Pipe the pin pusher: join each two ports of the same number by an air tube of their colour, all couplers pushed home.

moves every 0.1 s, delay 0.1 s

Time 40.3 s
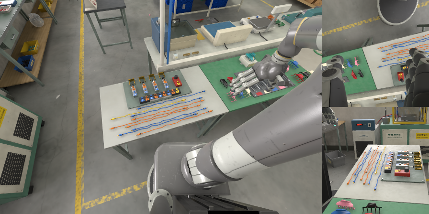C559 R613629351500600500400500501152t500408676i530590678m500590678r470590678e560527274

hold
Ri500503499r500503499
Ri500513494r500513494
Ri500520490r500520490
Ri500527483r500527483
Ri500521485r500521485
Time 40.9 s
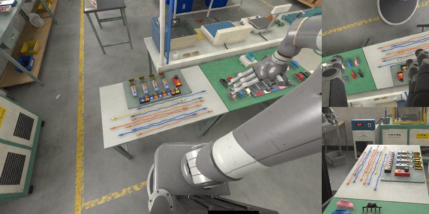C559 R613629351500600500400500501152t500408676i530606671m500590678r470606671e561527274

Ri500514489r500514489
Ri500507494r500507494
hold
Rt500501500m500499500
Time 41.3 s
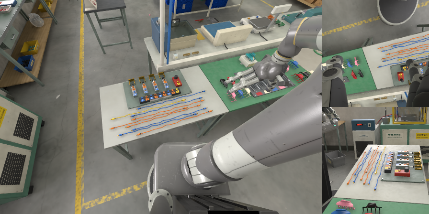C559 R613629351500600500400500501152t500407676i530624657m500590678r470624657e561527274

R500501500t500509500m500491500
R500503500t500512500m500488500
R500503500t500511499m500489499
Rt500509499m500490499
Rt500507500m500489500
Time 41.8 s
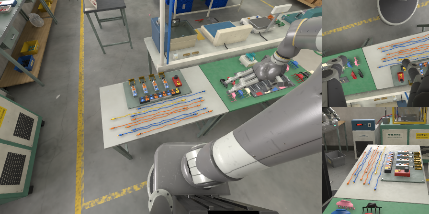C559 R613630351500600500400500501136t500419676i530624657m500578678r470624657e561528274

Rt500507500m500488500
R500500500t500507500m500488500
Rt500507500m500488500
Rt500508500m500488500 B500500497
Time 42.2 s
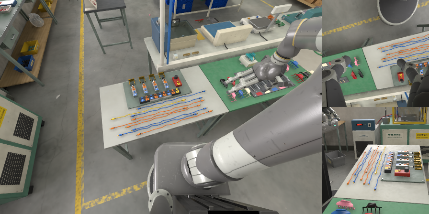C559 R613630351500600500400500501114t500427676i530624657m500564678r470624657e561528274

Rt500508499m500488500 B500500488
Rt500509500m500488497 B500500475
R501500499t500509500m500488492 B500500462
Rt500510500m500487486 B500500450
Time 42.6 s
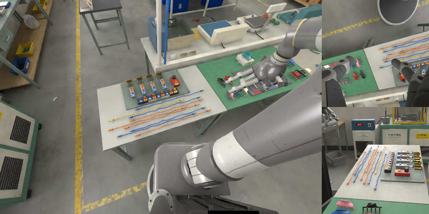C559 R613630351500600500400500501090t500436676i530624657m500549677r470624657e561527274

Rt500510500m500488486 B500500441
R501500500t500510500m500489491 B500500435
Rt500510495m500490495 B500500430
Rt500512490m500491499 B500500427
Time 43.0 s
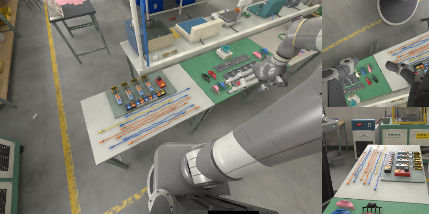C559 R613630351500600500400500501063t500447676i530624657m500532662r470624657e561528274

R500500499t500512485m500494499 B500500427
Rt500513486m500495500 B500500430
Rt500510491m500496500 B500500435
Rt500507496 B500500442
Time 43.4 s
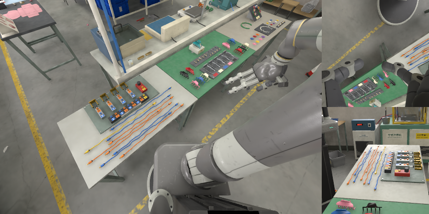C559 R613631351500600500400500501038t500463662i530624657m500524660r470624657e561528274

Rt500505499 B500500451
Rt500505501 B500500462
R499499501t500508501 B500500474
Rt500505499i500498502m500494497r500498502 B500500487
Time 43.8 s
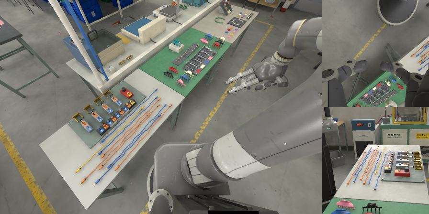C559 R613631351500600500400500501027t500471658i530624657m500521660r470624657e561528274

R498500501t500504500i500501500m500500499r500501500 B505500497
Rt500503498i500498502m500494497r500498502 B518500501
Rt500502500i500500499m500503501r500500499 B534500501
Rt500501500 B545500500
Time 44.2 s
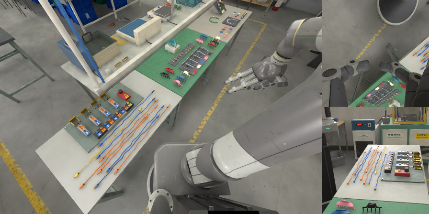C559 R613630352500600500400500501019t500476658i530625657m500518658r470625657e561527276

Ri500504496m500504502r500504496 B547500500
Ri500505496r500505496 B541500500
B528500500
B511500501
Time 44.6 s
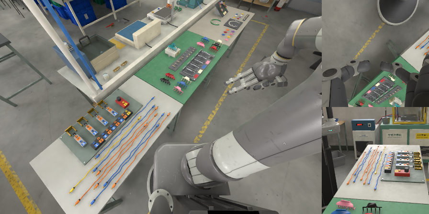C559 R613631351500600500400500501020t500477658i530621660m500520660r470621660e561527274

Ri500501499r500501499 B501500507
B499500517
B500500529
B500500541
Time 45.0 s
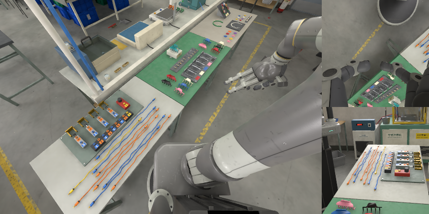C559 R613630352500600500400500502021t500477658i530625657m500521660r470625657e561528275

R499500501 B500500551
B500500559
B500500566
B500500571
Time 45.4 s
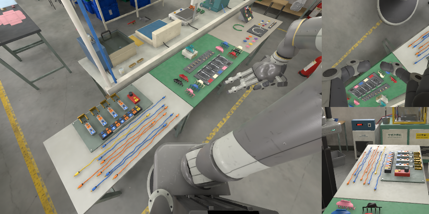C559 R612630352500600500400500501021t500477658i530624657m500521660r470624657e561528275

R499500501 B500500574
B500500575
B500500574
B500500571
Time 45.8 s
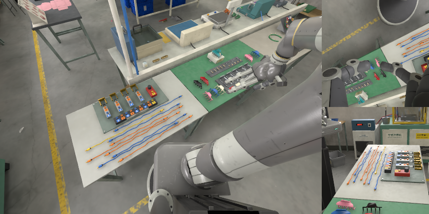C559 R612630352500600500400500501021t500477658i530624657m500521660r470624657e561528275

B500500566
R500500499 B500500560
B500500551
B500500541
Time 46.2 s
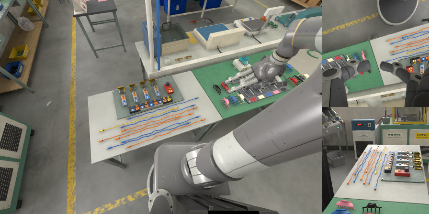C559 R612630352500600500400500501021t500477658i530624657m500521660r470624657e561528274

R501500499 B500500531
B500500520
hold
R501500500
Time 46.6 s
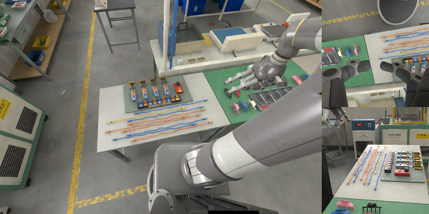C559 R612630351500600500400500501021t500477658i530624657m500521660r470624657e561527274

hold
hold
hold
hold
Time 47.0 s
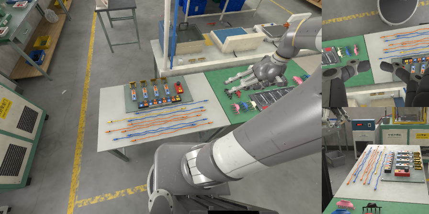C559 R613631351500600500400500501021t500477658i530624657m500521660r470624657e561528274

R500505500e500505500
R500512500e500512500
R500519500e500518500
R500524500e501521501
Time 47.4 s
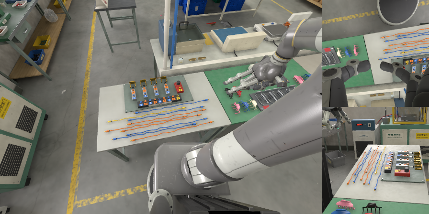C559 R613631352500600500400500501021t500477658i530624657m500521660r470624657e561527274

R500525500e502521500
R500521500e501520500
R500519500e499519500
R500518500e499519500
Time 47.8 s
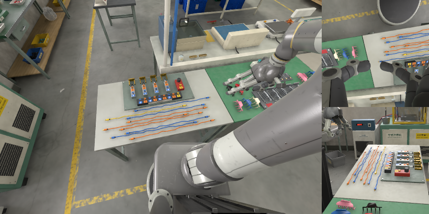C559 R613632351500600500400500501021t500477658i530624657m500521660r470624657e562527275

R500515500e498519499
R500508500e497515499
hold
hold
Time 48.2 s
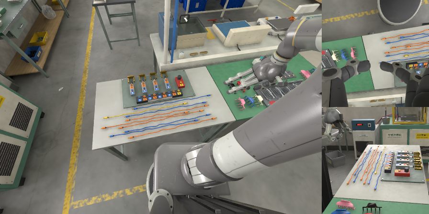C559 R613630352500600500400500501021t500477658i530624657m500521660r470624657e561527274

hold
hold
hold
R499501500
R499502501
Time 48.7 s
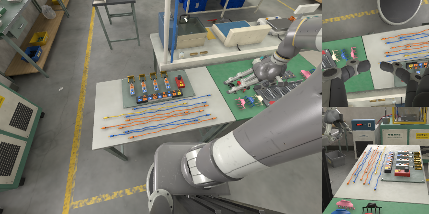C559 R613630351500600500400500501021t500477658i530624657m500521660r470624657e561527274

R498504503501499501500
R496507505502499502500
R495509507503498502500
R494511509504498502500
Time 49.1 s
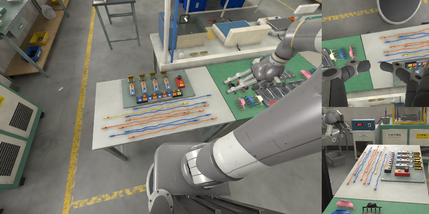C559 R612632353498600501400498501021t500477658i530624657m500521660r470624657e562528275

R491513511504498503500
R490515512505498503500
R489517514506497503500
R486518516507497504500
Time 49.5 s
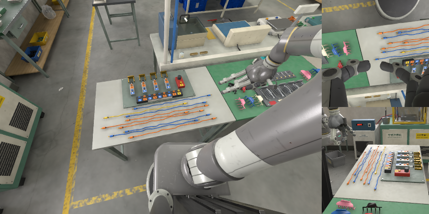C559 R608638358494600507400495497021t500477658i530624657m500521660r470624657e565529275

R484519517507498505500
R483520517508499505500
R481521518509499505500
R480520519509499505500
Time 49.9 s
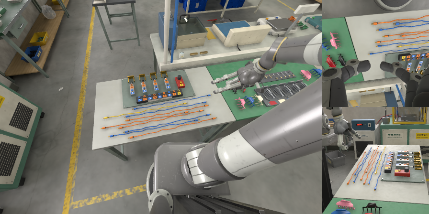C559 R601647366487598517401489493021t500477658i530624657m500521660r470624657e570531277

R479520520509500505500
R478520520510501506500
R477519519511501506500
R478518518510502505500
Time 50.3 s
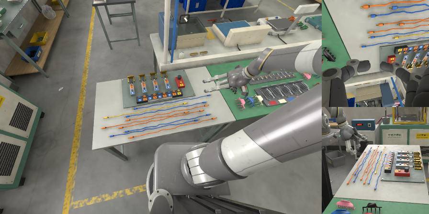C559 R591656375480593530402482491021t500477658i530624657m500521660r470624657e578534278

R477518517510504505500e517510503
R476517516510505505500e518511503
R478516514509506505500e520512502
R480516512508507505500e521514501
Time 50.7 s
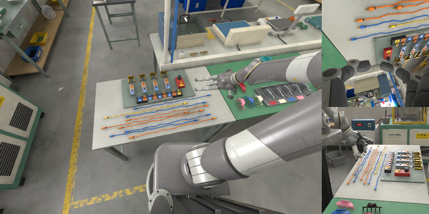C559 R581664383475586545403475493021t500477658i530625657m500521660r470624657e585539279

R481516510508507504500e521516501
R482515508507508503500
R483514505505510503500
R485514503503512504500
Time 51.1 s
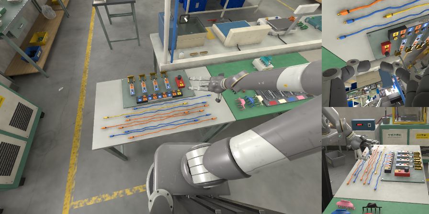C559 R572671388476579556405470500021t500477658i530625657m500521660r470624657e594545281

R487513502502513504500
R489512502501514504500e522521503
R491511502500516505500e522523503
R495510502497518507500e518521505
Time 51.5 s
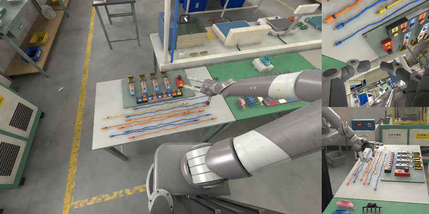C559 R567676390483576563409464518021t500477658i530625657m500521660r470625657e603553282

R497508504496518508500e514519507
R497507505496519508500e512517508
R498505507495520509500e510517510
R499504508494519510500e509516510
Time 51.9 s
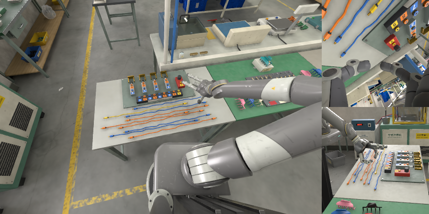C559 R565680392492578563423456545021t500477658i530625657m500521660r470625657e609561285

R499504508494519509500e508515511
R497504507493518508500e506516513
R496503507493517508500e506516513
R495504505493516507500e505516514
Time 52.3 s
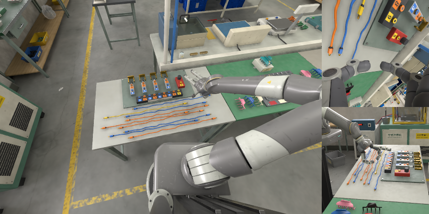C559 R565682395498583556447452570021t500477658i530625657m500521660r470625657e613569290

R494504502492514506500e505518514
R492505500491512505500e504517514
R491505498490511504500e502517516
R490504497490509503500e502518516
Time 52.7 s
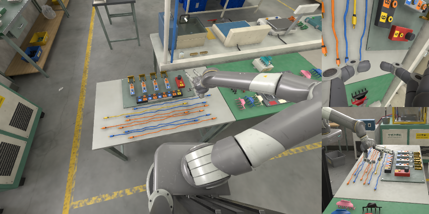C559 R562685396501589545469457585021t500477658i530625657m500521660r470625657e615576296

R490504495490507502500e502517515
R489503493490506501500e501516514
R489503492491505501500e500515513
R489502492491503502500e500513511
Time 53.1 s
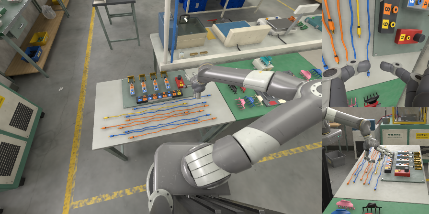C559 R557686393502595531482470594021t500477658i530625657m500521660r470625657e616584303

R491502493491502501500e500513511
R491501493492501501500e499511510
R491500493493501501500e499511509
R492500493494501501500e499510508
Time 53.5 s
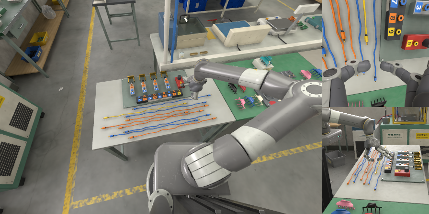C559 R553687390501598518486482597021t500477658i530625657m500521660r470625657e616590307

R493500494494501501500e499509507
R494500495495500500500e499507506
R495500496496500500500e499505505
R497500496497500501500e499503503
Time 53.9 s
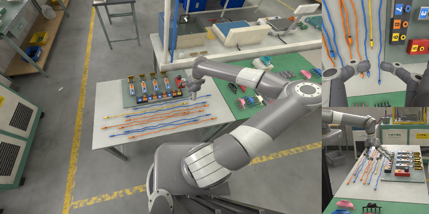C559 R550687387500600509487491599021t500477658i530625657m500521660r470625657e615594311

R498500497498500501500e500502501
Re500502501
hold
hold
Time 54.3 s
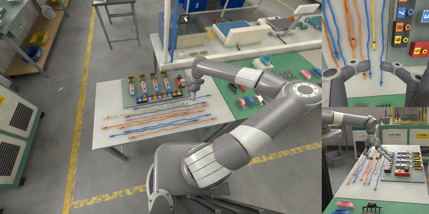C559 R549687385499600506487494599021t500477658i530625657m500521660r470625657e615595311

R497511501500508500500t500497500m500503500
R495523501500517500500
R494527501500520499500e493505513
R494527501500520499500
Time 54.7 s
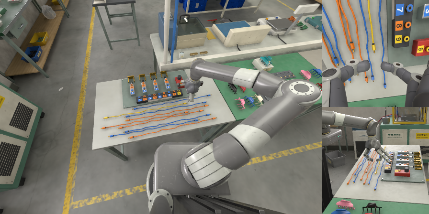C559 R547693386500600506500494600024t500475658i530625657m500523660r470625657e614595314

R494531501500517500500
R495534501500513501500
R498532500500508500500e499520508
R500528499
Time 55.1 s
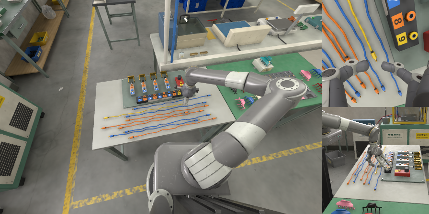C559 R545707386502600505526495596026t500474658i530625657m500524660r470625657e611600320

R500522499
R499516500
R500512500
R500508500
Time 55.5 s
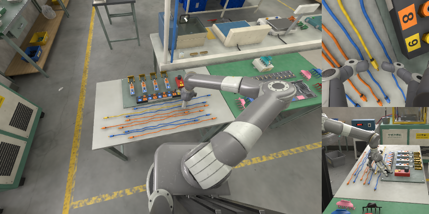C559 R545717386502600505529495596026t500474658i530625657m500524660r470625657e610606323

R500508501
R500510501t500500502m500496500
Rm500495500
R501509502t500499503m500495500
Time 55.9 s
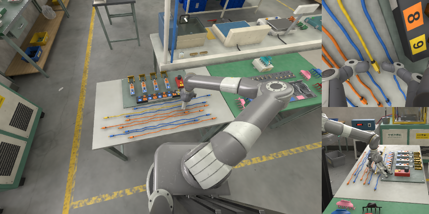C559 R545718386502600504528495596025t500475654i530625657m500523660r470625657e610607324

Rt500498504m500495500
Rm500495500
Rm500495500
Rt500498504m500495500
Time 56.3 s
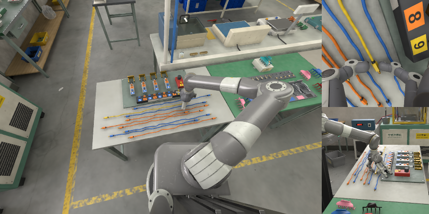C559 R545718386502600504528495596018t500475654i530625657m500516660r470625657e610607324

Rm500495500
Rm500495500
Rm500495500
Rm500495500
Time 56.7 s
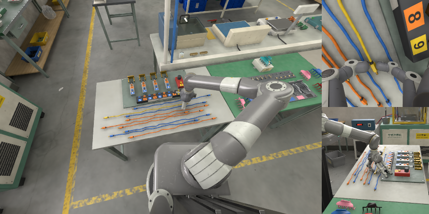C559 R545718386502600504528495596013t500475654i530625657m500511660r470625657e610607324

Rt500499504m500499500
Rt500504502i500497502m500493496r500497502
Rt500508501i500494506m500487492r500494505
Rt500511499i500493506m500484489r500493506
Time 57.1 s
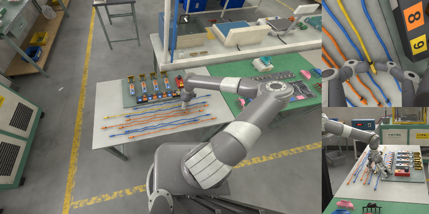C559 R545718386502600504528495596009t500475654i530625657m500508660r470624657e610607324

Rt500511499i500493506m500485491r500492506
R501509502501500500500t500512498i500492506r500492506
R501509502i500492506r500492506
Ri500492506m500485491r500492506
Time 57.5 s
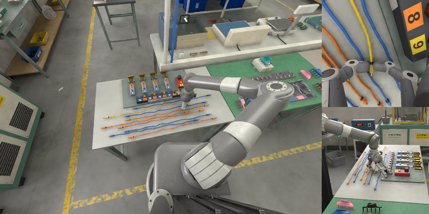C559 R545718386502600505528494596005t500476655i530621660m500504658r470620661e610607324

Ri500492506r500492506
R501509502t500515496m500481488
R501504501t500522491i500492506m500472478r500492506
R501496501499501501500t500525488m500468472e502501498
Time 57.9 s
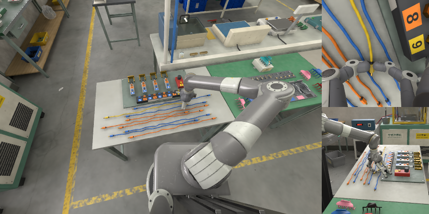C559 R545717387503600506528493596004t500477656i530618663m500504659r470617663e610607324

R500485500501507501500t500525486i500492506m500466470r500492505e501490496
R498475499503514500500t500525485i500492505m500465469r500492505e499477495
R498472498504521500500i500492505r500492505e495470496
R498476499504525500500i500492505m500464468r500492505e492469498
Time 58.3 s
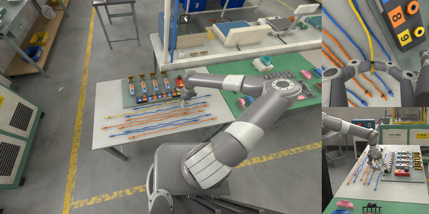C559 R544710386503600509542490590003t500479658i530608669m500506661r470608669e610602321

R498480499503527500500i500492505r500492505e489472501
R497482499503528499500i500493504r500492504e488473502
R497483499503527499500e485473503
R497483499502527499500e482473504
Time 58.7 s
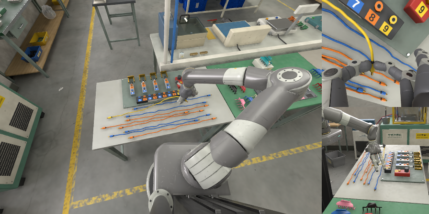C559 R544701385509599512576485564003t500480658i530599675m500506661r470598675e606589321

R497484499501527499500r500497501e481474504
R497485499501527499500e480475504
R497485499501528499500e479476504
R496484498501528499500e479477503
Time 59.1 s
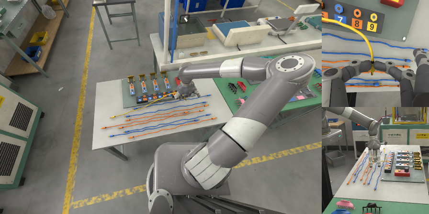C559 R542694385515598510595483526003t500480658i530598675m500506661r470594676e598577323

R495484498503527499500e480477500
R495485498506526499500e481476497
R494485497509525499500e479474494
R492485496511524498500e475472493
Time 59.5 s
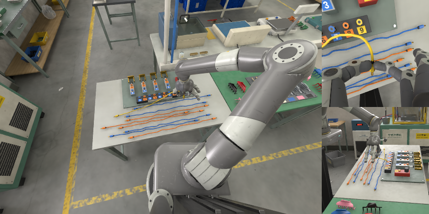C559 R540687384520598509597482484003t500480658i530598675m500506661r470594676e589566323

R491485497514523497500e470471494
R491486500516522495500e464473497
R491488505518519493500e458478502
R490490511520514491500e456485507
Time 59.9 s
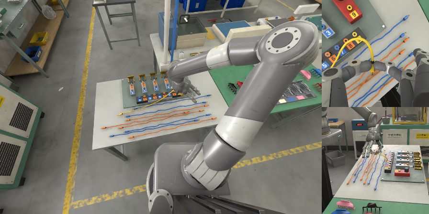C559 R537680384531592522584484448003t500480658i530598675m500506661r470594676e575553320

R492493515522507489500e458493512
R495496518524502487500e461502518
R497500519525500487500e463511524
R497503520525499487500e463520530
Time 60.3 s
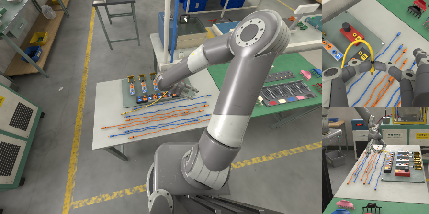C559 R534677392549573548576491436003t500480658i530598675m500506661r470594676e557550326

R498507520525497487500e461529534
R499510520525497486500e458538537
R501515519525496486500e456549538
R502520518525496486500e453558536
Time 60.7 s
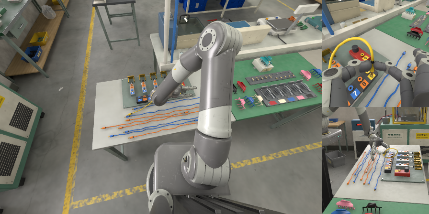C559 R534680401558540571578500437003t500480658i530598675m500506662r470594676e541562340

R503523515522496487500
R503525513519496488500
R504525510513496491500
R505522507507497495500e488538510
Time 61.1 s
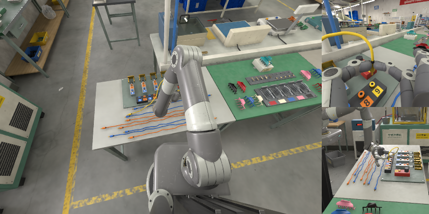C559 R535689408557506582582504443003t500480658i530598675m500506662r470594676e522586352

R504513503e498520505
hold
hold
hold
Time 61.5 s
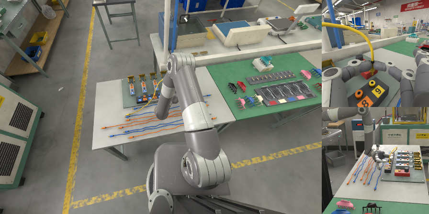C559 R536693410555501583583504445003t500480658i530598675m500506662r470594676e518596355

R501501500500500500500
hold
hold
hold
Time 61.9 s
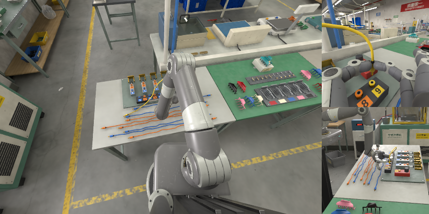C559 R536693410555500583583504445003t500480658i530598675m500506662r470594676e518596355

R499506500498500499500
R498512501496500499500
R499512501
R500509500499500500500
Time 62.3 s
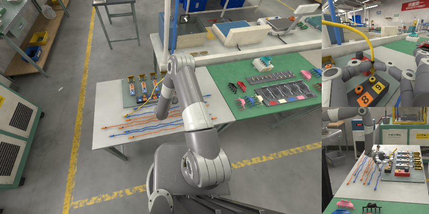C559 R536696410555503583583501445003t500480658i530598675m500506662r470594676e518597355

R500508499
R500507500
R500507500
R501508501
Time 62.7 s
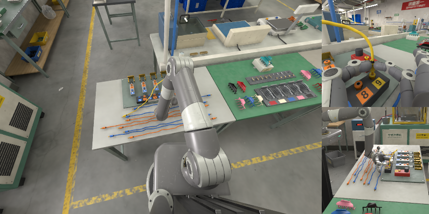C559 R536700410555503583583501445003t500480658i530598675m500506662r470594676e518600356

R501506501
hold
hold
hold
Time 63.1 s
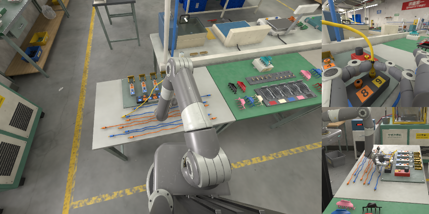C559 R536700410555503583583501445003t500480658i530598675m500506662r470594676e517602357

hold
R501507501e502508502
R501511501e503512503
R501513501e499512502
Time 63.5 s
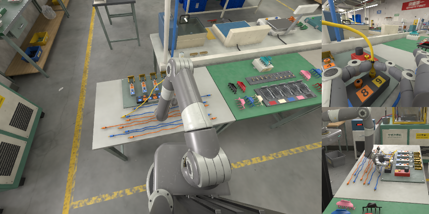C559 R535701410555503583583501445003t500480658i530598675m500506662r470594676e518602357

R501514502e497511501
R501511502e499510501
hold
R502508502
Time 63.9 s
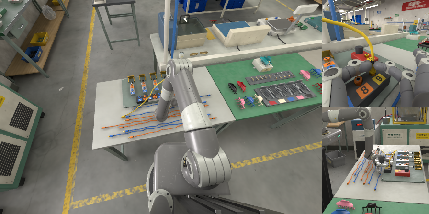C559 R535702410555502584584502445003t500480658i530598675m500506661r470594676e517604358

R502505502
R502503502
R501501502
hold
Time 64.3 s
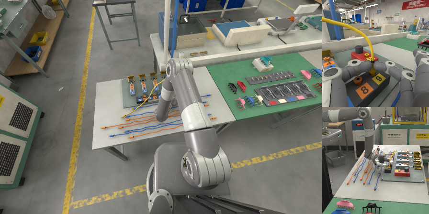C559 R535702410555503583584501445003t500480658i530598675m500506662r470594676e518603357

hold
R501503502
R501505502
hold
R501504502t500518489m500470477
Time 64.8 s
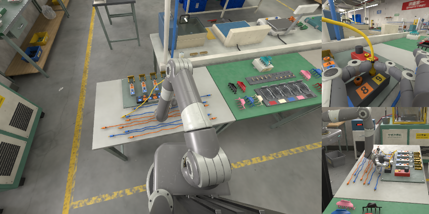C559 R535702410555503583583501445003t500480658i530598675m500506662r470594676e517604357

Rt500507497m500488494
Rt500499500m500500501
Rt500498500m500502500
Rt500497500m500503500
Rt500495500m500504500
Rt500490500i500513492m500515499r500514493
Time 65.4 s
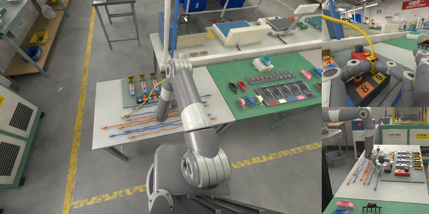C559 R535703409555503583583501445007t500478658i530598675m500509662r470594676e517604357

R501500501i500516490m500516498r500520489
Rt500498500i500516490m500510498r500522486
Rt500504500i500515489m500502499r500516489
Rt500507500i500511491r500511491
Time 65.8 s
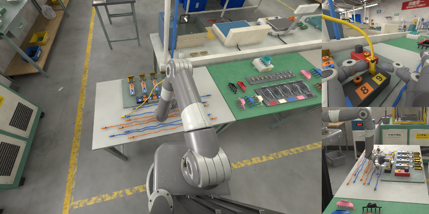C559 R536703410555503583583501445030t500470658i530613667m500523660r470612667e517604357

Rm500498500r500506495
Ri500504496r500503497
Rr500502498
R499499499
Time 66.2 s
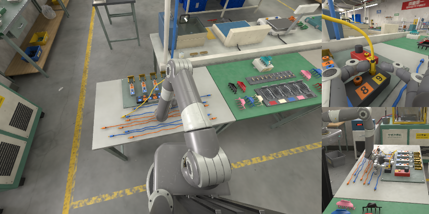C559 R536703410555503583583501445022t500476658i530623658m500521660r470623658e517604357

R495494491t500501500r500501499
R490489483e490489496
R490484484497500502500e501479496
R493482489493500504500
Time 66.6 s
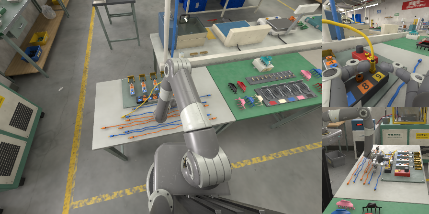C559 R533701406555503583583501445021t500477658i530624657m500521660r470624657e515602356

R495482491492500505500
R494481491491501505500
R493474491487501507500e532451485
R495466490484500510500e547439476
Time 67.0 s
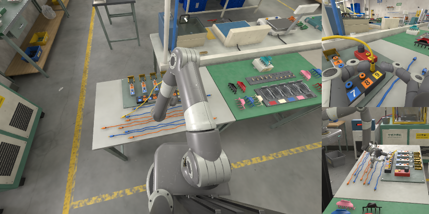C559 R530693401555517582583500445021t500477658i530624657m500521660r470624657e522587353

R496469492486500510500e542447474
R497485496492500505500
R498497500
hold
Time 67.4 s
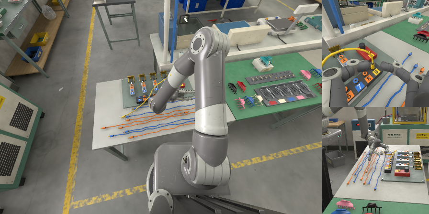C559 R528682398551539576583500444021t500477658i530624657m500521660r470624657e536567344

hold
R493491494498500501500
R483483488495501503500
R470482482492503506500e496477482
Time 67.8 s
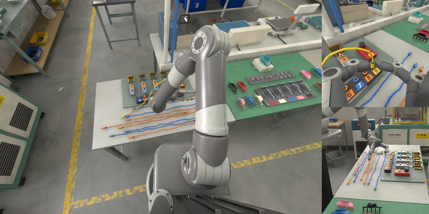C559 R526681397551540576583499444021t500477658i530624657m500521660r470624657e536565342

R457486478489505508500e492481484
R451492479486507509500e491487488
R450497480484509511500e492493494
R451500481484509512500e495499500
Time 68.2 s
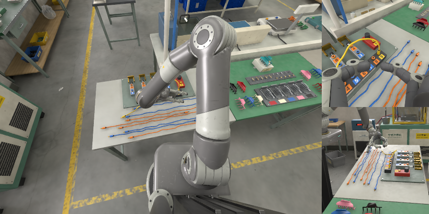C559 R509675388551557565579499439021t500477658i530624657m500521660r470624657e533556335

R452502482484509513500e497505504
R453505483484510514500e498509507
R454505484484510514500e499511510
R455506484485510515500e500514512
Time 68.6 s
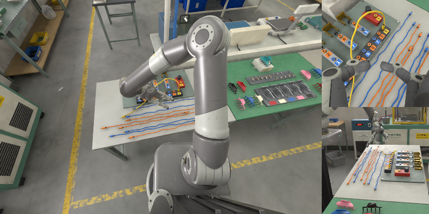C559 R488676379545579541569498428021t500477658i530624657m500521660r470624657e531557336

R455508485486510516500e500517513
R455509485487509516500e500519514
R454510484487509516500e499521514
R453512483488509515500e497523515
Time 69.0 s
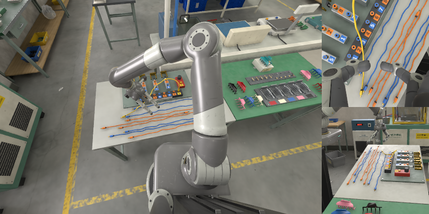C559 R467679372530594517559496419021t500477658i530624657m500521660r470624657e530564342

R452514483489509515500e494525515
R450517482491507514500e490526514
R451520482493505512500e485527512
R456523483496503507500e477526509
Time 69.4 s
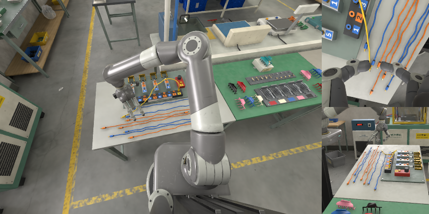C559 R445685364510600499549494413021t500477658i530624657m500521660r470624657e526574348

R463525486498501503500
R475526490
R487523495
R496513499
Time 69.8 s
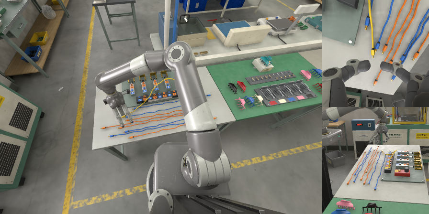C559 R429695357504600494547493412021t500477658i530624657m500521660r470624657e515584350

hold
hold
hold
R498515498500499500500
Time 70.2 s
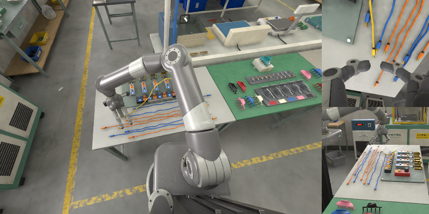C559 R427699357503600495547494412021t500477658i530624657m500521660r470624657e513586351

R496530496500497500500
R496535497500497500500e492524506
R497532498500497500500
R499525498
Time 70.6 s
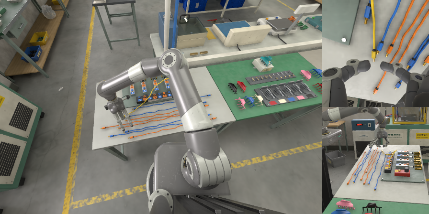C559 R426709356504600495550494414021t500477658i530624657m500521660r470624657e510593352

R499516500
R499508505
R498502510
R497500512
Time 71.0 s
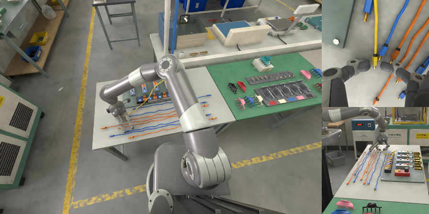C559 R425717357504600495551493414021t500477658i530624657m500521660r470624657e508599353

R498500512
R503502508
R507503504
R506506502
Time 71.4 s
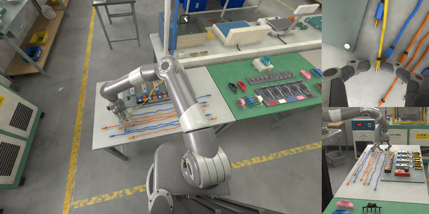C559 R425718361504600495551493414021t500477658i530624657m500521660r470624657e508601354

R502508501
R501508500
R502507499500500500500t500503502
Rt500502502
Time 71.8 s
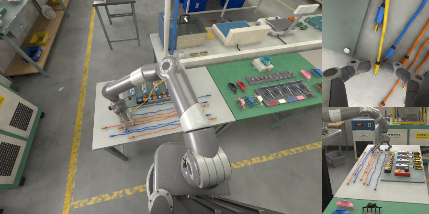C559 R426719362503600495551494414019t500479656i530624657m500521660r470624657e509601354

hold
Rt500502502
hold
hold
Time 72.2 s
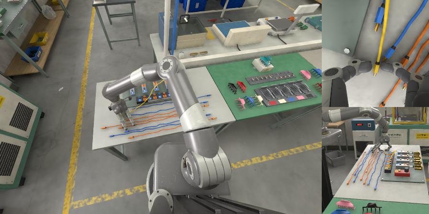C559 R426719362502600496551495414016t500481656i530624657m500521659r470624657e509601354

Rt500501502
Rt500501502
Rt500501502
Rt500498501i500500501m500497499r500500501
Rt500502499i500497503m500491496r500496504
Rt500506498i500493506m500485493r500493506
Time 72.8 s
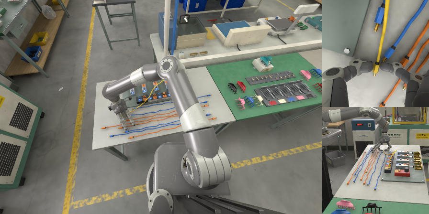C559 R426719362503600496551495414013t500483655i530625657m500519659r470625657e509601354

Rt500506498i500493506m500487494r500493506
Rt500504500i500492506m500492497r500492506
Rt500502501i500492506m500496500r500492506
Rt500500502m500500501r500493505
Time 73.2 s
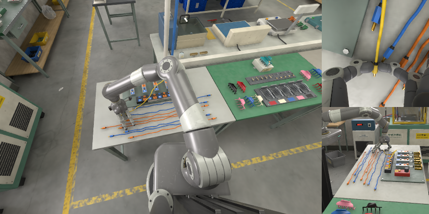C559 R426719362503600495551494414008t500484654i530621660m500515657r470616664e509601354

Ri500492506m500499501r500496503
Ri500494505r500498501
Rr500500499
hold
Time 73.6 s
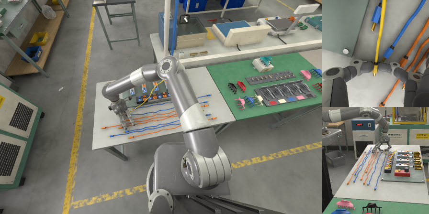C559 R426719362503600494551493414008t500484655i530619661m500515658r470613666e509602354

hold
R500499499e503500501
R500491499i500496503r500502499
R500480500t500501501m500498500
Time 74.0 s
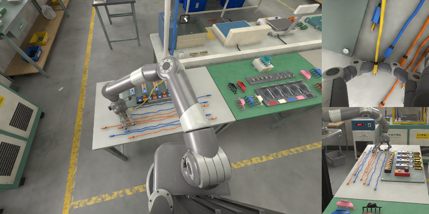C559 R426718362504600494551493414008t500484656i530617664m500515658r470613665e509602354

R500473500t500502500i500499501m500497499r500501500
R501481500t500503500i500498501m500497499r500499501
Rt500504499i500497502m500496498r500497502
Ri500497502m500495498r500496503
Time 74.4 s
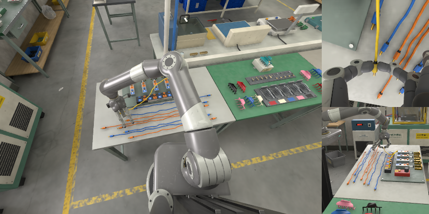C559 R426710362503600495551494414006t500485657i530614666m500514658r470614665e511596353

Rt500504498i500497502m500494497r500496503
R501498500t500504498m500493497
R506489501t500505498i500499500m500492497r500499500
R514477502500499500500i500501499m500491496r500501499
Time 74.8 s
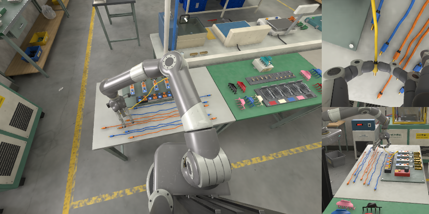C559 R427709362503600495551494414006t500485657i530610668m500514659r470610668e511595353

R528467505501496500500t500506497m500490495r500502498e532477499
R540462507501493501500t500507496m500489494r500502499
R548465508500490501500t500508496m500488494
R552471509500488500500e551478494
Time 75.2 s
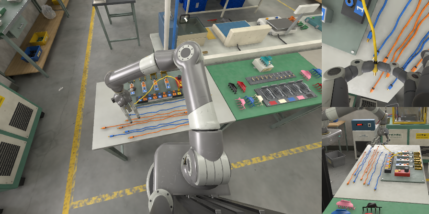C559 R440694364502600497558496419005t500485657i530611667m500514659r470612667e525585352

R552477509503487497500t500509496m500487493r500499501e544479491
R551482508508487493500e532475486
R548486507512488489500t500509495i500499501m500485492r500498501e517471482
R546489507515490487500t500509494m500484491e505469480
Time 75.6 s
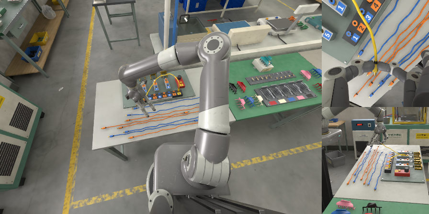C559 R463685368508599507573499431005t500486658i530611667m500514660r470612667e544574347

R543490509518491486500e497469480
R540492511520492485500t500510493i500498501m500483489r500499501e491473482
R538494512521494485500e484478484
R536495514521495485500t500511493i500498501m500482489r500498501e480483487
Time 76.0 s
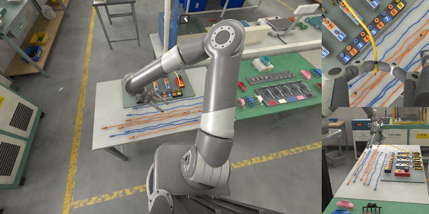C559 R483680373525590536581500442004t500486658i530610668m500514660r470610668e545561339

R535496517522497485500m500481488r500498501e474490493
R534497520522500486500e470498499
R532499523522501486500t500512492i500498501m500480487r500499501e467506505
R530500525523500486500e465515510
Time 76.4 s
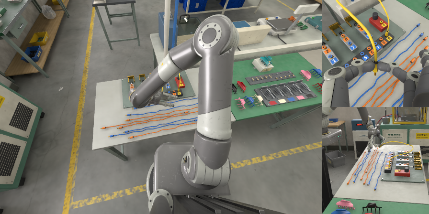C559 R499678381541567562583501444004t500486658i530609669m500514660r470608669e536556335

R528502528523500486500t500513492i500498502m500478486r500498501e465524515
R528505531523500486500e465533519
R528511534522501486500t500514491i500498501m500477485r500498501e465541522
R528517535521501487500e467549522
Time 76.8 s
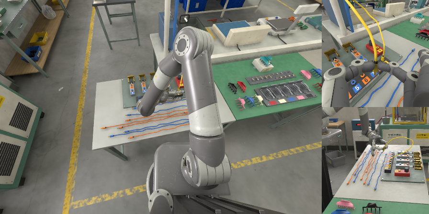C559 R513679394552533579583501445004t500486658i530607670m500514660r470606671e522565342

R525524532518500489500t500515490i500498501m500476483r500498501e472554521
R521529527514500491500e477554518
R515528519508500495500i500498501m500475482r500498501e487543513
R508523511503500498500e496528508
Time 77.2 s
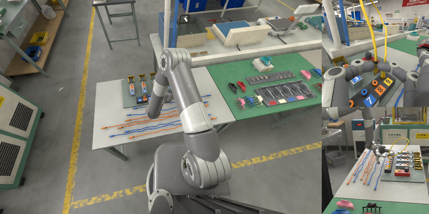C559 R523689407556506583583502444004t500486658i530604671m500514660r470604671e511588351

R504513505t500516489i500498501m500474481r500498501e499515504
Re502506502
Rt500517488i500498501m500472480r500498501
hold
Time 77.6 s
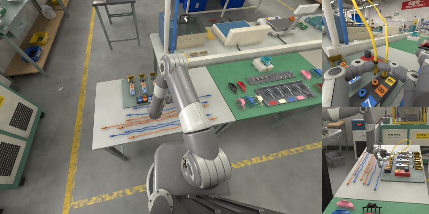C559 R525694409556504583583502444004t500487658i530602672m500514660r470602672e510595353

Rt500518488i500498501m500471479r500498501
hold
Rt500518487i500498501m500470478r500498501
hold
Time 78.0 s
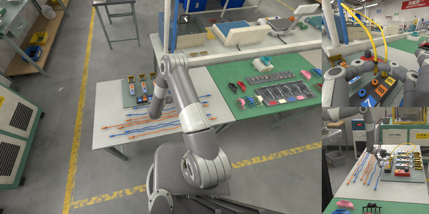C559 R525694409556504583583502444004t500487658i530601673m500514660r470601673e511595353

Rt500519486i500498501m500469476r500498501
R500503499502499500500
R499507497504499499500t500520486i500498501m500468475r500498501
R499509498
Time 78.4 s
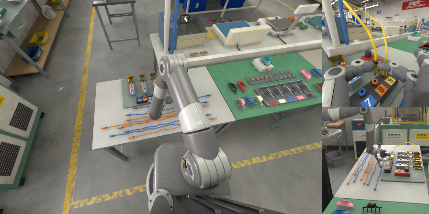C559 R525695409555502583583503445004t500487658i530599674m500514660r470599674e510596353

R499509499t500521485i500498501m500467474r500497501
R501509499501500500500
R500508500t500521484i500497501m500466472r500498501
R500508500
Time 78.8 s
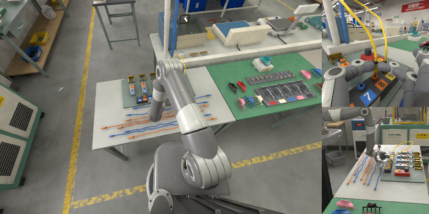C559 R524699409555500584584503445004t500487658i530597675m500514660r470596675e506602353

R500509500
R500508501
hold
R501504500
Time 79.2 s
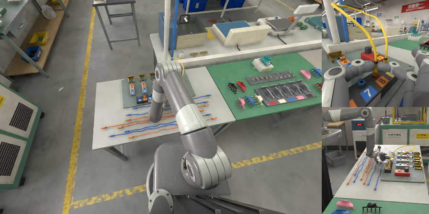C559 R524701409555500584584503445004t500487657i530595676m500514660r470596675e505604354

hold
hold
hold
hold
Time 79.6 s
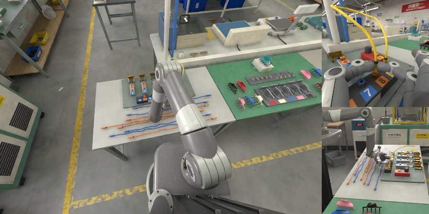C559 R524701409555500584584503445004t500487657i530595676m500514660r470596676e505604354

R501502500
R501500501t500516489m500473481r500499501
Rt500506497m500489495r500499500
Rt500499500m500500501r500500499
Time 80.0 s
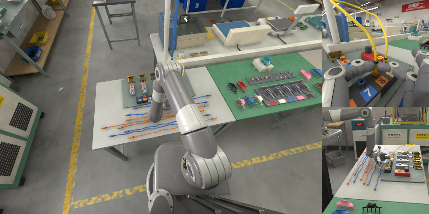C559 R524701408555500584584503445004t500487658i530595676m500514660r470595676e505604354

R501500501t500498500m500502500r500501500
R501500501t500496500m500504500r500501500
Rt500495500m500505500
Rt500491500i500513493m500507500r500514493
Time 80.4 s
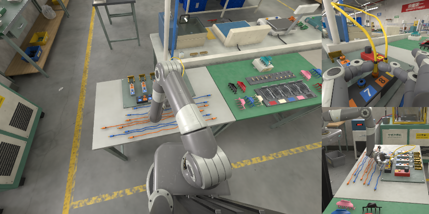C559 R524701408555500584584503445009t500484658i530595676m500516660r470596676e505604353

Rt500491500i500520489m500504500r500520489
Rt500495500i500518490r500519488
Rt500499500i500516489r500512491
R500500500499500500500i500511492r500510492
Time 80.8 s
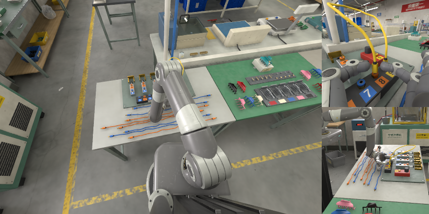C559 R525701409555500584584503445022t500476657i530614665m500521660r470615665e505604353

R500499500495500503500i500508493r500507494e517488503
R501498500490500507500i500505496r500505496
R503497501484500510500
R502496501480500512500r500503497
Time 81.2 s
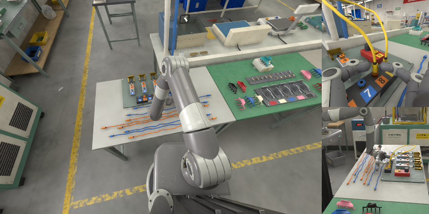C559 R525701408555513583583503445021t500477657i530625657m500521660r470622659e512599354

R501495501479499513500r500502498
R501496501478499514500r500502498e554459488
R501496500478499514500r500503497e554463485
R501496501478499514500
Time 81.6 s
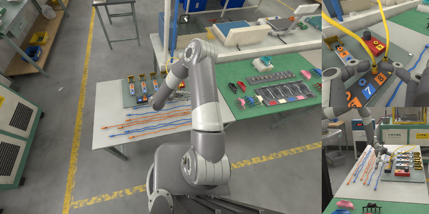C559 R525700409548548573583502444021t500477657i530625657m500521660r470622659e534581351

R501496501478499514500
R501496501478499514500
R501496501478499514500e539485482
R501496501478500514500e538493485
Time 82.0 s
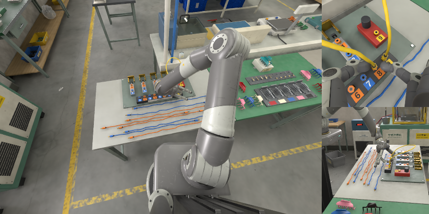C559 R525699409535578553583501444021t500477657i530625657m500521660r470622659e552568343

R502497502478500515500
R501498502478500515500
R501499501478500514500
R500501500479499514500
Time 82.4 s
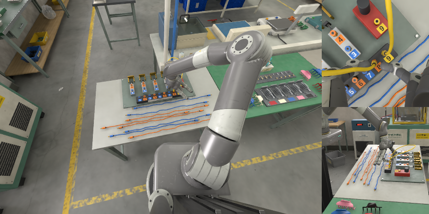C559 R525698409516596524583500444021t500477657i530625657m500521660r470622659e567568338

R500501500482499512500
R500501500486500509500
R499501500492500505500
hold
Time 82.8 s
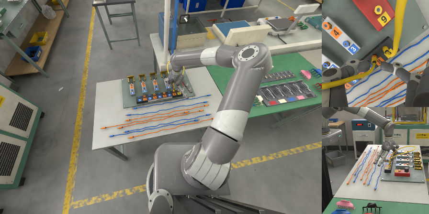C559 R525698408500600501583500445021t500477657i530625657m500521660r470622659e577579340

hold
hold
hold
hold
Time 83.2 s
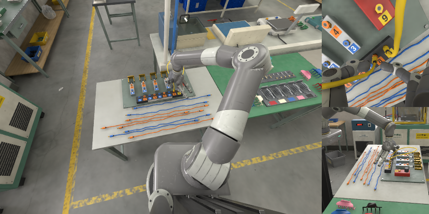C559 R524698408500600500584500445021t500477657i530625657m500521660r470622659e578580340

hold
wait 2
R500501500500500499500
R500501500499500498500t500504500m500496500r500502498
R499500500499500498500t500505500m500495500
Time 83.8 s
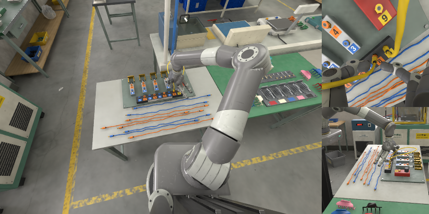C559 R524698408500600500584500445021t500477657i530625657m500521660r470622659e577580340

Rm500495500
Rt500504500m500495500r500503497
Rm500495500
Rt500503500m500495500
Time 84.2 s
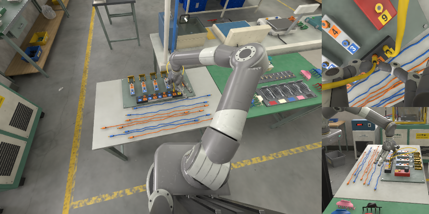C559 R524698408502600499584498445011t500481658i530625657m500516660r470621660e576580341

Rt500503500m500495500
Rt500504500m500495500
Rt500504500m500495500
Rt500504500m500494499
Rt500504497i500499501m500492495
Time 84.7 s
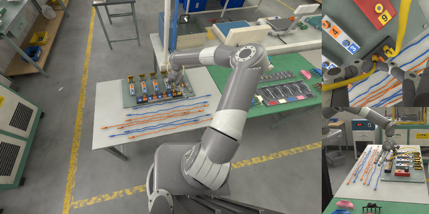C559 R524698408502600499584498445003t500485658i530625657m500511661r470621661e576580341

Rt500513492i500496503m500478485r500500499
Rt500521485i500493506m500467473r500497503
Rt500523484i500493506m500464470r500494505
R500500500i500492506r500494505
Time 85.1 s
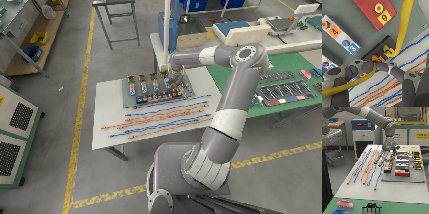C559 R524698408502600499584498445001t500486658i530620661m500510661r470617664e576580341

R500497500i500492506r500493505
R500494500i500492506
R500489500t500523483i500492505m500463469r500496503e503497497
R500483500i500493504r500495503
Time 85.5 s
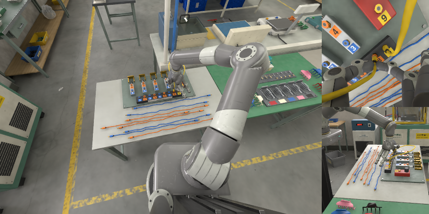C559 R524697408502600499584498445001t500486658i530611668m500510661r470610669e576579341

R501474501500495500500
R502466504500490500500i500495503r500499501
R506462508500484500500i500494503r500497501
R509464512500480500500
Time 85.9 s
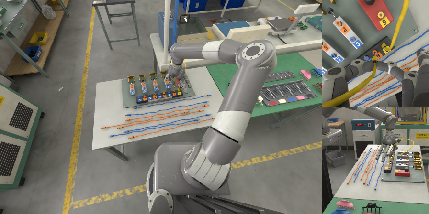C559 R525684409502600500589498454001t500486658i530603673m500510661r470607671e577575338

R512473518500478501500
R516482524500477500500i500496502r500495502
R520491528500477500500r500494503
R520498530500478500500e506527511
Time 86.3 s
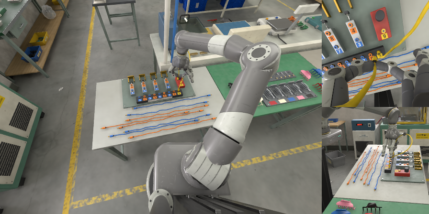C559 R531673418502600501599498488001t500486658i530598675m500510661r470600674e580576336

R520505530500480500500i500498501r500495502
R518510528501483500500
R513514519501489500500
R507515510501495500500
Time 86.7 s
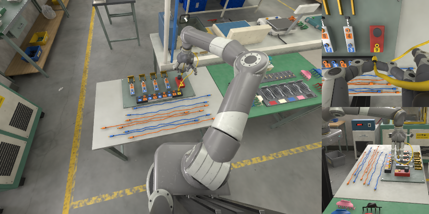C559 R540676430501600501599499517001t500486658i530596676m500510661r470594676e581588341

R503510505
R500503501501500499500
hold
hold
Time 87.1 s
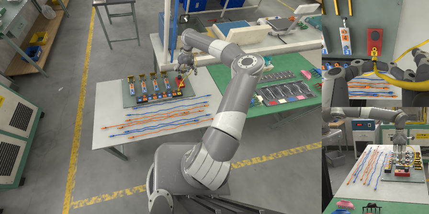C559 R541679432502600501598498519001t500486658i530595676m500510661r470594676e581592343

hold
hold
R500512500
R500524501500500499500
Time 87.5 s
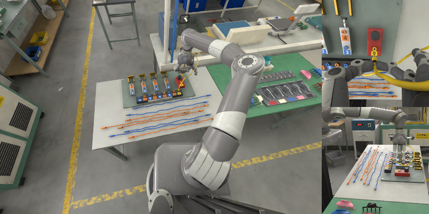C559 R541679432502600502598498519001t500486658i530595676m500510661r470594676e581592343

R500529501
R499527501500499499500
R500522500
R500517500
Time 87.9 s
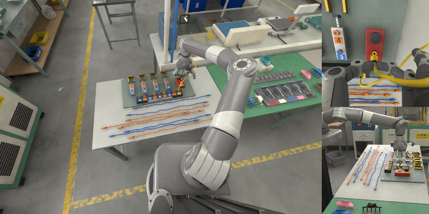C559 R541692433503600501598497520001t500486658i530595676m500510661r470594676e580597345

R500512500
R500508500
R500507500
R500507500
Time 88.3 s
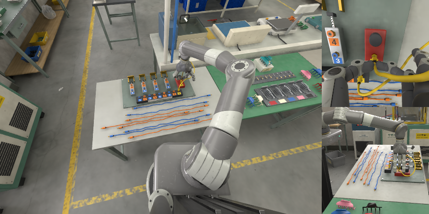C559 R541697433503600501598497520001t500486658i530595676m500510661r470594676e580600346

hold
hold
R500503499
hold
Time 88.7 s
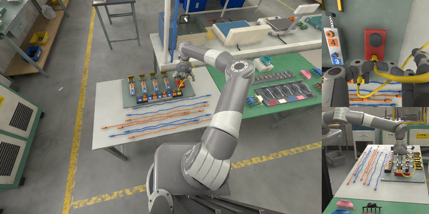C559 R541698433503600502598497520001t500486658i530595676m500510661r470594676e580601347

R500504500
R500507499
R500510499
R500513499
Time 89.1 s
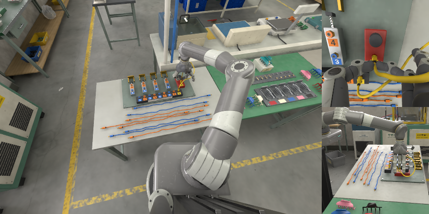C559 R541698433503600502598496520001t500486658i530595676m500510661r470594676e580601347

R500515499
R500518498
R500521498e503514501
R500520499e501512502
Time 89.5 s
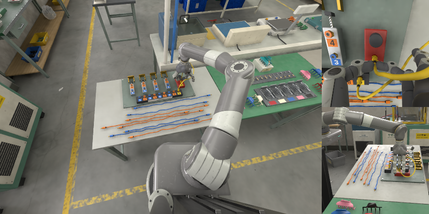C559 R541700433503600502598496520001t500486657i530595676m500511661r470594676e581602347

Re500507501
R500508499
R500502499
R500499499
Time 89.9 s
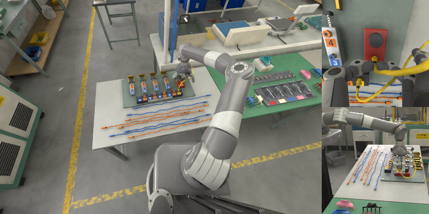C559 R541700433503600502598496520002t500486658i530595676m500511661r470594676e581603347

R500497499
hold
hold
R499498500
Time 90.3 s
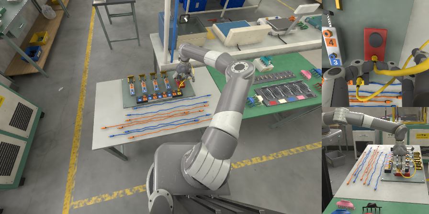C559 R541699432503600501598497520001t500486658i530595676m500510661r470594676e581602346

hold
hold
R500505500
R500509500t500523483
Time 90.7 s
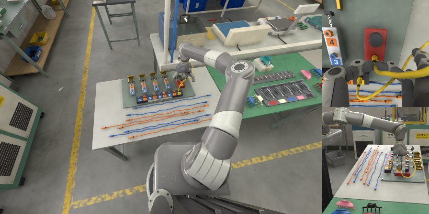C559 R541699433503600502598497520000t500486658i530595676m500510661r470594676e581602346

R500508499
R500506499t500523484r500501500
Rt500516489i500507496m500473479r500508496
Rt500502497i500520488m500493493r500517491
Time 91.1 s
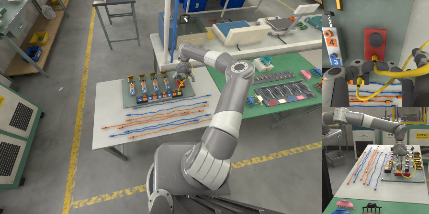C559 R541699433503600502598496520000t500486658i530596676m500510661r470595676e581602347

Rt500492500i500521487m500509499r500522487
Rt500490501i500519487m500512500r500519487
Rt500490502i500513490m500513501r500514489
Rt500495501m500506501
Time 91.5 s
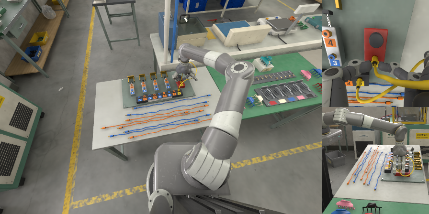C559 R541701432503600501598497520016t500479657i530619662m500518660r470618662e581603346

Rm500501500r500505496
R501498500500501500500
R501490497501503504500t500501500
R502480494502506509500t500501500
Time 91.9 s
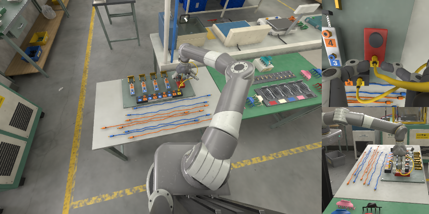C559 R541700432502600502598497519022t500476658i530624657m500522660r470625656e581602346

R506470490505512517500
R506465488508517525500
R507463488510518528500
R505462488512517527500
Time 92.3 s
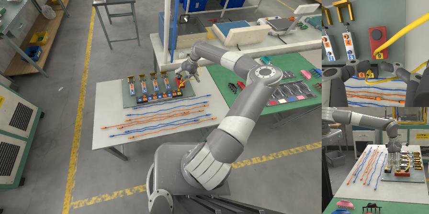C559 R542686428476596514597525500021t500477658i530624657m500521660r470625657e597597334

R503465489512515524500
R503469491511511519500
R502479495508507512500
R500491498
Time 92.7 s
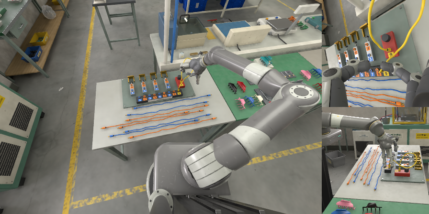C559 R543671424453580537583554489021t500477658i530624657m500521660r470625657e616599312

R499499500
R500501500500500501500
hold
hold
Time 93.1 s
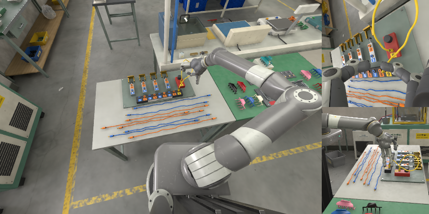C559 R543670424451578539582557489021t500477658i530624657m500521660r470625657e618600309

hold
hold
hold
hold
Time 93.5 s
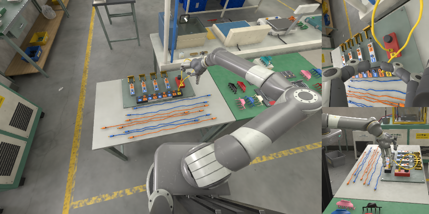C559 R543670424451578539582557489021t500477658i530624657m500521660r470625657e618600309

hold
hold
hold
hold
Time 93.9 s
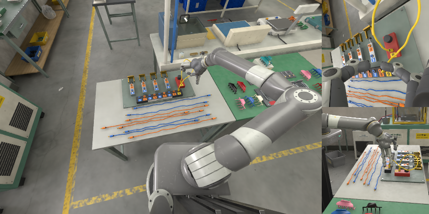C559 R543670424451578539582557489021t500477658i530624657m500521660r470625657e618600309

hold
R500487500500498500500
R501473497501495499500
R506464488505489497500
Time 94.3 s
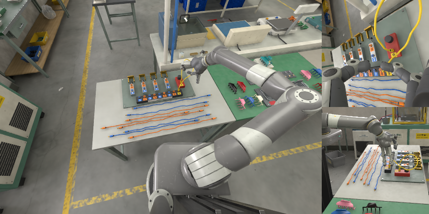C559 R543666424450578538582557491021t500477658i530624657m500521660r470625657e618599308

R510464479508483494500
R514477471508479490500
R515493466507478487500
R514505466506478486500
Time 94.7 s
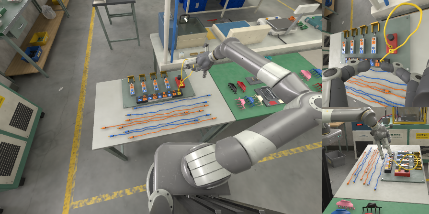C559 R548654413451580534587545519021t500477658i530624657m500521660r470625657e621597301

R514510468505478486500
R514514472504477485500
R515515474503477484500
R515516476502477484500
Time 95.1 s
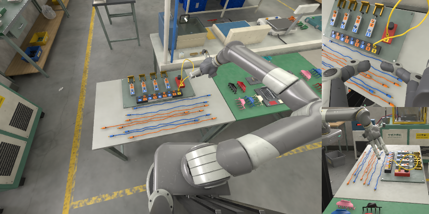C559 R555659400460588526583523551021t500477658i530624657m500521660r470625657e625597293

R516516478501477485500
R518517480500477485500
R520518482499477485500
R521518485499477485500
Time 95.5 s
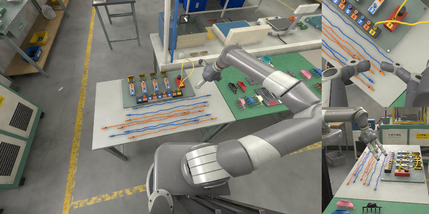C559 R563666389474595516562504578021t500477658i530624657m500521660r470625657e625597291

R523519488499477485500e501506503
R525521490498477487500
R527523492498476488500
R529526494499475490500
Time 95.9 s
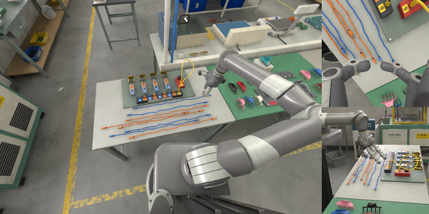C559 R574676384491599508530495595021t500477658i530624657m500521660r470625657e626600291

R528530494500476493500e507531493
R524534495501479495500e507536491
R519536496501482496500e505534492
R511531497500489498500e503528495
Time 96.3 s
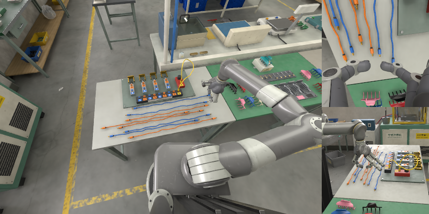C559 R586690381498600506495494600021t500477658i530624657m500521660r470625657e629612288

R505524499500496499500e502519498
R502514500e500510499
hold
R500499500
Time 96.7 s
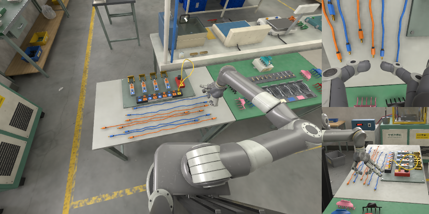C559 R588699381499600506487494599021t500477658i530624657m500521660r470625657e629623287

hold
R499502499
R492514497500498500500
R486527496500495500500
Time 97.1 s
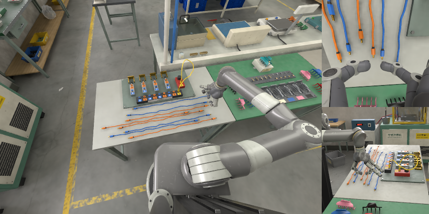C559 R588701381499600506487494599021t500477658i530624657m500521660r470625657e629623287

R486532496500495499500e498525502
R489530497500497499500
R494525498499499500500
R499519500497499500500
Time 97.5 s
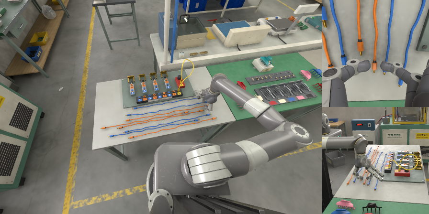C559 R582714379499600505481495598021t500477658i530624657m500521660r470625657e628632288

R508511502
R514503503e500504498
R509504501502501500500e501510492
R501507500504501500500m500499500
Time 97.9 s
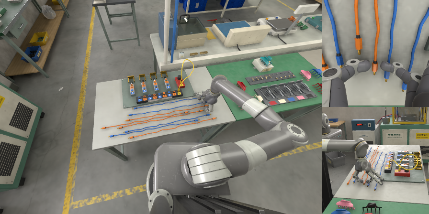C559 R586718380499600503481497598021t500477658i530625657m500521660r470625657e628634290

R499505499
R499504499t500503501m500496501
R499504500t500503501
Rt500503501m500495500
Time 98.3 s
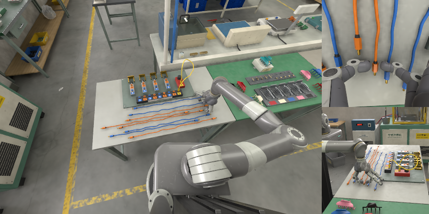C559 R586719380499600506481494598018t500479657i530625657m500520660r470625657e628637287

Rt500503501m500495500
Rt500503501m500495500
Rm500501500
Rt500503501
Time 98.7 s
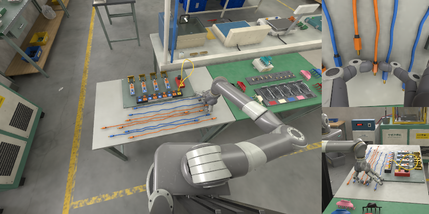C559 R586719380499600506481493598011t500482657i530625657m500516660r470625657e628637287

Rt500503501
Rt500503501m500501501
Rt500498501
Rt500500499i500498501m500495498r500498502
Ri500497503r500497503
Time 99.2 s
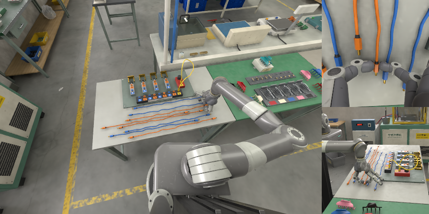C559 R586719380499600506481494598009t500485657i530625657m500518659r470625657e628637287

Ri500495504m500496499r500496504
Rt500501500i500494505
Ri500497503r500497502
hold
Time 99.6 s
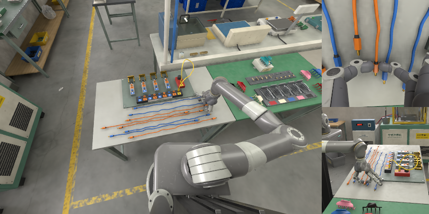C559 R586719380499600506481494598009t500485656i530617663m500516658r470620661e628637287

hold
R499497499
R499489499i500503497
R495478500501505501500r500506495e503485498
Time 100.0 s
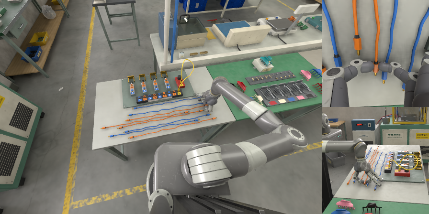C559 R586718380499600506481494598008t500485656i530617663m500515658r470614666e628636287

R492469500502512501500t500502500m500497499e503478499
R490470499502519501500t500503499m500496498e503475499
R490475501503524501500m500495498e501475502
R489479501503526502500t500504499i500504496m500494498r500504497e500475503
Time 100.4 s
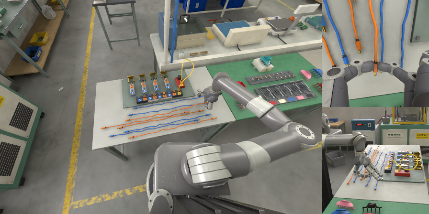C559 R583707380500600509499491600006t500485657i530615665m500514658r470616665e629627287

R489481500502526502500t500504498m500493497e499475504
R489483500502526501500t500505498m500492497r500503498e498476506
R489485500502526500500t500506497i500505496m500491496e497474507
R488487500502526500500t500507497i500505496e494473511
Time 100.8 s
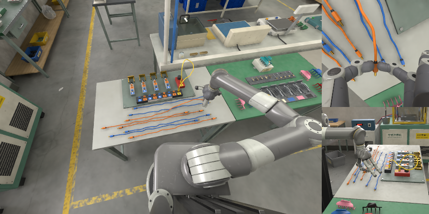C559 R578698380503599513539487591005t500485657i530614666m500514659r470619662e629616288

R488487500502526500500i500504497m500490494e493472511
R488487500501527500500t500507496m500489494r500499501e490471515
R487488500501527500500e488469516
R486489502501526499500t500508495i500501499m500487493e486470518
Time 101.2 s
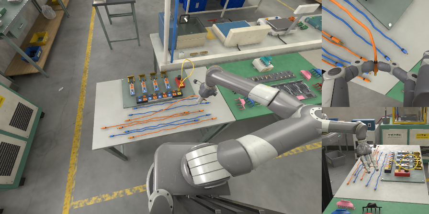C559 R573692380509599514572484568005t500486658i530617664m500514659r470619662e626603294

R486490501501526499500e483472520
R485490501500527500500t500509495m500486492r500499501e482472519
R485491501500527500500e480473519
R485492501502526500500t500510494i500502499m500485491r500499501e481475516
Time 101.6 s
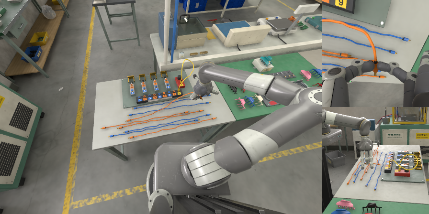C559 R567687380515598510593483532005t500486658i530615665m500514659r470618663e619590302

R484492500505525500500e482477512
R483492500507525500500t500511494i500501499m500483490r500499501e483477509
R482494500509525500500t500511493i500499500e481477509
R482494501511524499500i500497502m500482489r500499501e477476510
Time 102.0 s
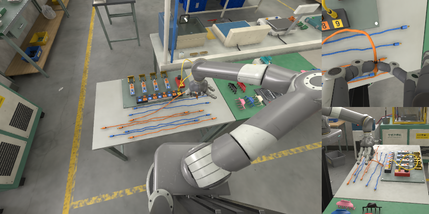C559 R559684381519598510598482492005t500486658i530616665m500514659r470617664e610579308

R481494501512523497500t500512492i500496503m500481488e473475513
R479493502513523496500i500494504r500499501e467474516
R478493503515521494500i500496503m500480487e460474520
R476494504518515492500e454476522
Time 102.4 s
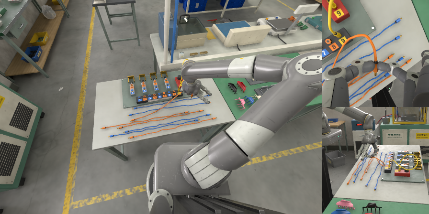C559 R551681382528594519587483454004t500486658i530611667m500514659r470615665e598567314

R473495506520509490500t500513491i500498501m500478486r500499500e448481526
R474495508521504489500e450491528
R475496510521501488500t500514491m500477485r500498501e453501530
R478498512521499489500i500497501r500494504e451506530
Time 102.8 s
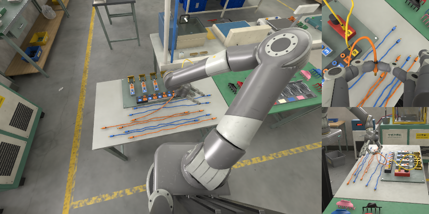C559 R541679385545580539576488437004t500487657i530608670m500514659r470613666e577559325

R479499514521498489500t500515491i500496502m500476484r500492505e448509530
R481501516521497489500e446516530
R482504519522497488500t500515490i500498501m500474483r500495503e444524530
R483508522522497488500e441533529
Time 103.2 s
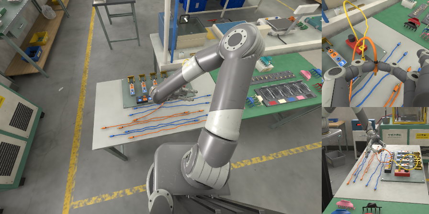C559 R531678392556554563577495436004t500487657i530604671m500514660r470606670e555564339

R484513525522496487500t500516489i500498501m500473481r500496502e439541528
R488520525521496487500e442549525
R493527522519496489500t500517488i500498501m500472479e450555520
R498529517515496491500
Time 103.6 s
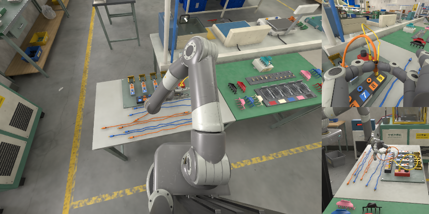C559 R525682403558520579580500440004t500487657i530603672m500514660r470602673e530581351

R503527511508497495500i500498501m500471478r500499501
R504520506503498498500
R504510503t500518487i500498501m500470477r500498501
hold
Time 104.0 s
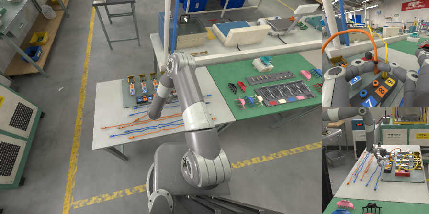C559 R524693409555502583583502445004t500487657i530601673m500514660r470601674e518598355

Rt500519487i500498501m500469476r500498501
Rt500519486i500498501m500468475r500498501
hold
Rt500520486i500498501m500467474r500498501
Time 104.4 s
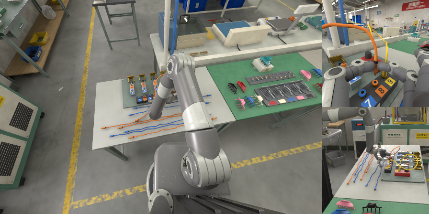C559 R525693409555503583583502445004t500487657i530599674m500514660r470599675e518598356

hold
Rt500521485i500497502m500466472r500498501
R500502499
R500507498499500499500
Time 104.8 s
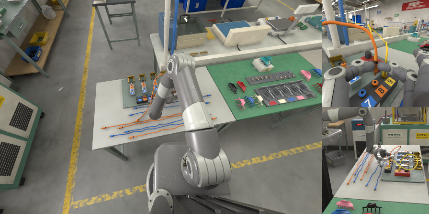C559 R525694409555503583583502445004t500487657i530597675m500514660r470597675e519598356

R500510498e499511502
R500510499e500511502
R500509500i500499500r500498500e500510502
R500508500
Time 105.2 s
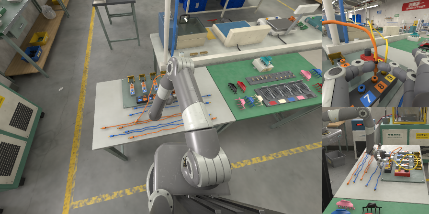C559 R524697409555503583583500445004t500487657i530595676m500514660r470596676e518602356

R500507500
R500507500
R501506500
R501505500
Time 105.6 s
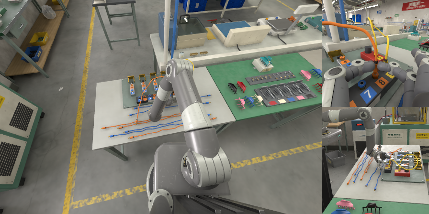C559 R524700409555503583583500445004t500487657i530594676m500514660r470594676e517605357

hold
hold
hold
hold
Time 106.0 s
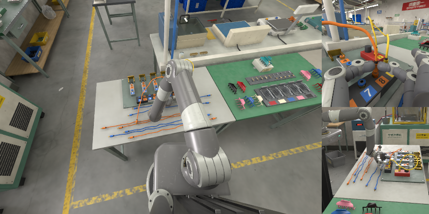C559 R524701409555503583583500445004t500487657i530594676m500514660r470594676e517606357

R501505500
R501508500
R501511500
R502513500t500521484m500466473
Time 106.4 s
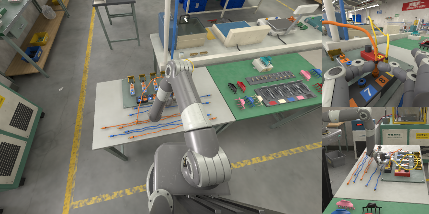C559 R524702409555503583583500445004t500487657i530594676m500514660r470594676e517606357

R502510500
hold
R502507500
R502503500
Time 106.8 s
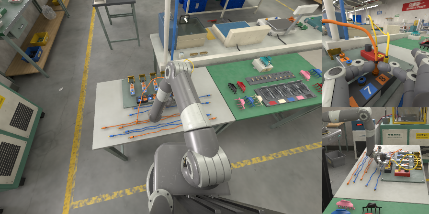C559 R524703409555502583583500445004t500487657i530594676m500514660r470594676e516608358

R502501500e502500500
R502500500e504502501
Re503502501
hold
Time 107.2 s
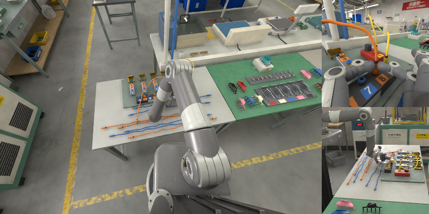C559 R524702408555503583583500445004t500487657i530594676m500514660r470594676e517607357

hold
R502502500
R502504500
hold
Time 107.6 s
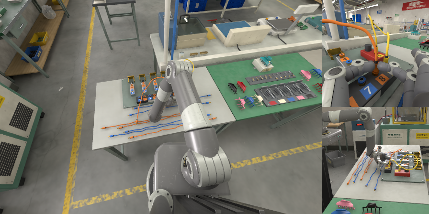C559 R524703409555503583583500445004t500487657i530594676m500514660r470594676e517607357

Rt500516489m500473482
R502503500t500506497m500490495
Rt500499500m500500501
Rt500498500m500502500
R502503501t500496500m500503500
Rt500496500m500505500
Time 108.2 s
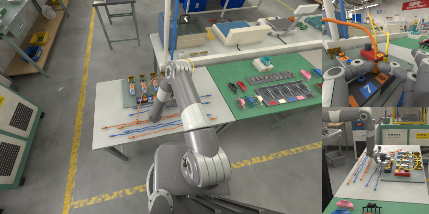C559 R524703408555503583583500445007t500485657i530594676m500515660r470594676e517607357

Rt500491501i500514493m500507500r500514493
Rt500491500i500520489m500504500r500517491
Rt500494500i500522486r500520488
Rt500498500i500516489r500514490
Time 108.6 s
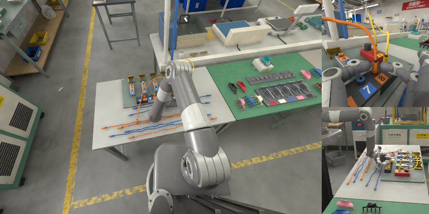C559 R525703409555503583583500445021t500477658i530609669m500521660r470608669e517608357

R499499499i500511491r500511492
R494494491t500501500i500506495r500508494
R489488484i500502498
R489484484497500502500r500504497
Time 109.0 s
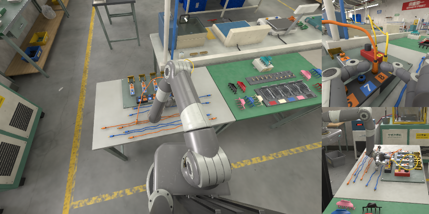C559 R523702406555503583583501445022t500476658i530621661m500521660r470622659e516606356

R493482489493501504500i500505496e513473497
R496482491492501505500e523471498
R495480491491500506500i500503497e527469496
R493472490486500509500i500501499e541455490
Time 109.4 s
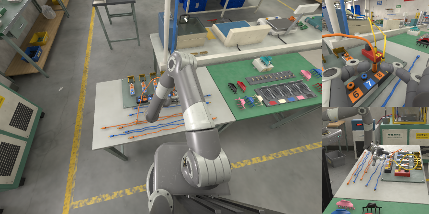C559 R519694400555515582583500444021t500477657i530624657m500521660r470625657e519595355

R493463489481501512500e556444482
R496470492486500509500e545459483
R498487497494499504500
hold
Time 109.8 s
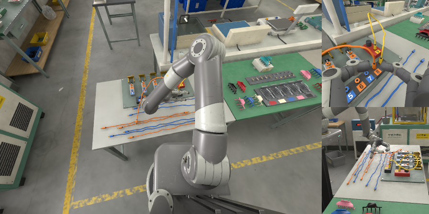C559 R516682397551539576583500444021t500477657i530625657m500521660r470625657e537575349

hold
R496491494498500501500
R488482486494500503500
R477481477489500506500e509476485
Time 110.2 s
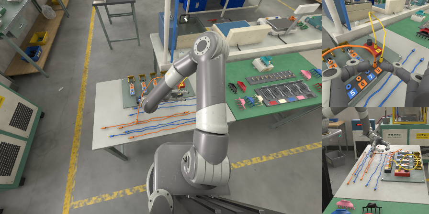C559 R515679394550542575583499445021t500477657i530625657m500521660r470625657e539573347

R468485471485500509500e513480486
R465492470482498510500e518487490
R466498472481494511500e524495494
R468502474480491510500e529503498
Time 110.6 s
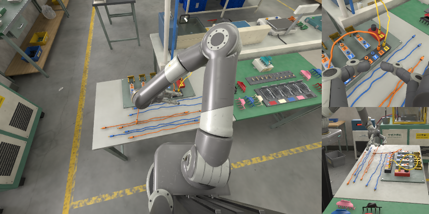C559 R501674382541565564585498447021t500477657i530625657m500521660r470625657e545564341

R470504475479490509500e530512502
R470505477479489509500e529519506
R470506478479488508500e526524509
R471508478479487507500e520528512
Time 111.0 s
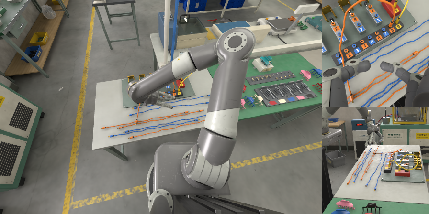C559 R486676371522586545593496462021t500477657i530625657m500521660r470625657e556568342

R470510478479487506500e512531514
R468511478480487505500e502533516
R467513477480487503500e493534518
R466516475481489502500e482534519
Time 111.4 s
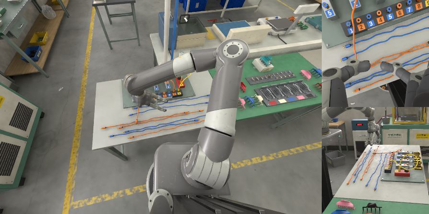C559 R472681360509598520598495483021t500477657i530625657m500521660r470625657e560580347

R464520474483491501500e474533518
R466525475489495501500e469527514
R472528478496498500500e469521510
R482526485e478517507
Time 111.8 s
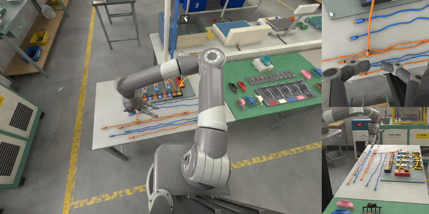C559 R457691349507600500600493496021t500477657i530625657m500521660r470625657e549594355

R492521493e489513504
R498512498e497508502
hold
hold
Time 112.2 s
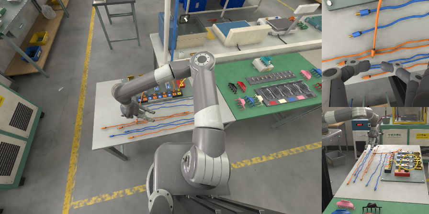C559 R453698346507600500600493496021t500477657i530625657m500521660r470625657e542599357

hold
hold
R500513502504503500500
R500527503508505500500e489507502
R500531502508504500500e489513503
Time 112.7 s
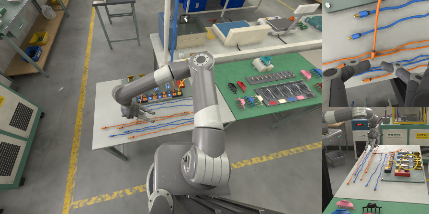C559 R453702347507600504600493493021t500477657i530625657m500521660r470625657e541600357

R500528502507503500500e490514503
R500523502
R500518500
R500512500
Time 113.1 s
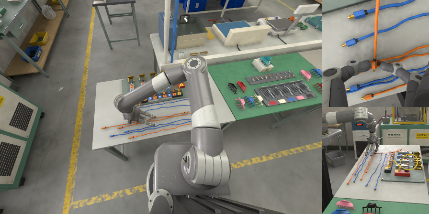C559 R453714347508599511599494488021t500477657i530625657m500521660r470625657e537606359

R500508500
hold
R500501500
R501501500t500503501m500496500
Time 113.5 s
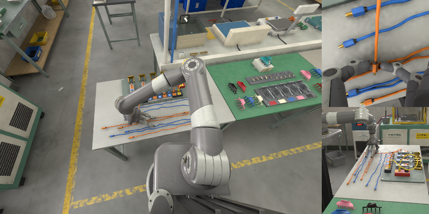C559 R453717347507599511599494488021t500477657i530625657m500521660r470625657e536608359

Rt500504501m500495500
Rm500495500
Rt500504500m500495500
Rm500495500
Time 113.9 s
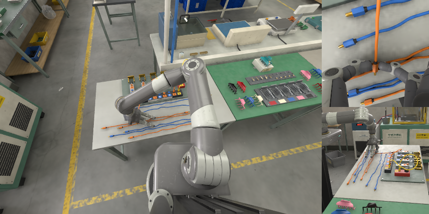C559 R453717347507599511599494488013t500480658i530625657m500516660r470625657e536608359

Rt500503500m500495500
Rt500501499i500499501m500496498
Rt500505497i500495504m500490494r500496503
Rt500509495i500493506m500484490r500493506
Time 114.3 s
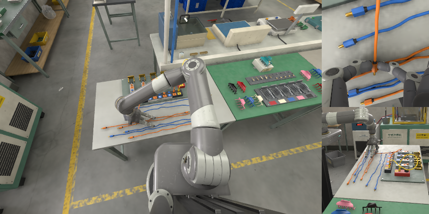C559 R453717347507599511599494488009t500481657i530624657m500514660r470625657e536608359

Rt500510495i500493506m500483490r500493506
R500500500i500492506m500484491r500492506
Ri500492506r500492506
Rt500510496i500492506r500492506
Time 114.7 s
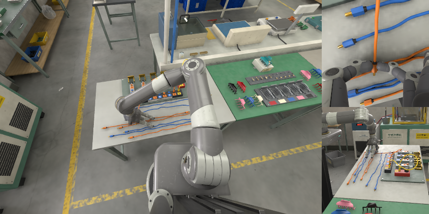C559 R453717347507599511599494488007t500482657i530615665m500512659r470617664e536608359

Ri500492505m500484491r500492505
Ri500492505r500492505
R500499500
R500494500t500510495i500494504m500483490r500492505
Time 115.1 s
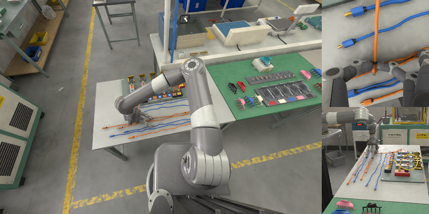C559 R453717347508599511599493489006t500483657i530606671m500512660r470614666e536608359

R499488500r500492505e504493499
R500478500i500497502r500492505e506488498
R501473500i500500499r500492505e506483497
R500482499r500492504
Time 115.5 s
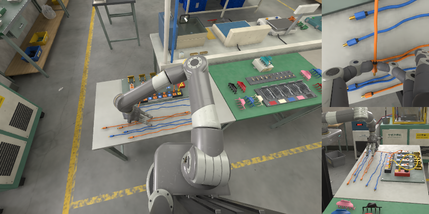C559 R453710348507599511599494488006t500483657i530601674m500512660r470604672e537604358

R500494500i500500499r500493503
Ri500496502r500495502
Ri500494503r500497502
hold
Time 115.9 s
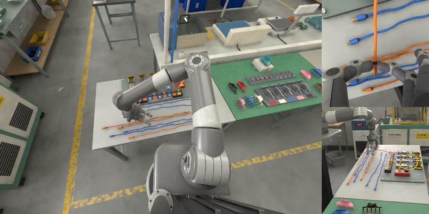C559 R453707347507599511599494488006t500483657i530599674m500512660r470596675e538601358

R500498500t500512494i500498501m500479488r500501500
R505488503500501500500t500519488i500501499m500470478r500502499
R512477507500503501500t500522486i500500499m500466473r500501499e517483495
R523467513501508502500m500465473r500499500e530475491
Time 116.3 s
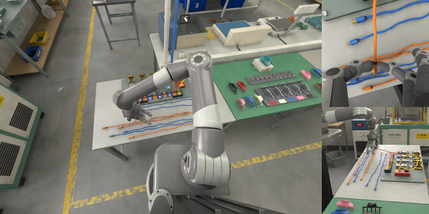C559 R455703348507599511599494487005t500484657i530596676m500512660r470597676e539599357

R531462518503513501500i500499501e536469487
R534467520508516500500
R535475520514516497500r500499500
R534481519518515494500e497458481
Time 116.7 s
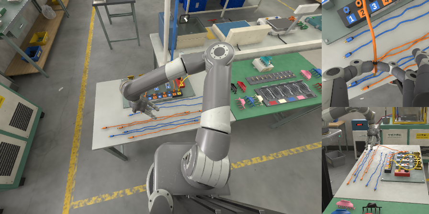C559 R468688356509598519594498467005t500484656i530596676m500512660r470595676e553585351

R532485519520514492500e486462483
R531488521521513490500e474465484
R530489522521511489500e468472486
R529491524522506487500e465481490
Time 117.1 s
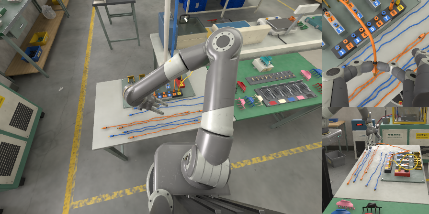C559 R484682366526586543585500448005t500484656i530595676m500512660r470594676e548568343

R528493526522503486500e463489494
R527495528522501485500e462498499
R525496531522500485500e461506503
R523499533522500485500e461515507
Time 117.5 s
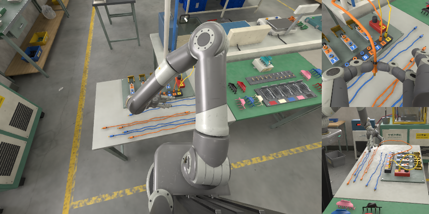C559 R497678378544561566583500444005t500484656i530595676m500512660r470594676e534563341

R523503536522500485500e461524511
R523509538522500486500e462533514
R522515538521500486500e463542516
R520524534518499488500e467549516
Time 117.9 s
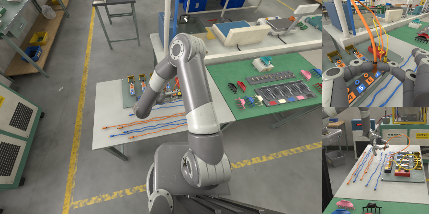C559 R508680395554526580583501444005t500484656i530595676m500512660r470594676e519572345

R516530528514499490500e473551514
R511529519508500494500e484543511
R506524511504500497500
R503514505501499499500
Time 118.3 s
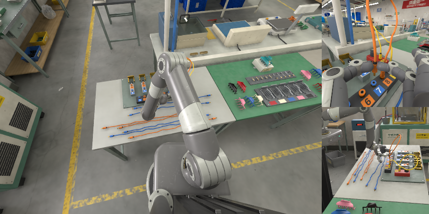C559 R515691405556505583583500444005t500484656i530595676m500512660r470594676e509592351

hold
hold
hold
hold
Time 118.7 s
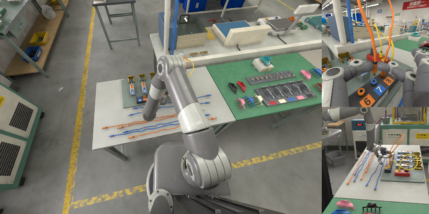C559 R515693406555504583583500445005t500484656i530595676m500512660r470594676e508596353

hold
hold
hold
R502507502500500502500
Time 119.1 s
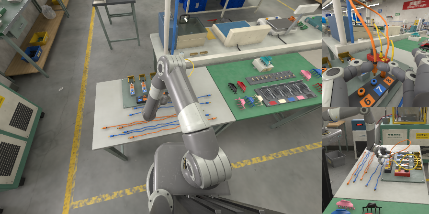C559 R515693406555505583583500445005t500484656i530595676m500512660r470594676e508596353

R503513504500500503500
R502512503
R500510501
R500508499
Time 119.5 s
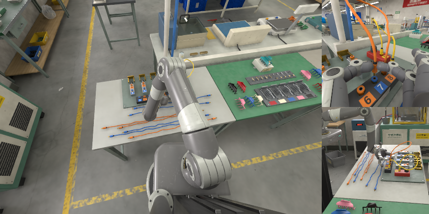C559 R516698407555506583583502445005t500484656i530595676m500512660r470594676e508599353

R500508499e501508502
R500508500e501508502
R500508500e501508502
R500507500e500506501
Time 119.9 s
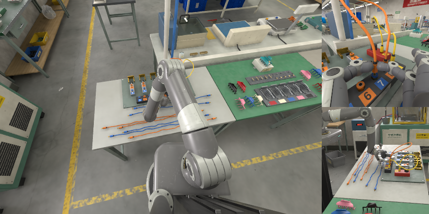C559 R515701408555506583583502445005t500484656i530595676m500512659r470594676e508603354

hold
hold
hold
hold
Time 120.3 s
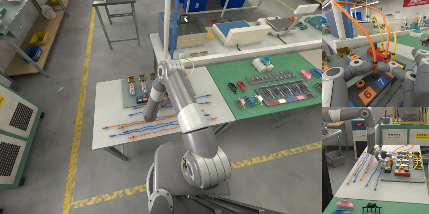C559 R515701408555506583583502445005t500484656i530595676m500512659r470594676e508603355

R501503500
hold
R501502500
R501500500t500518489m500469477
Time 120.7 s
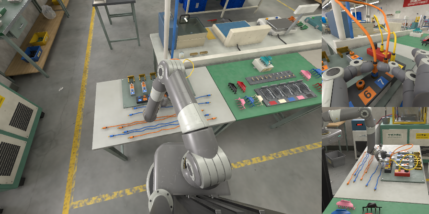C559 R515701408555506583584502445005t500484656i530595676m500512659r470594676e508603355

Rt500508496m500485492
Rt500499500m500499500
Rt500498500m500501500
Rt500497500m500502500
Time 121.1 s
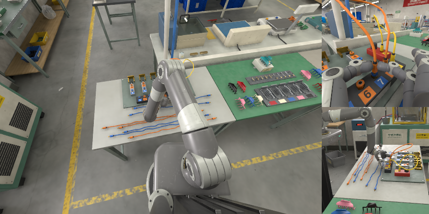C559 R516701407555506583583502445008t500482657i530595676m500513660r470594676e508603354

Rt500497499m500503499
Rt500494501i500512494m500507500r500513494
Rt500493501i500517491r500520489
Rt500496501i500517490m500504500
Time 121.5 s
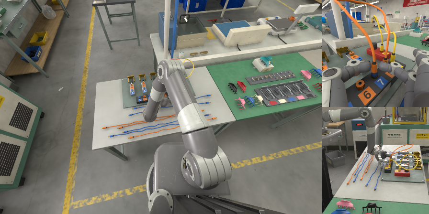C559 R516701407555506583583502445017t500478657i530602673m500518660r470602673e508603354

Rt500500501i500513491r500516489
Ri500510492r500512491
R500499500496500502500i500510492r500509493
R500498500491500506500i500507494
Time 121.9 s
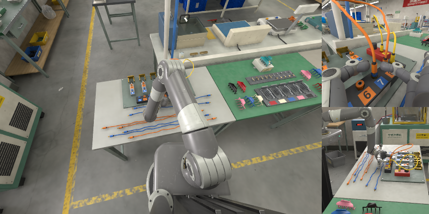C559 R516701407555507583583502445021t500476658i530618662m500521660r470621660e508603354

R501496501486500509500r500502498
R501496500482500511500i500501499e551468501
R501496500480500513500i500503497e556466497
R501496501479500514500r500501499e555467492
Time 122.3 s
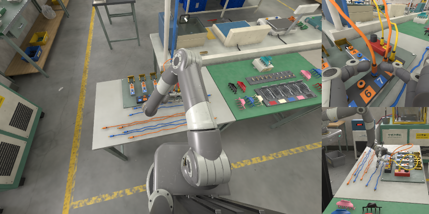C559 R516701407553533578583501444021t500477658i530622660m500521660r470624658e524593355

R500495500479499513500e554471489
R500495500479499513500e552476487
R501496501479499514500
R501496501479499514500
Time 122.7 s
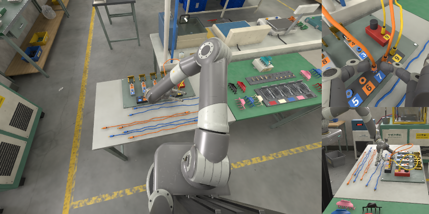C559 R515700407542565563583500444021t500477658i530622659m500521660r470624657e546580350

R501496500479500514500
R500496500479500514500e540499487
R500497501479499514500e539508491
R501498501479499514500
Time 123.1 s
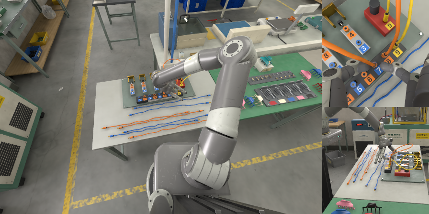C559 R515698407526588539583500444021t500477658i530622659m500521660r470625657e564576344

R501499501479500514500
R500500500480500513500e526526500
R500500500483500512500
R500501500486500509500
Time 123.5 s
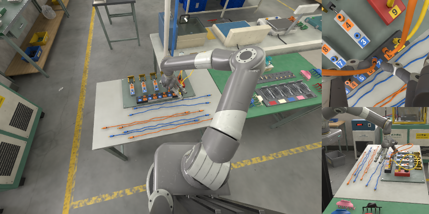C559 R515698406507599510583500445021t500477658i530622659m500521660r470625657e577583342

R500501500492500505500
R500501500497500502500
hold
R500500500
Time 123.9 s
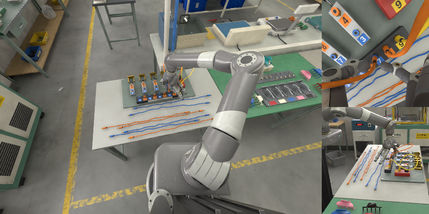C559 R515698406500600500583500445021t500477658i530622659m500521660r470625657e580589343

hold
R499501500499500499500
R499501500499500498500t500503500i500503498m500498500
R499501501499500498500t500505500m500495500
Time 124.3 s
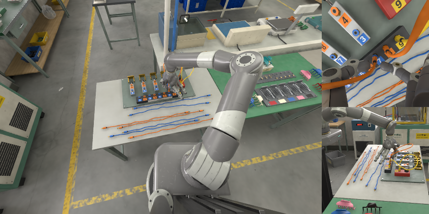C559 R514698406501600499583499445021t500477658i530622659m500521660r470625657e579589343

Rt500505500
Rt500504500m500495500
Rt500503500m500495500
Rt500503500m500495500
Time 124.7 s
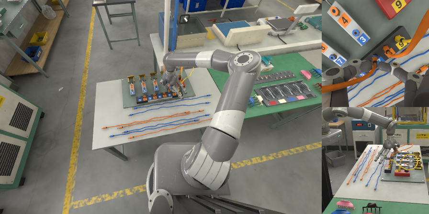C559 R514698406502600499583497445010t500482658i530624657m500515660r470625657e578589344

Rt500504500m500495500
Rt500504500m500495500
Rt500504500m500495500
Rt500505499m500494499
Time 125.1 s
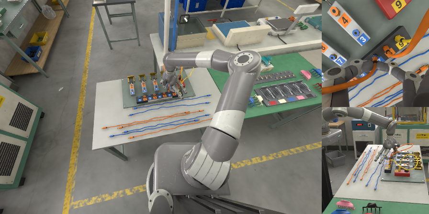C559 R514698406502600499583497445004t500485659i530624657m500511661r470625657e578589344

Rt500507495i500498502m500488493r500498502
Rt500505497i500495504m500492495r500495504
Rt500504497i500494505m500493496r500494505
R500498500i500495504m500492496
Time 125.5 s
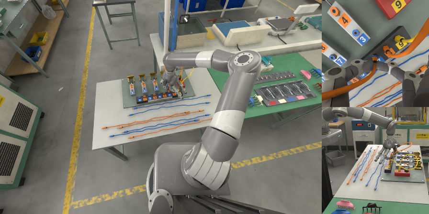C559 R514698406502600499583497445002t500486658i530621660m500511661r470621660e578589344

R500494500t500505497i500496503r500497503
R500490500m500491495r500497502
R500486500t500506496i500497502m500490494r500497502
R498474501500496500500i500498502m500489494r500499500
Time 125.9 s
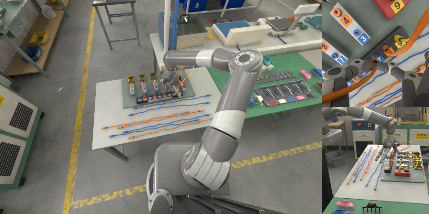C559 R514695406502600499583497445002t500485658i530617663m500510661r470617664e578588344

R496462504500492500500t500507496i500498502r500498501e500486494
R490456511500486500500m500488493
R482459518500480500500t500508496i500498501m500487493r500498502
R474469526500477500500t500508495i500498501m500486492r500498502
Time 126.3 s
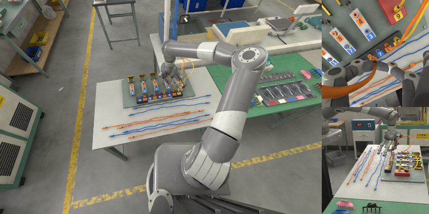C559 R511679410502600500591498459002t500486658i530615665m500510661r470615665e577583342

R470481531500476500500t500509495i500498501
R468492534501476500500m500485492r500498501
R466500535501477500500i500499501m500484491r500498501e462529522
R466507533501479500500t500510494i500499501m500484490
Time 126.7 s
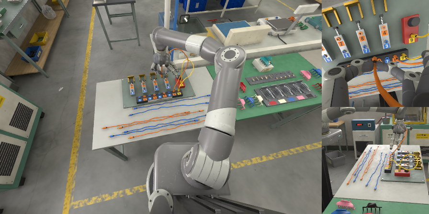C559 R498671424502600500600498496001t500486658i530612666m500510661r470612667e564587349

R470513531501483500500i500498501m500483490r500499501
R478516523502489500500t500511493i500498501m500482489r500499501
R487519513502494500500i500498501r500498501
R495514506t500512493i500499501m500481488r500498501
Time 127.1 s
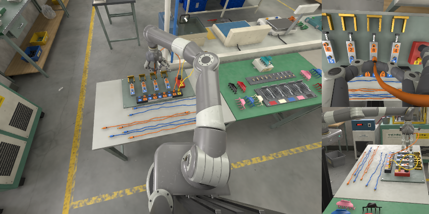C559 R486677435502600501598498518001t500486658i530610668m500510661r470611668e547600357

R499506502501500500500i500499501m500480487
Rt500513492i500498501r500499501
Ri500498501m500479486
Rm500478486r500498501
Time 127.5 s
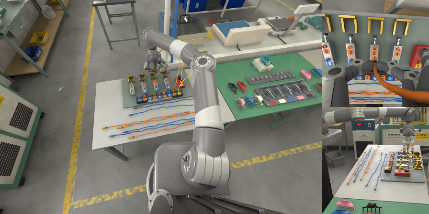C559 R485679437502600501598498519001t500486658i530608669m500510661r470609669e544602358

Rt500514491i500499501m500478485r500498501
R500509500m500477485r500498501
R500521501501500500500t500515491i500498501m500476484
R500528501t500515490i500498501m500476483r500498501
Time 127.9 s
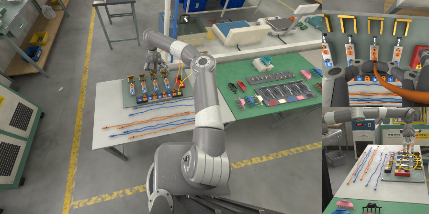C559 R485682437502600502598498519001t500486658i530607670m500510661r470607670e544603358

R500528501t500516490i500498501m500475483
R500523500m500474482r500498501
R500518499t500517489i500498501m500474481
R500513500m500473481r500498501
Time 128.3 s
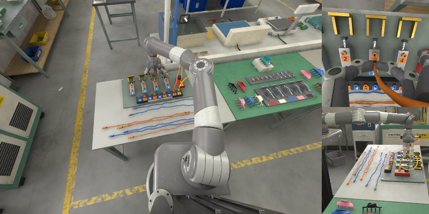C559 R486693437502600502598497519001t500486658i530605671m500510661r470605671e544609359

R501509500501500499500t500518488i500498501m500472480
R500507500i500498501m500472479r500498501
R499506500500500500500m500471479r500498501
R500506500t500519487i500498501m500471478
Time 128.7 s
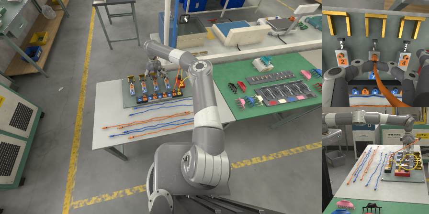C559 R486697437503600503598496519001t500486658i530603672m500510661r470603672e544611359

Ri500498501m500470478r500498501
R500504499
Rt500520486i500498501m500469476r500498502
hold
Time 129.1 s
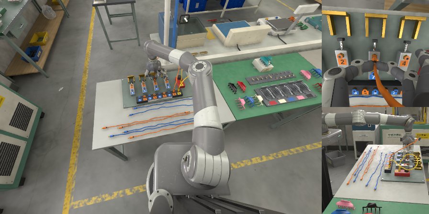C559 R486697437503600503598497519001t500486658i530601673m500510661r470602672e544611359

Rt500521486i500498501m500468475r500498501
hold
R500506500t500521485i500498501m500467474r500498501
R500510499
R500512499t500522484i500498502m500466472r500498501e501510501
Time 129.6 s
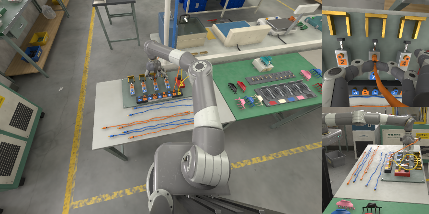C559 R486697437503600503598497519001t500486658i530600674m500510661r470599674e544611359

R500512499
R500516499t500523484i500497501m500465472r500498501
R500518499i500497501m500464471r500498501
R500519499
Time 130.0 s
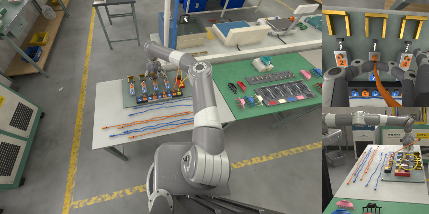C559 R485699438503600503598497519001t500486658i530597675m500511660r470597675e544613360

R500517499
R500510500
R500503500
R500499500
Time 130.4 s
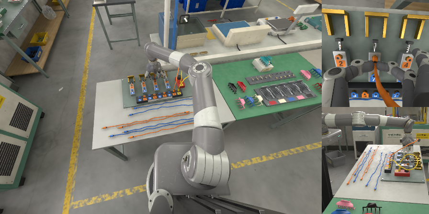C559 R485700437503600503598497519002t500486658i530596676m500511660r470596676e544613360

R500497500
R500496500
Rt500524482i500499501m500463469r500499500
hold
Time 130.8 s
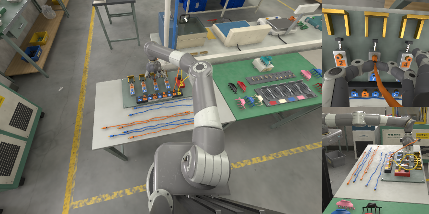C559 R486699437503600503598497519001t500486659i530596676m500510661r470596676e545613359

hold
hold
R500503500
R500507500
R500506499
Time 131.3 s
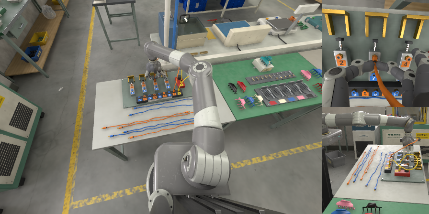C559 R485699437503600503598497519000t500487658i530595677m500510661r470595676e544612359

R500504499t500523483m500463470
Rt500516488i500508496m500473479r500508497
Rt500502496i500520488m500493492r500520489
Rt500492499i500520488m500508499r500522487
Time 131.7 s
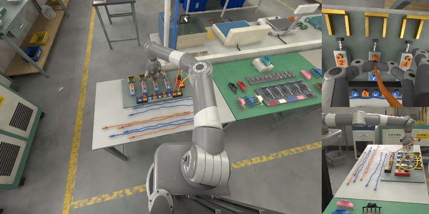C559 R485699437503600503598497519001t500487658i530596676m500510661r470597675e544612359

Rt500490500i500516489m500511500r500516489
R500500500t500490501i500514489m500512501r500512490
Rt500495501m500507501r500505495
Rm500502500r500505496
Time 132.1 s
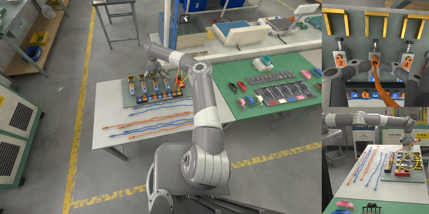C559 R485700437503600503598497519018t500478658i530619662m500520660r470618663e544613359

R500499499500500501500m500499500r500505496
R501491497500500504500t500501500
R503481494501499509500r500504496
R505472491503499517500
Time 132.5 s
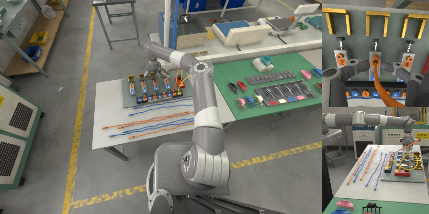C559 R486699436500600503598499519022t500476658i530624657m500521660r470622659e547612359

R506467489503498524500
R507461489503496530500
R506457489504495533500
R506461491504496529500
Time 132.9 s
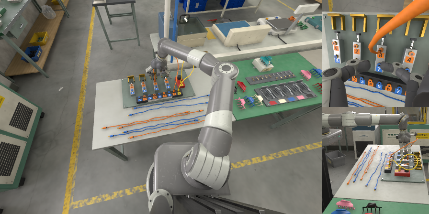C559 R487684432467594507592530524021t500477658i530625657m500521660r470624657e573610352

R504469494503496521500
R501482497501497512500
hold
hold
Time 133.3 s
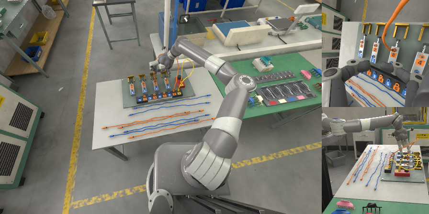C559 R488670429439579510577556531021t500477658i530625657m500521660r470624657e589619343

hold
R501487499
R504472495
R512463483501497499500
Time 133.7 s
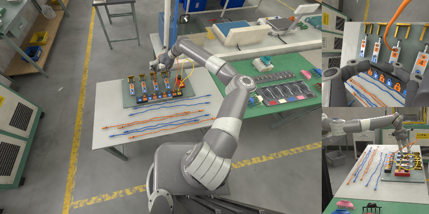C559 R488668428438578509576557531021t500477658i530625657m500521660r470624657e590618343

R521462470503493498500
R527476461506491493500
R530492455508490487500
R530504455509490483500e524479473
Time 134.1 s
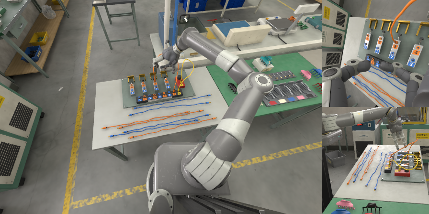C559 R496654417442581509577551540021t500477658i530625657m500521660r470624657e599608335

R529510458509489482500e519479475
R530513462508488481500e514476477
R533515465507487480500e509477480
R536516469505486480500e509482481
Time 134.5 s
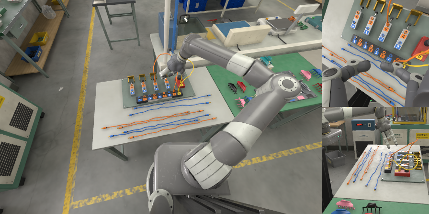C559 R510658398464592514579522557021t500477658i530625657m500521660r470625657e608598323

R540517474504485481500e509488482
R544517480502482484500e513498481
R547518484500480488500e517509479
R550519489499480491500e519518478
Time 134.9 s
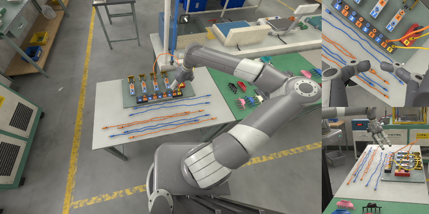C559 R528664386486598515566497575021t500477658i530625657m500521660r470625657e614593313

R553518495498480494500e520526477
R553517500498479495500e517528479
R553518503498480495500e514526481
R554519505498481494500e511526484
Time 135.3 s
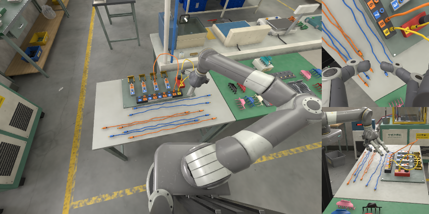C559 R551672383492599510538493592021t500477658i530625657m500521660r470625657e622605303

R554520507499482494500e508527487
R553523507499483495500e507527487
R552526507499485496500
R546530506500489496500e504532488
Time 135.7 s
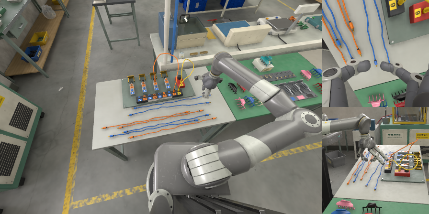C559 R575682385496600506509494599021t500477658i530625657m500521660r470625657e627617295

R536532505501492497500
R523529503501496498500
R511523501
R503513501500500499500
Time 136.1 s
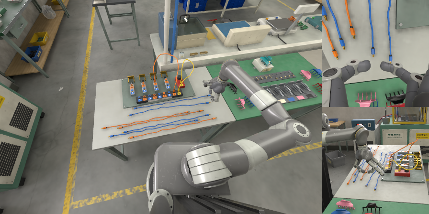C559 R591695387498600506496494600021t500477658i530625657m500521660r470625657e628631291

hold
R499500500
hold
hold
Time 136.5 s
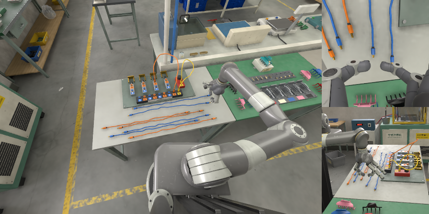C559 R593699387499600506496494600021t500477658i530625657m500521660r470625657e628633291

hold
hold
R500499501
hold
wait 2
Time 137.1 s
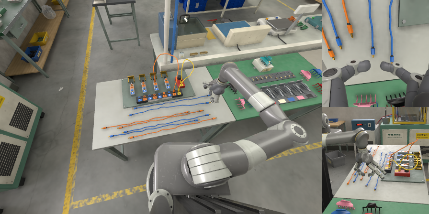C559 R593699388499600506496494600021t500477658i530625657m500521660r470625657e628632291

R496515498500497500500e498516499
R493529497500495499500e496527499
R494534498500495499500
R496532498500496500500
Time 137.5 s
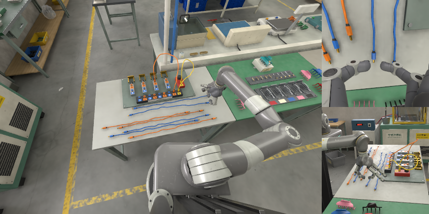C559 R591707387499600506491494599021t500477658i530625657m500521660r470625657e627638291

R497525499
R499518499e497515497
R500513500e497513497
R500510500
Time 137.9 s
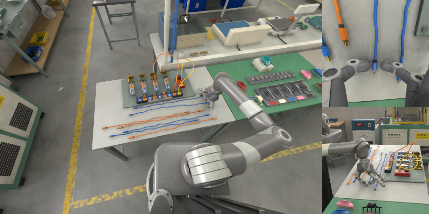C559 R590717386499600506489494599021t500477658i530625657m500521660r470625657e625646290

hold
hold
Rt500502501m500496500
Rt500503501m500495500
Rt500503501m500495500
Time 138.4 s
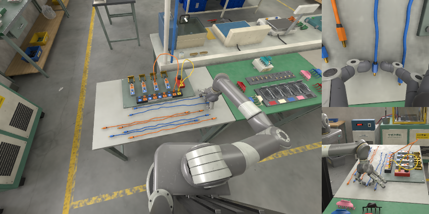C559 R590719387499600506489494599019t500478657i530625657m500520660r470625657e625648290

Rt500503501m500495500
Rt500503501m500495500
Rt500503501m500495500
Rt500499500m500498499
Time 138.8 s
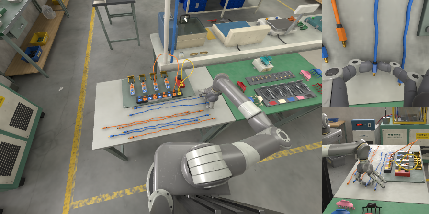C559 R590719387499600506489494599009t500482657i530625657m500514660r470625657e625648290

Rt500501499i500496503m500496497r500496503
Rt500502499i500494505m500494497r500494505
R500502500
Ri500496504m500495498r500496503
Ri500496503r500496503
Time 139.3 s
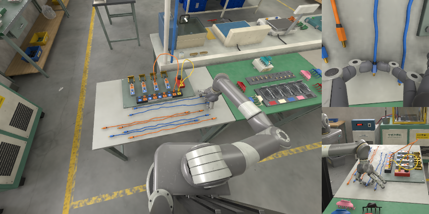C559 R590719387499600506489494599008t500481657i530620661m500513660r470620661e625648290

Ri500496503r500497503
hold
hold
R500496500
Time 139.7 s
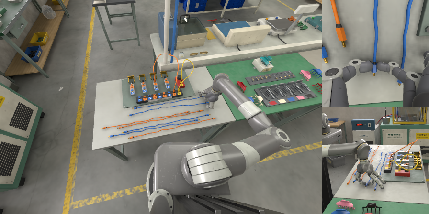C559 R590719387499600506489494599008t500482657i530616664m500513660r470617664e625648290

R499488500501501500500
R494476499502506500500t500503500i500501499r500501499e504486500
R489467498502512500500t500503499m500496499e505478502
R486467498503519501500t500504498m500495498
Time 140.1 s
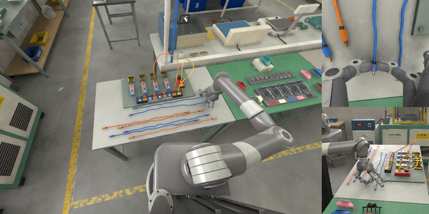C559 R589713386500600507493493599006t500482657i530615664m500511659r470616664e626644290

R485473498503525501500t500504498m500494497r500499500
R486478497503527501500t500505498i500499501m500493497e503473503
R485481498503527501500m500492496r500499501e501476505
R485483498502527501500t500506497m500491495r500499501e499474509
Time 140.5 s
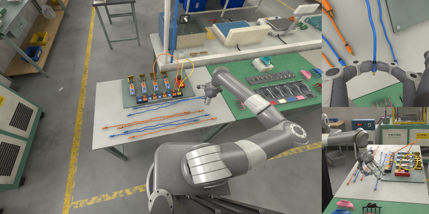C559 R582701386502599512528488595005t500483657i530616664m500511660r470615664e628632290

R485484498502528501500t500507497i500498501m500490495e498471510
R484486499502528500500
R484487499502527500500t500508496i500498501m500488494r500498501e494469514
R483488498501527500500e491471517
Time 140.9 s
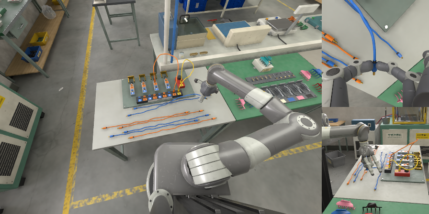C559 R576694385508599514565485574005t500483658i530614665m500511660r470615665e627619295

R483489498501528499500t500509495i500499501m500486492r500498501e489467518
R483489499501528499500e486466520
R482490499501527499500t500510494i500498502m500485491r500499501e484468520
R482491498501527500500e482468519
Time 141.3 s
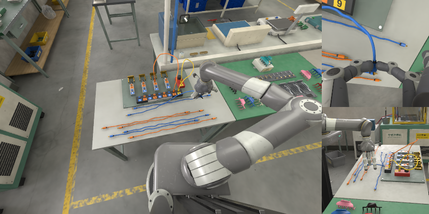C559 R568688384514598511590482540004t500484658i530613666m500511660r470612666e622604303

R481492498502528500500t500511494m500484490r500499501e482471517
R481492498505527500500e483475514
R480493498508526500500t500511493i500498501m500482489r500498501e484475510
R479494497510525499500e482474510
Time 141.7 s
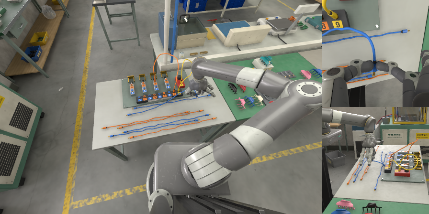C559 R560685383519598508598481498004t500484658i530611667m500511660r470611667e615591310

R478494497512525497500t500512493i500498501m500481488r500498501e478473513
R476493498514524496500e471470516
R475494499515522495500t500513492i500498501m500479487r500498501e464469520
R472494500517517492500e454469524
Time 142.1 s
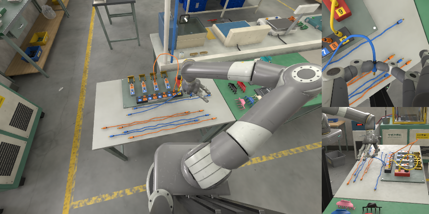C559 R550682383528594517589482458004t500484658i530609669m500511660r470609668e604578316

R470494501520512490500t500514491i500498501m500478486r500498502e446472527
R470494502521506489500e448483528
R472495503521501489500t500515491i500499501m500477485r500498501e449492529
R475498506520499489500e446496528
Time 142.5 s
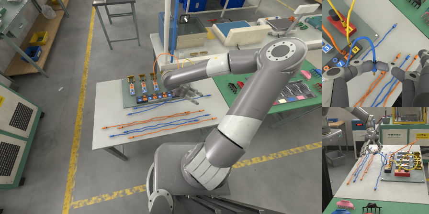C559 R538679384545581537576486437004t500484658i530607670m500511661r470608670e583567328

R476498509519498490500t500515490i500498501m500476483r500498501e443499525
R476499510518498490500e441504524
R478500513519497489500t500516489i500498501m500474482r500498501e439511523
R479503516520497489500e438517522
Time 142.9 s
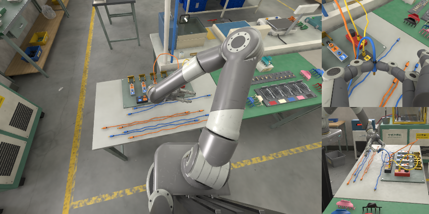C559 R527678388556559559576492436004t500484658i530605671m500511661r470605671e558567340

R479507519520496489500t500517489i500498501m500473481r500498501e436525520
R479511522521495488500e435534518
R483518524520495488500t500518488i500498501m500472480r500499501e438543515
R489527523518496489500e445550513
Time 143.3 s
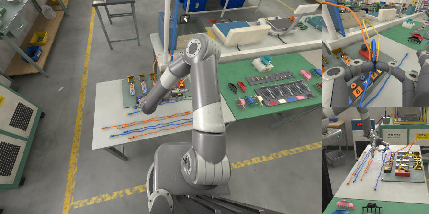C559 R518679397559527576579498439004t500484658i530603672m500511661r470603672e530577349

R495530519514496492500t500518487i500498501m500471478r500498501e460550510
R500528513507497495500e480538507
R504521507502498498500t500519486i500498502m500470477r500498501e495523505
R503510503e502511503
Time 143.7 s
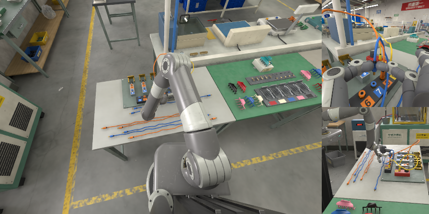C559 R515691406556503583583499444004t500484658i530602673m500511661r470601673e513597354

Rt500520486i500498501m500469476r500498501
hold
Rt500521485i500498501m500468475r500498501
R501500500i500498501m500467474r500498501
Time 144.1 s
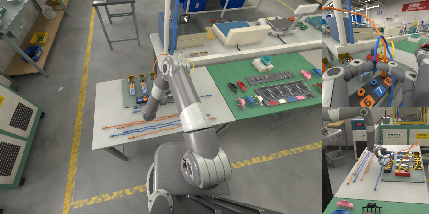C559 R515693407555503583583499445004t500484658i530599674m500511661r470600674e513600355

hold
Rt500522484i500498501m500466473r500498501
hold
Rt500522483i500498501m500465471r500498501
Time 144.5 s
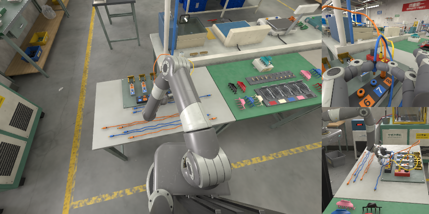C559 R515693407555503583583499445003t500484658i530598675m500511661r470598675e513599355

R500501499
R500506499500500501500
R500511498i500498500r500498501
R500511499
R499509500
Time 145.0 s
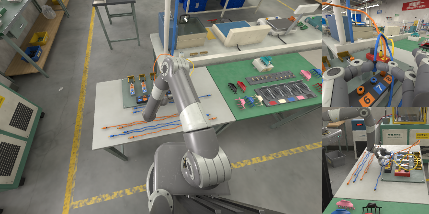C559 R515696406555503583583500445003t500485658i530595676m500511661r470596676e512601355

R500507500
R501507499
R500507500
R500507500e502509502
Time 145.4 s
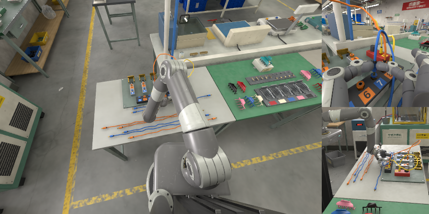C559 R515699406555503583583500445003t500484658i530594676m500511661r470595676e511605355

Re501505501
hold
hold
hold
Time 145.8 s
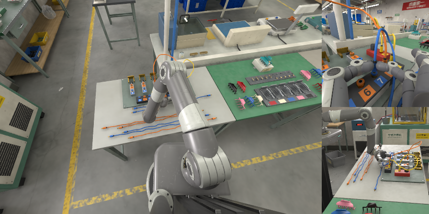C559 R515701406555503583583500445003t500485658i530594676m500511661r470595676e511606356

hold
hold
R501505500
R501509500
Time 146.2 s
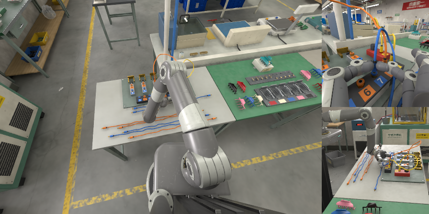C559 R515701406555503583583500445003t500485658i530594676m500511661r470595676e511606356

R501512500
R501513500
R501510500500501500500e500509501
hold
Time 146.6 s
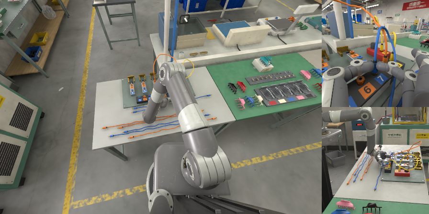C559 R515703407555503583583500445003t500485658i530594676m500511661r470595676e510608356

R501506500
R501502500
R501500500
R501499500
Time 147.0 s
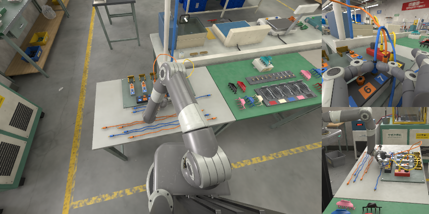C559 R515702406556503583583500444003t500485658i530594676m500511661r470595676e510608356

hold
hold
R501502500
R501504500
hold
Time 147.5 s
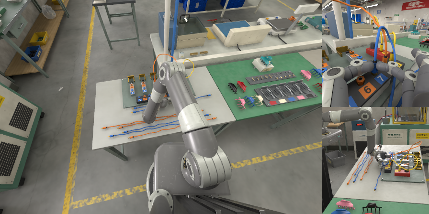C559 R515702406556503583583500444003t500485658i530594676m500511661r470595676e510607355

Rt500517489m500471479
Rt500506496m500489494
Rt500499500m500500501
Rt500498500m500502500
R501503501t500497500m500504500
Rt500496500m500504500
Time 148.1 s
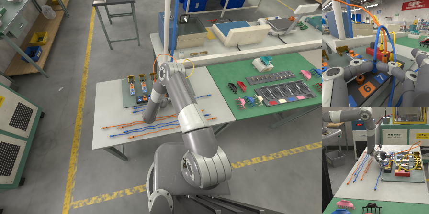C559 R515703406556503583583500444006t500483658i530594676m500512661r470595676e510608356

Rt500491500i500513493m500510499r500514492
Rt500491500i500522488m500507499r500520489
Rt500497500r500520488
Ri500513492m500501500r500516489
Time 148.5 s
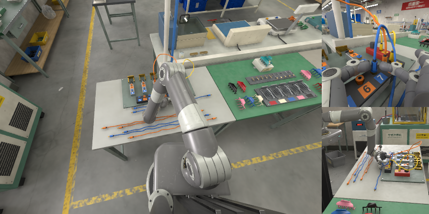C559 R515703406556503583583500444021t500476658i530606670m500520660r470606670e510608355

R499499498t500502500i500511492r500510492
R494493491r500507494e495494498
R489486483499500501500i500505495e491484495
R488476480493500505500i500502498r500504496e509465496
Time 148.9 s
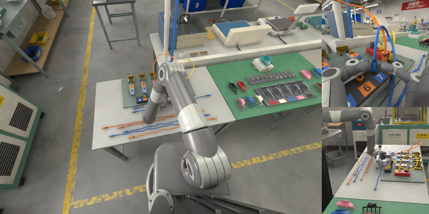C559 R514702404556503583583500444022t500476657i530622659m500521660r470621660e509607355

R489467482487500508500e532451497
R492461485483501511500r500504496e552444495
R493459487480501513500e563444489
R494469492486500509500r500505496e547461489
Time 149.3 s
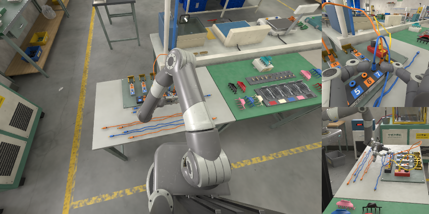C559 R509689396554524580583500444022t500477657i530625657m500521660r470622660e520588353

R498487498495499504500e520485495
Rr500502498
R499501501500500500500
hold
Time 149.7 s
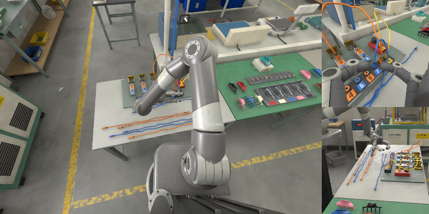C559 R507682394551539577583501444022t500477657i530625657m500521660r470625657e533578350

R497493496498501501500
R491485492495502503500
R481481487490506506500e507482490
R471483483486510509500e503486492
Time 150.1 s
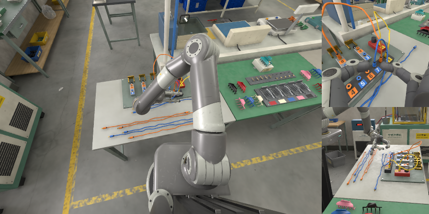C559 R505679392551543575582500443022t500477657i530625657m500521660r470625657e533574348

R466489484485513512500e499492495
R466496485485514513500e497499499
R468500487485515513500e499504502
R469503489485515515500e501507504
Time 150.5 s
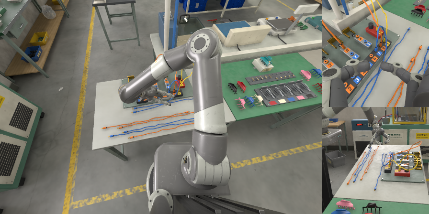C559 R491674385554565553571500429022t500477657i530625657m500521660r470625657e534570346

R470505489486515516500e504510506
R472506490487515516500e506512507
R472507490488515517500e508514508
R472508490489515517500e510515508
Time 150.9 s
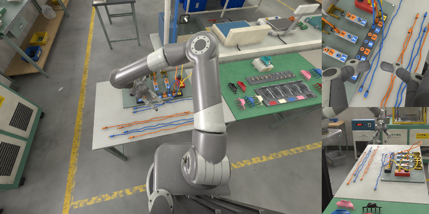C559 R478676379545585526553498415022t500477657i530625657m500521660r470625657e534574348

R472510490490515518500e512517508
R471512489491515518500e514519509
R469515487493515518500e514521509
R467519487494514518500e513524509
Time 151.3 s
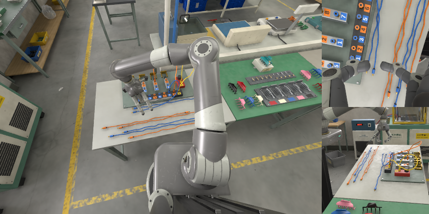C559 R464681374524597504532495406022t500477657i530625657m500521660r470625657e538581351

R468524487495510515500e506528510
R470529488497506510500e497529510
R478529491499502506500
R488525495
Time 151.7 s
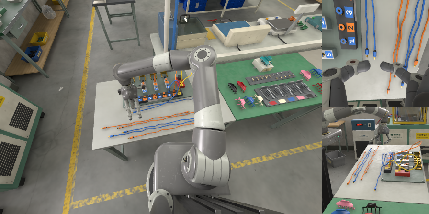C559 R449691368504600494518494402022t500477657i530625657m500521660r470625657e539592355

R497516498500500501500
R500507499
hold
hold
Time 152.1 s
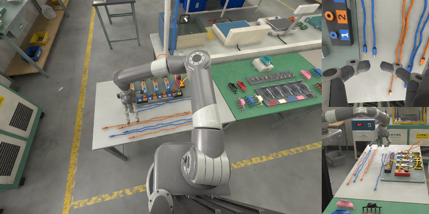C559 R446698367502600494518494402022t500477657i530625657m500521660r470625657e537597357

hold
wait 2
R501500499
hold
R500500500
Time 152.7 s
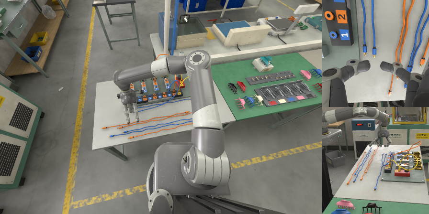C559 R446698367501600494518494402022t500477657i530625657m500521660r470625657e537597357

hold
hold
R497515498500498500500
R494530497500496500500e491523505
R493535497500497500500e491526505
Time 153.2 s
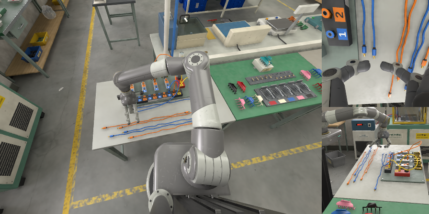C559 R445703366502600494520494402022t500477657i530625657m500521660r470625657e536599357

R496531498501498500500e493520503
R498523498502498501500e497514502
R500516499503499501500e501507501
R506509501503500501500e506501500
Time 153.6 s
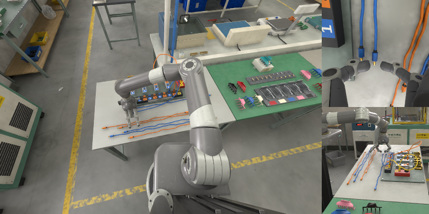C559 R443715365502600495523495403022t500477657i530625657m500521660r470625657e533608359

R511503502e511499500
R514499504e513498500
R512500503t500500501e512499500
R506500500498500499500e506501500
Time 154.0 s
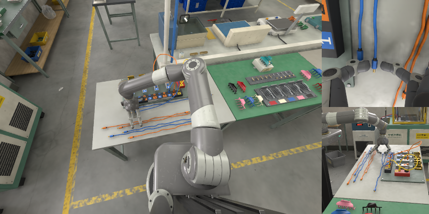C559 R448717366501600498523498403021t500477657i530625657m500521660r470625657e537608359

R500499497496500499500
R499499495
R501500494
R501502496
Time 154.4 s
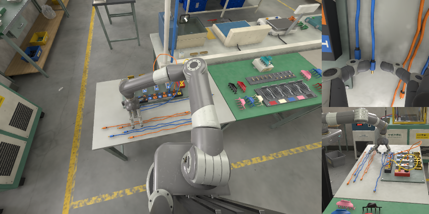C559 R449716365502600494523494403022t500477658i530625657m500521660r470625657e538608359

R500505500
R500507501
R500508501
R501507500
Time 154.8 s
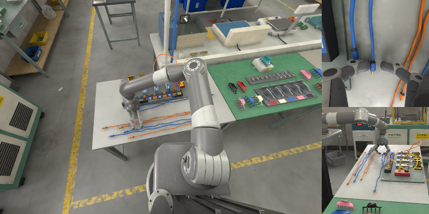C559 R449718365501600495523494403021t500477658i530625657m500521660r470625657e538609359

hold
R501504499t500503501m500495500
hold
Rm500495500
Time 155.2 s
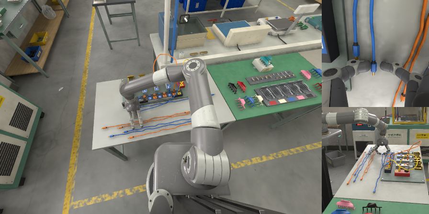C559 R448719365501600495523495403017t500479656i530625657m500519660r470625657e537609359

Rt500502501m500495500
Rt500502501m500495500
Rt500502501m500495500
Rt500500501m500497499
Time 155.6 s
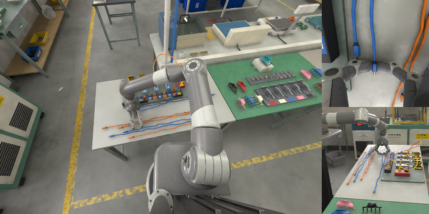C559 R448719365501600495523495403010t500481656i530625657m500514660r470625657e537609359

Rt500501500i500496503m500496498r500496503
Rt500502500i500494505m500495498r500494505
Ri500493505m500495498r500493505
Ri500495504r500495504
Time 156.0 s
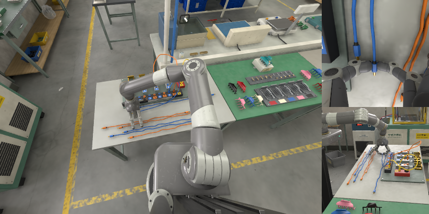C559 R448719365501600495523495403009t500481656i530620660m500513660r470620660e537609359

hold
hold
Ri500498501r500498501
hold
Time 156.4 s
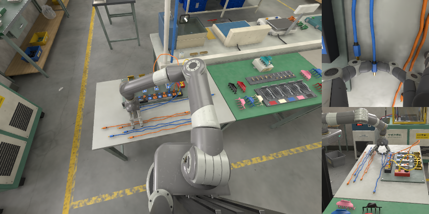C559 R448719365501600495523495403009t500481656i530616664m500513660r470616664e537609359

hold
hold
hold
R501497499
R502489499i500502500r500502500e504494499
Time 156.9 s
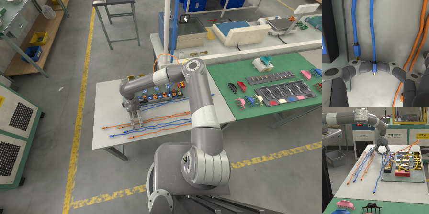C559 R448719365501600495523495403009t500481656i530615664m500513660r470615664e537609359

R505474501500499500500t500503499i500502499r500502499e509486498
R510460502501496500500t500504499m500496499e514476496
R517453503502492499500i500502498m500496498r500502498e517468493
R522453503503490496500t500505498m500494497e515466491
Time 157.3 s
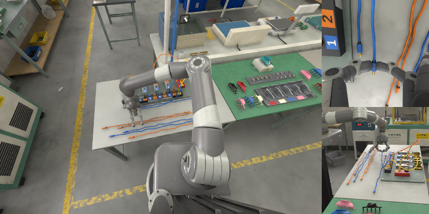C559 R451708365501600496526495404006t500482657i530614666m500511660r470614666e542603358

R525458504505488490500t500505498m500493497
R527466504508487485500t500506497i500505496m500492496r500505496
R527474503510488482500m500491496e483463487
R529480504512489481500t500507497i500503498m500490495r500503497e480469487
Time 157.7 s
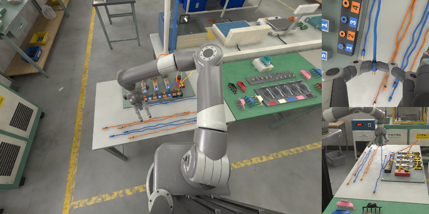C559 R462690367514599505542499409005t500483658i530616665m500511660r470616665e544586353

R530485506513489481500e479472487
R529487508514489481500t500508496i500501499m500488494r500502498e477475488
R527490510515490481500e475480489
R526492513516491481500t500509495i500499501m500487493r500504497e474485490
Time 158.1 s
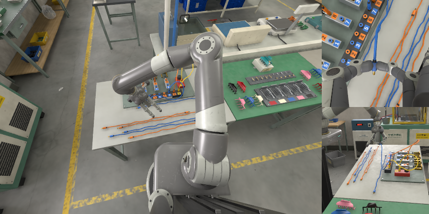C559 R476682370538588528558501418005t500483658i530618663m500511661r470614666e537573348

R525494516516491482500i500497502m500486492e474490492
R524496519517491483500e474496495
R522498522518491483500t500510494i500499501m500485491r500502499e471502497
R520500525519492484500i500497502m500484490e470507499
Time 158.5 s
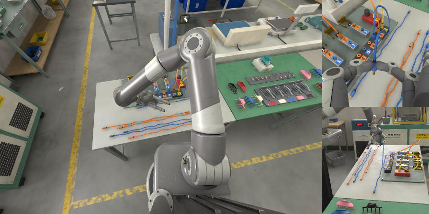C559 R488679377553566553569503428005t500483658i530615665m500511661r470616664e527569344

R519502527519492485500t500511493i500497502e469514502
R518506529520492485500i500499501m500483490r500498502e469521505
R519512531520493486500t500512493i500498501m500482489r500496503e467530507
R518517531519494487500e467537508
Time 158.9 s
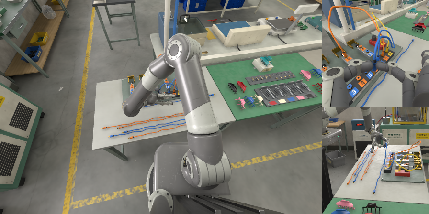C559 R497679389557535574578504438004t500483658i530613666m500511661r470616664e514574346

R516523528518496488500t500513492i500499500m500481488r500499501e468545509
R514529524515498491500i500497501m500480487r500499501
R510528517509499495500t500513491i500496502r500499500
R506522510504499498500t500514491m500479487r500501499
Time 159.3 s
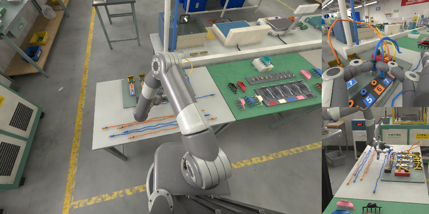C559 R504688402556505583582505444004t500483658i530611667m500511661r470614666e501593349

R503512504
R501504501t500515490i500498502m500478485r500504497
hold
Ri500498502m500477484r500503498
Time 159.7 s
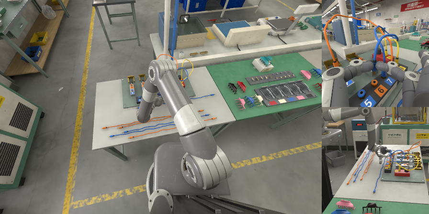C559 R506694405556500583583506444004t500484658i530607670m500511661r470611668e499600350

Rt500516489i500498501m500476484
hold
Rt500517488m500475482r500501499
Ri500498501m500474482r500499500
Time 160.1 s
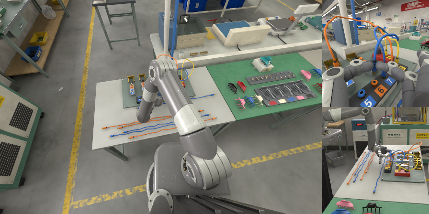C559 R506694405556501583583506444004t500484658i530605671m500511661r470613667e499600350

R500501500500500499500
R499505499497500498500t500518487i500498501m500473481r500496502e505504503
R499510498495500497500i500498501r500493504e506508504
R500511498497500497500t500519487i500498501m500472480r500492505e502509503
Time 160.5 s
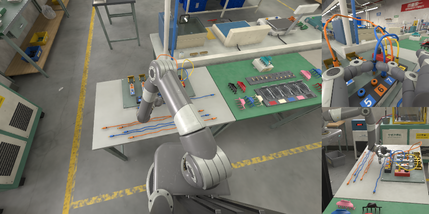C559 R506695404556502583583504444004t500484658i530603672m500511661r470611668e500601351

R500509499t500519486i500498501m500471479r500492504
R500508500
R500509500t500520485i500498501m500470478r500496502
R500508500
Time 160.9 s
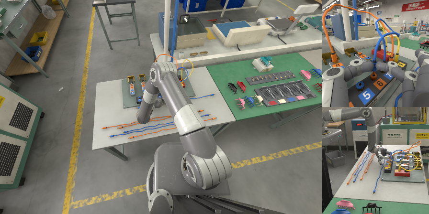C559 R505699404556502583583500444004t500484658i530601673m500511661r470601673e500605352

R501508500i500498501m500469477r500498501
hold
Rt500521484i500498501m500468475r500498501
R501503500
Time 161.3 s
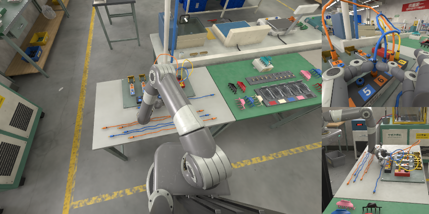C559 R505702404556502583583500444004t500484658i530599674m500511661r470599674e499607352

Rt500522484i500498501m500467475r500498501
hold
R501501500t500522483i500497501m500466473r500498501
R501500500t500518488i500498501m500473481
Rt500506496i500501500m500489495r500501500
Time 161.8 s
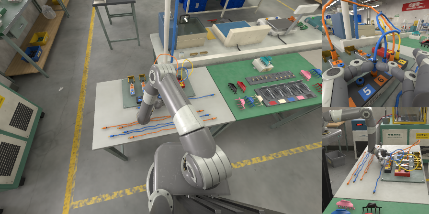C559 R505702404556503583583500444003t500484658i530596675m500511661r470597675e499607352

Rt500499500m500501500
Rt500498500m500502500
Rt500497500m500504500
Rt500495500m500504500
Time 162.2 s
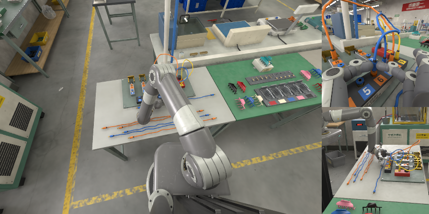C559 R505702404556502583583500444006t500483658i530598675m500512661r470598675e499607352

Rt500491501i500513492m500510500r500513493
Rt500494500i500516490m500507499r500517490
Rt500498500i500516490r500520487
Ri500514490
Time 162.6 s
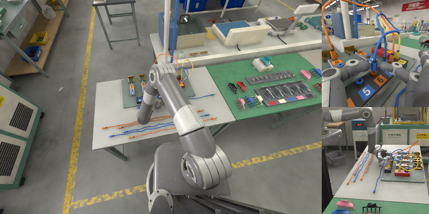C559 R505702404556502583583500444022t500476658i530610668m500520660r470611668e499607352

R500500500499500501500t500501500i500511492r500509492
R501499500495500503500i500508494r500505495
R501498501490500506500r500504496e531481508
R501496501485500510500i500501499
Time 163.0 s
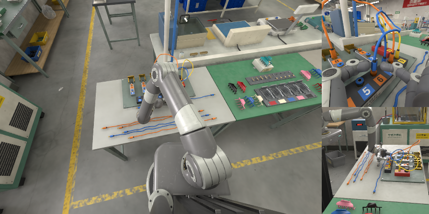C559 R506702404556509583583500444021t500476658i530624658m500521660r470622659e502605352

R502496501481500513500i500501499e558470508
R501495502479500514500i500502498e563471504
R501495502479500514500e561473499
R501496502479499514500e559477495
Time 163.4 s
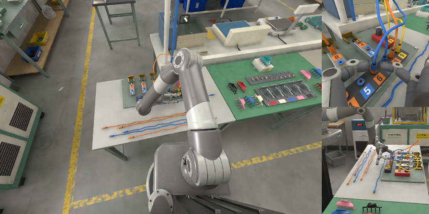C559 R506701404551542575582500443021t500477658i530623659m500521660r470624657e524593355

R501496502479499514500e558483493
R501495501479499514500i500503497e556487490
R501496501479499514500e552491489
R501496502479500514500e548497489
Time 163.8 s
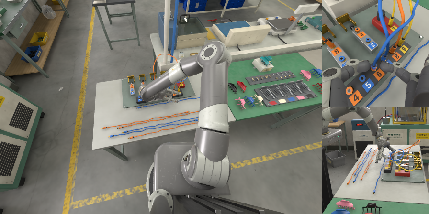C559 R506699404539572557583499444021t500477658i530623659m500521660r470624657e549585352

R501496502479500514500e544504490
R501497502479500515500e540510491
R501498502479500515500
R500499501479500514500
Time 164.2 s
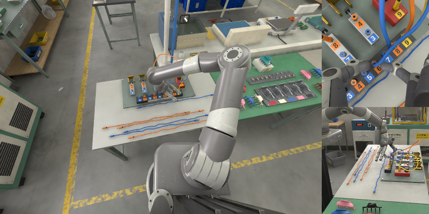C559 R506698405521593531583500444021t500477658i530622659m500521660r470624657e567585347

R500500500479500514500e523525499
R500500500483500512500
R501501500488500509500
R500500500493500505500
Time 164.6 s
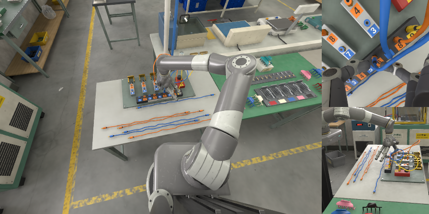C559 R505698404503600504583500445021t500477658i530622659m500521660r470624657e577594346

hold
R500500500
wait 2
R500501500
R500502500500500501500t500504500i500502498m500496500
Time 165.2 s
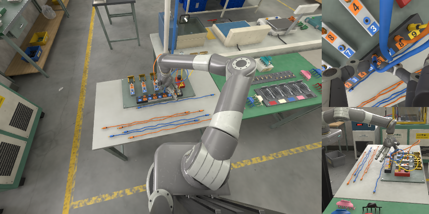C559 R505698404500600500583500444021t500477658i530622659m500521660r470624657e579597346

Rt500505500m500495500
hold
Rt500504500m500495500
Rt500503500m500495500
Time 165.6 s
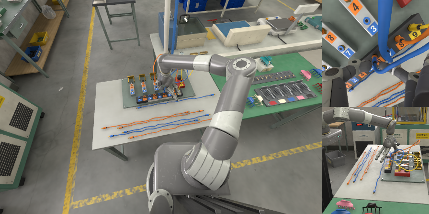C559 R505699404499600500583501444013t500480658i530621660m500517660r470624657e579597346

Rt500503500m500495500
Rt500504500m500495500
Rt500504500m500495500
Rt500504500m500495500
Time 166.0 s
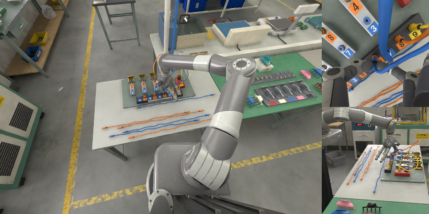C559 R505699404499600500583501444004t500484658i530621660m500511660r470624657e579597346

R500500499t500505500m500498500
Rt500504498m500494497r500500501
Rt500504497i500501499m500493496r500497503
R500500500r500496504
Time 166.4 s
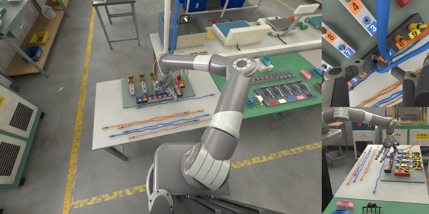C559 R505698404499600500583501444002t500486659i530621660m500511661r470624657e579597346

R500497500i500500499r500495504
R500493500i500501499r500497502
R500489500m500492496r500499501
R500484500500499500500t500505497i500503498r500498501e502494497
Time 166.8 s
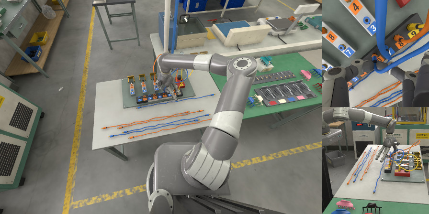C559 R505697404499600500583501444002t500485659i530618663m500511661r470619662e579596346

R499476501500494499500i500502498m500491496r500497502e500491497
R498468502500489499500t500506496m500490495e499487496
R496465505501484499500i500499500r500498501e497489498
R493468508501480499500t500507496i500496503m500489494r500498502
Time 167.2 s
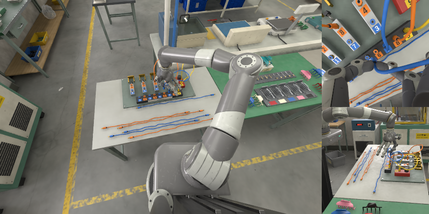C559 R504685405500600501589501455002t500485659i530619662m500510660r470616663e580592344

R489474512500478499500i500495503m500488494
R484480516500478499500i500496503m500488493r500498501
R480488520500478499500t500508495m500487493r500498501
R479496522500478498500i500498501m500486492r500498501e474517516
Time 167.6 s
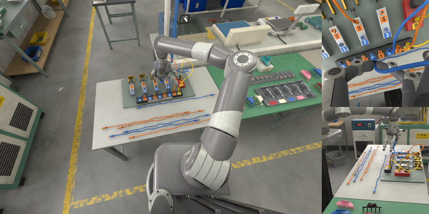C559 R499674411501600502599500487002t500485659i530614665m500510660r470614666e575591346

R479503523500480498500t500509495i500498502
R480508521501484499500t500509494m500485491r500499501
R486513515501489500500t500510494i500498501m500484491r500498501
R492515508501494500500i500498501m500483490r500498501
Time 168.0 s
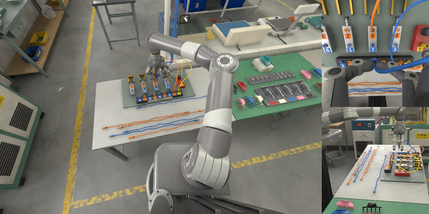C559 R490676420502600501599498516002t500485658i530613666m500510660r470613666e563598353

R497510504i500498501r500498501
Rt500511493m500482489r500499501
Rt500512493i500499501r500499501
Ri500499501m500481488
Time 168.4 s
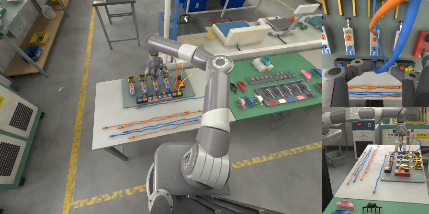C559 R489679422502600502598497519002t500485658i530610668m500510660r470610667e560602355

Rt500512492i500498501m500480487r500498501
Rt500513492i500498501m500479487r500498501
Ri500498501m500479486r500498501
R500507500t500514491m500478486r500499501
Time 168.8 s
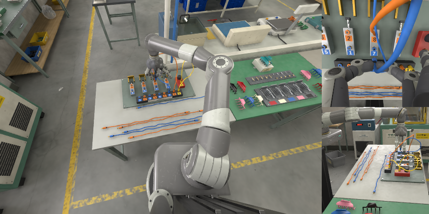C559 R489679422502600502598497519002t500486659i530608669m500510661r470608669e560602355

R500519500i500499501m500477485r500499501
R499526500500499500500t500515490i500498501m500477484r500498501e502517502
R499527500m500476484r500498501e502519502
R500524499t500516490i500498501m500475483r500498501e501516502
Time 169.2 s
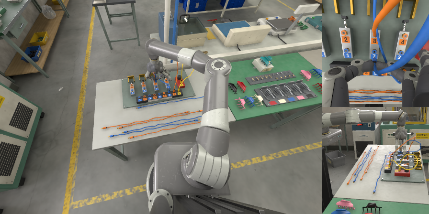C559 R488688422502600502598497520001t500486659i530607670m500510661r470606670e560606355

R500519500t500516489
R500514500t500517489i500498501m500474482r500498501
R500510500
R501508500t500518488i500498501m500473480r500498501
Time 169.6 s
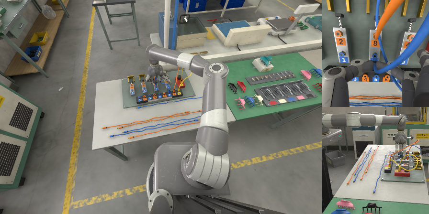C559 R488696422502600502598497520001t500486659i530605671m500510661r470605671e560611356

R501507500
R501507499i500498501m500471479r500498501
hold
Rt500519487i500498501m500470478r500498501
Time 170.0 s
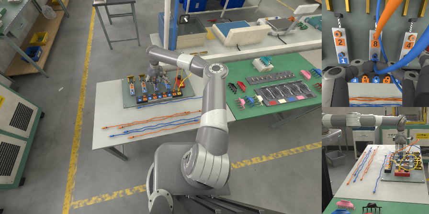C559 R488697422502600503598498520002t500486658i530603672m500511660r470603672e560612357

hold
Rt500520486i500498501m500469477r500498502
hold
Ri500498502m500468476r500498501
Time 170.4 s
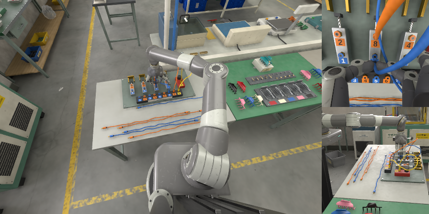C559 R488697422502600503598498520002t500486658i530601673m500511660r470602673e560612356

R500505499
R500500499t500521485i500498501m500467474r500498501
R500496499
R499495500t500522484i500498501m500466473r500498501
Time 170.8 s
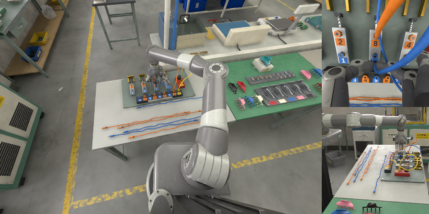C559 R488696422502600502598497520001t500486659i530599674m500510661r470599674e560612356

R498497500
R499503500t500523483i500498501m500465471r500498501
R500507500
R500507500t500524482i500498501m500464470r500498501
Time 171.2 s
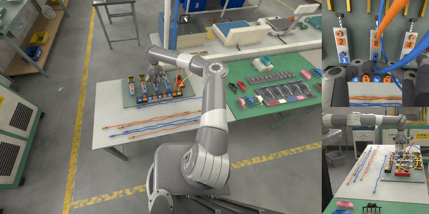C559 R488696422502600502598497520001t500486659i530597675m500510661r470597675e560611356

R500507499
hold
hold
Ri500498500r500499501
R500505500
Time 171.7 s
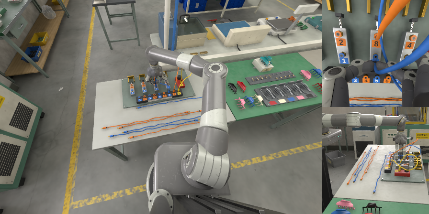C559 R488697422502600503598497520001t500486658i530596676m500511661r470596676e560612357

R500500500
R501496499
R504495500e505502499
R505498501e505504499
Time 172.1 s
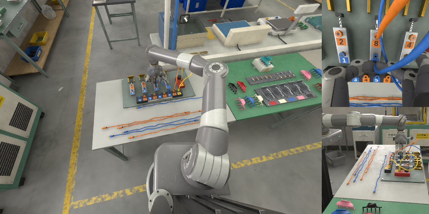C559 R488695422502600502598497520001t500486659i530594676m500510661r470595677e560611356

R503504501e501502500
R500507500
R499506500
R500507499
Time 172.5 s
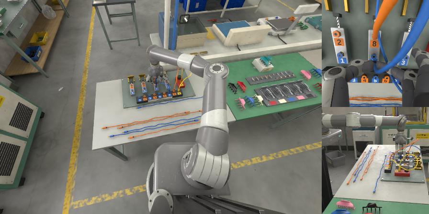C559 R489696422502600502598497520001t500486659i530594676m500510661r470595677e561612356

R500508499
hold
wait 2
R500501499
R500496499
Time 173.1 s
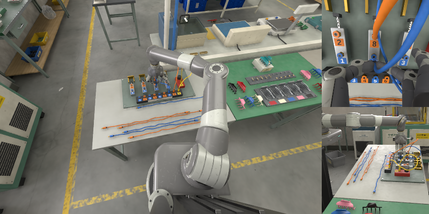C559 R489696422502600502598497520001t500486659i530594676m500510661r470595677e561612356

R499495501
R498497502
R498502501
R499506500
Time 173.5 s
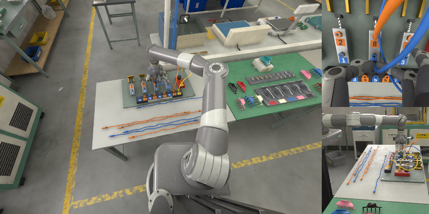C559 R488695423502600502598497520001t500486659i530594676m500510661r470595677e560611356

R500507500
R500506500
R500505500
hold
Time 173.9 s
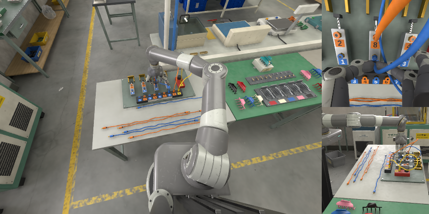C559 R488697423502600502598497520001t500486659i530594676m500510661r470595677e560612357

hold
R500508499
R500511498
R501513498
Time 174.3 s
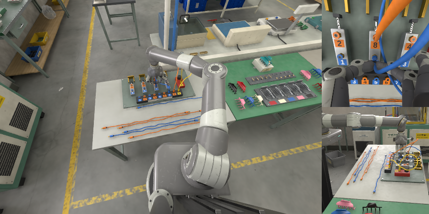C559 R488698423502600502598497520001t500486658i530594676m500511661r470595677e559613357

R501514499
R501517499e502512500
R501519498
R501519498
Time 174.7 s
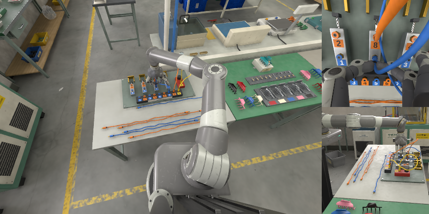C559 R488700423502600503598498520001t500486658i530594676m500511660r470595677e560614357

R500513500
R500507500
R500501500
R500498500
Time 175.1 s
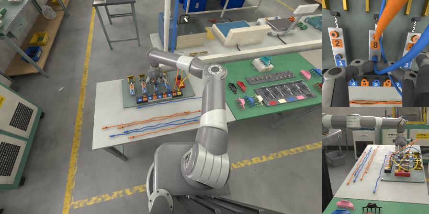C559 R488700422502600503598497520002t500486658i530594676m500511661r470595677e560615357

R500496500
R500496500
hold
hold
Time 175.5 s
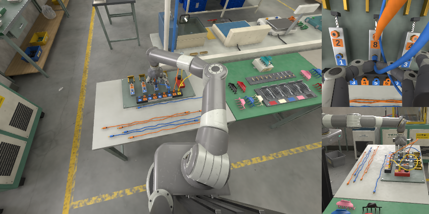C559 R489699422502600502598497520000t500486659i530594676m500510661r470595677e560613356

hold
R500503500
R500507500
R500506500
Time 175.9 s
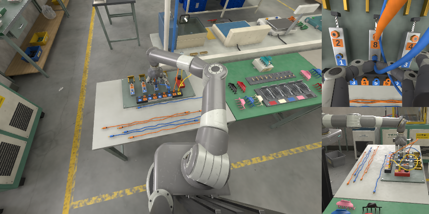C559 R488699422502600502598497520001t500486658i530594676m500510661r470595677e560614357

R500504500i500501500r500501499
Rt500517487i500508497m500473479r500508496
Rt500502495i500521488m500493492r500517491
Rt500492499i500521487m500509499r500520488
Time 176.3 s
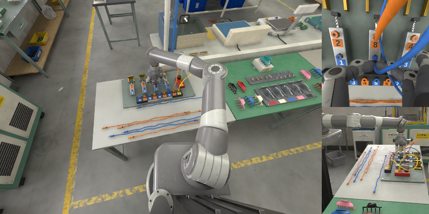C559 R488700422502600502598497520001t500486658i530599674m500510661r470600674e560614357

Rt500490500i500520486m500511500r500515490
Rt500490501i500513490m500512501
R501499499t500495501m500507501r500505496
Rm500503501r500505496
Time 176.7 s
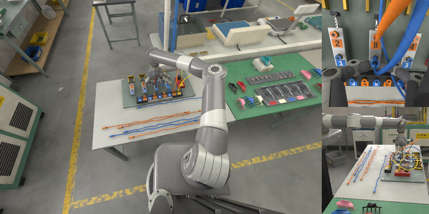C559 R488700422502600502598497520021t500477657i530622659m500521660r470617663e560614356

R501498500500500501500m500500501r500505496
R501491497500500504500t500501500m500499500r500505495
R502482494500500509500r500504496e524498493
R505471491499499517500r500505496e542504486
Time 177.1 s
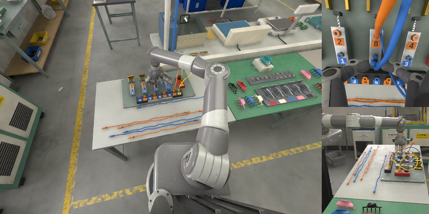C559 R489698421498600502598502520022t500476658i530624657m500522660r470621661e563613355

R506464489499499526500r500505496e557514478
R507458488499498531500r500504496e560525473
R506457489499497531500r500501499e550533472
R504463492499498526500r500502498
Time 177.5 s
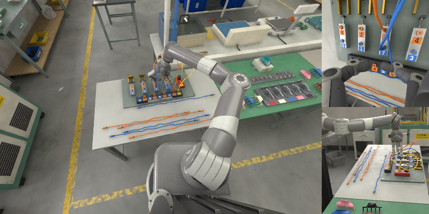C559 R490681416460592502589539522021t500477658i530624657m500521660r470623659e584619347

R503473495499498519500
R501485497499498510500
hold
hold
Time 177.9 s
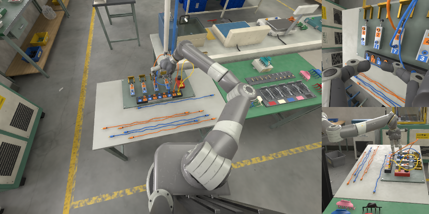C559 R491672414440580500578558524021t500477658i530624657m500521660r470623659e595629339

hold
R501487499
R503473496501498500500
R511463486504493499500
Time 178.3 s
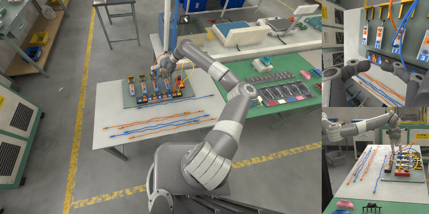C559 R491668414440580500578558525021t500477658i530624657m500521660r470623659e595627339

R519463475507489498500e518483486
R526478465509487494500e524490480
R529498460510485490500
R529511461511484488500
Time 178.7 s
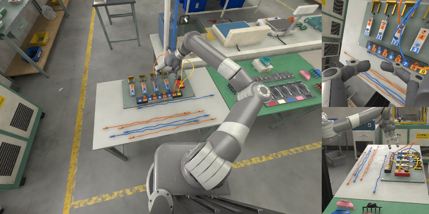C559 R500656401446584500576548544021t500477658i530624657m500521660r470623658e602621333

R530517464511484486500
R531518469509483484500e515492482
R532518473508482484500e513495484
R534518477507482484500e512494484
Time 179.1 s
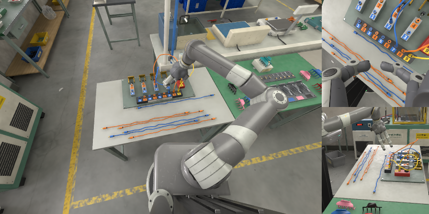C559 R514663386465594504569523568021t500477658i530624657m500521660r470623658e612617323

R536517479507482484500e511494484
R538517482506481484500e511499484
R541517485504480485500e511502483
R544519487502479488500
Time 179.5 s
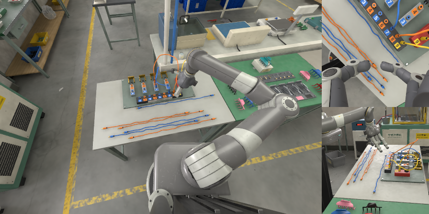C559 R531671378486599508549500587021t500477658i530624657m500521660r470623658e618617314

R546518489501479490500
R548518491501479493500e514525471
R549520492500479495500e513535468
R550524493499480496500e510537467
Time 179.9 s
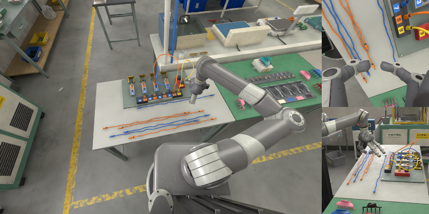C559 R552679373496600507518494598021t500477658i530624657m500521660r470623658e624624302

R549527493499482497500e507539465
R542531493500485497500e502540468
R533533495500489497500e498538474
R520530497500494498500e495531484
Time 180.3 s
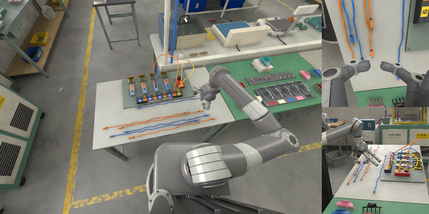C559 R572692369498600506492494599021t500477658i530624657m500521660r470623658e627643287

R510524499e495523491
R504513500
R500504500
hold
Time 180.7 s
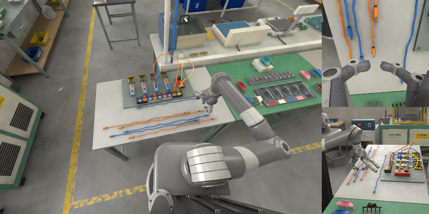C559 R576700369499600506488494599021t500477658i530624657m500521660r470623658e625653281

hold
R497515499500496500500
R494529498500492500500e496513495
R494533499500493500500e499504495
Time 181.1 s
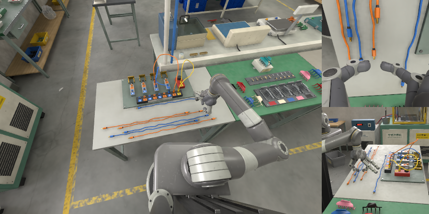C559 R575705368499600506484494599021t500477658i530624657m500521660r470623658e624656281

R496531499500495500500e501498496
R498525499e502497497
R499518500e500502497
R500511500
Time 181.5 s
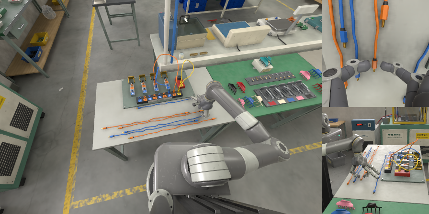C559 R574717368499600505478495597021t500477658i530624657m500521660r470623658e624656280

R500507500
R500506500
R500506500e502497499
hold
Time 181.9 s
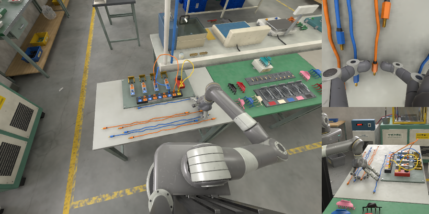C559 R574720368499600505478495597021t500477657i530624657m500521660r470623658e624658279

Rt500504501m500495500r500502498
hold
Rt500501501m500495500
Rt500499501m500495500r500502498
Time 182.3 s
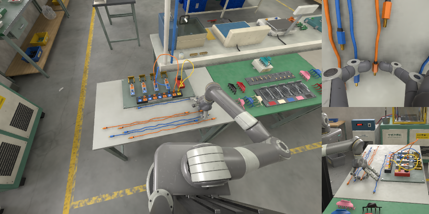C559 R574720368499600504478495597015t500479657i530624657m500517660r470623659e625655280

Rm500495500
Rm500495500
Rm500495500
Rm500495500
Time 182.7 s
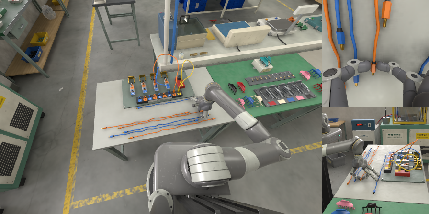C559 R574720368499600504478495597011t500478657i530624657m500512660r470622659e625655280

Rt500502500m500497498
Rt500504499i500497503m500496497r500500499
Ri500496504m500496497r500499501
Rt500504500i500495504r500499501
Ri500494505r500499501
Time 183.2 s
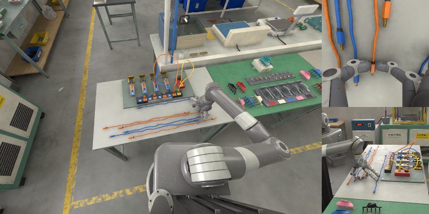C559 R574720368499600505478495597008t500478657i530622659m500509659r470621661e625655280

Ri500495504
hold
hold
R499498501
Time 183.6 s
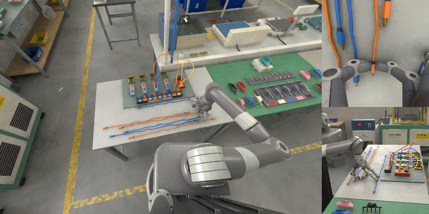C559 R574720368499600505478495597008t500478657i530616664m500509659r470621660e625655280

R499490501501501500500i500501499
R495479501501506500500t500504499m500496499e505484504
R491470501500512501500t500504499m500495498e506474510
R490473501499520501500t500504499m500494498e507470511
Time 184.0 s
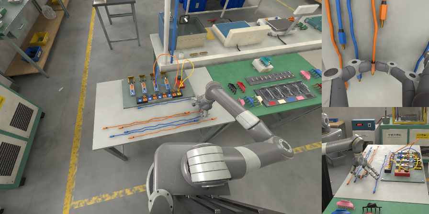C559 R573715368499600506482494598006t500480657i530616664m500509659r470620661e626651281

R490478501499525501500t500505498i500499501m500493496e505471512
R490482501500527502500t500506498m500492496e503474510
R491484501500528502500i500498501m500491495e503473508
R491486501499528502500t500507497i500498501m500490494r500499501e501475510
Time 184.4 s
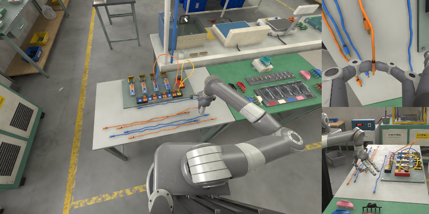C559 R568705369499600506518494598005t500481658i530616664m500509660r470620661e628638286

R491487502499527502500m500488494e500476510
R491487502500527501500e499476510
R490488501500528501500t500508496i500499501m500487492r500499501e499476509
R490489501500528502500e498475509
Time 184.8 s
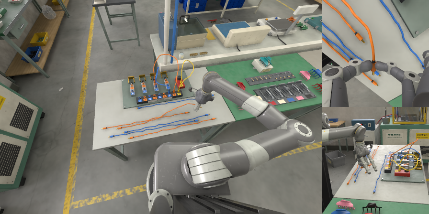C559 R564699369500600505558496582005t500481658i530614665m500509661r470619662e628627290

R490490501499527502500t500509495i500498502m500486491r500499501e497476509
R489490501499527502500e495476511
R489491502500528501500t500510495i500498501m500484490r500499501e495476510
R488491502500527501500e494477510
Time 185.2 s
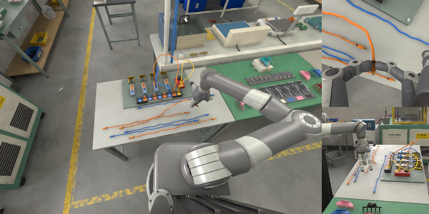C559 R560694370500600505587498550004t500481658i530613666m500509661r470618663e627616295

R488491501500527501500t500511494i500498501m500483489r500498501e493477510
R487491502500528501500e492477511
R486491502500528502500t500512494m500482488e491476510
R485492502499527502500t500512493i500498501m500481487r500495503e489477512
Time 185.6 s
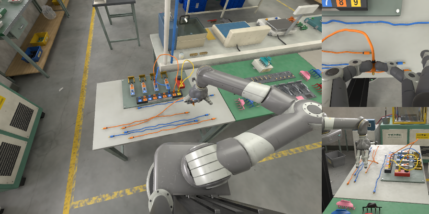C559 R554690371501600505600499508004t500481658i530611668m500509661r470616664e624605300

R485492502499527501500m500480486r500493504e488475512
R482492502500527501500e485476514
R479492503500526501500t500513492i500499501m500479485r500496503e483476516
R470490505502521499500e477476523
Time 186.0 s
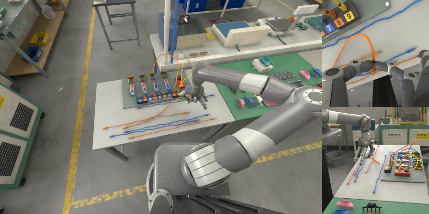C559 R547686372500600504594501466004t500482658i530609669m500509661r470609668e618593305

R462488507505515497500t500514492i500498501m500477484r500498502e469473528
R460489508512508492500e462468529
R463491509519502487500t500515491i500498501m500476483r500498501e454465530
R467493509522500485500e447465530
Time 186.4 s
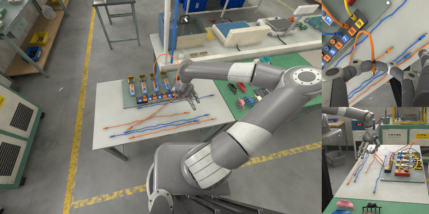C559 R532682375508599512583500444004t500482658i530607670m500509661r470608670e605580317

R472495511523499485500t500516490i500498501m500475481r500498501e444475531
R477497511522499486500e445485530
R481498511520500487500i500498501m500474480r500498501e442489528
R483499512519500488500e440492525
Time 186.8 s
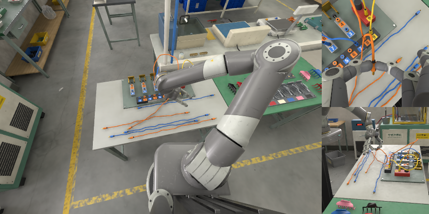C559 R520679381530585543583499445004t500482658i530605671m500509661r470605671e581569331

R484501512518500488500t500517489i500498501m500473479r500498501e438497523
R486502513518500488500e437504522
R487503515518500488500t500518489i500498502m500472478r500498501e437511520
R487505516518500488500e436517518
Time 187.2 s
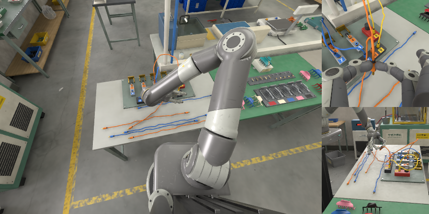C559 R513679387543563565583499445004t500482658i530603671m500509661r470604672e555568342

R488508517519500487500t500519488i500498501m500471477r500498501e434524516
R489512518520500486500i500498501m500470476r500498501e433533515
R491517520520500486500e434541511
R494524520519500487500t500520487i500498501m500469475r500498501e437547507
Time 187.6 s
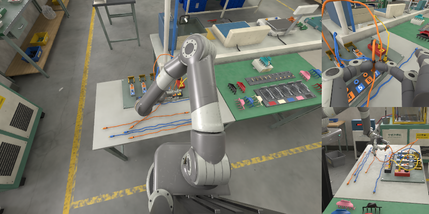C559 R507682395552532579584499445004t500482658i530601673m500509661r470602673e526578349

R497528517516500489500m500468474r500498501e447550504
R501527513510500493500e470543504
R504523509504501496500t500521485i500498501m500467472r500498501
R505513504
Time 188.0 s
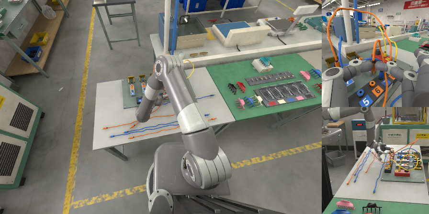C559 R505692403555505584584499445004t500482658i530600674m500509661r470600674e505597352

R502504500500500500500t500522485i500498501m500466471r500497501
hold
Rt500522484i500498501m500465469r500498501
hold
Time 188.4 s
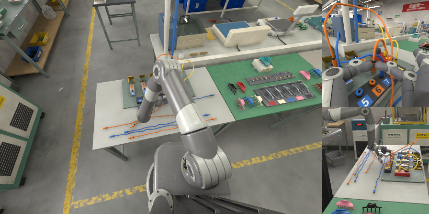C559 R506695404555503583583499445003t500482658i530598675m500509661r470597675e504601352

hold
R500504500t500523484i500498501r500498501
R499509499500500501500
R499511499
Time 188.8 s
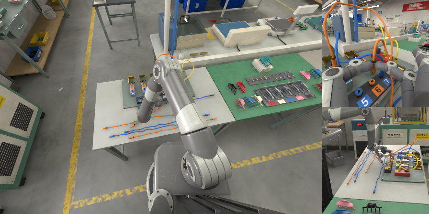C559 R506696404555503583583499445003t500482658i530596676m500509661r470596675e504602352

R500509500501501500500
R500508500e498510501
R500508500
R500507500
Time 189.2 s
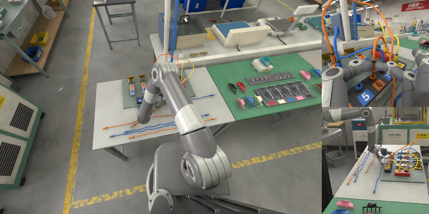C559 R506700404556503583583499444003t500482658i530595676m500509661r470595676e502606353

R500507500
R501506500
hold
hold
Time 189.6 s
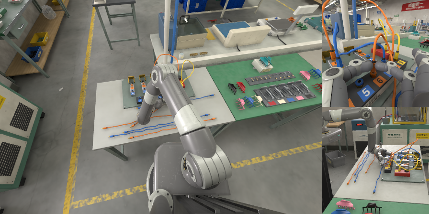C559 R506702404556503583583500444003t500482658i530595676m500509661r470595676e501608353

R501502501
R501503501
R501506500
R501509500
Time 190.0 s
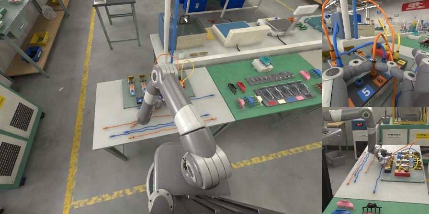C559 R506703404556503583583500444003t500482658i530595676m500509661r470595676e501608353

R501511501499500500500
R502513501e502511502
R502510501e503508502
Re501507501
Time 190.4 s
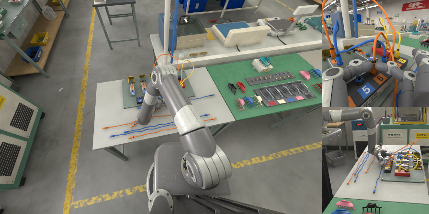C559 R505704405556502583583500444003t500483658i530595676m500509661r470595676e501610354

R502506501
R502503501
R502501501
R501500501
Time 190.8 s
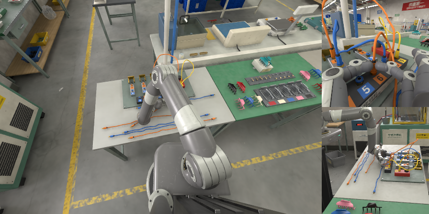C559 R505704404556503583583500444003t500483658i530595676m500509661r470595676e502609353

R501499501
hold
hold
R502502501
R502504501e503506502
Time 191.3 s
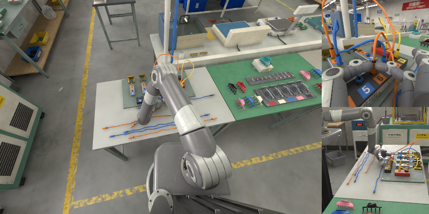C559 R506704404556503583583499444003t500483658i530595676m500509661r470595676e501609353

hold
Rt500518489m500472479
Rt500506497m500489494
Rt500499500m500500501
Rt500498500m500502500
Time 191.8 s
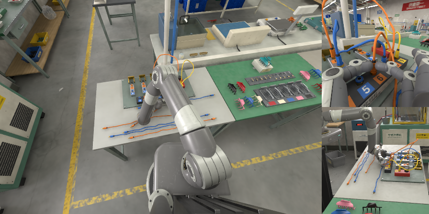C559 R505704404556503583583500444003t500482658i530595676m500509661r470595676e502610354

Rt500496500m500503500
Rt500496500m500504500
Rt500491500i500514492m500512499r500514493
Rt500492500i500519489r500517491
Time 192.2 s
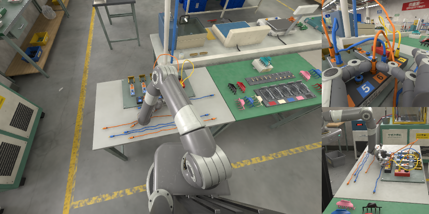C559 R506705404556503583583499444010t500479658i530595676m500512661r470595676e502610353

Rt500493500i500520488m500507499r500517490
Ri500516489m500502500r500516489
R499499498t500498500i500511492m500499500r500513490
R494494491t500502500i500507494m500499500r500509493
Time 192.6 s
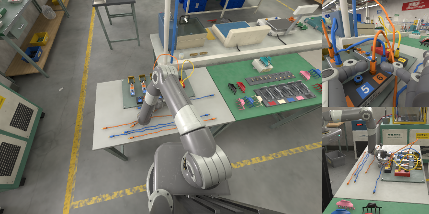C559 R506705404556503583583499444027t500471658i530617663m500522660r470615665e502610353

R489487484t500503500
R489483484497500502500t500506500i500502498r500502498
R492482489494500505500i500504497r500501499e514475501
R495482492492500505500
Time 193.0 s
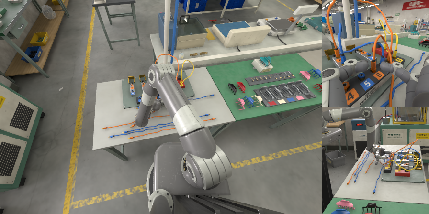C559 R502700399556506583583499444024t500473658i530622660m500521660r470624658e499604351

R495480492491500506500i500502498
R493472489487501509500e540459500
R493463488482501512500e558451497
R496470493486500509500e547463495
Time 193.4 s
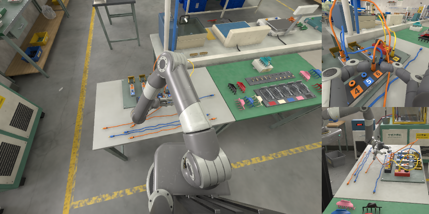C559 R499691394554525580583500444021t500476658i530625657m500521660r470625657e512589351

R499487498
R499500500499500501500
R499501501500500500500
hold
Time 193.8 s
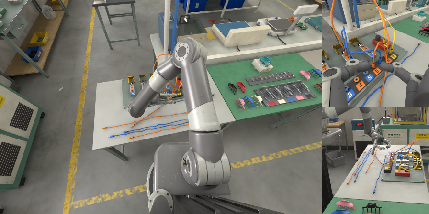C559 R498683392551539576583500444021t500476658i530625657m500521660r470625657e524580350

hold
R496494495498500501500
R492484489495501503500
R483481479490503507500e511479491
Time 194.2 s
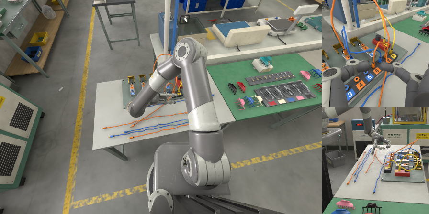C559 R497682391551540576583499445021t500476658i530625657m500521660r470625657e524578349

R473484469485504510500e513482492
R469490467482505511500e513488495
R469496467480506512500e514496499
R470501469480506514500e515503503
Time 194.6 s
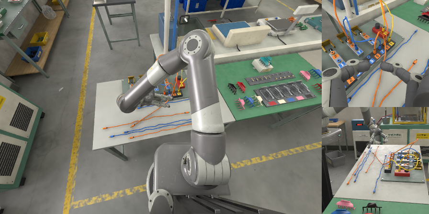C559 R486676379548561563580499440021t500477658i530625657m500521660r470625657e529571346

R471505471480507515500e517509506
R472508472480507515500e518515509
R472509472480507516500e518520511
R472511471481507516500e518524512
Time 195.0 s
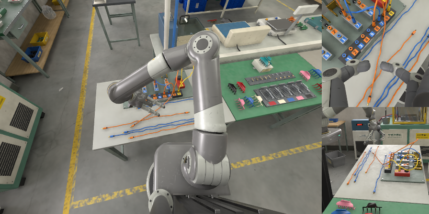C559 R473678365537586537574497433021t500477658i530625657m500521660r470625657e535574348

R471513470482506516500e517529513
R470516469483506516500e514533513
R469520469484506515500e511539514
R471525470487505512500
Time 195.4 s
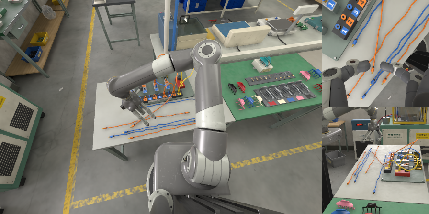C559 R459684351517598509568495427021t500477658i530625657m500521660r470625657e541585353

R474529473492503508500
R481529480496501504500e488526507
R490526488e490522505
R497517495e496514503
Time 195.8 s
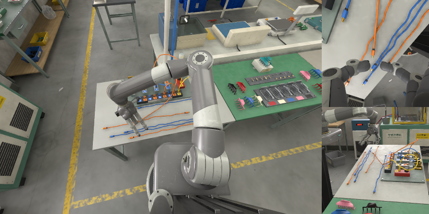C559 R448695340505600496565494425021t500477658i530625657m500521660r470625657e538599357

hold
hold
R501515502500503501500
R502530503500506501500e500519503
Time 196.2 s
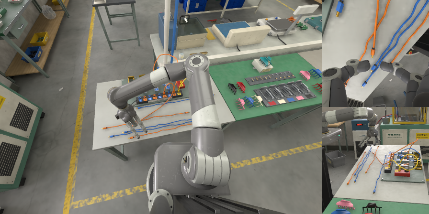C559 R447700338504600495565494425021t500477658i530625657m500521660r470625657e537602358

R502534503500506500500e498522503
R501531502500504500500e499522503
R501525501
R501519500
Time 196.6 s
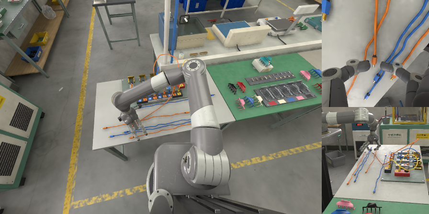C559 R447714340504600495559493420021t500477658i530625657m500521660r470625657e537611359

R501512500
R501507500
R501506499t500500501
R501508499500501500500t500499501m500496500
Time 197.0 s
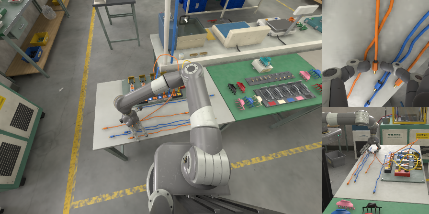C559 R447720340503600495559494420020t500477656i530625657m500521660r470625657e536615360

Rt500498502m500495500
Rm500495500
Rm500495500
Rm500495500
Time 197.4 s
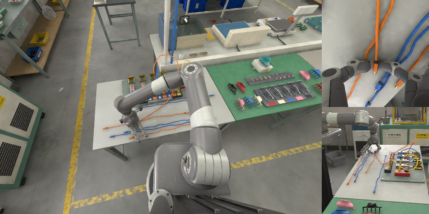C559 R447720340502600496559496419016t500478655i530625657m500517660r470625657e536615360

Rm500495500
Rm500495500
Rm500495500
Rm500495500
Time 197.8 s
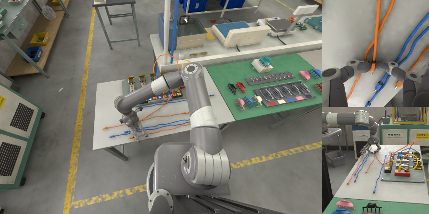C559 R447720340502600496559496419010t500478655i530625657m500511660r470625657e536615360

Rt500501502i500499501m500496498r500499501
Rt500506500i500494505m500490494r500495504
Rt500510499i500493506m500485490r500493506
Rt500511498i500493506m500484490r500493506
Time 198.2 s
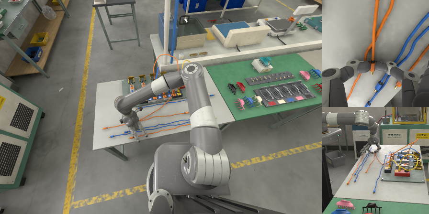C559 R447720340502600497559496419007t500478655i530623658m500508660r470623658e536615360

Ri500492506r500492506
Ri500492506m500484491r500492506
Rt500511497i500492506r500492506
Ri500492505r500492505
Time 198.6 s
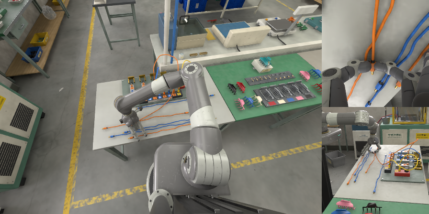C559 R447720340502600497559496419005t500479656i530616664m500507659r470614666e536615360

R502506498t500514495i500492505m500480487r500493504
R502501499t500521489i500492505m500471477r500496502e502504500
R503493499t500524487i500492505m500467472r500493504e505498500
R506475503500499500500t500524486i500492505m500466471r500493504e511485499
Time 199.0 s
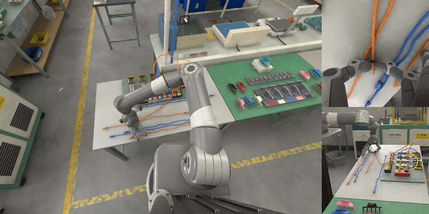C559 R447719340503600496559495419004t500480657i530610668m500507660r470607670e536615360

R509458508501498500500t500524485i500492505m500465470r500493504e516472497
R515451512502496499500i500493504r500495502e518464494
R520450516504494496500e515457491
R524455519509493491500r500497501e501452488
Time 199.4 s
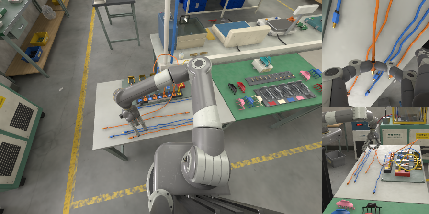C559 R452703343504600498561496421003t500481658i530601674m500508661r470599675e542604358

R526464522513493486500i500498501m500464469r500497501e488452486
R527473523516493483500e480456485
R528480524518494482500e476462485
R527485525519494482500e472469486
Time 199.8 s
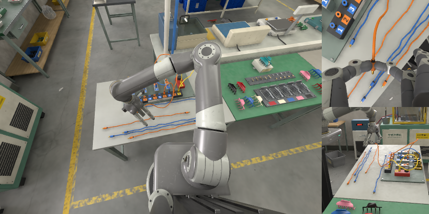C559 R464687353521596517569498428003t500481658i530598675m500507661r470595676e541584352

R525489525520494482500e469475487
R523491527520494482500e467481488
R522493529521494483500e466488490
R521496530521495484500e465495492
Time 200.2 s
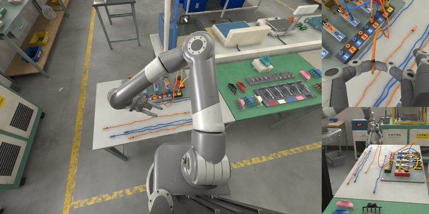C559 R476681365541579545575499434003t500481658i530598675m500507661r470595676e529573347

R519498532522495484500e463502494
R518501534522495484500e462510497
R517504535522495484500e463518500
R518510537522495485500e464527503
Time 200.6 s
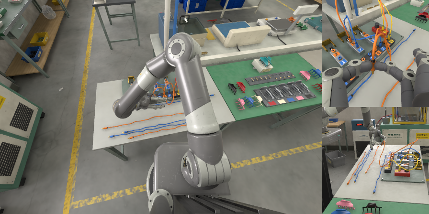C559 R485680379553549569580500440003t500481658i530598675m500507661r470595676e514573345

R518516538521496487500e465536504
R517524534519498489500e468543506
R514529528515499490500e473546506
R510528520509499494500e483539505
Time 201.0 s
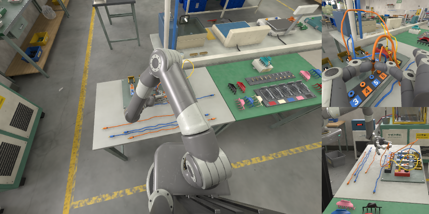C559 R493686396556515582582501443003t500481658i530598675m500507661r470595676e500588347

R507523512504499498500t500525484i500499500m500463468e494528505
R504513505
R501504501500499500500
Rt500525483i500498501m500462467
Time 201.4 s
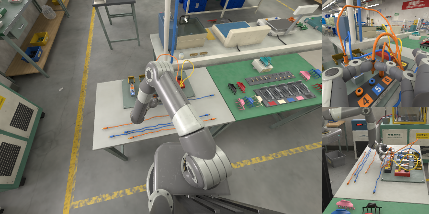C559 R496695402556504583583501444003t500481658i530597676m500507662r470595676e496601349

hold
hold
hold
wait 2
R500507500
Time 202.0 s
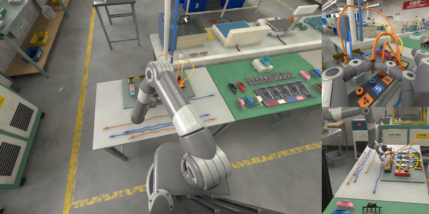C559 R496695402555505583583501444002t500481659i530595677m500507662r470595676e496601349

R500513500501500499500
R500512500
R500509500
R500508500e501510502
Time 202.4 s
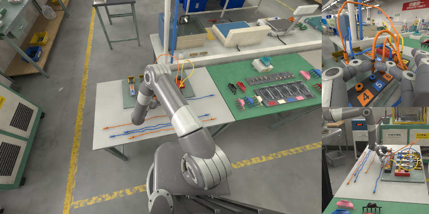C559 R496700402556503583583501444002t500481659i530595677m500507662r470595676e494605349

R500508500
R500509500
R501510500
hold
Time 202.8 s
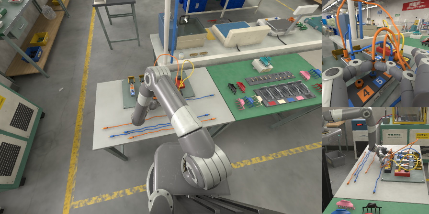C559 R496702402555503583583501445003t500482659i530595677m500507662r470595676e493608350

R501504501
hold
hold
R501502501
R501501501t500525483
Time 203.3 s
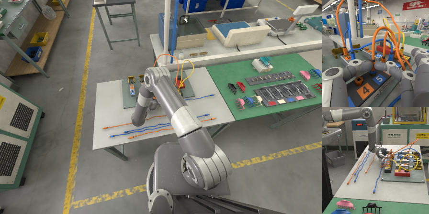C559 R496703402555503583583501445003t500482659i530595677m500507662r470595676e493609350

Rt500519488i500508496m500472477r500508497
Rt500506496i500520488m500494492r500517491
Rt500496500i500521487m500511498r500522487
Rt500495500i500516489m500514498
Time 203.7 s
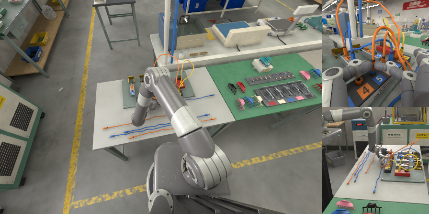C559 R496703402555504583583501445003t500482659i530603672m500508661r470603673e493609349

Rt500494500i500513490m500514500r500513490
R501499500t500495500i500509493m500507501
Ri500506495m500502501r500505495
R500499500499500500500t500499500m500499500r500503497
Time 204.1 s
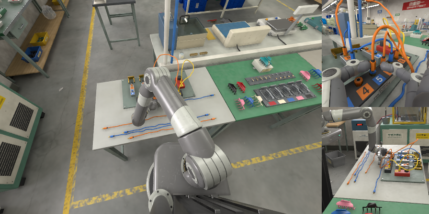C559 R496703402555503583583501444022t500476658i530622659m500522660r470622660e493609349

R500499501495500503500t500501500m500499500r500503497
R501498501490500506500
R502497501485500510500r500505496e546477514
R501496501481500513500
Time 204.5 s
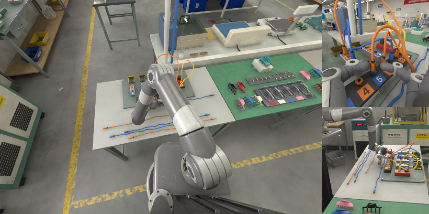C559 R496703402555512582583500444022t500476658i530624657m500521660r470622660e499605351

R501495502480500514500t500501500r500502498
R501495502479500513500e560476505
R500495502479500513500e561481502
R500495502479499514500e561486499
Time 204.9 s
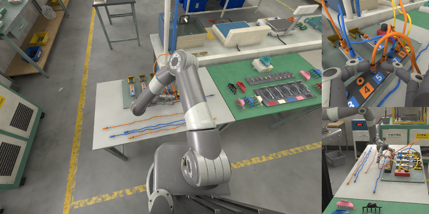C559 R496702402550546573583500444021t500477658i530625657m500521660r470625657e524594355

R501496502479499514500e559490496
R501496502479500514500e555495494
R500496502479500514500e551500493
R500496502479500515500e547506493
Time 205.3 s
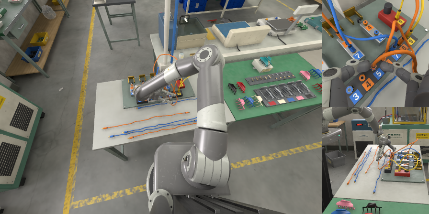C559 R496701402537576554583499444021t500477658i530625657m500521660r470625657e548589354

R501497502479500515500e543511493
R501498502479500514500
R500499501479499514500
R500500500480500514500e527525497
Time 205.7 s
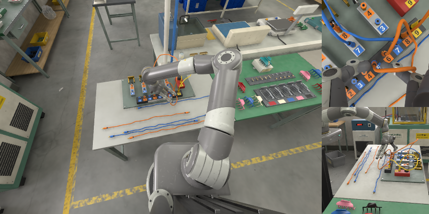C559 R496700403519594527583499444021t500477658i530625657m500521660r470625657e566593351

R501500500483500512500
R501501501487500509500
R500501500493500505500
hold
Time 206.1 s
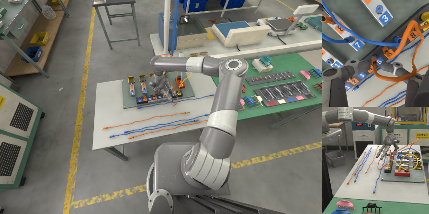C559 R495700402501600502583500444021t500477658i530625657m500521660r470625657e574602350

hold
R500500500
hold
R499500499502500498500
R498501497504500497500t500504500m500496500
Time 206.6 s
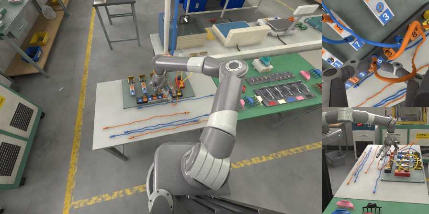C559 R495700402500600500583500444021t500477658i530625657m500521660r470625657e575603350

Rm500495500
Rt500504500m500495500
Rt500504500m500495500
Rm500495500
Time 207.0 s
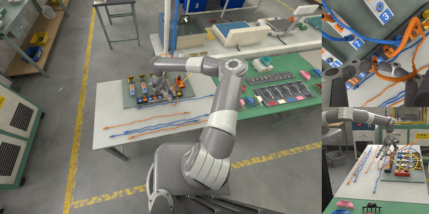C559 R495700402502600504583500444013t500480658i530625657m500517660r470625657e573601350

Rt500503500m500495500
Rt500504500m500495500
Rt500504500m500495500
Rt500504500m500495500
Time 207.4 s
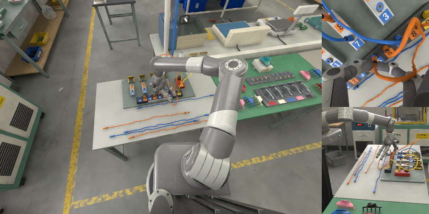C559 R495700402502600504583500444004t500484658i530625657m500511660r470625657e573601350

Rt500500499m500497499
R500500500t500504497i500498502m500493496r500498502
R500497500i500496504r500496503
R500493500i500495504m500493496r500496504
R499489499t500505498i500495504m500492496r500496503
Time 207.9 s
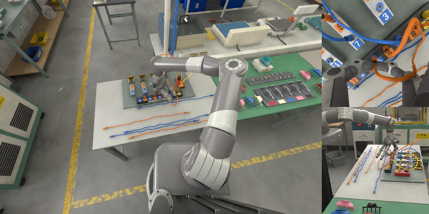C559 R495699401502600504583500444003t500484658i530623658m500510661r470623659e574601350

R499484500t500506497r500496503
R496471502500497500500i500497502m500491495e499487497
R491458504500493499500t500506497i500497503m500490495r500497503e493483498
R478455509499488499500i500497502m500490494r500497502e480484503
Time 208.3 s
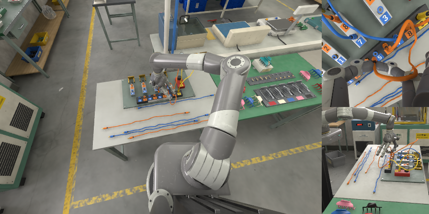C559 R494691402502600504584500446002t500485658i530618662m500510660r470618663e573596349

R465459514499484499500t500507496i500497502m500489494r500497502e467491509
R455471519499481499500i500499500m500488493r500499500e457501514
R450482521499480499500t500508496i500499501r500499501e450510516
R448492522499479500500i500498501m500487492r500498501e446516515
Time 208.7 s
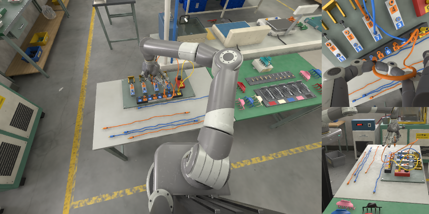C559 R480674408503600503594499467002t500485658i530615665m500510660r470615665e560592352

R447498523499479500500t500509495m500486492e443520511
R449502522500480500500i500498501r500498501e441522508
R450504521501482500500i500499501m500485491r500499501e439522503
R456507519501485500500t500510494i500499501m500484490r500499501
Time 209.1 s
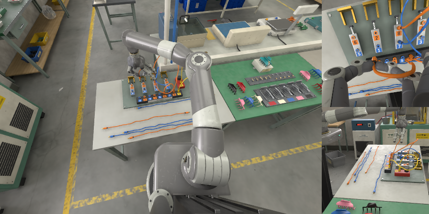C559 R457672418502600501600498499002t500485658i530612666m500510660r470612666e534601358

R462511517501489500500i500498501m500483490r500498501
R469515514501492500500t500511494i500498501r500498501
R479518509502495500500i500498501m500482489r500498501
R489517506t500512493i500499501m500481488r500499501
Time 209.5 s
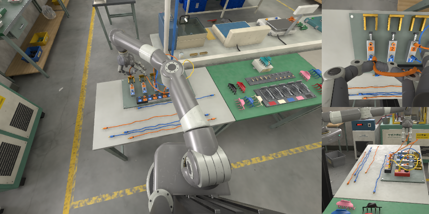C559 R440676425502600500598498518001t500485658i530610667m500510660r470610667e508610355

R497509504i500499501r500499501
R499503501t500513492i500499501m500480487r500498501
Ri500498501m500479486r500498501
Ri500498501r500498501
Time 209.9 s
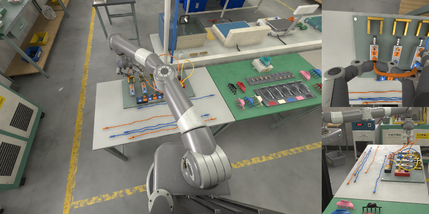C559 R437681427502600502598497519001t500485658i530609668m500510660r470609668e503613354

Rt500514491i500498501m500478485
R500500500i500499501m500477485r500498501
R500509500500499500500t500515491i500499501m500477484r500498502
R500521501t500515490i500498501m500476483r500498502
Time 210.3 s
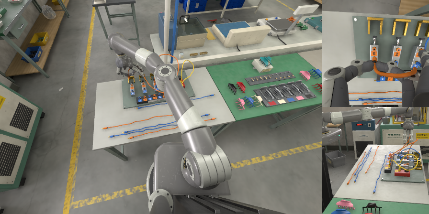C559 R437681427502600502598497519001t500485658i530607670m500510660r470608669e503612354

R499527501t500516490i500498501m500475483r500498502
R499527501500500499500i500498501m500475482r500498501
R500523501t500517489m500474481r500498501
R500519500i500498501m500473481r500498501
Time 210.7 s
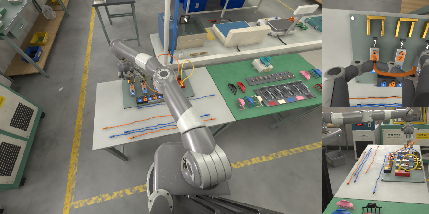C559 R436691427503600502598497519001t500485658i530605671m500510661r470606671e501618353

R500513500m500473480r500498501
R500508500t500518488i500498501m500472479
R500507500i500498501m500471479r500498501
R500507500t500519487m500471478r500498501
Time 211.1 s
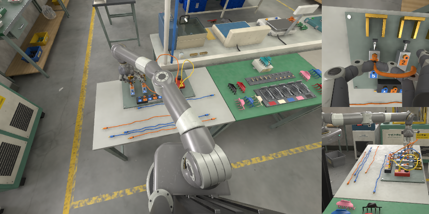C559 R436698427503600502598496520001t500486658i530603672m500510661r470604672e501621353

R500505500
Ri500498501m500470477r500497501
hold
Rt500520486i500498502m500468476r500497501
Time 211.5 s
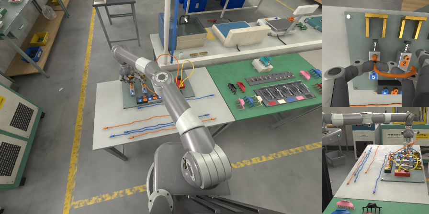C559 R436699428503600502598497519001t500486658i530602672m500510660r470602673e500622353

hold
Rt500521485i500498501m500467474r500498501
R501506500
R501510499
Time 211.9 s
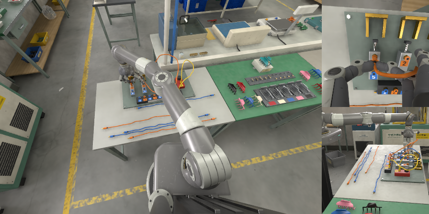C559 R436699428503600502598497519001t500486658i530600674m500510660r470599674e500622353

R501512499t500522484i500498501m500466472r500498501
R501513500
R501516500t500523484i500498501m500465472r500498501
R501518499
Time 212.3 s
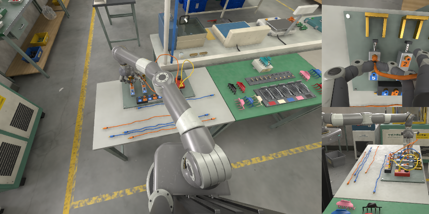C559 R436700428503600503598497519001t500486658i530598675m500510660r470598674e501623354

R501519499t500523484i500498501m500464471r500498501
hold
R500508500
R500502500
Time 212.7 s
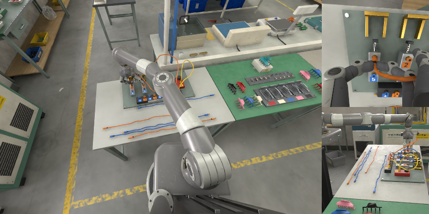C559 R436702428502600503598497519002t500486658i530596676m500511660r470596675e501623354

R500498500
R500496500
R500496500
R500496500t500524482i500499500m500463469r500499501
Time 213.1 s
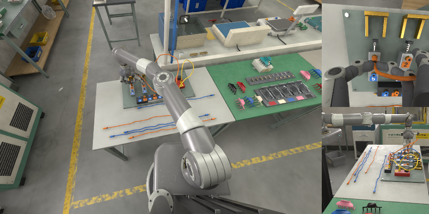C559 R437701427503600502598497520001t500486658i530596676m500510661r470596675e502622354

hold
hold
R500503500
R500506500
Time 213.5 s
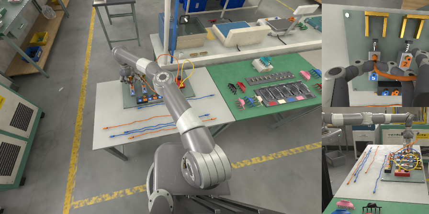C559 R437701427503600502598497519000t500486658i530594676m500510661r470595676e502622354

hold
R500504500t500523483m500464470
Rt500516488i500508496m500473479r500508496
R501503500t500502496i500520489m500493493r500519490
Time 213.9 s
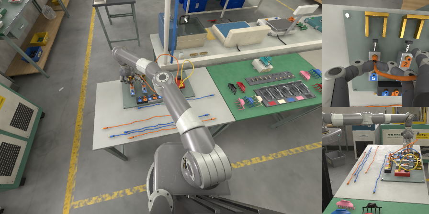C559 R436701427503600502598497519001t500486658i530595676m500510661r470595676e501622354

Rt500492499i500524486m500509499r500522486
R500503500t500491500i500520487m500512500r500520486
Rt500490501i500512490m500513501r500511491
Rt500495501m500510501r500509492
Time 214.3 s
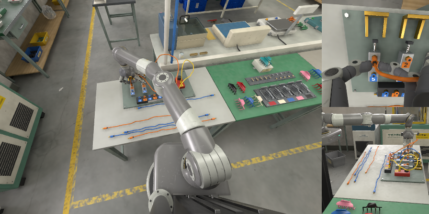C559 R437702427503600502598497519015t500480657i530621661m500518660r470618663e502623354

Rt500498500i500504496
R501498500500500501500r500503497
R501490497499500504500t500501500m500501500r500505496
R503481495498500508500i500506494
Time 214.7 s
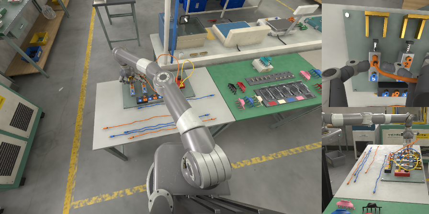C559 R437701427502600502598498520026t500476657i530621660m500525660r470621660e503623354

R506473493496500515500i500505495m500499500r500503497e553492514
R506468491494499522500m500498500
R507462490493499527500m500497499
R506457489492500531500
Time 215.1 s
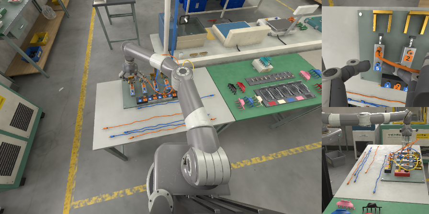C559 R437689423476597497595524520023t500477658i530621660m500524660r470624657e523619359

R506459491493500528500m500498500
R505467494495500521500
R501481496496499512500
R500493499
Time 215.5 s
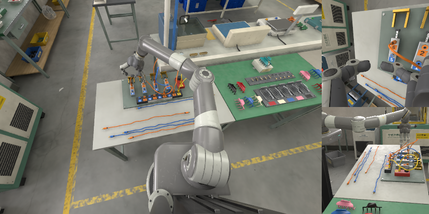C559 R439673420444582490580557516021t500477658i530621660m500521660r470625657e548623359

R500499500499500501500
hold
hold
R501491499
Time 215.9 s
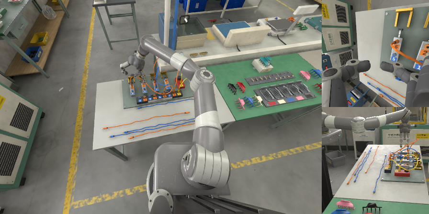C559 R439672419442581489579559516021t500477658i530621660m500521660r470625657e549624359

R502478497
R511467488501501500500e519485497
R523461476502501500500e538485492
R533471465504499499500e550484487
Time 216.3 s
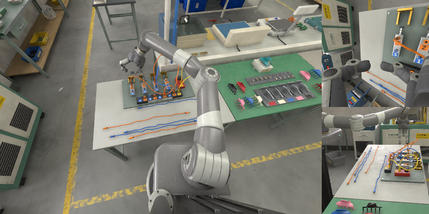C559 R443661415442581490579559516021t500477658i530621660m500521660r470625657e554620358

R538488458506497497500e555488482
R540502456509494495500e550494481
R540510457511490494500e546499479
R540513460512487493500e540501479
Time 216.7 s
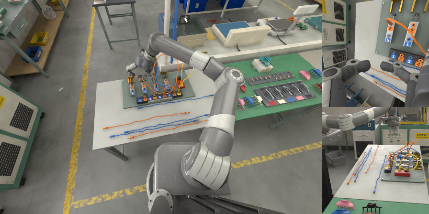C559 R459657398447585498581552528021t500477658i530621660m500521660r470625657e577615350

R541514464512485492500e535502479
R542514469512483491500e533501478
R544514472511482491500e531502477
R545513476510482491500e528503477
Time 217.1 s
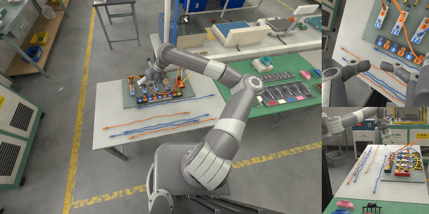C559 R477662382457590504577534554021t500477658i530621660m500521660r470625657e594615340

R545513479510481490500e526505477
R545513482509480490500e525505476
R546513484508479490500e525506474
R547512486507479489500e522505475
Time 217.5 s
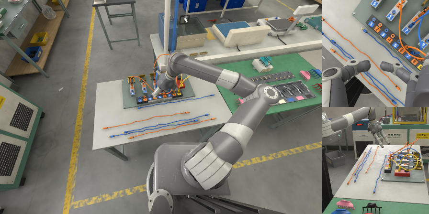C559 R498668373468594508561514578021t500477658i530621660m500521660r470625657e607618329

R548511488505479489500e520505475
R548512489504479489500e518507475
R549512490503479489500e519508473
R551511492503479489500e517509472
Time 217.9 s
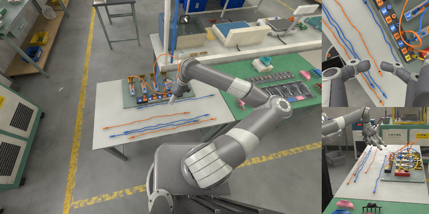C559 R519673368480598508534499594021t500477658i530621660m500521660r470625657e617622316

R552511494502479490500e516509470
R554512494500480492500e516514466
R555514494500481494500e515521462
R557515494500482495500e513523460
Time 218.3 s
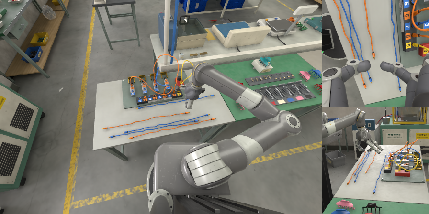C559 R543679364490599507503493600021t500477658i530621660m500521660r470625657e624629301

R557516494500484495500e509522462
R557518495500488495500e507523461
R557521495500493495500e503525463
R552524494500497496500e499528466
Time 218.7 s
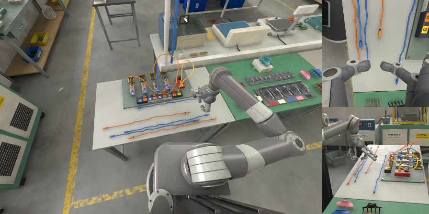C559 R568686362495600506481493598021t500477658i530621660m500521660r470625657e628640283

R545527495500499497500e496529470
R532526497500500497500e494526479
R518524498e493523488
R507516499
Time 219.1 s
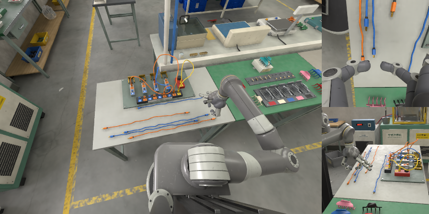C559 R585697360498600506479494598021t500477658i530621660m500521660r470625657e627653270

R502506500
hold
hold
R500500500
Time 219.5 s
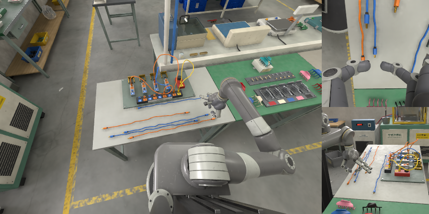C559 R586700359499600506479494598021t500477658i530621660m500521660r470625657e625657268

R500501500
R498511500e499502499
R494525501e499502497
R494532501e500500496
R495532500e501499496
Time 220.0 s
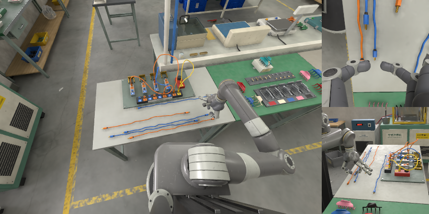C559 R585706360499600506479494598021t500477658i530621660m500521660r470625657e625657268

R497527500e499503496
R499520500e499503497
R500513499e501498497
R501508499e502495498
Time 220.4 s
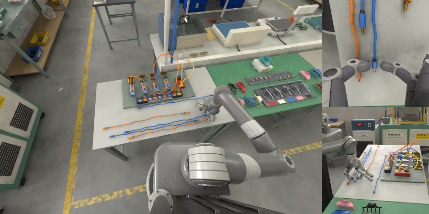C559 R584718360499600505479494598021t500477658i530621660m500521660r470625657e625657267

R501505500e501497499
R500506500e499502499
R500506500e498505498
Rt500504501i500504496m500495500e497507498
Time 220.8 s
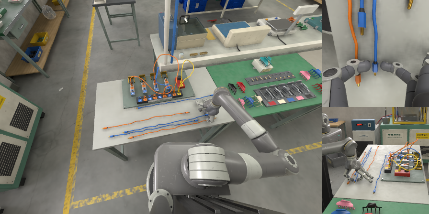C559 R584720360499600505479495598021t500478657i530621660m500521660r470625657e626655267

R500505501501500500500
Rt500500501m500495500
Rt500499501i500504496m500495500
Rm500495500
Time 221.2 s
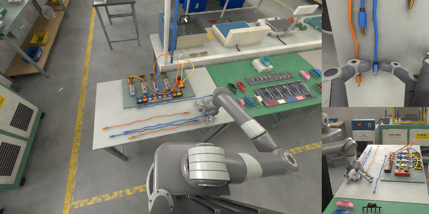C559 R584720360499600505479495598015t500479657i530620661m500517660r470625657e626655268

Rm500495500
Rm500495500
Rm500495500
Rt500503500i500504496m500496498r500499501
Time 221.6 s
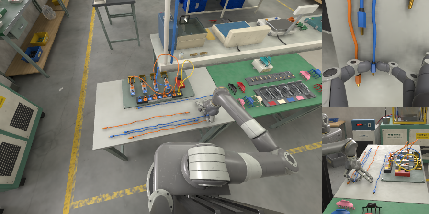C559 R584720360499600505479495598010t500478657i530620661m500511660r470625657e626655267

Rt500504500i500503498m500495497r500495504
Ri500502499r500493506
Rt500504500i500501499r500493505
Ri500499501r500495504
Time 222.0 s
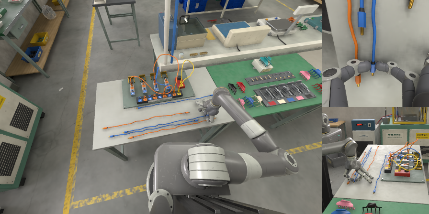C559 R584720360499600505479495598008t500478656i530621660m500510660r470620661e626655267

hold
hold
hold
R500498501
R499490501
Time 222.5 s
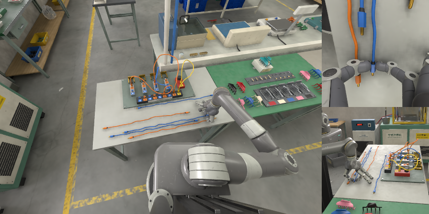C559 R584720360499600505479495598008t500478656i530620662m500509659r470616664e626655267

R493478501502505501500t500504500r500501499e505486501
R486466501503511501500t500504499m500495498e507477506
R482466502503517501500t500504499e508472509
R482472502503523502500t500505498m500493496r500500501e506470511
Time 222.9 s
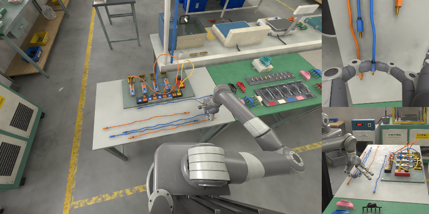C559 R581711360499600508488492599005t500480657i530620662m500509660r470616663e628649268

R483476502502527502500m500492496r500499501e505471512
R482479502502527501500t500506498m500491495r500498502e504472515
R482483503503527501500e502471516
R482485503503527501500t500507497i500499501m500489494r500499501e501468517
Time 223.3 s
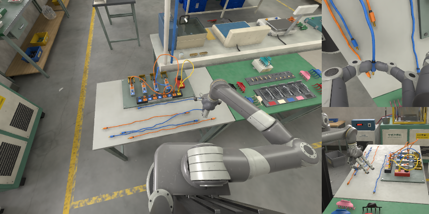C559 R573699361502599512526488596005t500481658i530620662m500509660r470616664e631635274

R482486502502527500500m500488493r500500499e499468521
R481487502501527500500t500508496m500487492r500501499e496469526
R481489503501527500500i500499501m500486492r500499500e493468528
R481490503502527500500t500509496r500497502e490465528
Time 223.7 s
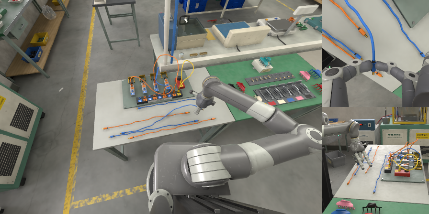C559 R565694362507599513564485576005t500481658i530619662m500509660r470615665e630621284

R481490503501527500500i500499501m500485491e487463529
R480490502501527500500t500510495m500484490r500497502e483463530
R480492503501527499500e481467531
R480493503500527499500t500510494i500498501m500482488e479469530
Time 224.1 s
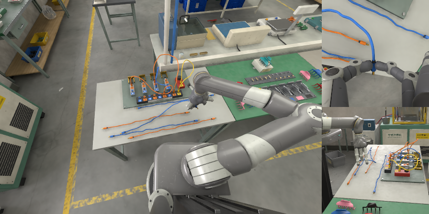C559 R556689364513598511589483542004t500482658i530618663m500509661r470613666e625604297

R479493503502527501500t500511494r500498501e479470524
R479493503505526501500e479473520
R479494503508526500500t500512493i500495503m500480487r500498501e478474519
R477494503509525499500i500493504m500480486r500499501e475474520
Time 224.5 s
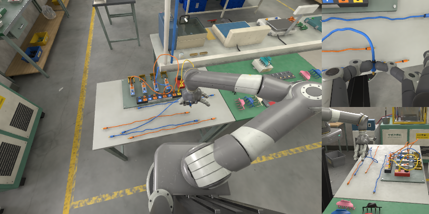C559 R547686365518598508598482502004t500482658i530616664m500509661r470610668e615590309

R476494504511524498500e470472522
R476495504512524497500t500513492i500496503m500479485r500498501e463470524
R474494505514523496500e453469527
R473494506515520494500t500514492i500498502m500477484r500498501e446470528
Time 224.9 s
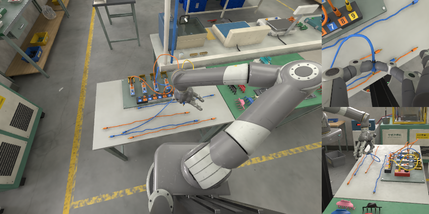C559 R537683367526595516591482462004t500482658i530609668m500509661r470609669e601577319

R472495507516514492500e445480530
R473496508517507491500i500498501m500476483r500499501e443486528
R474497508517503491500e440487524
R475497509517501491500t500515491i500498501m500475481r500498502e439490521
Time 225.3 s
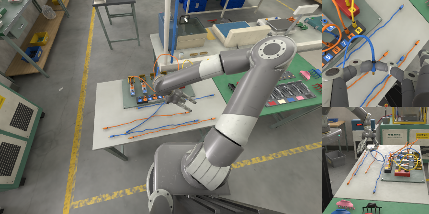C559 R525681371541586531578485439004t500482658i530607670m500509661r470607670e577567332

R476497510517499491500e439495517
R477498512517498490500t500516490i500498501m500474480r500497501e439500515
R477499514518498490500e437506514
R477500516518498490500t500517490i500498501m500472479r500498501e437510512
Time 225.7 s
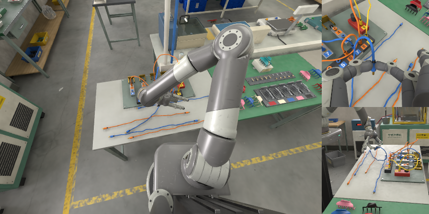C559 R515679376552568552576490436004t500482658i530605671m500509661r470605672e550565341

R477502519519497490500e437516510
R477503522520496489500t500518489i500498501m500471477r500499501e436522508
R477507526521495488500e435531506
R477513529521495488500t500518488i500498501m500470476r500498501e436540504
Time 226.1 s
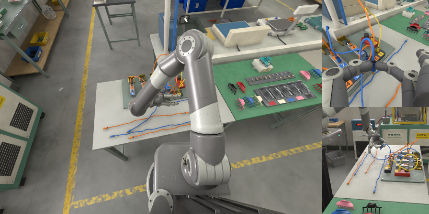C559 R505679385559541570578496437004t500482658i530603672m500509661r470603672e522572345

R482522530519495488500e444549504
R488530528516495490500t500519488i500498501m500469475r500498501e456555504
R496531520510496493500e474546504
R502527512504498497500t500520487i500497501m500468473r500498501e491532505
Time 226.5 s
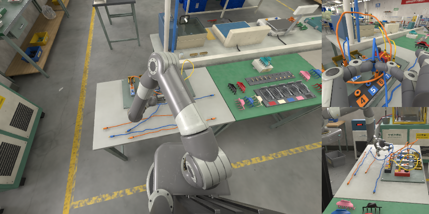C559 R496687399557508582582500443003t500482658i530602673m500509661r470601673e498592347

R504517506e501518505
R503507502t500521486i500498501m500467472r500498501
hold
Ri500498501m500466471r500498501
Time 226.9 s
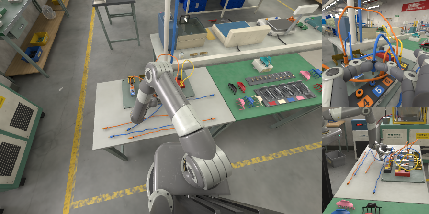C559 R496695402556503583583500444003t500482658i530599674m500509661r470600674e495601349

R501501500500499500500
Rt500522485i500498501m500465469r500497501
hold
hold
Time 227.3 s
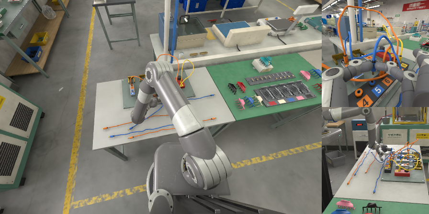C559 R497695402555503583583500445003t500482658i530597675m500509661r470597675e495601349

R499505499t500523484i500498501m500465468r500499501
R497511498
R498512499
R499509500
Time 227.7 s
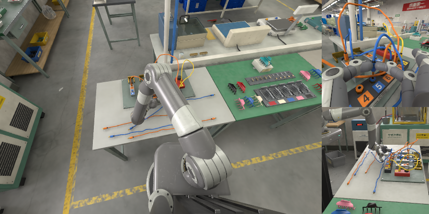C559 R496698402555503583583500445003t500482658i530595676m500509661r470595676e494603349

R500507500t500524483m500464469r500499500
R500507500
R500507500e502506502
R500507500e502506502
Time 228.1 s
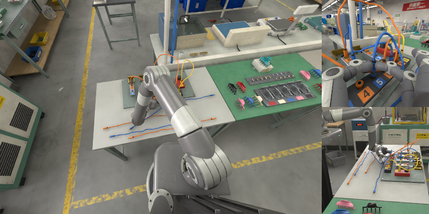C559 R496701402555503583583500445003t500483658i530595676m500509661r470594676e493607349

R501506500e500506501
Re501503501
hold
hold
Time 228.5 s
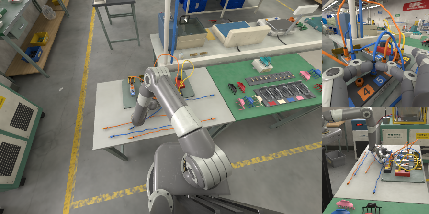C559 R496703402555503583583500445003t500483658i530595676m500509661r470594676e493609350

hold
R501505500
R501509500
R501512500
R501514500499500500500
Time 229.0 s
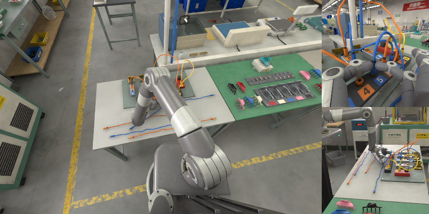C559 R495703402555503583583500445003t500483658i530595676m500509661r470594676e493609350

R501512500
hold
R501504500
R501501500
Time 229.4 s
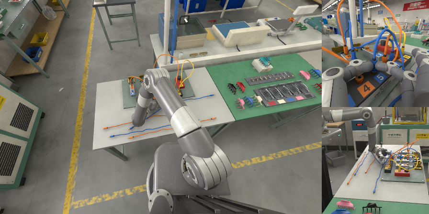C559 R495705402555503584584500445003t500483658i530595676m500509661r470594676e492611350

R501499500
R501497500
hold
hold
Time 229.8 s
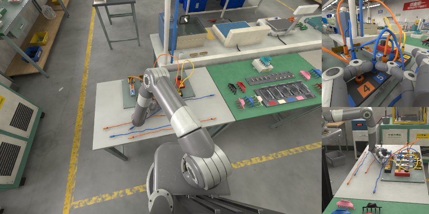C559 R496704402555503583584500445003t500483658i530595676m500509661r470594676e493609349

hold
hold
R501497501
R501495501e503497501
R501493501e504494501
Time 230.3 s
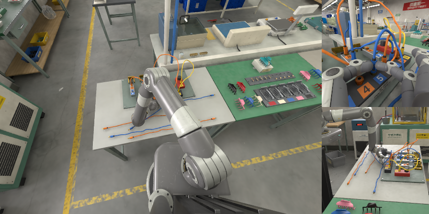C559 R496704402555504583583500445003t500483658i530595676m500509661r470594676e493609349

R501492501e503496501
R501496505
R502500509
R501501510
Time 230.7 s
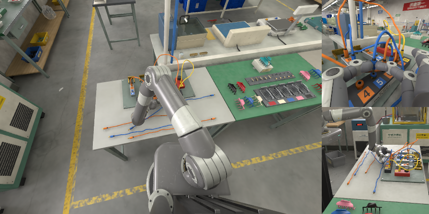C559 R496701403555503583583500445003t500483658i530595676m500509661r470594676e494607350

R501502509
R500505506
R498507502
R494506498
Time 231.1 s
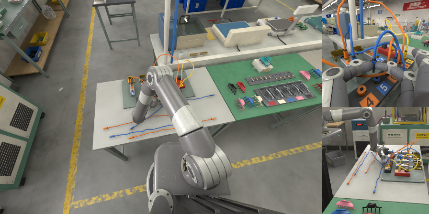C559 R496702406555503583583499445003t500483658i530595676m500509661r470595676e496609350

R491503496
R491501495e496501498
R492500493e496501498
R495499491
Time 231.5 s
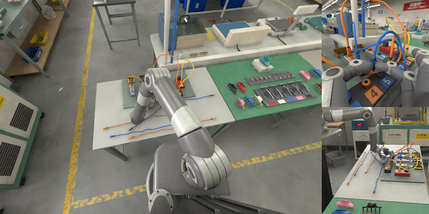C559 R493704405555503583583499445003t500483658i530595676m500509661r470596675e494611350

R497498490
R500494492
R503489494
R507484496
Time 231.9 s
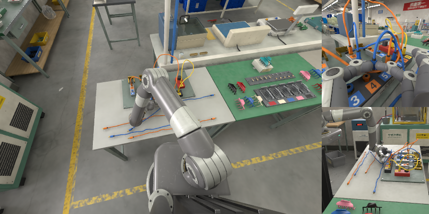C559 R492703401555503583584499445003t500483658i530595676m500509661r470595676e491609348

R510484498e507485501
R508490500e507491502
R503497500e503497501
hold
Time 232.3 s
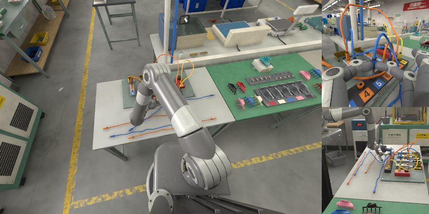C559 R495697400555504583584500445003t500483658i530595676m500509661r470595676e493603348

hold
R503503506
R505507511
R504511508
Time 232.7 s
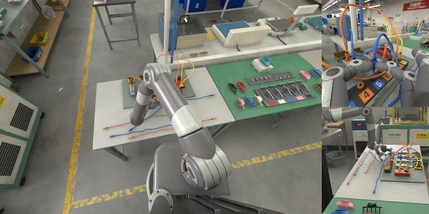C559 R495697401555503583583500445003t500483658i530595676m500509661r470595676e494603349

R501511501
R499507496
R499503493
R499500492
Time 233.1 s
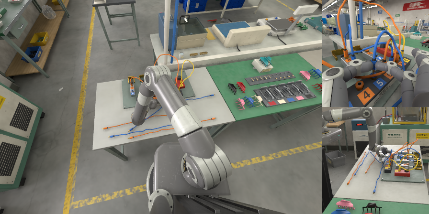C559 R496701402555503583583500445003t500483658i530595676m500509661r470595676e493607349

R499499493e498500499
R500500499
R501499505
R501495506
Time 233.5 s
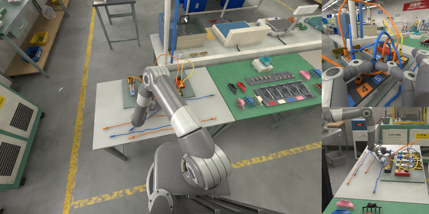C559 R496701400555503583583499445003t500483658i530595676m500509661r470595676e493607349

R500493504
R500495502
hold
hold
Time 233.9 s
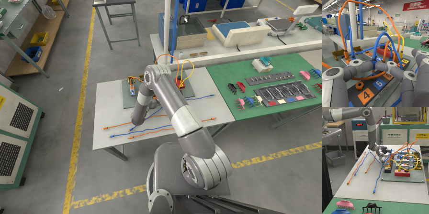C559 R496699402555503583583499445003t500483658i530595676m500509661r470595676e494605349

hold
R501504501
R502507501
R501505497
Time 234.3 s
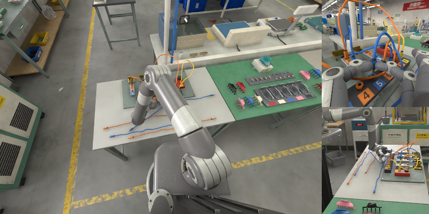C559 R496701402555503583583500445003t500483658i530595676m500509661r470595676e494606349

R500502492e498501499
R501501489e496501498
R502501489e495498497
R502502489e494500497
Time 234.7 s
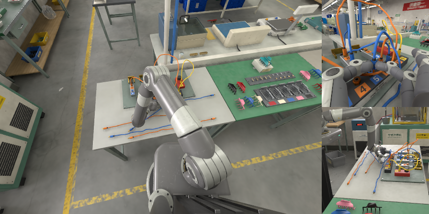C559 R496701399555503583584500445003t500483658i530595676m500509661r470595676e492607348

R502504489
R502503492
R501502495
R500500503
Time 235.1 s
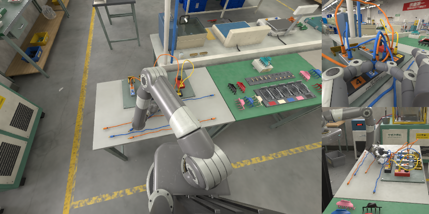C559 R497703394555503584584500445003t500483658i530595676m500509661r470595676e490607347

R499499510
R499497511
R498495508
R498496508e508499504
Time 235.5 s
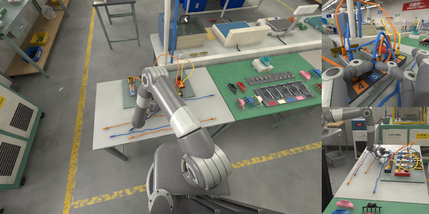C559 R497702398555503583583500445003t500483658i530595676m500509661r470595676e491607348

R499498510e510500505
R500496508e507497503
R499492505
R499494502
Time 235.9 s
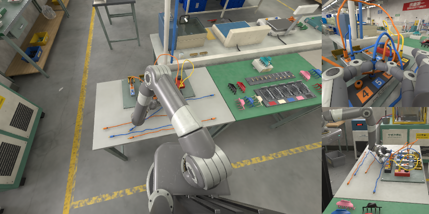C559 R496700401555503583583500445003t500483658i530595676m500509661r470595676e494606349

hold
hold
R492502496
R486504494
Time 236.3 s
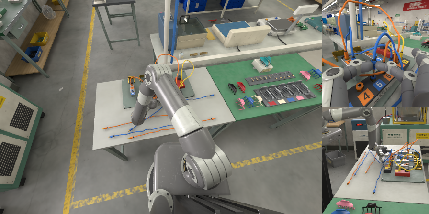C559 R495699402555503583583500445003t500483658i530595676m500509661r470595676e494605349

R488508496
R495512500e498514501
R500509508
R502503516
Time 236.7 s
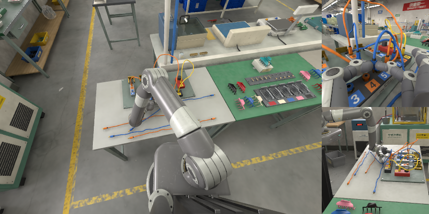C559 R491703401555503583583499445003t500483658i530595676m500509661r470595676e491609348

R503501518
R504500517
R503500515e512503506
R503498512t500524483m500463468r500493504
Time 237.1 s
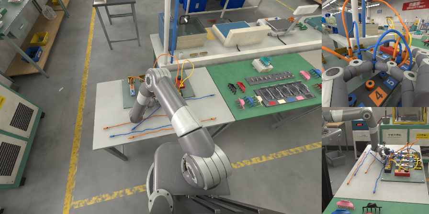C559 R492704408557504582582499443003t500483658i530595676m500509661r470604671e494611350

R503492509r500492504
R503486505
R502484498r500492505
R503488492r500493504
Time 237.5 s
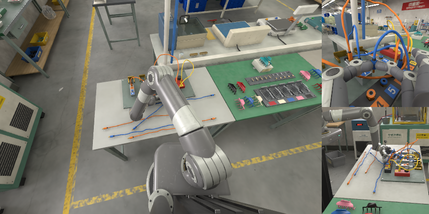C559 R493700409556504582583499444003t500483658i530595676m500509661r470603671e497609351

R506494486r500494503e499490498
R507499482r500494503e495496497
R505503486
R502505492
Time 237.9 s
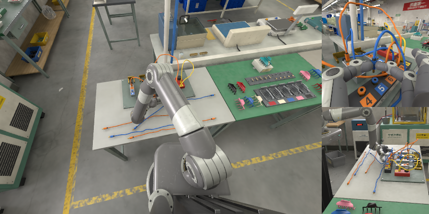C559 R495698403555504583584500445003t500483658i530595676m500509661r470596675e496604350

R500504497
hold
hold
hold
R500502501499501500500
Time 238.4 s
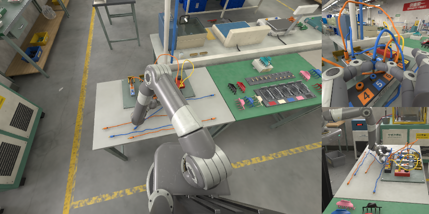C559 R496699402555503583583500445003t500483658i530595676m500509661r470595676e494605349

R500505501
R500507500
R500507499
R500507500
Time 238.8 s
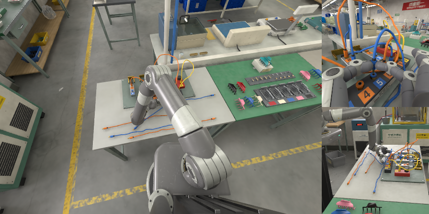C559 R496701402556504583583499444003t500483658i530595676m500509661r470595676e494607349

R500507500
R500507500e502507502
R501506500
hold
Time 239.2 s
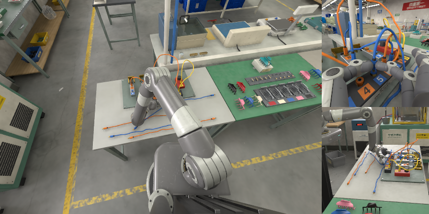C559 R495704402556504583583499444003t500483658i530595676m500509661r470595676e494609350

hold
R501506500
R501509500
R501512500
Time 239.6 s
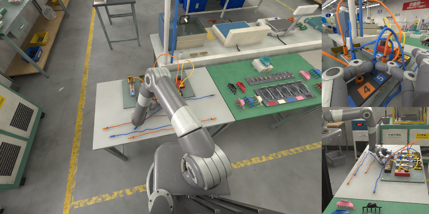C559 R495704402556504583583499444003t500483658i530595676m500509661r470595676e494610350

R501514500
R501511501499500500500
hold
R501507500
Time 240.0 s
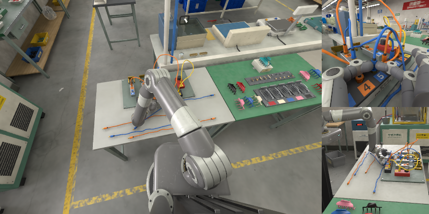C559 R495706403555504583583500445003t500483658i530595676m500509661r470595676e493612351

R501504500
R501502500
R501500500
hold
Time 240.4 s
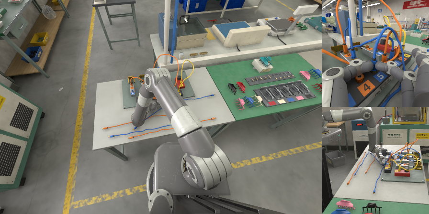C559 R495706402556505583583500444003t500483658i530595676m500509661r470595676e493611350

hold
R501502501e503504502
R501504501
hold
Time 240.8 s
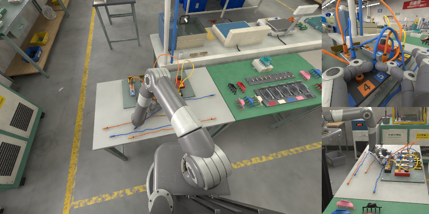C559 R496705402556505583583500444003t500483658i530595676m500509661r470595676e494611350

R501503500t500524484m500463469
Rt500517489i500508497m500472478r500508496
Rt500505496i500517491m500493492r500517491
Rt500495499i500522487m500510498r500522487
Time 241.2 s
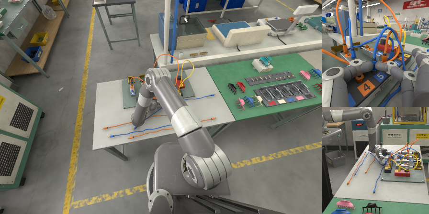C559 R495706402556505583583500444003t500483658i530597675m500509661r470596676e494611350

Rt500494500m500512499r500519487
Rt500493501i500513490m500513501r500514489
Rt500494501m500506501
Ri500506495m500501500
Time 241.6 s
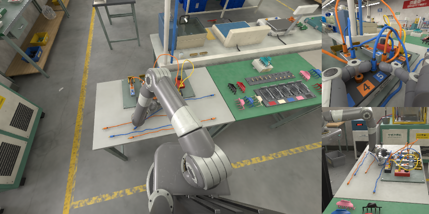C559 R496706402556505583583500444018t500478658i530619662m500520660r470620661e494611350

R499500499t500497500
R494495491r500501499
R488488483499500499500
R486477480494500503500t500501500e504470497
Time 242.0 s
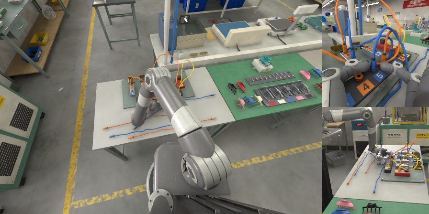C559 R495705400556505583583500444023t500475658i530625657m500521660r470624657e493610349

R488467481488501508500t500502500e527453503
R492459485483501512500e547442504
R492457487481501513500t500502500e559442502
R494470492487500509500
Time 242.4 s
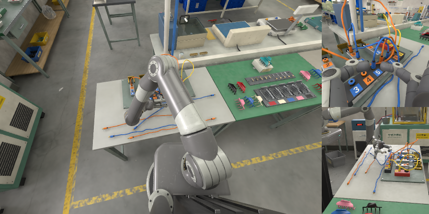C559 R489692392554525580583500444022t500476658i530625657m500521660r470625657e503591349

hold
R499499501
hold
hold
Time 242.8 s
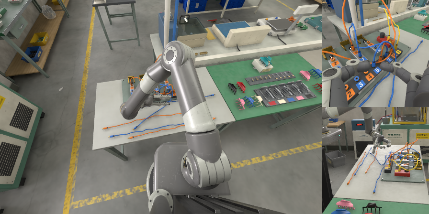C559 R488685390551539577583500444021t500477657i530625657m500521660r470625657e514581348

hold
R495491494496501502500
R490482485492503505500
R484479475488506509500e513478492
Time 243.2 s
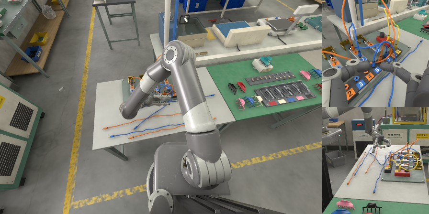C559 R487683388551541575583499444021t500477657i530625657m500521660r470625657e514579348

R478484469484510511500e513482494
R477492468482512513500e512489496
R478498469482513514500e514495500
R479501470483513515500e516500503
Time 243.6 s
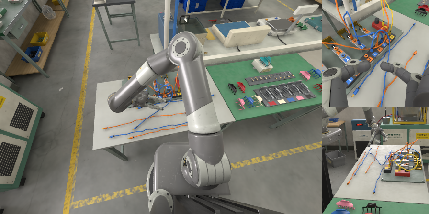C559 R478677376551564557575499434021t500477657i530625657m500521660r470625657e520571345

R480504471483513517500e519504505
R481506472483514518500e524509508
R481508472484514518500e525512509
R481510471486513518500e526515510
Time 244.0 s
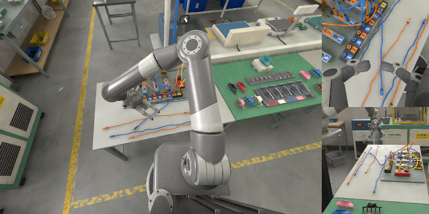C559 R469679362541587528560498420021t500477657i530625657m500521660r470625657e527573347

R480512469487513519500e528519511
R480515468487513519500e527522511
R480519467489512518500e525527512
R480525468492509515500e515530512
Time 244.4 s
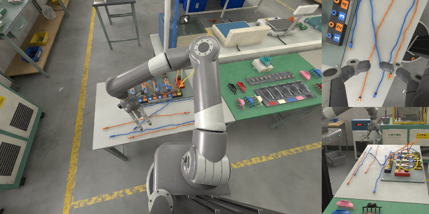C559 R459684348518598504544495410021t500477657i530625657m500521660r470625657e538580351

R482530471494505510500e503530511
R487529481e494523508
R494524491e494518506
R498513496e499512504
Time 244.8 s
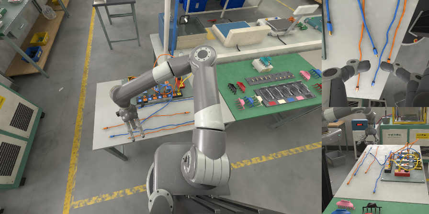C559 R451696336504600495537494407021t500477657i530625657m500521660r470625657e539591355

Re502504501
R501500500500500501500
R500500500
R500501500500499500500
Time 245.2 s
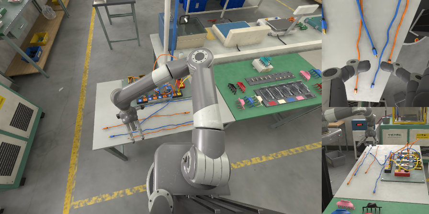C559 R450700335503600495537494407021t500477657i530625657m500521660r470625657e539594356

R501508500500493500500
R503515500500487500500
R503517501499485500500
R503518501500485500500
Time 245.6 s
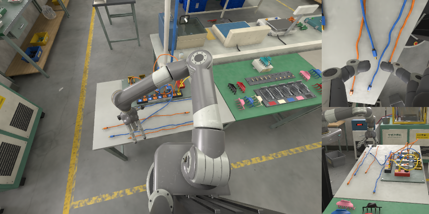C559 R451703335503600495546494412021t500477657i530625657m500521660r470625657e539597357

R503524501500485501500e503526505
R503529501500485501500e503531505
R502525501500491500500e499522503
R500518499e496513501
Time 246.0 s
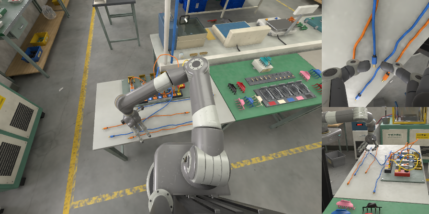C559 R452714336504600495566494425021t500477657i530625657m500521660r470625657e539609359

R500512499
R501507500
R501505500
R500505500
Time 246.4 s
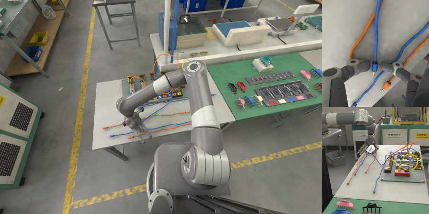C559 R452719336504600495568494427021t500477657i530625657m500521660r470625657e538612359

Rt500499501
R501504499t500502502m500495500
hold
Rt500502502m500495500
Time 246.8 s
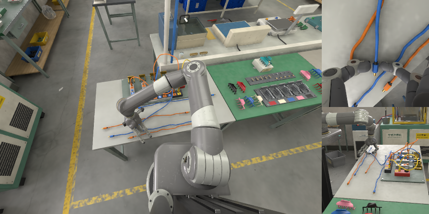C559 R452720336504600496568495427019t500478656i530625657m500520660r470625657e538612359

Rt500502502m500495500
Rt500502502m500495500
Rt500502502
Rt500499501i500499501m500498499
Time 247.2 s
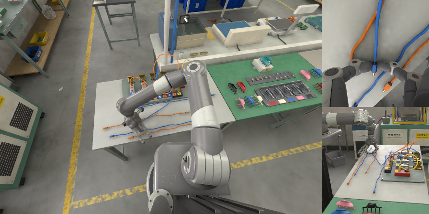C559 R452719336503600496568495427010t500481656i530625657m500514660r470625657e538612359

Rt500503498i500496503m500492495r500494505
Rt500507496i500493506m500486491r500493506
Rt500508497i500493506m500485492r500492506
Rt500507498i500492506m500487493r500492506
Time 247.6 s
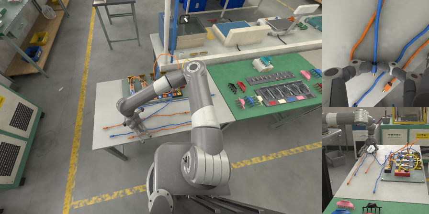C559 R452720336504600496568495427007t500482655i530620661m500512659r470619661e538612359

Rt500504500i500492506m500491496r500492506
Rt500502501i500493505m500495498r500492505
Rt500501501m500497499r500494504
Ri500498501r500499500
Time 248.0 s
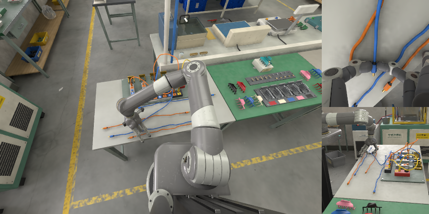C559 R452720336504600496568494427007t500482655i530613666m500512659r470609668e538612359

R501500499i500500499r500504497
R501494499i500502498r500507496
R502481501500499500500i500504497r500507496e505489499
R504465505500498500500t500503500m500497499r500504497e513479498
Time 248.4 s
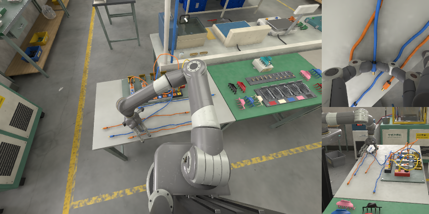C559 R453717336504600495568494427006t500482656i530614665m500511659r470614665e538611359

R508454510502496499500m500496499e514467495
R511450515505493497500t500504499e508459491
R514453518508491493500t500505498m500494497e500456489
R516460520513490489500i500499501m500493497r500499501e486453486
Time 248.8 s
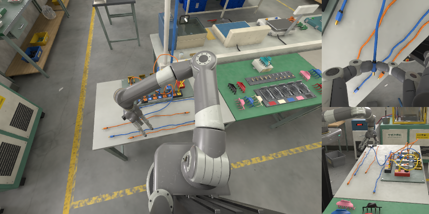C559 R457698341507600502574496432005t500483657i530616664m500511660r470616663e543598357

R518469523517491486500t500506497m500492496e479455485
R519476525519492485500m500491495r500498502e475461484
R520482527520494485500t500506497i500498501m500490495e473467484
R519486529522495485500e469473485
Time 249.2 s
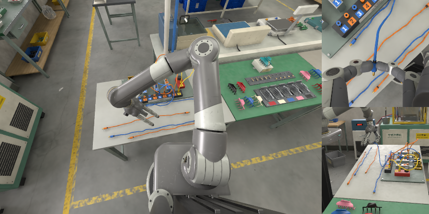C559 R465685352525593528581496442005t500483657i530615665m500511660r470615665e537579351

R516489530522496486500t500507496i500499501m500489494r500498501e465480486
R514492530522498486500e461486487
R514495532523499485500t500508496i500498501m500487493r500498501e457494489
R513497534523499485500e456503491
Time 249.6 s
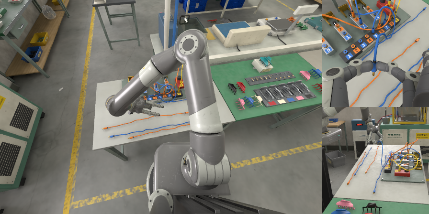C559 R473680366541572557583497444005t500483657i530614666m500511660r470613666e523570345

R511499536523500486500t500509495i500498501m500486492r500499501e456510493
R511502537523500487500e456517495
R511507538523499487500t500510494i500499501m500485491r500498501e458526498
R512513539522499486500e460536501
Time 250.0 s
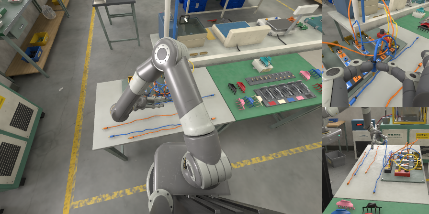C559 R479680382553539575583498444005t500483657i530611667m500511660r470612667e505574342

R512519538520499487500t500511494i500498501m500483490r500498501e463543502
R512526533518499489500e468548503
R510529524513498493500t500512493i500498501m500482489r500499501e479545504
R507526515507498497500e490534504
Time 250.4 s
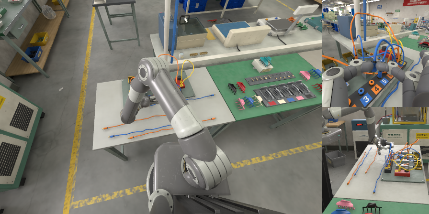C559 R485689398556507582582498443004t500484658i530609668m500511660r470610668e490592344

R505518508502499499500t500512492i500499501m500481488r500498501
Rt500513492i500498502m500480487r500498501
hold
R500500500500500500500t500514491i500498501m500479486r500499501
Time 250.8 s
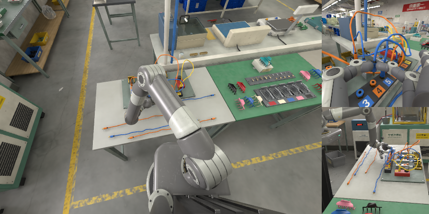C559 R486695401556503583583499444004t500484658i530608669m500511660r470608669e487602345

hold
Ri500498501m500477485r500498501
hold
Rt500515490i500498501m500476484r500498501
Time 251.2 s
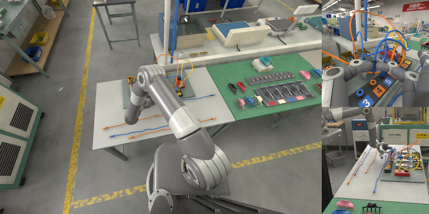C559 R486695401556503583583499444004t500484658i530606670m500511660r470606670e487602345

hold
Rt500516489i500498501m500475483r500498501
R500504499502500499500
R499510499503500499500t500517488i500498501m500474481r500498501
R498511500503499499500
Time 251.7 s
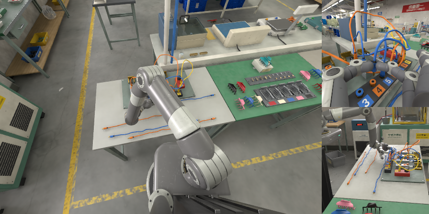C559 R486696401556501583583499444004t500484658i530604672m500511660r470604671e486603345

R500509500501500500500t500518488i500498501m500473481r500498501
R501508500t500518487i500498501m500472480r500498502
R500509499e501509502
R500509499t500519486i500498501m500471478r500498501
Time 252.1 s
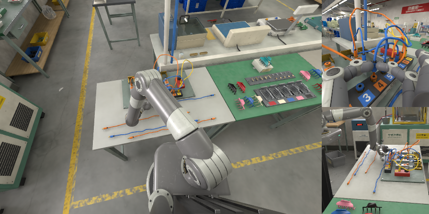C559 R486700401556500583583500444004t500484658i530601673m500511660r470602673e484608344

R501508500
R501507501t500519486i500498501m500470477r500498501
hold
Rt500520486i500498501m500469477r500498501
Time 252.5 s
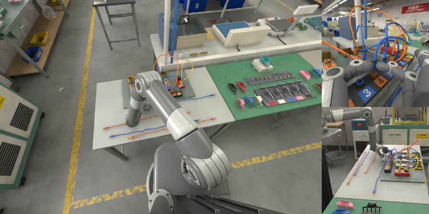C559 R486702401556500583583500444004t500484657i530600674m500511660r470600674e483611345

Rt500520485i500498501m500468476r500498501
hold
Rt500521485i500498501m500467475r500498501
R501501501
R501500501t500519487i500498501m500470478r500498501
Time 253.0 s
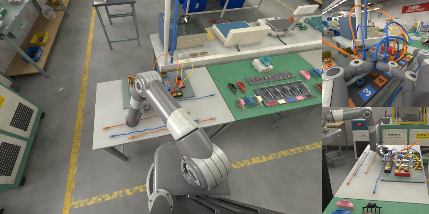C559 R486703401556500583583500444004t500484657i530598674m500511660r470598675e484611344

Rt500508495i500499500m500486492r500499500
Rt500499500i500501499m500500501r500501499
Rt500498500m500502500r500502499
Rt500497500m500503500
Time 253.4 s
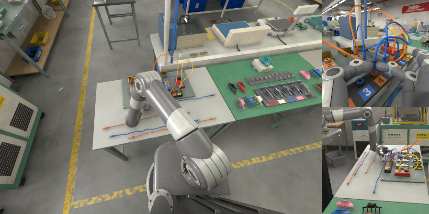C559 R486703400556500583583500444005t500483657i530597675m500511661r470597675e483611344

Rt500496500i500501500m500504500
Rt500492501i500510495m500510500r500511494
R501499501t500492501i500514492m500510500r500516490
Rt500497501i500516490m500506500r500516490
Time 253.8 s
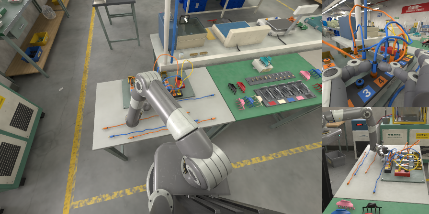C559 R486703401556500583583500444018t500478658i530603672m500519660r470604672e484611344

Ri500513491m500501500r500514490
Rt500502500i500510493r500510492
R500499500496500502500i500507495r500508494
R500498500491500506500i500506496m500499500r500505496
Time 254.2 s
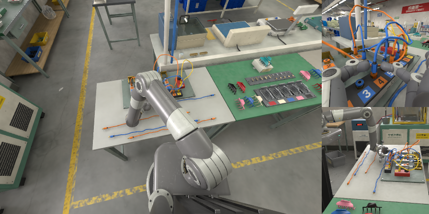C559 R486703401556501583583500444022t500476658i530619661m500522660r470620660e484611344

R502497500486500510500i500504496e538475517
R502497501481500512500
R501496502479500514500r500503498
R500495501479500514500e560472513
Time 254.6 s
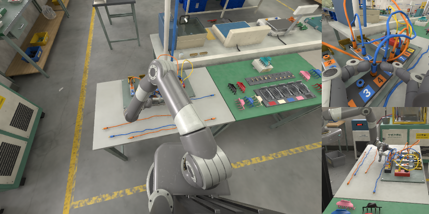C559 R486702401554529579583500444021t500477658i530623657m500521660r470622660e499601350

R500495501479499514500i500501500r500502498e562479510
R501496502479499514500i500500501e561482506
R502496501478500514500i500500501e560487503
R501495501478500514500e559493501
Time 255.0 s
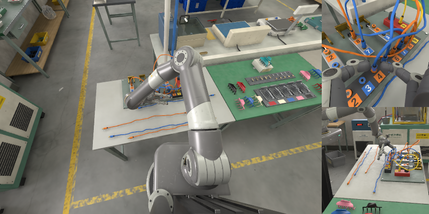C559 R486701401544562565583500444021t500477658i530625657m500521660r470625657e524591354

R501496501479500515500e556499499
R501497501479500515500e551503497
R501498502478499514500i500501499
R500498501478499514500e541517498
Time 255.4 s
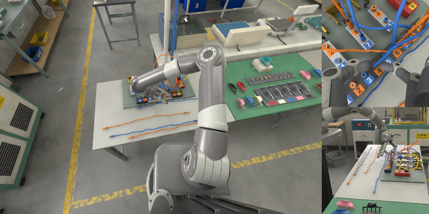C559 R486700401527587540583500444021t500477658i530623658m500521660r470625657e548589354

R500499501478500515500i500502498
R501500501479501515500
R501500501482500512500
R500501500486500510500e516522500
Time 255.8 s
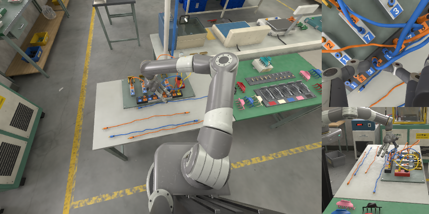C559 R486699401507599511583500444021t500477658i530623659m500521660r470625657e563597353

R499501500492500506500
R500500499497500502500
R500500499
hold
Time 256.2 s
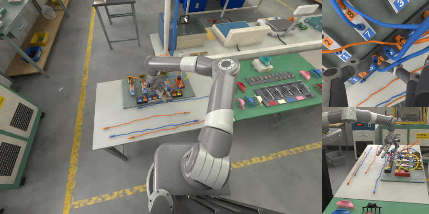C559 R485699400500600500583500445021t500477658i530623659m500521660r470625657e568603353

hold
hold
R501501500500500501500
R501502500499500502500t500504500i500502498m500496500
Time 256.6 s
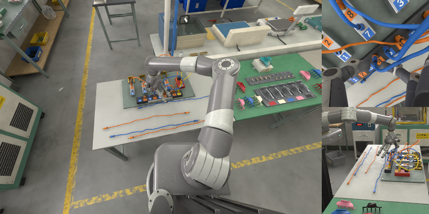C559 R485700400500600500583500444021t500477658i530623659m500521660r470625657e568603353

Rt500505500m500495500
Rm500495500
Rt500504500m500495500
Rt500503500m500495500
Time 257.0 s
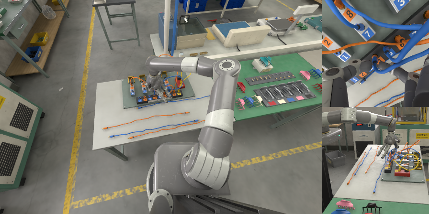C559 R486700400498600499583501444012t500481658i530622659m500516660r470625657e569604352

Rt500504500m500495500
Rt500504500m500495500
Rt500504500m500495500
Rt500505499m500494499
Rt500504497i500502498m500493496r500499501
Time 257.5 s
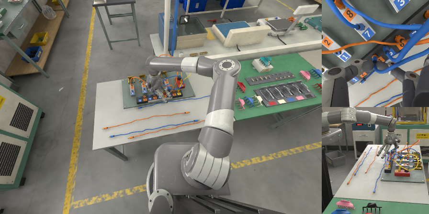C559 R485700400498600500583501444003t500485659i530622659m500511661r470625657e569604352

Rt500513491i500499501m500479486r500494505
Rt500521484i500496503m500468474r500493506
Rt500523483i500493506m500464471r500492506
R500497500i500492506r500492506
R501493500t500523483i500492506m500464470r500492506
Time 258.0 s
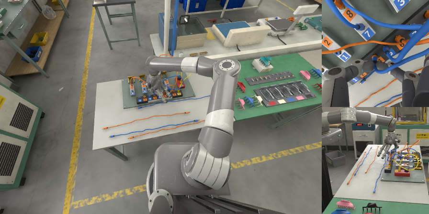C559 R485700400498600500583501444001t500486658i530618663m500511660r470618663e569604352

R501488500t500524482i500492505m500464469r500492505
R500483500t500524482i500493505r500492505
R497472500500497500500i500494504r500492505e499486497
R493463501500493499500i500495503r500492505e496483497
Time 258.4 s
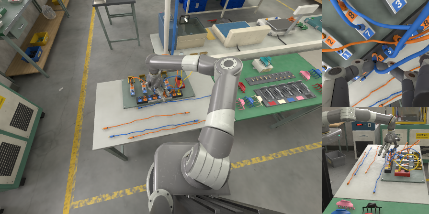C559 R486695400498600500583501444001t500486659i530608670m500510661r470608669e569601352

R486459504501488499500i500499500r500492504e488484500
R477461506501483499500i500499500e479486503
R468470508500481499500i500498501r500496502e470494507
R461479509500480499500i500495502r500496502e464503510
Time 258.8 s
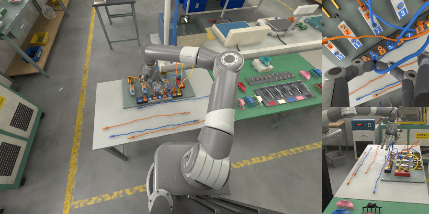C559 R479678402499600501592501460001t500486659i530604672m500510661r470598675e564594352

R458489510500480499500e459509511
R457496511501480498500i500496502e455512510
R455500511501480499500i500495502r500499500e454515508
R455504511501481499500e453517505
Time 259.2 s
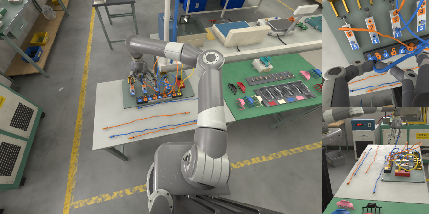C559 R461672407501600500600499491001t500486659i530599674m500510661r470595676e546597356

R458509511501484499500e454518502
R464514509501487500500e462518500
R476518506502492500500e475516500
R488518504502497500500
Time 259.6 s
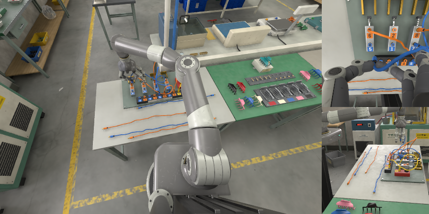C559 R443676411502600500599498516001t500486659i530595676m500510661r470594676e525605358

R496511502
hold
hold
hold
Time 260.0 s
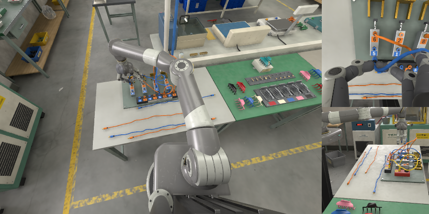C559 R440681412503600502598497519001t500486659i530595676m500510661r470594676e521608358

hold
hold
R499512500500499501500
R499524500
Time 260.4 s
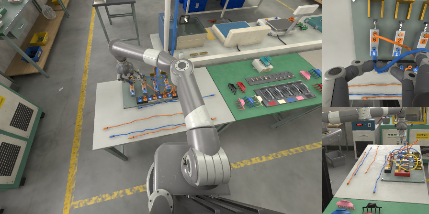C559 R440681412502600502598497519001t500486659i530595676m500510661r470594676e521608358

R500529500
R499526500
R500522499500500500500
R500517500
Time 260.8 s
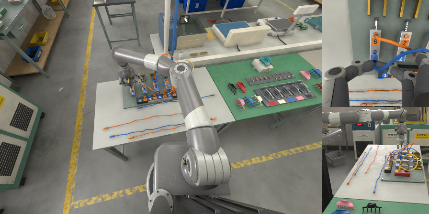C559 R439692412502600502598498520001t500486659i530595676m500510661r470594676e521614358

R500512500e500512501
R500508500e502508500
R501508500
R500507500
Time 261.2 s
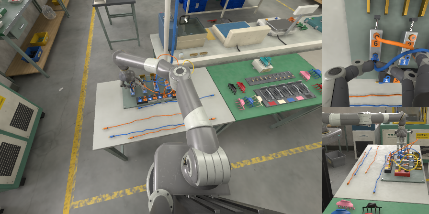C559 R439698412502600502598498520001t500486659i530595676m500510661r470594676e521618359

R500506500
hold
hold
R500506500
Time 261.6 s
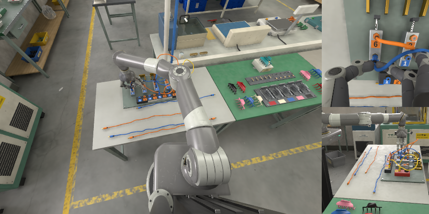C559 R439699412502600502598498520001t500486659i530596676m500510661r470594676e521618359

R501510500
R501513499
R501515500
R500516500
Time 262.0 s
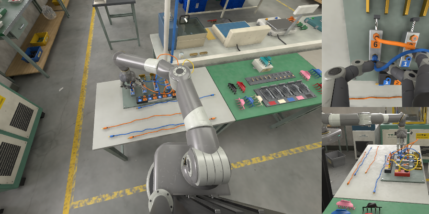C559 R439700413501600502598498520001t500486658i530596676m500510661r470594676e521619359

R500515500
R500516500
hold
R500509500
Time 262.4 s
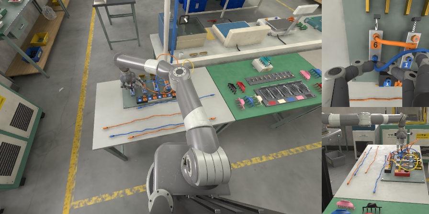C559 R439701413501600502598499520002t500486658i530596676m500511660r470594676e520619360

R501503500
R500500500
R500498500
hold
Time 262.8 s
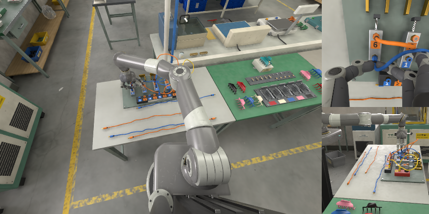C559 R440700412502600502598498520001t500486659i530596676m500511661r470594676e521618359

hold
R500503499
R500507499
R500506500
R500504500m500463470
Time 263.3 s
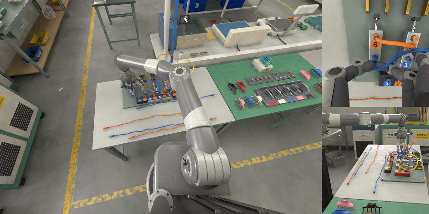C559 R439701413501600502598498520001t500486658i530596676m500511661r470594676e521619359

Rt500517487i500507497m500472479r500508496
Rt500502496i500520489m500493493r500520489
Rt500492501m500508499r500519489
Rt500490501i500519487m500511500r500520487
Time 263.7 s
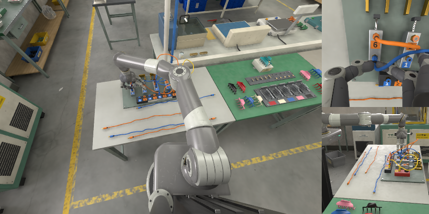C559 R439701412502600502598498520002t500486657i530609669m500511659r470607670e521618359

Rt500490501i500516487m500512501r500514489
Rt500495500i500515487m500506501
Ri500510490m500501500
R501498500i500506494
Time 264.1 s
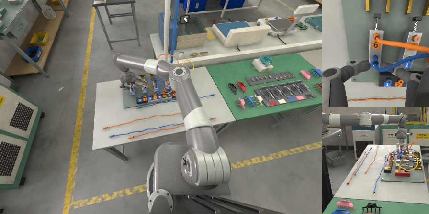C559 R439701412502600502598498520022t500477658i530628654m500522660r470623658e521619359

R502490497499500504500
R503480494498500508500t500501500i500503497e527496503
R505471492496500517500i500500499e547502504
R506464490493499525500i500498502e564508501
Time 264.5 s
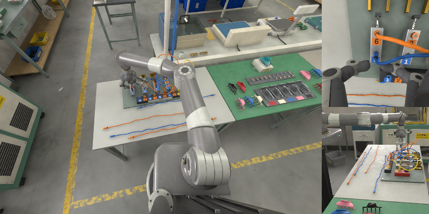C559 R440696410493600500598507520021t500477658i530631651m500521660r470624657e527618359

R508458490492499530500i500497502e567516497
R507456490493500530500i500497502e563523492
R504461492494500525500i500497503e546522491
R503471495495500518500i500499502e529519492
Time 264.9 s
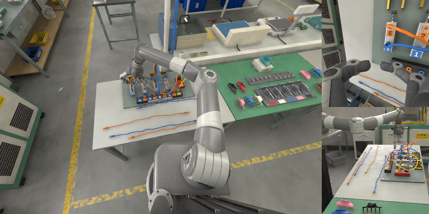C559 R441678406453588492586548517021t500477658i530625655m500521660r470624657e554624358

R501485497497500510500i500499502
hold
hold
hold
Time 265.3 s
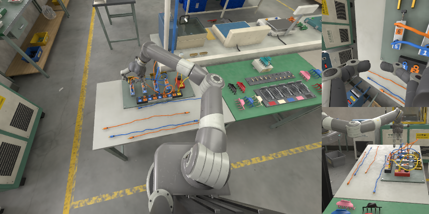C559 R442672404442581489579559516021t500477658i530625657m500521660r470624657e562629356

hold
R501486499
R503472496501498500500
R513463487504494500500
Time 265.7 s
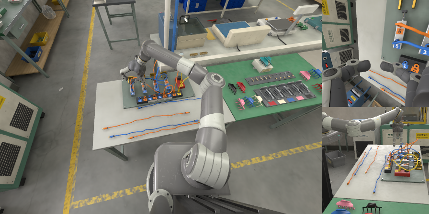C559 R442668404442581489579559516021t500477658i530625657m500521660r470624657e562628356

R523463476507491499500e526483492
R531478467510488496500
R535497461511485493500
R536511462512484491500
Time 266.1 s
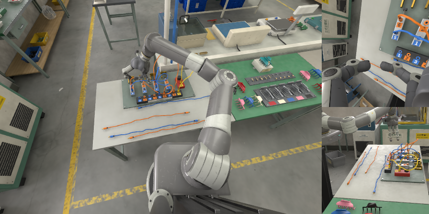C559 R453656392447584491578552535021t500477658i530625657m500521660r470624657e572619353

R536517466512483489500e524496488
R537518471511482488500e520496489
R538517475510481488500e519495489
R540516479510480487500e518494489
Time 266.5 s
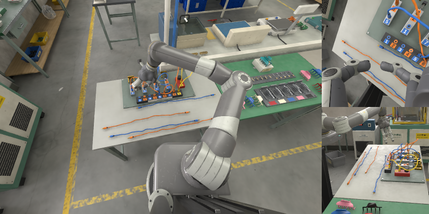C559 R470662378463593496572531562021t500477658i530625657m500521660r470624657e585616346

R541516483509480486500e517492489
R542516486508480486500e518494488
R544516488507479487500e517496487
R545516490506479488500e519499485
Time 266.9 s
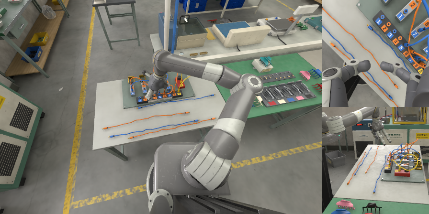C559 R488670371482598502553508585021t500477658i530625657m500521660r470624657e593615341

R547515492505479488500e521503483
R549515494504479490500e524512479
R551516496502479492500e528518474
R553517497501479494500e531526467
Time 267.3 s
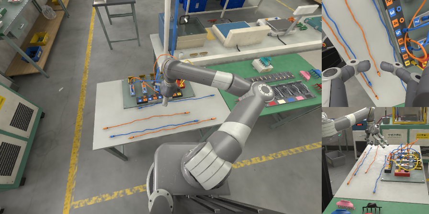C559 R510677367495600506523495597021t500477658i530625657m500521660r470624657e604619332

R553519497500479496500e530535462
R553522497500481498500e527539457
R552525497500483498500e523541455
R546528497500486498500e514541459
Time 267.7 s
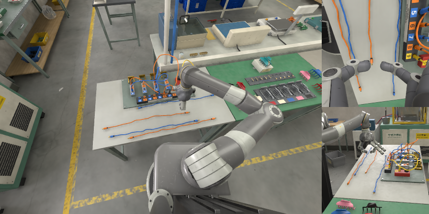C559 R533685366498600506492494600021t500477658i530625657m500521660r470624657e617634314

R538531498500489498500e508537464
R524529499e502531475
R512523499e497523487
R504513500500500499500
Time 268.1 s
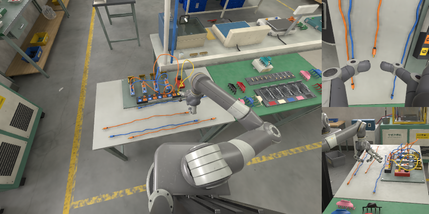C559 R547698365498600506479494598021t500477658i530625657m500521660r470624657e621651298

hold
hold
R499500500
hold
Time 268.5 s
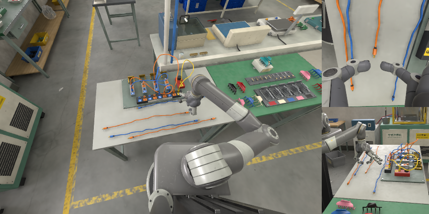C559 R548700365499600506479494598021t500477658i530625657m500521660r470624657e620654296

hold
R497514501500503500500e500499500
R494529501500507500500e498503500
R495533501500506500500e499504498
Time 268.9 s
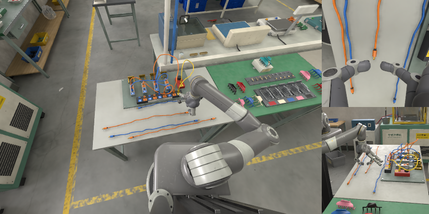C559 R547705365499600506482494598021t500477658i530625657m500521660r470624657e620654296

R496531500500504500500e499506497
R498525500e500504497
R499518500e501499498
R500512500e501500498
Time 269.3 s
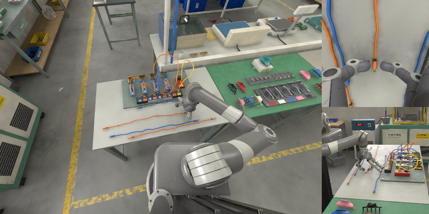C559 R546717365500600505488495599021t500477658i530625657m500521660r470624657e619656296

R500509500
R500505500
Rt500503501m500496500
Rt500504501m500495500
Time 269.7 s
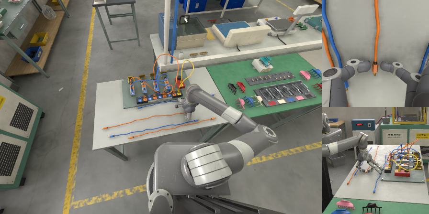C559 R546720365500600505487495599020t500478657i530625657m500521660r470624657e620656296

Rm500495500
Rt500503501m500495500
Rt500502501m500495500
Rt500502501m500499500
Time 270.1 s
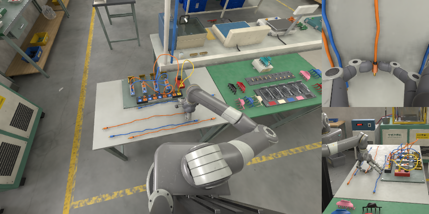C559 R546720365499600505487495599010t500482657i530625657m500515660r470624657e620656296

Rt500499500m500497498r500499501
Rt500500499i500498502m500496497r500496504
Rt500501499i500496503m500494497r500495505
Rt500502500i500496503m500495498r500493506
Ri500497502r500497502
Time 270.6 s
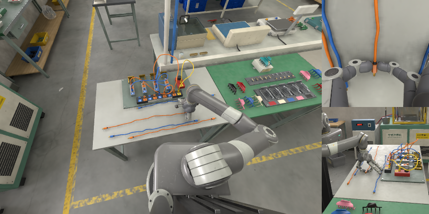C559 R546720365499600505488495599008t500482656i530621660m500513659r470621660e620656296

R500502500500501500500i500495504
Rr500497502
Ri500496503r500495504
R500501500r500496503
R500496500i500498502r500497502
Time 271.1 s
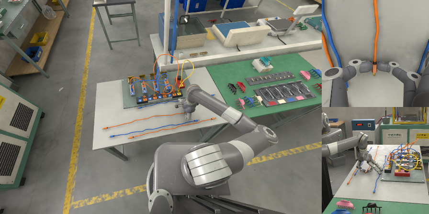C559 R546720366500600506488494599008t500482656i530618662m500513659r470619662e620656296

R499488500i500499501r500499501
R495475500499505500500t500502500m500496499e503479512
R490465501499511501500t500503499i500500499e502468519
R487465502499518501500m500495498e501461523
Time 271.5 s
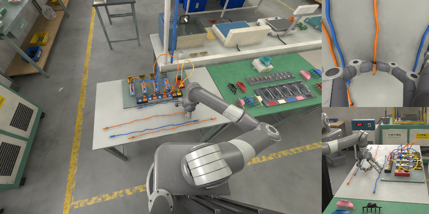C559 R545714365500600506492494599006t500482657i530616664m500512659r470617663e620651298

R485469503498524501500t500504498i500500499m500493497r500499501e499459524
R484473503498526502500t500505498i500500501r500498501e497462521
R484476502499526502500i500499501m500492496e495466518
R483479502499526502500t500506497i500498502m500491495r500498501e493471517
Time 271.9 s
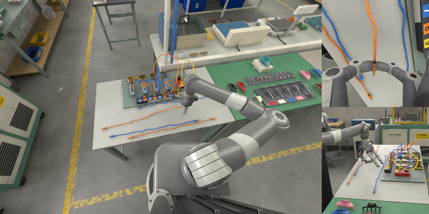C559 R539700366500600504525496597005t500483657i530617663m500511660r470616664e620634308

R483482503499526502500t500507497m500490494e492471516
R482485503499526502500i500498501m500489494r500499501
R481486502499526502500e491474514
R481487503499527502500t500508496i500498501m500487493r500498501e489477514
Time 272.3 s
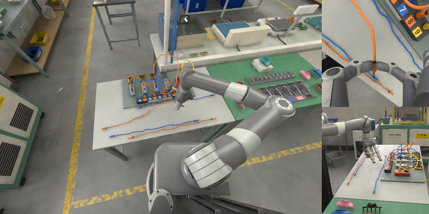C559 R531692368499600503562499579005t500483658i530615665m500511660r470615665e617619316

R481489503499526502500e487476514
R480490503500526502500t500509495i500499501m500486492r500498501e485477514
R479491503500527501500m500485491r500499501e485477514
R479492503500526502500e484479513
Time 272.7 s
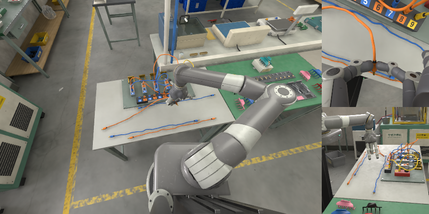C559 R522686369497600503588501547005t500483658i530613666m500511660r470612666e611608322

R478492504500526502500t500510494i500498501m500484490r500498501e484478512
R479492504504525502500e484479510
R479493505509524502500t500511494i500498501m500482489r500498501e485478507
R480494505513523501500e483476507
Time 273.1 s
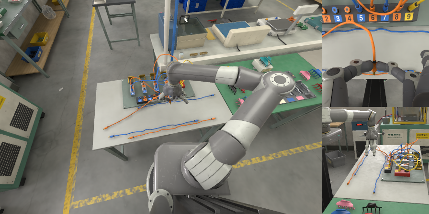C559 R512683371497600506600502508005t500483658i530611667m500511660r470610668e604598328

R480494505515521499500t500512493i500498501m500481488r500499501e476472510
R481495506517520497500e465467514
R481496507519519496500t500513492i500498502m500480486r500498502e453464517
R481497509520517494500e441464519
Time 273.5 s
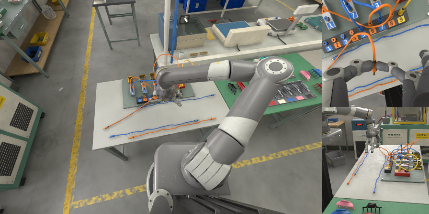C559 R503680374505596528597503475004t500483658i530609668m500511660r470609668e592585333

R482498510520516492500t500514492i500498501m500478486r500498501e434474522
R484498510518513492500e433483519
R486499510517511491500t500515491i500498501m500477484r500498501e432485514
R487500511517509490500e430490511
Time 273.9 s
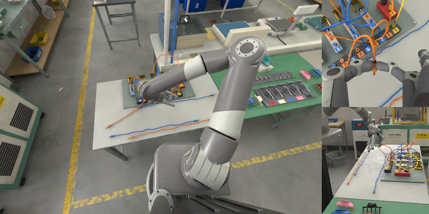C559 R496680379524582551589503454004t500484658i530606670m500511660r470607670e565573342

R487500513517506489500t500515490i500499501m500476482r500498501e431497508
R487502514518503488500e432504506
R488504515519502487500t500516490i500498501m500474482r500498501e432511505
R489506516519501487500e433519503
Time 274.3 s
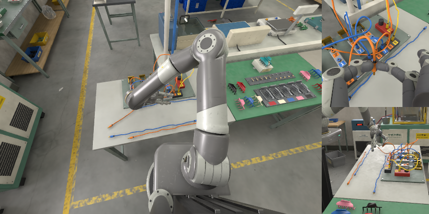C559 R491679385541561568584503446004t500484658i530606671m500511660r470605671e535571346

R489511518520501486500t500517489i500498501m500473480r500498501e434527501
R491516519521501486500e434537499
R493521519520501486500t500518488i500498501m500472479r500498501e437544496
R497525517518501487500e446549495
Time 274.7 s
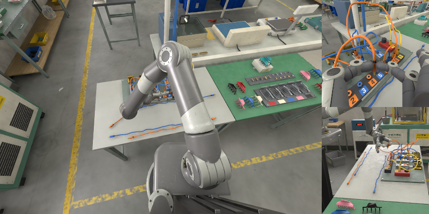C559 R486683394552528581584502445004t500484658i530604672m500511661r470603672e506582347

R501527514513501491500i500498501m500471478r500498501
R503525510507500495500
R504518506t500519487i500498501m500470476r500498501
hold
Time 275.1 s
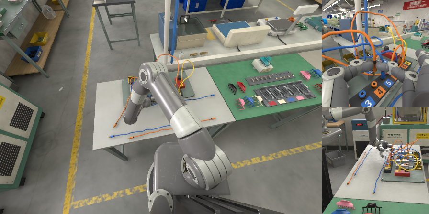C559 R485693400555503583583501445004t500484658i530602673m500511661r470601673e489601345

Rt500520486i500498501m500469475r500498501
hold
Rt500521486i500498501m500468474r500498502
hold
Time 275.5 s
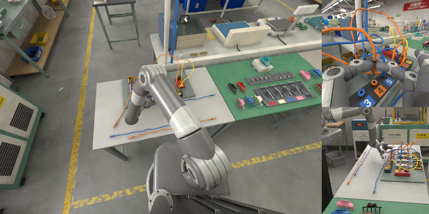C559 R486695401555503584584501445004t500484658i530600673m500511660r470600673e489602346

Rt500521485i500497501m500467473r500497501
Rt500522484i500497501m500466471
R501504499500501500500
R501510497i500499501m500465470r500499501e496511500
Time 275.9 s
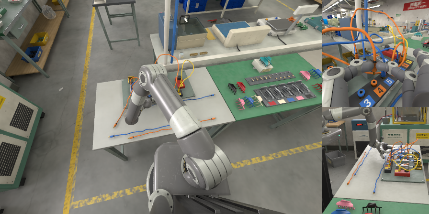C559 R486695401555503584584501445004t500484658i530597675m500511661r470596675e489602346

R500512497500501500500e496512500
R500510499e499509501
R500507500i500498501r500498501e499509501
R500507499
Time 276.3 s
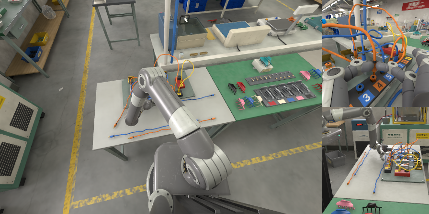C559 R486699400556503583583501444003t500484658i530596676m500511660r470596676e488607346

R499507499
R500508500
hold
hold
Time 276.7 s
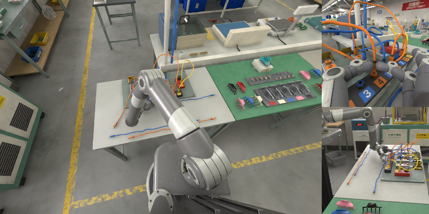C559 R486702400556503583583501444003t500484658i530595676m500511660r470595676e487609346

hold
R501502500
hold
hold
R501505500
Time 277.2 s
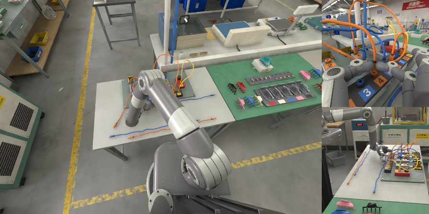C559 R486702400556503583583501444003t500484658i530595676m500511660r470595676e487610346

R501508500
R502511499
R502513500
R502512500
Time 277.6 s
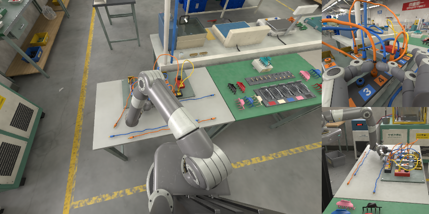C559 R485703401556503583583501444003t500484658i530595676m500511660r470595676e486611347

R502508500
R502505500e502506502
R502502500
R502499500
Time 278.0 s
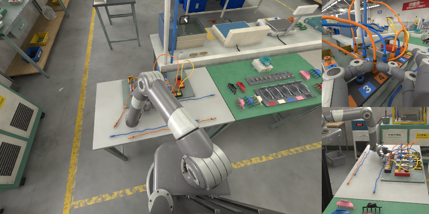C559 R485705401556503583583501444003t500484658i530595676m500511660r470595676e486612347

R502497500
hold
hold
R502501500
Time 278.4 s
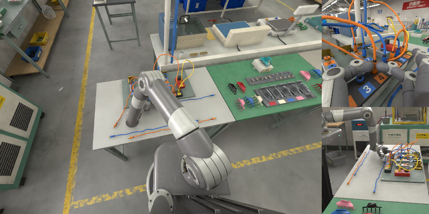C559 R486705400556504583583501444003t500484658i530595676m500511660r470595676e487611346

R502504500
hold
Rt500517489m500472480
Rt500506496m500489494
Rt500499500m500501500
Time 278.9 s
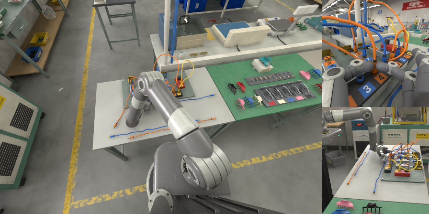C559 R485705400556503583583501444004t500484658i530595676m500511660r470595676e486612346

Rt500498500m500502500
Rt500497500m500503500
R502501501t500496500m500504500
Rt500491501i500514492m500510500r500515492
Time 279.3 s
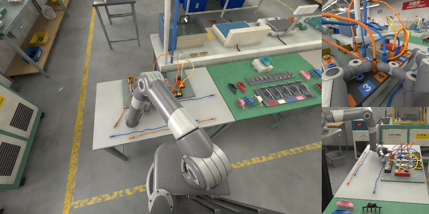C559 R486706400556504583583501444008t500482658i530595676m500513660r470595676e486612346

Rt500491501i500520489m500508500r500519489
Rt500493500i500520488m500505500r500523485
Rt500495500i500516489r500516489
R499499499500500499500i500511492r500511492
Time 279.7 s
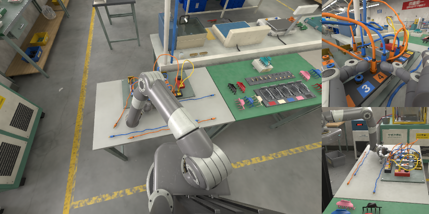C559 R486706400556504583583501444025t500473658i530615665m500521660r470616664e487612346

R494492491t500499500i500507494r500505495
R489485484i500503497r500502498e490486492
R489482484497500502500t500504500i500503497r500502498e500480497
R493482488493500504500t500505500i500503497r500503497
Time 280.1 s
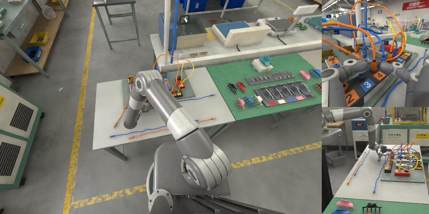C559 R483701395556504583583500444026t500472658i530621661m500521660r470621660e484609344

R495481492492501505500r500505496
R495480491491501506500i500503497
R493470489485501509500i500503497r500503497e539458507
R493460489481500512500e557450508
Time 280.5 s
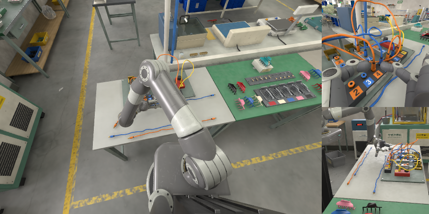C559 R480693391555522581583500444022t500476658i530620661m500521660r470624657e491596345

R496471493487500509500i500503497e539467503
R498490498i500503497e514490501
Ri500503497e501500500
Ri500503497
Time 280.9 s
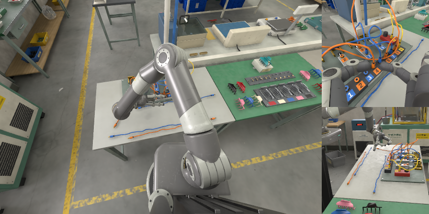C559 R478683388552539576583500444022t500476658i530618663m500521660r470625657e507582347

R501498499500500500500i500503497
R495490493497499501500
R487483486494499504500
R476482477489499507500e512483496
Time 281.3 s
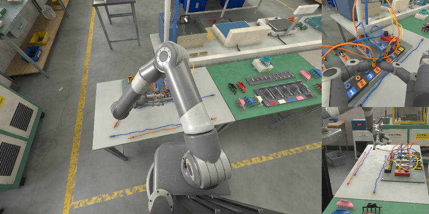C559 R476680386550542575583499445022t500476658i530616665m500521660r470625657e507580346

R466485470484498509500i500506495e515489499
R462492469480497510500e516497503
R461499471479496511500e517505508
R463503473478496511500i500505496e516513511
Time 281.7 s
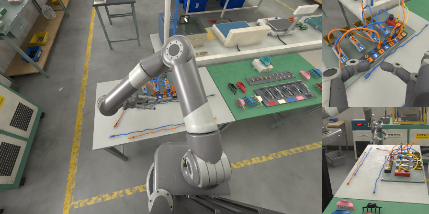C559 R461676373540567563586498448022t500476658i530618663m500521660r470625657e513575345

R464506474477496511500i500505496e515520513
R464508475477496511500i500505496e513526515
R464510475477496511500i500504496e509531515
R463512475477496510500e504535514
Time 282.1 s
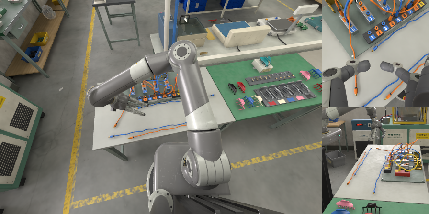C559 R444679361524589538589495455022t500476658i530622659m500521660r470625657e518583350

R462514475478496509500e498538512
R461518473479497509500e492541510
R460522472481498508500e484541506
R464527474486499505500e479538502
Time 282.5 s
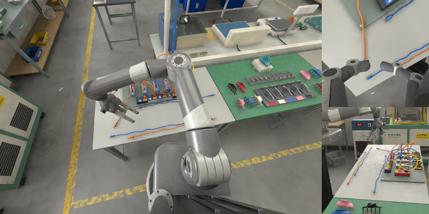C559 R426686349510599508592494461022t500476658i530624657m500521660r470625657e517599355

R469530478492499503500
R480529485
R491525492499500501500
R497515497
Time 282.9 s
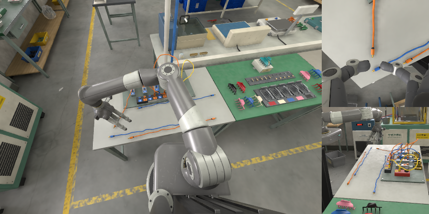C559 R415698341507600498593493463022t500476658i530624657m500521660r470625657e507611355

hold
hold
hold
R501515502e501512501
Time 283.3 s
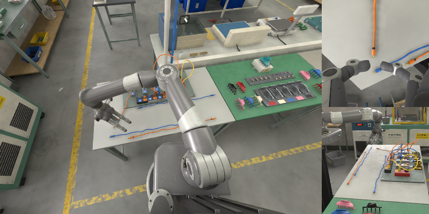C559 R414700340506600498593493463022t500476658i530624657m500521660r470625657e506614355

R502529503500499501500e503523502
R502534503500498501500
R502531503e501521500
R501525501e499518499
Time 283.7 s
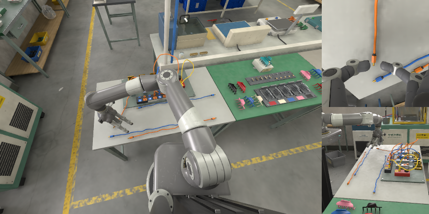C559 R415711341506600498593494464022t500476658i530625657m500521660r470625657e506621355

R501519500e499514499
R501514500
R501509500
R500504501
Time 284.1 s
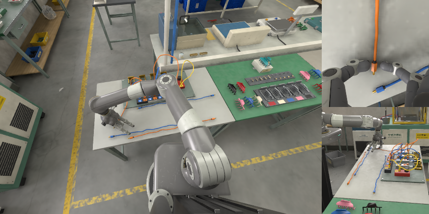C559 R415721341506600498593494464021t500477657i530625657m500521660r470625657e506628355

hold
R501502500
Rt500503502m500495500
Rt500503501
Rt500503501m500495500
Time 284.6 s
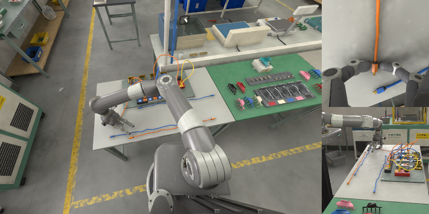C559 R414721342505600498593495464017t500479657i530625657m500519661r470625657e506629355

Rt500503501m500494500
Rm500494500
Rt500503501m500494500
Rt500500499i500499501m500496497r500499501
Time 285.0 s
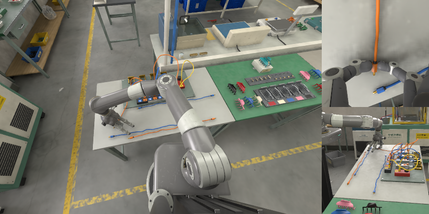C559 R414721342505600498593495464009t500481657i530625657m500514661r470625657e506629355

Rt500504497i500494505m500491494r500494505
Rt500508495i500493506m500485490r500493506
Ri500492506m500485491r500492506
Rt500509496i500492506m500484491r500492506
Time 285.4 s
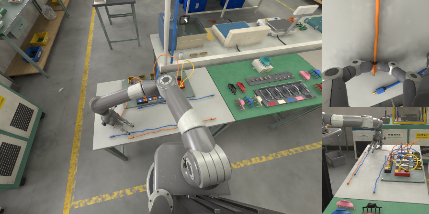C559 R415721342505600498593494464007t500482656i530619662m500512659r470620661e506629355

Ri500492506r500492506
Rt500510496i500492505m500484491r500492506
Ri500492505
Ri500492505r500492506
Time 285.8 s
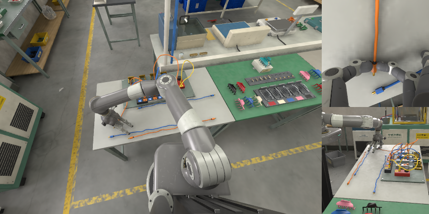C559 R415721341506600497593493464006t500482656i530610668m500511659r470617663e506629355

R499501500501500501500t500512495i500492505m500480488
R499495501t500519489i500492505m500470478r500492505
R500487501t500522486i500492505m500466473r500492505
R506472504501501501500t500522486i500492504m500465473r500492505e511483505
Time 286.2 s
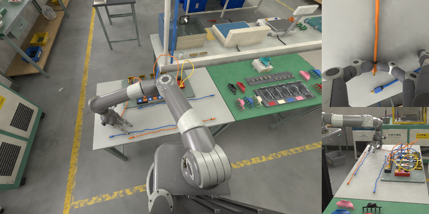C559 R415719342506600498593493465005t500483656i530604672m500511659r470611667e506628355

R513458507501503501500i500494503r500492505e515473505
R520451511504505499500r500492505e518460504
R525450514508507497500i500496501r500492505e516453501
R530459516513508494500r500493504e510450496
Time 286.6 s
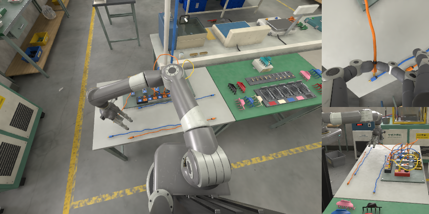C559 R421700345506600503591495459004t500483657i530597675m500511660r470602673e512614357

R533466518518507491500e503448491
R534474518521506488500e493451486
R534480519522506487500e486456483
R533485521522505487500e482462481
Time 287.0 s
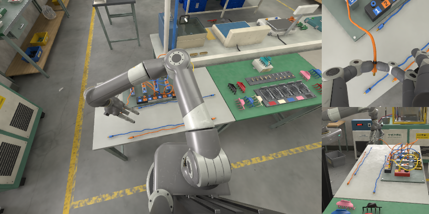C559 R436686354521594528586497449004t500483657i530594676m500511660r470597676e515593353

R532488522523503486500e477469480
R531490524523501485500e474477481
R529492526523500485500e473484482
R527494528523500485500e471492484
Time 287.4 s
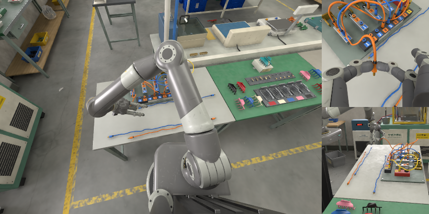C559 R451681364539573556583497445004t500483657i530594676m500511660r470597676e507580346

R526495530523500485500e470499486
R525498533523499485500e470507489
R524502535523499486500e469515491
R524508537522500486500e470525495
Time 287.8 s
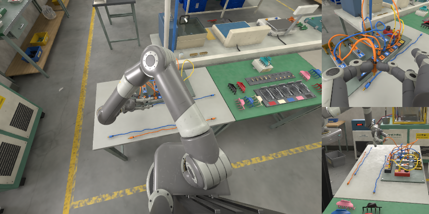C559 R463680378551540576583498445004t500483657i530594676m500511660r470597676e495579341

R523514539521499487500e472534498
R521523535519499488500e474542500
R518528529515499491500e479546502
R512528519509499495500e488538503
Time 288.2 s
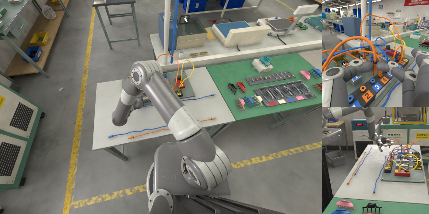C559 R473687394556507583583498444004t500483657i530594676m500511660r470597676e483593340

R508523512504500498500e496528504
R504513505
R501504501
hold
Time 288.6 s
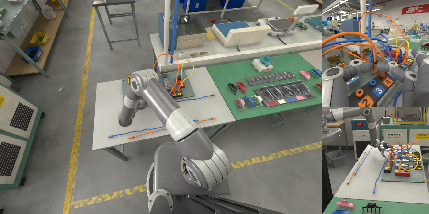C559 R476695398556500583583499444004t500483657i530594676m500511660r470597676e480605341

hold
R500505502498499501500
R500511503496499503500
R501511502
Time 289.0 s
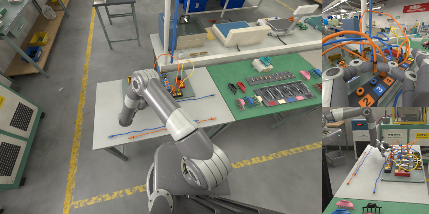C559 R476696399555502583583499445004t500483657i530594676m500511660r470597676e481606342

R500509500
R499509499
R500509500e501509502
R501508500e502510503
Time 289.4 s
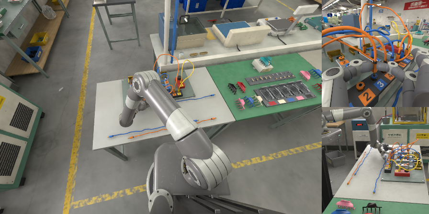C559 R476701399555504583584499445004t500483657i530594676m500511660r470597676e482608343

R501507500
R501506501
hold
hold
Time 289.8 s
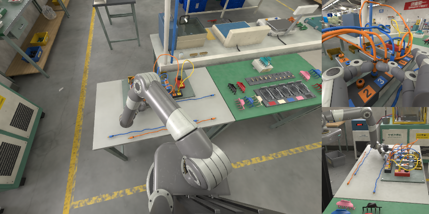C559 R476703399555505584584499445004t500484657i530594676m500511660r470597676e482611344

hold
R501501501
R501500501t500516489m500472480
Rt500506497m500489495
Rt500499500m500500501
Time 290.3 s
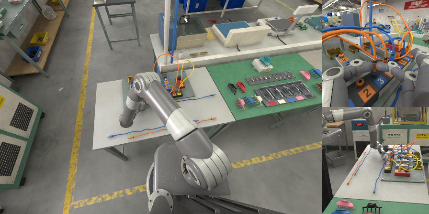C559 R476703399555505583584499445004t500484657i530594676m500511660r470597676e482611343

Rt500498500m500502500
R501500502t500497500m500503500
Rt500495500m500504500
Rt500491501i500513493m500510500r500514492
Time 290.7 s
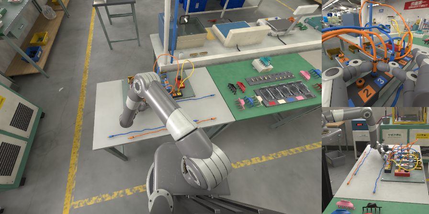C559 R476703399555505583584499445009t500482657i530594676m500513660r470597676e482611343

Rt500492501i500522488m500510500r500517490
Rt500497501m500506500r500516490
Rt500501500i500513492m500501500r500513490
R500499500499500501500i500510492r500512491
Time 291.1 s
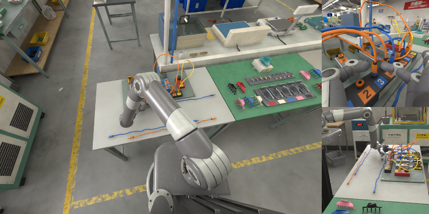C559 R476703399555505583584499445024t500475658i530615665m500522660r470613666e482611343

R500499500495500503500i500508493
R501498500490500506500i500506495m500499500r500505496
R502497500485501510500r500502498
R501496501482501513500r500501499e549475520
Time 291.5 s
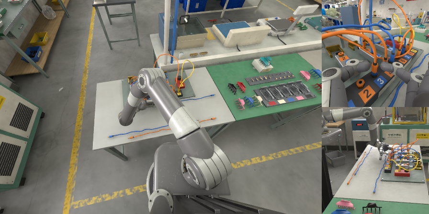C559 R476703399554517582583499445022t500476657i530624657m500521660r470624658e487607346

R501496501480500513500
R501496502479500513500
R501496501479500514500e557483512
R501496501480499514500e560489510
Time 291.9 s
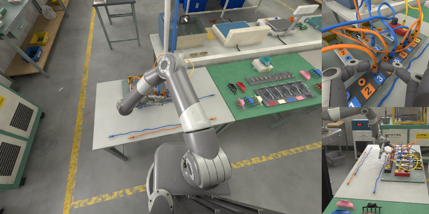C559 R476701399548551571583499444021t500476658i530625657m500521660r470624657e509597353

R501496501480499514500
R501496501479500514500
R501496501479500514500e551502502
R501496501479500514500e549508501
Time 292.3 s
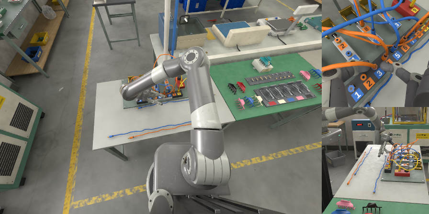C559 R476700399534579551583500445021t500476658i530625657m500521660r470624657e533593356

R501497501479500514500e545513500
R501499501479500514500
R501500501479500514500e534524500
R501500501480500513500
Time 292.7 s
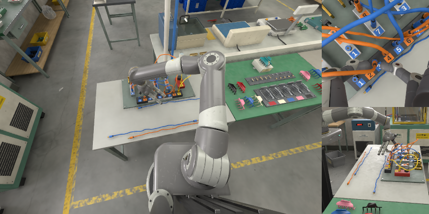C559 R476699399515596523583500445021t500476658i530625657m500521660r470624657e552597356

R500500500483500511500
R500500500488500509500
R500501500493500505500t500501500
hold
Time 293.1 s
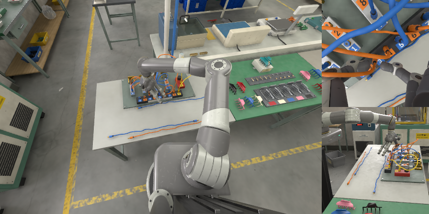C559 R476699399500600501583501445021t500476658i530625657m500521660r470624657e561606355

hold
hold
R500501499500501498500
R499501499499501496500t500504500m500496500
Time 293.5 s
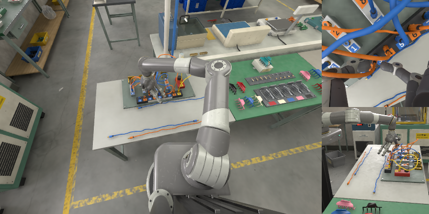C559 R475699398500600500583500445021t500477658i530625657m500521660r470624657e561607355

Rm500495500
R499500500t500504500m500495500
Rt500504500m500495500
Rm500495500
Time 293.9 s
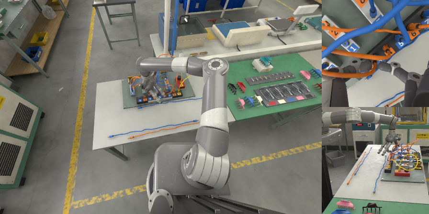C559 R475700398503600499583497444012t500481658i530625657m500516660r470624657e558606356

R500500500t500503500m500495500
Rt500504500m500495500
Rt500504500m500495500
Rt500504500m500495500
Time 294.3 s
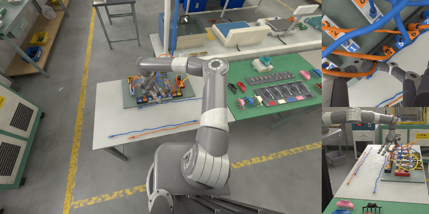C559 R475700398503600499583497444004t500484658i530625657m500511661r470624657e558606356

Rt500500499m500499499
Rt500509494i500497503m500485490r500497503
Rt500518488i500493506m500472479r500493506
Rt500523483i500493506m500464470r500493506
R500497500t500523484i500492506m500465471r500492506
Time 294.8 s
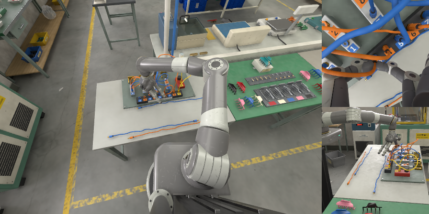C559 R475700398503600499583497444002t500486658i530620661m500510660r470620661e558606356

R500493500i500492506r500492506
R499489500t500524483i500492506m500464470r500492506e501496499
R500484500500499500500i500492505r500492505e501495499
R502474502500495500500i500492505r500492505e503488497
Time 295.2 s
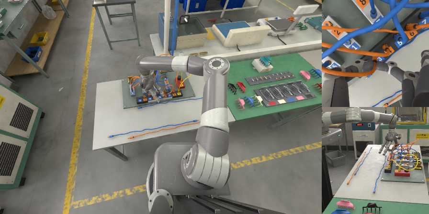C559 R475696398503600499583497445000t500486658i530611668m500510661r470611668e559605356

R504463506500489500500i500493504r500494504e506484495
R509460510500483501500i500493504m500463469r500493504e507488496
R513464516500478501500i500494503r500496502e510494496
R517473521500476500500e508501498
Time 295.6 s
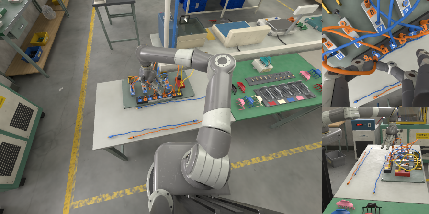C559 R478680402503600500593498463000t500486658i530602673m500510661r470602673e561599354

R519480524499475500500i500496502r500498501e507506499
R519487525499475501500i500496502r500497501e506512501
R521491526500475501500e507515501
R522496527501475500500r500497501e504516502
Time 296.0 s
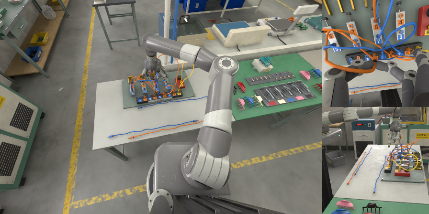C559 R486672412501600500600499501000t500486658i530597676m500510661r470599675e564602353

R521498527501475500500i500498500r500496501e503519502
R521500526501474500500
R522501527501474500500
R523502529501475500500
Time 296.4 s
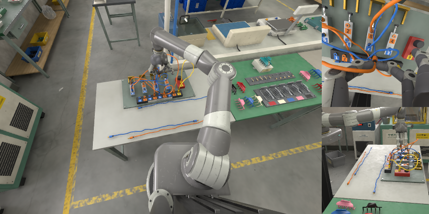C559 R496672424501600501591499541000t500486658i530594676m500510661r470594676e566610354

R523505530501476500500
R523510530501479500500e493519503
R521514527501482500500e491521504
R515517519501488500500
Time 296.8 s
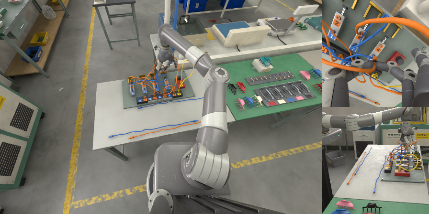C559 R507675437500600501572499570000t500486658i530595676m500510661r470594676e563618356

R508517510501495499500
R503510504
hold
R500500500501500500500
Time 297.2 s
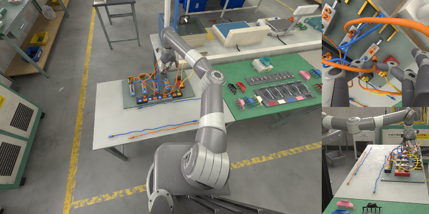C559 R510681442500600502566499575000t500486658i530595676m500510661r470594676e561623356

hold
hold
R499512500
R499524500499500500500
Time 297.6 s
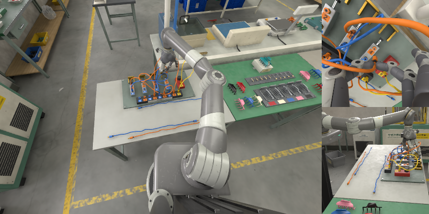C559 R510682442500600503566498575000t500486658i530595676m500510661r470594676e561623356

R499528501498499499500
R498526501e493516501
R499523499
R501517500
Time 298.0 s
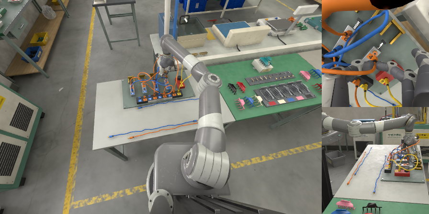C559 R510693442501600500565499576000t500486658i530595676m500510661r470594676e559628357

R501511500
R500509500
R500507500
R500507500
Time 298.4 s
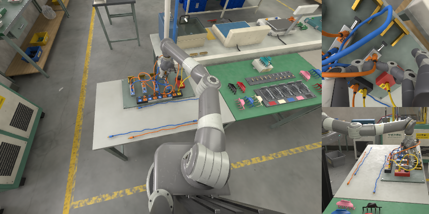C559 R510698442501600501565499576000t500486658i530595676m500510661r470594676e559632356

hold
hold
R501509500
R501512500
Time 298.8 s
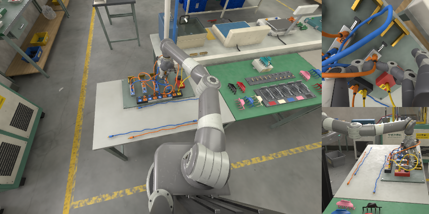C559 R510699442501600501565498576000t500486658i530595676m500510661r470594676e559632356

R501513500
R501514499
R501518499
R501520500
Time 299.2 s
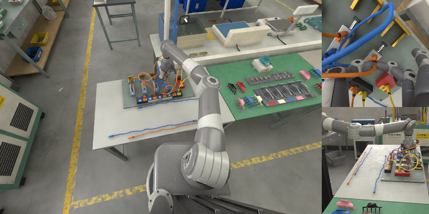C559 R510700443501600502565498576001t500486658i530595676m500511661r470594676e559633357

R501520500
hold
R500508500
R500501500
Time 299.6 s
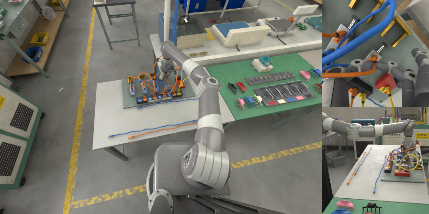C559 R510702443501600502565498576002t500486658i530595676m500511661r470594676e559634357

R500498500
R500496500
hold
hold
R499503500e498504500
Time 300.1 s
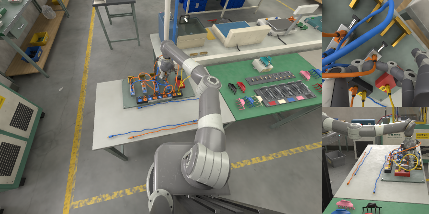C559 R510701442501600501565499576001t500486659i530595676m500510661r470594676e560633356

R499507500e497507500
R500506500
R500504500r500501500
Rt500517488i500508497m500473479r500508496
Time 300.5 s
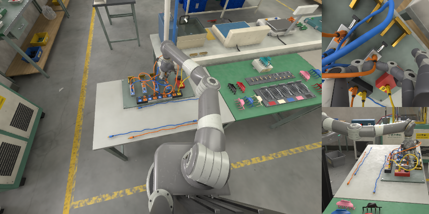C559 R510701442501600501565499576001t500486658i530595676m500510661r470594676e559634356

Rt500503496i500516491m500493492r500520489
Rt500492500i500522487m500509498r500523486
Rt500490501i500519487m500512500r500520487
Rt500490501i500513490m500513501r500513490
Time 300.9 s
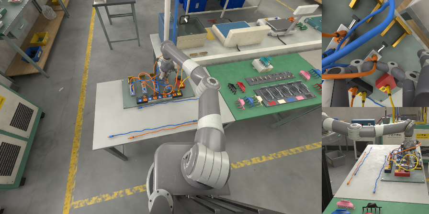C559 R510702442501600501565499576003t500485657i530609668m500511659r470611667e559634356

Rt500494500i500509493m500506501
Ri500505496m500501500
R500498499499501501500
R503490498498503503500
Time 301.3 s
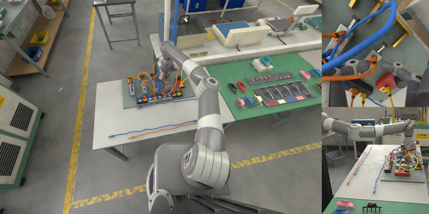C559 R510702442501600501565499576023t500476657i530625657m500522660r470624657e559634356

R506480497497506508500i500502498m500499500
R509470495494513517500t500500501
R512464493491518525500
R514459492492520531500t500501501e543509483
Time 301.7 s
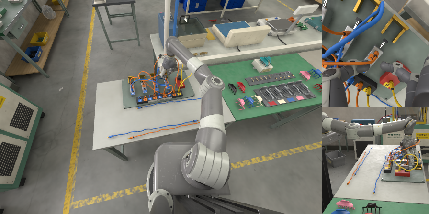C559 R512694440487599496573512568022t500475658i530622659m500521660r470624657e565632354

R513458492494519533500
R510463494496515527500t500501500
R507471496498510519500
R505482499500506510500
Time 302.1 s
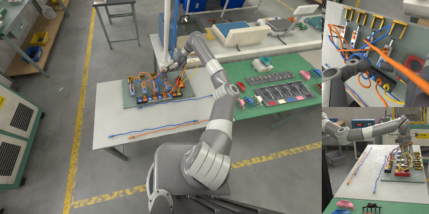C559 R515677437445583498574550545021t500476658i530623659m500521660r470624657e583636346

R506492500
Ri500504497
Ri500504496
Ri500503497
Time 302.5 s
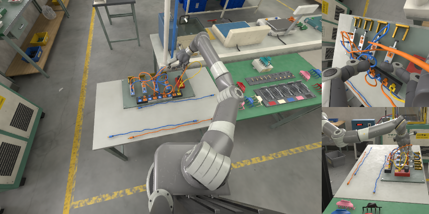C559 R517672436438578501572557541021t500476658i530623658m500521660r470624657e587638343

Rr500501500
hold
hold
hold
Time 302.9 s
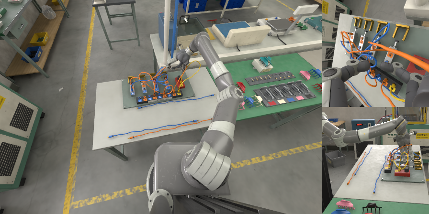C559 R517672436438578501572557541021t500477658i530626656m500521660r470626656e587638343

Ri500499500
hold
Rr500502498
Ri500501500
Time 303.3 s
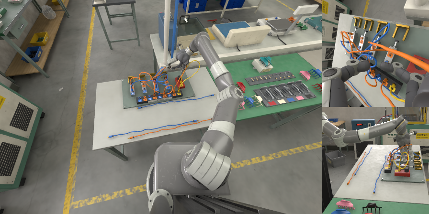C559 R517672436438578501572557541021t500477658i530624657m500521660r470624658e587638343

R501489500i500500501r500503497
R501467500i500500501
R501450500r500504496e498473506
R503443500r500504495
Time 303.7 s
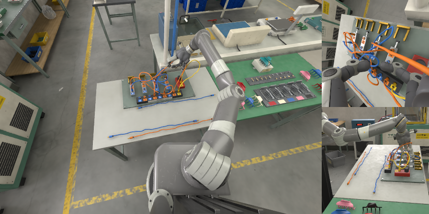C559 R516666436437578500571557541021t500477658i530625657m500521660r470623658e587634343

R510437502501500499500r500506493
R518427503i500505495
R504497497500500500500r500510489e500501499 B500500500
R506510498502500497500i500507493r500512487e500506499
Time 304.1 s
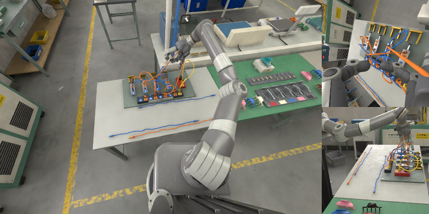C560 R512650434430572498566566537021t500477658i530618663m500521660r470617664e588628343

R512497501i500509490r500509490e498485503
Ri500507492r500504496e498485503
R504494500i500508492r500504495
R506495500503499495500i500508491
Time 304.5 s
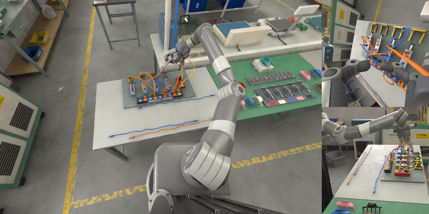C559 R512654434429570497565567536021t500477658i530620661m500521660r470622659e588632344

R504496501i500508490r500506493
Ri500509489r500507492
R505496499i500511487r500507491
R505498500i500512485r500508491
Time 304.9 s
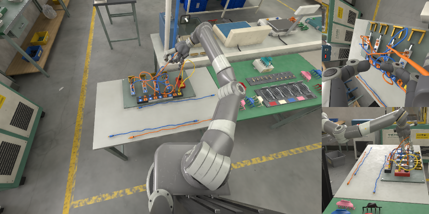C559 R511654434430571497565566538021t500477658i530623659m500521660r470621660e586631345

R504498501502501497500i500511485r500508490
R503498500i500510486r500509488
R503498499i500509487r500510487
Ri500508488r500510487
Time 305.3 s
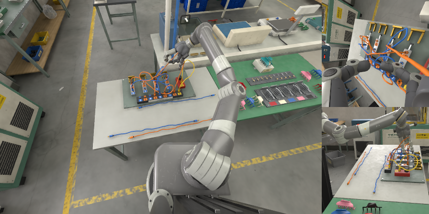C559 R511655434430572498566565537021t500477658i530630652m500521660r470625657e587632344

R502498500i500507489r500509488
R501498498502499499500i500505491r500508489
R498496490504495502500i500505492r500507489
R494495483506492505500i500504492r500506490
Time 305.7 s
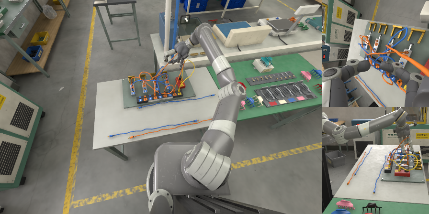C559 R510655433430572498566565538021t500477658i530633648m500521660r470630651e587632344

R491497480507490507500i500504493r500505491
R489498478507489509500i500503493r500500499
R489500478507489509500i500503494r500494506
R491500480506490509500i500499500r500493507
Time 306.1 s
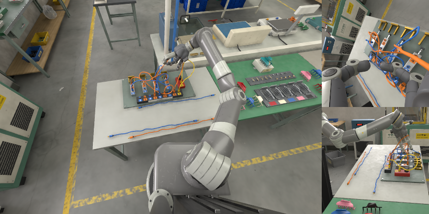C559 R506653425423564494552567553021t500477658i530633648m500521660r470632649e590640341

R492500484504492508500i500494506
R495501489503494505500i500494506
R498500495i500497503
Rr500503497
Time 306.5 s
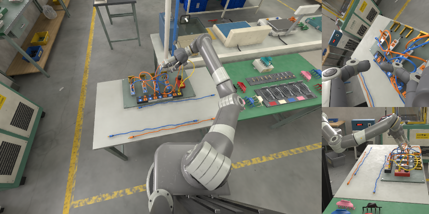C559 R503653418418556489537567564021t500477658i530625657m500521660r470622660e591647338

Ri500503497
Ri500503497r500503497
Rr500503497
hold
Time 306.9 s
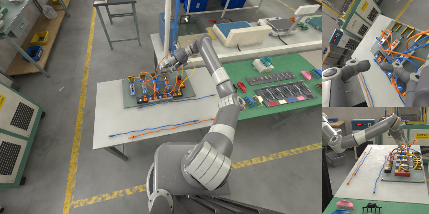C559 R502653418418556489537567565021t500477658i530623659m500521660r470621661e591647338

Rr500503497
Rr500503497
Rr500503497
Rr500503497
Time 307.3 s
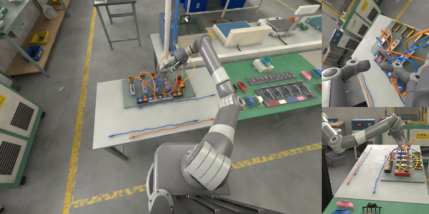C559 R502653418418556489537567564021t500477658i530622659m500521660r470619662e591647338

Rr500503497
Rr500503497
hold
hold
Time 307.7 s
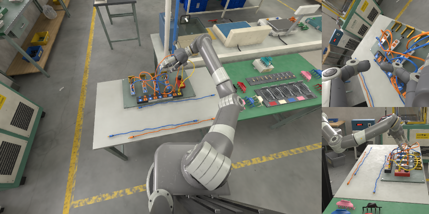C559 R502653418418556489537567564021t500477658i530622659m500521660r470616664e591647338

hold
Rr500506495
hold
hold
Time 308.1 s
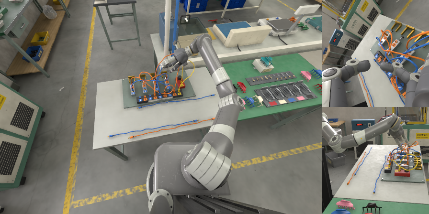C559 R502653418418556489537567564021t500477658i530622659m500521660r470616664e591647338

Rr500505496
Rr500505496
Rr500505496
R496503504499499499500r500504496
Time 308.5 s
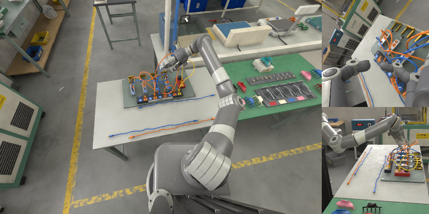C559 R502653418418556489537567564021t500477658i530622659m500521660r470621661e591647338

R490509511498499496500
R485512516498501489500r500503497e481484517
R484512517500505482500r500505496
R485510515501508478500
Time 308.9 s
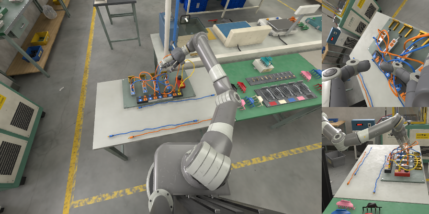C559 R499657422422562487542566563021t500477658i530622659m500521660r470621660e585643343

R487509513502510476500r500502498
R487509511502512477500
R488509510502512477500e482471511
R489510510501513478500
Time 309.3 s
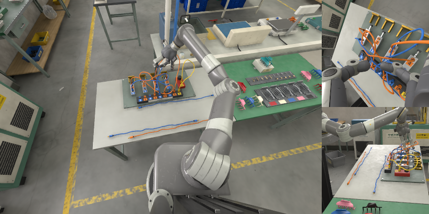C559 R493662429447585497570546555021t500477658i530622659m500521660r470625657e579629349

R489512510501514479500
R490514509501514479500
R490516508501514480500
R491521508499514483500
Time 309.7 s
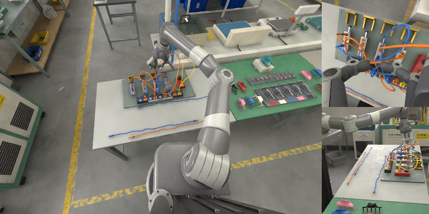C559 R489668433478597505591519538021t500477658i530622659m500521660r470625657e567616355

R493526508496512487500e457499510
R495526506495509492500e467508506
R497525503497505496500e479511505
R499523501499501499500
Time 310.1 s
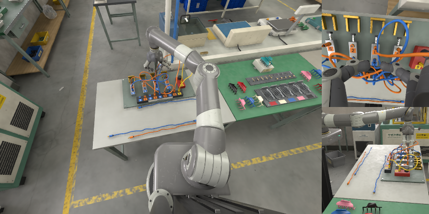C559 R487679436499600501598501520021t500477658i530622659m500521660r470625657e550615358

R499524500500500500500
R500525500500500500500
R500526500
R500526499
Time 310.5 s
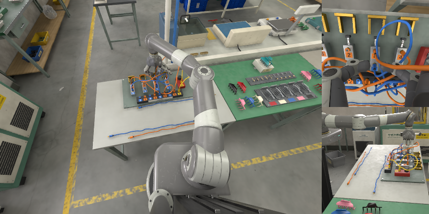C559 R486689437500600500598500519021t500477658i530622659m500521660r470625657e547620359

R500526500t500501499i500502498
R500519500t500505500m500495500
R500508500
Rm500495500
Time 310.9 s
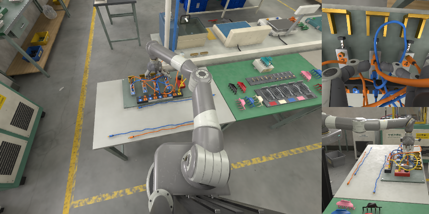C559 R486700437500600500598500519019t500478658i530622660m500520660r470625657e547625359

Rt500504500m500495500
Rm500495500
Rt500504500m500495500
Rt500504500m500494500
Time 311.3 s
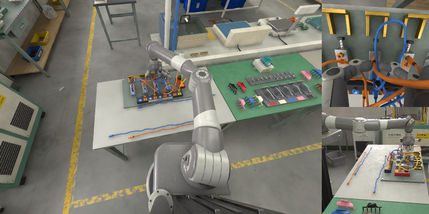C559 R486700437500600500598500519010t500482658i530621660m500516661r470625657e547625359

Rt500504499m500499499
Rt500505499
hold
Rt500505499
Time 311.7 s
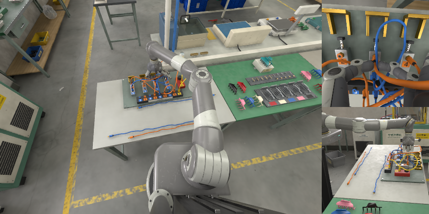C559 R486700437500600500598500519007t500485659i530621660m500516661r470625657e547625359

Rt500504497m500491496r500499501
Rt500512491i500499500m500477486r500494505
Rt500520485i500496503m500466475r500493506
Rt500522483i500493505m500465472r500492506
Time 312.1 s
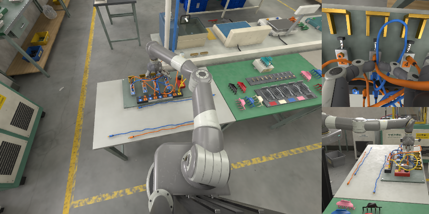C559 R486700437500600500598500519004t500487658i530620661m500515660r470623658e547625359

Rt500521484i500495504m500466473r500492506
Ri500497502m500466474r500492506
Rt500521485i500499501r500492505
Rr500492505
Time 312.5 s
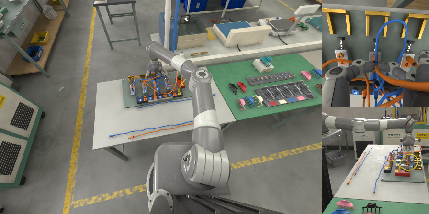C559 R486700437500600500598500519001t500489657i530610669m500513659r470613666e547625359

Rt500522484i500497502r500492505
Ri500498501m500465473r500492505
Rr500492505
Ri500498501r500493504
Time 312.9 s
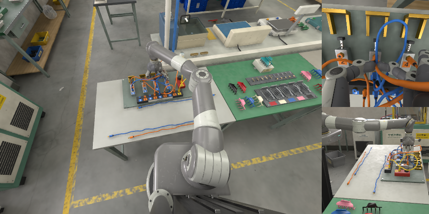C559 R486700437500600500598500519001t500489657i530607671m500513660r470604672e547625359

Ri500496502
Rr500498501
R500501499i500496502
R500503500i500496502r500499500
R500506500i500496502e499506500
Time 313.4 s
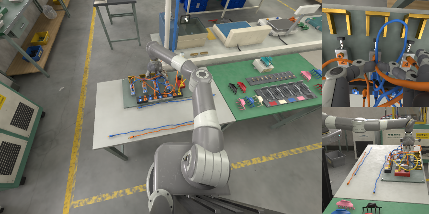C559 R486700437500600500598500519001t500489657i530603673m500513660r470598675e547625359

R500509500i500496502r500498500e500509499
R500511500i500496501r500497501
R501513500i500497501
R501515500i500497501m500465474
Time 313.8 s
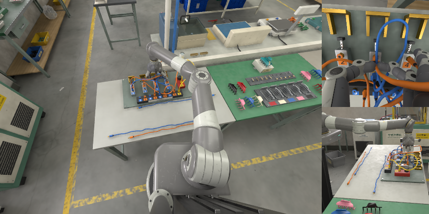C559 R486701437499600501598500519000t500489656i530598675m500513659r470596676e547627359

R501516500t500521486
R501514500m500465475
R501508500
R501502500
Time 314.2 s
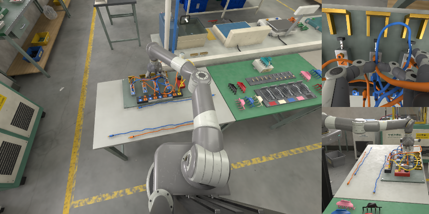C559 R486701438499600501598500519000t500490656i530595676m500513658r470595676e547627360

R501499500
R501498500t500521485
Rm500465473
Rt500522483
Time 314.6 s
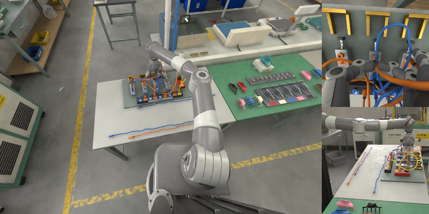C559 R486700437500600500598500519000t500489658i530595676m500513660r470595676e547626359

hold
R500499500
hold
hold
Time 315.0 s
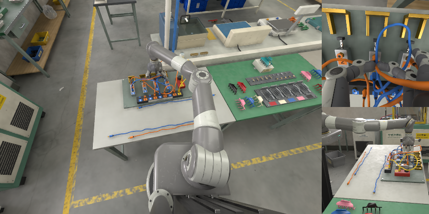C559 R486700437500600500598500519000t500489658i530595676m500513660r470595676e547626359

R500501500
R500505500
R500505500
R500503500t500522484
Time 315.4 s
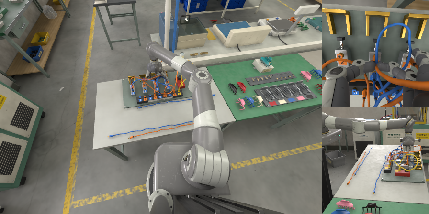C559 R486701437500600500598500519000t500489657i530595676m500513660r470595676e547626359

Rt500519487i500503499m500469477r500504498
Rt500506494i500514492m500484489r500515492
Rt500492500i500521487m500502498r500521488
R500503500t500488501i500523484m500508500r500521486
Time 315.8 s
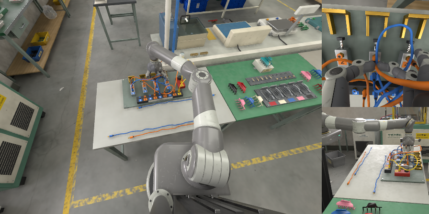C559 R486701437500600500598500519002t500488657i530603672m500513660r470604672e547626359

Rt500488502i500517488m500509501r500517488
Rt500491501m500508502
Rt500497500i500504497m500506501
Rt500501500m500503501
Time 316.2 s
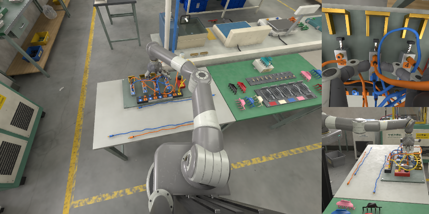C559 R486701437500600500598500519023t500476658i530625657m500522660r470624658e547626359

R500494500t500496500m500508500
R500486500t500499500m500504500
R500479500t500491500m500512499
R500478499t500494501m500506500
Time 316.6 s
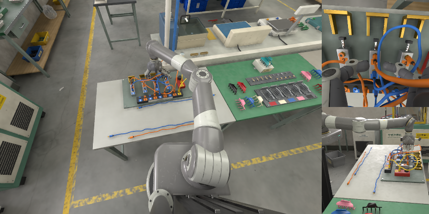C559 R486697437500600500598500519030t500475658i530625657m500528660r470625657e547625359

R500478500t500490501m500506500
R501478500t500491505m500502504e500491500
R501479500t500492503m500505505e500492500
R500483500t500492508m500507511e498492500
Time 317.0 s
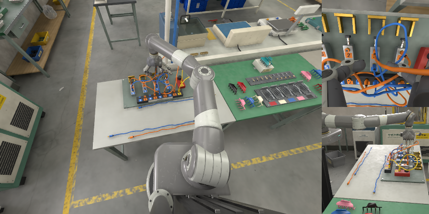C559 R487687437500600500598500519048t500464660i530625657m500535662r470625657e548619359

R499486500t500493509m500509512
R500488500t500488513m500510510
R500491500t500494508m500504506
R500496500t500489505m500509503
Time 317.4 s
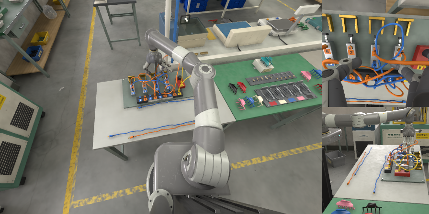C559 R487681437500600500598500519071t500453673i530625657m500547676r470625657e547616359

hold
hold
Rt500497500
Rt500499500
hold
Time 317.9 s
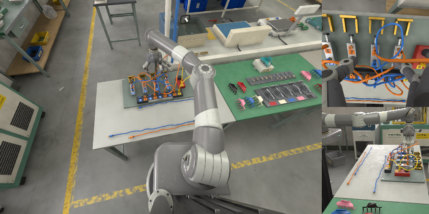C559 R486680437500600500598500519087t500444676i530625657m500554678r470625657e547615359

hold
R500490496t500505500m500495500
R500477491t500509498m500490498
R500464488t500512492m500488492
R501458486500501500500t500512488m500487487e509477496
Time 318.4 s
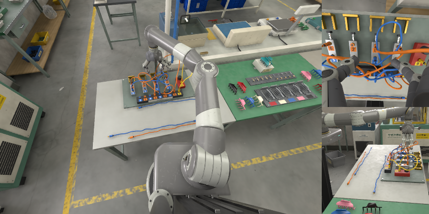C559 R486674434500600500598500519075t500450675i530625657m500547676r470625657e549612358

R508460482499505500500t500513484m500488485
R518465479499510500500t500511488m500489490
R529474477499517500500t500508493m500490495
R535483476499523500500m500490499e540477483
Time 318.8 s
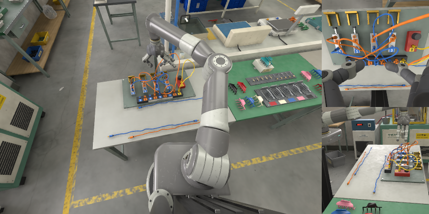C559 R491657426500600501600500507043t500465659i530625657m500531661r470625657e557600355

R538491478499525500500t500502500m500495500e539482482
R538497480498525500500t500503501m500495500
R537503481498526500500t500505502m500496500
R536508482499526500500t500506501
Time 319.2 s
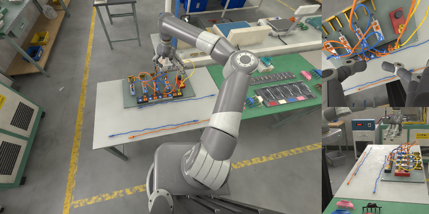C559 R508654416500600501595500469031t500469657i530625657m500524660r470625657e575591346

R534516484499526500500e529494481
R531524486499525500500t500504500
R523533490499521500500t500499500m500499500
R515536493500517500500t500502498i500498502m500493497r500497503e513510495
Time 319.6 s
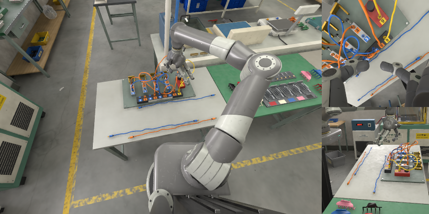C559 R522662409500600500576500435023t500475658i530625657m500521660r470625657e588587337

R508532496500511500500t500502500i500499500m500499500r500501500e509513499
R504528498500506500500t500504499i500499501m500496498r500498502e504512502
R501532500t500502501i500502498m500503502r500501499e502517505
R500537500i500504496m500503501e503524506
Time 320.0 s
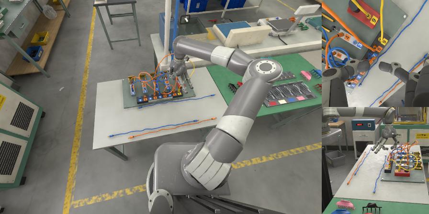C559 R525677408500600500565500424017t500477657i530622660m500517659r470624658e592592336

R500534500i500503497
R500526500500500500500i500503497
R500522499
R499522500
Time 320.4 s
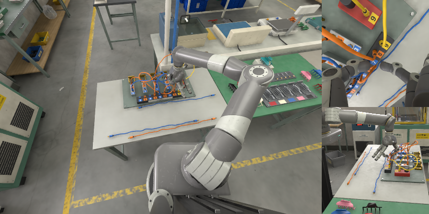C559 R525691408500600500565500424020t500477658i530622659m500520660r470623658e593600339

R500523500e501517503
R500521500t500505500i500503498m500496500
R500512500t500506500m500495500
Rm500495500
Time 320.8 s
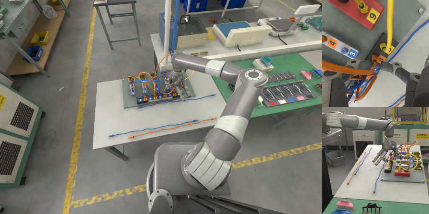C559 R525700408500600500565500424016t500479658i530623658m500519660r470623658e593607340

Rt500504500m500495500
Rt500503500m500495500
Rt500503500m500495500
Rt500504499m500495500
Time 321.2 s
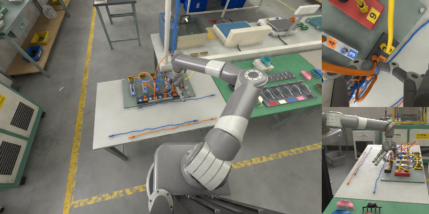C559 R525700408500600500565500424006t500484658i530625657m500513660r470623658e593607340

Rt500504499m500495500
Rt500505499m500494499
Rt500504497i500499501m500493496r500501499
Rt500513491i500494505m500479486r500498502
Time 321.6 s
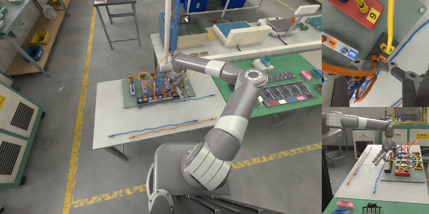C559 R525700408500600500565500424002t500485659i530625657m500511661r470623658e593607340

Rt500521485i500493506m500468475r500494505
Rt500523483i500492506m500465471r500491507
Ri500492506r500491507
Rt500523483i500492506r500494504
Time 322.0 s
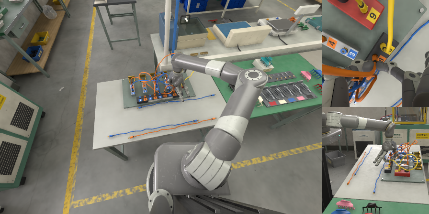C559 R525700408500600500565500424001t500486658i530617663m500510660r470613666e593607340

Ri500492505r500498502
Ri500492505r500499500
R500501500i500492505r500501499
R500503500i500492505r500498501
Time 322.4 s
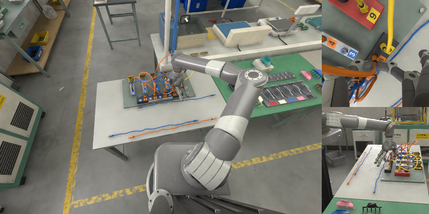C559 R525700408500600500565500424001t500486658i530607670m500510660r470607670e593607340

R500506500i500492504r500494503
R501509500i500493504
R501512499i500494503m500464471r500495503
R501514499r500495502
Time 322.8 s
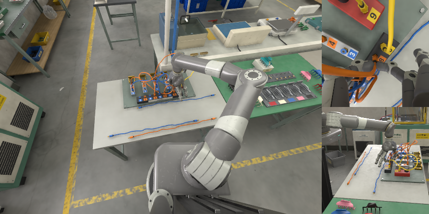C559 R525701408500600501566501424001t500486658i530598675m500511660r470602673e593607341

R501517500
R501518500
R501516500m500464472r500496501
R502510500
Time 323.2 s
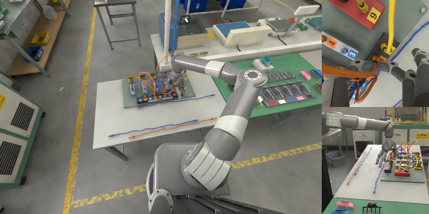C559 R525701409500600501566501425002t500486657i530595676m500511659r470597675e592608341

R502504499e501504500
R501501500
R501499500
hold
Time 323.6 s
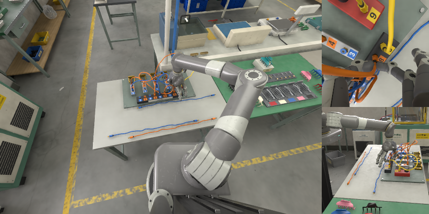C559 R525700408500600500566500424001t500486658i530595676m500510660r470594676e593607340

hold
R501504500
R501507500
R501506500
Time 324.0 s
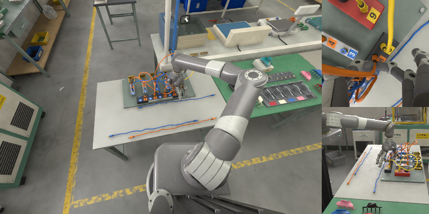C559 R525701408500600500566500424001t500486658i530595676m500510660r470594676e593607340

R501504500t500523484r500501500
Rt500516489i500507496m500474481r500508497
Rt500502497i500517491m500493494r500521488
Rt500492501i500521487m500509500r500521487
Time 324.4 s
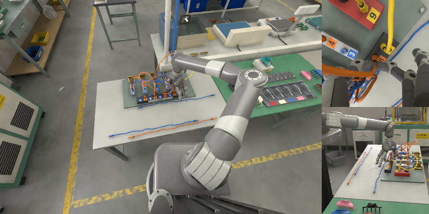C559 R525701408500600500566500424001t500486658i530599674m500510660r470599674e593607340

Rt500490501i500518488m500512500r500520486
Rt500490501i500513490m500513501r500514490
Rt500495500i500509492m500506501r500507495
Rt500499500m500501501r500503497
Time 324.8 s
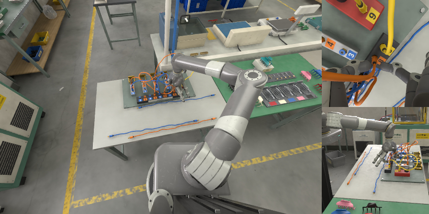C559 R525702408500600500566500424021t500477658i530621660m500521660r470623658e593608340

R500498500
R500491500m500499500
R500481500
R499471499e500485497
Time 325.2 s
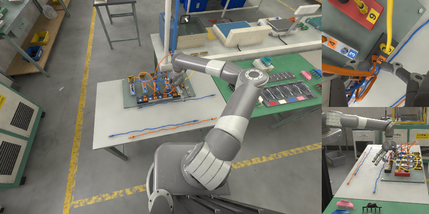C559 R525699408500600500565500424021t500477658i530624657m500521660r470624657e593606340

R497463497e500480495
R496457497e498474494
R496455497e496472494
R496463496e496476495
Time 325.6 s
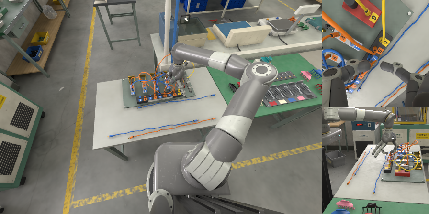C559 R524681407500600501566500424021t500477658i530624657m500521660r470625656e593597337

R496473496e497483496
R497486498
hold
hold
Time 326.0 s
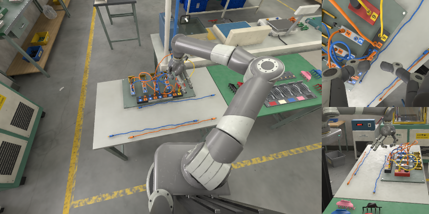C559 R522671405500600500565500424021t500477658i530624657m500521660r470625656e591589336

hold
R510500492500500498500
R522499484500500495500
R535499478501501490500e511482482
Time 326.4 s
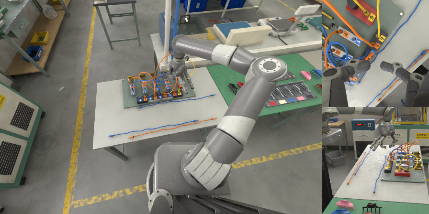C559 R526672403503600500565498424021t500477658i530624657m500521660r470625656e592588334

R543500476502501485500e508478481
R546502479502499483500e505479483
R546503484501495483500e505484485
R539503490502487487500e511495486
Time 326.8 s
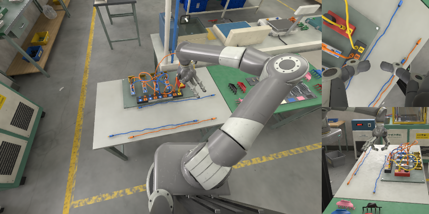C559 R545672394524597503565487425021t500477658i530624657m500521660r470625656e597579326

R531503495502479491500e519505484
R526504497502475493500e524514482
R522504499502474495500e528519478
R521504500502474496500e531526475
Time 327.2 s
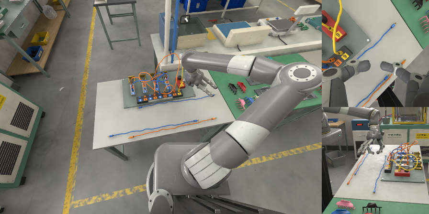C559 R559673391533593516583479449021t500477658i530624657m500521660r470625656e605581318

R520503500502474497500e532531472
R519504501502474499500e531535469
R518504502502474499500e530540467
R517504503501474499500e526543468
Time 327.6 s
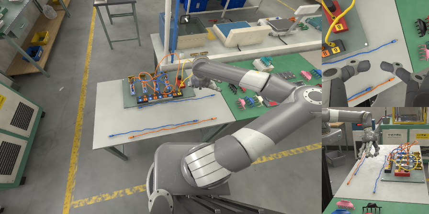C559 R567675392527591531596477486021t500477658i530624657m500521660r470625656e619594306

R517504503500474500500
R517505503500474500500
R517504504500474500500e512539472
R516504505499474500500e508538477
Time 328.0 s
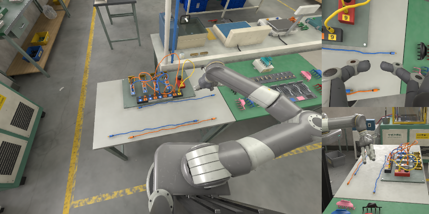C559 R575677394512591539594476525021t500477658i530624657m500521660r470625656e628612292

R516505505499474500500e505535481
R516505506498474499500e502528488
R515505506497474499500e500524494
R516504506497474498500e499517498
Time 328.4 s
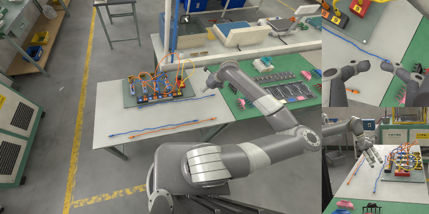C559 R582679396497592538576477561021t500477658i530624657m500521660r470625656e630628284

R516506506497474498500e497514505
R515505506497474497500e496510510
R515506506496474496500e496506512
R515507507496474496500e495504516
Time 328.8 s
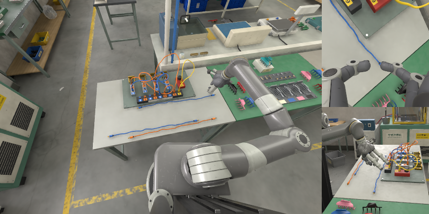C559 R588681398486594530544479587021t500477658i530624657m500521660r470625656e629634285

R516507507496475495500e494502519
R517508507496475494500
R517510508497475493500
R517512508497476492500
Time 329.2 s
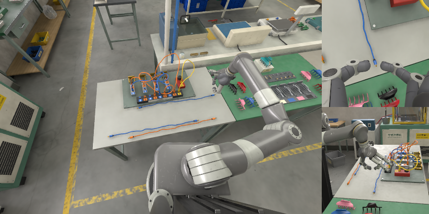C559 R596685401483597517505483598021t500477658i530624657m500521660r470625656e627635293

R518514508496477491500e491503521
R520518508497481491500
R519523508497487491500
R514524505498494492500
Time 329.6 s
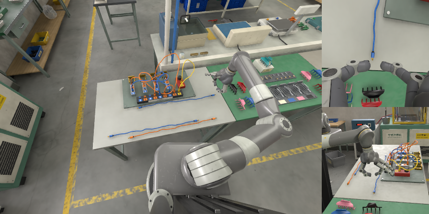C559 R605693404492599508471490595021t500477658i530624657m500521660r470625656e623637301

R507522503499499495500
R503512501500501497500
hold
R500500500
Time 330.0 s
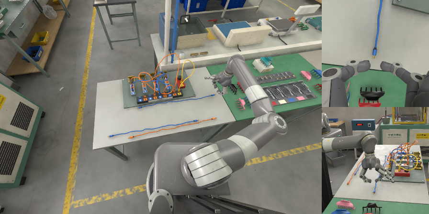C559 R608700406498600505468494595021t500477658i530624657m500521660r470625656e621640304

R500500500
R500502500e499505500
R497514501500503500500e497512500
R495527501500507500500e496516499
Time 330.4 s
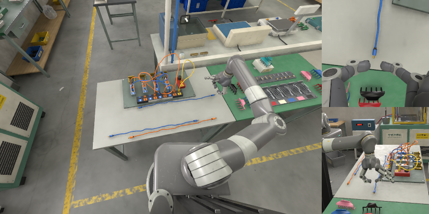C559 R608701406498600506469494595021t500477658i530624657m500521660r470625656e621641304

R495533501500507500500e495519499
R496531500501505500500e495520498
R497525500
R499518500
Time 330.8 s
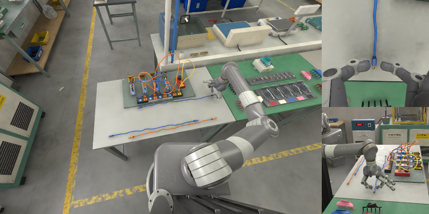C559 R606715406498600506477494597021t500477658i530624657m500521660r470625656e619649304

R500513500
R500510499
hold
R500503500
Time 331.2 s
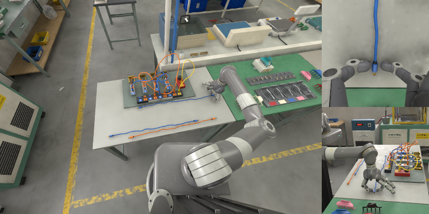C559 R606720406499600506477493597020t500478657i530624657m500521660r470625656e618652304

Rt500502501m500496500
Rt500503501m500495500
Rm500495500
Rt500503501m500495500
Rm500495500
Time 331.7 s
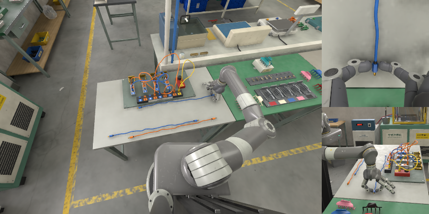C559 R606720406499600506477494597014t500480657i530624657m500517660r470625656e618652304

Rt500503501m500495500
Rt500498501m500499499
Rt500501500i500499502m500495497r500498502
Ri500497503r500497503
Rt500502500i500495504m500494498r500496504
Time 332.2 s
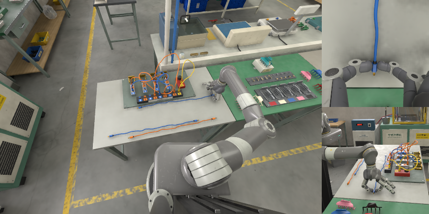C559 R606720406499600506477494597009t500481657i530625657m500514660r470624657e618652304

Ri500493506m500495498r500495504
Ri500494505r500494505
Rr500495504
R499501500
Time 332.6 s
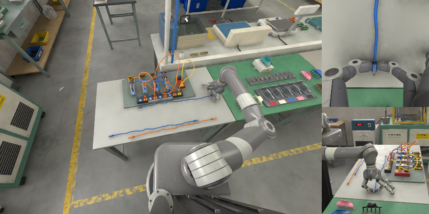C559 R606720406499600506477494597008t500481657i530618663m500513660r470619662e618652304

R499496500r500499501
R498491500t500503500i500501499r500501499
R490489496500501500500t500503499e502497498
R480490490500503500500t500504499m500496499e503499495
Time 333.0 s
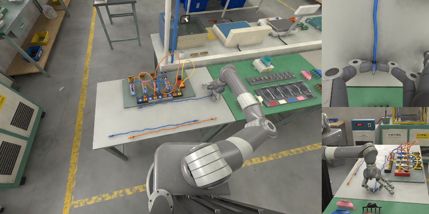C559 R605718406499600506477493597006t500482657i530616664m500511659r470616664e618651303

R470493483499505500500t500504498m500495498e505497492
R463495477499507501500t500505498i500499501m500494497r500499501e507495489
R460496472500508501500m500492496e508495486
R459496467499508501500t500506497i500498501r500498502e508494486
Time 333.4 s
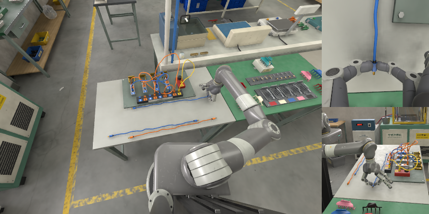C559 R593714399499600506485493599005t500483657i530617663m500511660r470617663e620649300

R459496466499508501500i500498501m500491496e507493488
R459496467499508501500t500507496m500490495r500498501e506492491
R459494467499505501500e504492495
R459492469499502501500t500508496i500499501m500488494r500498501e503489500
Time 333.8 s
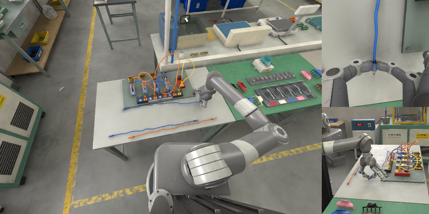C559 R574713385499600507497493600005t500483658i530614665m500511660r470615665e624647294

R461488475499505501500e502482507
R465484480498511501500t500509495i500498502m500487493r500499501e501476513
R469483486498519502500m500486492r500499501e499472517
R472484489498525502500e497471519
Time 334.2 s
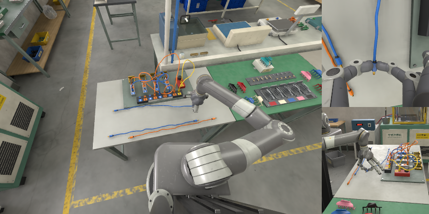C559 R557708373499600507508493599004t500483658i530614666m500511661r470613666e625640296

R474485492498527502500t500510494i500498501m500484491r500498501e496474518
R476487494499527502500e495473517
R478488495499527502500t500511493i500498501m500483490r500498501e494474516
R479488496499528502500e492476517
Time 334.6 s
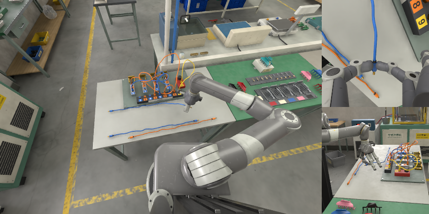C559 R545701369499600505546496588004t500483658i530611667m500511661r470611667e623626304

R479488497499528502500t500512493i500498501m500482489r500498501e491475516
R480489497499527502500e489475516
R480489498499527502500t500513492i500498501m500481488r500498501e489475515
R480489499500528501500i500499501m500480487r500499501e487475516
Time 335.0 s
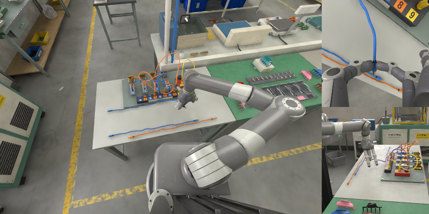C559 R536695368499600504579498561004t500484658i530609669m500511661r470609668e619614311

R480490499500528501500e488476514
R480489500499527502500t500514491i500498501m500478486r500498501e486474513
R480489501499527502500e485476513
R479489501500528501500e482475514
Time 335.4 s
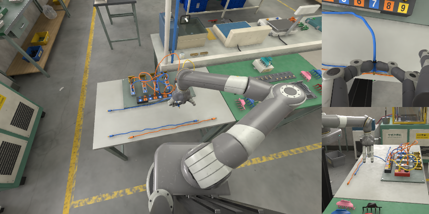C559 R527691367499600504598500522004t500484658i530608670m500511661r470608669e613603318

R478488501500528501500t500515490i500499501m500477484r500499501e480475514
R477488502501527501500e478473513
R476489503506526500500t500516489i500498501m500476483r500498502e473470513
R475489503511524497500e467464513
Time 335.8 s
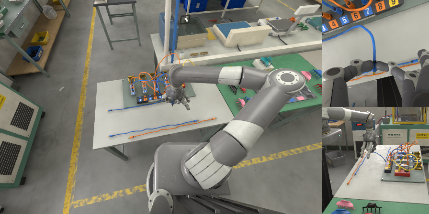C559 R517686368500600505598501479004t500484658i530606670m500511661r470606670e604591325

R473489503515522494500t500517488i500498501m500474482r500498501e453459517
R472490505517519492500e443459519
R473492507518511490500t500518488i500498501m500473481r500498501e440470521
R476494507518504489500e438478519
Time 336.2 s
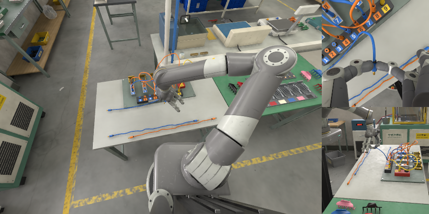C559 R506681371513596524585502447004t500484658i530604672m500511661r470604672e584574333

R477495508517501488500t500518487i500498501m500472480r500498501e436481515
R479496509517500488500e434486512
R480498509517500489500t500519486i500498501m500471478r500498501e435491509
R481499510517500489500e435497508
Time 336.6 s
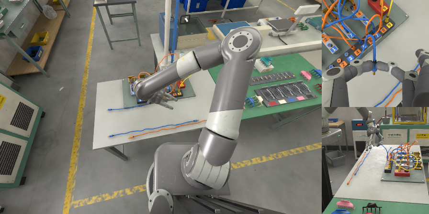C559 R496679375531583547583501444004t500484658i530602672m500511661r470602673e556566340

R482500512517500488500t500520485i500498501m500470477r500498501e435504506
R482501513517500488500e436510504
R482503514518500488500i500498501m500468476r500498501e436516503
R483504516518501488500e435521500
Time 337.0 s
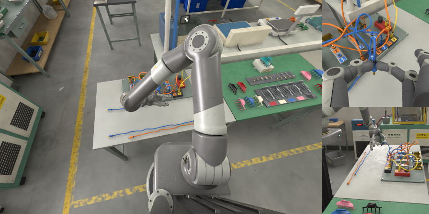C559 R488678381543561566583501445004t500484658i530600673m500511661r470600674e528567343

R483508518519501487500t500521484i500498501m500468475r500498501e435529498
R482513521520500486500e433540496
R483520523520500485500t500522484i500498501m500467474r500497501e435549494
R488527523519500486500t500522483i500498501m500466473e444557494
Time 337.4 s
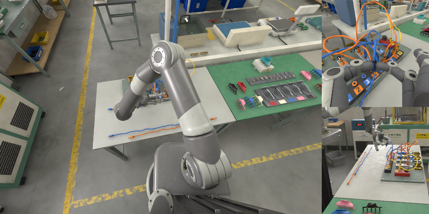C559 R480681390553530579583500444004t500484658i530599674m500511661r470599674e499579343

R494530520515500490500e460555495
R500528514508500495500t500523482i500498501m500466472r500499501e479543499
R504522508503500498500e494527503
R504512503
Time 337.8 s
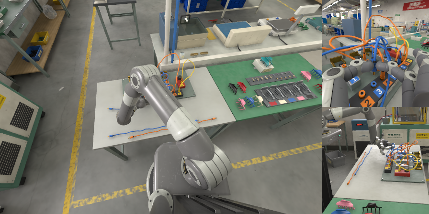C559 R476692398556503583583500444003t500484658i530597675m500511661r470596675e481601340

hold
R502501500
hold
hold
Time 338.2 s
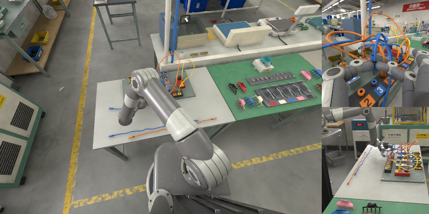C559 R477695399556503583583500444003t500484658i530596675m500511661r470596676e481604341

hold
hold
hold
R500505498
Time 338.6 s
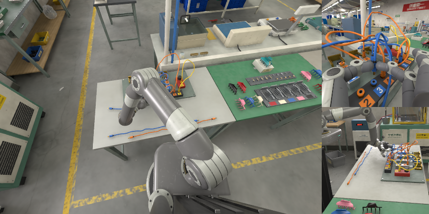C559 R477695399556503583583500444003t500484658i530596675m500511661r470595676e481604341

R499510497499500500500
R499511498
R500509499
R500508500
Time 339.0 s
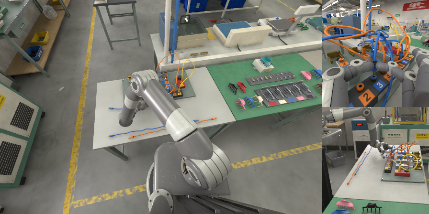C559 R477699399556504583583499444003t500484658i530596675m500511661r470595676e480606341

R500507500
R500507500e501508502
R501507500
hold
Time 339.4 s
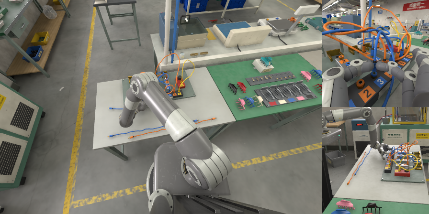C559 R476701399556503583583499444003t500484658i530596675m500511661r470595676e480610342

hold
hold
R501506500
R501509500
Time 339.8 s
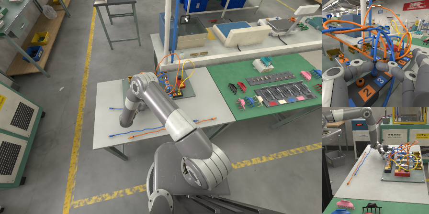C559 R476702399556503583583499444003t500484658i530596675m500511661r470595676e480610342

R501512499
R501514500t500522484i500499501m500465470r500499500
R501511500
hold
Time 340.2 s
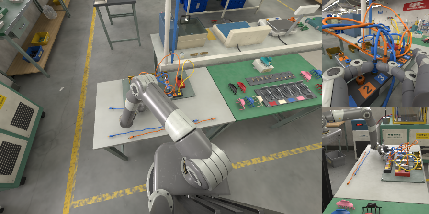C559 R476704399556503583583500444003t500485658i530596676m500511661r470595676e479613342

R502505500
R502502500
R502500500
R501498500
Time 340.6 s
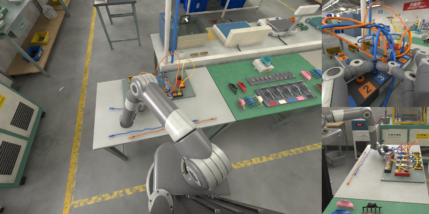C559 R476704399556504583583499444003t500484658i530595676m500511661r470594676e479612341

hold
hold
R501502500e502504502
R501504500e502505502
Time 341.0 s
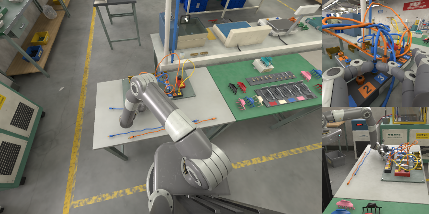C559 R476704398556504583583499444003t500484658i530595676m500511661r470594676e479612341

Re501503501
Rt500517489m500472479
Rt500506496m500489494
Rt500499500m500500501
Rt500498500m500502500
Rt500497500m500503500
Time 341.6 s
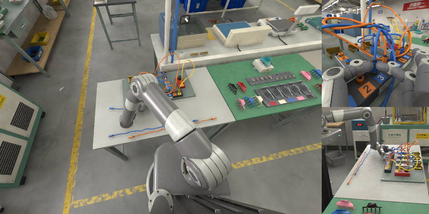C559 R476704399556503583583499444004t500484658i530595676m500511661r470594676e479612342

Rt500496500m500504500
Rt500491500i500514492m500510499r500514493
Rt500491500i500517491m500508499r500517491
Rt500492500i500517490r500517490
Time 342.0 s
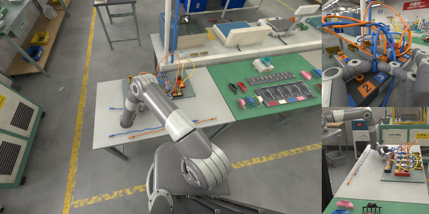C559 R477705399556504583583499444014t500479658i530598675m500516661r470597675e480613342

R500500500i500516489m500501500r500516489
R499499499i500512491r500513490
R494493491t500499500i500509492r500510492
R489485483499500501500t500501501
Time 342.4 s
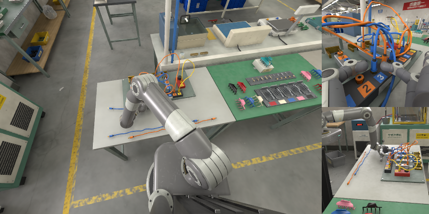C559 R476705398556504583583499444026t500472657i530620661m500521660r470619662e479612342

R487475480494500504500t500504501e505467498
R488467482487500508500t500505500e525451507
R491458485481501513500t500504500i500501499e544439511
R492456487479501514500e554440510
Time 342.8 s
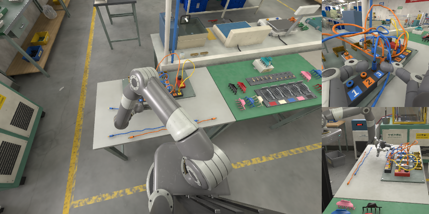C559 R471695390555516582583499445023t500474658i530624657m500521660r470624657e482598341

R495471493487500509500e537465505
R499490498
hold
hold
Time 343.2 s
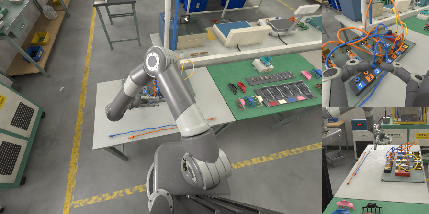C559 R468683386551539577583500445021t500476658i530624657m500521660r470624657e497582343

hold
hold
R500500501
R501500501
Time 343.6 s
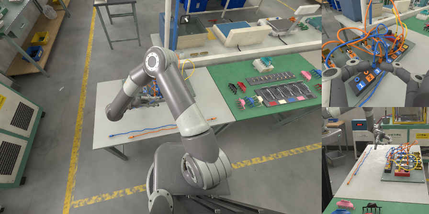C559 R468683386551539577583500444021t500477658i530624657m500521660r470624657e497582343

hold
hold
hold
R494490495496500502500
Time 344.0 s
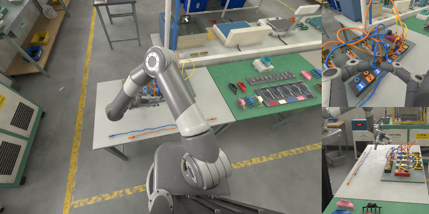C559 R469683387551539577583500444021t500477658i530624657m500521660r470624657e498582343

R486481491491500505500
R475480489486500510500e524485503
R465485490481499513500e528494508
R462492493478499514500e527502511
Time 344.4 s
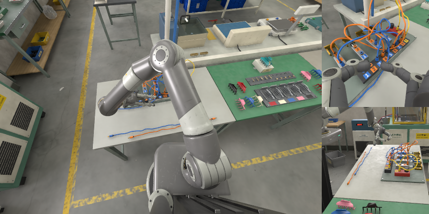C559 R460677383546556569583500445021t500477658i530624657m500521660r470624657e503577343

R462497495478500515500e524511513
R465500497479505516500e516516513
R468503499480511516500e507518511
R469505499482515515500e500520509
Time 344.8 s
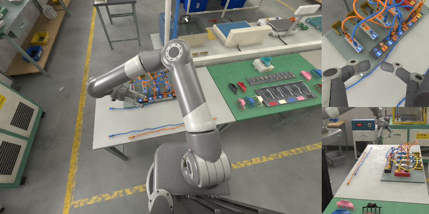C559 R443676380533584544580500440021t500477658i530624657m500521660r470624657e512580348

R471506499484517515500e498521508
R473507500486519515500e497518506
R474507500488520514500e497516505
R474508499490522514500e497518506
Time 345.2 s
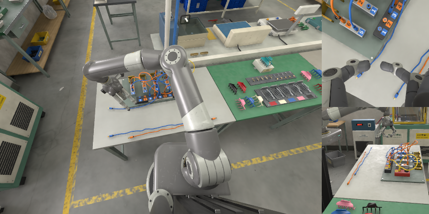C559 R431679379520597515560500420021t500477658i530624657m500521660r470624657e511588351

R474509499491523513500
R473510498493523513500
R472511497495524511500
R469515497497525506500
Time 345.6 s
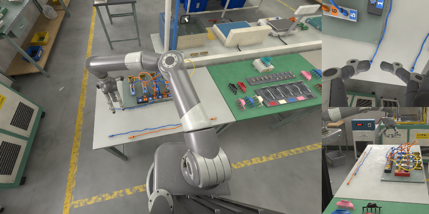C559 R418683378504600499529498404021t500477658i530624657m500521660r470624657e509595352

R466519497498525502500
R467523497498523500500e467520491
R471526497499519500500
R481527498500510500500
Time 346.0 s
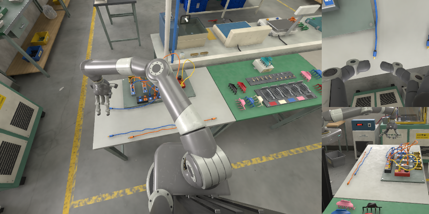C559 R404692377500600494492494400021t500477658i530624657m500521660r470624657e497601350

R490523499500503500500
R497514500
hold
hold
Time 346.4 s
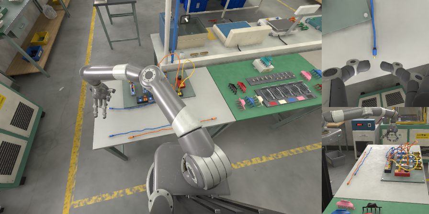C559 R399700377500600493486493401021t500477658i530624657m500521660r470624657e490608347

hold
R502515499
R504529497
R504534497500499500500
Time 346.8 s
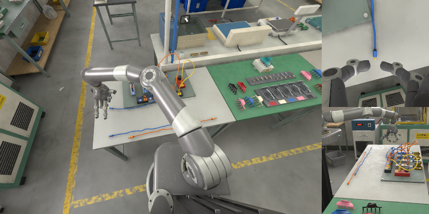C559 R400704377500600494487494401021t500477658i530624657m500521660r470624657e490609348

R502531498
R501525498
R501518500501500501500
R501513500
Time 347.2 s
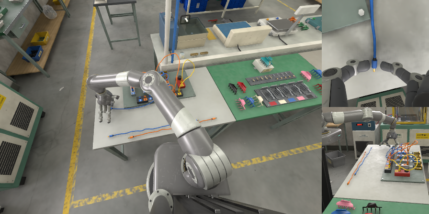C559 R401717376500600494487494401021t500477658i530624657m500521660r470624657e489616348

R500509500
R500505500
hold
hold
Rt500502501m500496500
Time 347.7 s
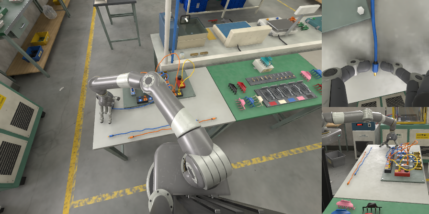C559 R401720376499600495487495401020t500477657i530624657m500521660r470624657e489618348

Rt500503501m500495500
Rm500495500
Rt500503501m500495500
Rt500503501m500495500
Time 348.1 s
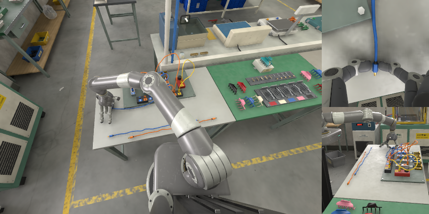C559 R401720376499600495487495401013t500480657i530624657m500516660r470624657e489618348

Rt500503501m500495500
Rt500499500m500499499
Rt500501499i500498502m500495497r500498502
Ri500496504r500495504
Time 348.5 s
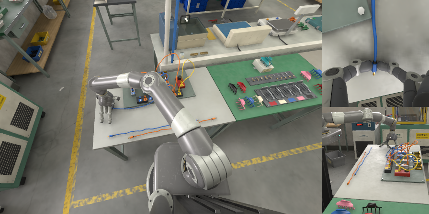C559 R401720376499600495487495401009t500481657i530624657m500514660r470624657e489618348

Rt500503500i500495504m500495498r500494505
Ri500493505r500495504
Ri500495504r500496503
Ri500497503m500495498
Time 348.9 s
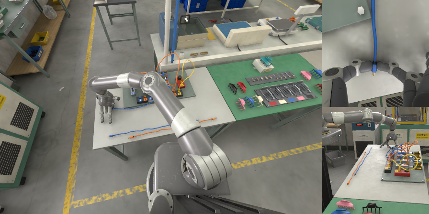C559 R401720376499600495487495401008t500482657i530618662m500513660r470618662e489618348

R500501499t500502499e501505501
R500496499i500499500
R501488499i500500499r500501500
R507472498500497500500t500503499i500502499
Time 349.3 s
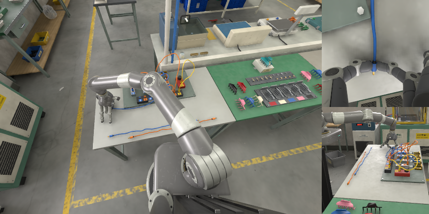C559 R401718376499600495487495401006t500482657i530615664m500511659r470616664e490618348

R514458496501493499500m500496498
R520452495501487497500t500504499i500500501m500495498r500502498
R524455493501482493500t500505498i500501499m500494497
R527462492502480488500m500493497e504475497
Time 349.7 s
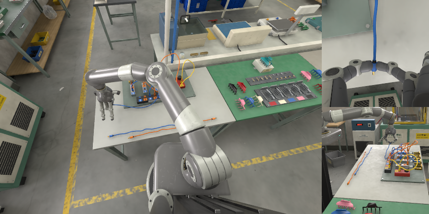C559 R408701374502600497502497400005t500482657i530618663m500511660r470617663e496606350

R528469491504480484500t500506497i500501499m500492496r500502498
R529476490505480482500i500498501m500491495
R529481490506481481500t500507497i500497502m500490495
R530485491508481480500i500496503m500489494r500504497
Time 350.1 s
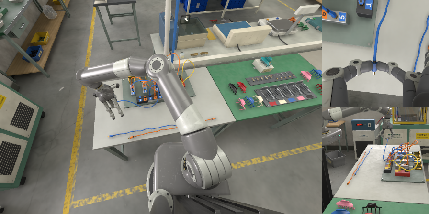C559 R421688370525597507532499405005t500483657i530617663m500511660r470614666e497594348

R531487492509481480500e489482488
R531489493511482481500t500508496i500497502m500487493e492483489
R531490497512483481500e492484489
R531491502514484481500t500509495i500498501m500486492r500499500e492486489
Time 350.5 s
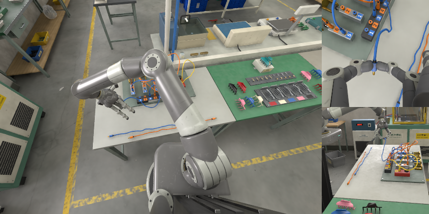C559 R435683367545584531557500418005t500483658i530613666m500511660r470618663e494586343

R531493506515484482500
R531495512516485483500t500510494i500499501m500484491r500499501
R529497518517486483500i500499501r500495504e491497493
R526500524518487484500t500511494i500498501m500483490e489505496
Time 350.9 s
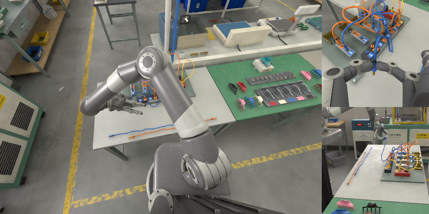C559 R449679372553560560575500434004t500483658i530612667m500511660r470617663e492580339

R524503529519489485500t500511493i500498501m500482489r500499501e486511497
R524509533520493485500t500512493i500498501r500500499e480520497
R524516536520497486500e476533499
R520524533518499488500t500513492i500498501m500480487e476541500
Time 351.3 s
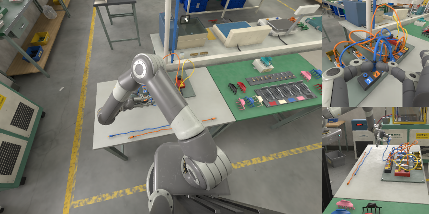C559 R460681386554527580583498445004t500483658i530610668m500511660r470613666e486584338

R517530528515500490500r500495503e478546500
R513528519509500494500e486538501
R508523511504500498500t500514491i500499501m500478486r500495504e496525503
R504513505
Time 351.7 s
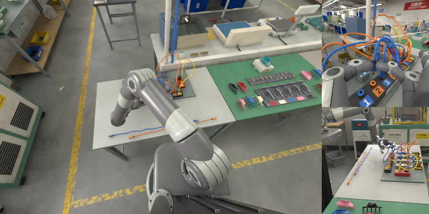C559 R467692397556505583583498444004t500483658i530608669m500511660r470609669e478602338

R501505501t500515491i500498502m500477485r500498501
hold
Rt500516490i500498501m500476484r500498501
hold
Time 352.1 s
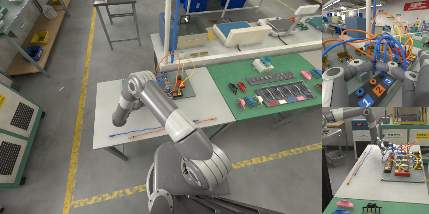C559 R467695397556505583583498444004t500484658i530606671m500511661r470606670e478606339

Rt500516489i500498501m500475483r500498501
Rt500517489m500474482r500498501
hold
R500502499t500518488i500498501m500471479r500498501
R500507498502500500500
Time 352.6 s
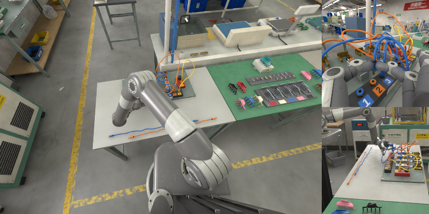C559 R467695397556505583583498444004t500484658i530604672m500511661r470604672e478606339

R499511498t500519487i500498501m500470478r500498501
R499511499501500500500
R500508500t500520487i500498501m500469477r500498501
R501508500t500521486i500498501m500468476
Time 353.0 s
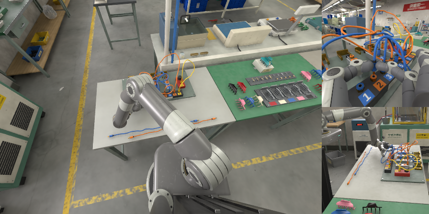C559 R467699397556503583583499444004t500484658i530602673m500511661r470602673e475610338

R500508500e501509502
R500508500t500522485i500498501m500467474r500498501
R501508500
Rt500523485i500497501m500466473r500498501
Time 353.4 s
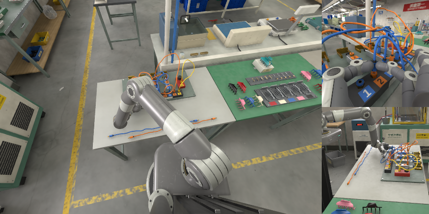C559 R467702397556503583583500444003t500484658i530600674m500510661r470600673e475613338

hold
Rt500523483i500498501m500465471r500498501
hold
R502503500t500524483i500498501m500463470r500497501
R502501500
R502500500t500523484i500501500m500465472r500501500
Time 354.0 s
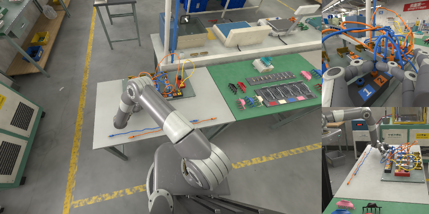C559 R467702397556503583583500444003t500484659i530597675m500511661r470597675e475613338

Rt500512491i500512494m500480484r500511495
Rt500499498i500517490m500501496r500521488
Rt500492500i500523484m500510499r500521486
Rt500492500i500517487m500512499r500515489
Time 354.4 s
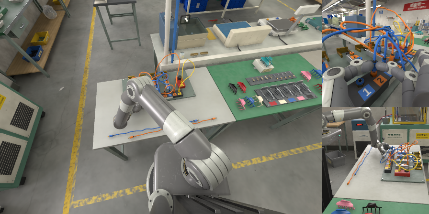C559 R467702397556503583583500444004t500484658i530606670m500511660r470607670e475613338

Rt500492500m500510501r500510492
Rt500497500i500505496m500504501
Rm500500501
R500499500498500502500t500501500m500499500
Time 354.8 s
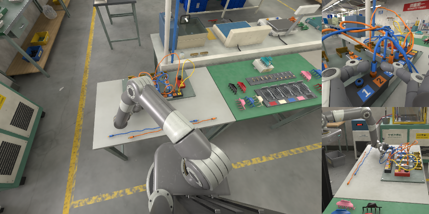C559 R467702397556503583583499444023t500476658i530623658m500522660r470624657e475613338

R500498501493500505500
R501497501488500508500e528480518
R501497501483500511500
R501496502480500513500
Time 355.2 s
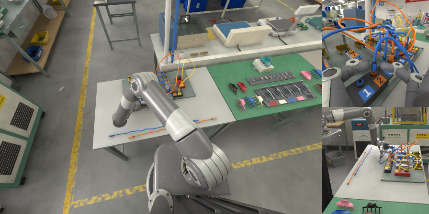C559 R467702397555515582583500444021t500477658i530625657m500521660r470625657e482608342

R501495502480500514500e553476522
R501495502480500514500e555480519
R502496502479500514500e556485516
R501496501479500513500e555489513
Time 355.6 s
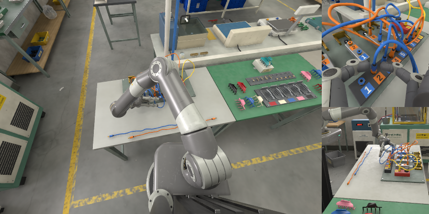C559 R467701397549550572583500444021t500477658i530625657m500521660r470625657e503597351

R501496502479500514500e554494510
R501497502479500514500e554499508
R502497502479499514500
R501497502479500514500
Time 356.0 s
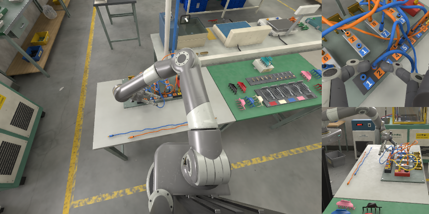C559 R467700397535578551583500444021t500477658i530625657m500521660r470625657e527594356

R501497501479500514500e543516504
R501499501479500514500
R502500501479500514500
R501500501481500513500
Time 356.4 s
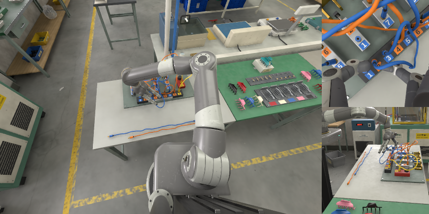C559 R467699397516596524583500444021t500477658i530625657m500521660r470625657e546600357

R500501500485500511500
R500501500490500507500e511518501
R500500500495500503500
hold
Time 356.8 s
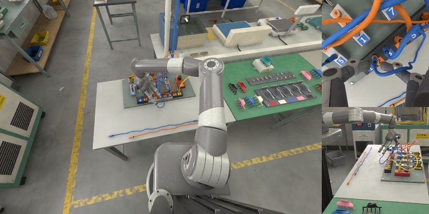C559 R467699397501600501583500444021t500477658i530625657m500521660r470625657e554608357

hold
hold
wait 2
R500501499
hold
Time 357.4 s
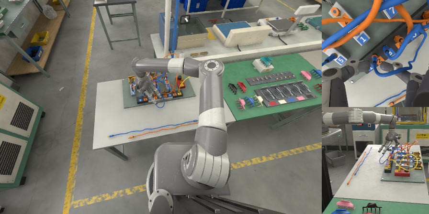C559 R467699397500600500583500444021t500477658i530625657m500521660r470625657e555609357

R500500500
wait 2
R499500500501500500500
R499501500t500504500m500496500
R500501500501500500500m500495500
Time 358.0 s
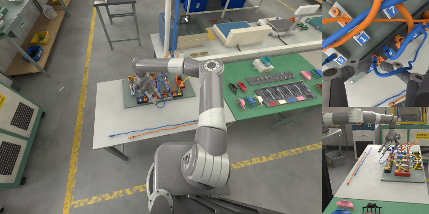C559 R466699397500600501583500444021t500477658i530625657m500521660r470625657e555608357

R500500500t500504500m500495500
Rt500504500m500495500
Rm500495500
Rt500504500m500495500
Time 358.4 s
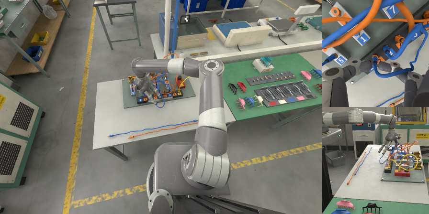C559 R466699397500600502583501444011t500481658i530625657m500516660r470625657e555608357

Rt500504500m500495500
Rt500504500m500495500
Rt500504500m500495500
Rt500500499m500499499
Rt500509494i500497503m500485491r500498502
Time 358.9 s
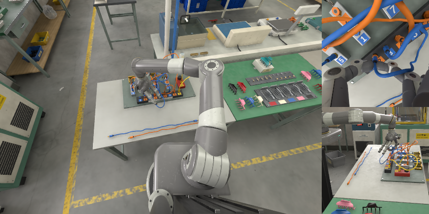C559 R466699397500600502583501444003t500485659i530625657m500511661r470625657e555608357

Ri500494505r500496504
Rt500510495i500493506m500485491r500495505
R500497500t500510495i500492506m500484491r500495504
R500493500t500510494i500492506m500484490r500496503
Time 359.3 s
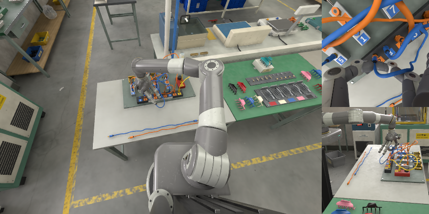C559 R466699396500600501583501444002t500485658i530620661m500510660r470621660e555608357

R500489500t500510494m500483490
R500484500t500511494i500496503m500482489r500501499
R503473501500497499500t500511493i500497502m500481488r500502498e503486497
R507461504500494499500t500512493i500497502e506481495
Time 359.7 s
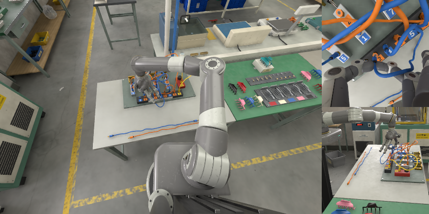C559 R466695397500600502583501444001t500486658i530612667m500510661r470613667e555605357

R517456511500489500500m500480487r500503498e513481493
R527459517499485499500t500513492i500498501m500479486e517488493
R535469523499483499500i500498501r500504497
R540480527499481499500i500498501m500478485
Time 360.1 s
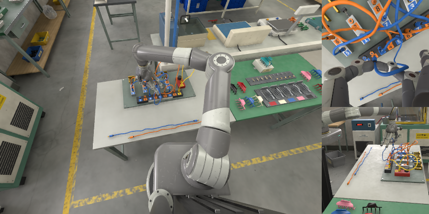C559 R473677401501600502591500459001t500486658i530609669m500510661r470613667e560598354

R543490528499480499500t500514491m500477485e521511496
R544497529500480499500i500498501m500477484r500500499e520516497
R545503530500481499500t500515491m500476484e518518497
R544505529500483499500t500515490i500498501m500475483r500501499e516519497
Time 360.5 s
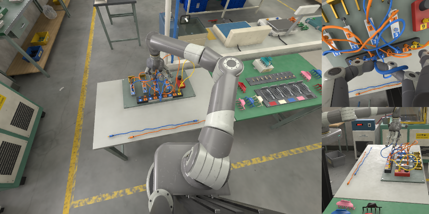C559 R492671413501600501599499488001t500486658i530607670m500510661r470613667e570602352

R541510527500486499500t500516490m500475482e513521498
R536514523501489499500i500498501m500474482r500504497
R523518515501493499500t500517489i500498501m500473481
R512518508500497499500m500473480
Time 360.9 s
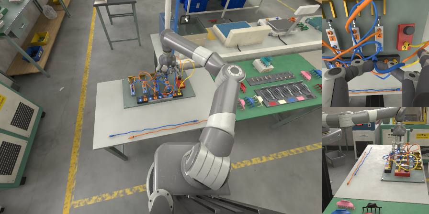C559 R511676425501600501599499511001t500486658i530605671m500510661r470609670e576611350

R504511503i500498501m500472479r500503498
R500503501501500500500t500518488i500498501m500471479
R500500500m500471478
Ri500498501m500470477r500501499
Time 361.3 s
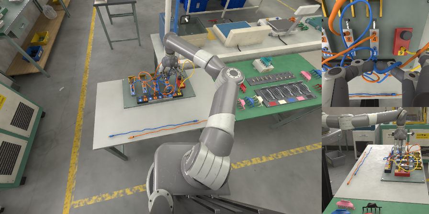C559 R514681427502600501599498514001t500486658i530603672m500510661r470610669e576614350

R500500500t500519487i500498501m500469477
Ri500498502m500469476
R500500500t500520486m500468475r500502499
R500509500i500498501
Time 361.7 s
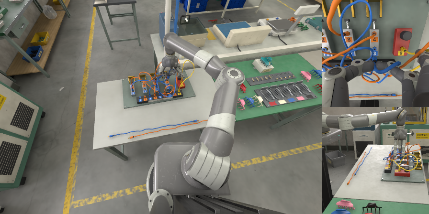C559 R514681427502600502599498514001t500486658i530601673m500510661r470608670e576614350

R500521500500500499500t500521486i500498501m500467474r500502498e498515502
R499527500
R499528501500500499500t500521485i500498501m500466473r500498501
R500523500t500522484m500465471r500494503
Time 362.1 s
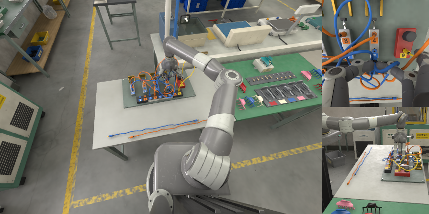C559 R514687427503600501599497514000t500487658i530600674m500510661r470609669e576618351

R500519500i500498501r500493504
R500513500i500498501m500464470r500493504
R500509499t500523483i500498501m500464469r500493503e500510500
R500507499e500508500
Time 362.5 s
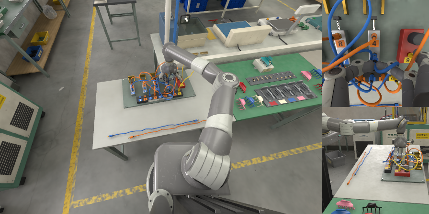C559 R514696427503600501599497514000t500487658i530598675m500510661r470603673e575623351

R500507500i500498501m500463469r500495502
R500506500
R500505500
hold
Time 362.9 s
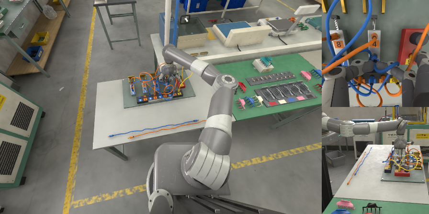C559 R514699427503600502599497514000t500487658i530596676m500510661r470596675e575625351

hold
R500506500
R500509500
R500513499
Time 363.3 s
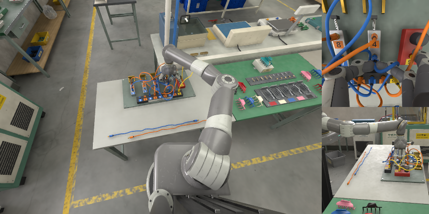C559 R514699428503600502599497514000t500487658i530596676m500510661r470596676e575626351

R500515499
R500518499
R500520500
R500515500
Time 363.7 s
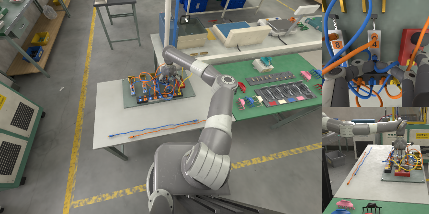C559 R514701428503600502599497514001t500487658i530596676m500511661r470596676e575627352

hold
R500508500
R500502500
R500499500e500500500
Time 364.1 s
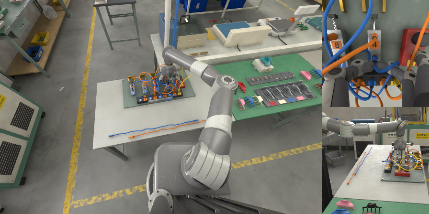C559 R514701428503600502599497514001t500487658i530596676m500511661r470596676e576626351

R500497500e500502500
hold
hold
hold
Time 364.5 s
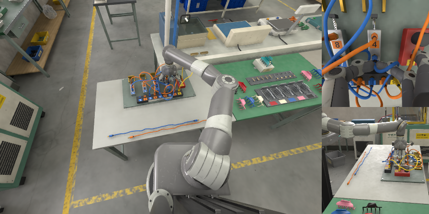C559 R514699427503600502599497514000t500487658i530596676m500510662r470596676e576626351

Rt500524482i500499500m500463468r500499501
hold
R500503500
R500507500r500499500
R500510500
R500514500
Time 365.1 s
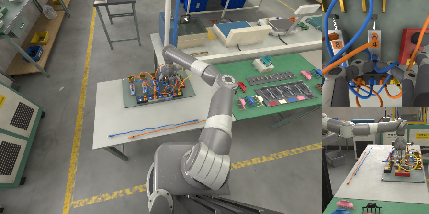C559 R514699427503600502599497514000t500487658i530595676m500510661r470595676e576626351

R500517500
R500520500
R500521499
hold
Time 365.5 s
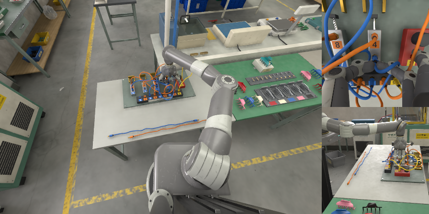C559 R514700428503600503599497514001t500487657i530595676m500512660r470594676e575626352

R500520500t500523485m500461471
R499520501
R499520502
R501520503
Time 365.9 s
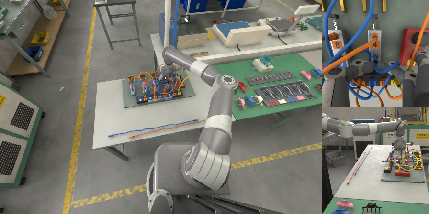C559 R513700428503600503599497514001t500487657i530595676m500512660r470594676e575626352

R502520502
R503520501
R502520501
R501519501
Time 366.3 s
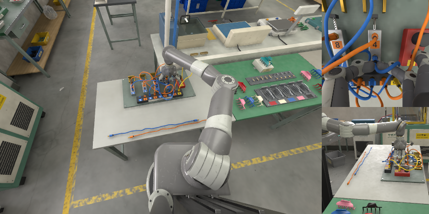C559 R514700428503600503599497514001t500487657i530595676m500512660r470594676e576626352

R500512501
R500504501
R500501501e498502501
R500499501
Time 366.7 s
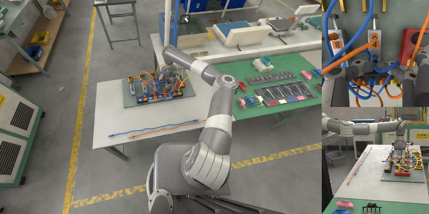C559 R514700427503600502599497514001t500487658i530595676m500511661r470594676e576625351

hold
R500500500t500523482m500462468
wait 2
R500503500
R500506500
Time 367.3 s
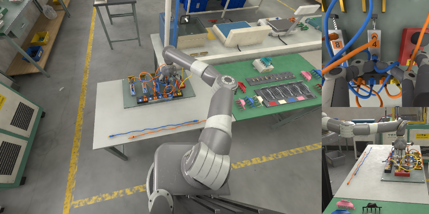C559 R514700427503600502599497514000t500487658i530595676m500510662r470594676e576627351

R500505500
R500504500t500523483m500463469
R500503500t500516488i500508497m500472478r500508496
Rt500502496i500517491m500492492r500517491
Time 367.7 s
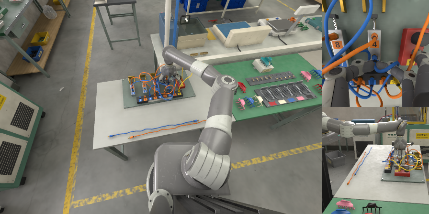C559 R514700427503600502599497514000t500487658i530595676m500510662r470595676e576627351

Rt500491500i500522487m500508498r500525485
Rt500489501m500511499r500517489
Rt500489501i500513490m500512500r500514489
Rt500494500m500510500
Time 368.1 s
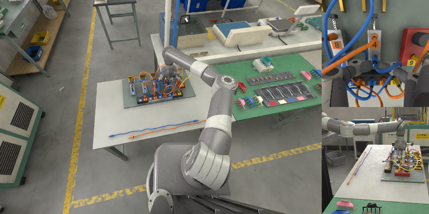C559 R514701427503600501599497514015t500479658i530618663m500517659r470618663e576627351

Rt500498500i500505495
R501499500i500503497m500504501
R501492497500500504500
R502483494500500509500t500501500i500505496
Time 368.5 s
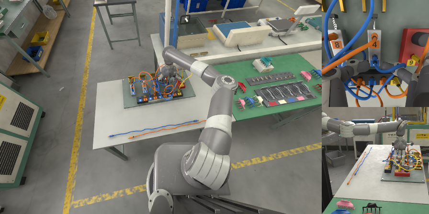C559 R514701427502600502599497514025t500476658i530621660m500524659r470625657e576627351

R505472491500499518500m500500501e534507482
R506464489501498526500i500503497e544517473
R506458488501498531500m500497500e543524469
R506456489501498532500e535529469
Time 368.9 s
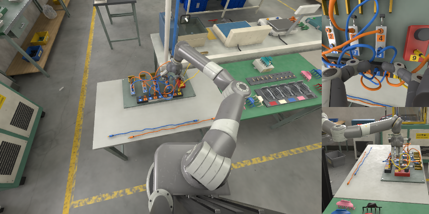C559 R515686423472596503595527516024t500477658i530624657m500524661r470625657e589629343

R505463491501498526500m500497499e523524477
R503472494500498518500m500498500e513517484
R500485497500499510500
R500496499
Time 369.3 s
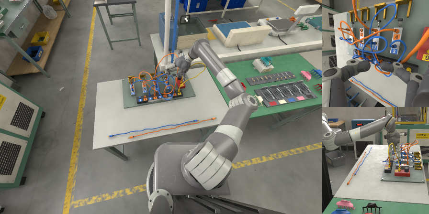C559 R516672419441581504580557519021t500477658i530625656m500521660r470625657e600639332

hold
hold
hold
hold
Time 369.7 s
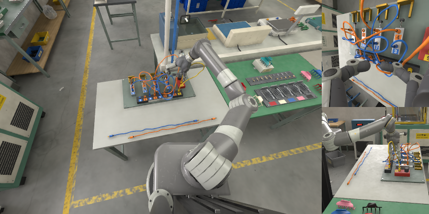C559 R516671419440580504579558519021t500477658i530625656m500521660r470625657e601640332

hold
hold
hold
Ri500499500
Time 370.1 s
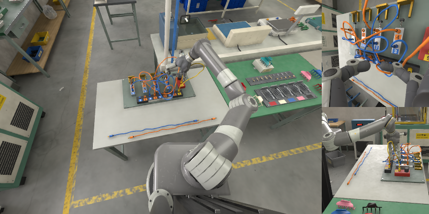C559 R516671419440580503579558519021t500477658i530625656m500521660r470625657e601640332

hold
hold
Ri500501500
Ri500499501
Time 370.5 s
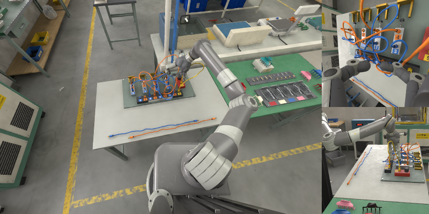C559 R516671419440580503579558519021t500477658i530624656m500521660r470625657e601640332

Ri500499501
hold
Ri500501500
hold
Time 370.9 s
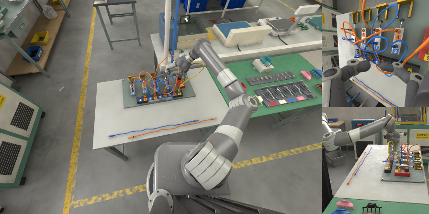C559 R516671419440580503579558519021t500477658i530624657m500521660r470625657e601640332

hold
hold
hold
hold
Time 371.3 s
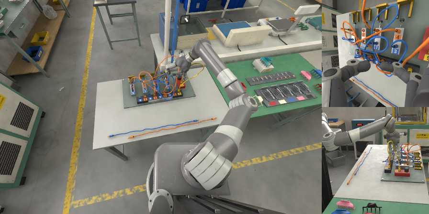C559 R516671419440580503579558519021t500477658i530625657m500521660r470625657e601640332

hold
hold
R500498500
R500487499500501499500
R502474496501501498500
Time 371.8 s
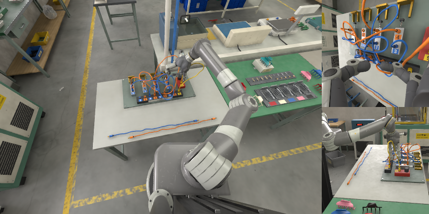C559 R516671419440580503579558519021t500477658i530625657m500521660r470625657e601640332

R508463486504503495500e514472493
R515460476506505491500e522469483
R522474465507505487500e529473471
R526494459508504485500e531481464
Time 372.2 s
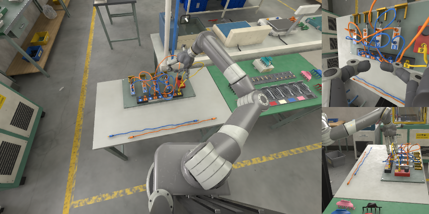C559 R519657413448585511585550518021t500477658i530624657m500521660r470625657e607629327

R526508460512498486500e529496461
R525514463514492486500e524510463
R525515467515487487500e520521463
R526514471515484488500e518528460
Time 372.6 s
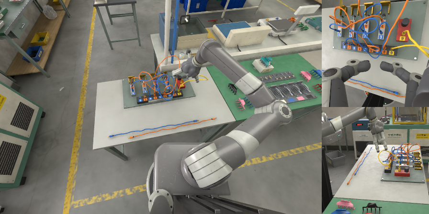C559 R531658396467590527593526527021t500477658i530624657m500521660r470625657e619627311

R526513474514483490500e513534460
R526513476512481491500e508538461
R526513478510480491500e504538462
R526513480509479491500e500536463
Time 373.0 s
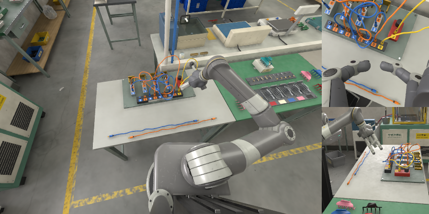C559 R543664384473588539584502554021t500477658i530624657m500521660r470625657e625642292

R527512481507477491500e500527464
R527512482506477491500e502511466
R527512484504477491500
R527511485502477490500e504498476
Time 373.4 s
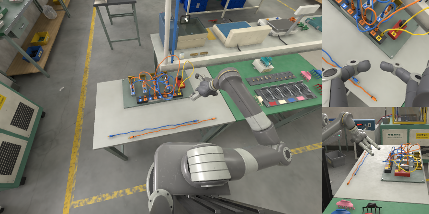C559 R555669375471586541560483578021t500477658i530624657m500521660r470625657e625655275

R527511486500476489500e506489482
R528511486499477489500e505488486
R528511486498478489500e503491492
R528512486497478488500e503492495
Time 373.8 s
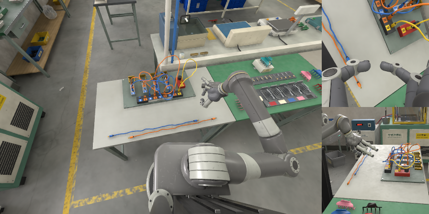C559 R567675368471590532525475594021t500477658i530624657m500521660r470625657e627654266

R529514486496479486500e504489496
R531516485495480486500e504488496
R533519484494482486500e503492494
R534524483493486487500e501497492
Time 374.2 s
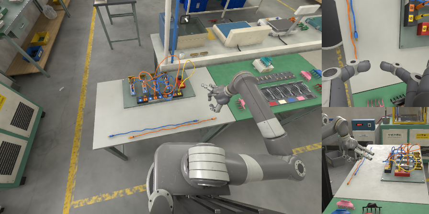C559 R581681361481596519488479597021t500477658i530624657m500521660r470625657e628650263

R532528484493492489500e499503490
R527531486494498491500e497509490
R517529491497500494500
R508523496498500496500
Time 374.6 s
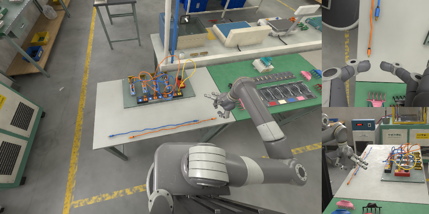C559 R595693354495600507472491596021t500477658i530624657m500521660r470625657e627653258

R503512499
R500503500
hold
hold
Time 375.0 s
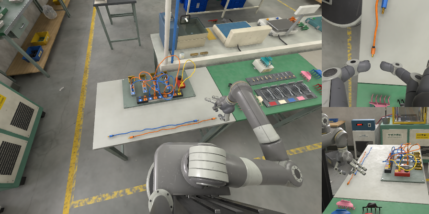C559 R597700353498600506471494596021t500477658i530624657m500521660r470625657e626656257

R500500500
hold
R498508499500502500500
R495522498500506500500e499502494
R494531498500507500500e501498491
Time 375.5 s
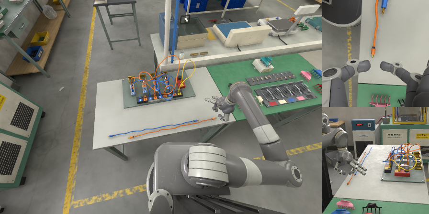C559 R597701352498600506473494596021t500477658i530624657m500521660r470625657e626657257

R496532497501506500500e498503491
R498528498501504500500e498503493
R499521499e498503496
R500515500e498503497
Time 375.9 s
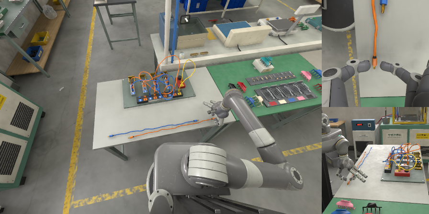C559 R595715352499600506481494598021t500477658i530624657m500521660r470625657e625657254

R499512500e499501498
R499507500e501498499
Re501499499
Rt500503501m500495500
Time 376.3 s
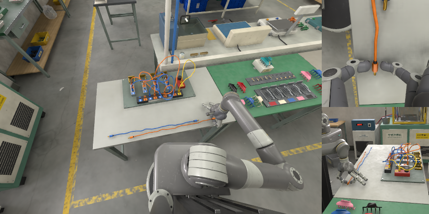C559 R595720352499600506482494598020t500478657i530624657m500521660r470625657e625657254

R500502500
Rt500503502m500495500
Rt500503502m500495500
R499502501m500495500
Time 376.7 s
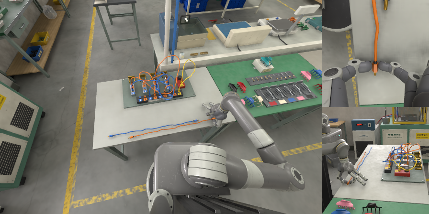C559 R595720351499600506482494598013t500480656i530624657m500516660r470625657e625656253

Rt500499501m500498500
Rt500500499i500499501m500495497r500498502
Ri500497503r500496504
Rt500502500i500496503m500495498
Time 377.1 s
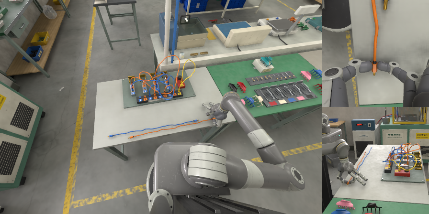C559 R595720351499600506482494598009t500481656i530624658m500513660r470624658e625656253

Ri500496503r500497503
Ri500497502
Ri500495504r500498501
hold
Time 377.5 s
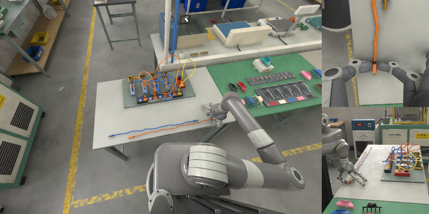C559 R595720352499600506482494598008t500481656i530619662m500513660r470619662e625656253

R499498500i500498502r500501499
R499492500
R494482501500502500500t500503500i500501499m500496498r500506495e505487505
R485470502500506500500t500503499m500496498e509475512
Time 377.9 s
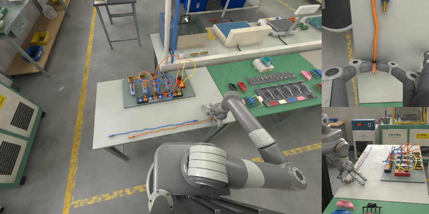C559 R594717351499600506482494598006t500482657i530616664m500511659r470616665e626655253

R478467502499513501500t500504499e512465516
R476471502499521502500t500505498m500495498r500503497e510465518
R477476502500525502500i500499501m500494497e507467517
R478480502500527502500t500505497m500492496r500503498e505467518
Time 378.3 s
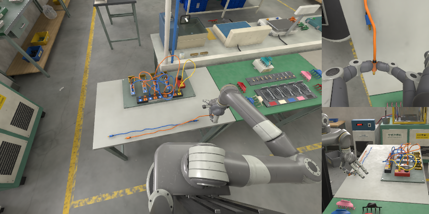C559 R585704352499600506507494600005t500483657i530617663m500511660r470616664e630642260

R479484502499528502500t500506497i500498501m500491496e504471517
R480486502499528502500i500498501r500504497e502473517
R480487502500527502500t500507497m500490495
R480488502500527502500t500508496i500499501m500489494r500501499
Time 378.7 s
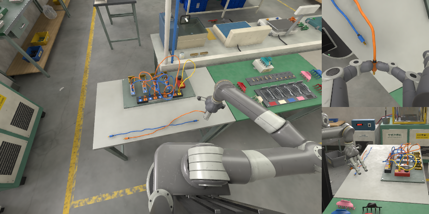C559 R576697353500600506548495588005t500483658i530614665m500511660r470618663e632628268

R480490502500528502500e498474517
R480491502500528502500t500509495i500498501m500487493e496477518
R480491502500527502500i500498501m500486493r500498501e496477517
R480491502500527502500i500498501m500485492r500497502e495475517
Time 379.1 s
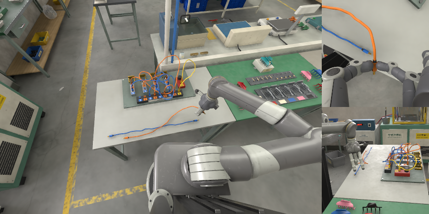C559 R567692354500600506580496559005t500484658i530613666m500511660r470618663e632615276

R480492502500527502500t500510494i500499501r500496503e493475518
R479493502499527502500i500499501m500484491r500495503e492475519
R479493502500528502500e490475519
R478493502500528502500t500511493i500498501m500483490r500496502e489476519
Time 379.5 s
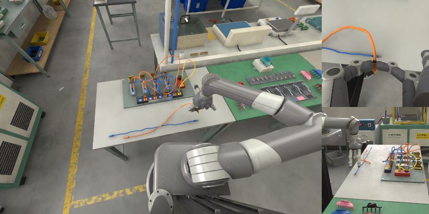C559 R557689355500600505598499521004t500483658i530611667m500511661r470612667e629603284

R477494501500527502500e486477521
R476494502500527501500t500512492i500498501m500482488r500498501e485476522
R474494503500527501500e483475523
R471494503500527502500t500513492i500499501m500480488r500499501e480475524
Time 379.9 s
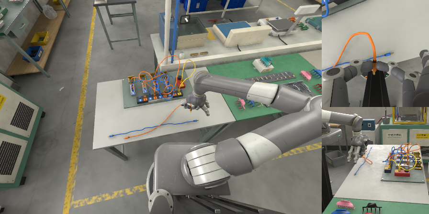C559 R547686356501600505597500478004t500484658i530609668m500511661r470609668e623592294

R466493504499525502500e476476529
R458492506499520501500t500514491i500498502m500479487r500498502e471477535
R453492507503513498500e463476539
R452492507510506494500t500515490i500498501m500478485e457477540
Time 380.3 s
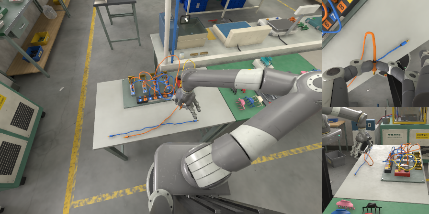C559 R530683359501600504584501446004t500484658i530608669m500511661r470608669e611580307

R454493507514501492500e451478539
R461495507515500491500t500516489i500498501m500477484r500498501e446476533
R468497507515500490500e441475527
R471497507515500490500i500498501m500476483r500498501e439477523
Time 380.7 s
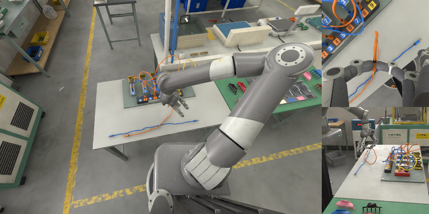C559 R512680363515596524582501443004t500484658i530606671m500511661r470606671e590569325

R474497507514500491500e440481519
R476498507514500491500t500517488i500498501m500474482r500498501e441486516
R477498507514500491500e440491514
R478499508514500491500t500518487i500498501m500473481r500498501
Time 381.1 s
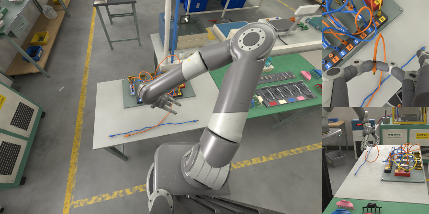C559 R500679366529585544583501444004t500484658i530604672m500511661r470604672e563561334

R478499509514500491500
R478499510514500491500t500519487i500498501m500472480r500498501
R478500511514500490500e439510506
R478501512515501490500t500520486i500498501m500471479r500498501e439515505
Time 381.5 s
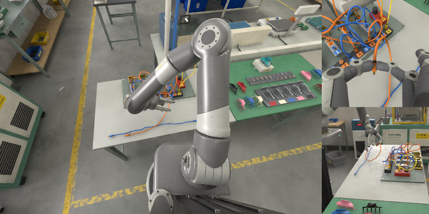C559 R491679371540569560583501444004t500484658i530602672m500511661r470602672e536560339

R478502513516500490500e439519502
R477503516517500489500t500520485i500498501m500470477r500498501e438524499
R475504519518500488500e436530496
R472508523519500487500t500521484i500498501m500468476r500497501e435538493
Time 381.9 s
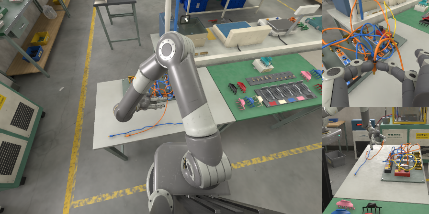C559 R481679379550545574582502443004t500484658i530600673m500511661r470601673e509568340

R471513527520500486500e435548490
R473520529519500487500t500522483i500497501m500467474r500498501e442556490
R479527528516500489500e456559493
R489530523511499492500i500498501r500498501e474553498
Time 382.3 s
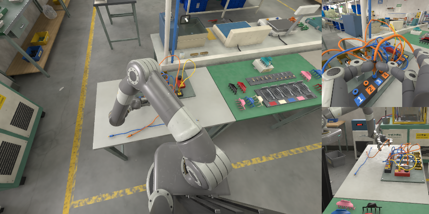C559 R469685391556511582582502443003t500484658i530598674m500511661r470598674e482588336

R498528515t500523482i500499501m500466473r500498501e491539504
R502520508
R503509504
Ri500498501r500498501
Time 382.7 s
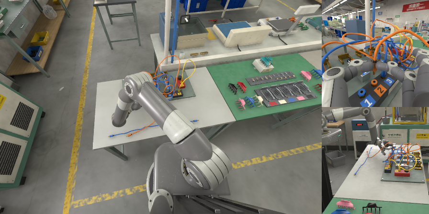C559 R467695397556502583583501444003t500484658i530596675m500511661r470596675e474605336

hold
hold
hold
hold
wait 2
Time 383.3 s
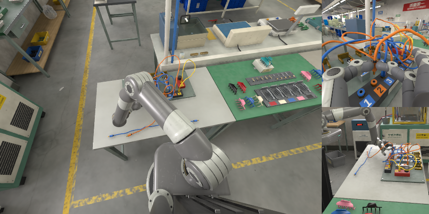C559 R467695397556503583583501444003t500484658i530595676m500511661r470595676e475605337

hold
R500506499
R499511498499500499500
R499511498
R500509499
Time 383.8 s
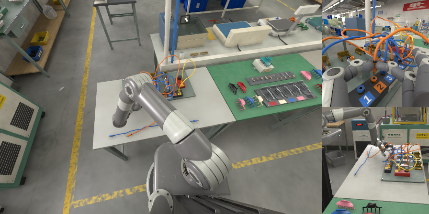C559 R467698397556503583583500444003t500484658i530595676m500511661r470595676e474608337

R500507500
R500507500
R500507499
R501508499
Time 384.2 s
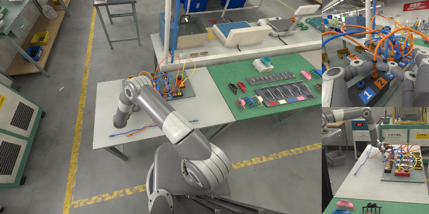C559 R467701397556503583583500444003t500484658i530595676m500511661r470595676e473611337

hold
hold
hold
hold
hold
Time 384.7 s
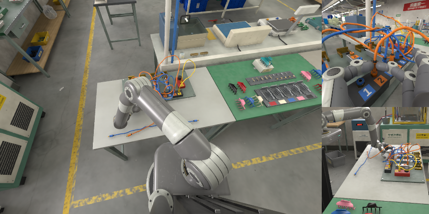C559 R467702397556503583583500444003t500484658i530595676m500511661r470595676e473612337

R501505500e503505503
R501509500
R501512500
R501513500t500522484m500465470
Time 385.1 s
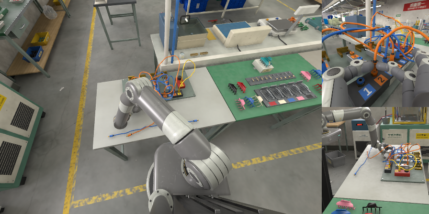C559 R466703397556503583583500444003t500485658i530595676m500511661r470595676e473614338

R501511501
hold
R502506500
R502503500
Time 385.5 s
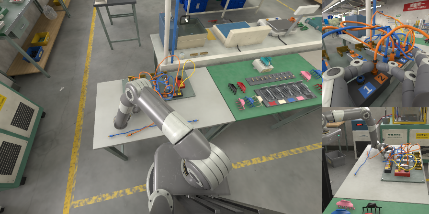C559 R466704397556503583583500444003t500485658i530595676m500511661r470595676e473615338

R502501501499501500500
R501499501
hold
hold
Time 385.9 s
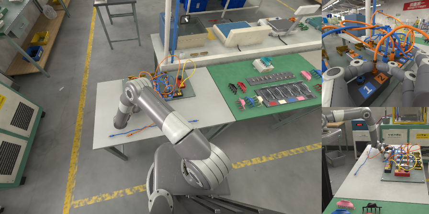C559 R467704397556504583583500444003t500485658i530595676m500511661r470595676e473614337

R501502501
R501504501
hold
Rt500517489m500471479
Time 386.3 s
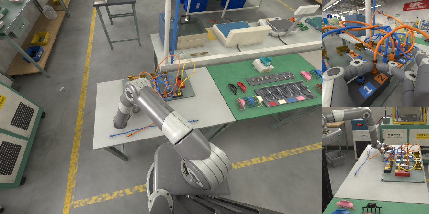C559 R466704397556503583583500444003t500485658i530595676m500511661r470595676e473614337

Rt500506496m500489494
Rt500499500m500500501
Rt500498500m500502500
R502503501t500496500m500503500
Rt500495500m500504500
Rt500491500i500514492m500510499r500514493
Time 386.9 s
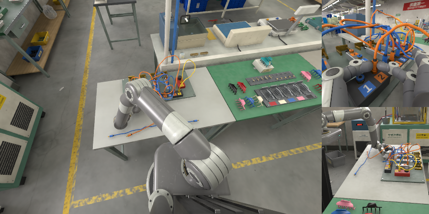C559 R467705397556504583583500444009t500482657i530595676m500514661r470595676e473615337

Rt500491500i500517491m500508499r500520489
Rt500497500i500517490m500505499r500520488
Rt500501500i500515490m500501500r500516489
R499499498i500513490r500511491
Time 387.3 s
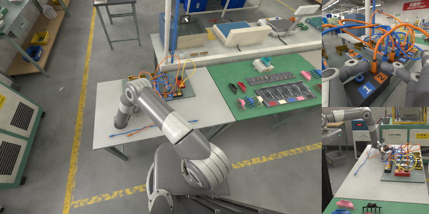C559 R467705397556504583583500444024t500475657i530612667m500522660r470615665e473615337

R494494491m500499500r500507494
R489486483499500501500i500505496e495486494
R487475480494500504500r500502498
R489466482487501509500i500501499
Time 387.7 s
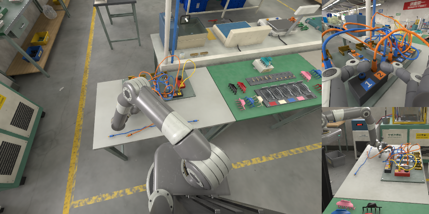C559 R464701392556506583583500444021t500477657i530624658m500521660r470624658e472611335

R490458484481501513500e539439513
R492457487480500513500e550442515
R496471494487500508500
hold
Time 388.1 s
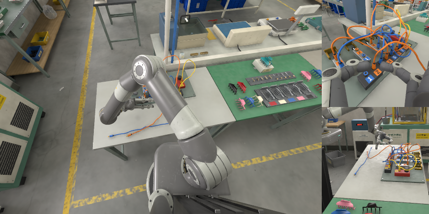C559 R459684385552536577583500444021t500476658i530624657m500521660r470624657e486587339

R498501500
hold
R501498499499500501500
R498490493497501503500
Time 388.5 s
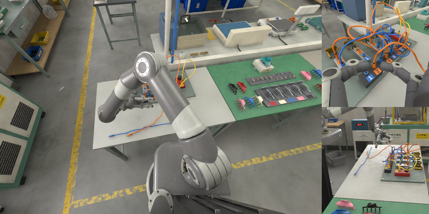C559 R459683385552538576583499444021t500476658i530624657m500521660r470624657e489584339

R493482485493503504500
R489481473488506508500e513479496
R488485464484509511500e517480498
R489492462482510513500e517484499
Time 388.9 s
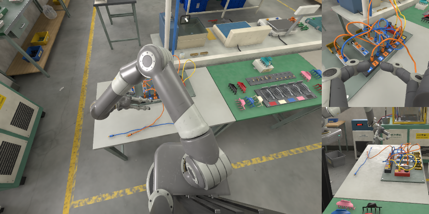C559 R455677375552554567579500439021t500476658i530624657m500521660r470624657e493577338

R490498463482511514500e519489503
R491503464482512515500e522494507
R492506466482513516500e525497510
R493507467483513517500e528500512
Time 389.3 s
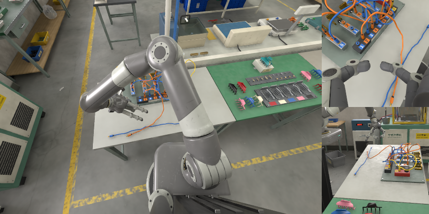C559 R450677358546579541568498427021t500476658i530624657m500521660r470624657e501571339

R494508467484512517500e531503513
R494511465484512518500e534507515
R493513464485512519500e536511516
R493516463486512518500e535515516
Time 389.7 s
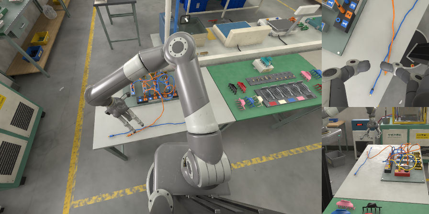C559 R446681342527595513554496416021t500476658i530624657m500521660r470624657e514572344

R494521461488511517500e531520516
R493527463491507514500e519522514
R494530467494504509500e504523511
R495528478496502505500
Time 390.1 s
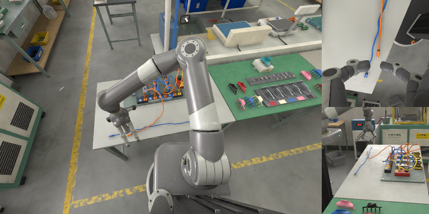C559 R442691326506600497543494410021t500476658i530624657m500521660r470624657e525579350

R498524489
R500514496
R500504499500500500500
R500500500
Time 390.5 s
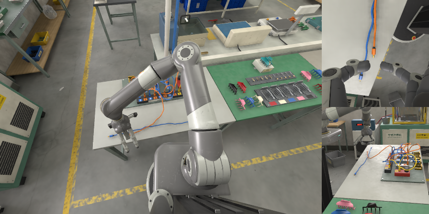C559 R441699321503600494543493410021t500476658i530624657m500521660r470624657e523585352

hold
R501503500
R503515501e501512505
R505528502e501520508
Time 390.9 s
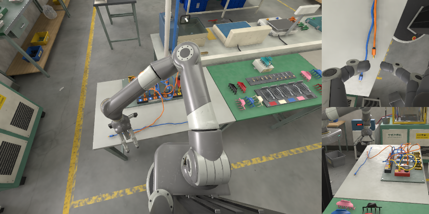C559 R442701321503600495543494410021t500476658i530624657m500521660r470624657e523585352

R505533502e498522507
R504532501500500501500e497521506
R503525500e497517504
R501518500e498513503
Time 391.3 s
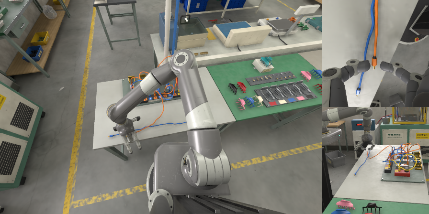C559 R444715322503600494543494410021t500476658i530624657m500521660r470624657e522595355

R500512500
R500507500
R501506499t500500501
R501508499t500503502m500496500
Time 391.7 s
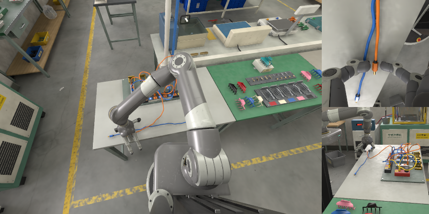C559 R443719322502600495543495410020t500478656i530624657m500521660r470624657e521599356

Rt500498502m500495500
Rm500495500
Rm500495500
Rm500495500
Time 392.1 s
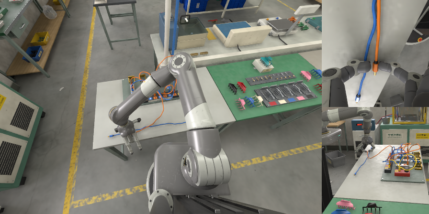C559 R443719322502600496542495410015t500478654i530624657m500516660r470624657e520599356

Rm500499500
Rt500501503i500499501m500496498r500499501
Ri500495504m500496498r500495504
Rt500502502i500493505m500495497r500494505
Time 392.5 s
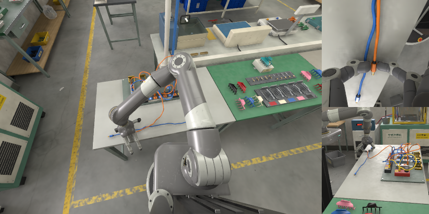C559 R443719322502600496542496410010t500479654i530624658m500512659r470624657e520599356

Rt500503502i500493506m500496498r500494505
Ri500494505m500495498r500494504
Rt500503501i500494505r500494505
Rt500504501i500495504m500494498r500494504
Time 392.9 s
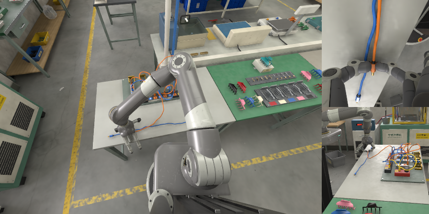C559 R443719323502600496542496410007t500480655i530616664m500510658r470616664e520599356

Rt500505500i500496503m500493497r500495504
Rt500506500m500492496r500494504
R502505497i500499500m500491496
R502500497t500507499i500501499r500499501
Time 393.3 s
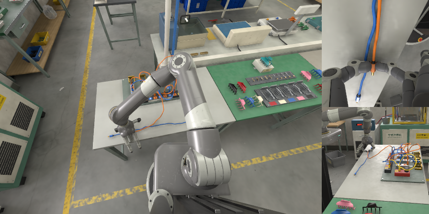C559 R443719323501600496542496410006t500480655i530611668m500509658r470610668e520599356

R502492498i500500499m500490495r500501499
R502475503499497499500t500509497m500489494r500502499e509486498
R503457509500493499500t500509496m500488493r500502499e514476495
R504451514502487497500t500510496m500487493e512470492
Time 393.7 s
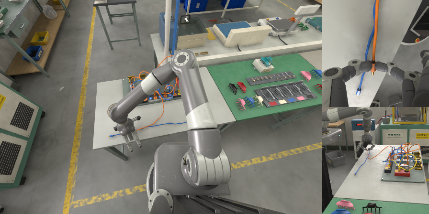C559 R444711323503600495546495411005t500481657i530610667m500509659r470610668e523595355

R503452518504482495500m500486492e504470490
R502458521508481490500e490469487
R504465524512482487500t500510494i500499501m500484490e478469483
R504472527515483486500e473472481
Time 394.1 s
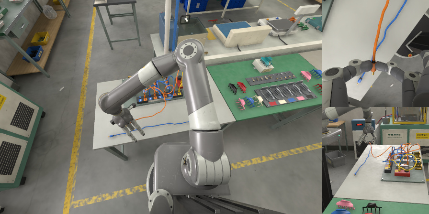C559 R446692332513599506567496425004t500482658i530611667m500509660r470611668e524582351

R506478530517484485500t500511494m500482489r500499500e471477481
R506484533519487485500e468482481
R505487534521489485500t500512493i500498501m500481488r500498501e465486481
R504490535523493485500e461492481
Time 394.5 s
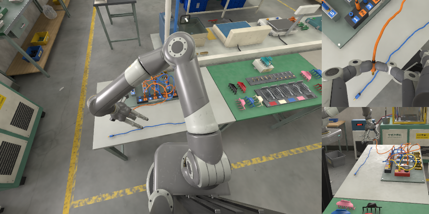C559 R449682346529589535581497441004t500482658i530610668m500509660r470610668e513572343

R504493537524497485500t500513493i500498502m500480487r500497502e457499481
R503496538524499485500e455506482
R503498538524499485500t500514492i500498501m500479486e455513484
R504501539524499485500i500498501m500478484r500498501e457520486
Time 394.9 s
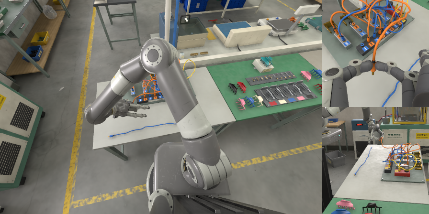C559 R452679363545563563583497444004t500482658i530608670m500509660r470608670e496571336

R504504541524499486500e459528489
R505509542524499486500t500515491i500499501m500477484r500498501e462536492
R506515543523499486500i500498501m500476483r500498501e464545494
R507523539520499488500e470551497
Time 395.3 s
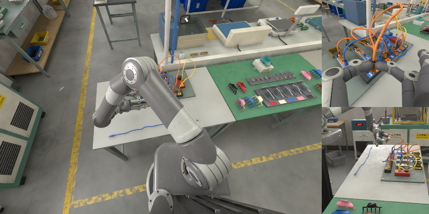C559 R454682382555527579582498443004t500482658i530606671m500509660r470605671e479583332

R507529532516499490500t500516490i500498501m500475482r500498501e478552499
R507528522510498494500
R505523513505498498500t500517489i500498501m500474480r500498501
R503513506
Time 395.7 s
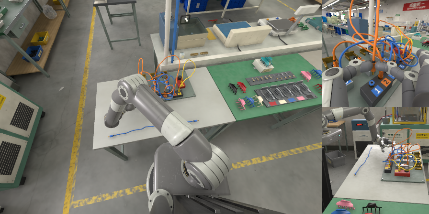C559 R458693394557504582582498443004t500482658i530604672m500509660r470604672e470604332

R501504501500499500500t500518488i500498501m500473479r500498501
hold
Ri500498501m500472478r500498501
hold
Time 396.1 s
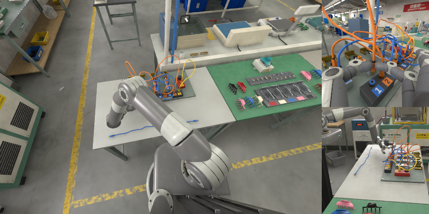C559 R458695395556503583583499444004t500482658i530602673m500509660r470602672e469607332

Rt500519487i500498501m500471477r500498501
hold
Rt500520486i500498501m500470475r500498502
R499502500
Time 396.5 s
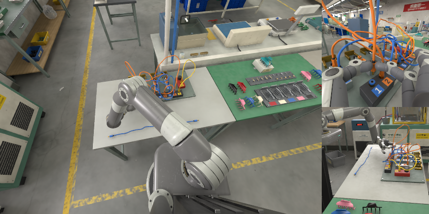C559 R458695395556503583583499444004t500482658i530600674m500509660r470600673e469607332

R498507498500500501500t500521486i500497501m500469474r500497501
R498510497
R498510499500500501500t500522485i500498501m500468473r500498501
R500509500
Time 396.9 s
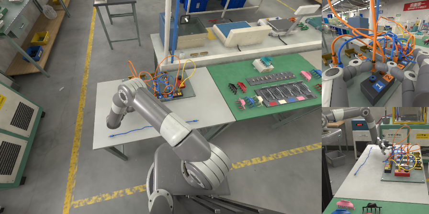C559 R457698394556504583583500444004t500482658i530597675m500509660r470597675e468609332

R501508500t500522484i500498501m500466471r500499501e501510503
R500507500
R500508500
R500509499i500499501r500498501
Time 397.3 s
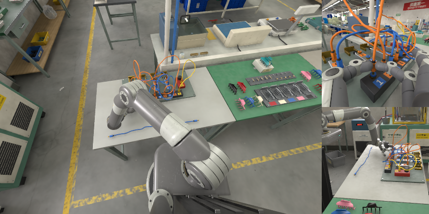C559 R457701395556504583583500444004t500482658i530596675m500509660r470596676e468613332

hold
R500504500
hold
hold
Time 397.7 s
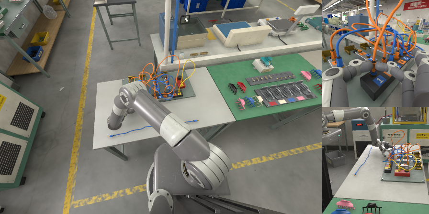C559 R457702395556504583583500444004t500482658i530595676m500509660r470595676e468614332

hold
hold
R500502500
R500501500t500517489m500473480
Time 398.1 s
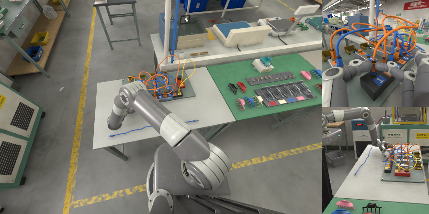C559 R457702395556504583583500444004t500482658i530595676m500509660r470595676e468614332

Rt500506497m500489495
R500501500t500499500m500501500
Rt500498500m500502500
Rt500496500m500503500
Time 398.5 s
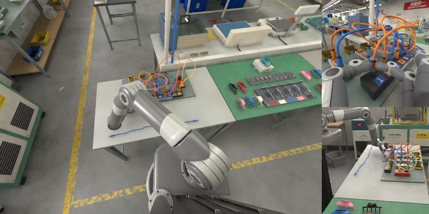C559 R457702395556504583583500444005t500482658i530595676m500510660r470595676e468614332

Rt500495500m500504500
Rt500492500i500514492m500511500r500514492
Rt500497500i500517491r500522487
Ri500520488m500506500r500523485
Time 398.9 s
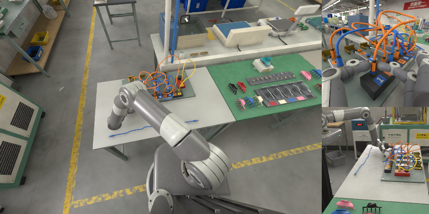C559 R457703395556504583583500444019t500476658i530602673m500517660r470602673e468614332

Rt500502500i500516489r500515489
Ri500512491r500509493
R500499500496500503500i500507494r500505496
R500498501490500507500i500504496r500503497
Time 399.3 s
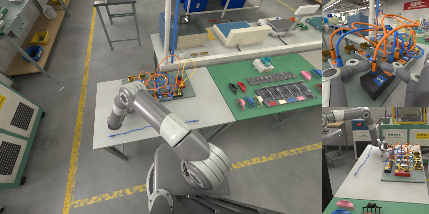C559 R457703394556505583583500444021t500477658i530622660m500521660r470622659e468614332

R502496501484501510500i500503497
R502496501481501512500i500504496e540469526
R501496502480500513500r500501499e547471527
R501496502479500514500e549473524
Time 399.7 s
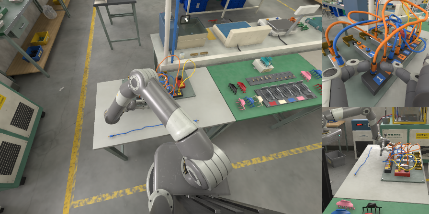C559 R457702395553534578582500443021t500477658i530621660m500521660r470624657e480603340

R500495502479500514500e550477521
R501496502480500514500e551481518
R501496502479500514500e552486516
R501496502479500514500e553493515
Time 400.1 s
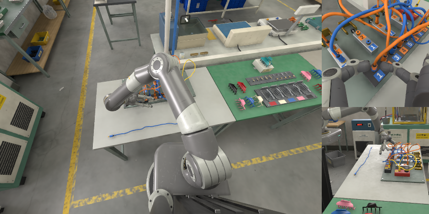C559 R457701395543566562583500444021t500477658i530621660m500521660r470624657e501593349

R501496502479500514500e551499513
R501497502479500514500e549504511
R501498502479500514500
R501499501479500514500
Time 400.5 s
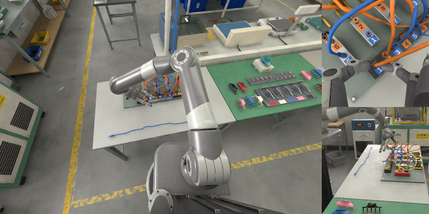C559 R457699395526589537583500444021t500477658i530621660m500521660r470624657e523591354

R501500500479500514500
R501501500480500514500e536526507
R501501501483500512500
R501501501487500509500
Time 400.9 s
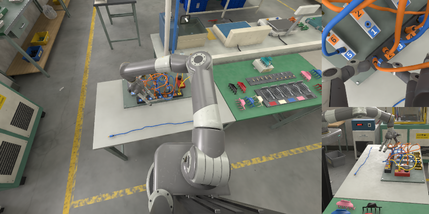C559 R457699395506599509583500444021t500477658i530621660m500521660r470624657e540599357

R500500500493500505500
hold
R500501499
hold
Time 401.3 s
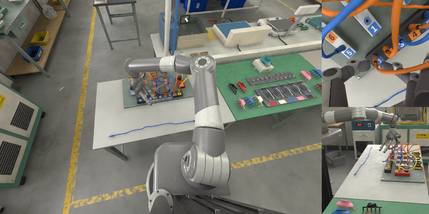C559 R457699395500600500583500444021t500477658i530621660m500521660r470624657e545604358

hold
hold
hold
hold
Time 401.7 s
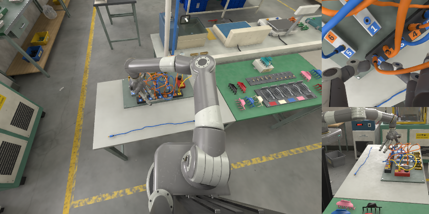C559 R457699395500600500583500444021t500477658i530621660m500521660r470624657e544604358

hold
R501500499501500501500
R501500499502500502500t500504500i500503497m500496500
R501500499t500505500m500495500
Rm500495500
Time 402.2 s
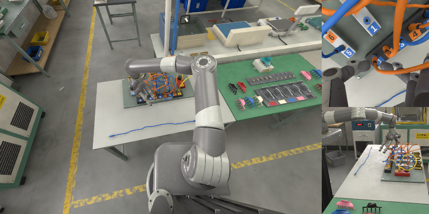C559 R457700394498600502583502444019t500478658i530621660m500520660r470624657e546604358

Rt500504500i500504496m500495500
Rt500503500m500495500
Rt500503500m500495500
Rt500504500m500495500
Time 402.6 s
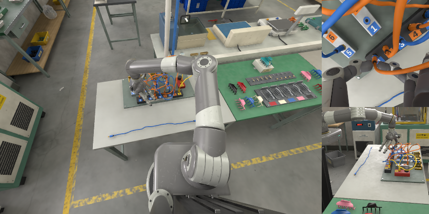C559 R457700394498600502583503444008t500482658i530620661m500514660r470624657e546604358

Rt500504500m500495500
Rt500505500m500494500
Rt500501499m500498499
Rt500510494i500503498m500484490r500497503
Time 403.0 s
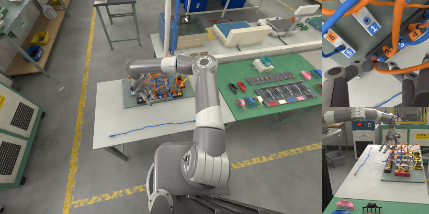C559 R457699395498600502583503444003t500485659i530620661m500511662r470624657e546604358

Rt500518487i500499500m500471478r500495505
R500500500t500524483i500495504m500464470r500493506
R500497500i500492506r500492506
R500493500i500492506r500492506
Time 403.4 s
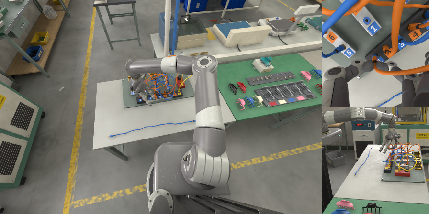C559 R457699394498600502583503444001t500486658i530618663m500510661r470619662e546604358

R500489500t500524482i500492506m500463469r500492506
R501483500500499500500i500492505r500492505
R501472502500495500500i500492505r500492505e503488497
R501462506500490499500i500495503r500492505e500487497
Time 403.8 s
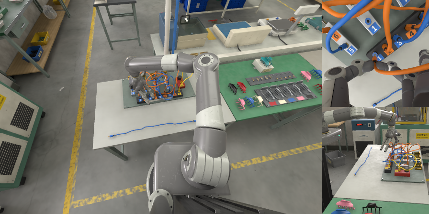C559 R457693395498600502584503445001t500486659i530607670m500510661r470608669e547600357

R502458515500484498500i500495503r500492505e497488497
R503461524500480498500e494494499
R504472532499478498500e489504502
R505483539500476498500e486512504
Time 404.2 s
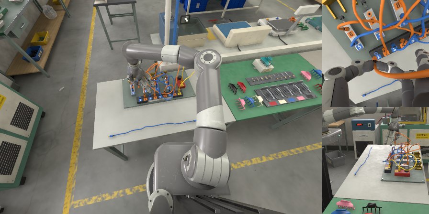C559 R458676403499600502595501469001t500486659i530602674m500510661r470600674e546596356

R504493543500476498500
R505500545500477498500
R505507543501480499500
R505513539501484499500
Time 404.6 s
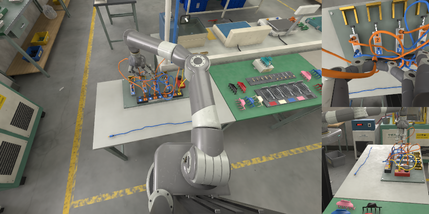C559 R461673422502600501600498505001t500486659i530601674m500510661r470600675e537602358

R503517527501490499500
R501519515501495500500
R501512506
hold
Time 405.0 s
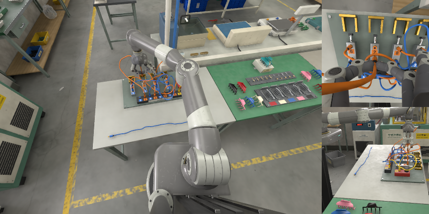C559 R462680432502600500598498519001t500486659i530601674m500510661r470600675e528610359

R500500500
R499500500501500500500
hold
hold
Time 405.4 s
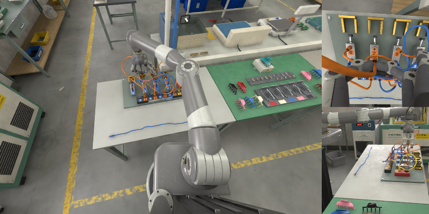C559 R462680432502600502598498519001t500486659i530601674m500510661r470600675e528611359

hold
R500512500e499509502
R500525501e499517502
R500530501499500500500
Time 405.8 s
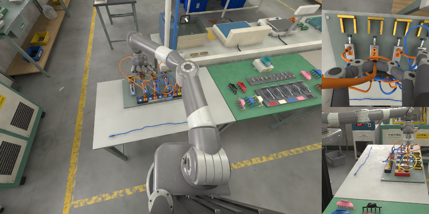C559 R462684432502600502598498519001t500486659i530601674m500510661r470600675e528612359

R501527501
R500521500
R500517500
R500512500
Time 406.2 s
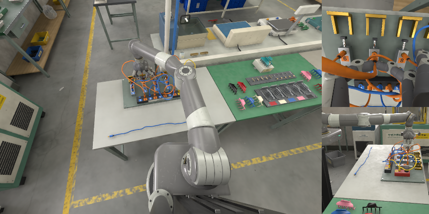C559 R462695433502600501598498519001t500486659i530601674m500510661r470600675e527619359

R500509500
R500508500
R500507500
R500506499
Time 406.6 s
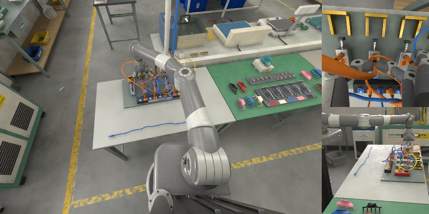C559 R462698433502600501598498519001t500486659i530601674m500510661r470600675e527621360

hold
hold
hold
R500509500
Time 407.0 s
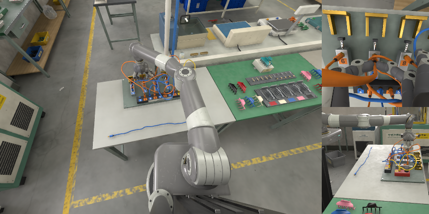C559 R462698433502600501598498519001t500486659i530601674m500510661r470600675e527621360

R500512499
R500514499
R500516499
R500519499
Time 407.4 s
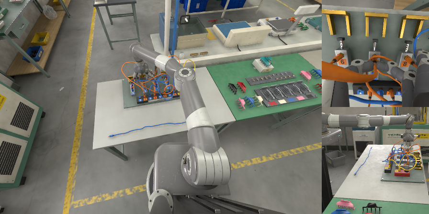C559 R462699433501600502598498519001t500486658i530601674m500510661r470599675e527621360

R500521499
R500521499
hold
R500512500
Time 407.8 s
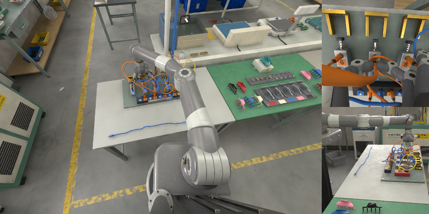C559 R461701433501600502598498519002t500486658i530601674m500511660r470599675e527622360

R500502500
R500499500
R500497500
hold
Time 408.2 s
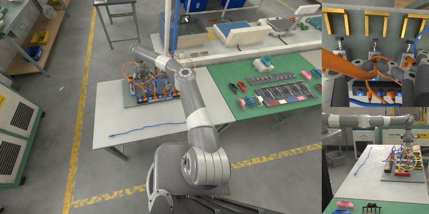C559 R462701432502600501598498519001t500486659i530601674m500510661r470599675e528621359

hold
hold
hold
hold
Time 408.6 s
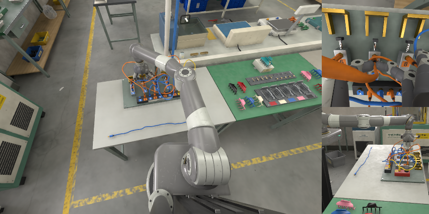C559 R462700432502600501598498519000t500486659i530601674m500510661r470599675e528621359

R500504500
R500507500
R500506500
R500504500i500499500
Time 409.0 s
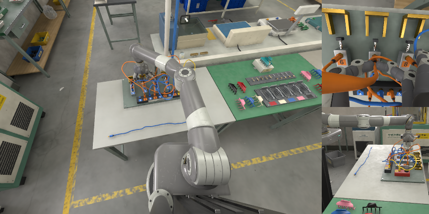C559 R462700433502600501598498519001t500486659i530601674m500510661r470599675e527621360

Rt500517488i500505497m500473479r500506496
Rt500503495i500514491m500493492r500517489
Rt500492499i500516489m500509498r500518488
Rt500490500i500515489m500512500r500516489
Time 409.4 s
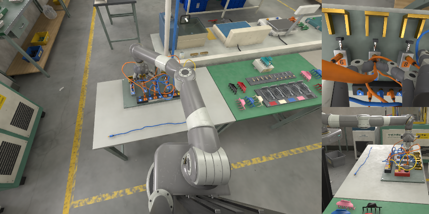C559 R462701432502600501598498519002t500485657i530610669m500510660r470610668e527621360

Rt500490501i500513490m500513501r500512491
Rt500492501m500510501
Rt500494501
R499499500m500504501r500502498
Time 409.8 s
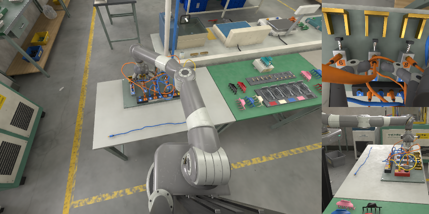C559 R462701432502600501598498519024t500477657i530624657m500523660r470623659e527622359

R500491497499500503500m500501501
R502481494498500508500t500504499i500499501m500496498r500501499e526496502
R505471492496500516500t500511497i500496503m500487494r500498501e546499501
R506465490494500524500t500516493i500493506m500479489r500496503
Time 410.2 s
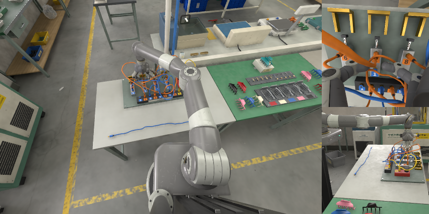C559 R462695430492600499598508519023t500476657i530624657m500523659r470621660e533620360

R507458489493500529500t500499501i500501499m500501502r500505495
R507456489493500530500i500504496
R506461492495500524500i500505495r500513488
R504470494496501517500i500503497r500513488
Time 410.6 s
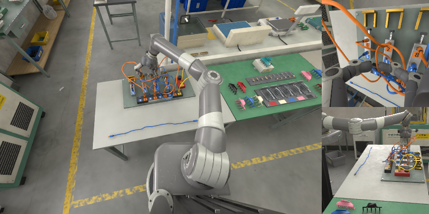C559 R464678426452587491586549517016t500480657i530624658m500519659r470617664e558624357

R501483496497501509500i500502498r500513488e510509497
R501495498r500510490
Rr500509490
Ri500499501
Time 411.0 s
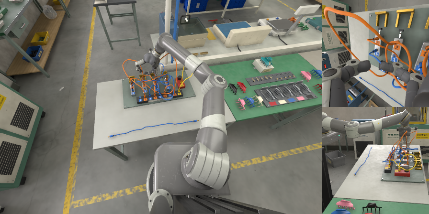C559 R464672425441580490579560516020t500477657i530627654m500521660r470624658e565629354

Ri500498502r500508490
Rr500508490
Ri500498503r500508490
Rr500508489
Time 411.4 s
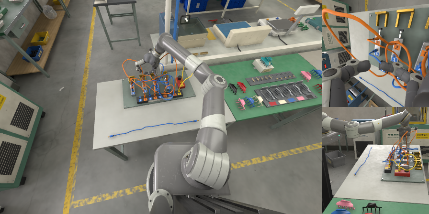C559 R464672425441580489578560516021t500477658i530626655m500521660r470624657e565629355

Ri500497503r500509488
Rr500510487
Rr500511486
Rr500511485
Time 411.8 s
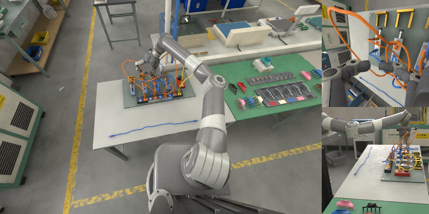C559 R464672425441580489578560516021t500477658i530624657m500521660r470626656e565629355

Rr500511485
Rr500511485
Rr500511485
Ri500499500r500511485
Rr500510486
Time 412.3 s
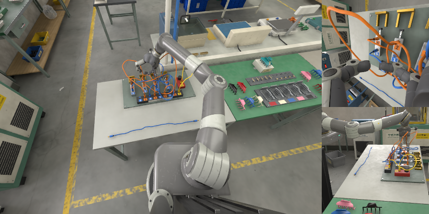C559 R464672425441580489578560516021t500477658i530624657m500521660r470629653e565629355

Ri500501499r500510486
Ri500502497r500509487
Ri500503496r500508488
Ri500503496r500508488
Ri500504495r500508488
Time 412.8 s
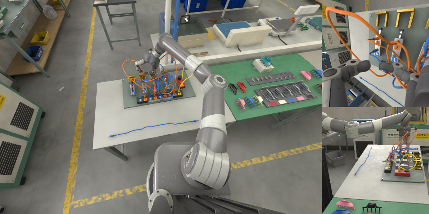C559 R464672425441580489578560516021t500477658i530622659m500521660r470631651e565629355

R501498499i500504494r500508488
R498488499i500505493r500508488
R495476498i500506492r500508488
R494471497i500507490r500508488
R493471497i500508489r500507490
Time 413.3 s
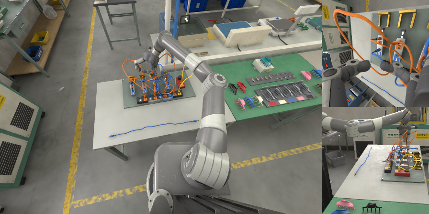C559 R463667424441580489578560516021t500477658i530623658m500521660r470633649e564626355

R492472498i500509488r500504492
R492472499i500508488r500503494
R493472499i500501498r500500499
R493474498i500497503r500494506
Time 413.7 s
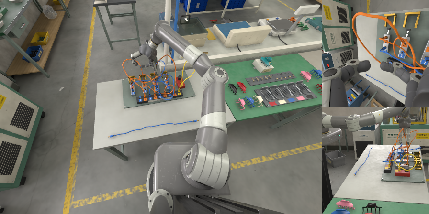C559 R459654424442581489579559516021t500477658i530629653m500521660r470635646e561617356

R496485499i500496503r500494507e493493502
R499496500
Rr500499501
Ri500503497r500498502
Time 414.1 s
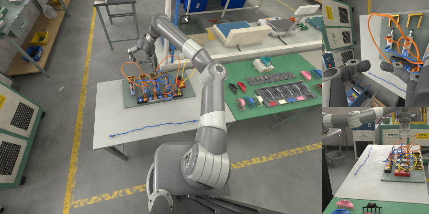C559 R457647423443581489580558515021t500477658i530621660m500521660r470627655e559613357

Ri500503497
Ri500503497
Ri500503497
Ri500503497
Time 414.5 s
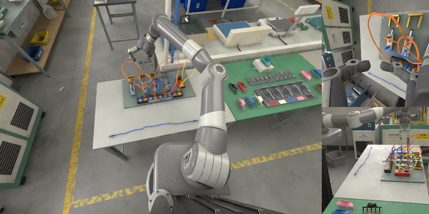C559 R457647423442581489580559515021t500477658i530619662m500521660r470625656e559613357

Ri500503497
Ri500503497
Ri500504496
hold
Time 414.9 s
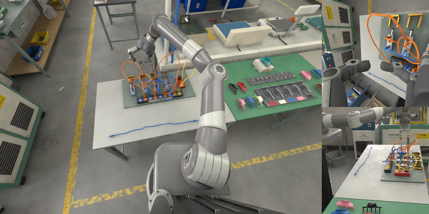C559 R457647423442581489580559515021t500477658i530616664m500521660r470625657e559613357

Ri500506495
hold
hold
Ri500505496
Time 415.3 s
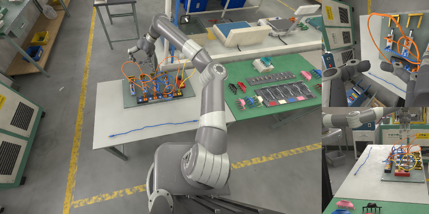C559 R457647423442581489580559515021t500477658i530617664m500521660r470625657e559613357

Ri500505496
Ri500505496e500495500
Ri500504496e501489499
Re501487499
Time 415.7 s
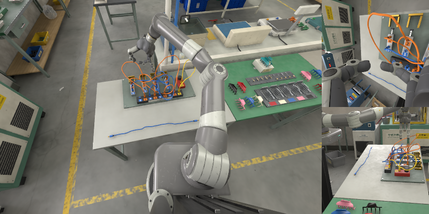C559 R457647423442581489580559515021t500477658i530622660m500521660r470625657e559612356

R502500497
R509501488
R517504476501499500500
R527506464503495500500
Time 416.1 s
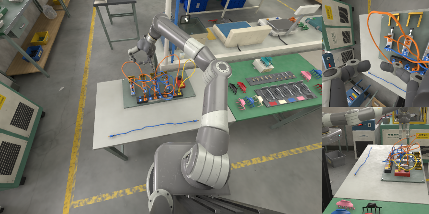C559 R459647421443581489580558515021t500477658i530624657m500521660r470625657e563609355

R534508455506491500500e553511479
R537509453509488497500e549509477
R537509455510486494500e541504477
R536510458510484492500
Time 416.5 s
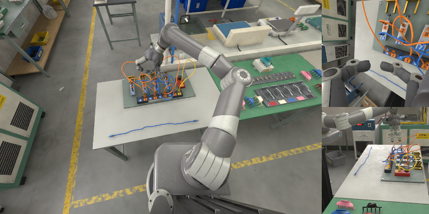C559 R472650403445583491578555530021t500477658i530624657m500521660r470625657e584612346

R537511460511483491500
R537512463511483490500
R538512465510482489500
R538513467509481488500
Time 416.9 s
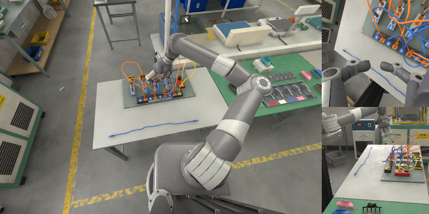C559 R489656385458591496574537556021t500477658i530624657m500521660r470625657e599611335

R538514470509481488500
R539515473508480488500
R541516475507480487500
R542517477506480487500e518501478
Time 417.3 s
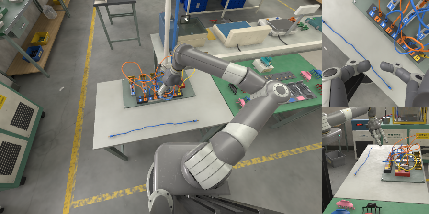C559 R506662371475597500558515580021t500477658i530624657m500521660r470625657e610609324

R544518479506480488500e518508476
R546520482505480489500e518511473
R547522484503480489500e521518470
R548524484502481491500
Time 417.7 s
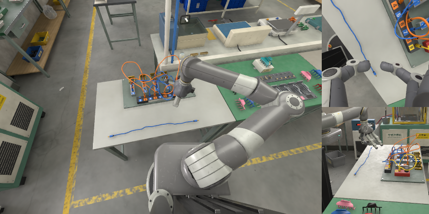C559 R526670361491600505533499594021t500477658i530624657m500521660r470625657e619613312

R549526484501482494500
R550528484501483496500e518544450
R547531485500484498500e512552448
R541534487500488498500e505548451
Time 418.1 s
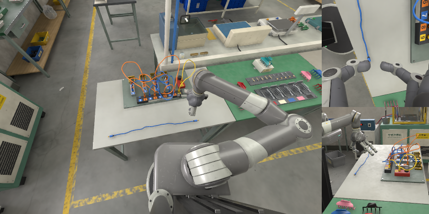C559 R548682353499600506505494600021t500477658i530624657m500521660r470625657e628629292

R533534490500492498500e499542459
R520530494500496498500e496533473
R510524497e495523486
R504513499e497510496
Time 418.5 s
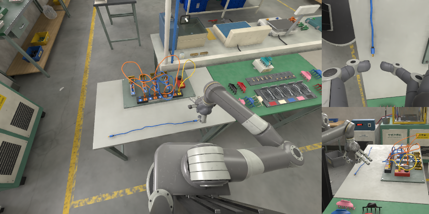C559 R562696349499600507491493599021t500477658i530624657m500521660r470625657e628649273

hold
R500500500500500500500
hold
hold
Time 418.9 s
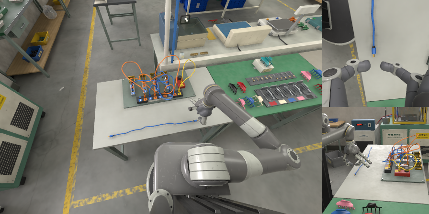C559 R563700348500600506491494599021t500477658i530624657m500521660r470625657e627652271

R496514500500499500500
R492529499500498500500
R493533499500498500500e492519496
R495531499e498505496
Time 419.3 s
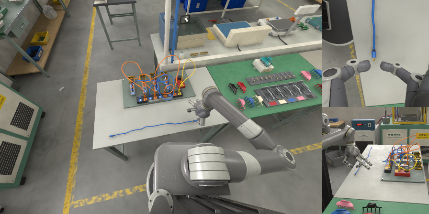C559 R561706348499600506490494599021t500477658i530624657m500521660r470625657e625657271

R497525500e501498498
R500518500500500500500
R500512500
R500509499e500500497
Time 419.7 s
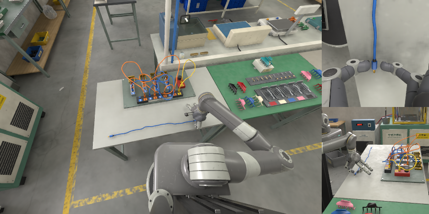C559 R560718348500600506489494599021t500477658i530624657m500521660r470625657e625658270

R500505500
hold
Rt500499502
Rt500503501m500496500
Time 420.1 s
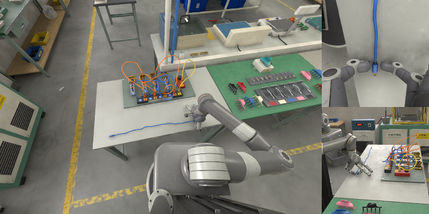C559 R560720348499600506489494599020t500478656i530624657m500521660r470625657e625658270

hold
Rt500503501m500495500
Rt500503501m500495500
Rm500495500
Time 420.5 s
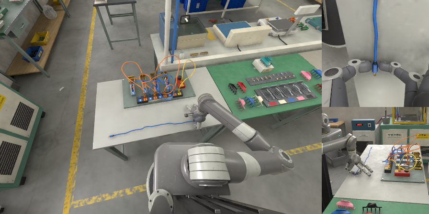C559 R560720348499600506489494599013t500481656i530624657m500517660r470625657e625658270

Rt500502501m500495500
Rt500499500m500497498
Rt500501500i500496503m500496498r500497502
R500502500t500502499i500494505m500495497r500496503
Rt500502500r500496503
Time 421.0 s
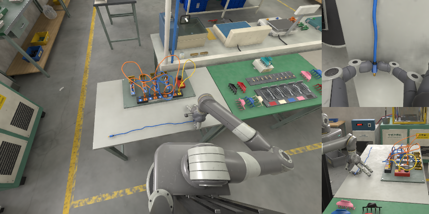C559 R560720348499600506489494599009t500482656i530622659m500514660r470623659e625658270

Ri500496503r500494505
Ri500496503
Ri500497503
R500498500
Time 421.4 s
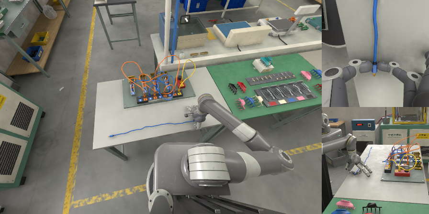C559 R560720348499600506489494599009t500482656i530617663m500514660r470617663e625658269

R500492500i500500501
R495480501500502500500t500502500i500501499m500496499r500501499e505483511
R485467502500505500500t500503499e507470525
R477461504499511501500t500504499m500496499e507459536
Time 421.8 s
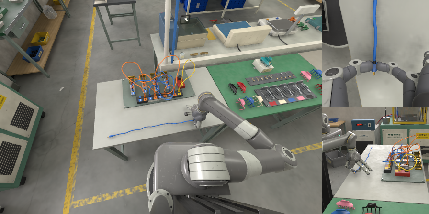C559 R558714348500600506491494599006t500482657i530617664m500511659r470616664e626654272

R472463505499519501500i500499500m500495498e504454542
R469468505499524501500t500505498i500499501m500493497r500499501e499453544
R468473504498526502500t500505498i500499501r500498501e494457541
R468477504498527503500t500506497i500499501m500491496r500498502e491463536
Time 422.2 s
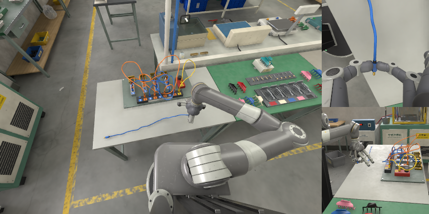C559 R545698350500600505522495598005t500483657i530617664m500512660r470617663e628634289

R469481505499527502500i500498501m500490495r500498501
R469484505499527502500t500507497i500498501e486469532
R469486505500527502500t500508496i500498501m500489494r500498501e483474530
R470489504500527502500m500488494r500499501e482474528
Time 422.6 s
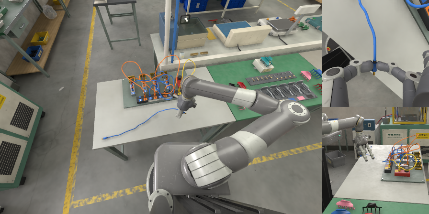C559 R532689352499600503560498580005t500483658i530614665m500512660r470614665e622617306

R470491504499527503500t500509495i500499501m500487493e481474525
R469492505499527503500e478475525
R469492505500527502500i500498501m500485492r500498501e475475525
R469492505500527501500e475477524
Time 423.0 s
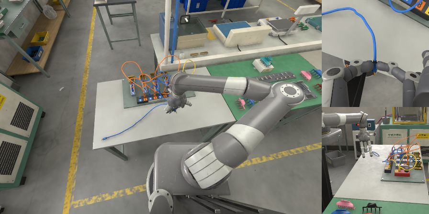C559 R517686354498600503588500548005t500484658i530613666m500512660r470613666e613605319

R469493506500527502500t500510494i500498501m500484490r500498501e475478521
R469494507503527502500e473477519
R470494507507526502500t500511493i500499501m500483489r500499501e472475516
R470494506511524502500e469471514
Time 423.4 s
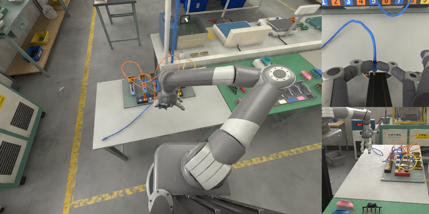C559 R504682357498600507600501508004t500484658i530611667m500511661r470611667e600593329

R471494506515522501500t500512492i500498502m500481488r500498502e462467514
R471495507517521498500e450464517
R472496508518519496500e438465517
R474497509518517495500t500513492i500498501m500479487r500498501e434473516
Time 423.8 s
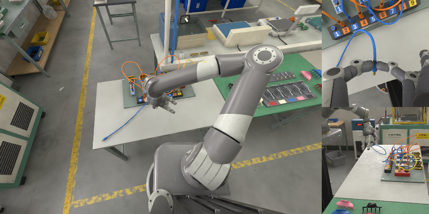C559 R491680361505596529597502474004t500484658i530609669m500511661r470609669e582579337

R478497509516514495500e434478511
R480498509515512494500t500514491i500498501m500478486r500498501e433480506
R481498509515511493500e432485503
R481499509515510492500t500515490i500498501m500477484r500498501e432489500
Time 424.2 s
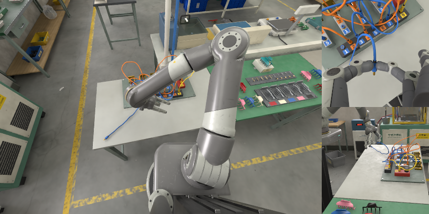C559 R481679366522585548589502455004t500484658i530607670m500511661r470607670e552568342

R482499510515509492500e434496498
R482499511515507491500e437503496
R481501513516503490500t500516489i500498501m500475483r500498501e438509495
R481502515517501489500e439514493
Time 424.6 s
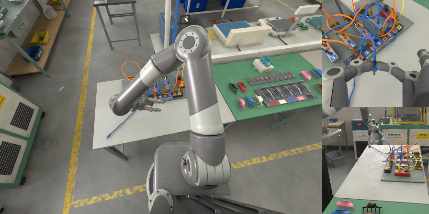C559 R473678371539568563584503445004t500484658i530605671m500511661r470605671e523566342

R480503517518501487500t500517489i500498501m500474482r500498501e437520491
R479504520519501486500e437527489
R478508523520501486500t500518488i500498501m500473481r500498501e439536488
R478514527521501486500e440547486
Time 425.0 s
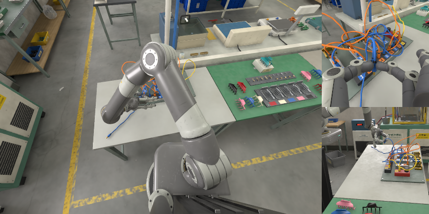C559 R465679380551539577583501444004t500484658i530604672m500511661r470604672e496575339

R481521529520500486500t500519487i500498501m500472479r500498501e447555487
R485528528518500487500e458561489
R493529522512500492500t500519486i500498501m500471478r500498501e474552494
R500527514505499497500e491535501
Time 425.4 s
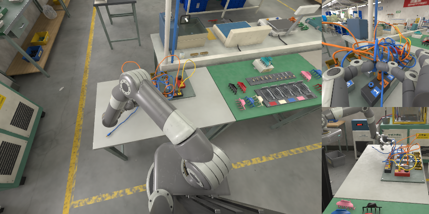C559 R457688393557505582582501443004t500484658i530602672m500511661r470602673e473598333

R504518507t500520486i500498502m500470477r500498501e501518505
R504509503
R502503501t500521485i500497501m500469476r500498501
Rt500521484m500468475r500497501
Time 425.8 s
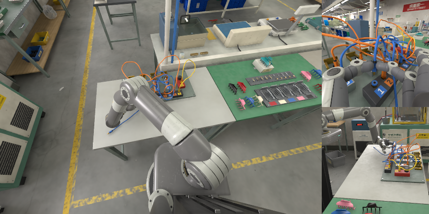C559 R457694396556502583583501444004t500484658i530600674m500511661r470600673e470608333

hold
Rt500522484i500499501m500467474r500498501
hold
Rt500522483i500498501m500466473r500498501
R500504499499500499500
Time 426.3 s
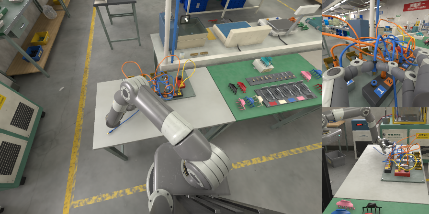C559 R457694396556503583583501444003t500485658i530597675m500511661r470597675e470608334

R500510497
R500512497499500500500
R500510499
R500508500t500523483i500499501m500466472r500499501
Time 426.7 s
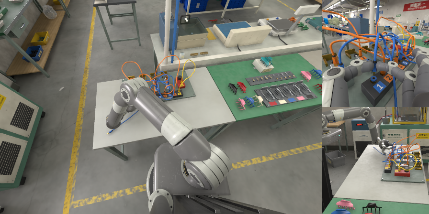C559 R457698395556504583583500444003t500485658i530596676m500511661r470596675e470611333

R500508500
R500508500
R501509500e502510503
R501508500e502509503
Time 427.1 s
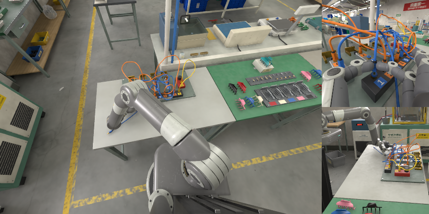C559 R457701395556503583583500444003t500485658i530595676m500511661r470595676e469614333

hold
hold
hold
hold
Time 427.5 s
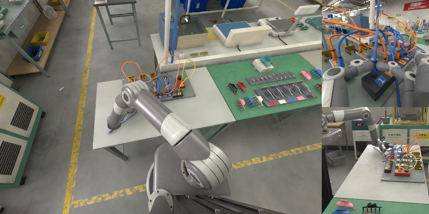C559 R457702395556504583583500444003t500485658i530595677m500512661r470595676e469615334

hold
R501502500
R501501500t500517487m500472480
R501500500t500506496m500489494
Rt500499500m500501500
Rt500498500m500502500
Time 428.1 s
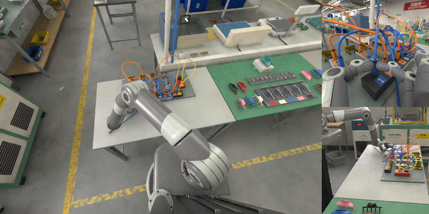C559 R457702395556504583583500444004t500484658i530595677m500511661r470595676e470615334

Rt500497500m500504500
Rt500496500m500504500
Rt500491500i500515492m500509500r500515492
R501500500i500519489m500507500r500517491
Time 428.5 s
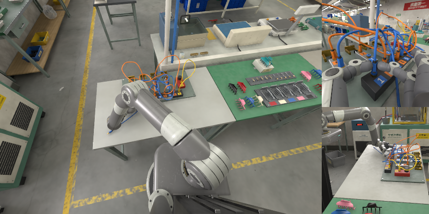C559 R457702395556504583583499444011t500481658i530595676m500515661r470595676e470615334

Rt500497500i500519489r500519488
Ri500516489m500501499r500516489
R500499500499500500500i500511491r500512490
R500499500495500503500t500501500i500507494r500508494
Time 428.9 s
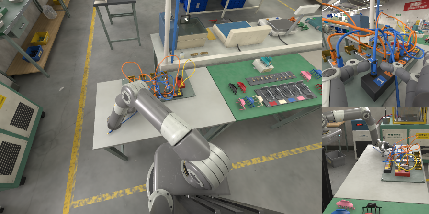C559 R457702395556504583583499444022t500476658i530619662m500521660r470619662e470615334

R501498501490500507500i500504496r500503497
R502497501485501510500r500503497
R501496501481500512500r500505496e539472525
R501496501480500513500i500501499e547473526
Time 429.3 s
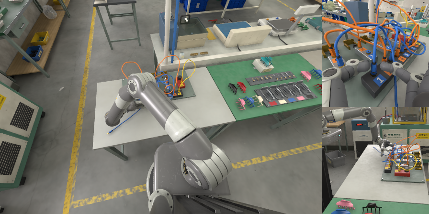C559 R457702395555525580583499444021t500477658i530624658m500521660r470621661e477607339

R502496502480500514500r500504496e548476523
R501496502479500514500r500501499e551480521
R501496502479500514500e552485519
R502496502479500514500e552490516
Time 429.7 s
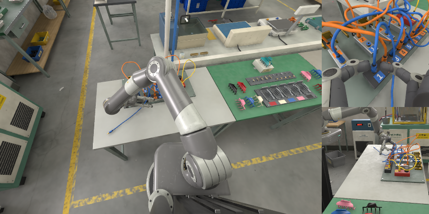C559 R457701395546559567583499444021t500477658i530624657m500521660r470625657e498597349

R501496501479500514500e552495514
R501496501479500514500e551501512
R502497502479500514500
R502499502479500514500
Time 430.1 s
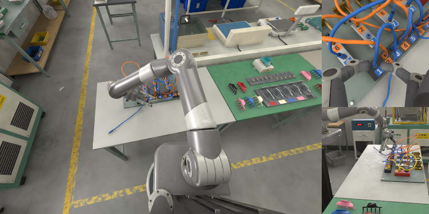C559 R457699395530584544583499444021t500477658i530624657m500521660r470625657e520594355

R501499501479500514500
R501500500479500514500e538522506
R501500501480500513500
R501501501483500511500
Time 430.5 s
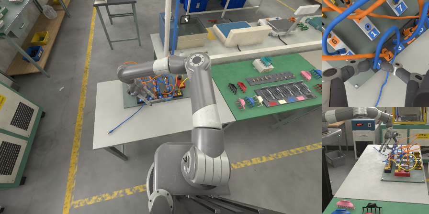C559 R457699395511598515583499444021t500477658i530624657m500521660r470625657e538600358

R500501500488500509500
R500501499493500505500
hold
hold
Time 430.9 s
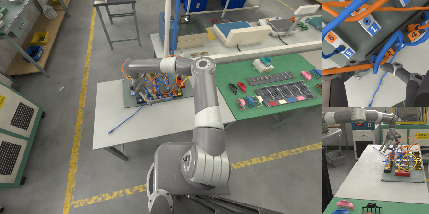C559 R457699395500600500583500444021t500477658i530624657m500521660r470625657e545607358

R499501500
R498501499t500504500m500496500
Rt500505500m500495500
R500500500
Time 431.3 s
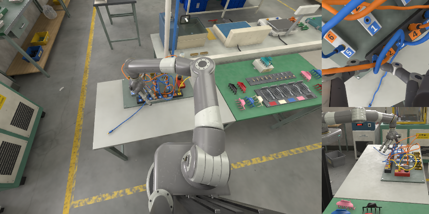C559 R456700394500600500583500444018t500478658i530624657m500519660r470625657e545607358

Rt500504500m500495500
Rt500503500m500495500
Rt500503500m500495500
Rt500504500m500495500
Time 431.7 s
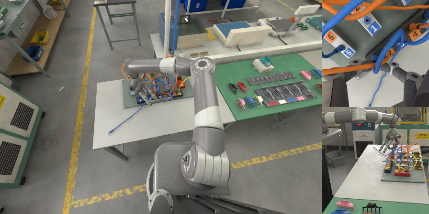C559 R456700395500600500583500444007t500483658i530624657m500513660r470625657e545607358

Rt500504500m500495500
Rt500504500m500495500
Rt500500499m500498500
Rt500509494i500497503m500485491r500497503
Rt500518488i500494505m500473480r500493506
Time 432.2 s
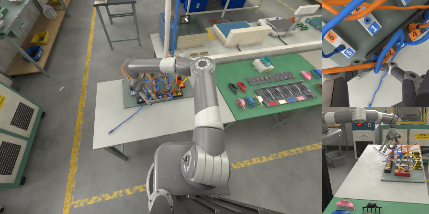C559 R456699395500600500583500444003t500484659i530624657m500511661r470625657e545607358

R500500500t500524483i500493506m500465470r500493506
R500497500i500492506m500465471r500492506
R500493500i500492506r500492506
R500489500t500524483i500492506m500464470r500492506e502496499
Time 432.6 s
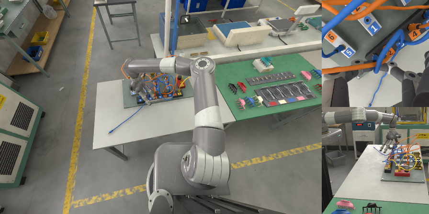C559 R456699395500600500583500444001t500486658i530616664m500510661r470616664e545607358

R500484500501499500500t500524482i500492505m500464469r500492505e502494499
R501477501500495500500i500492505r500492505e502489498
R501468502500489500500i500492505r500493504e503486497
R502465505500484499500i500492505r500492504e503489497
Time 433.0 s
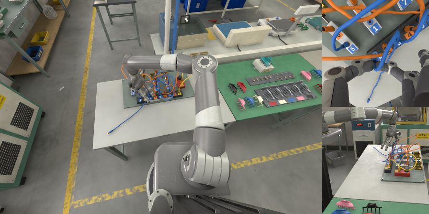C559 R457690395500600500586500449001t500486659i530606670m500510661r470606671e546603358

R504467510500480499500i500492504
R505473517500478499500r500494503
R507480521500478499500i500496502r500494503
R509489525500478499500i500497501
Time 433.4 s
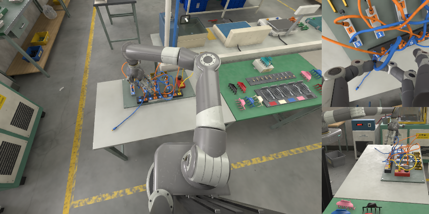C559 R458676401501600501598499479001t500486659i530597675m500510661r470598675e546600357

R510497528500478499500e498517503
R510503529501480500500e498520504
R510508527501484500500e496519504
R507512519501489499500
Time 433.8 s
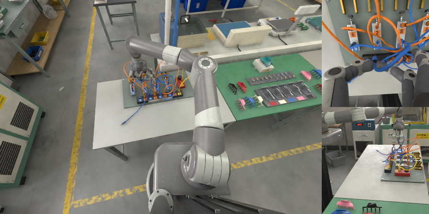C559 R463676413501600501599499511001t500486659i530595676m500510661r470595676e545606358

R504514511501494499500
R502510505501498500500
hold
hold
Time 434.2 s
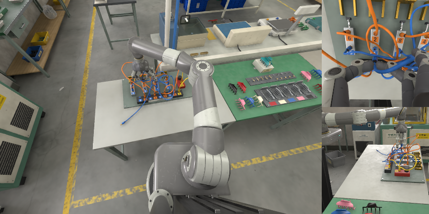C559 R465681417502600502598498519001t500486659i530595676m500510661r470595676e544611359

hold
hold
hold
R500499500
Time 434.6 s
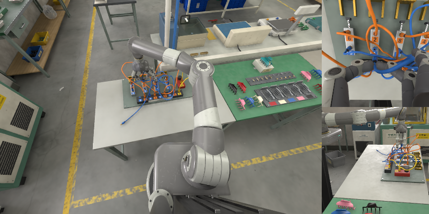C559 R465681417502600502598498519001t500486659i530595676m500510661r470595676e544611359

hold
hold
hold
R500503497499500499500
R499509495
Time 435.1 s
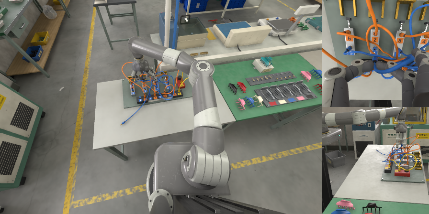C559 R465680417502600502598498519001t500486659i530595676m500510661r470595676e544611359

R499517496500499499500
R500523498
R500526499e500516501
R500525500e500519501
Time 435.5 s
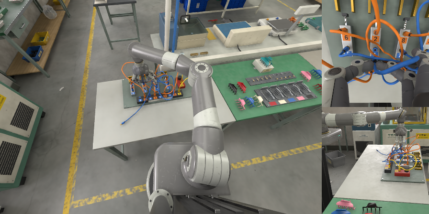C559 R465689416503600501598497519001t500486659i530595676m500510661r470595676e544614359

R500517501e499511501
R500510501e498505501
R501505501
R501502503
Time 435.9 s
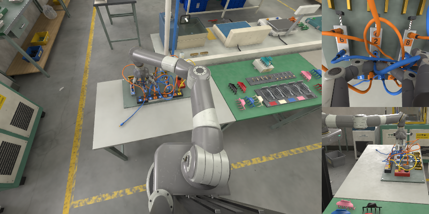C559 R464695416503600501598496519001t500486659i530595676m500510661r470595676e543619360

R501500504
R500501503
R500504502
R500507500
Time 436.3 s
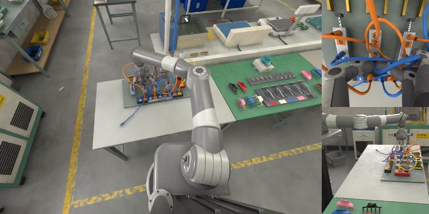C559 R465695418503600501598497519001t500486659i530595676m500510661r470595676e543619359

R500508499
R500508500
R500506500
hold
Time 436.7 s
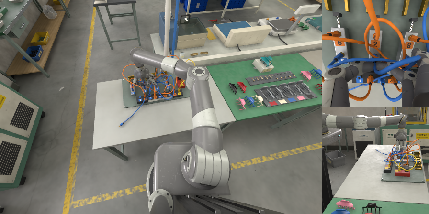C559 R465698418503600502598497519001t500486659i530595676m500510661r470595676e542620360

R501505500
hold
hold
hold
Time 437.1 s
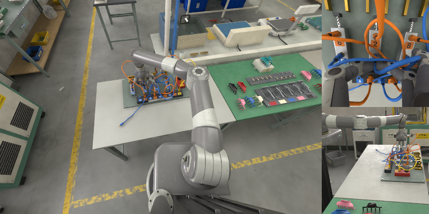C559 R465698418503600502598497519001t500486659i530595676m500510661r470595676e542620360

R501508500
R501512499
R501514499
R501515500
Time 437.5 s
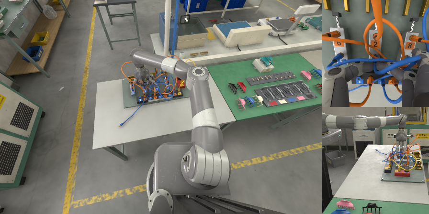C559 R464699418503600502598497519001t500486658i530595676m500510661r470595676e542621360

R501518500
R501520499
R501520499
hold
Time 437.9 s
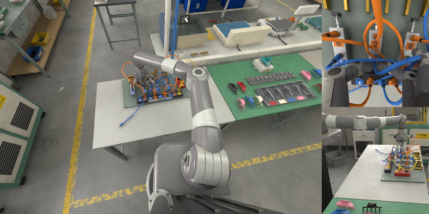C559 R464700418503600502598497519002t500486658i530595676m500511660r470595676e542622360

R500508500e500507500
R500501500e500503500
R500498500
R500497500
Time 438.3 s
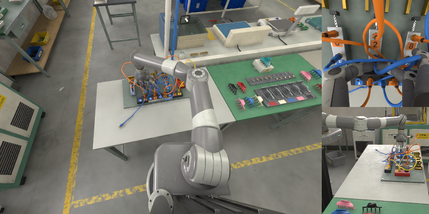C559 R465702417503600501598497519002t500486658i530595676m500511661r470595676e543624359

R500496500
hold
hold
Rt500524482
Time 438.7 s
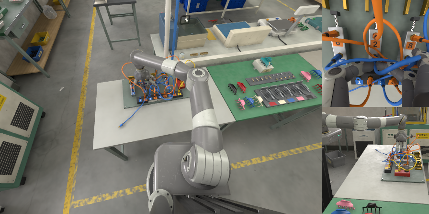C559 R465701417503600501598496519000t500486659i530595676m500510661r470595676e543623359

hold
R500500500
R500503500
R500507500
R500510500
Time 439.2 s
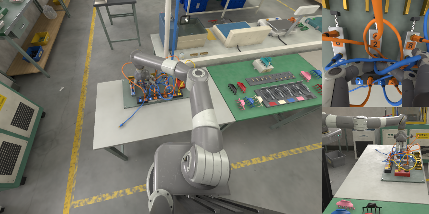C559 R465701418503600502598497519001t500486658i530595676m500510661r470595676e543623360

R500514500
R500517500
R501520500
R501521499
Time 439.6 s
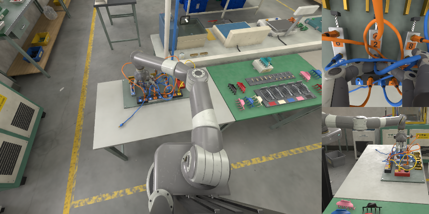C559 R464702418503600502598497519001t500486658i530595676m500511660r470595676e542624360

R501521498
R500520499
R499520501
R499520502
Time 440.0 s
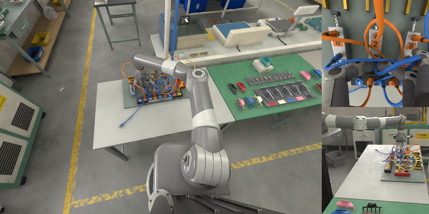C559 R464702418503600503598497519002t500487657i530595676m500512659r470595676e542624361

R500520503
R502520502
R503520501
R502520501
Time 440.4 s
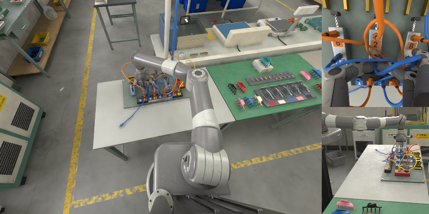C559 R464702419502600503598497519002t500487657i530595676m500512659r470595676e542624361

R501519501
R500511500e499508500
R500504500
R500500500
R501499501
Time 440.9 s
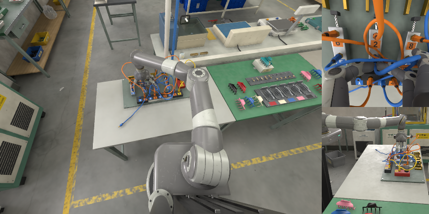C559 R465700417503600502598497519001t500487658i530595676m500511660r470595676e543623360

R500499501
hold
R500499500
hold
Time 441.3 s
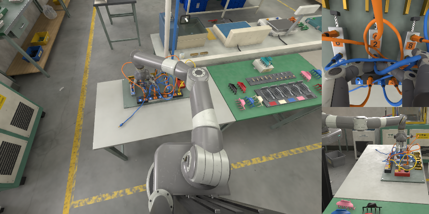C559 R465700417503600501598497519001t500486658i530595676m500510661r470595676e543623359

R500500500
R500503500
R500506500
R500505500
R500504500t500523483m500463470
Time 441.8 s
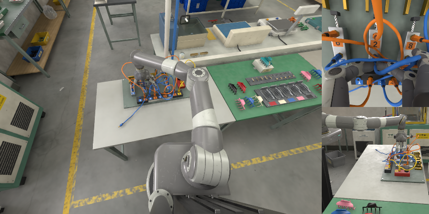C559 R465701418503600502598497519001t500487658i530595676m500510661r470595676e543623360

R500503500t500516488i500508496m500473479r500508496
Rt500502496i500517491m500493493r500517491
Rt500492499i500522487m500509499r500521488
Rt500490500i500517489m500511500r500517489
Rt500490501i500516487m500512501r500515488
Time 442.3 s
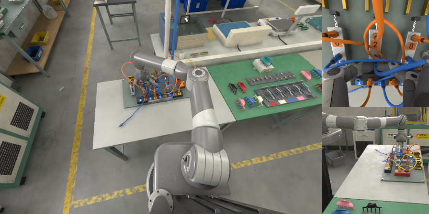C559 R465701417503600501598497519007t500483657i530613666m500514659r470613667e543623359

Rm500510501r500513488
Ri500506495r500511489
R501499500i500503498m500505501r500512488
R502492498499500504500r500512488
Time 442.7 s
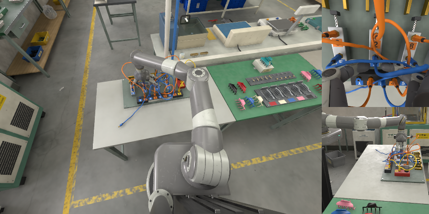C559 R465701417503600502598497519024t500476658i530626656m500523659r470623658e543623359

R503482495498500508500t500501500i500499501r500505495
R506471492496500517500t500507498i500496503m500493497r500496504e539505495
R507463490494499525500t500512495i500494505m500484493r500493507e553513490
R508457490493499529500t500516492i500493506m500477487r500493506e553521486
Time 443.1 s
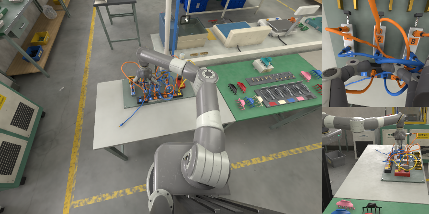C559 R465693414484599498597517519019t500478657i530621660m500521658r470624657e554624358

R507455490492500530500t500499501i500505495m500501502r500502498
R505460492493500525500t500492504i500507494m500511507r500506495
R504469494496500517500i500508493r500508493
R502482497498500508500i500509492r500506494
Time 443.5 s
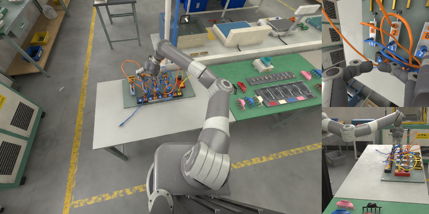C559 R467675410446583490582555517013t500481657i530618663m500517658r470623659e574633351

Ri500509491r500504496
R500499499499501499500i500510490r500505495
Ri500509490r500506493
Ri500510489
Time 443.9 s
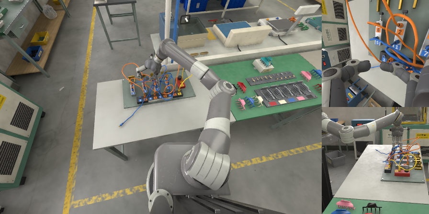C559 R467672410442580488579560516020t500477657i530624658m500520660r470624657e576635349

Rr500506494
Ri500508490r500507493
Ri500508490r500506493
Ri500507490r500503495
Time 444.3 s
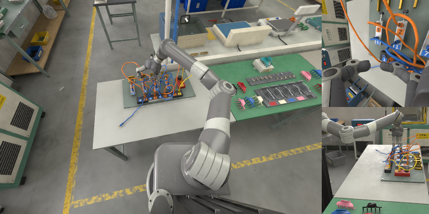C559 R467672410441580488578560516020t500477658i530625656m500521660r470627655e576635349

Ri500508490
Ri500509489r500504494
Ri500509488r500505493
Ri500510487r500506492
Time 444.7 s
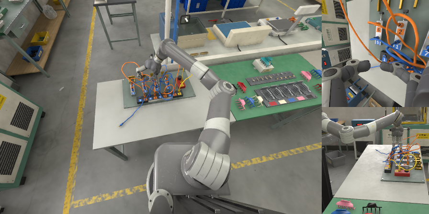C559 R467672410441580488578560516020t500477658i530627655m500521660r470625657e576635349

Ri500510487r500507490
Ri500510487r500508489
Ri500509487r500509489
Ri500509487r500509489
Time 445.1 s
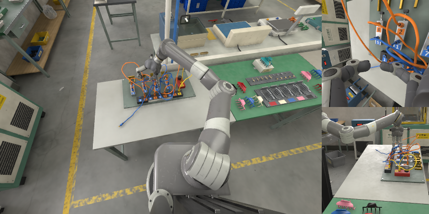C559 R467672409441580488578560516020t500477658i530629653m500521660r470627655e576635349

Ri500509487r500508489
Ri500509487r500508489
Ri500509487r500507489
Ri500509488r500507490
Ri500508488r500507490
Ri500508488r500506490
Ri500508488r500506491
R503489500i500508488r500506491
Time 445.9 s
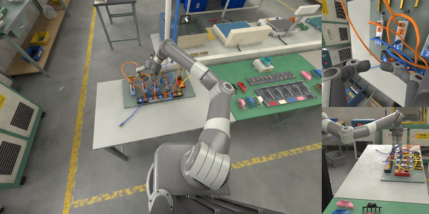C559 R466672409440579488578561516020t500477658i530631651m500521660r470631650e576636349

R503477498500502497500i500508488r500506491e500482503
R502465488498505495500i500508488r500506491e504469502
R499458476496508492500i500506491r500506491e506457501
R495468463495510487500i500504493r500506491e504450500
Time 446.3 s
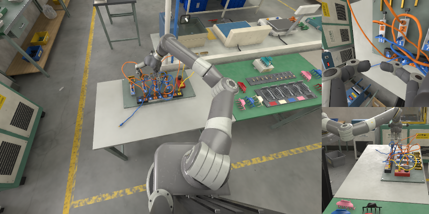C559 R467661406442581489580559511020t500477658i530635646m500521660r470632650e578630349

R491488453494511483500i500502495r500498502e500450499
R491505452495512480500i500497503r500495505e492449500
R491515457496513479500i500493507r500495505e484453501
R489518460497513480500i500494506e474454503
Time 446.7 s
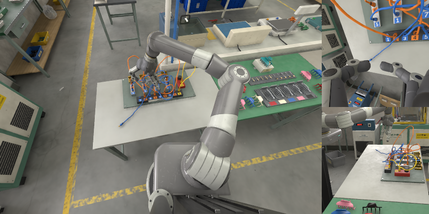C559 R463657387461592491592538492020t500477658i530631650m500521660r470626655e578609349

R485518460498513480500i500498502e464456504
R482518462499514481500e454459504
R478519465500515482500i500503497r500503497e446463503
R474520466500515484500i500502498e441470502
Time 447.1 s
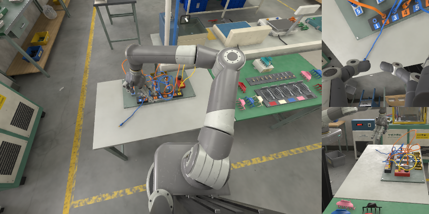C559 R457666370488599494595510471020t500477658i530624658m500521660r470623658e564590351

R470521466500516486500e439479500
R466522467501516491500e444489499
R463523468501516496500e452497499
R463526470501516499500e457504500
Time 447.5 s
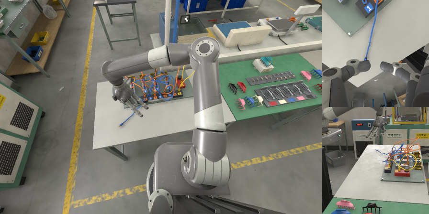C559 R443676355505600495585494448020t500477658i530623658m500521660r470623659e537580351

R463530472501515500500e458510500
R467533476500512501500
R474535481500509501500
R484532487500506501500
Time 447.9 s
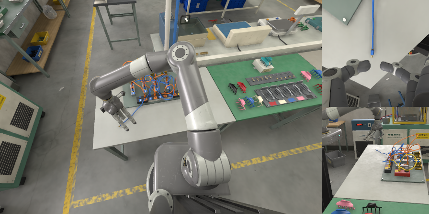C559 R428690344505600495572493431020t500477658i530623659m500521660r470623659e518584351

R492526494e490516503
R498516498e498512504
Re501505502
hold
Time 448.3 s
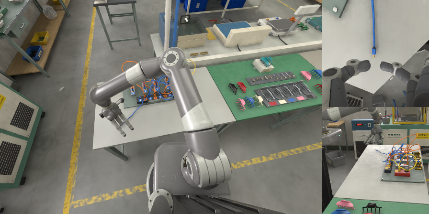C559 R424700341504600495569493428020t500477658i530623659m500521660r470623659e511591351

hold
hold
hold
hold
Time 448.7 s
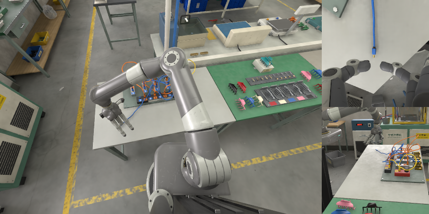C559 R424699341504600495570494428020t500477658i530623659m500521660r470623659e511591352

R502515502501499500500
R505530504501497500500
R504534503500497500500e498523506
R503531502500498500500e497522505
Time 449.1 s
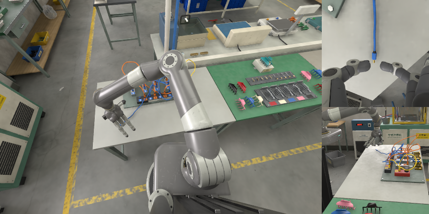C559 R425708342505600496571494430020t500477658i530623659m500521660r470623659e511594353

R502524501e496517503
R501518501e498512502
R501513500e497509501
R500509500e499506501
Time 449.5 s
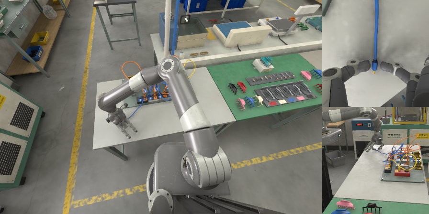C559 R426718343505600496572494431020t500477658i530623659m500521660r470623659e509602354

R500505500
Rt500499501
hold
Rt500502502i500502498m500496501r500502498
Rt500503501
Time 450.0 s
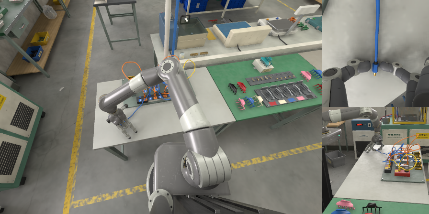C559 R426720343504600496572495431019t500478656i530623659m500521660r470623659e509604355

Rm500495500
Rt500503501m500495499
Rm500495500
Rt500502501m500495500
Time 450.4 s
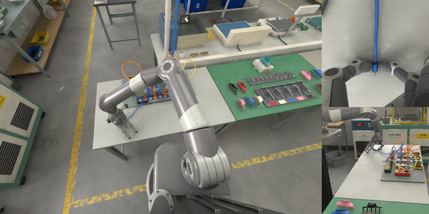C559 R426720343504600496572495431011t500481657i530622659m500515660r470622659e509604355

Rt500499500i500502498m500497498r500502498
Rt500500499i500500499m500496497r500500499
Rt500502499i500499501m500495497r500499501
Rt500503500i500499500
Ri500501499r500501499
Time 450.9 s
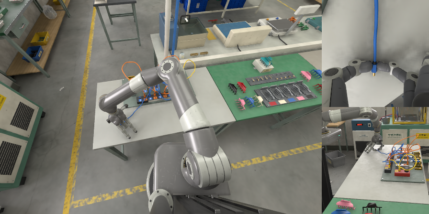C559 R426720343504600496572495431009t500481656i530619662m500513659r470619662e509604355

Rm500496499
Ri500496503
Rr500498501
R501501500r500497502
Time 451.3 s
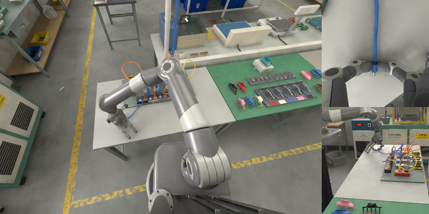C559 R426720343504600496572494431008t500482656i530619662m500513660r470619661e509604355

R501495500i500499500
R501487500i500501499
R503471502501499500500m500496499
R506457506503498499500t500503499m500496498e511471496
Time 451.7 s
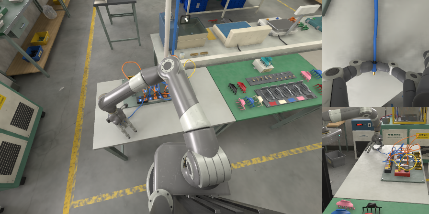C559 R426717343504600496572494431006t500483657i530615664m500512659r470617663e510602354

R509450509508496494500t500504499m500495498e501462489
R511451511514495489500t500505498i500499501m500494497e486454479
R513458513518494486500t500505498m500493497r500499501e478455474
R516465516520494485500t500506498m500491496r500498501e475461472
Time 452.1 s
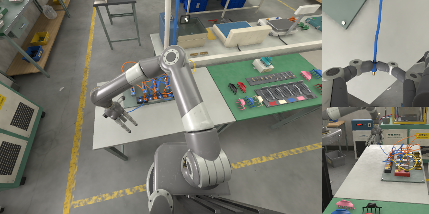C559 R430697346512599509576497435005t500483657i530617663m500512660r470617663e510585349

R519472520522494485500t500506497i500498501r500498502e475470473
R520478523523495484500t500507497i500498501m500489495e474479475
R519484526523496484500
R518488528523496485500t500508495i500499501m500488493
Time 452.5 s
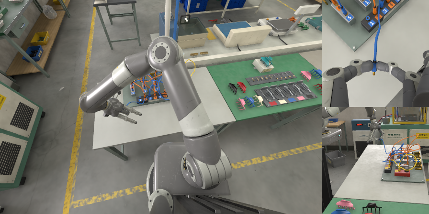C559 R438683356531586541581499441005t500483658i530614665m500511660r470616665e500571338

R517492530523497485500
R515495532523498485500t500509495i500499501m500487492r500500499e467511487
R513499534524499485500e466520490
R513504536524500485500t500510494i500498501m500485491r500499501e464528491
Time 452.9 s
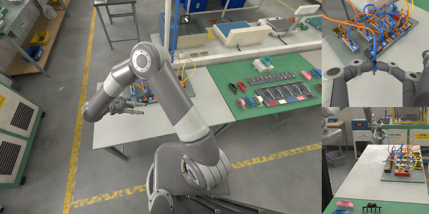C559 R446679370545559567583500445004t500484658i530613666m500511661r470614666e488571331

R514509538523500485500i500498502r500497502e465537493
R514515538523500486500m500484490r500496503e467545495
R513524534520500488500t500511493i500498501m500483489
R512530528516500490500
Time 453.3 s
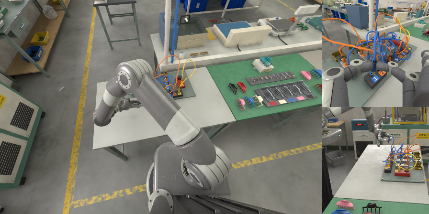C559 R453682386555522581583500444004t500484658i530612667m500511661r470612667e473586329

R509529519511500494500t500512493m500482489r500498501
R506524511505499497500t500512492i500499501m500481488r500498501e494532503
R504514505
Rt500513492i500498501m500480487r500498501
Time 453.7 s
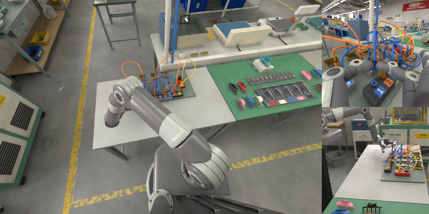C559 R457693395556503583583501444004t500484658i530610668m500511661r470609669e466605328

hold
R500500500500500500500t500514491i500498501m500478486
hold
R501501500t500515490i500498501m500477485r500498501
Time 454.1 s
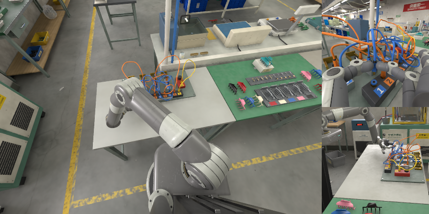C559 R457694396556502583583501444004t500484658i530608669m500511661r470607670e466606329

R500505498
R499510498t500516490i500498501m500476484r500498501
R499511499499500500500
R500509499t500517489i500498501m500475483r500498501
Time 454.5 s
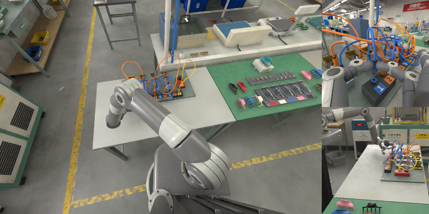C559 R457697395556502583583501444004t500484658i530605670m500511661r470606670e465608329

R501507500m500474482
R500507500
R500507500t500517488i500498501m500473481r500498502
R501507500
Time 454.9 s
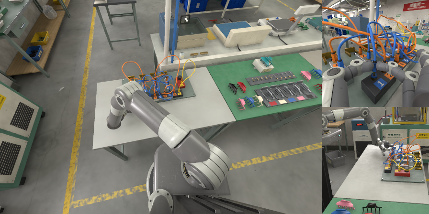C559 R457700395556503583583500444004t500484658i530604671m500511661r470604671e465611329

R501506500500500501500t500518487i500498502m500472479r500498502
hold
Rt500519486i500498501m500471478r500498501
hold
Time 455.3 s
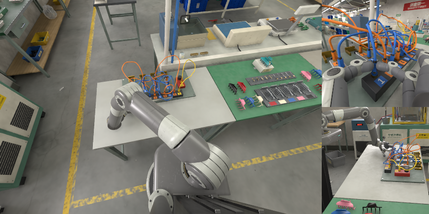C559 R457702395556503583583501444004t500485658i530602673m500511661r470602673e464613329

Ri500498501m500469477
Rt500520486r500499500
R501505501t500520485i500498501m500468476r500498501
R501509501
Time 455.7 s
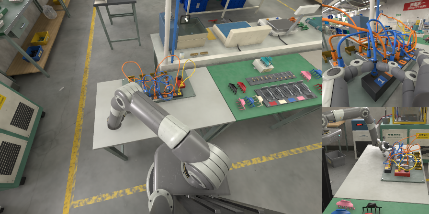C559 R457702395556503583583501444004t500485658i530600674m500511661r470600674e464613329

R501512500t500521485i500498501m500467475r500498501e502511503
R501513500i500498501m500466473r500498501e500513502
R501510501
Ri500498501m500465471r500498501
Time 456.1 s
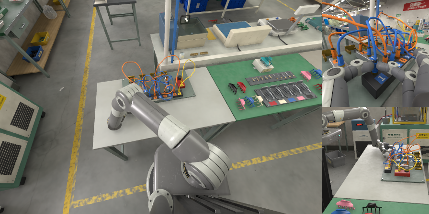C559 R456704395556503583583501444004t500485657i530598675m500512661r470598675e464615329

R502506501
R502502501
R502500501t500522485i500498501r500498501
R502499501
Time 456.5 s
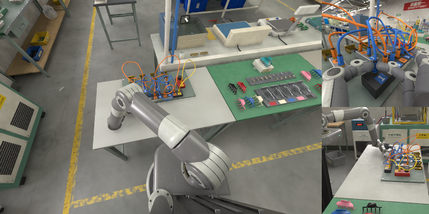C559 R457704395556503583583501444003t500485657i530596676m500512661r470597676e465615329

R501498501
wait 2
R502501502
R502503502
hold
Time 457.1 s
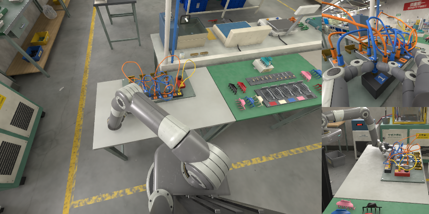C559 R457704395556503583583501444003t500485657i530595676m500512661r470595676e464615329

R502502502t500517489m500471480
Rt500506496m500489494
Rt500499500m500500501
Rt500498500m500502500
Rt500497500m500503500
R502501502t500496500m500504500
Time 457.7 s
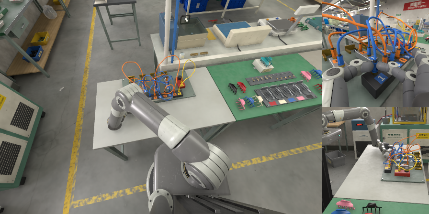C559 R457704395556503583583501444006t500484657i530595676m500513661r470595676e464615329

Rt500491501i500514492m500509500r500514492
Rt500491501i500519489r500520488
Ri500520488m500505499r500520487
Rt500499500i500517488m500501499r500515489
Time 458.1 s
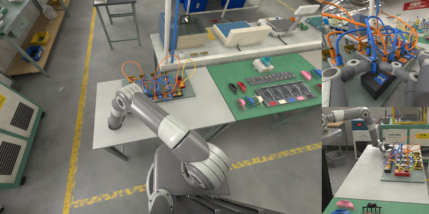C559 R457704395556503583583501444021t500476658i530606670m500520661r470607670e464615329

R499499498t500502500i500511491r500511492
R494494491t500503500i500507494
R488487483499500500500i500504497r500504497
R487476479493501504500e504467499
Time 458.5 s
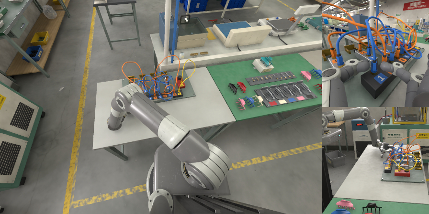C559 R456703394556503583583501444023t500476658i530622659m500521660r470623658e463614327

R488466481487501509500e519448509
R491459485482501512500e533435513
R492455486479500513500t500496500m500504500e542434513
R490453485486500509500t500487500m500512500e532446502
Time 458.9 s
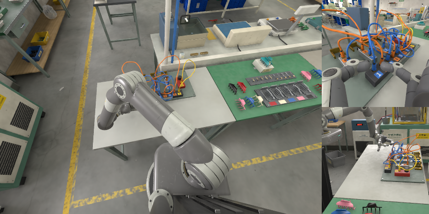C559 R450690385554524580583500444021t500477658i530625657m500521660r470625657e471593329

R489454484t500484506m500520511e514462489
R488460484499501500500t500482513m500518514e504473485
R490466486t500487512e501478485
R494475490e500485489
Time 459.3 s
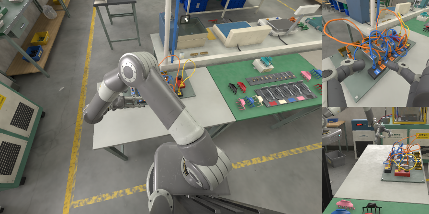C559 R446671378551539577583500444055t500462664i530625657m500540670r470625657e480574327

R497485494
R498493498
hold
hold
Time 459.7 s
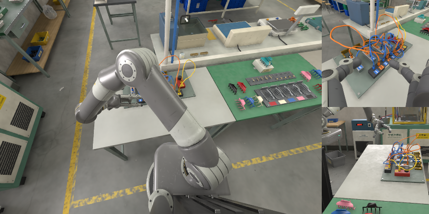C559 R443663375552539576583500444067t500454672i530625657m500544674r470625657e480569323

hold
hold
hold
hold
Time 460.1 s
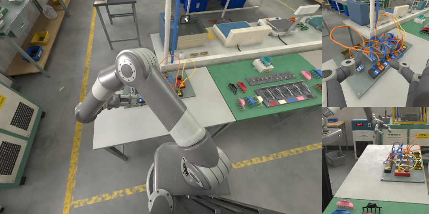C559 R443663375552539576583500444066t500454671i530625657m500544674r470625657e480569323

hold
hold
hold
hold
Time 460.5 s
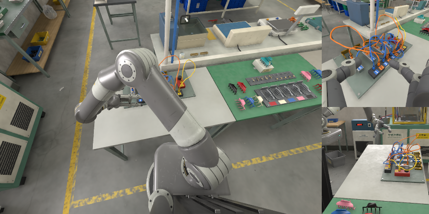C559 R443663375552538576583500444066t500455671i530625657m500544674r470625657e480569323

hold
hold
hold
hold
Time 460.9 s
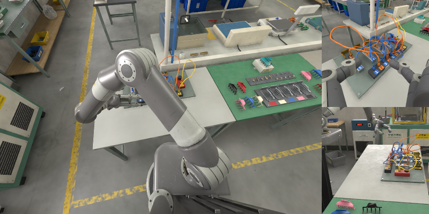C559 R443663375552538576583500444066t500455671i530625657m500544674r470625657e480569323

done
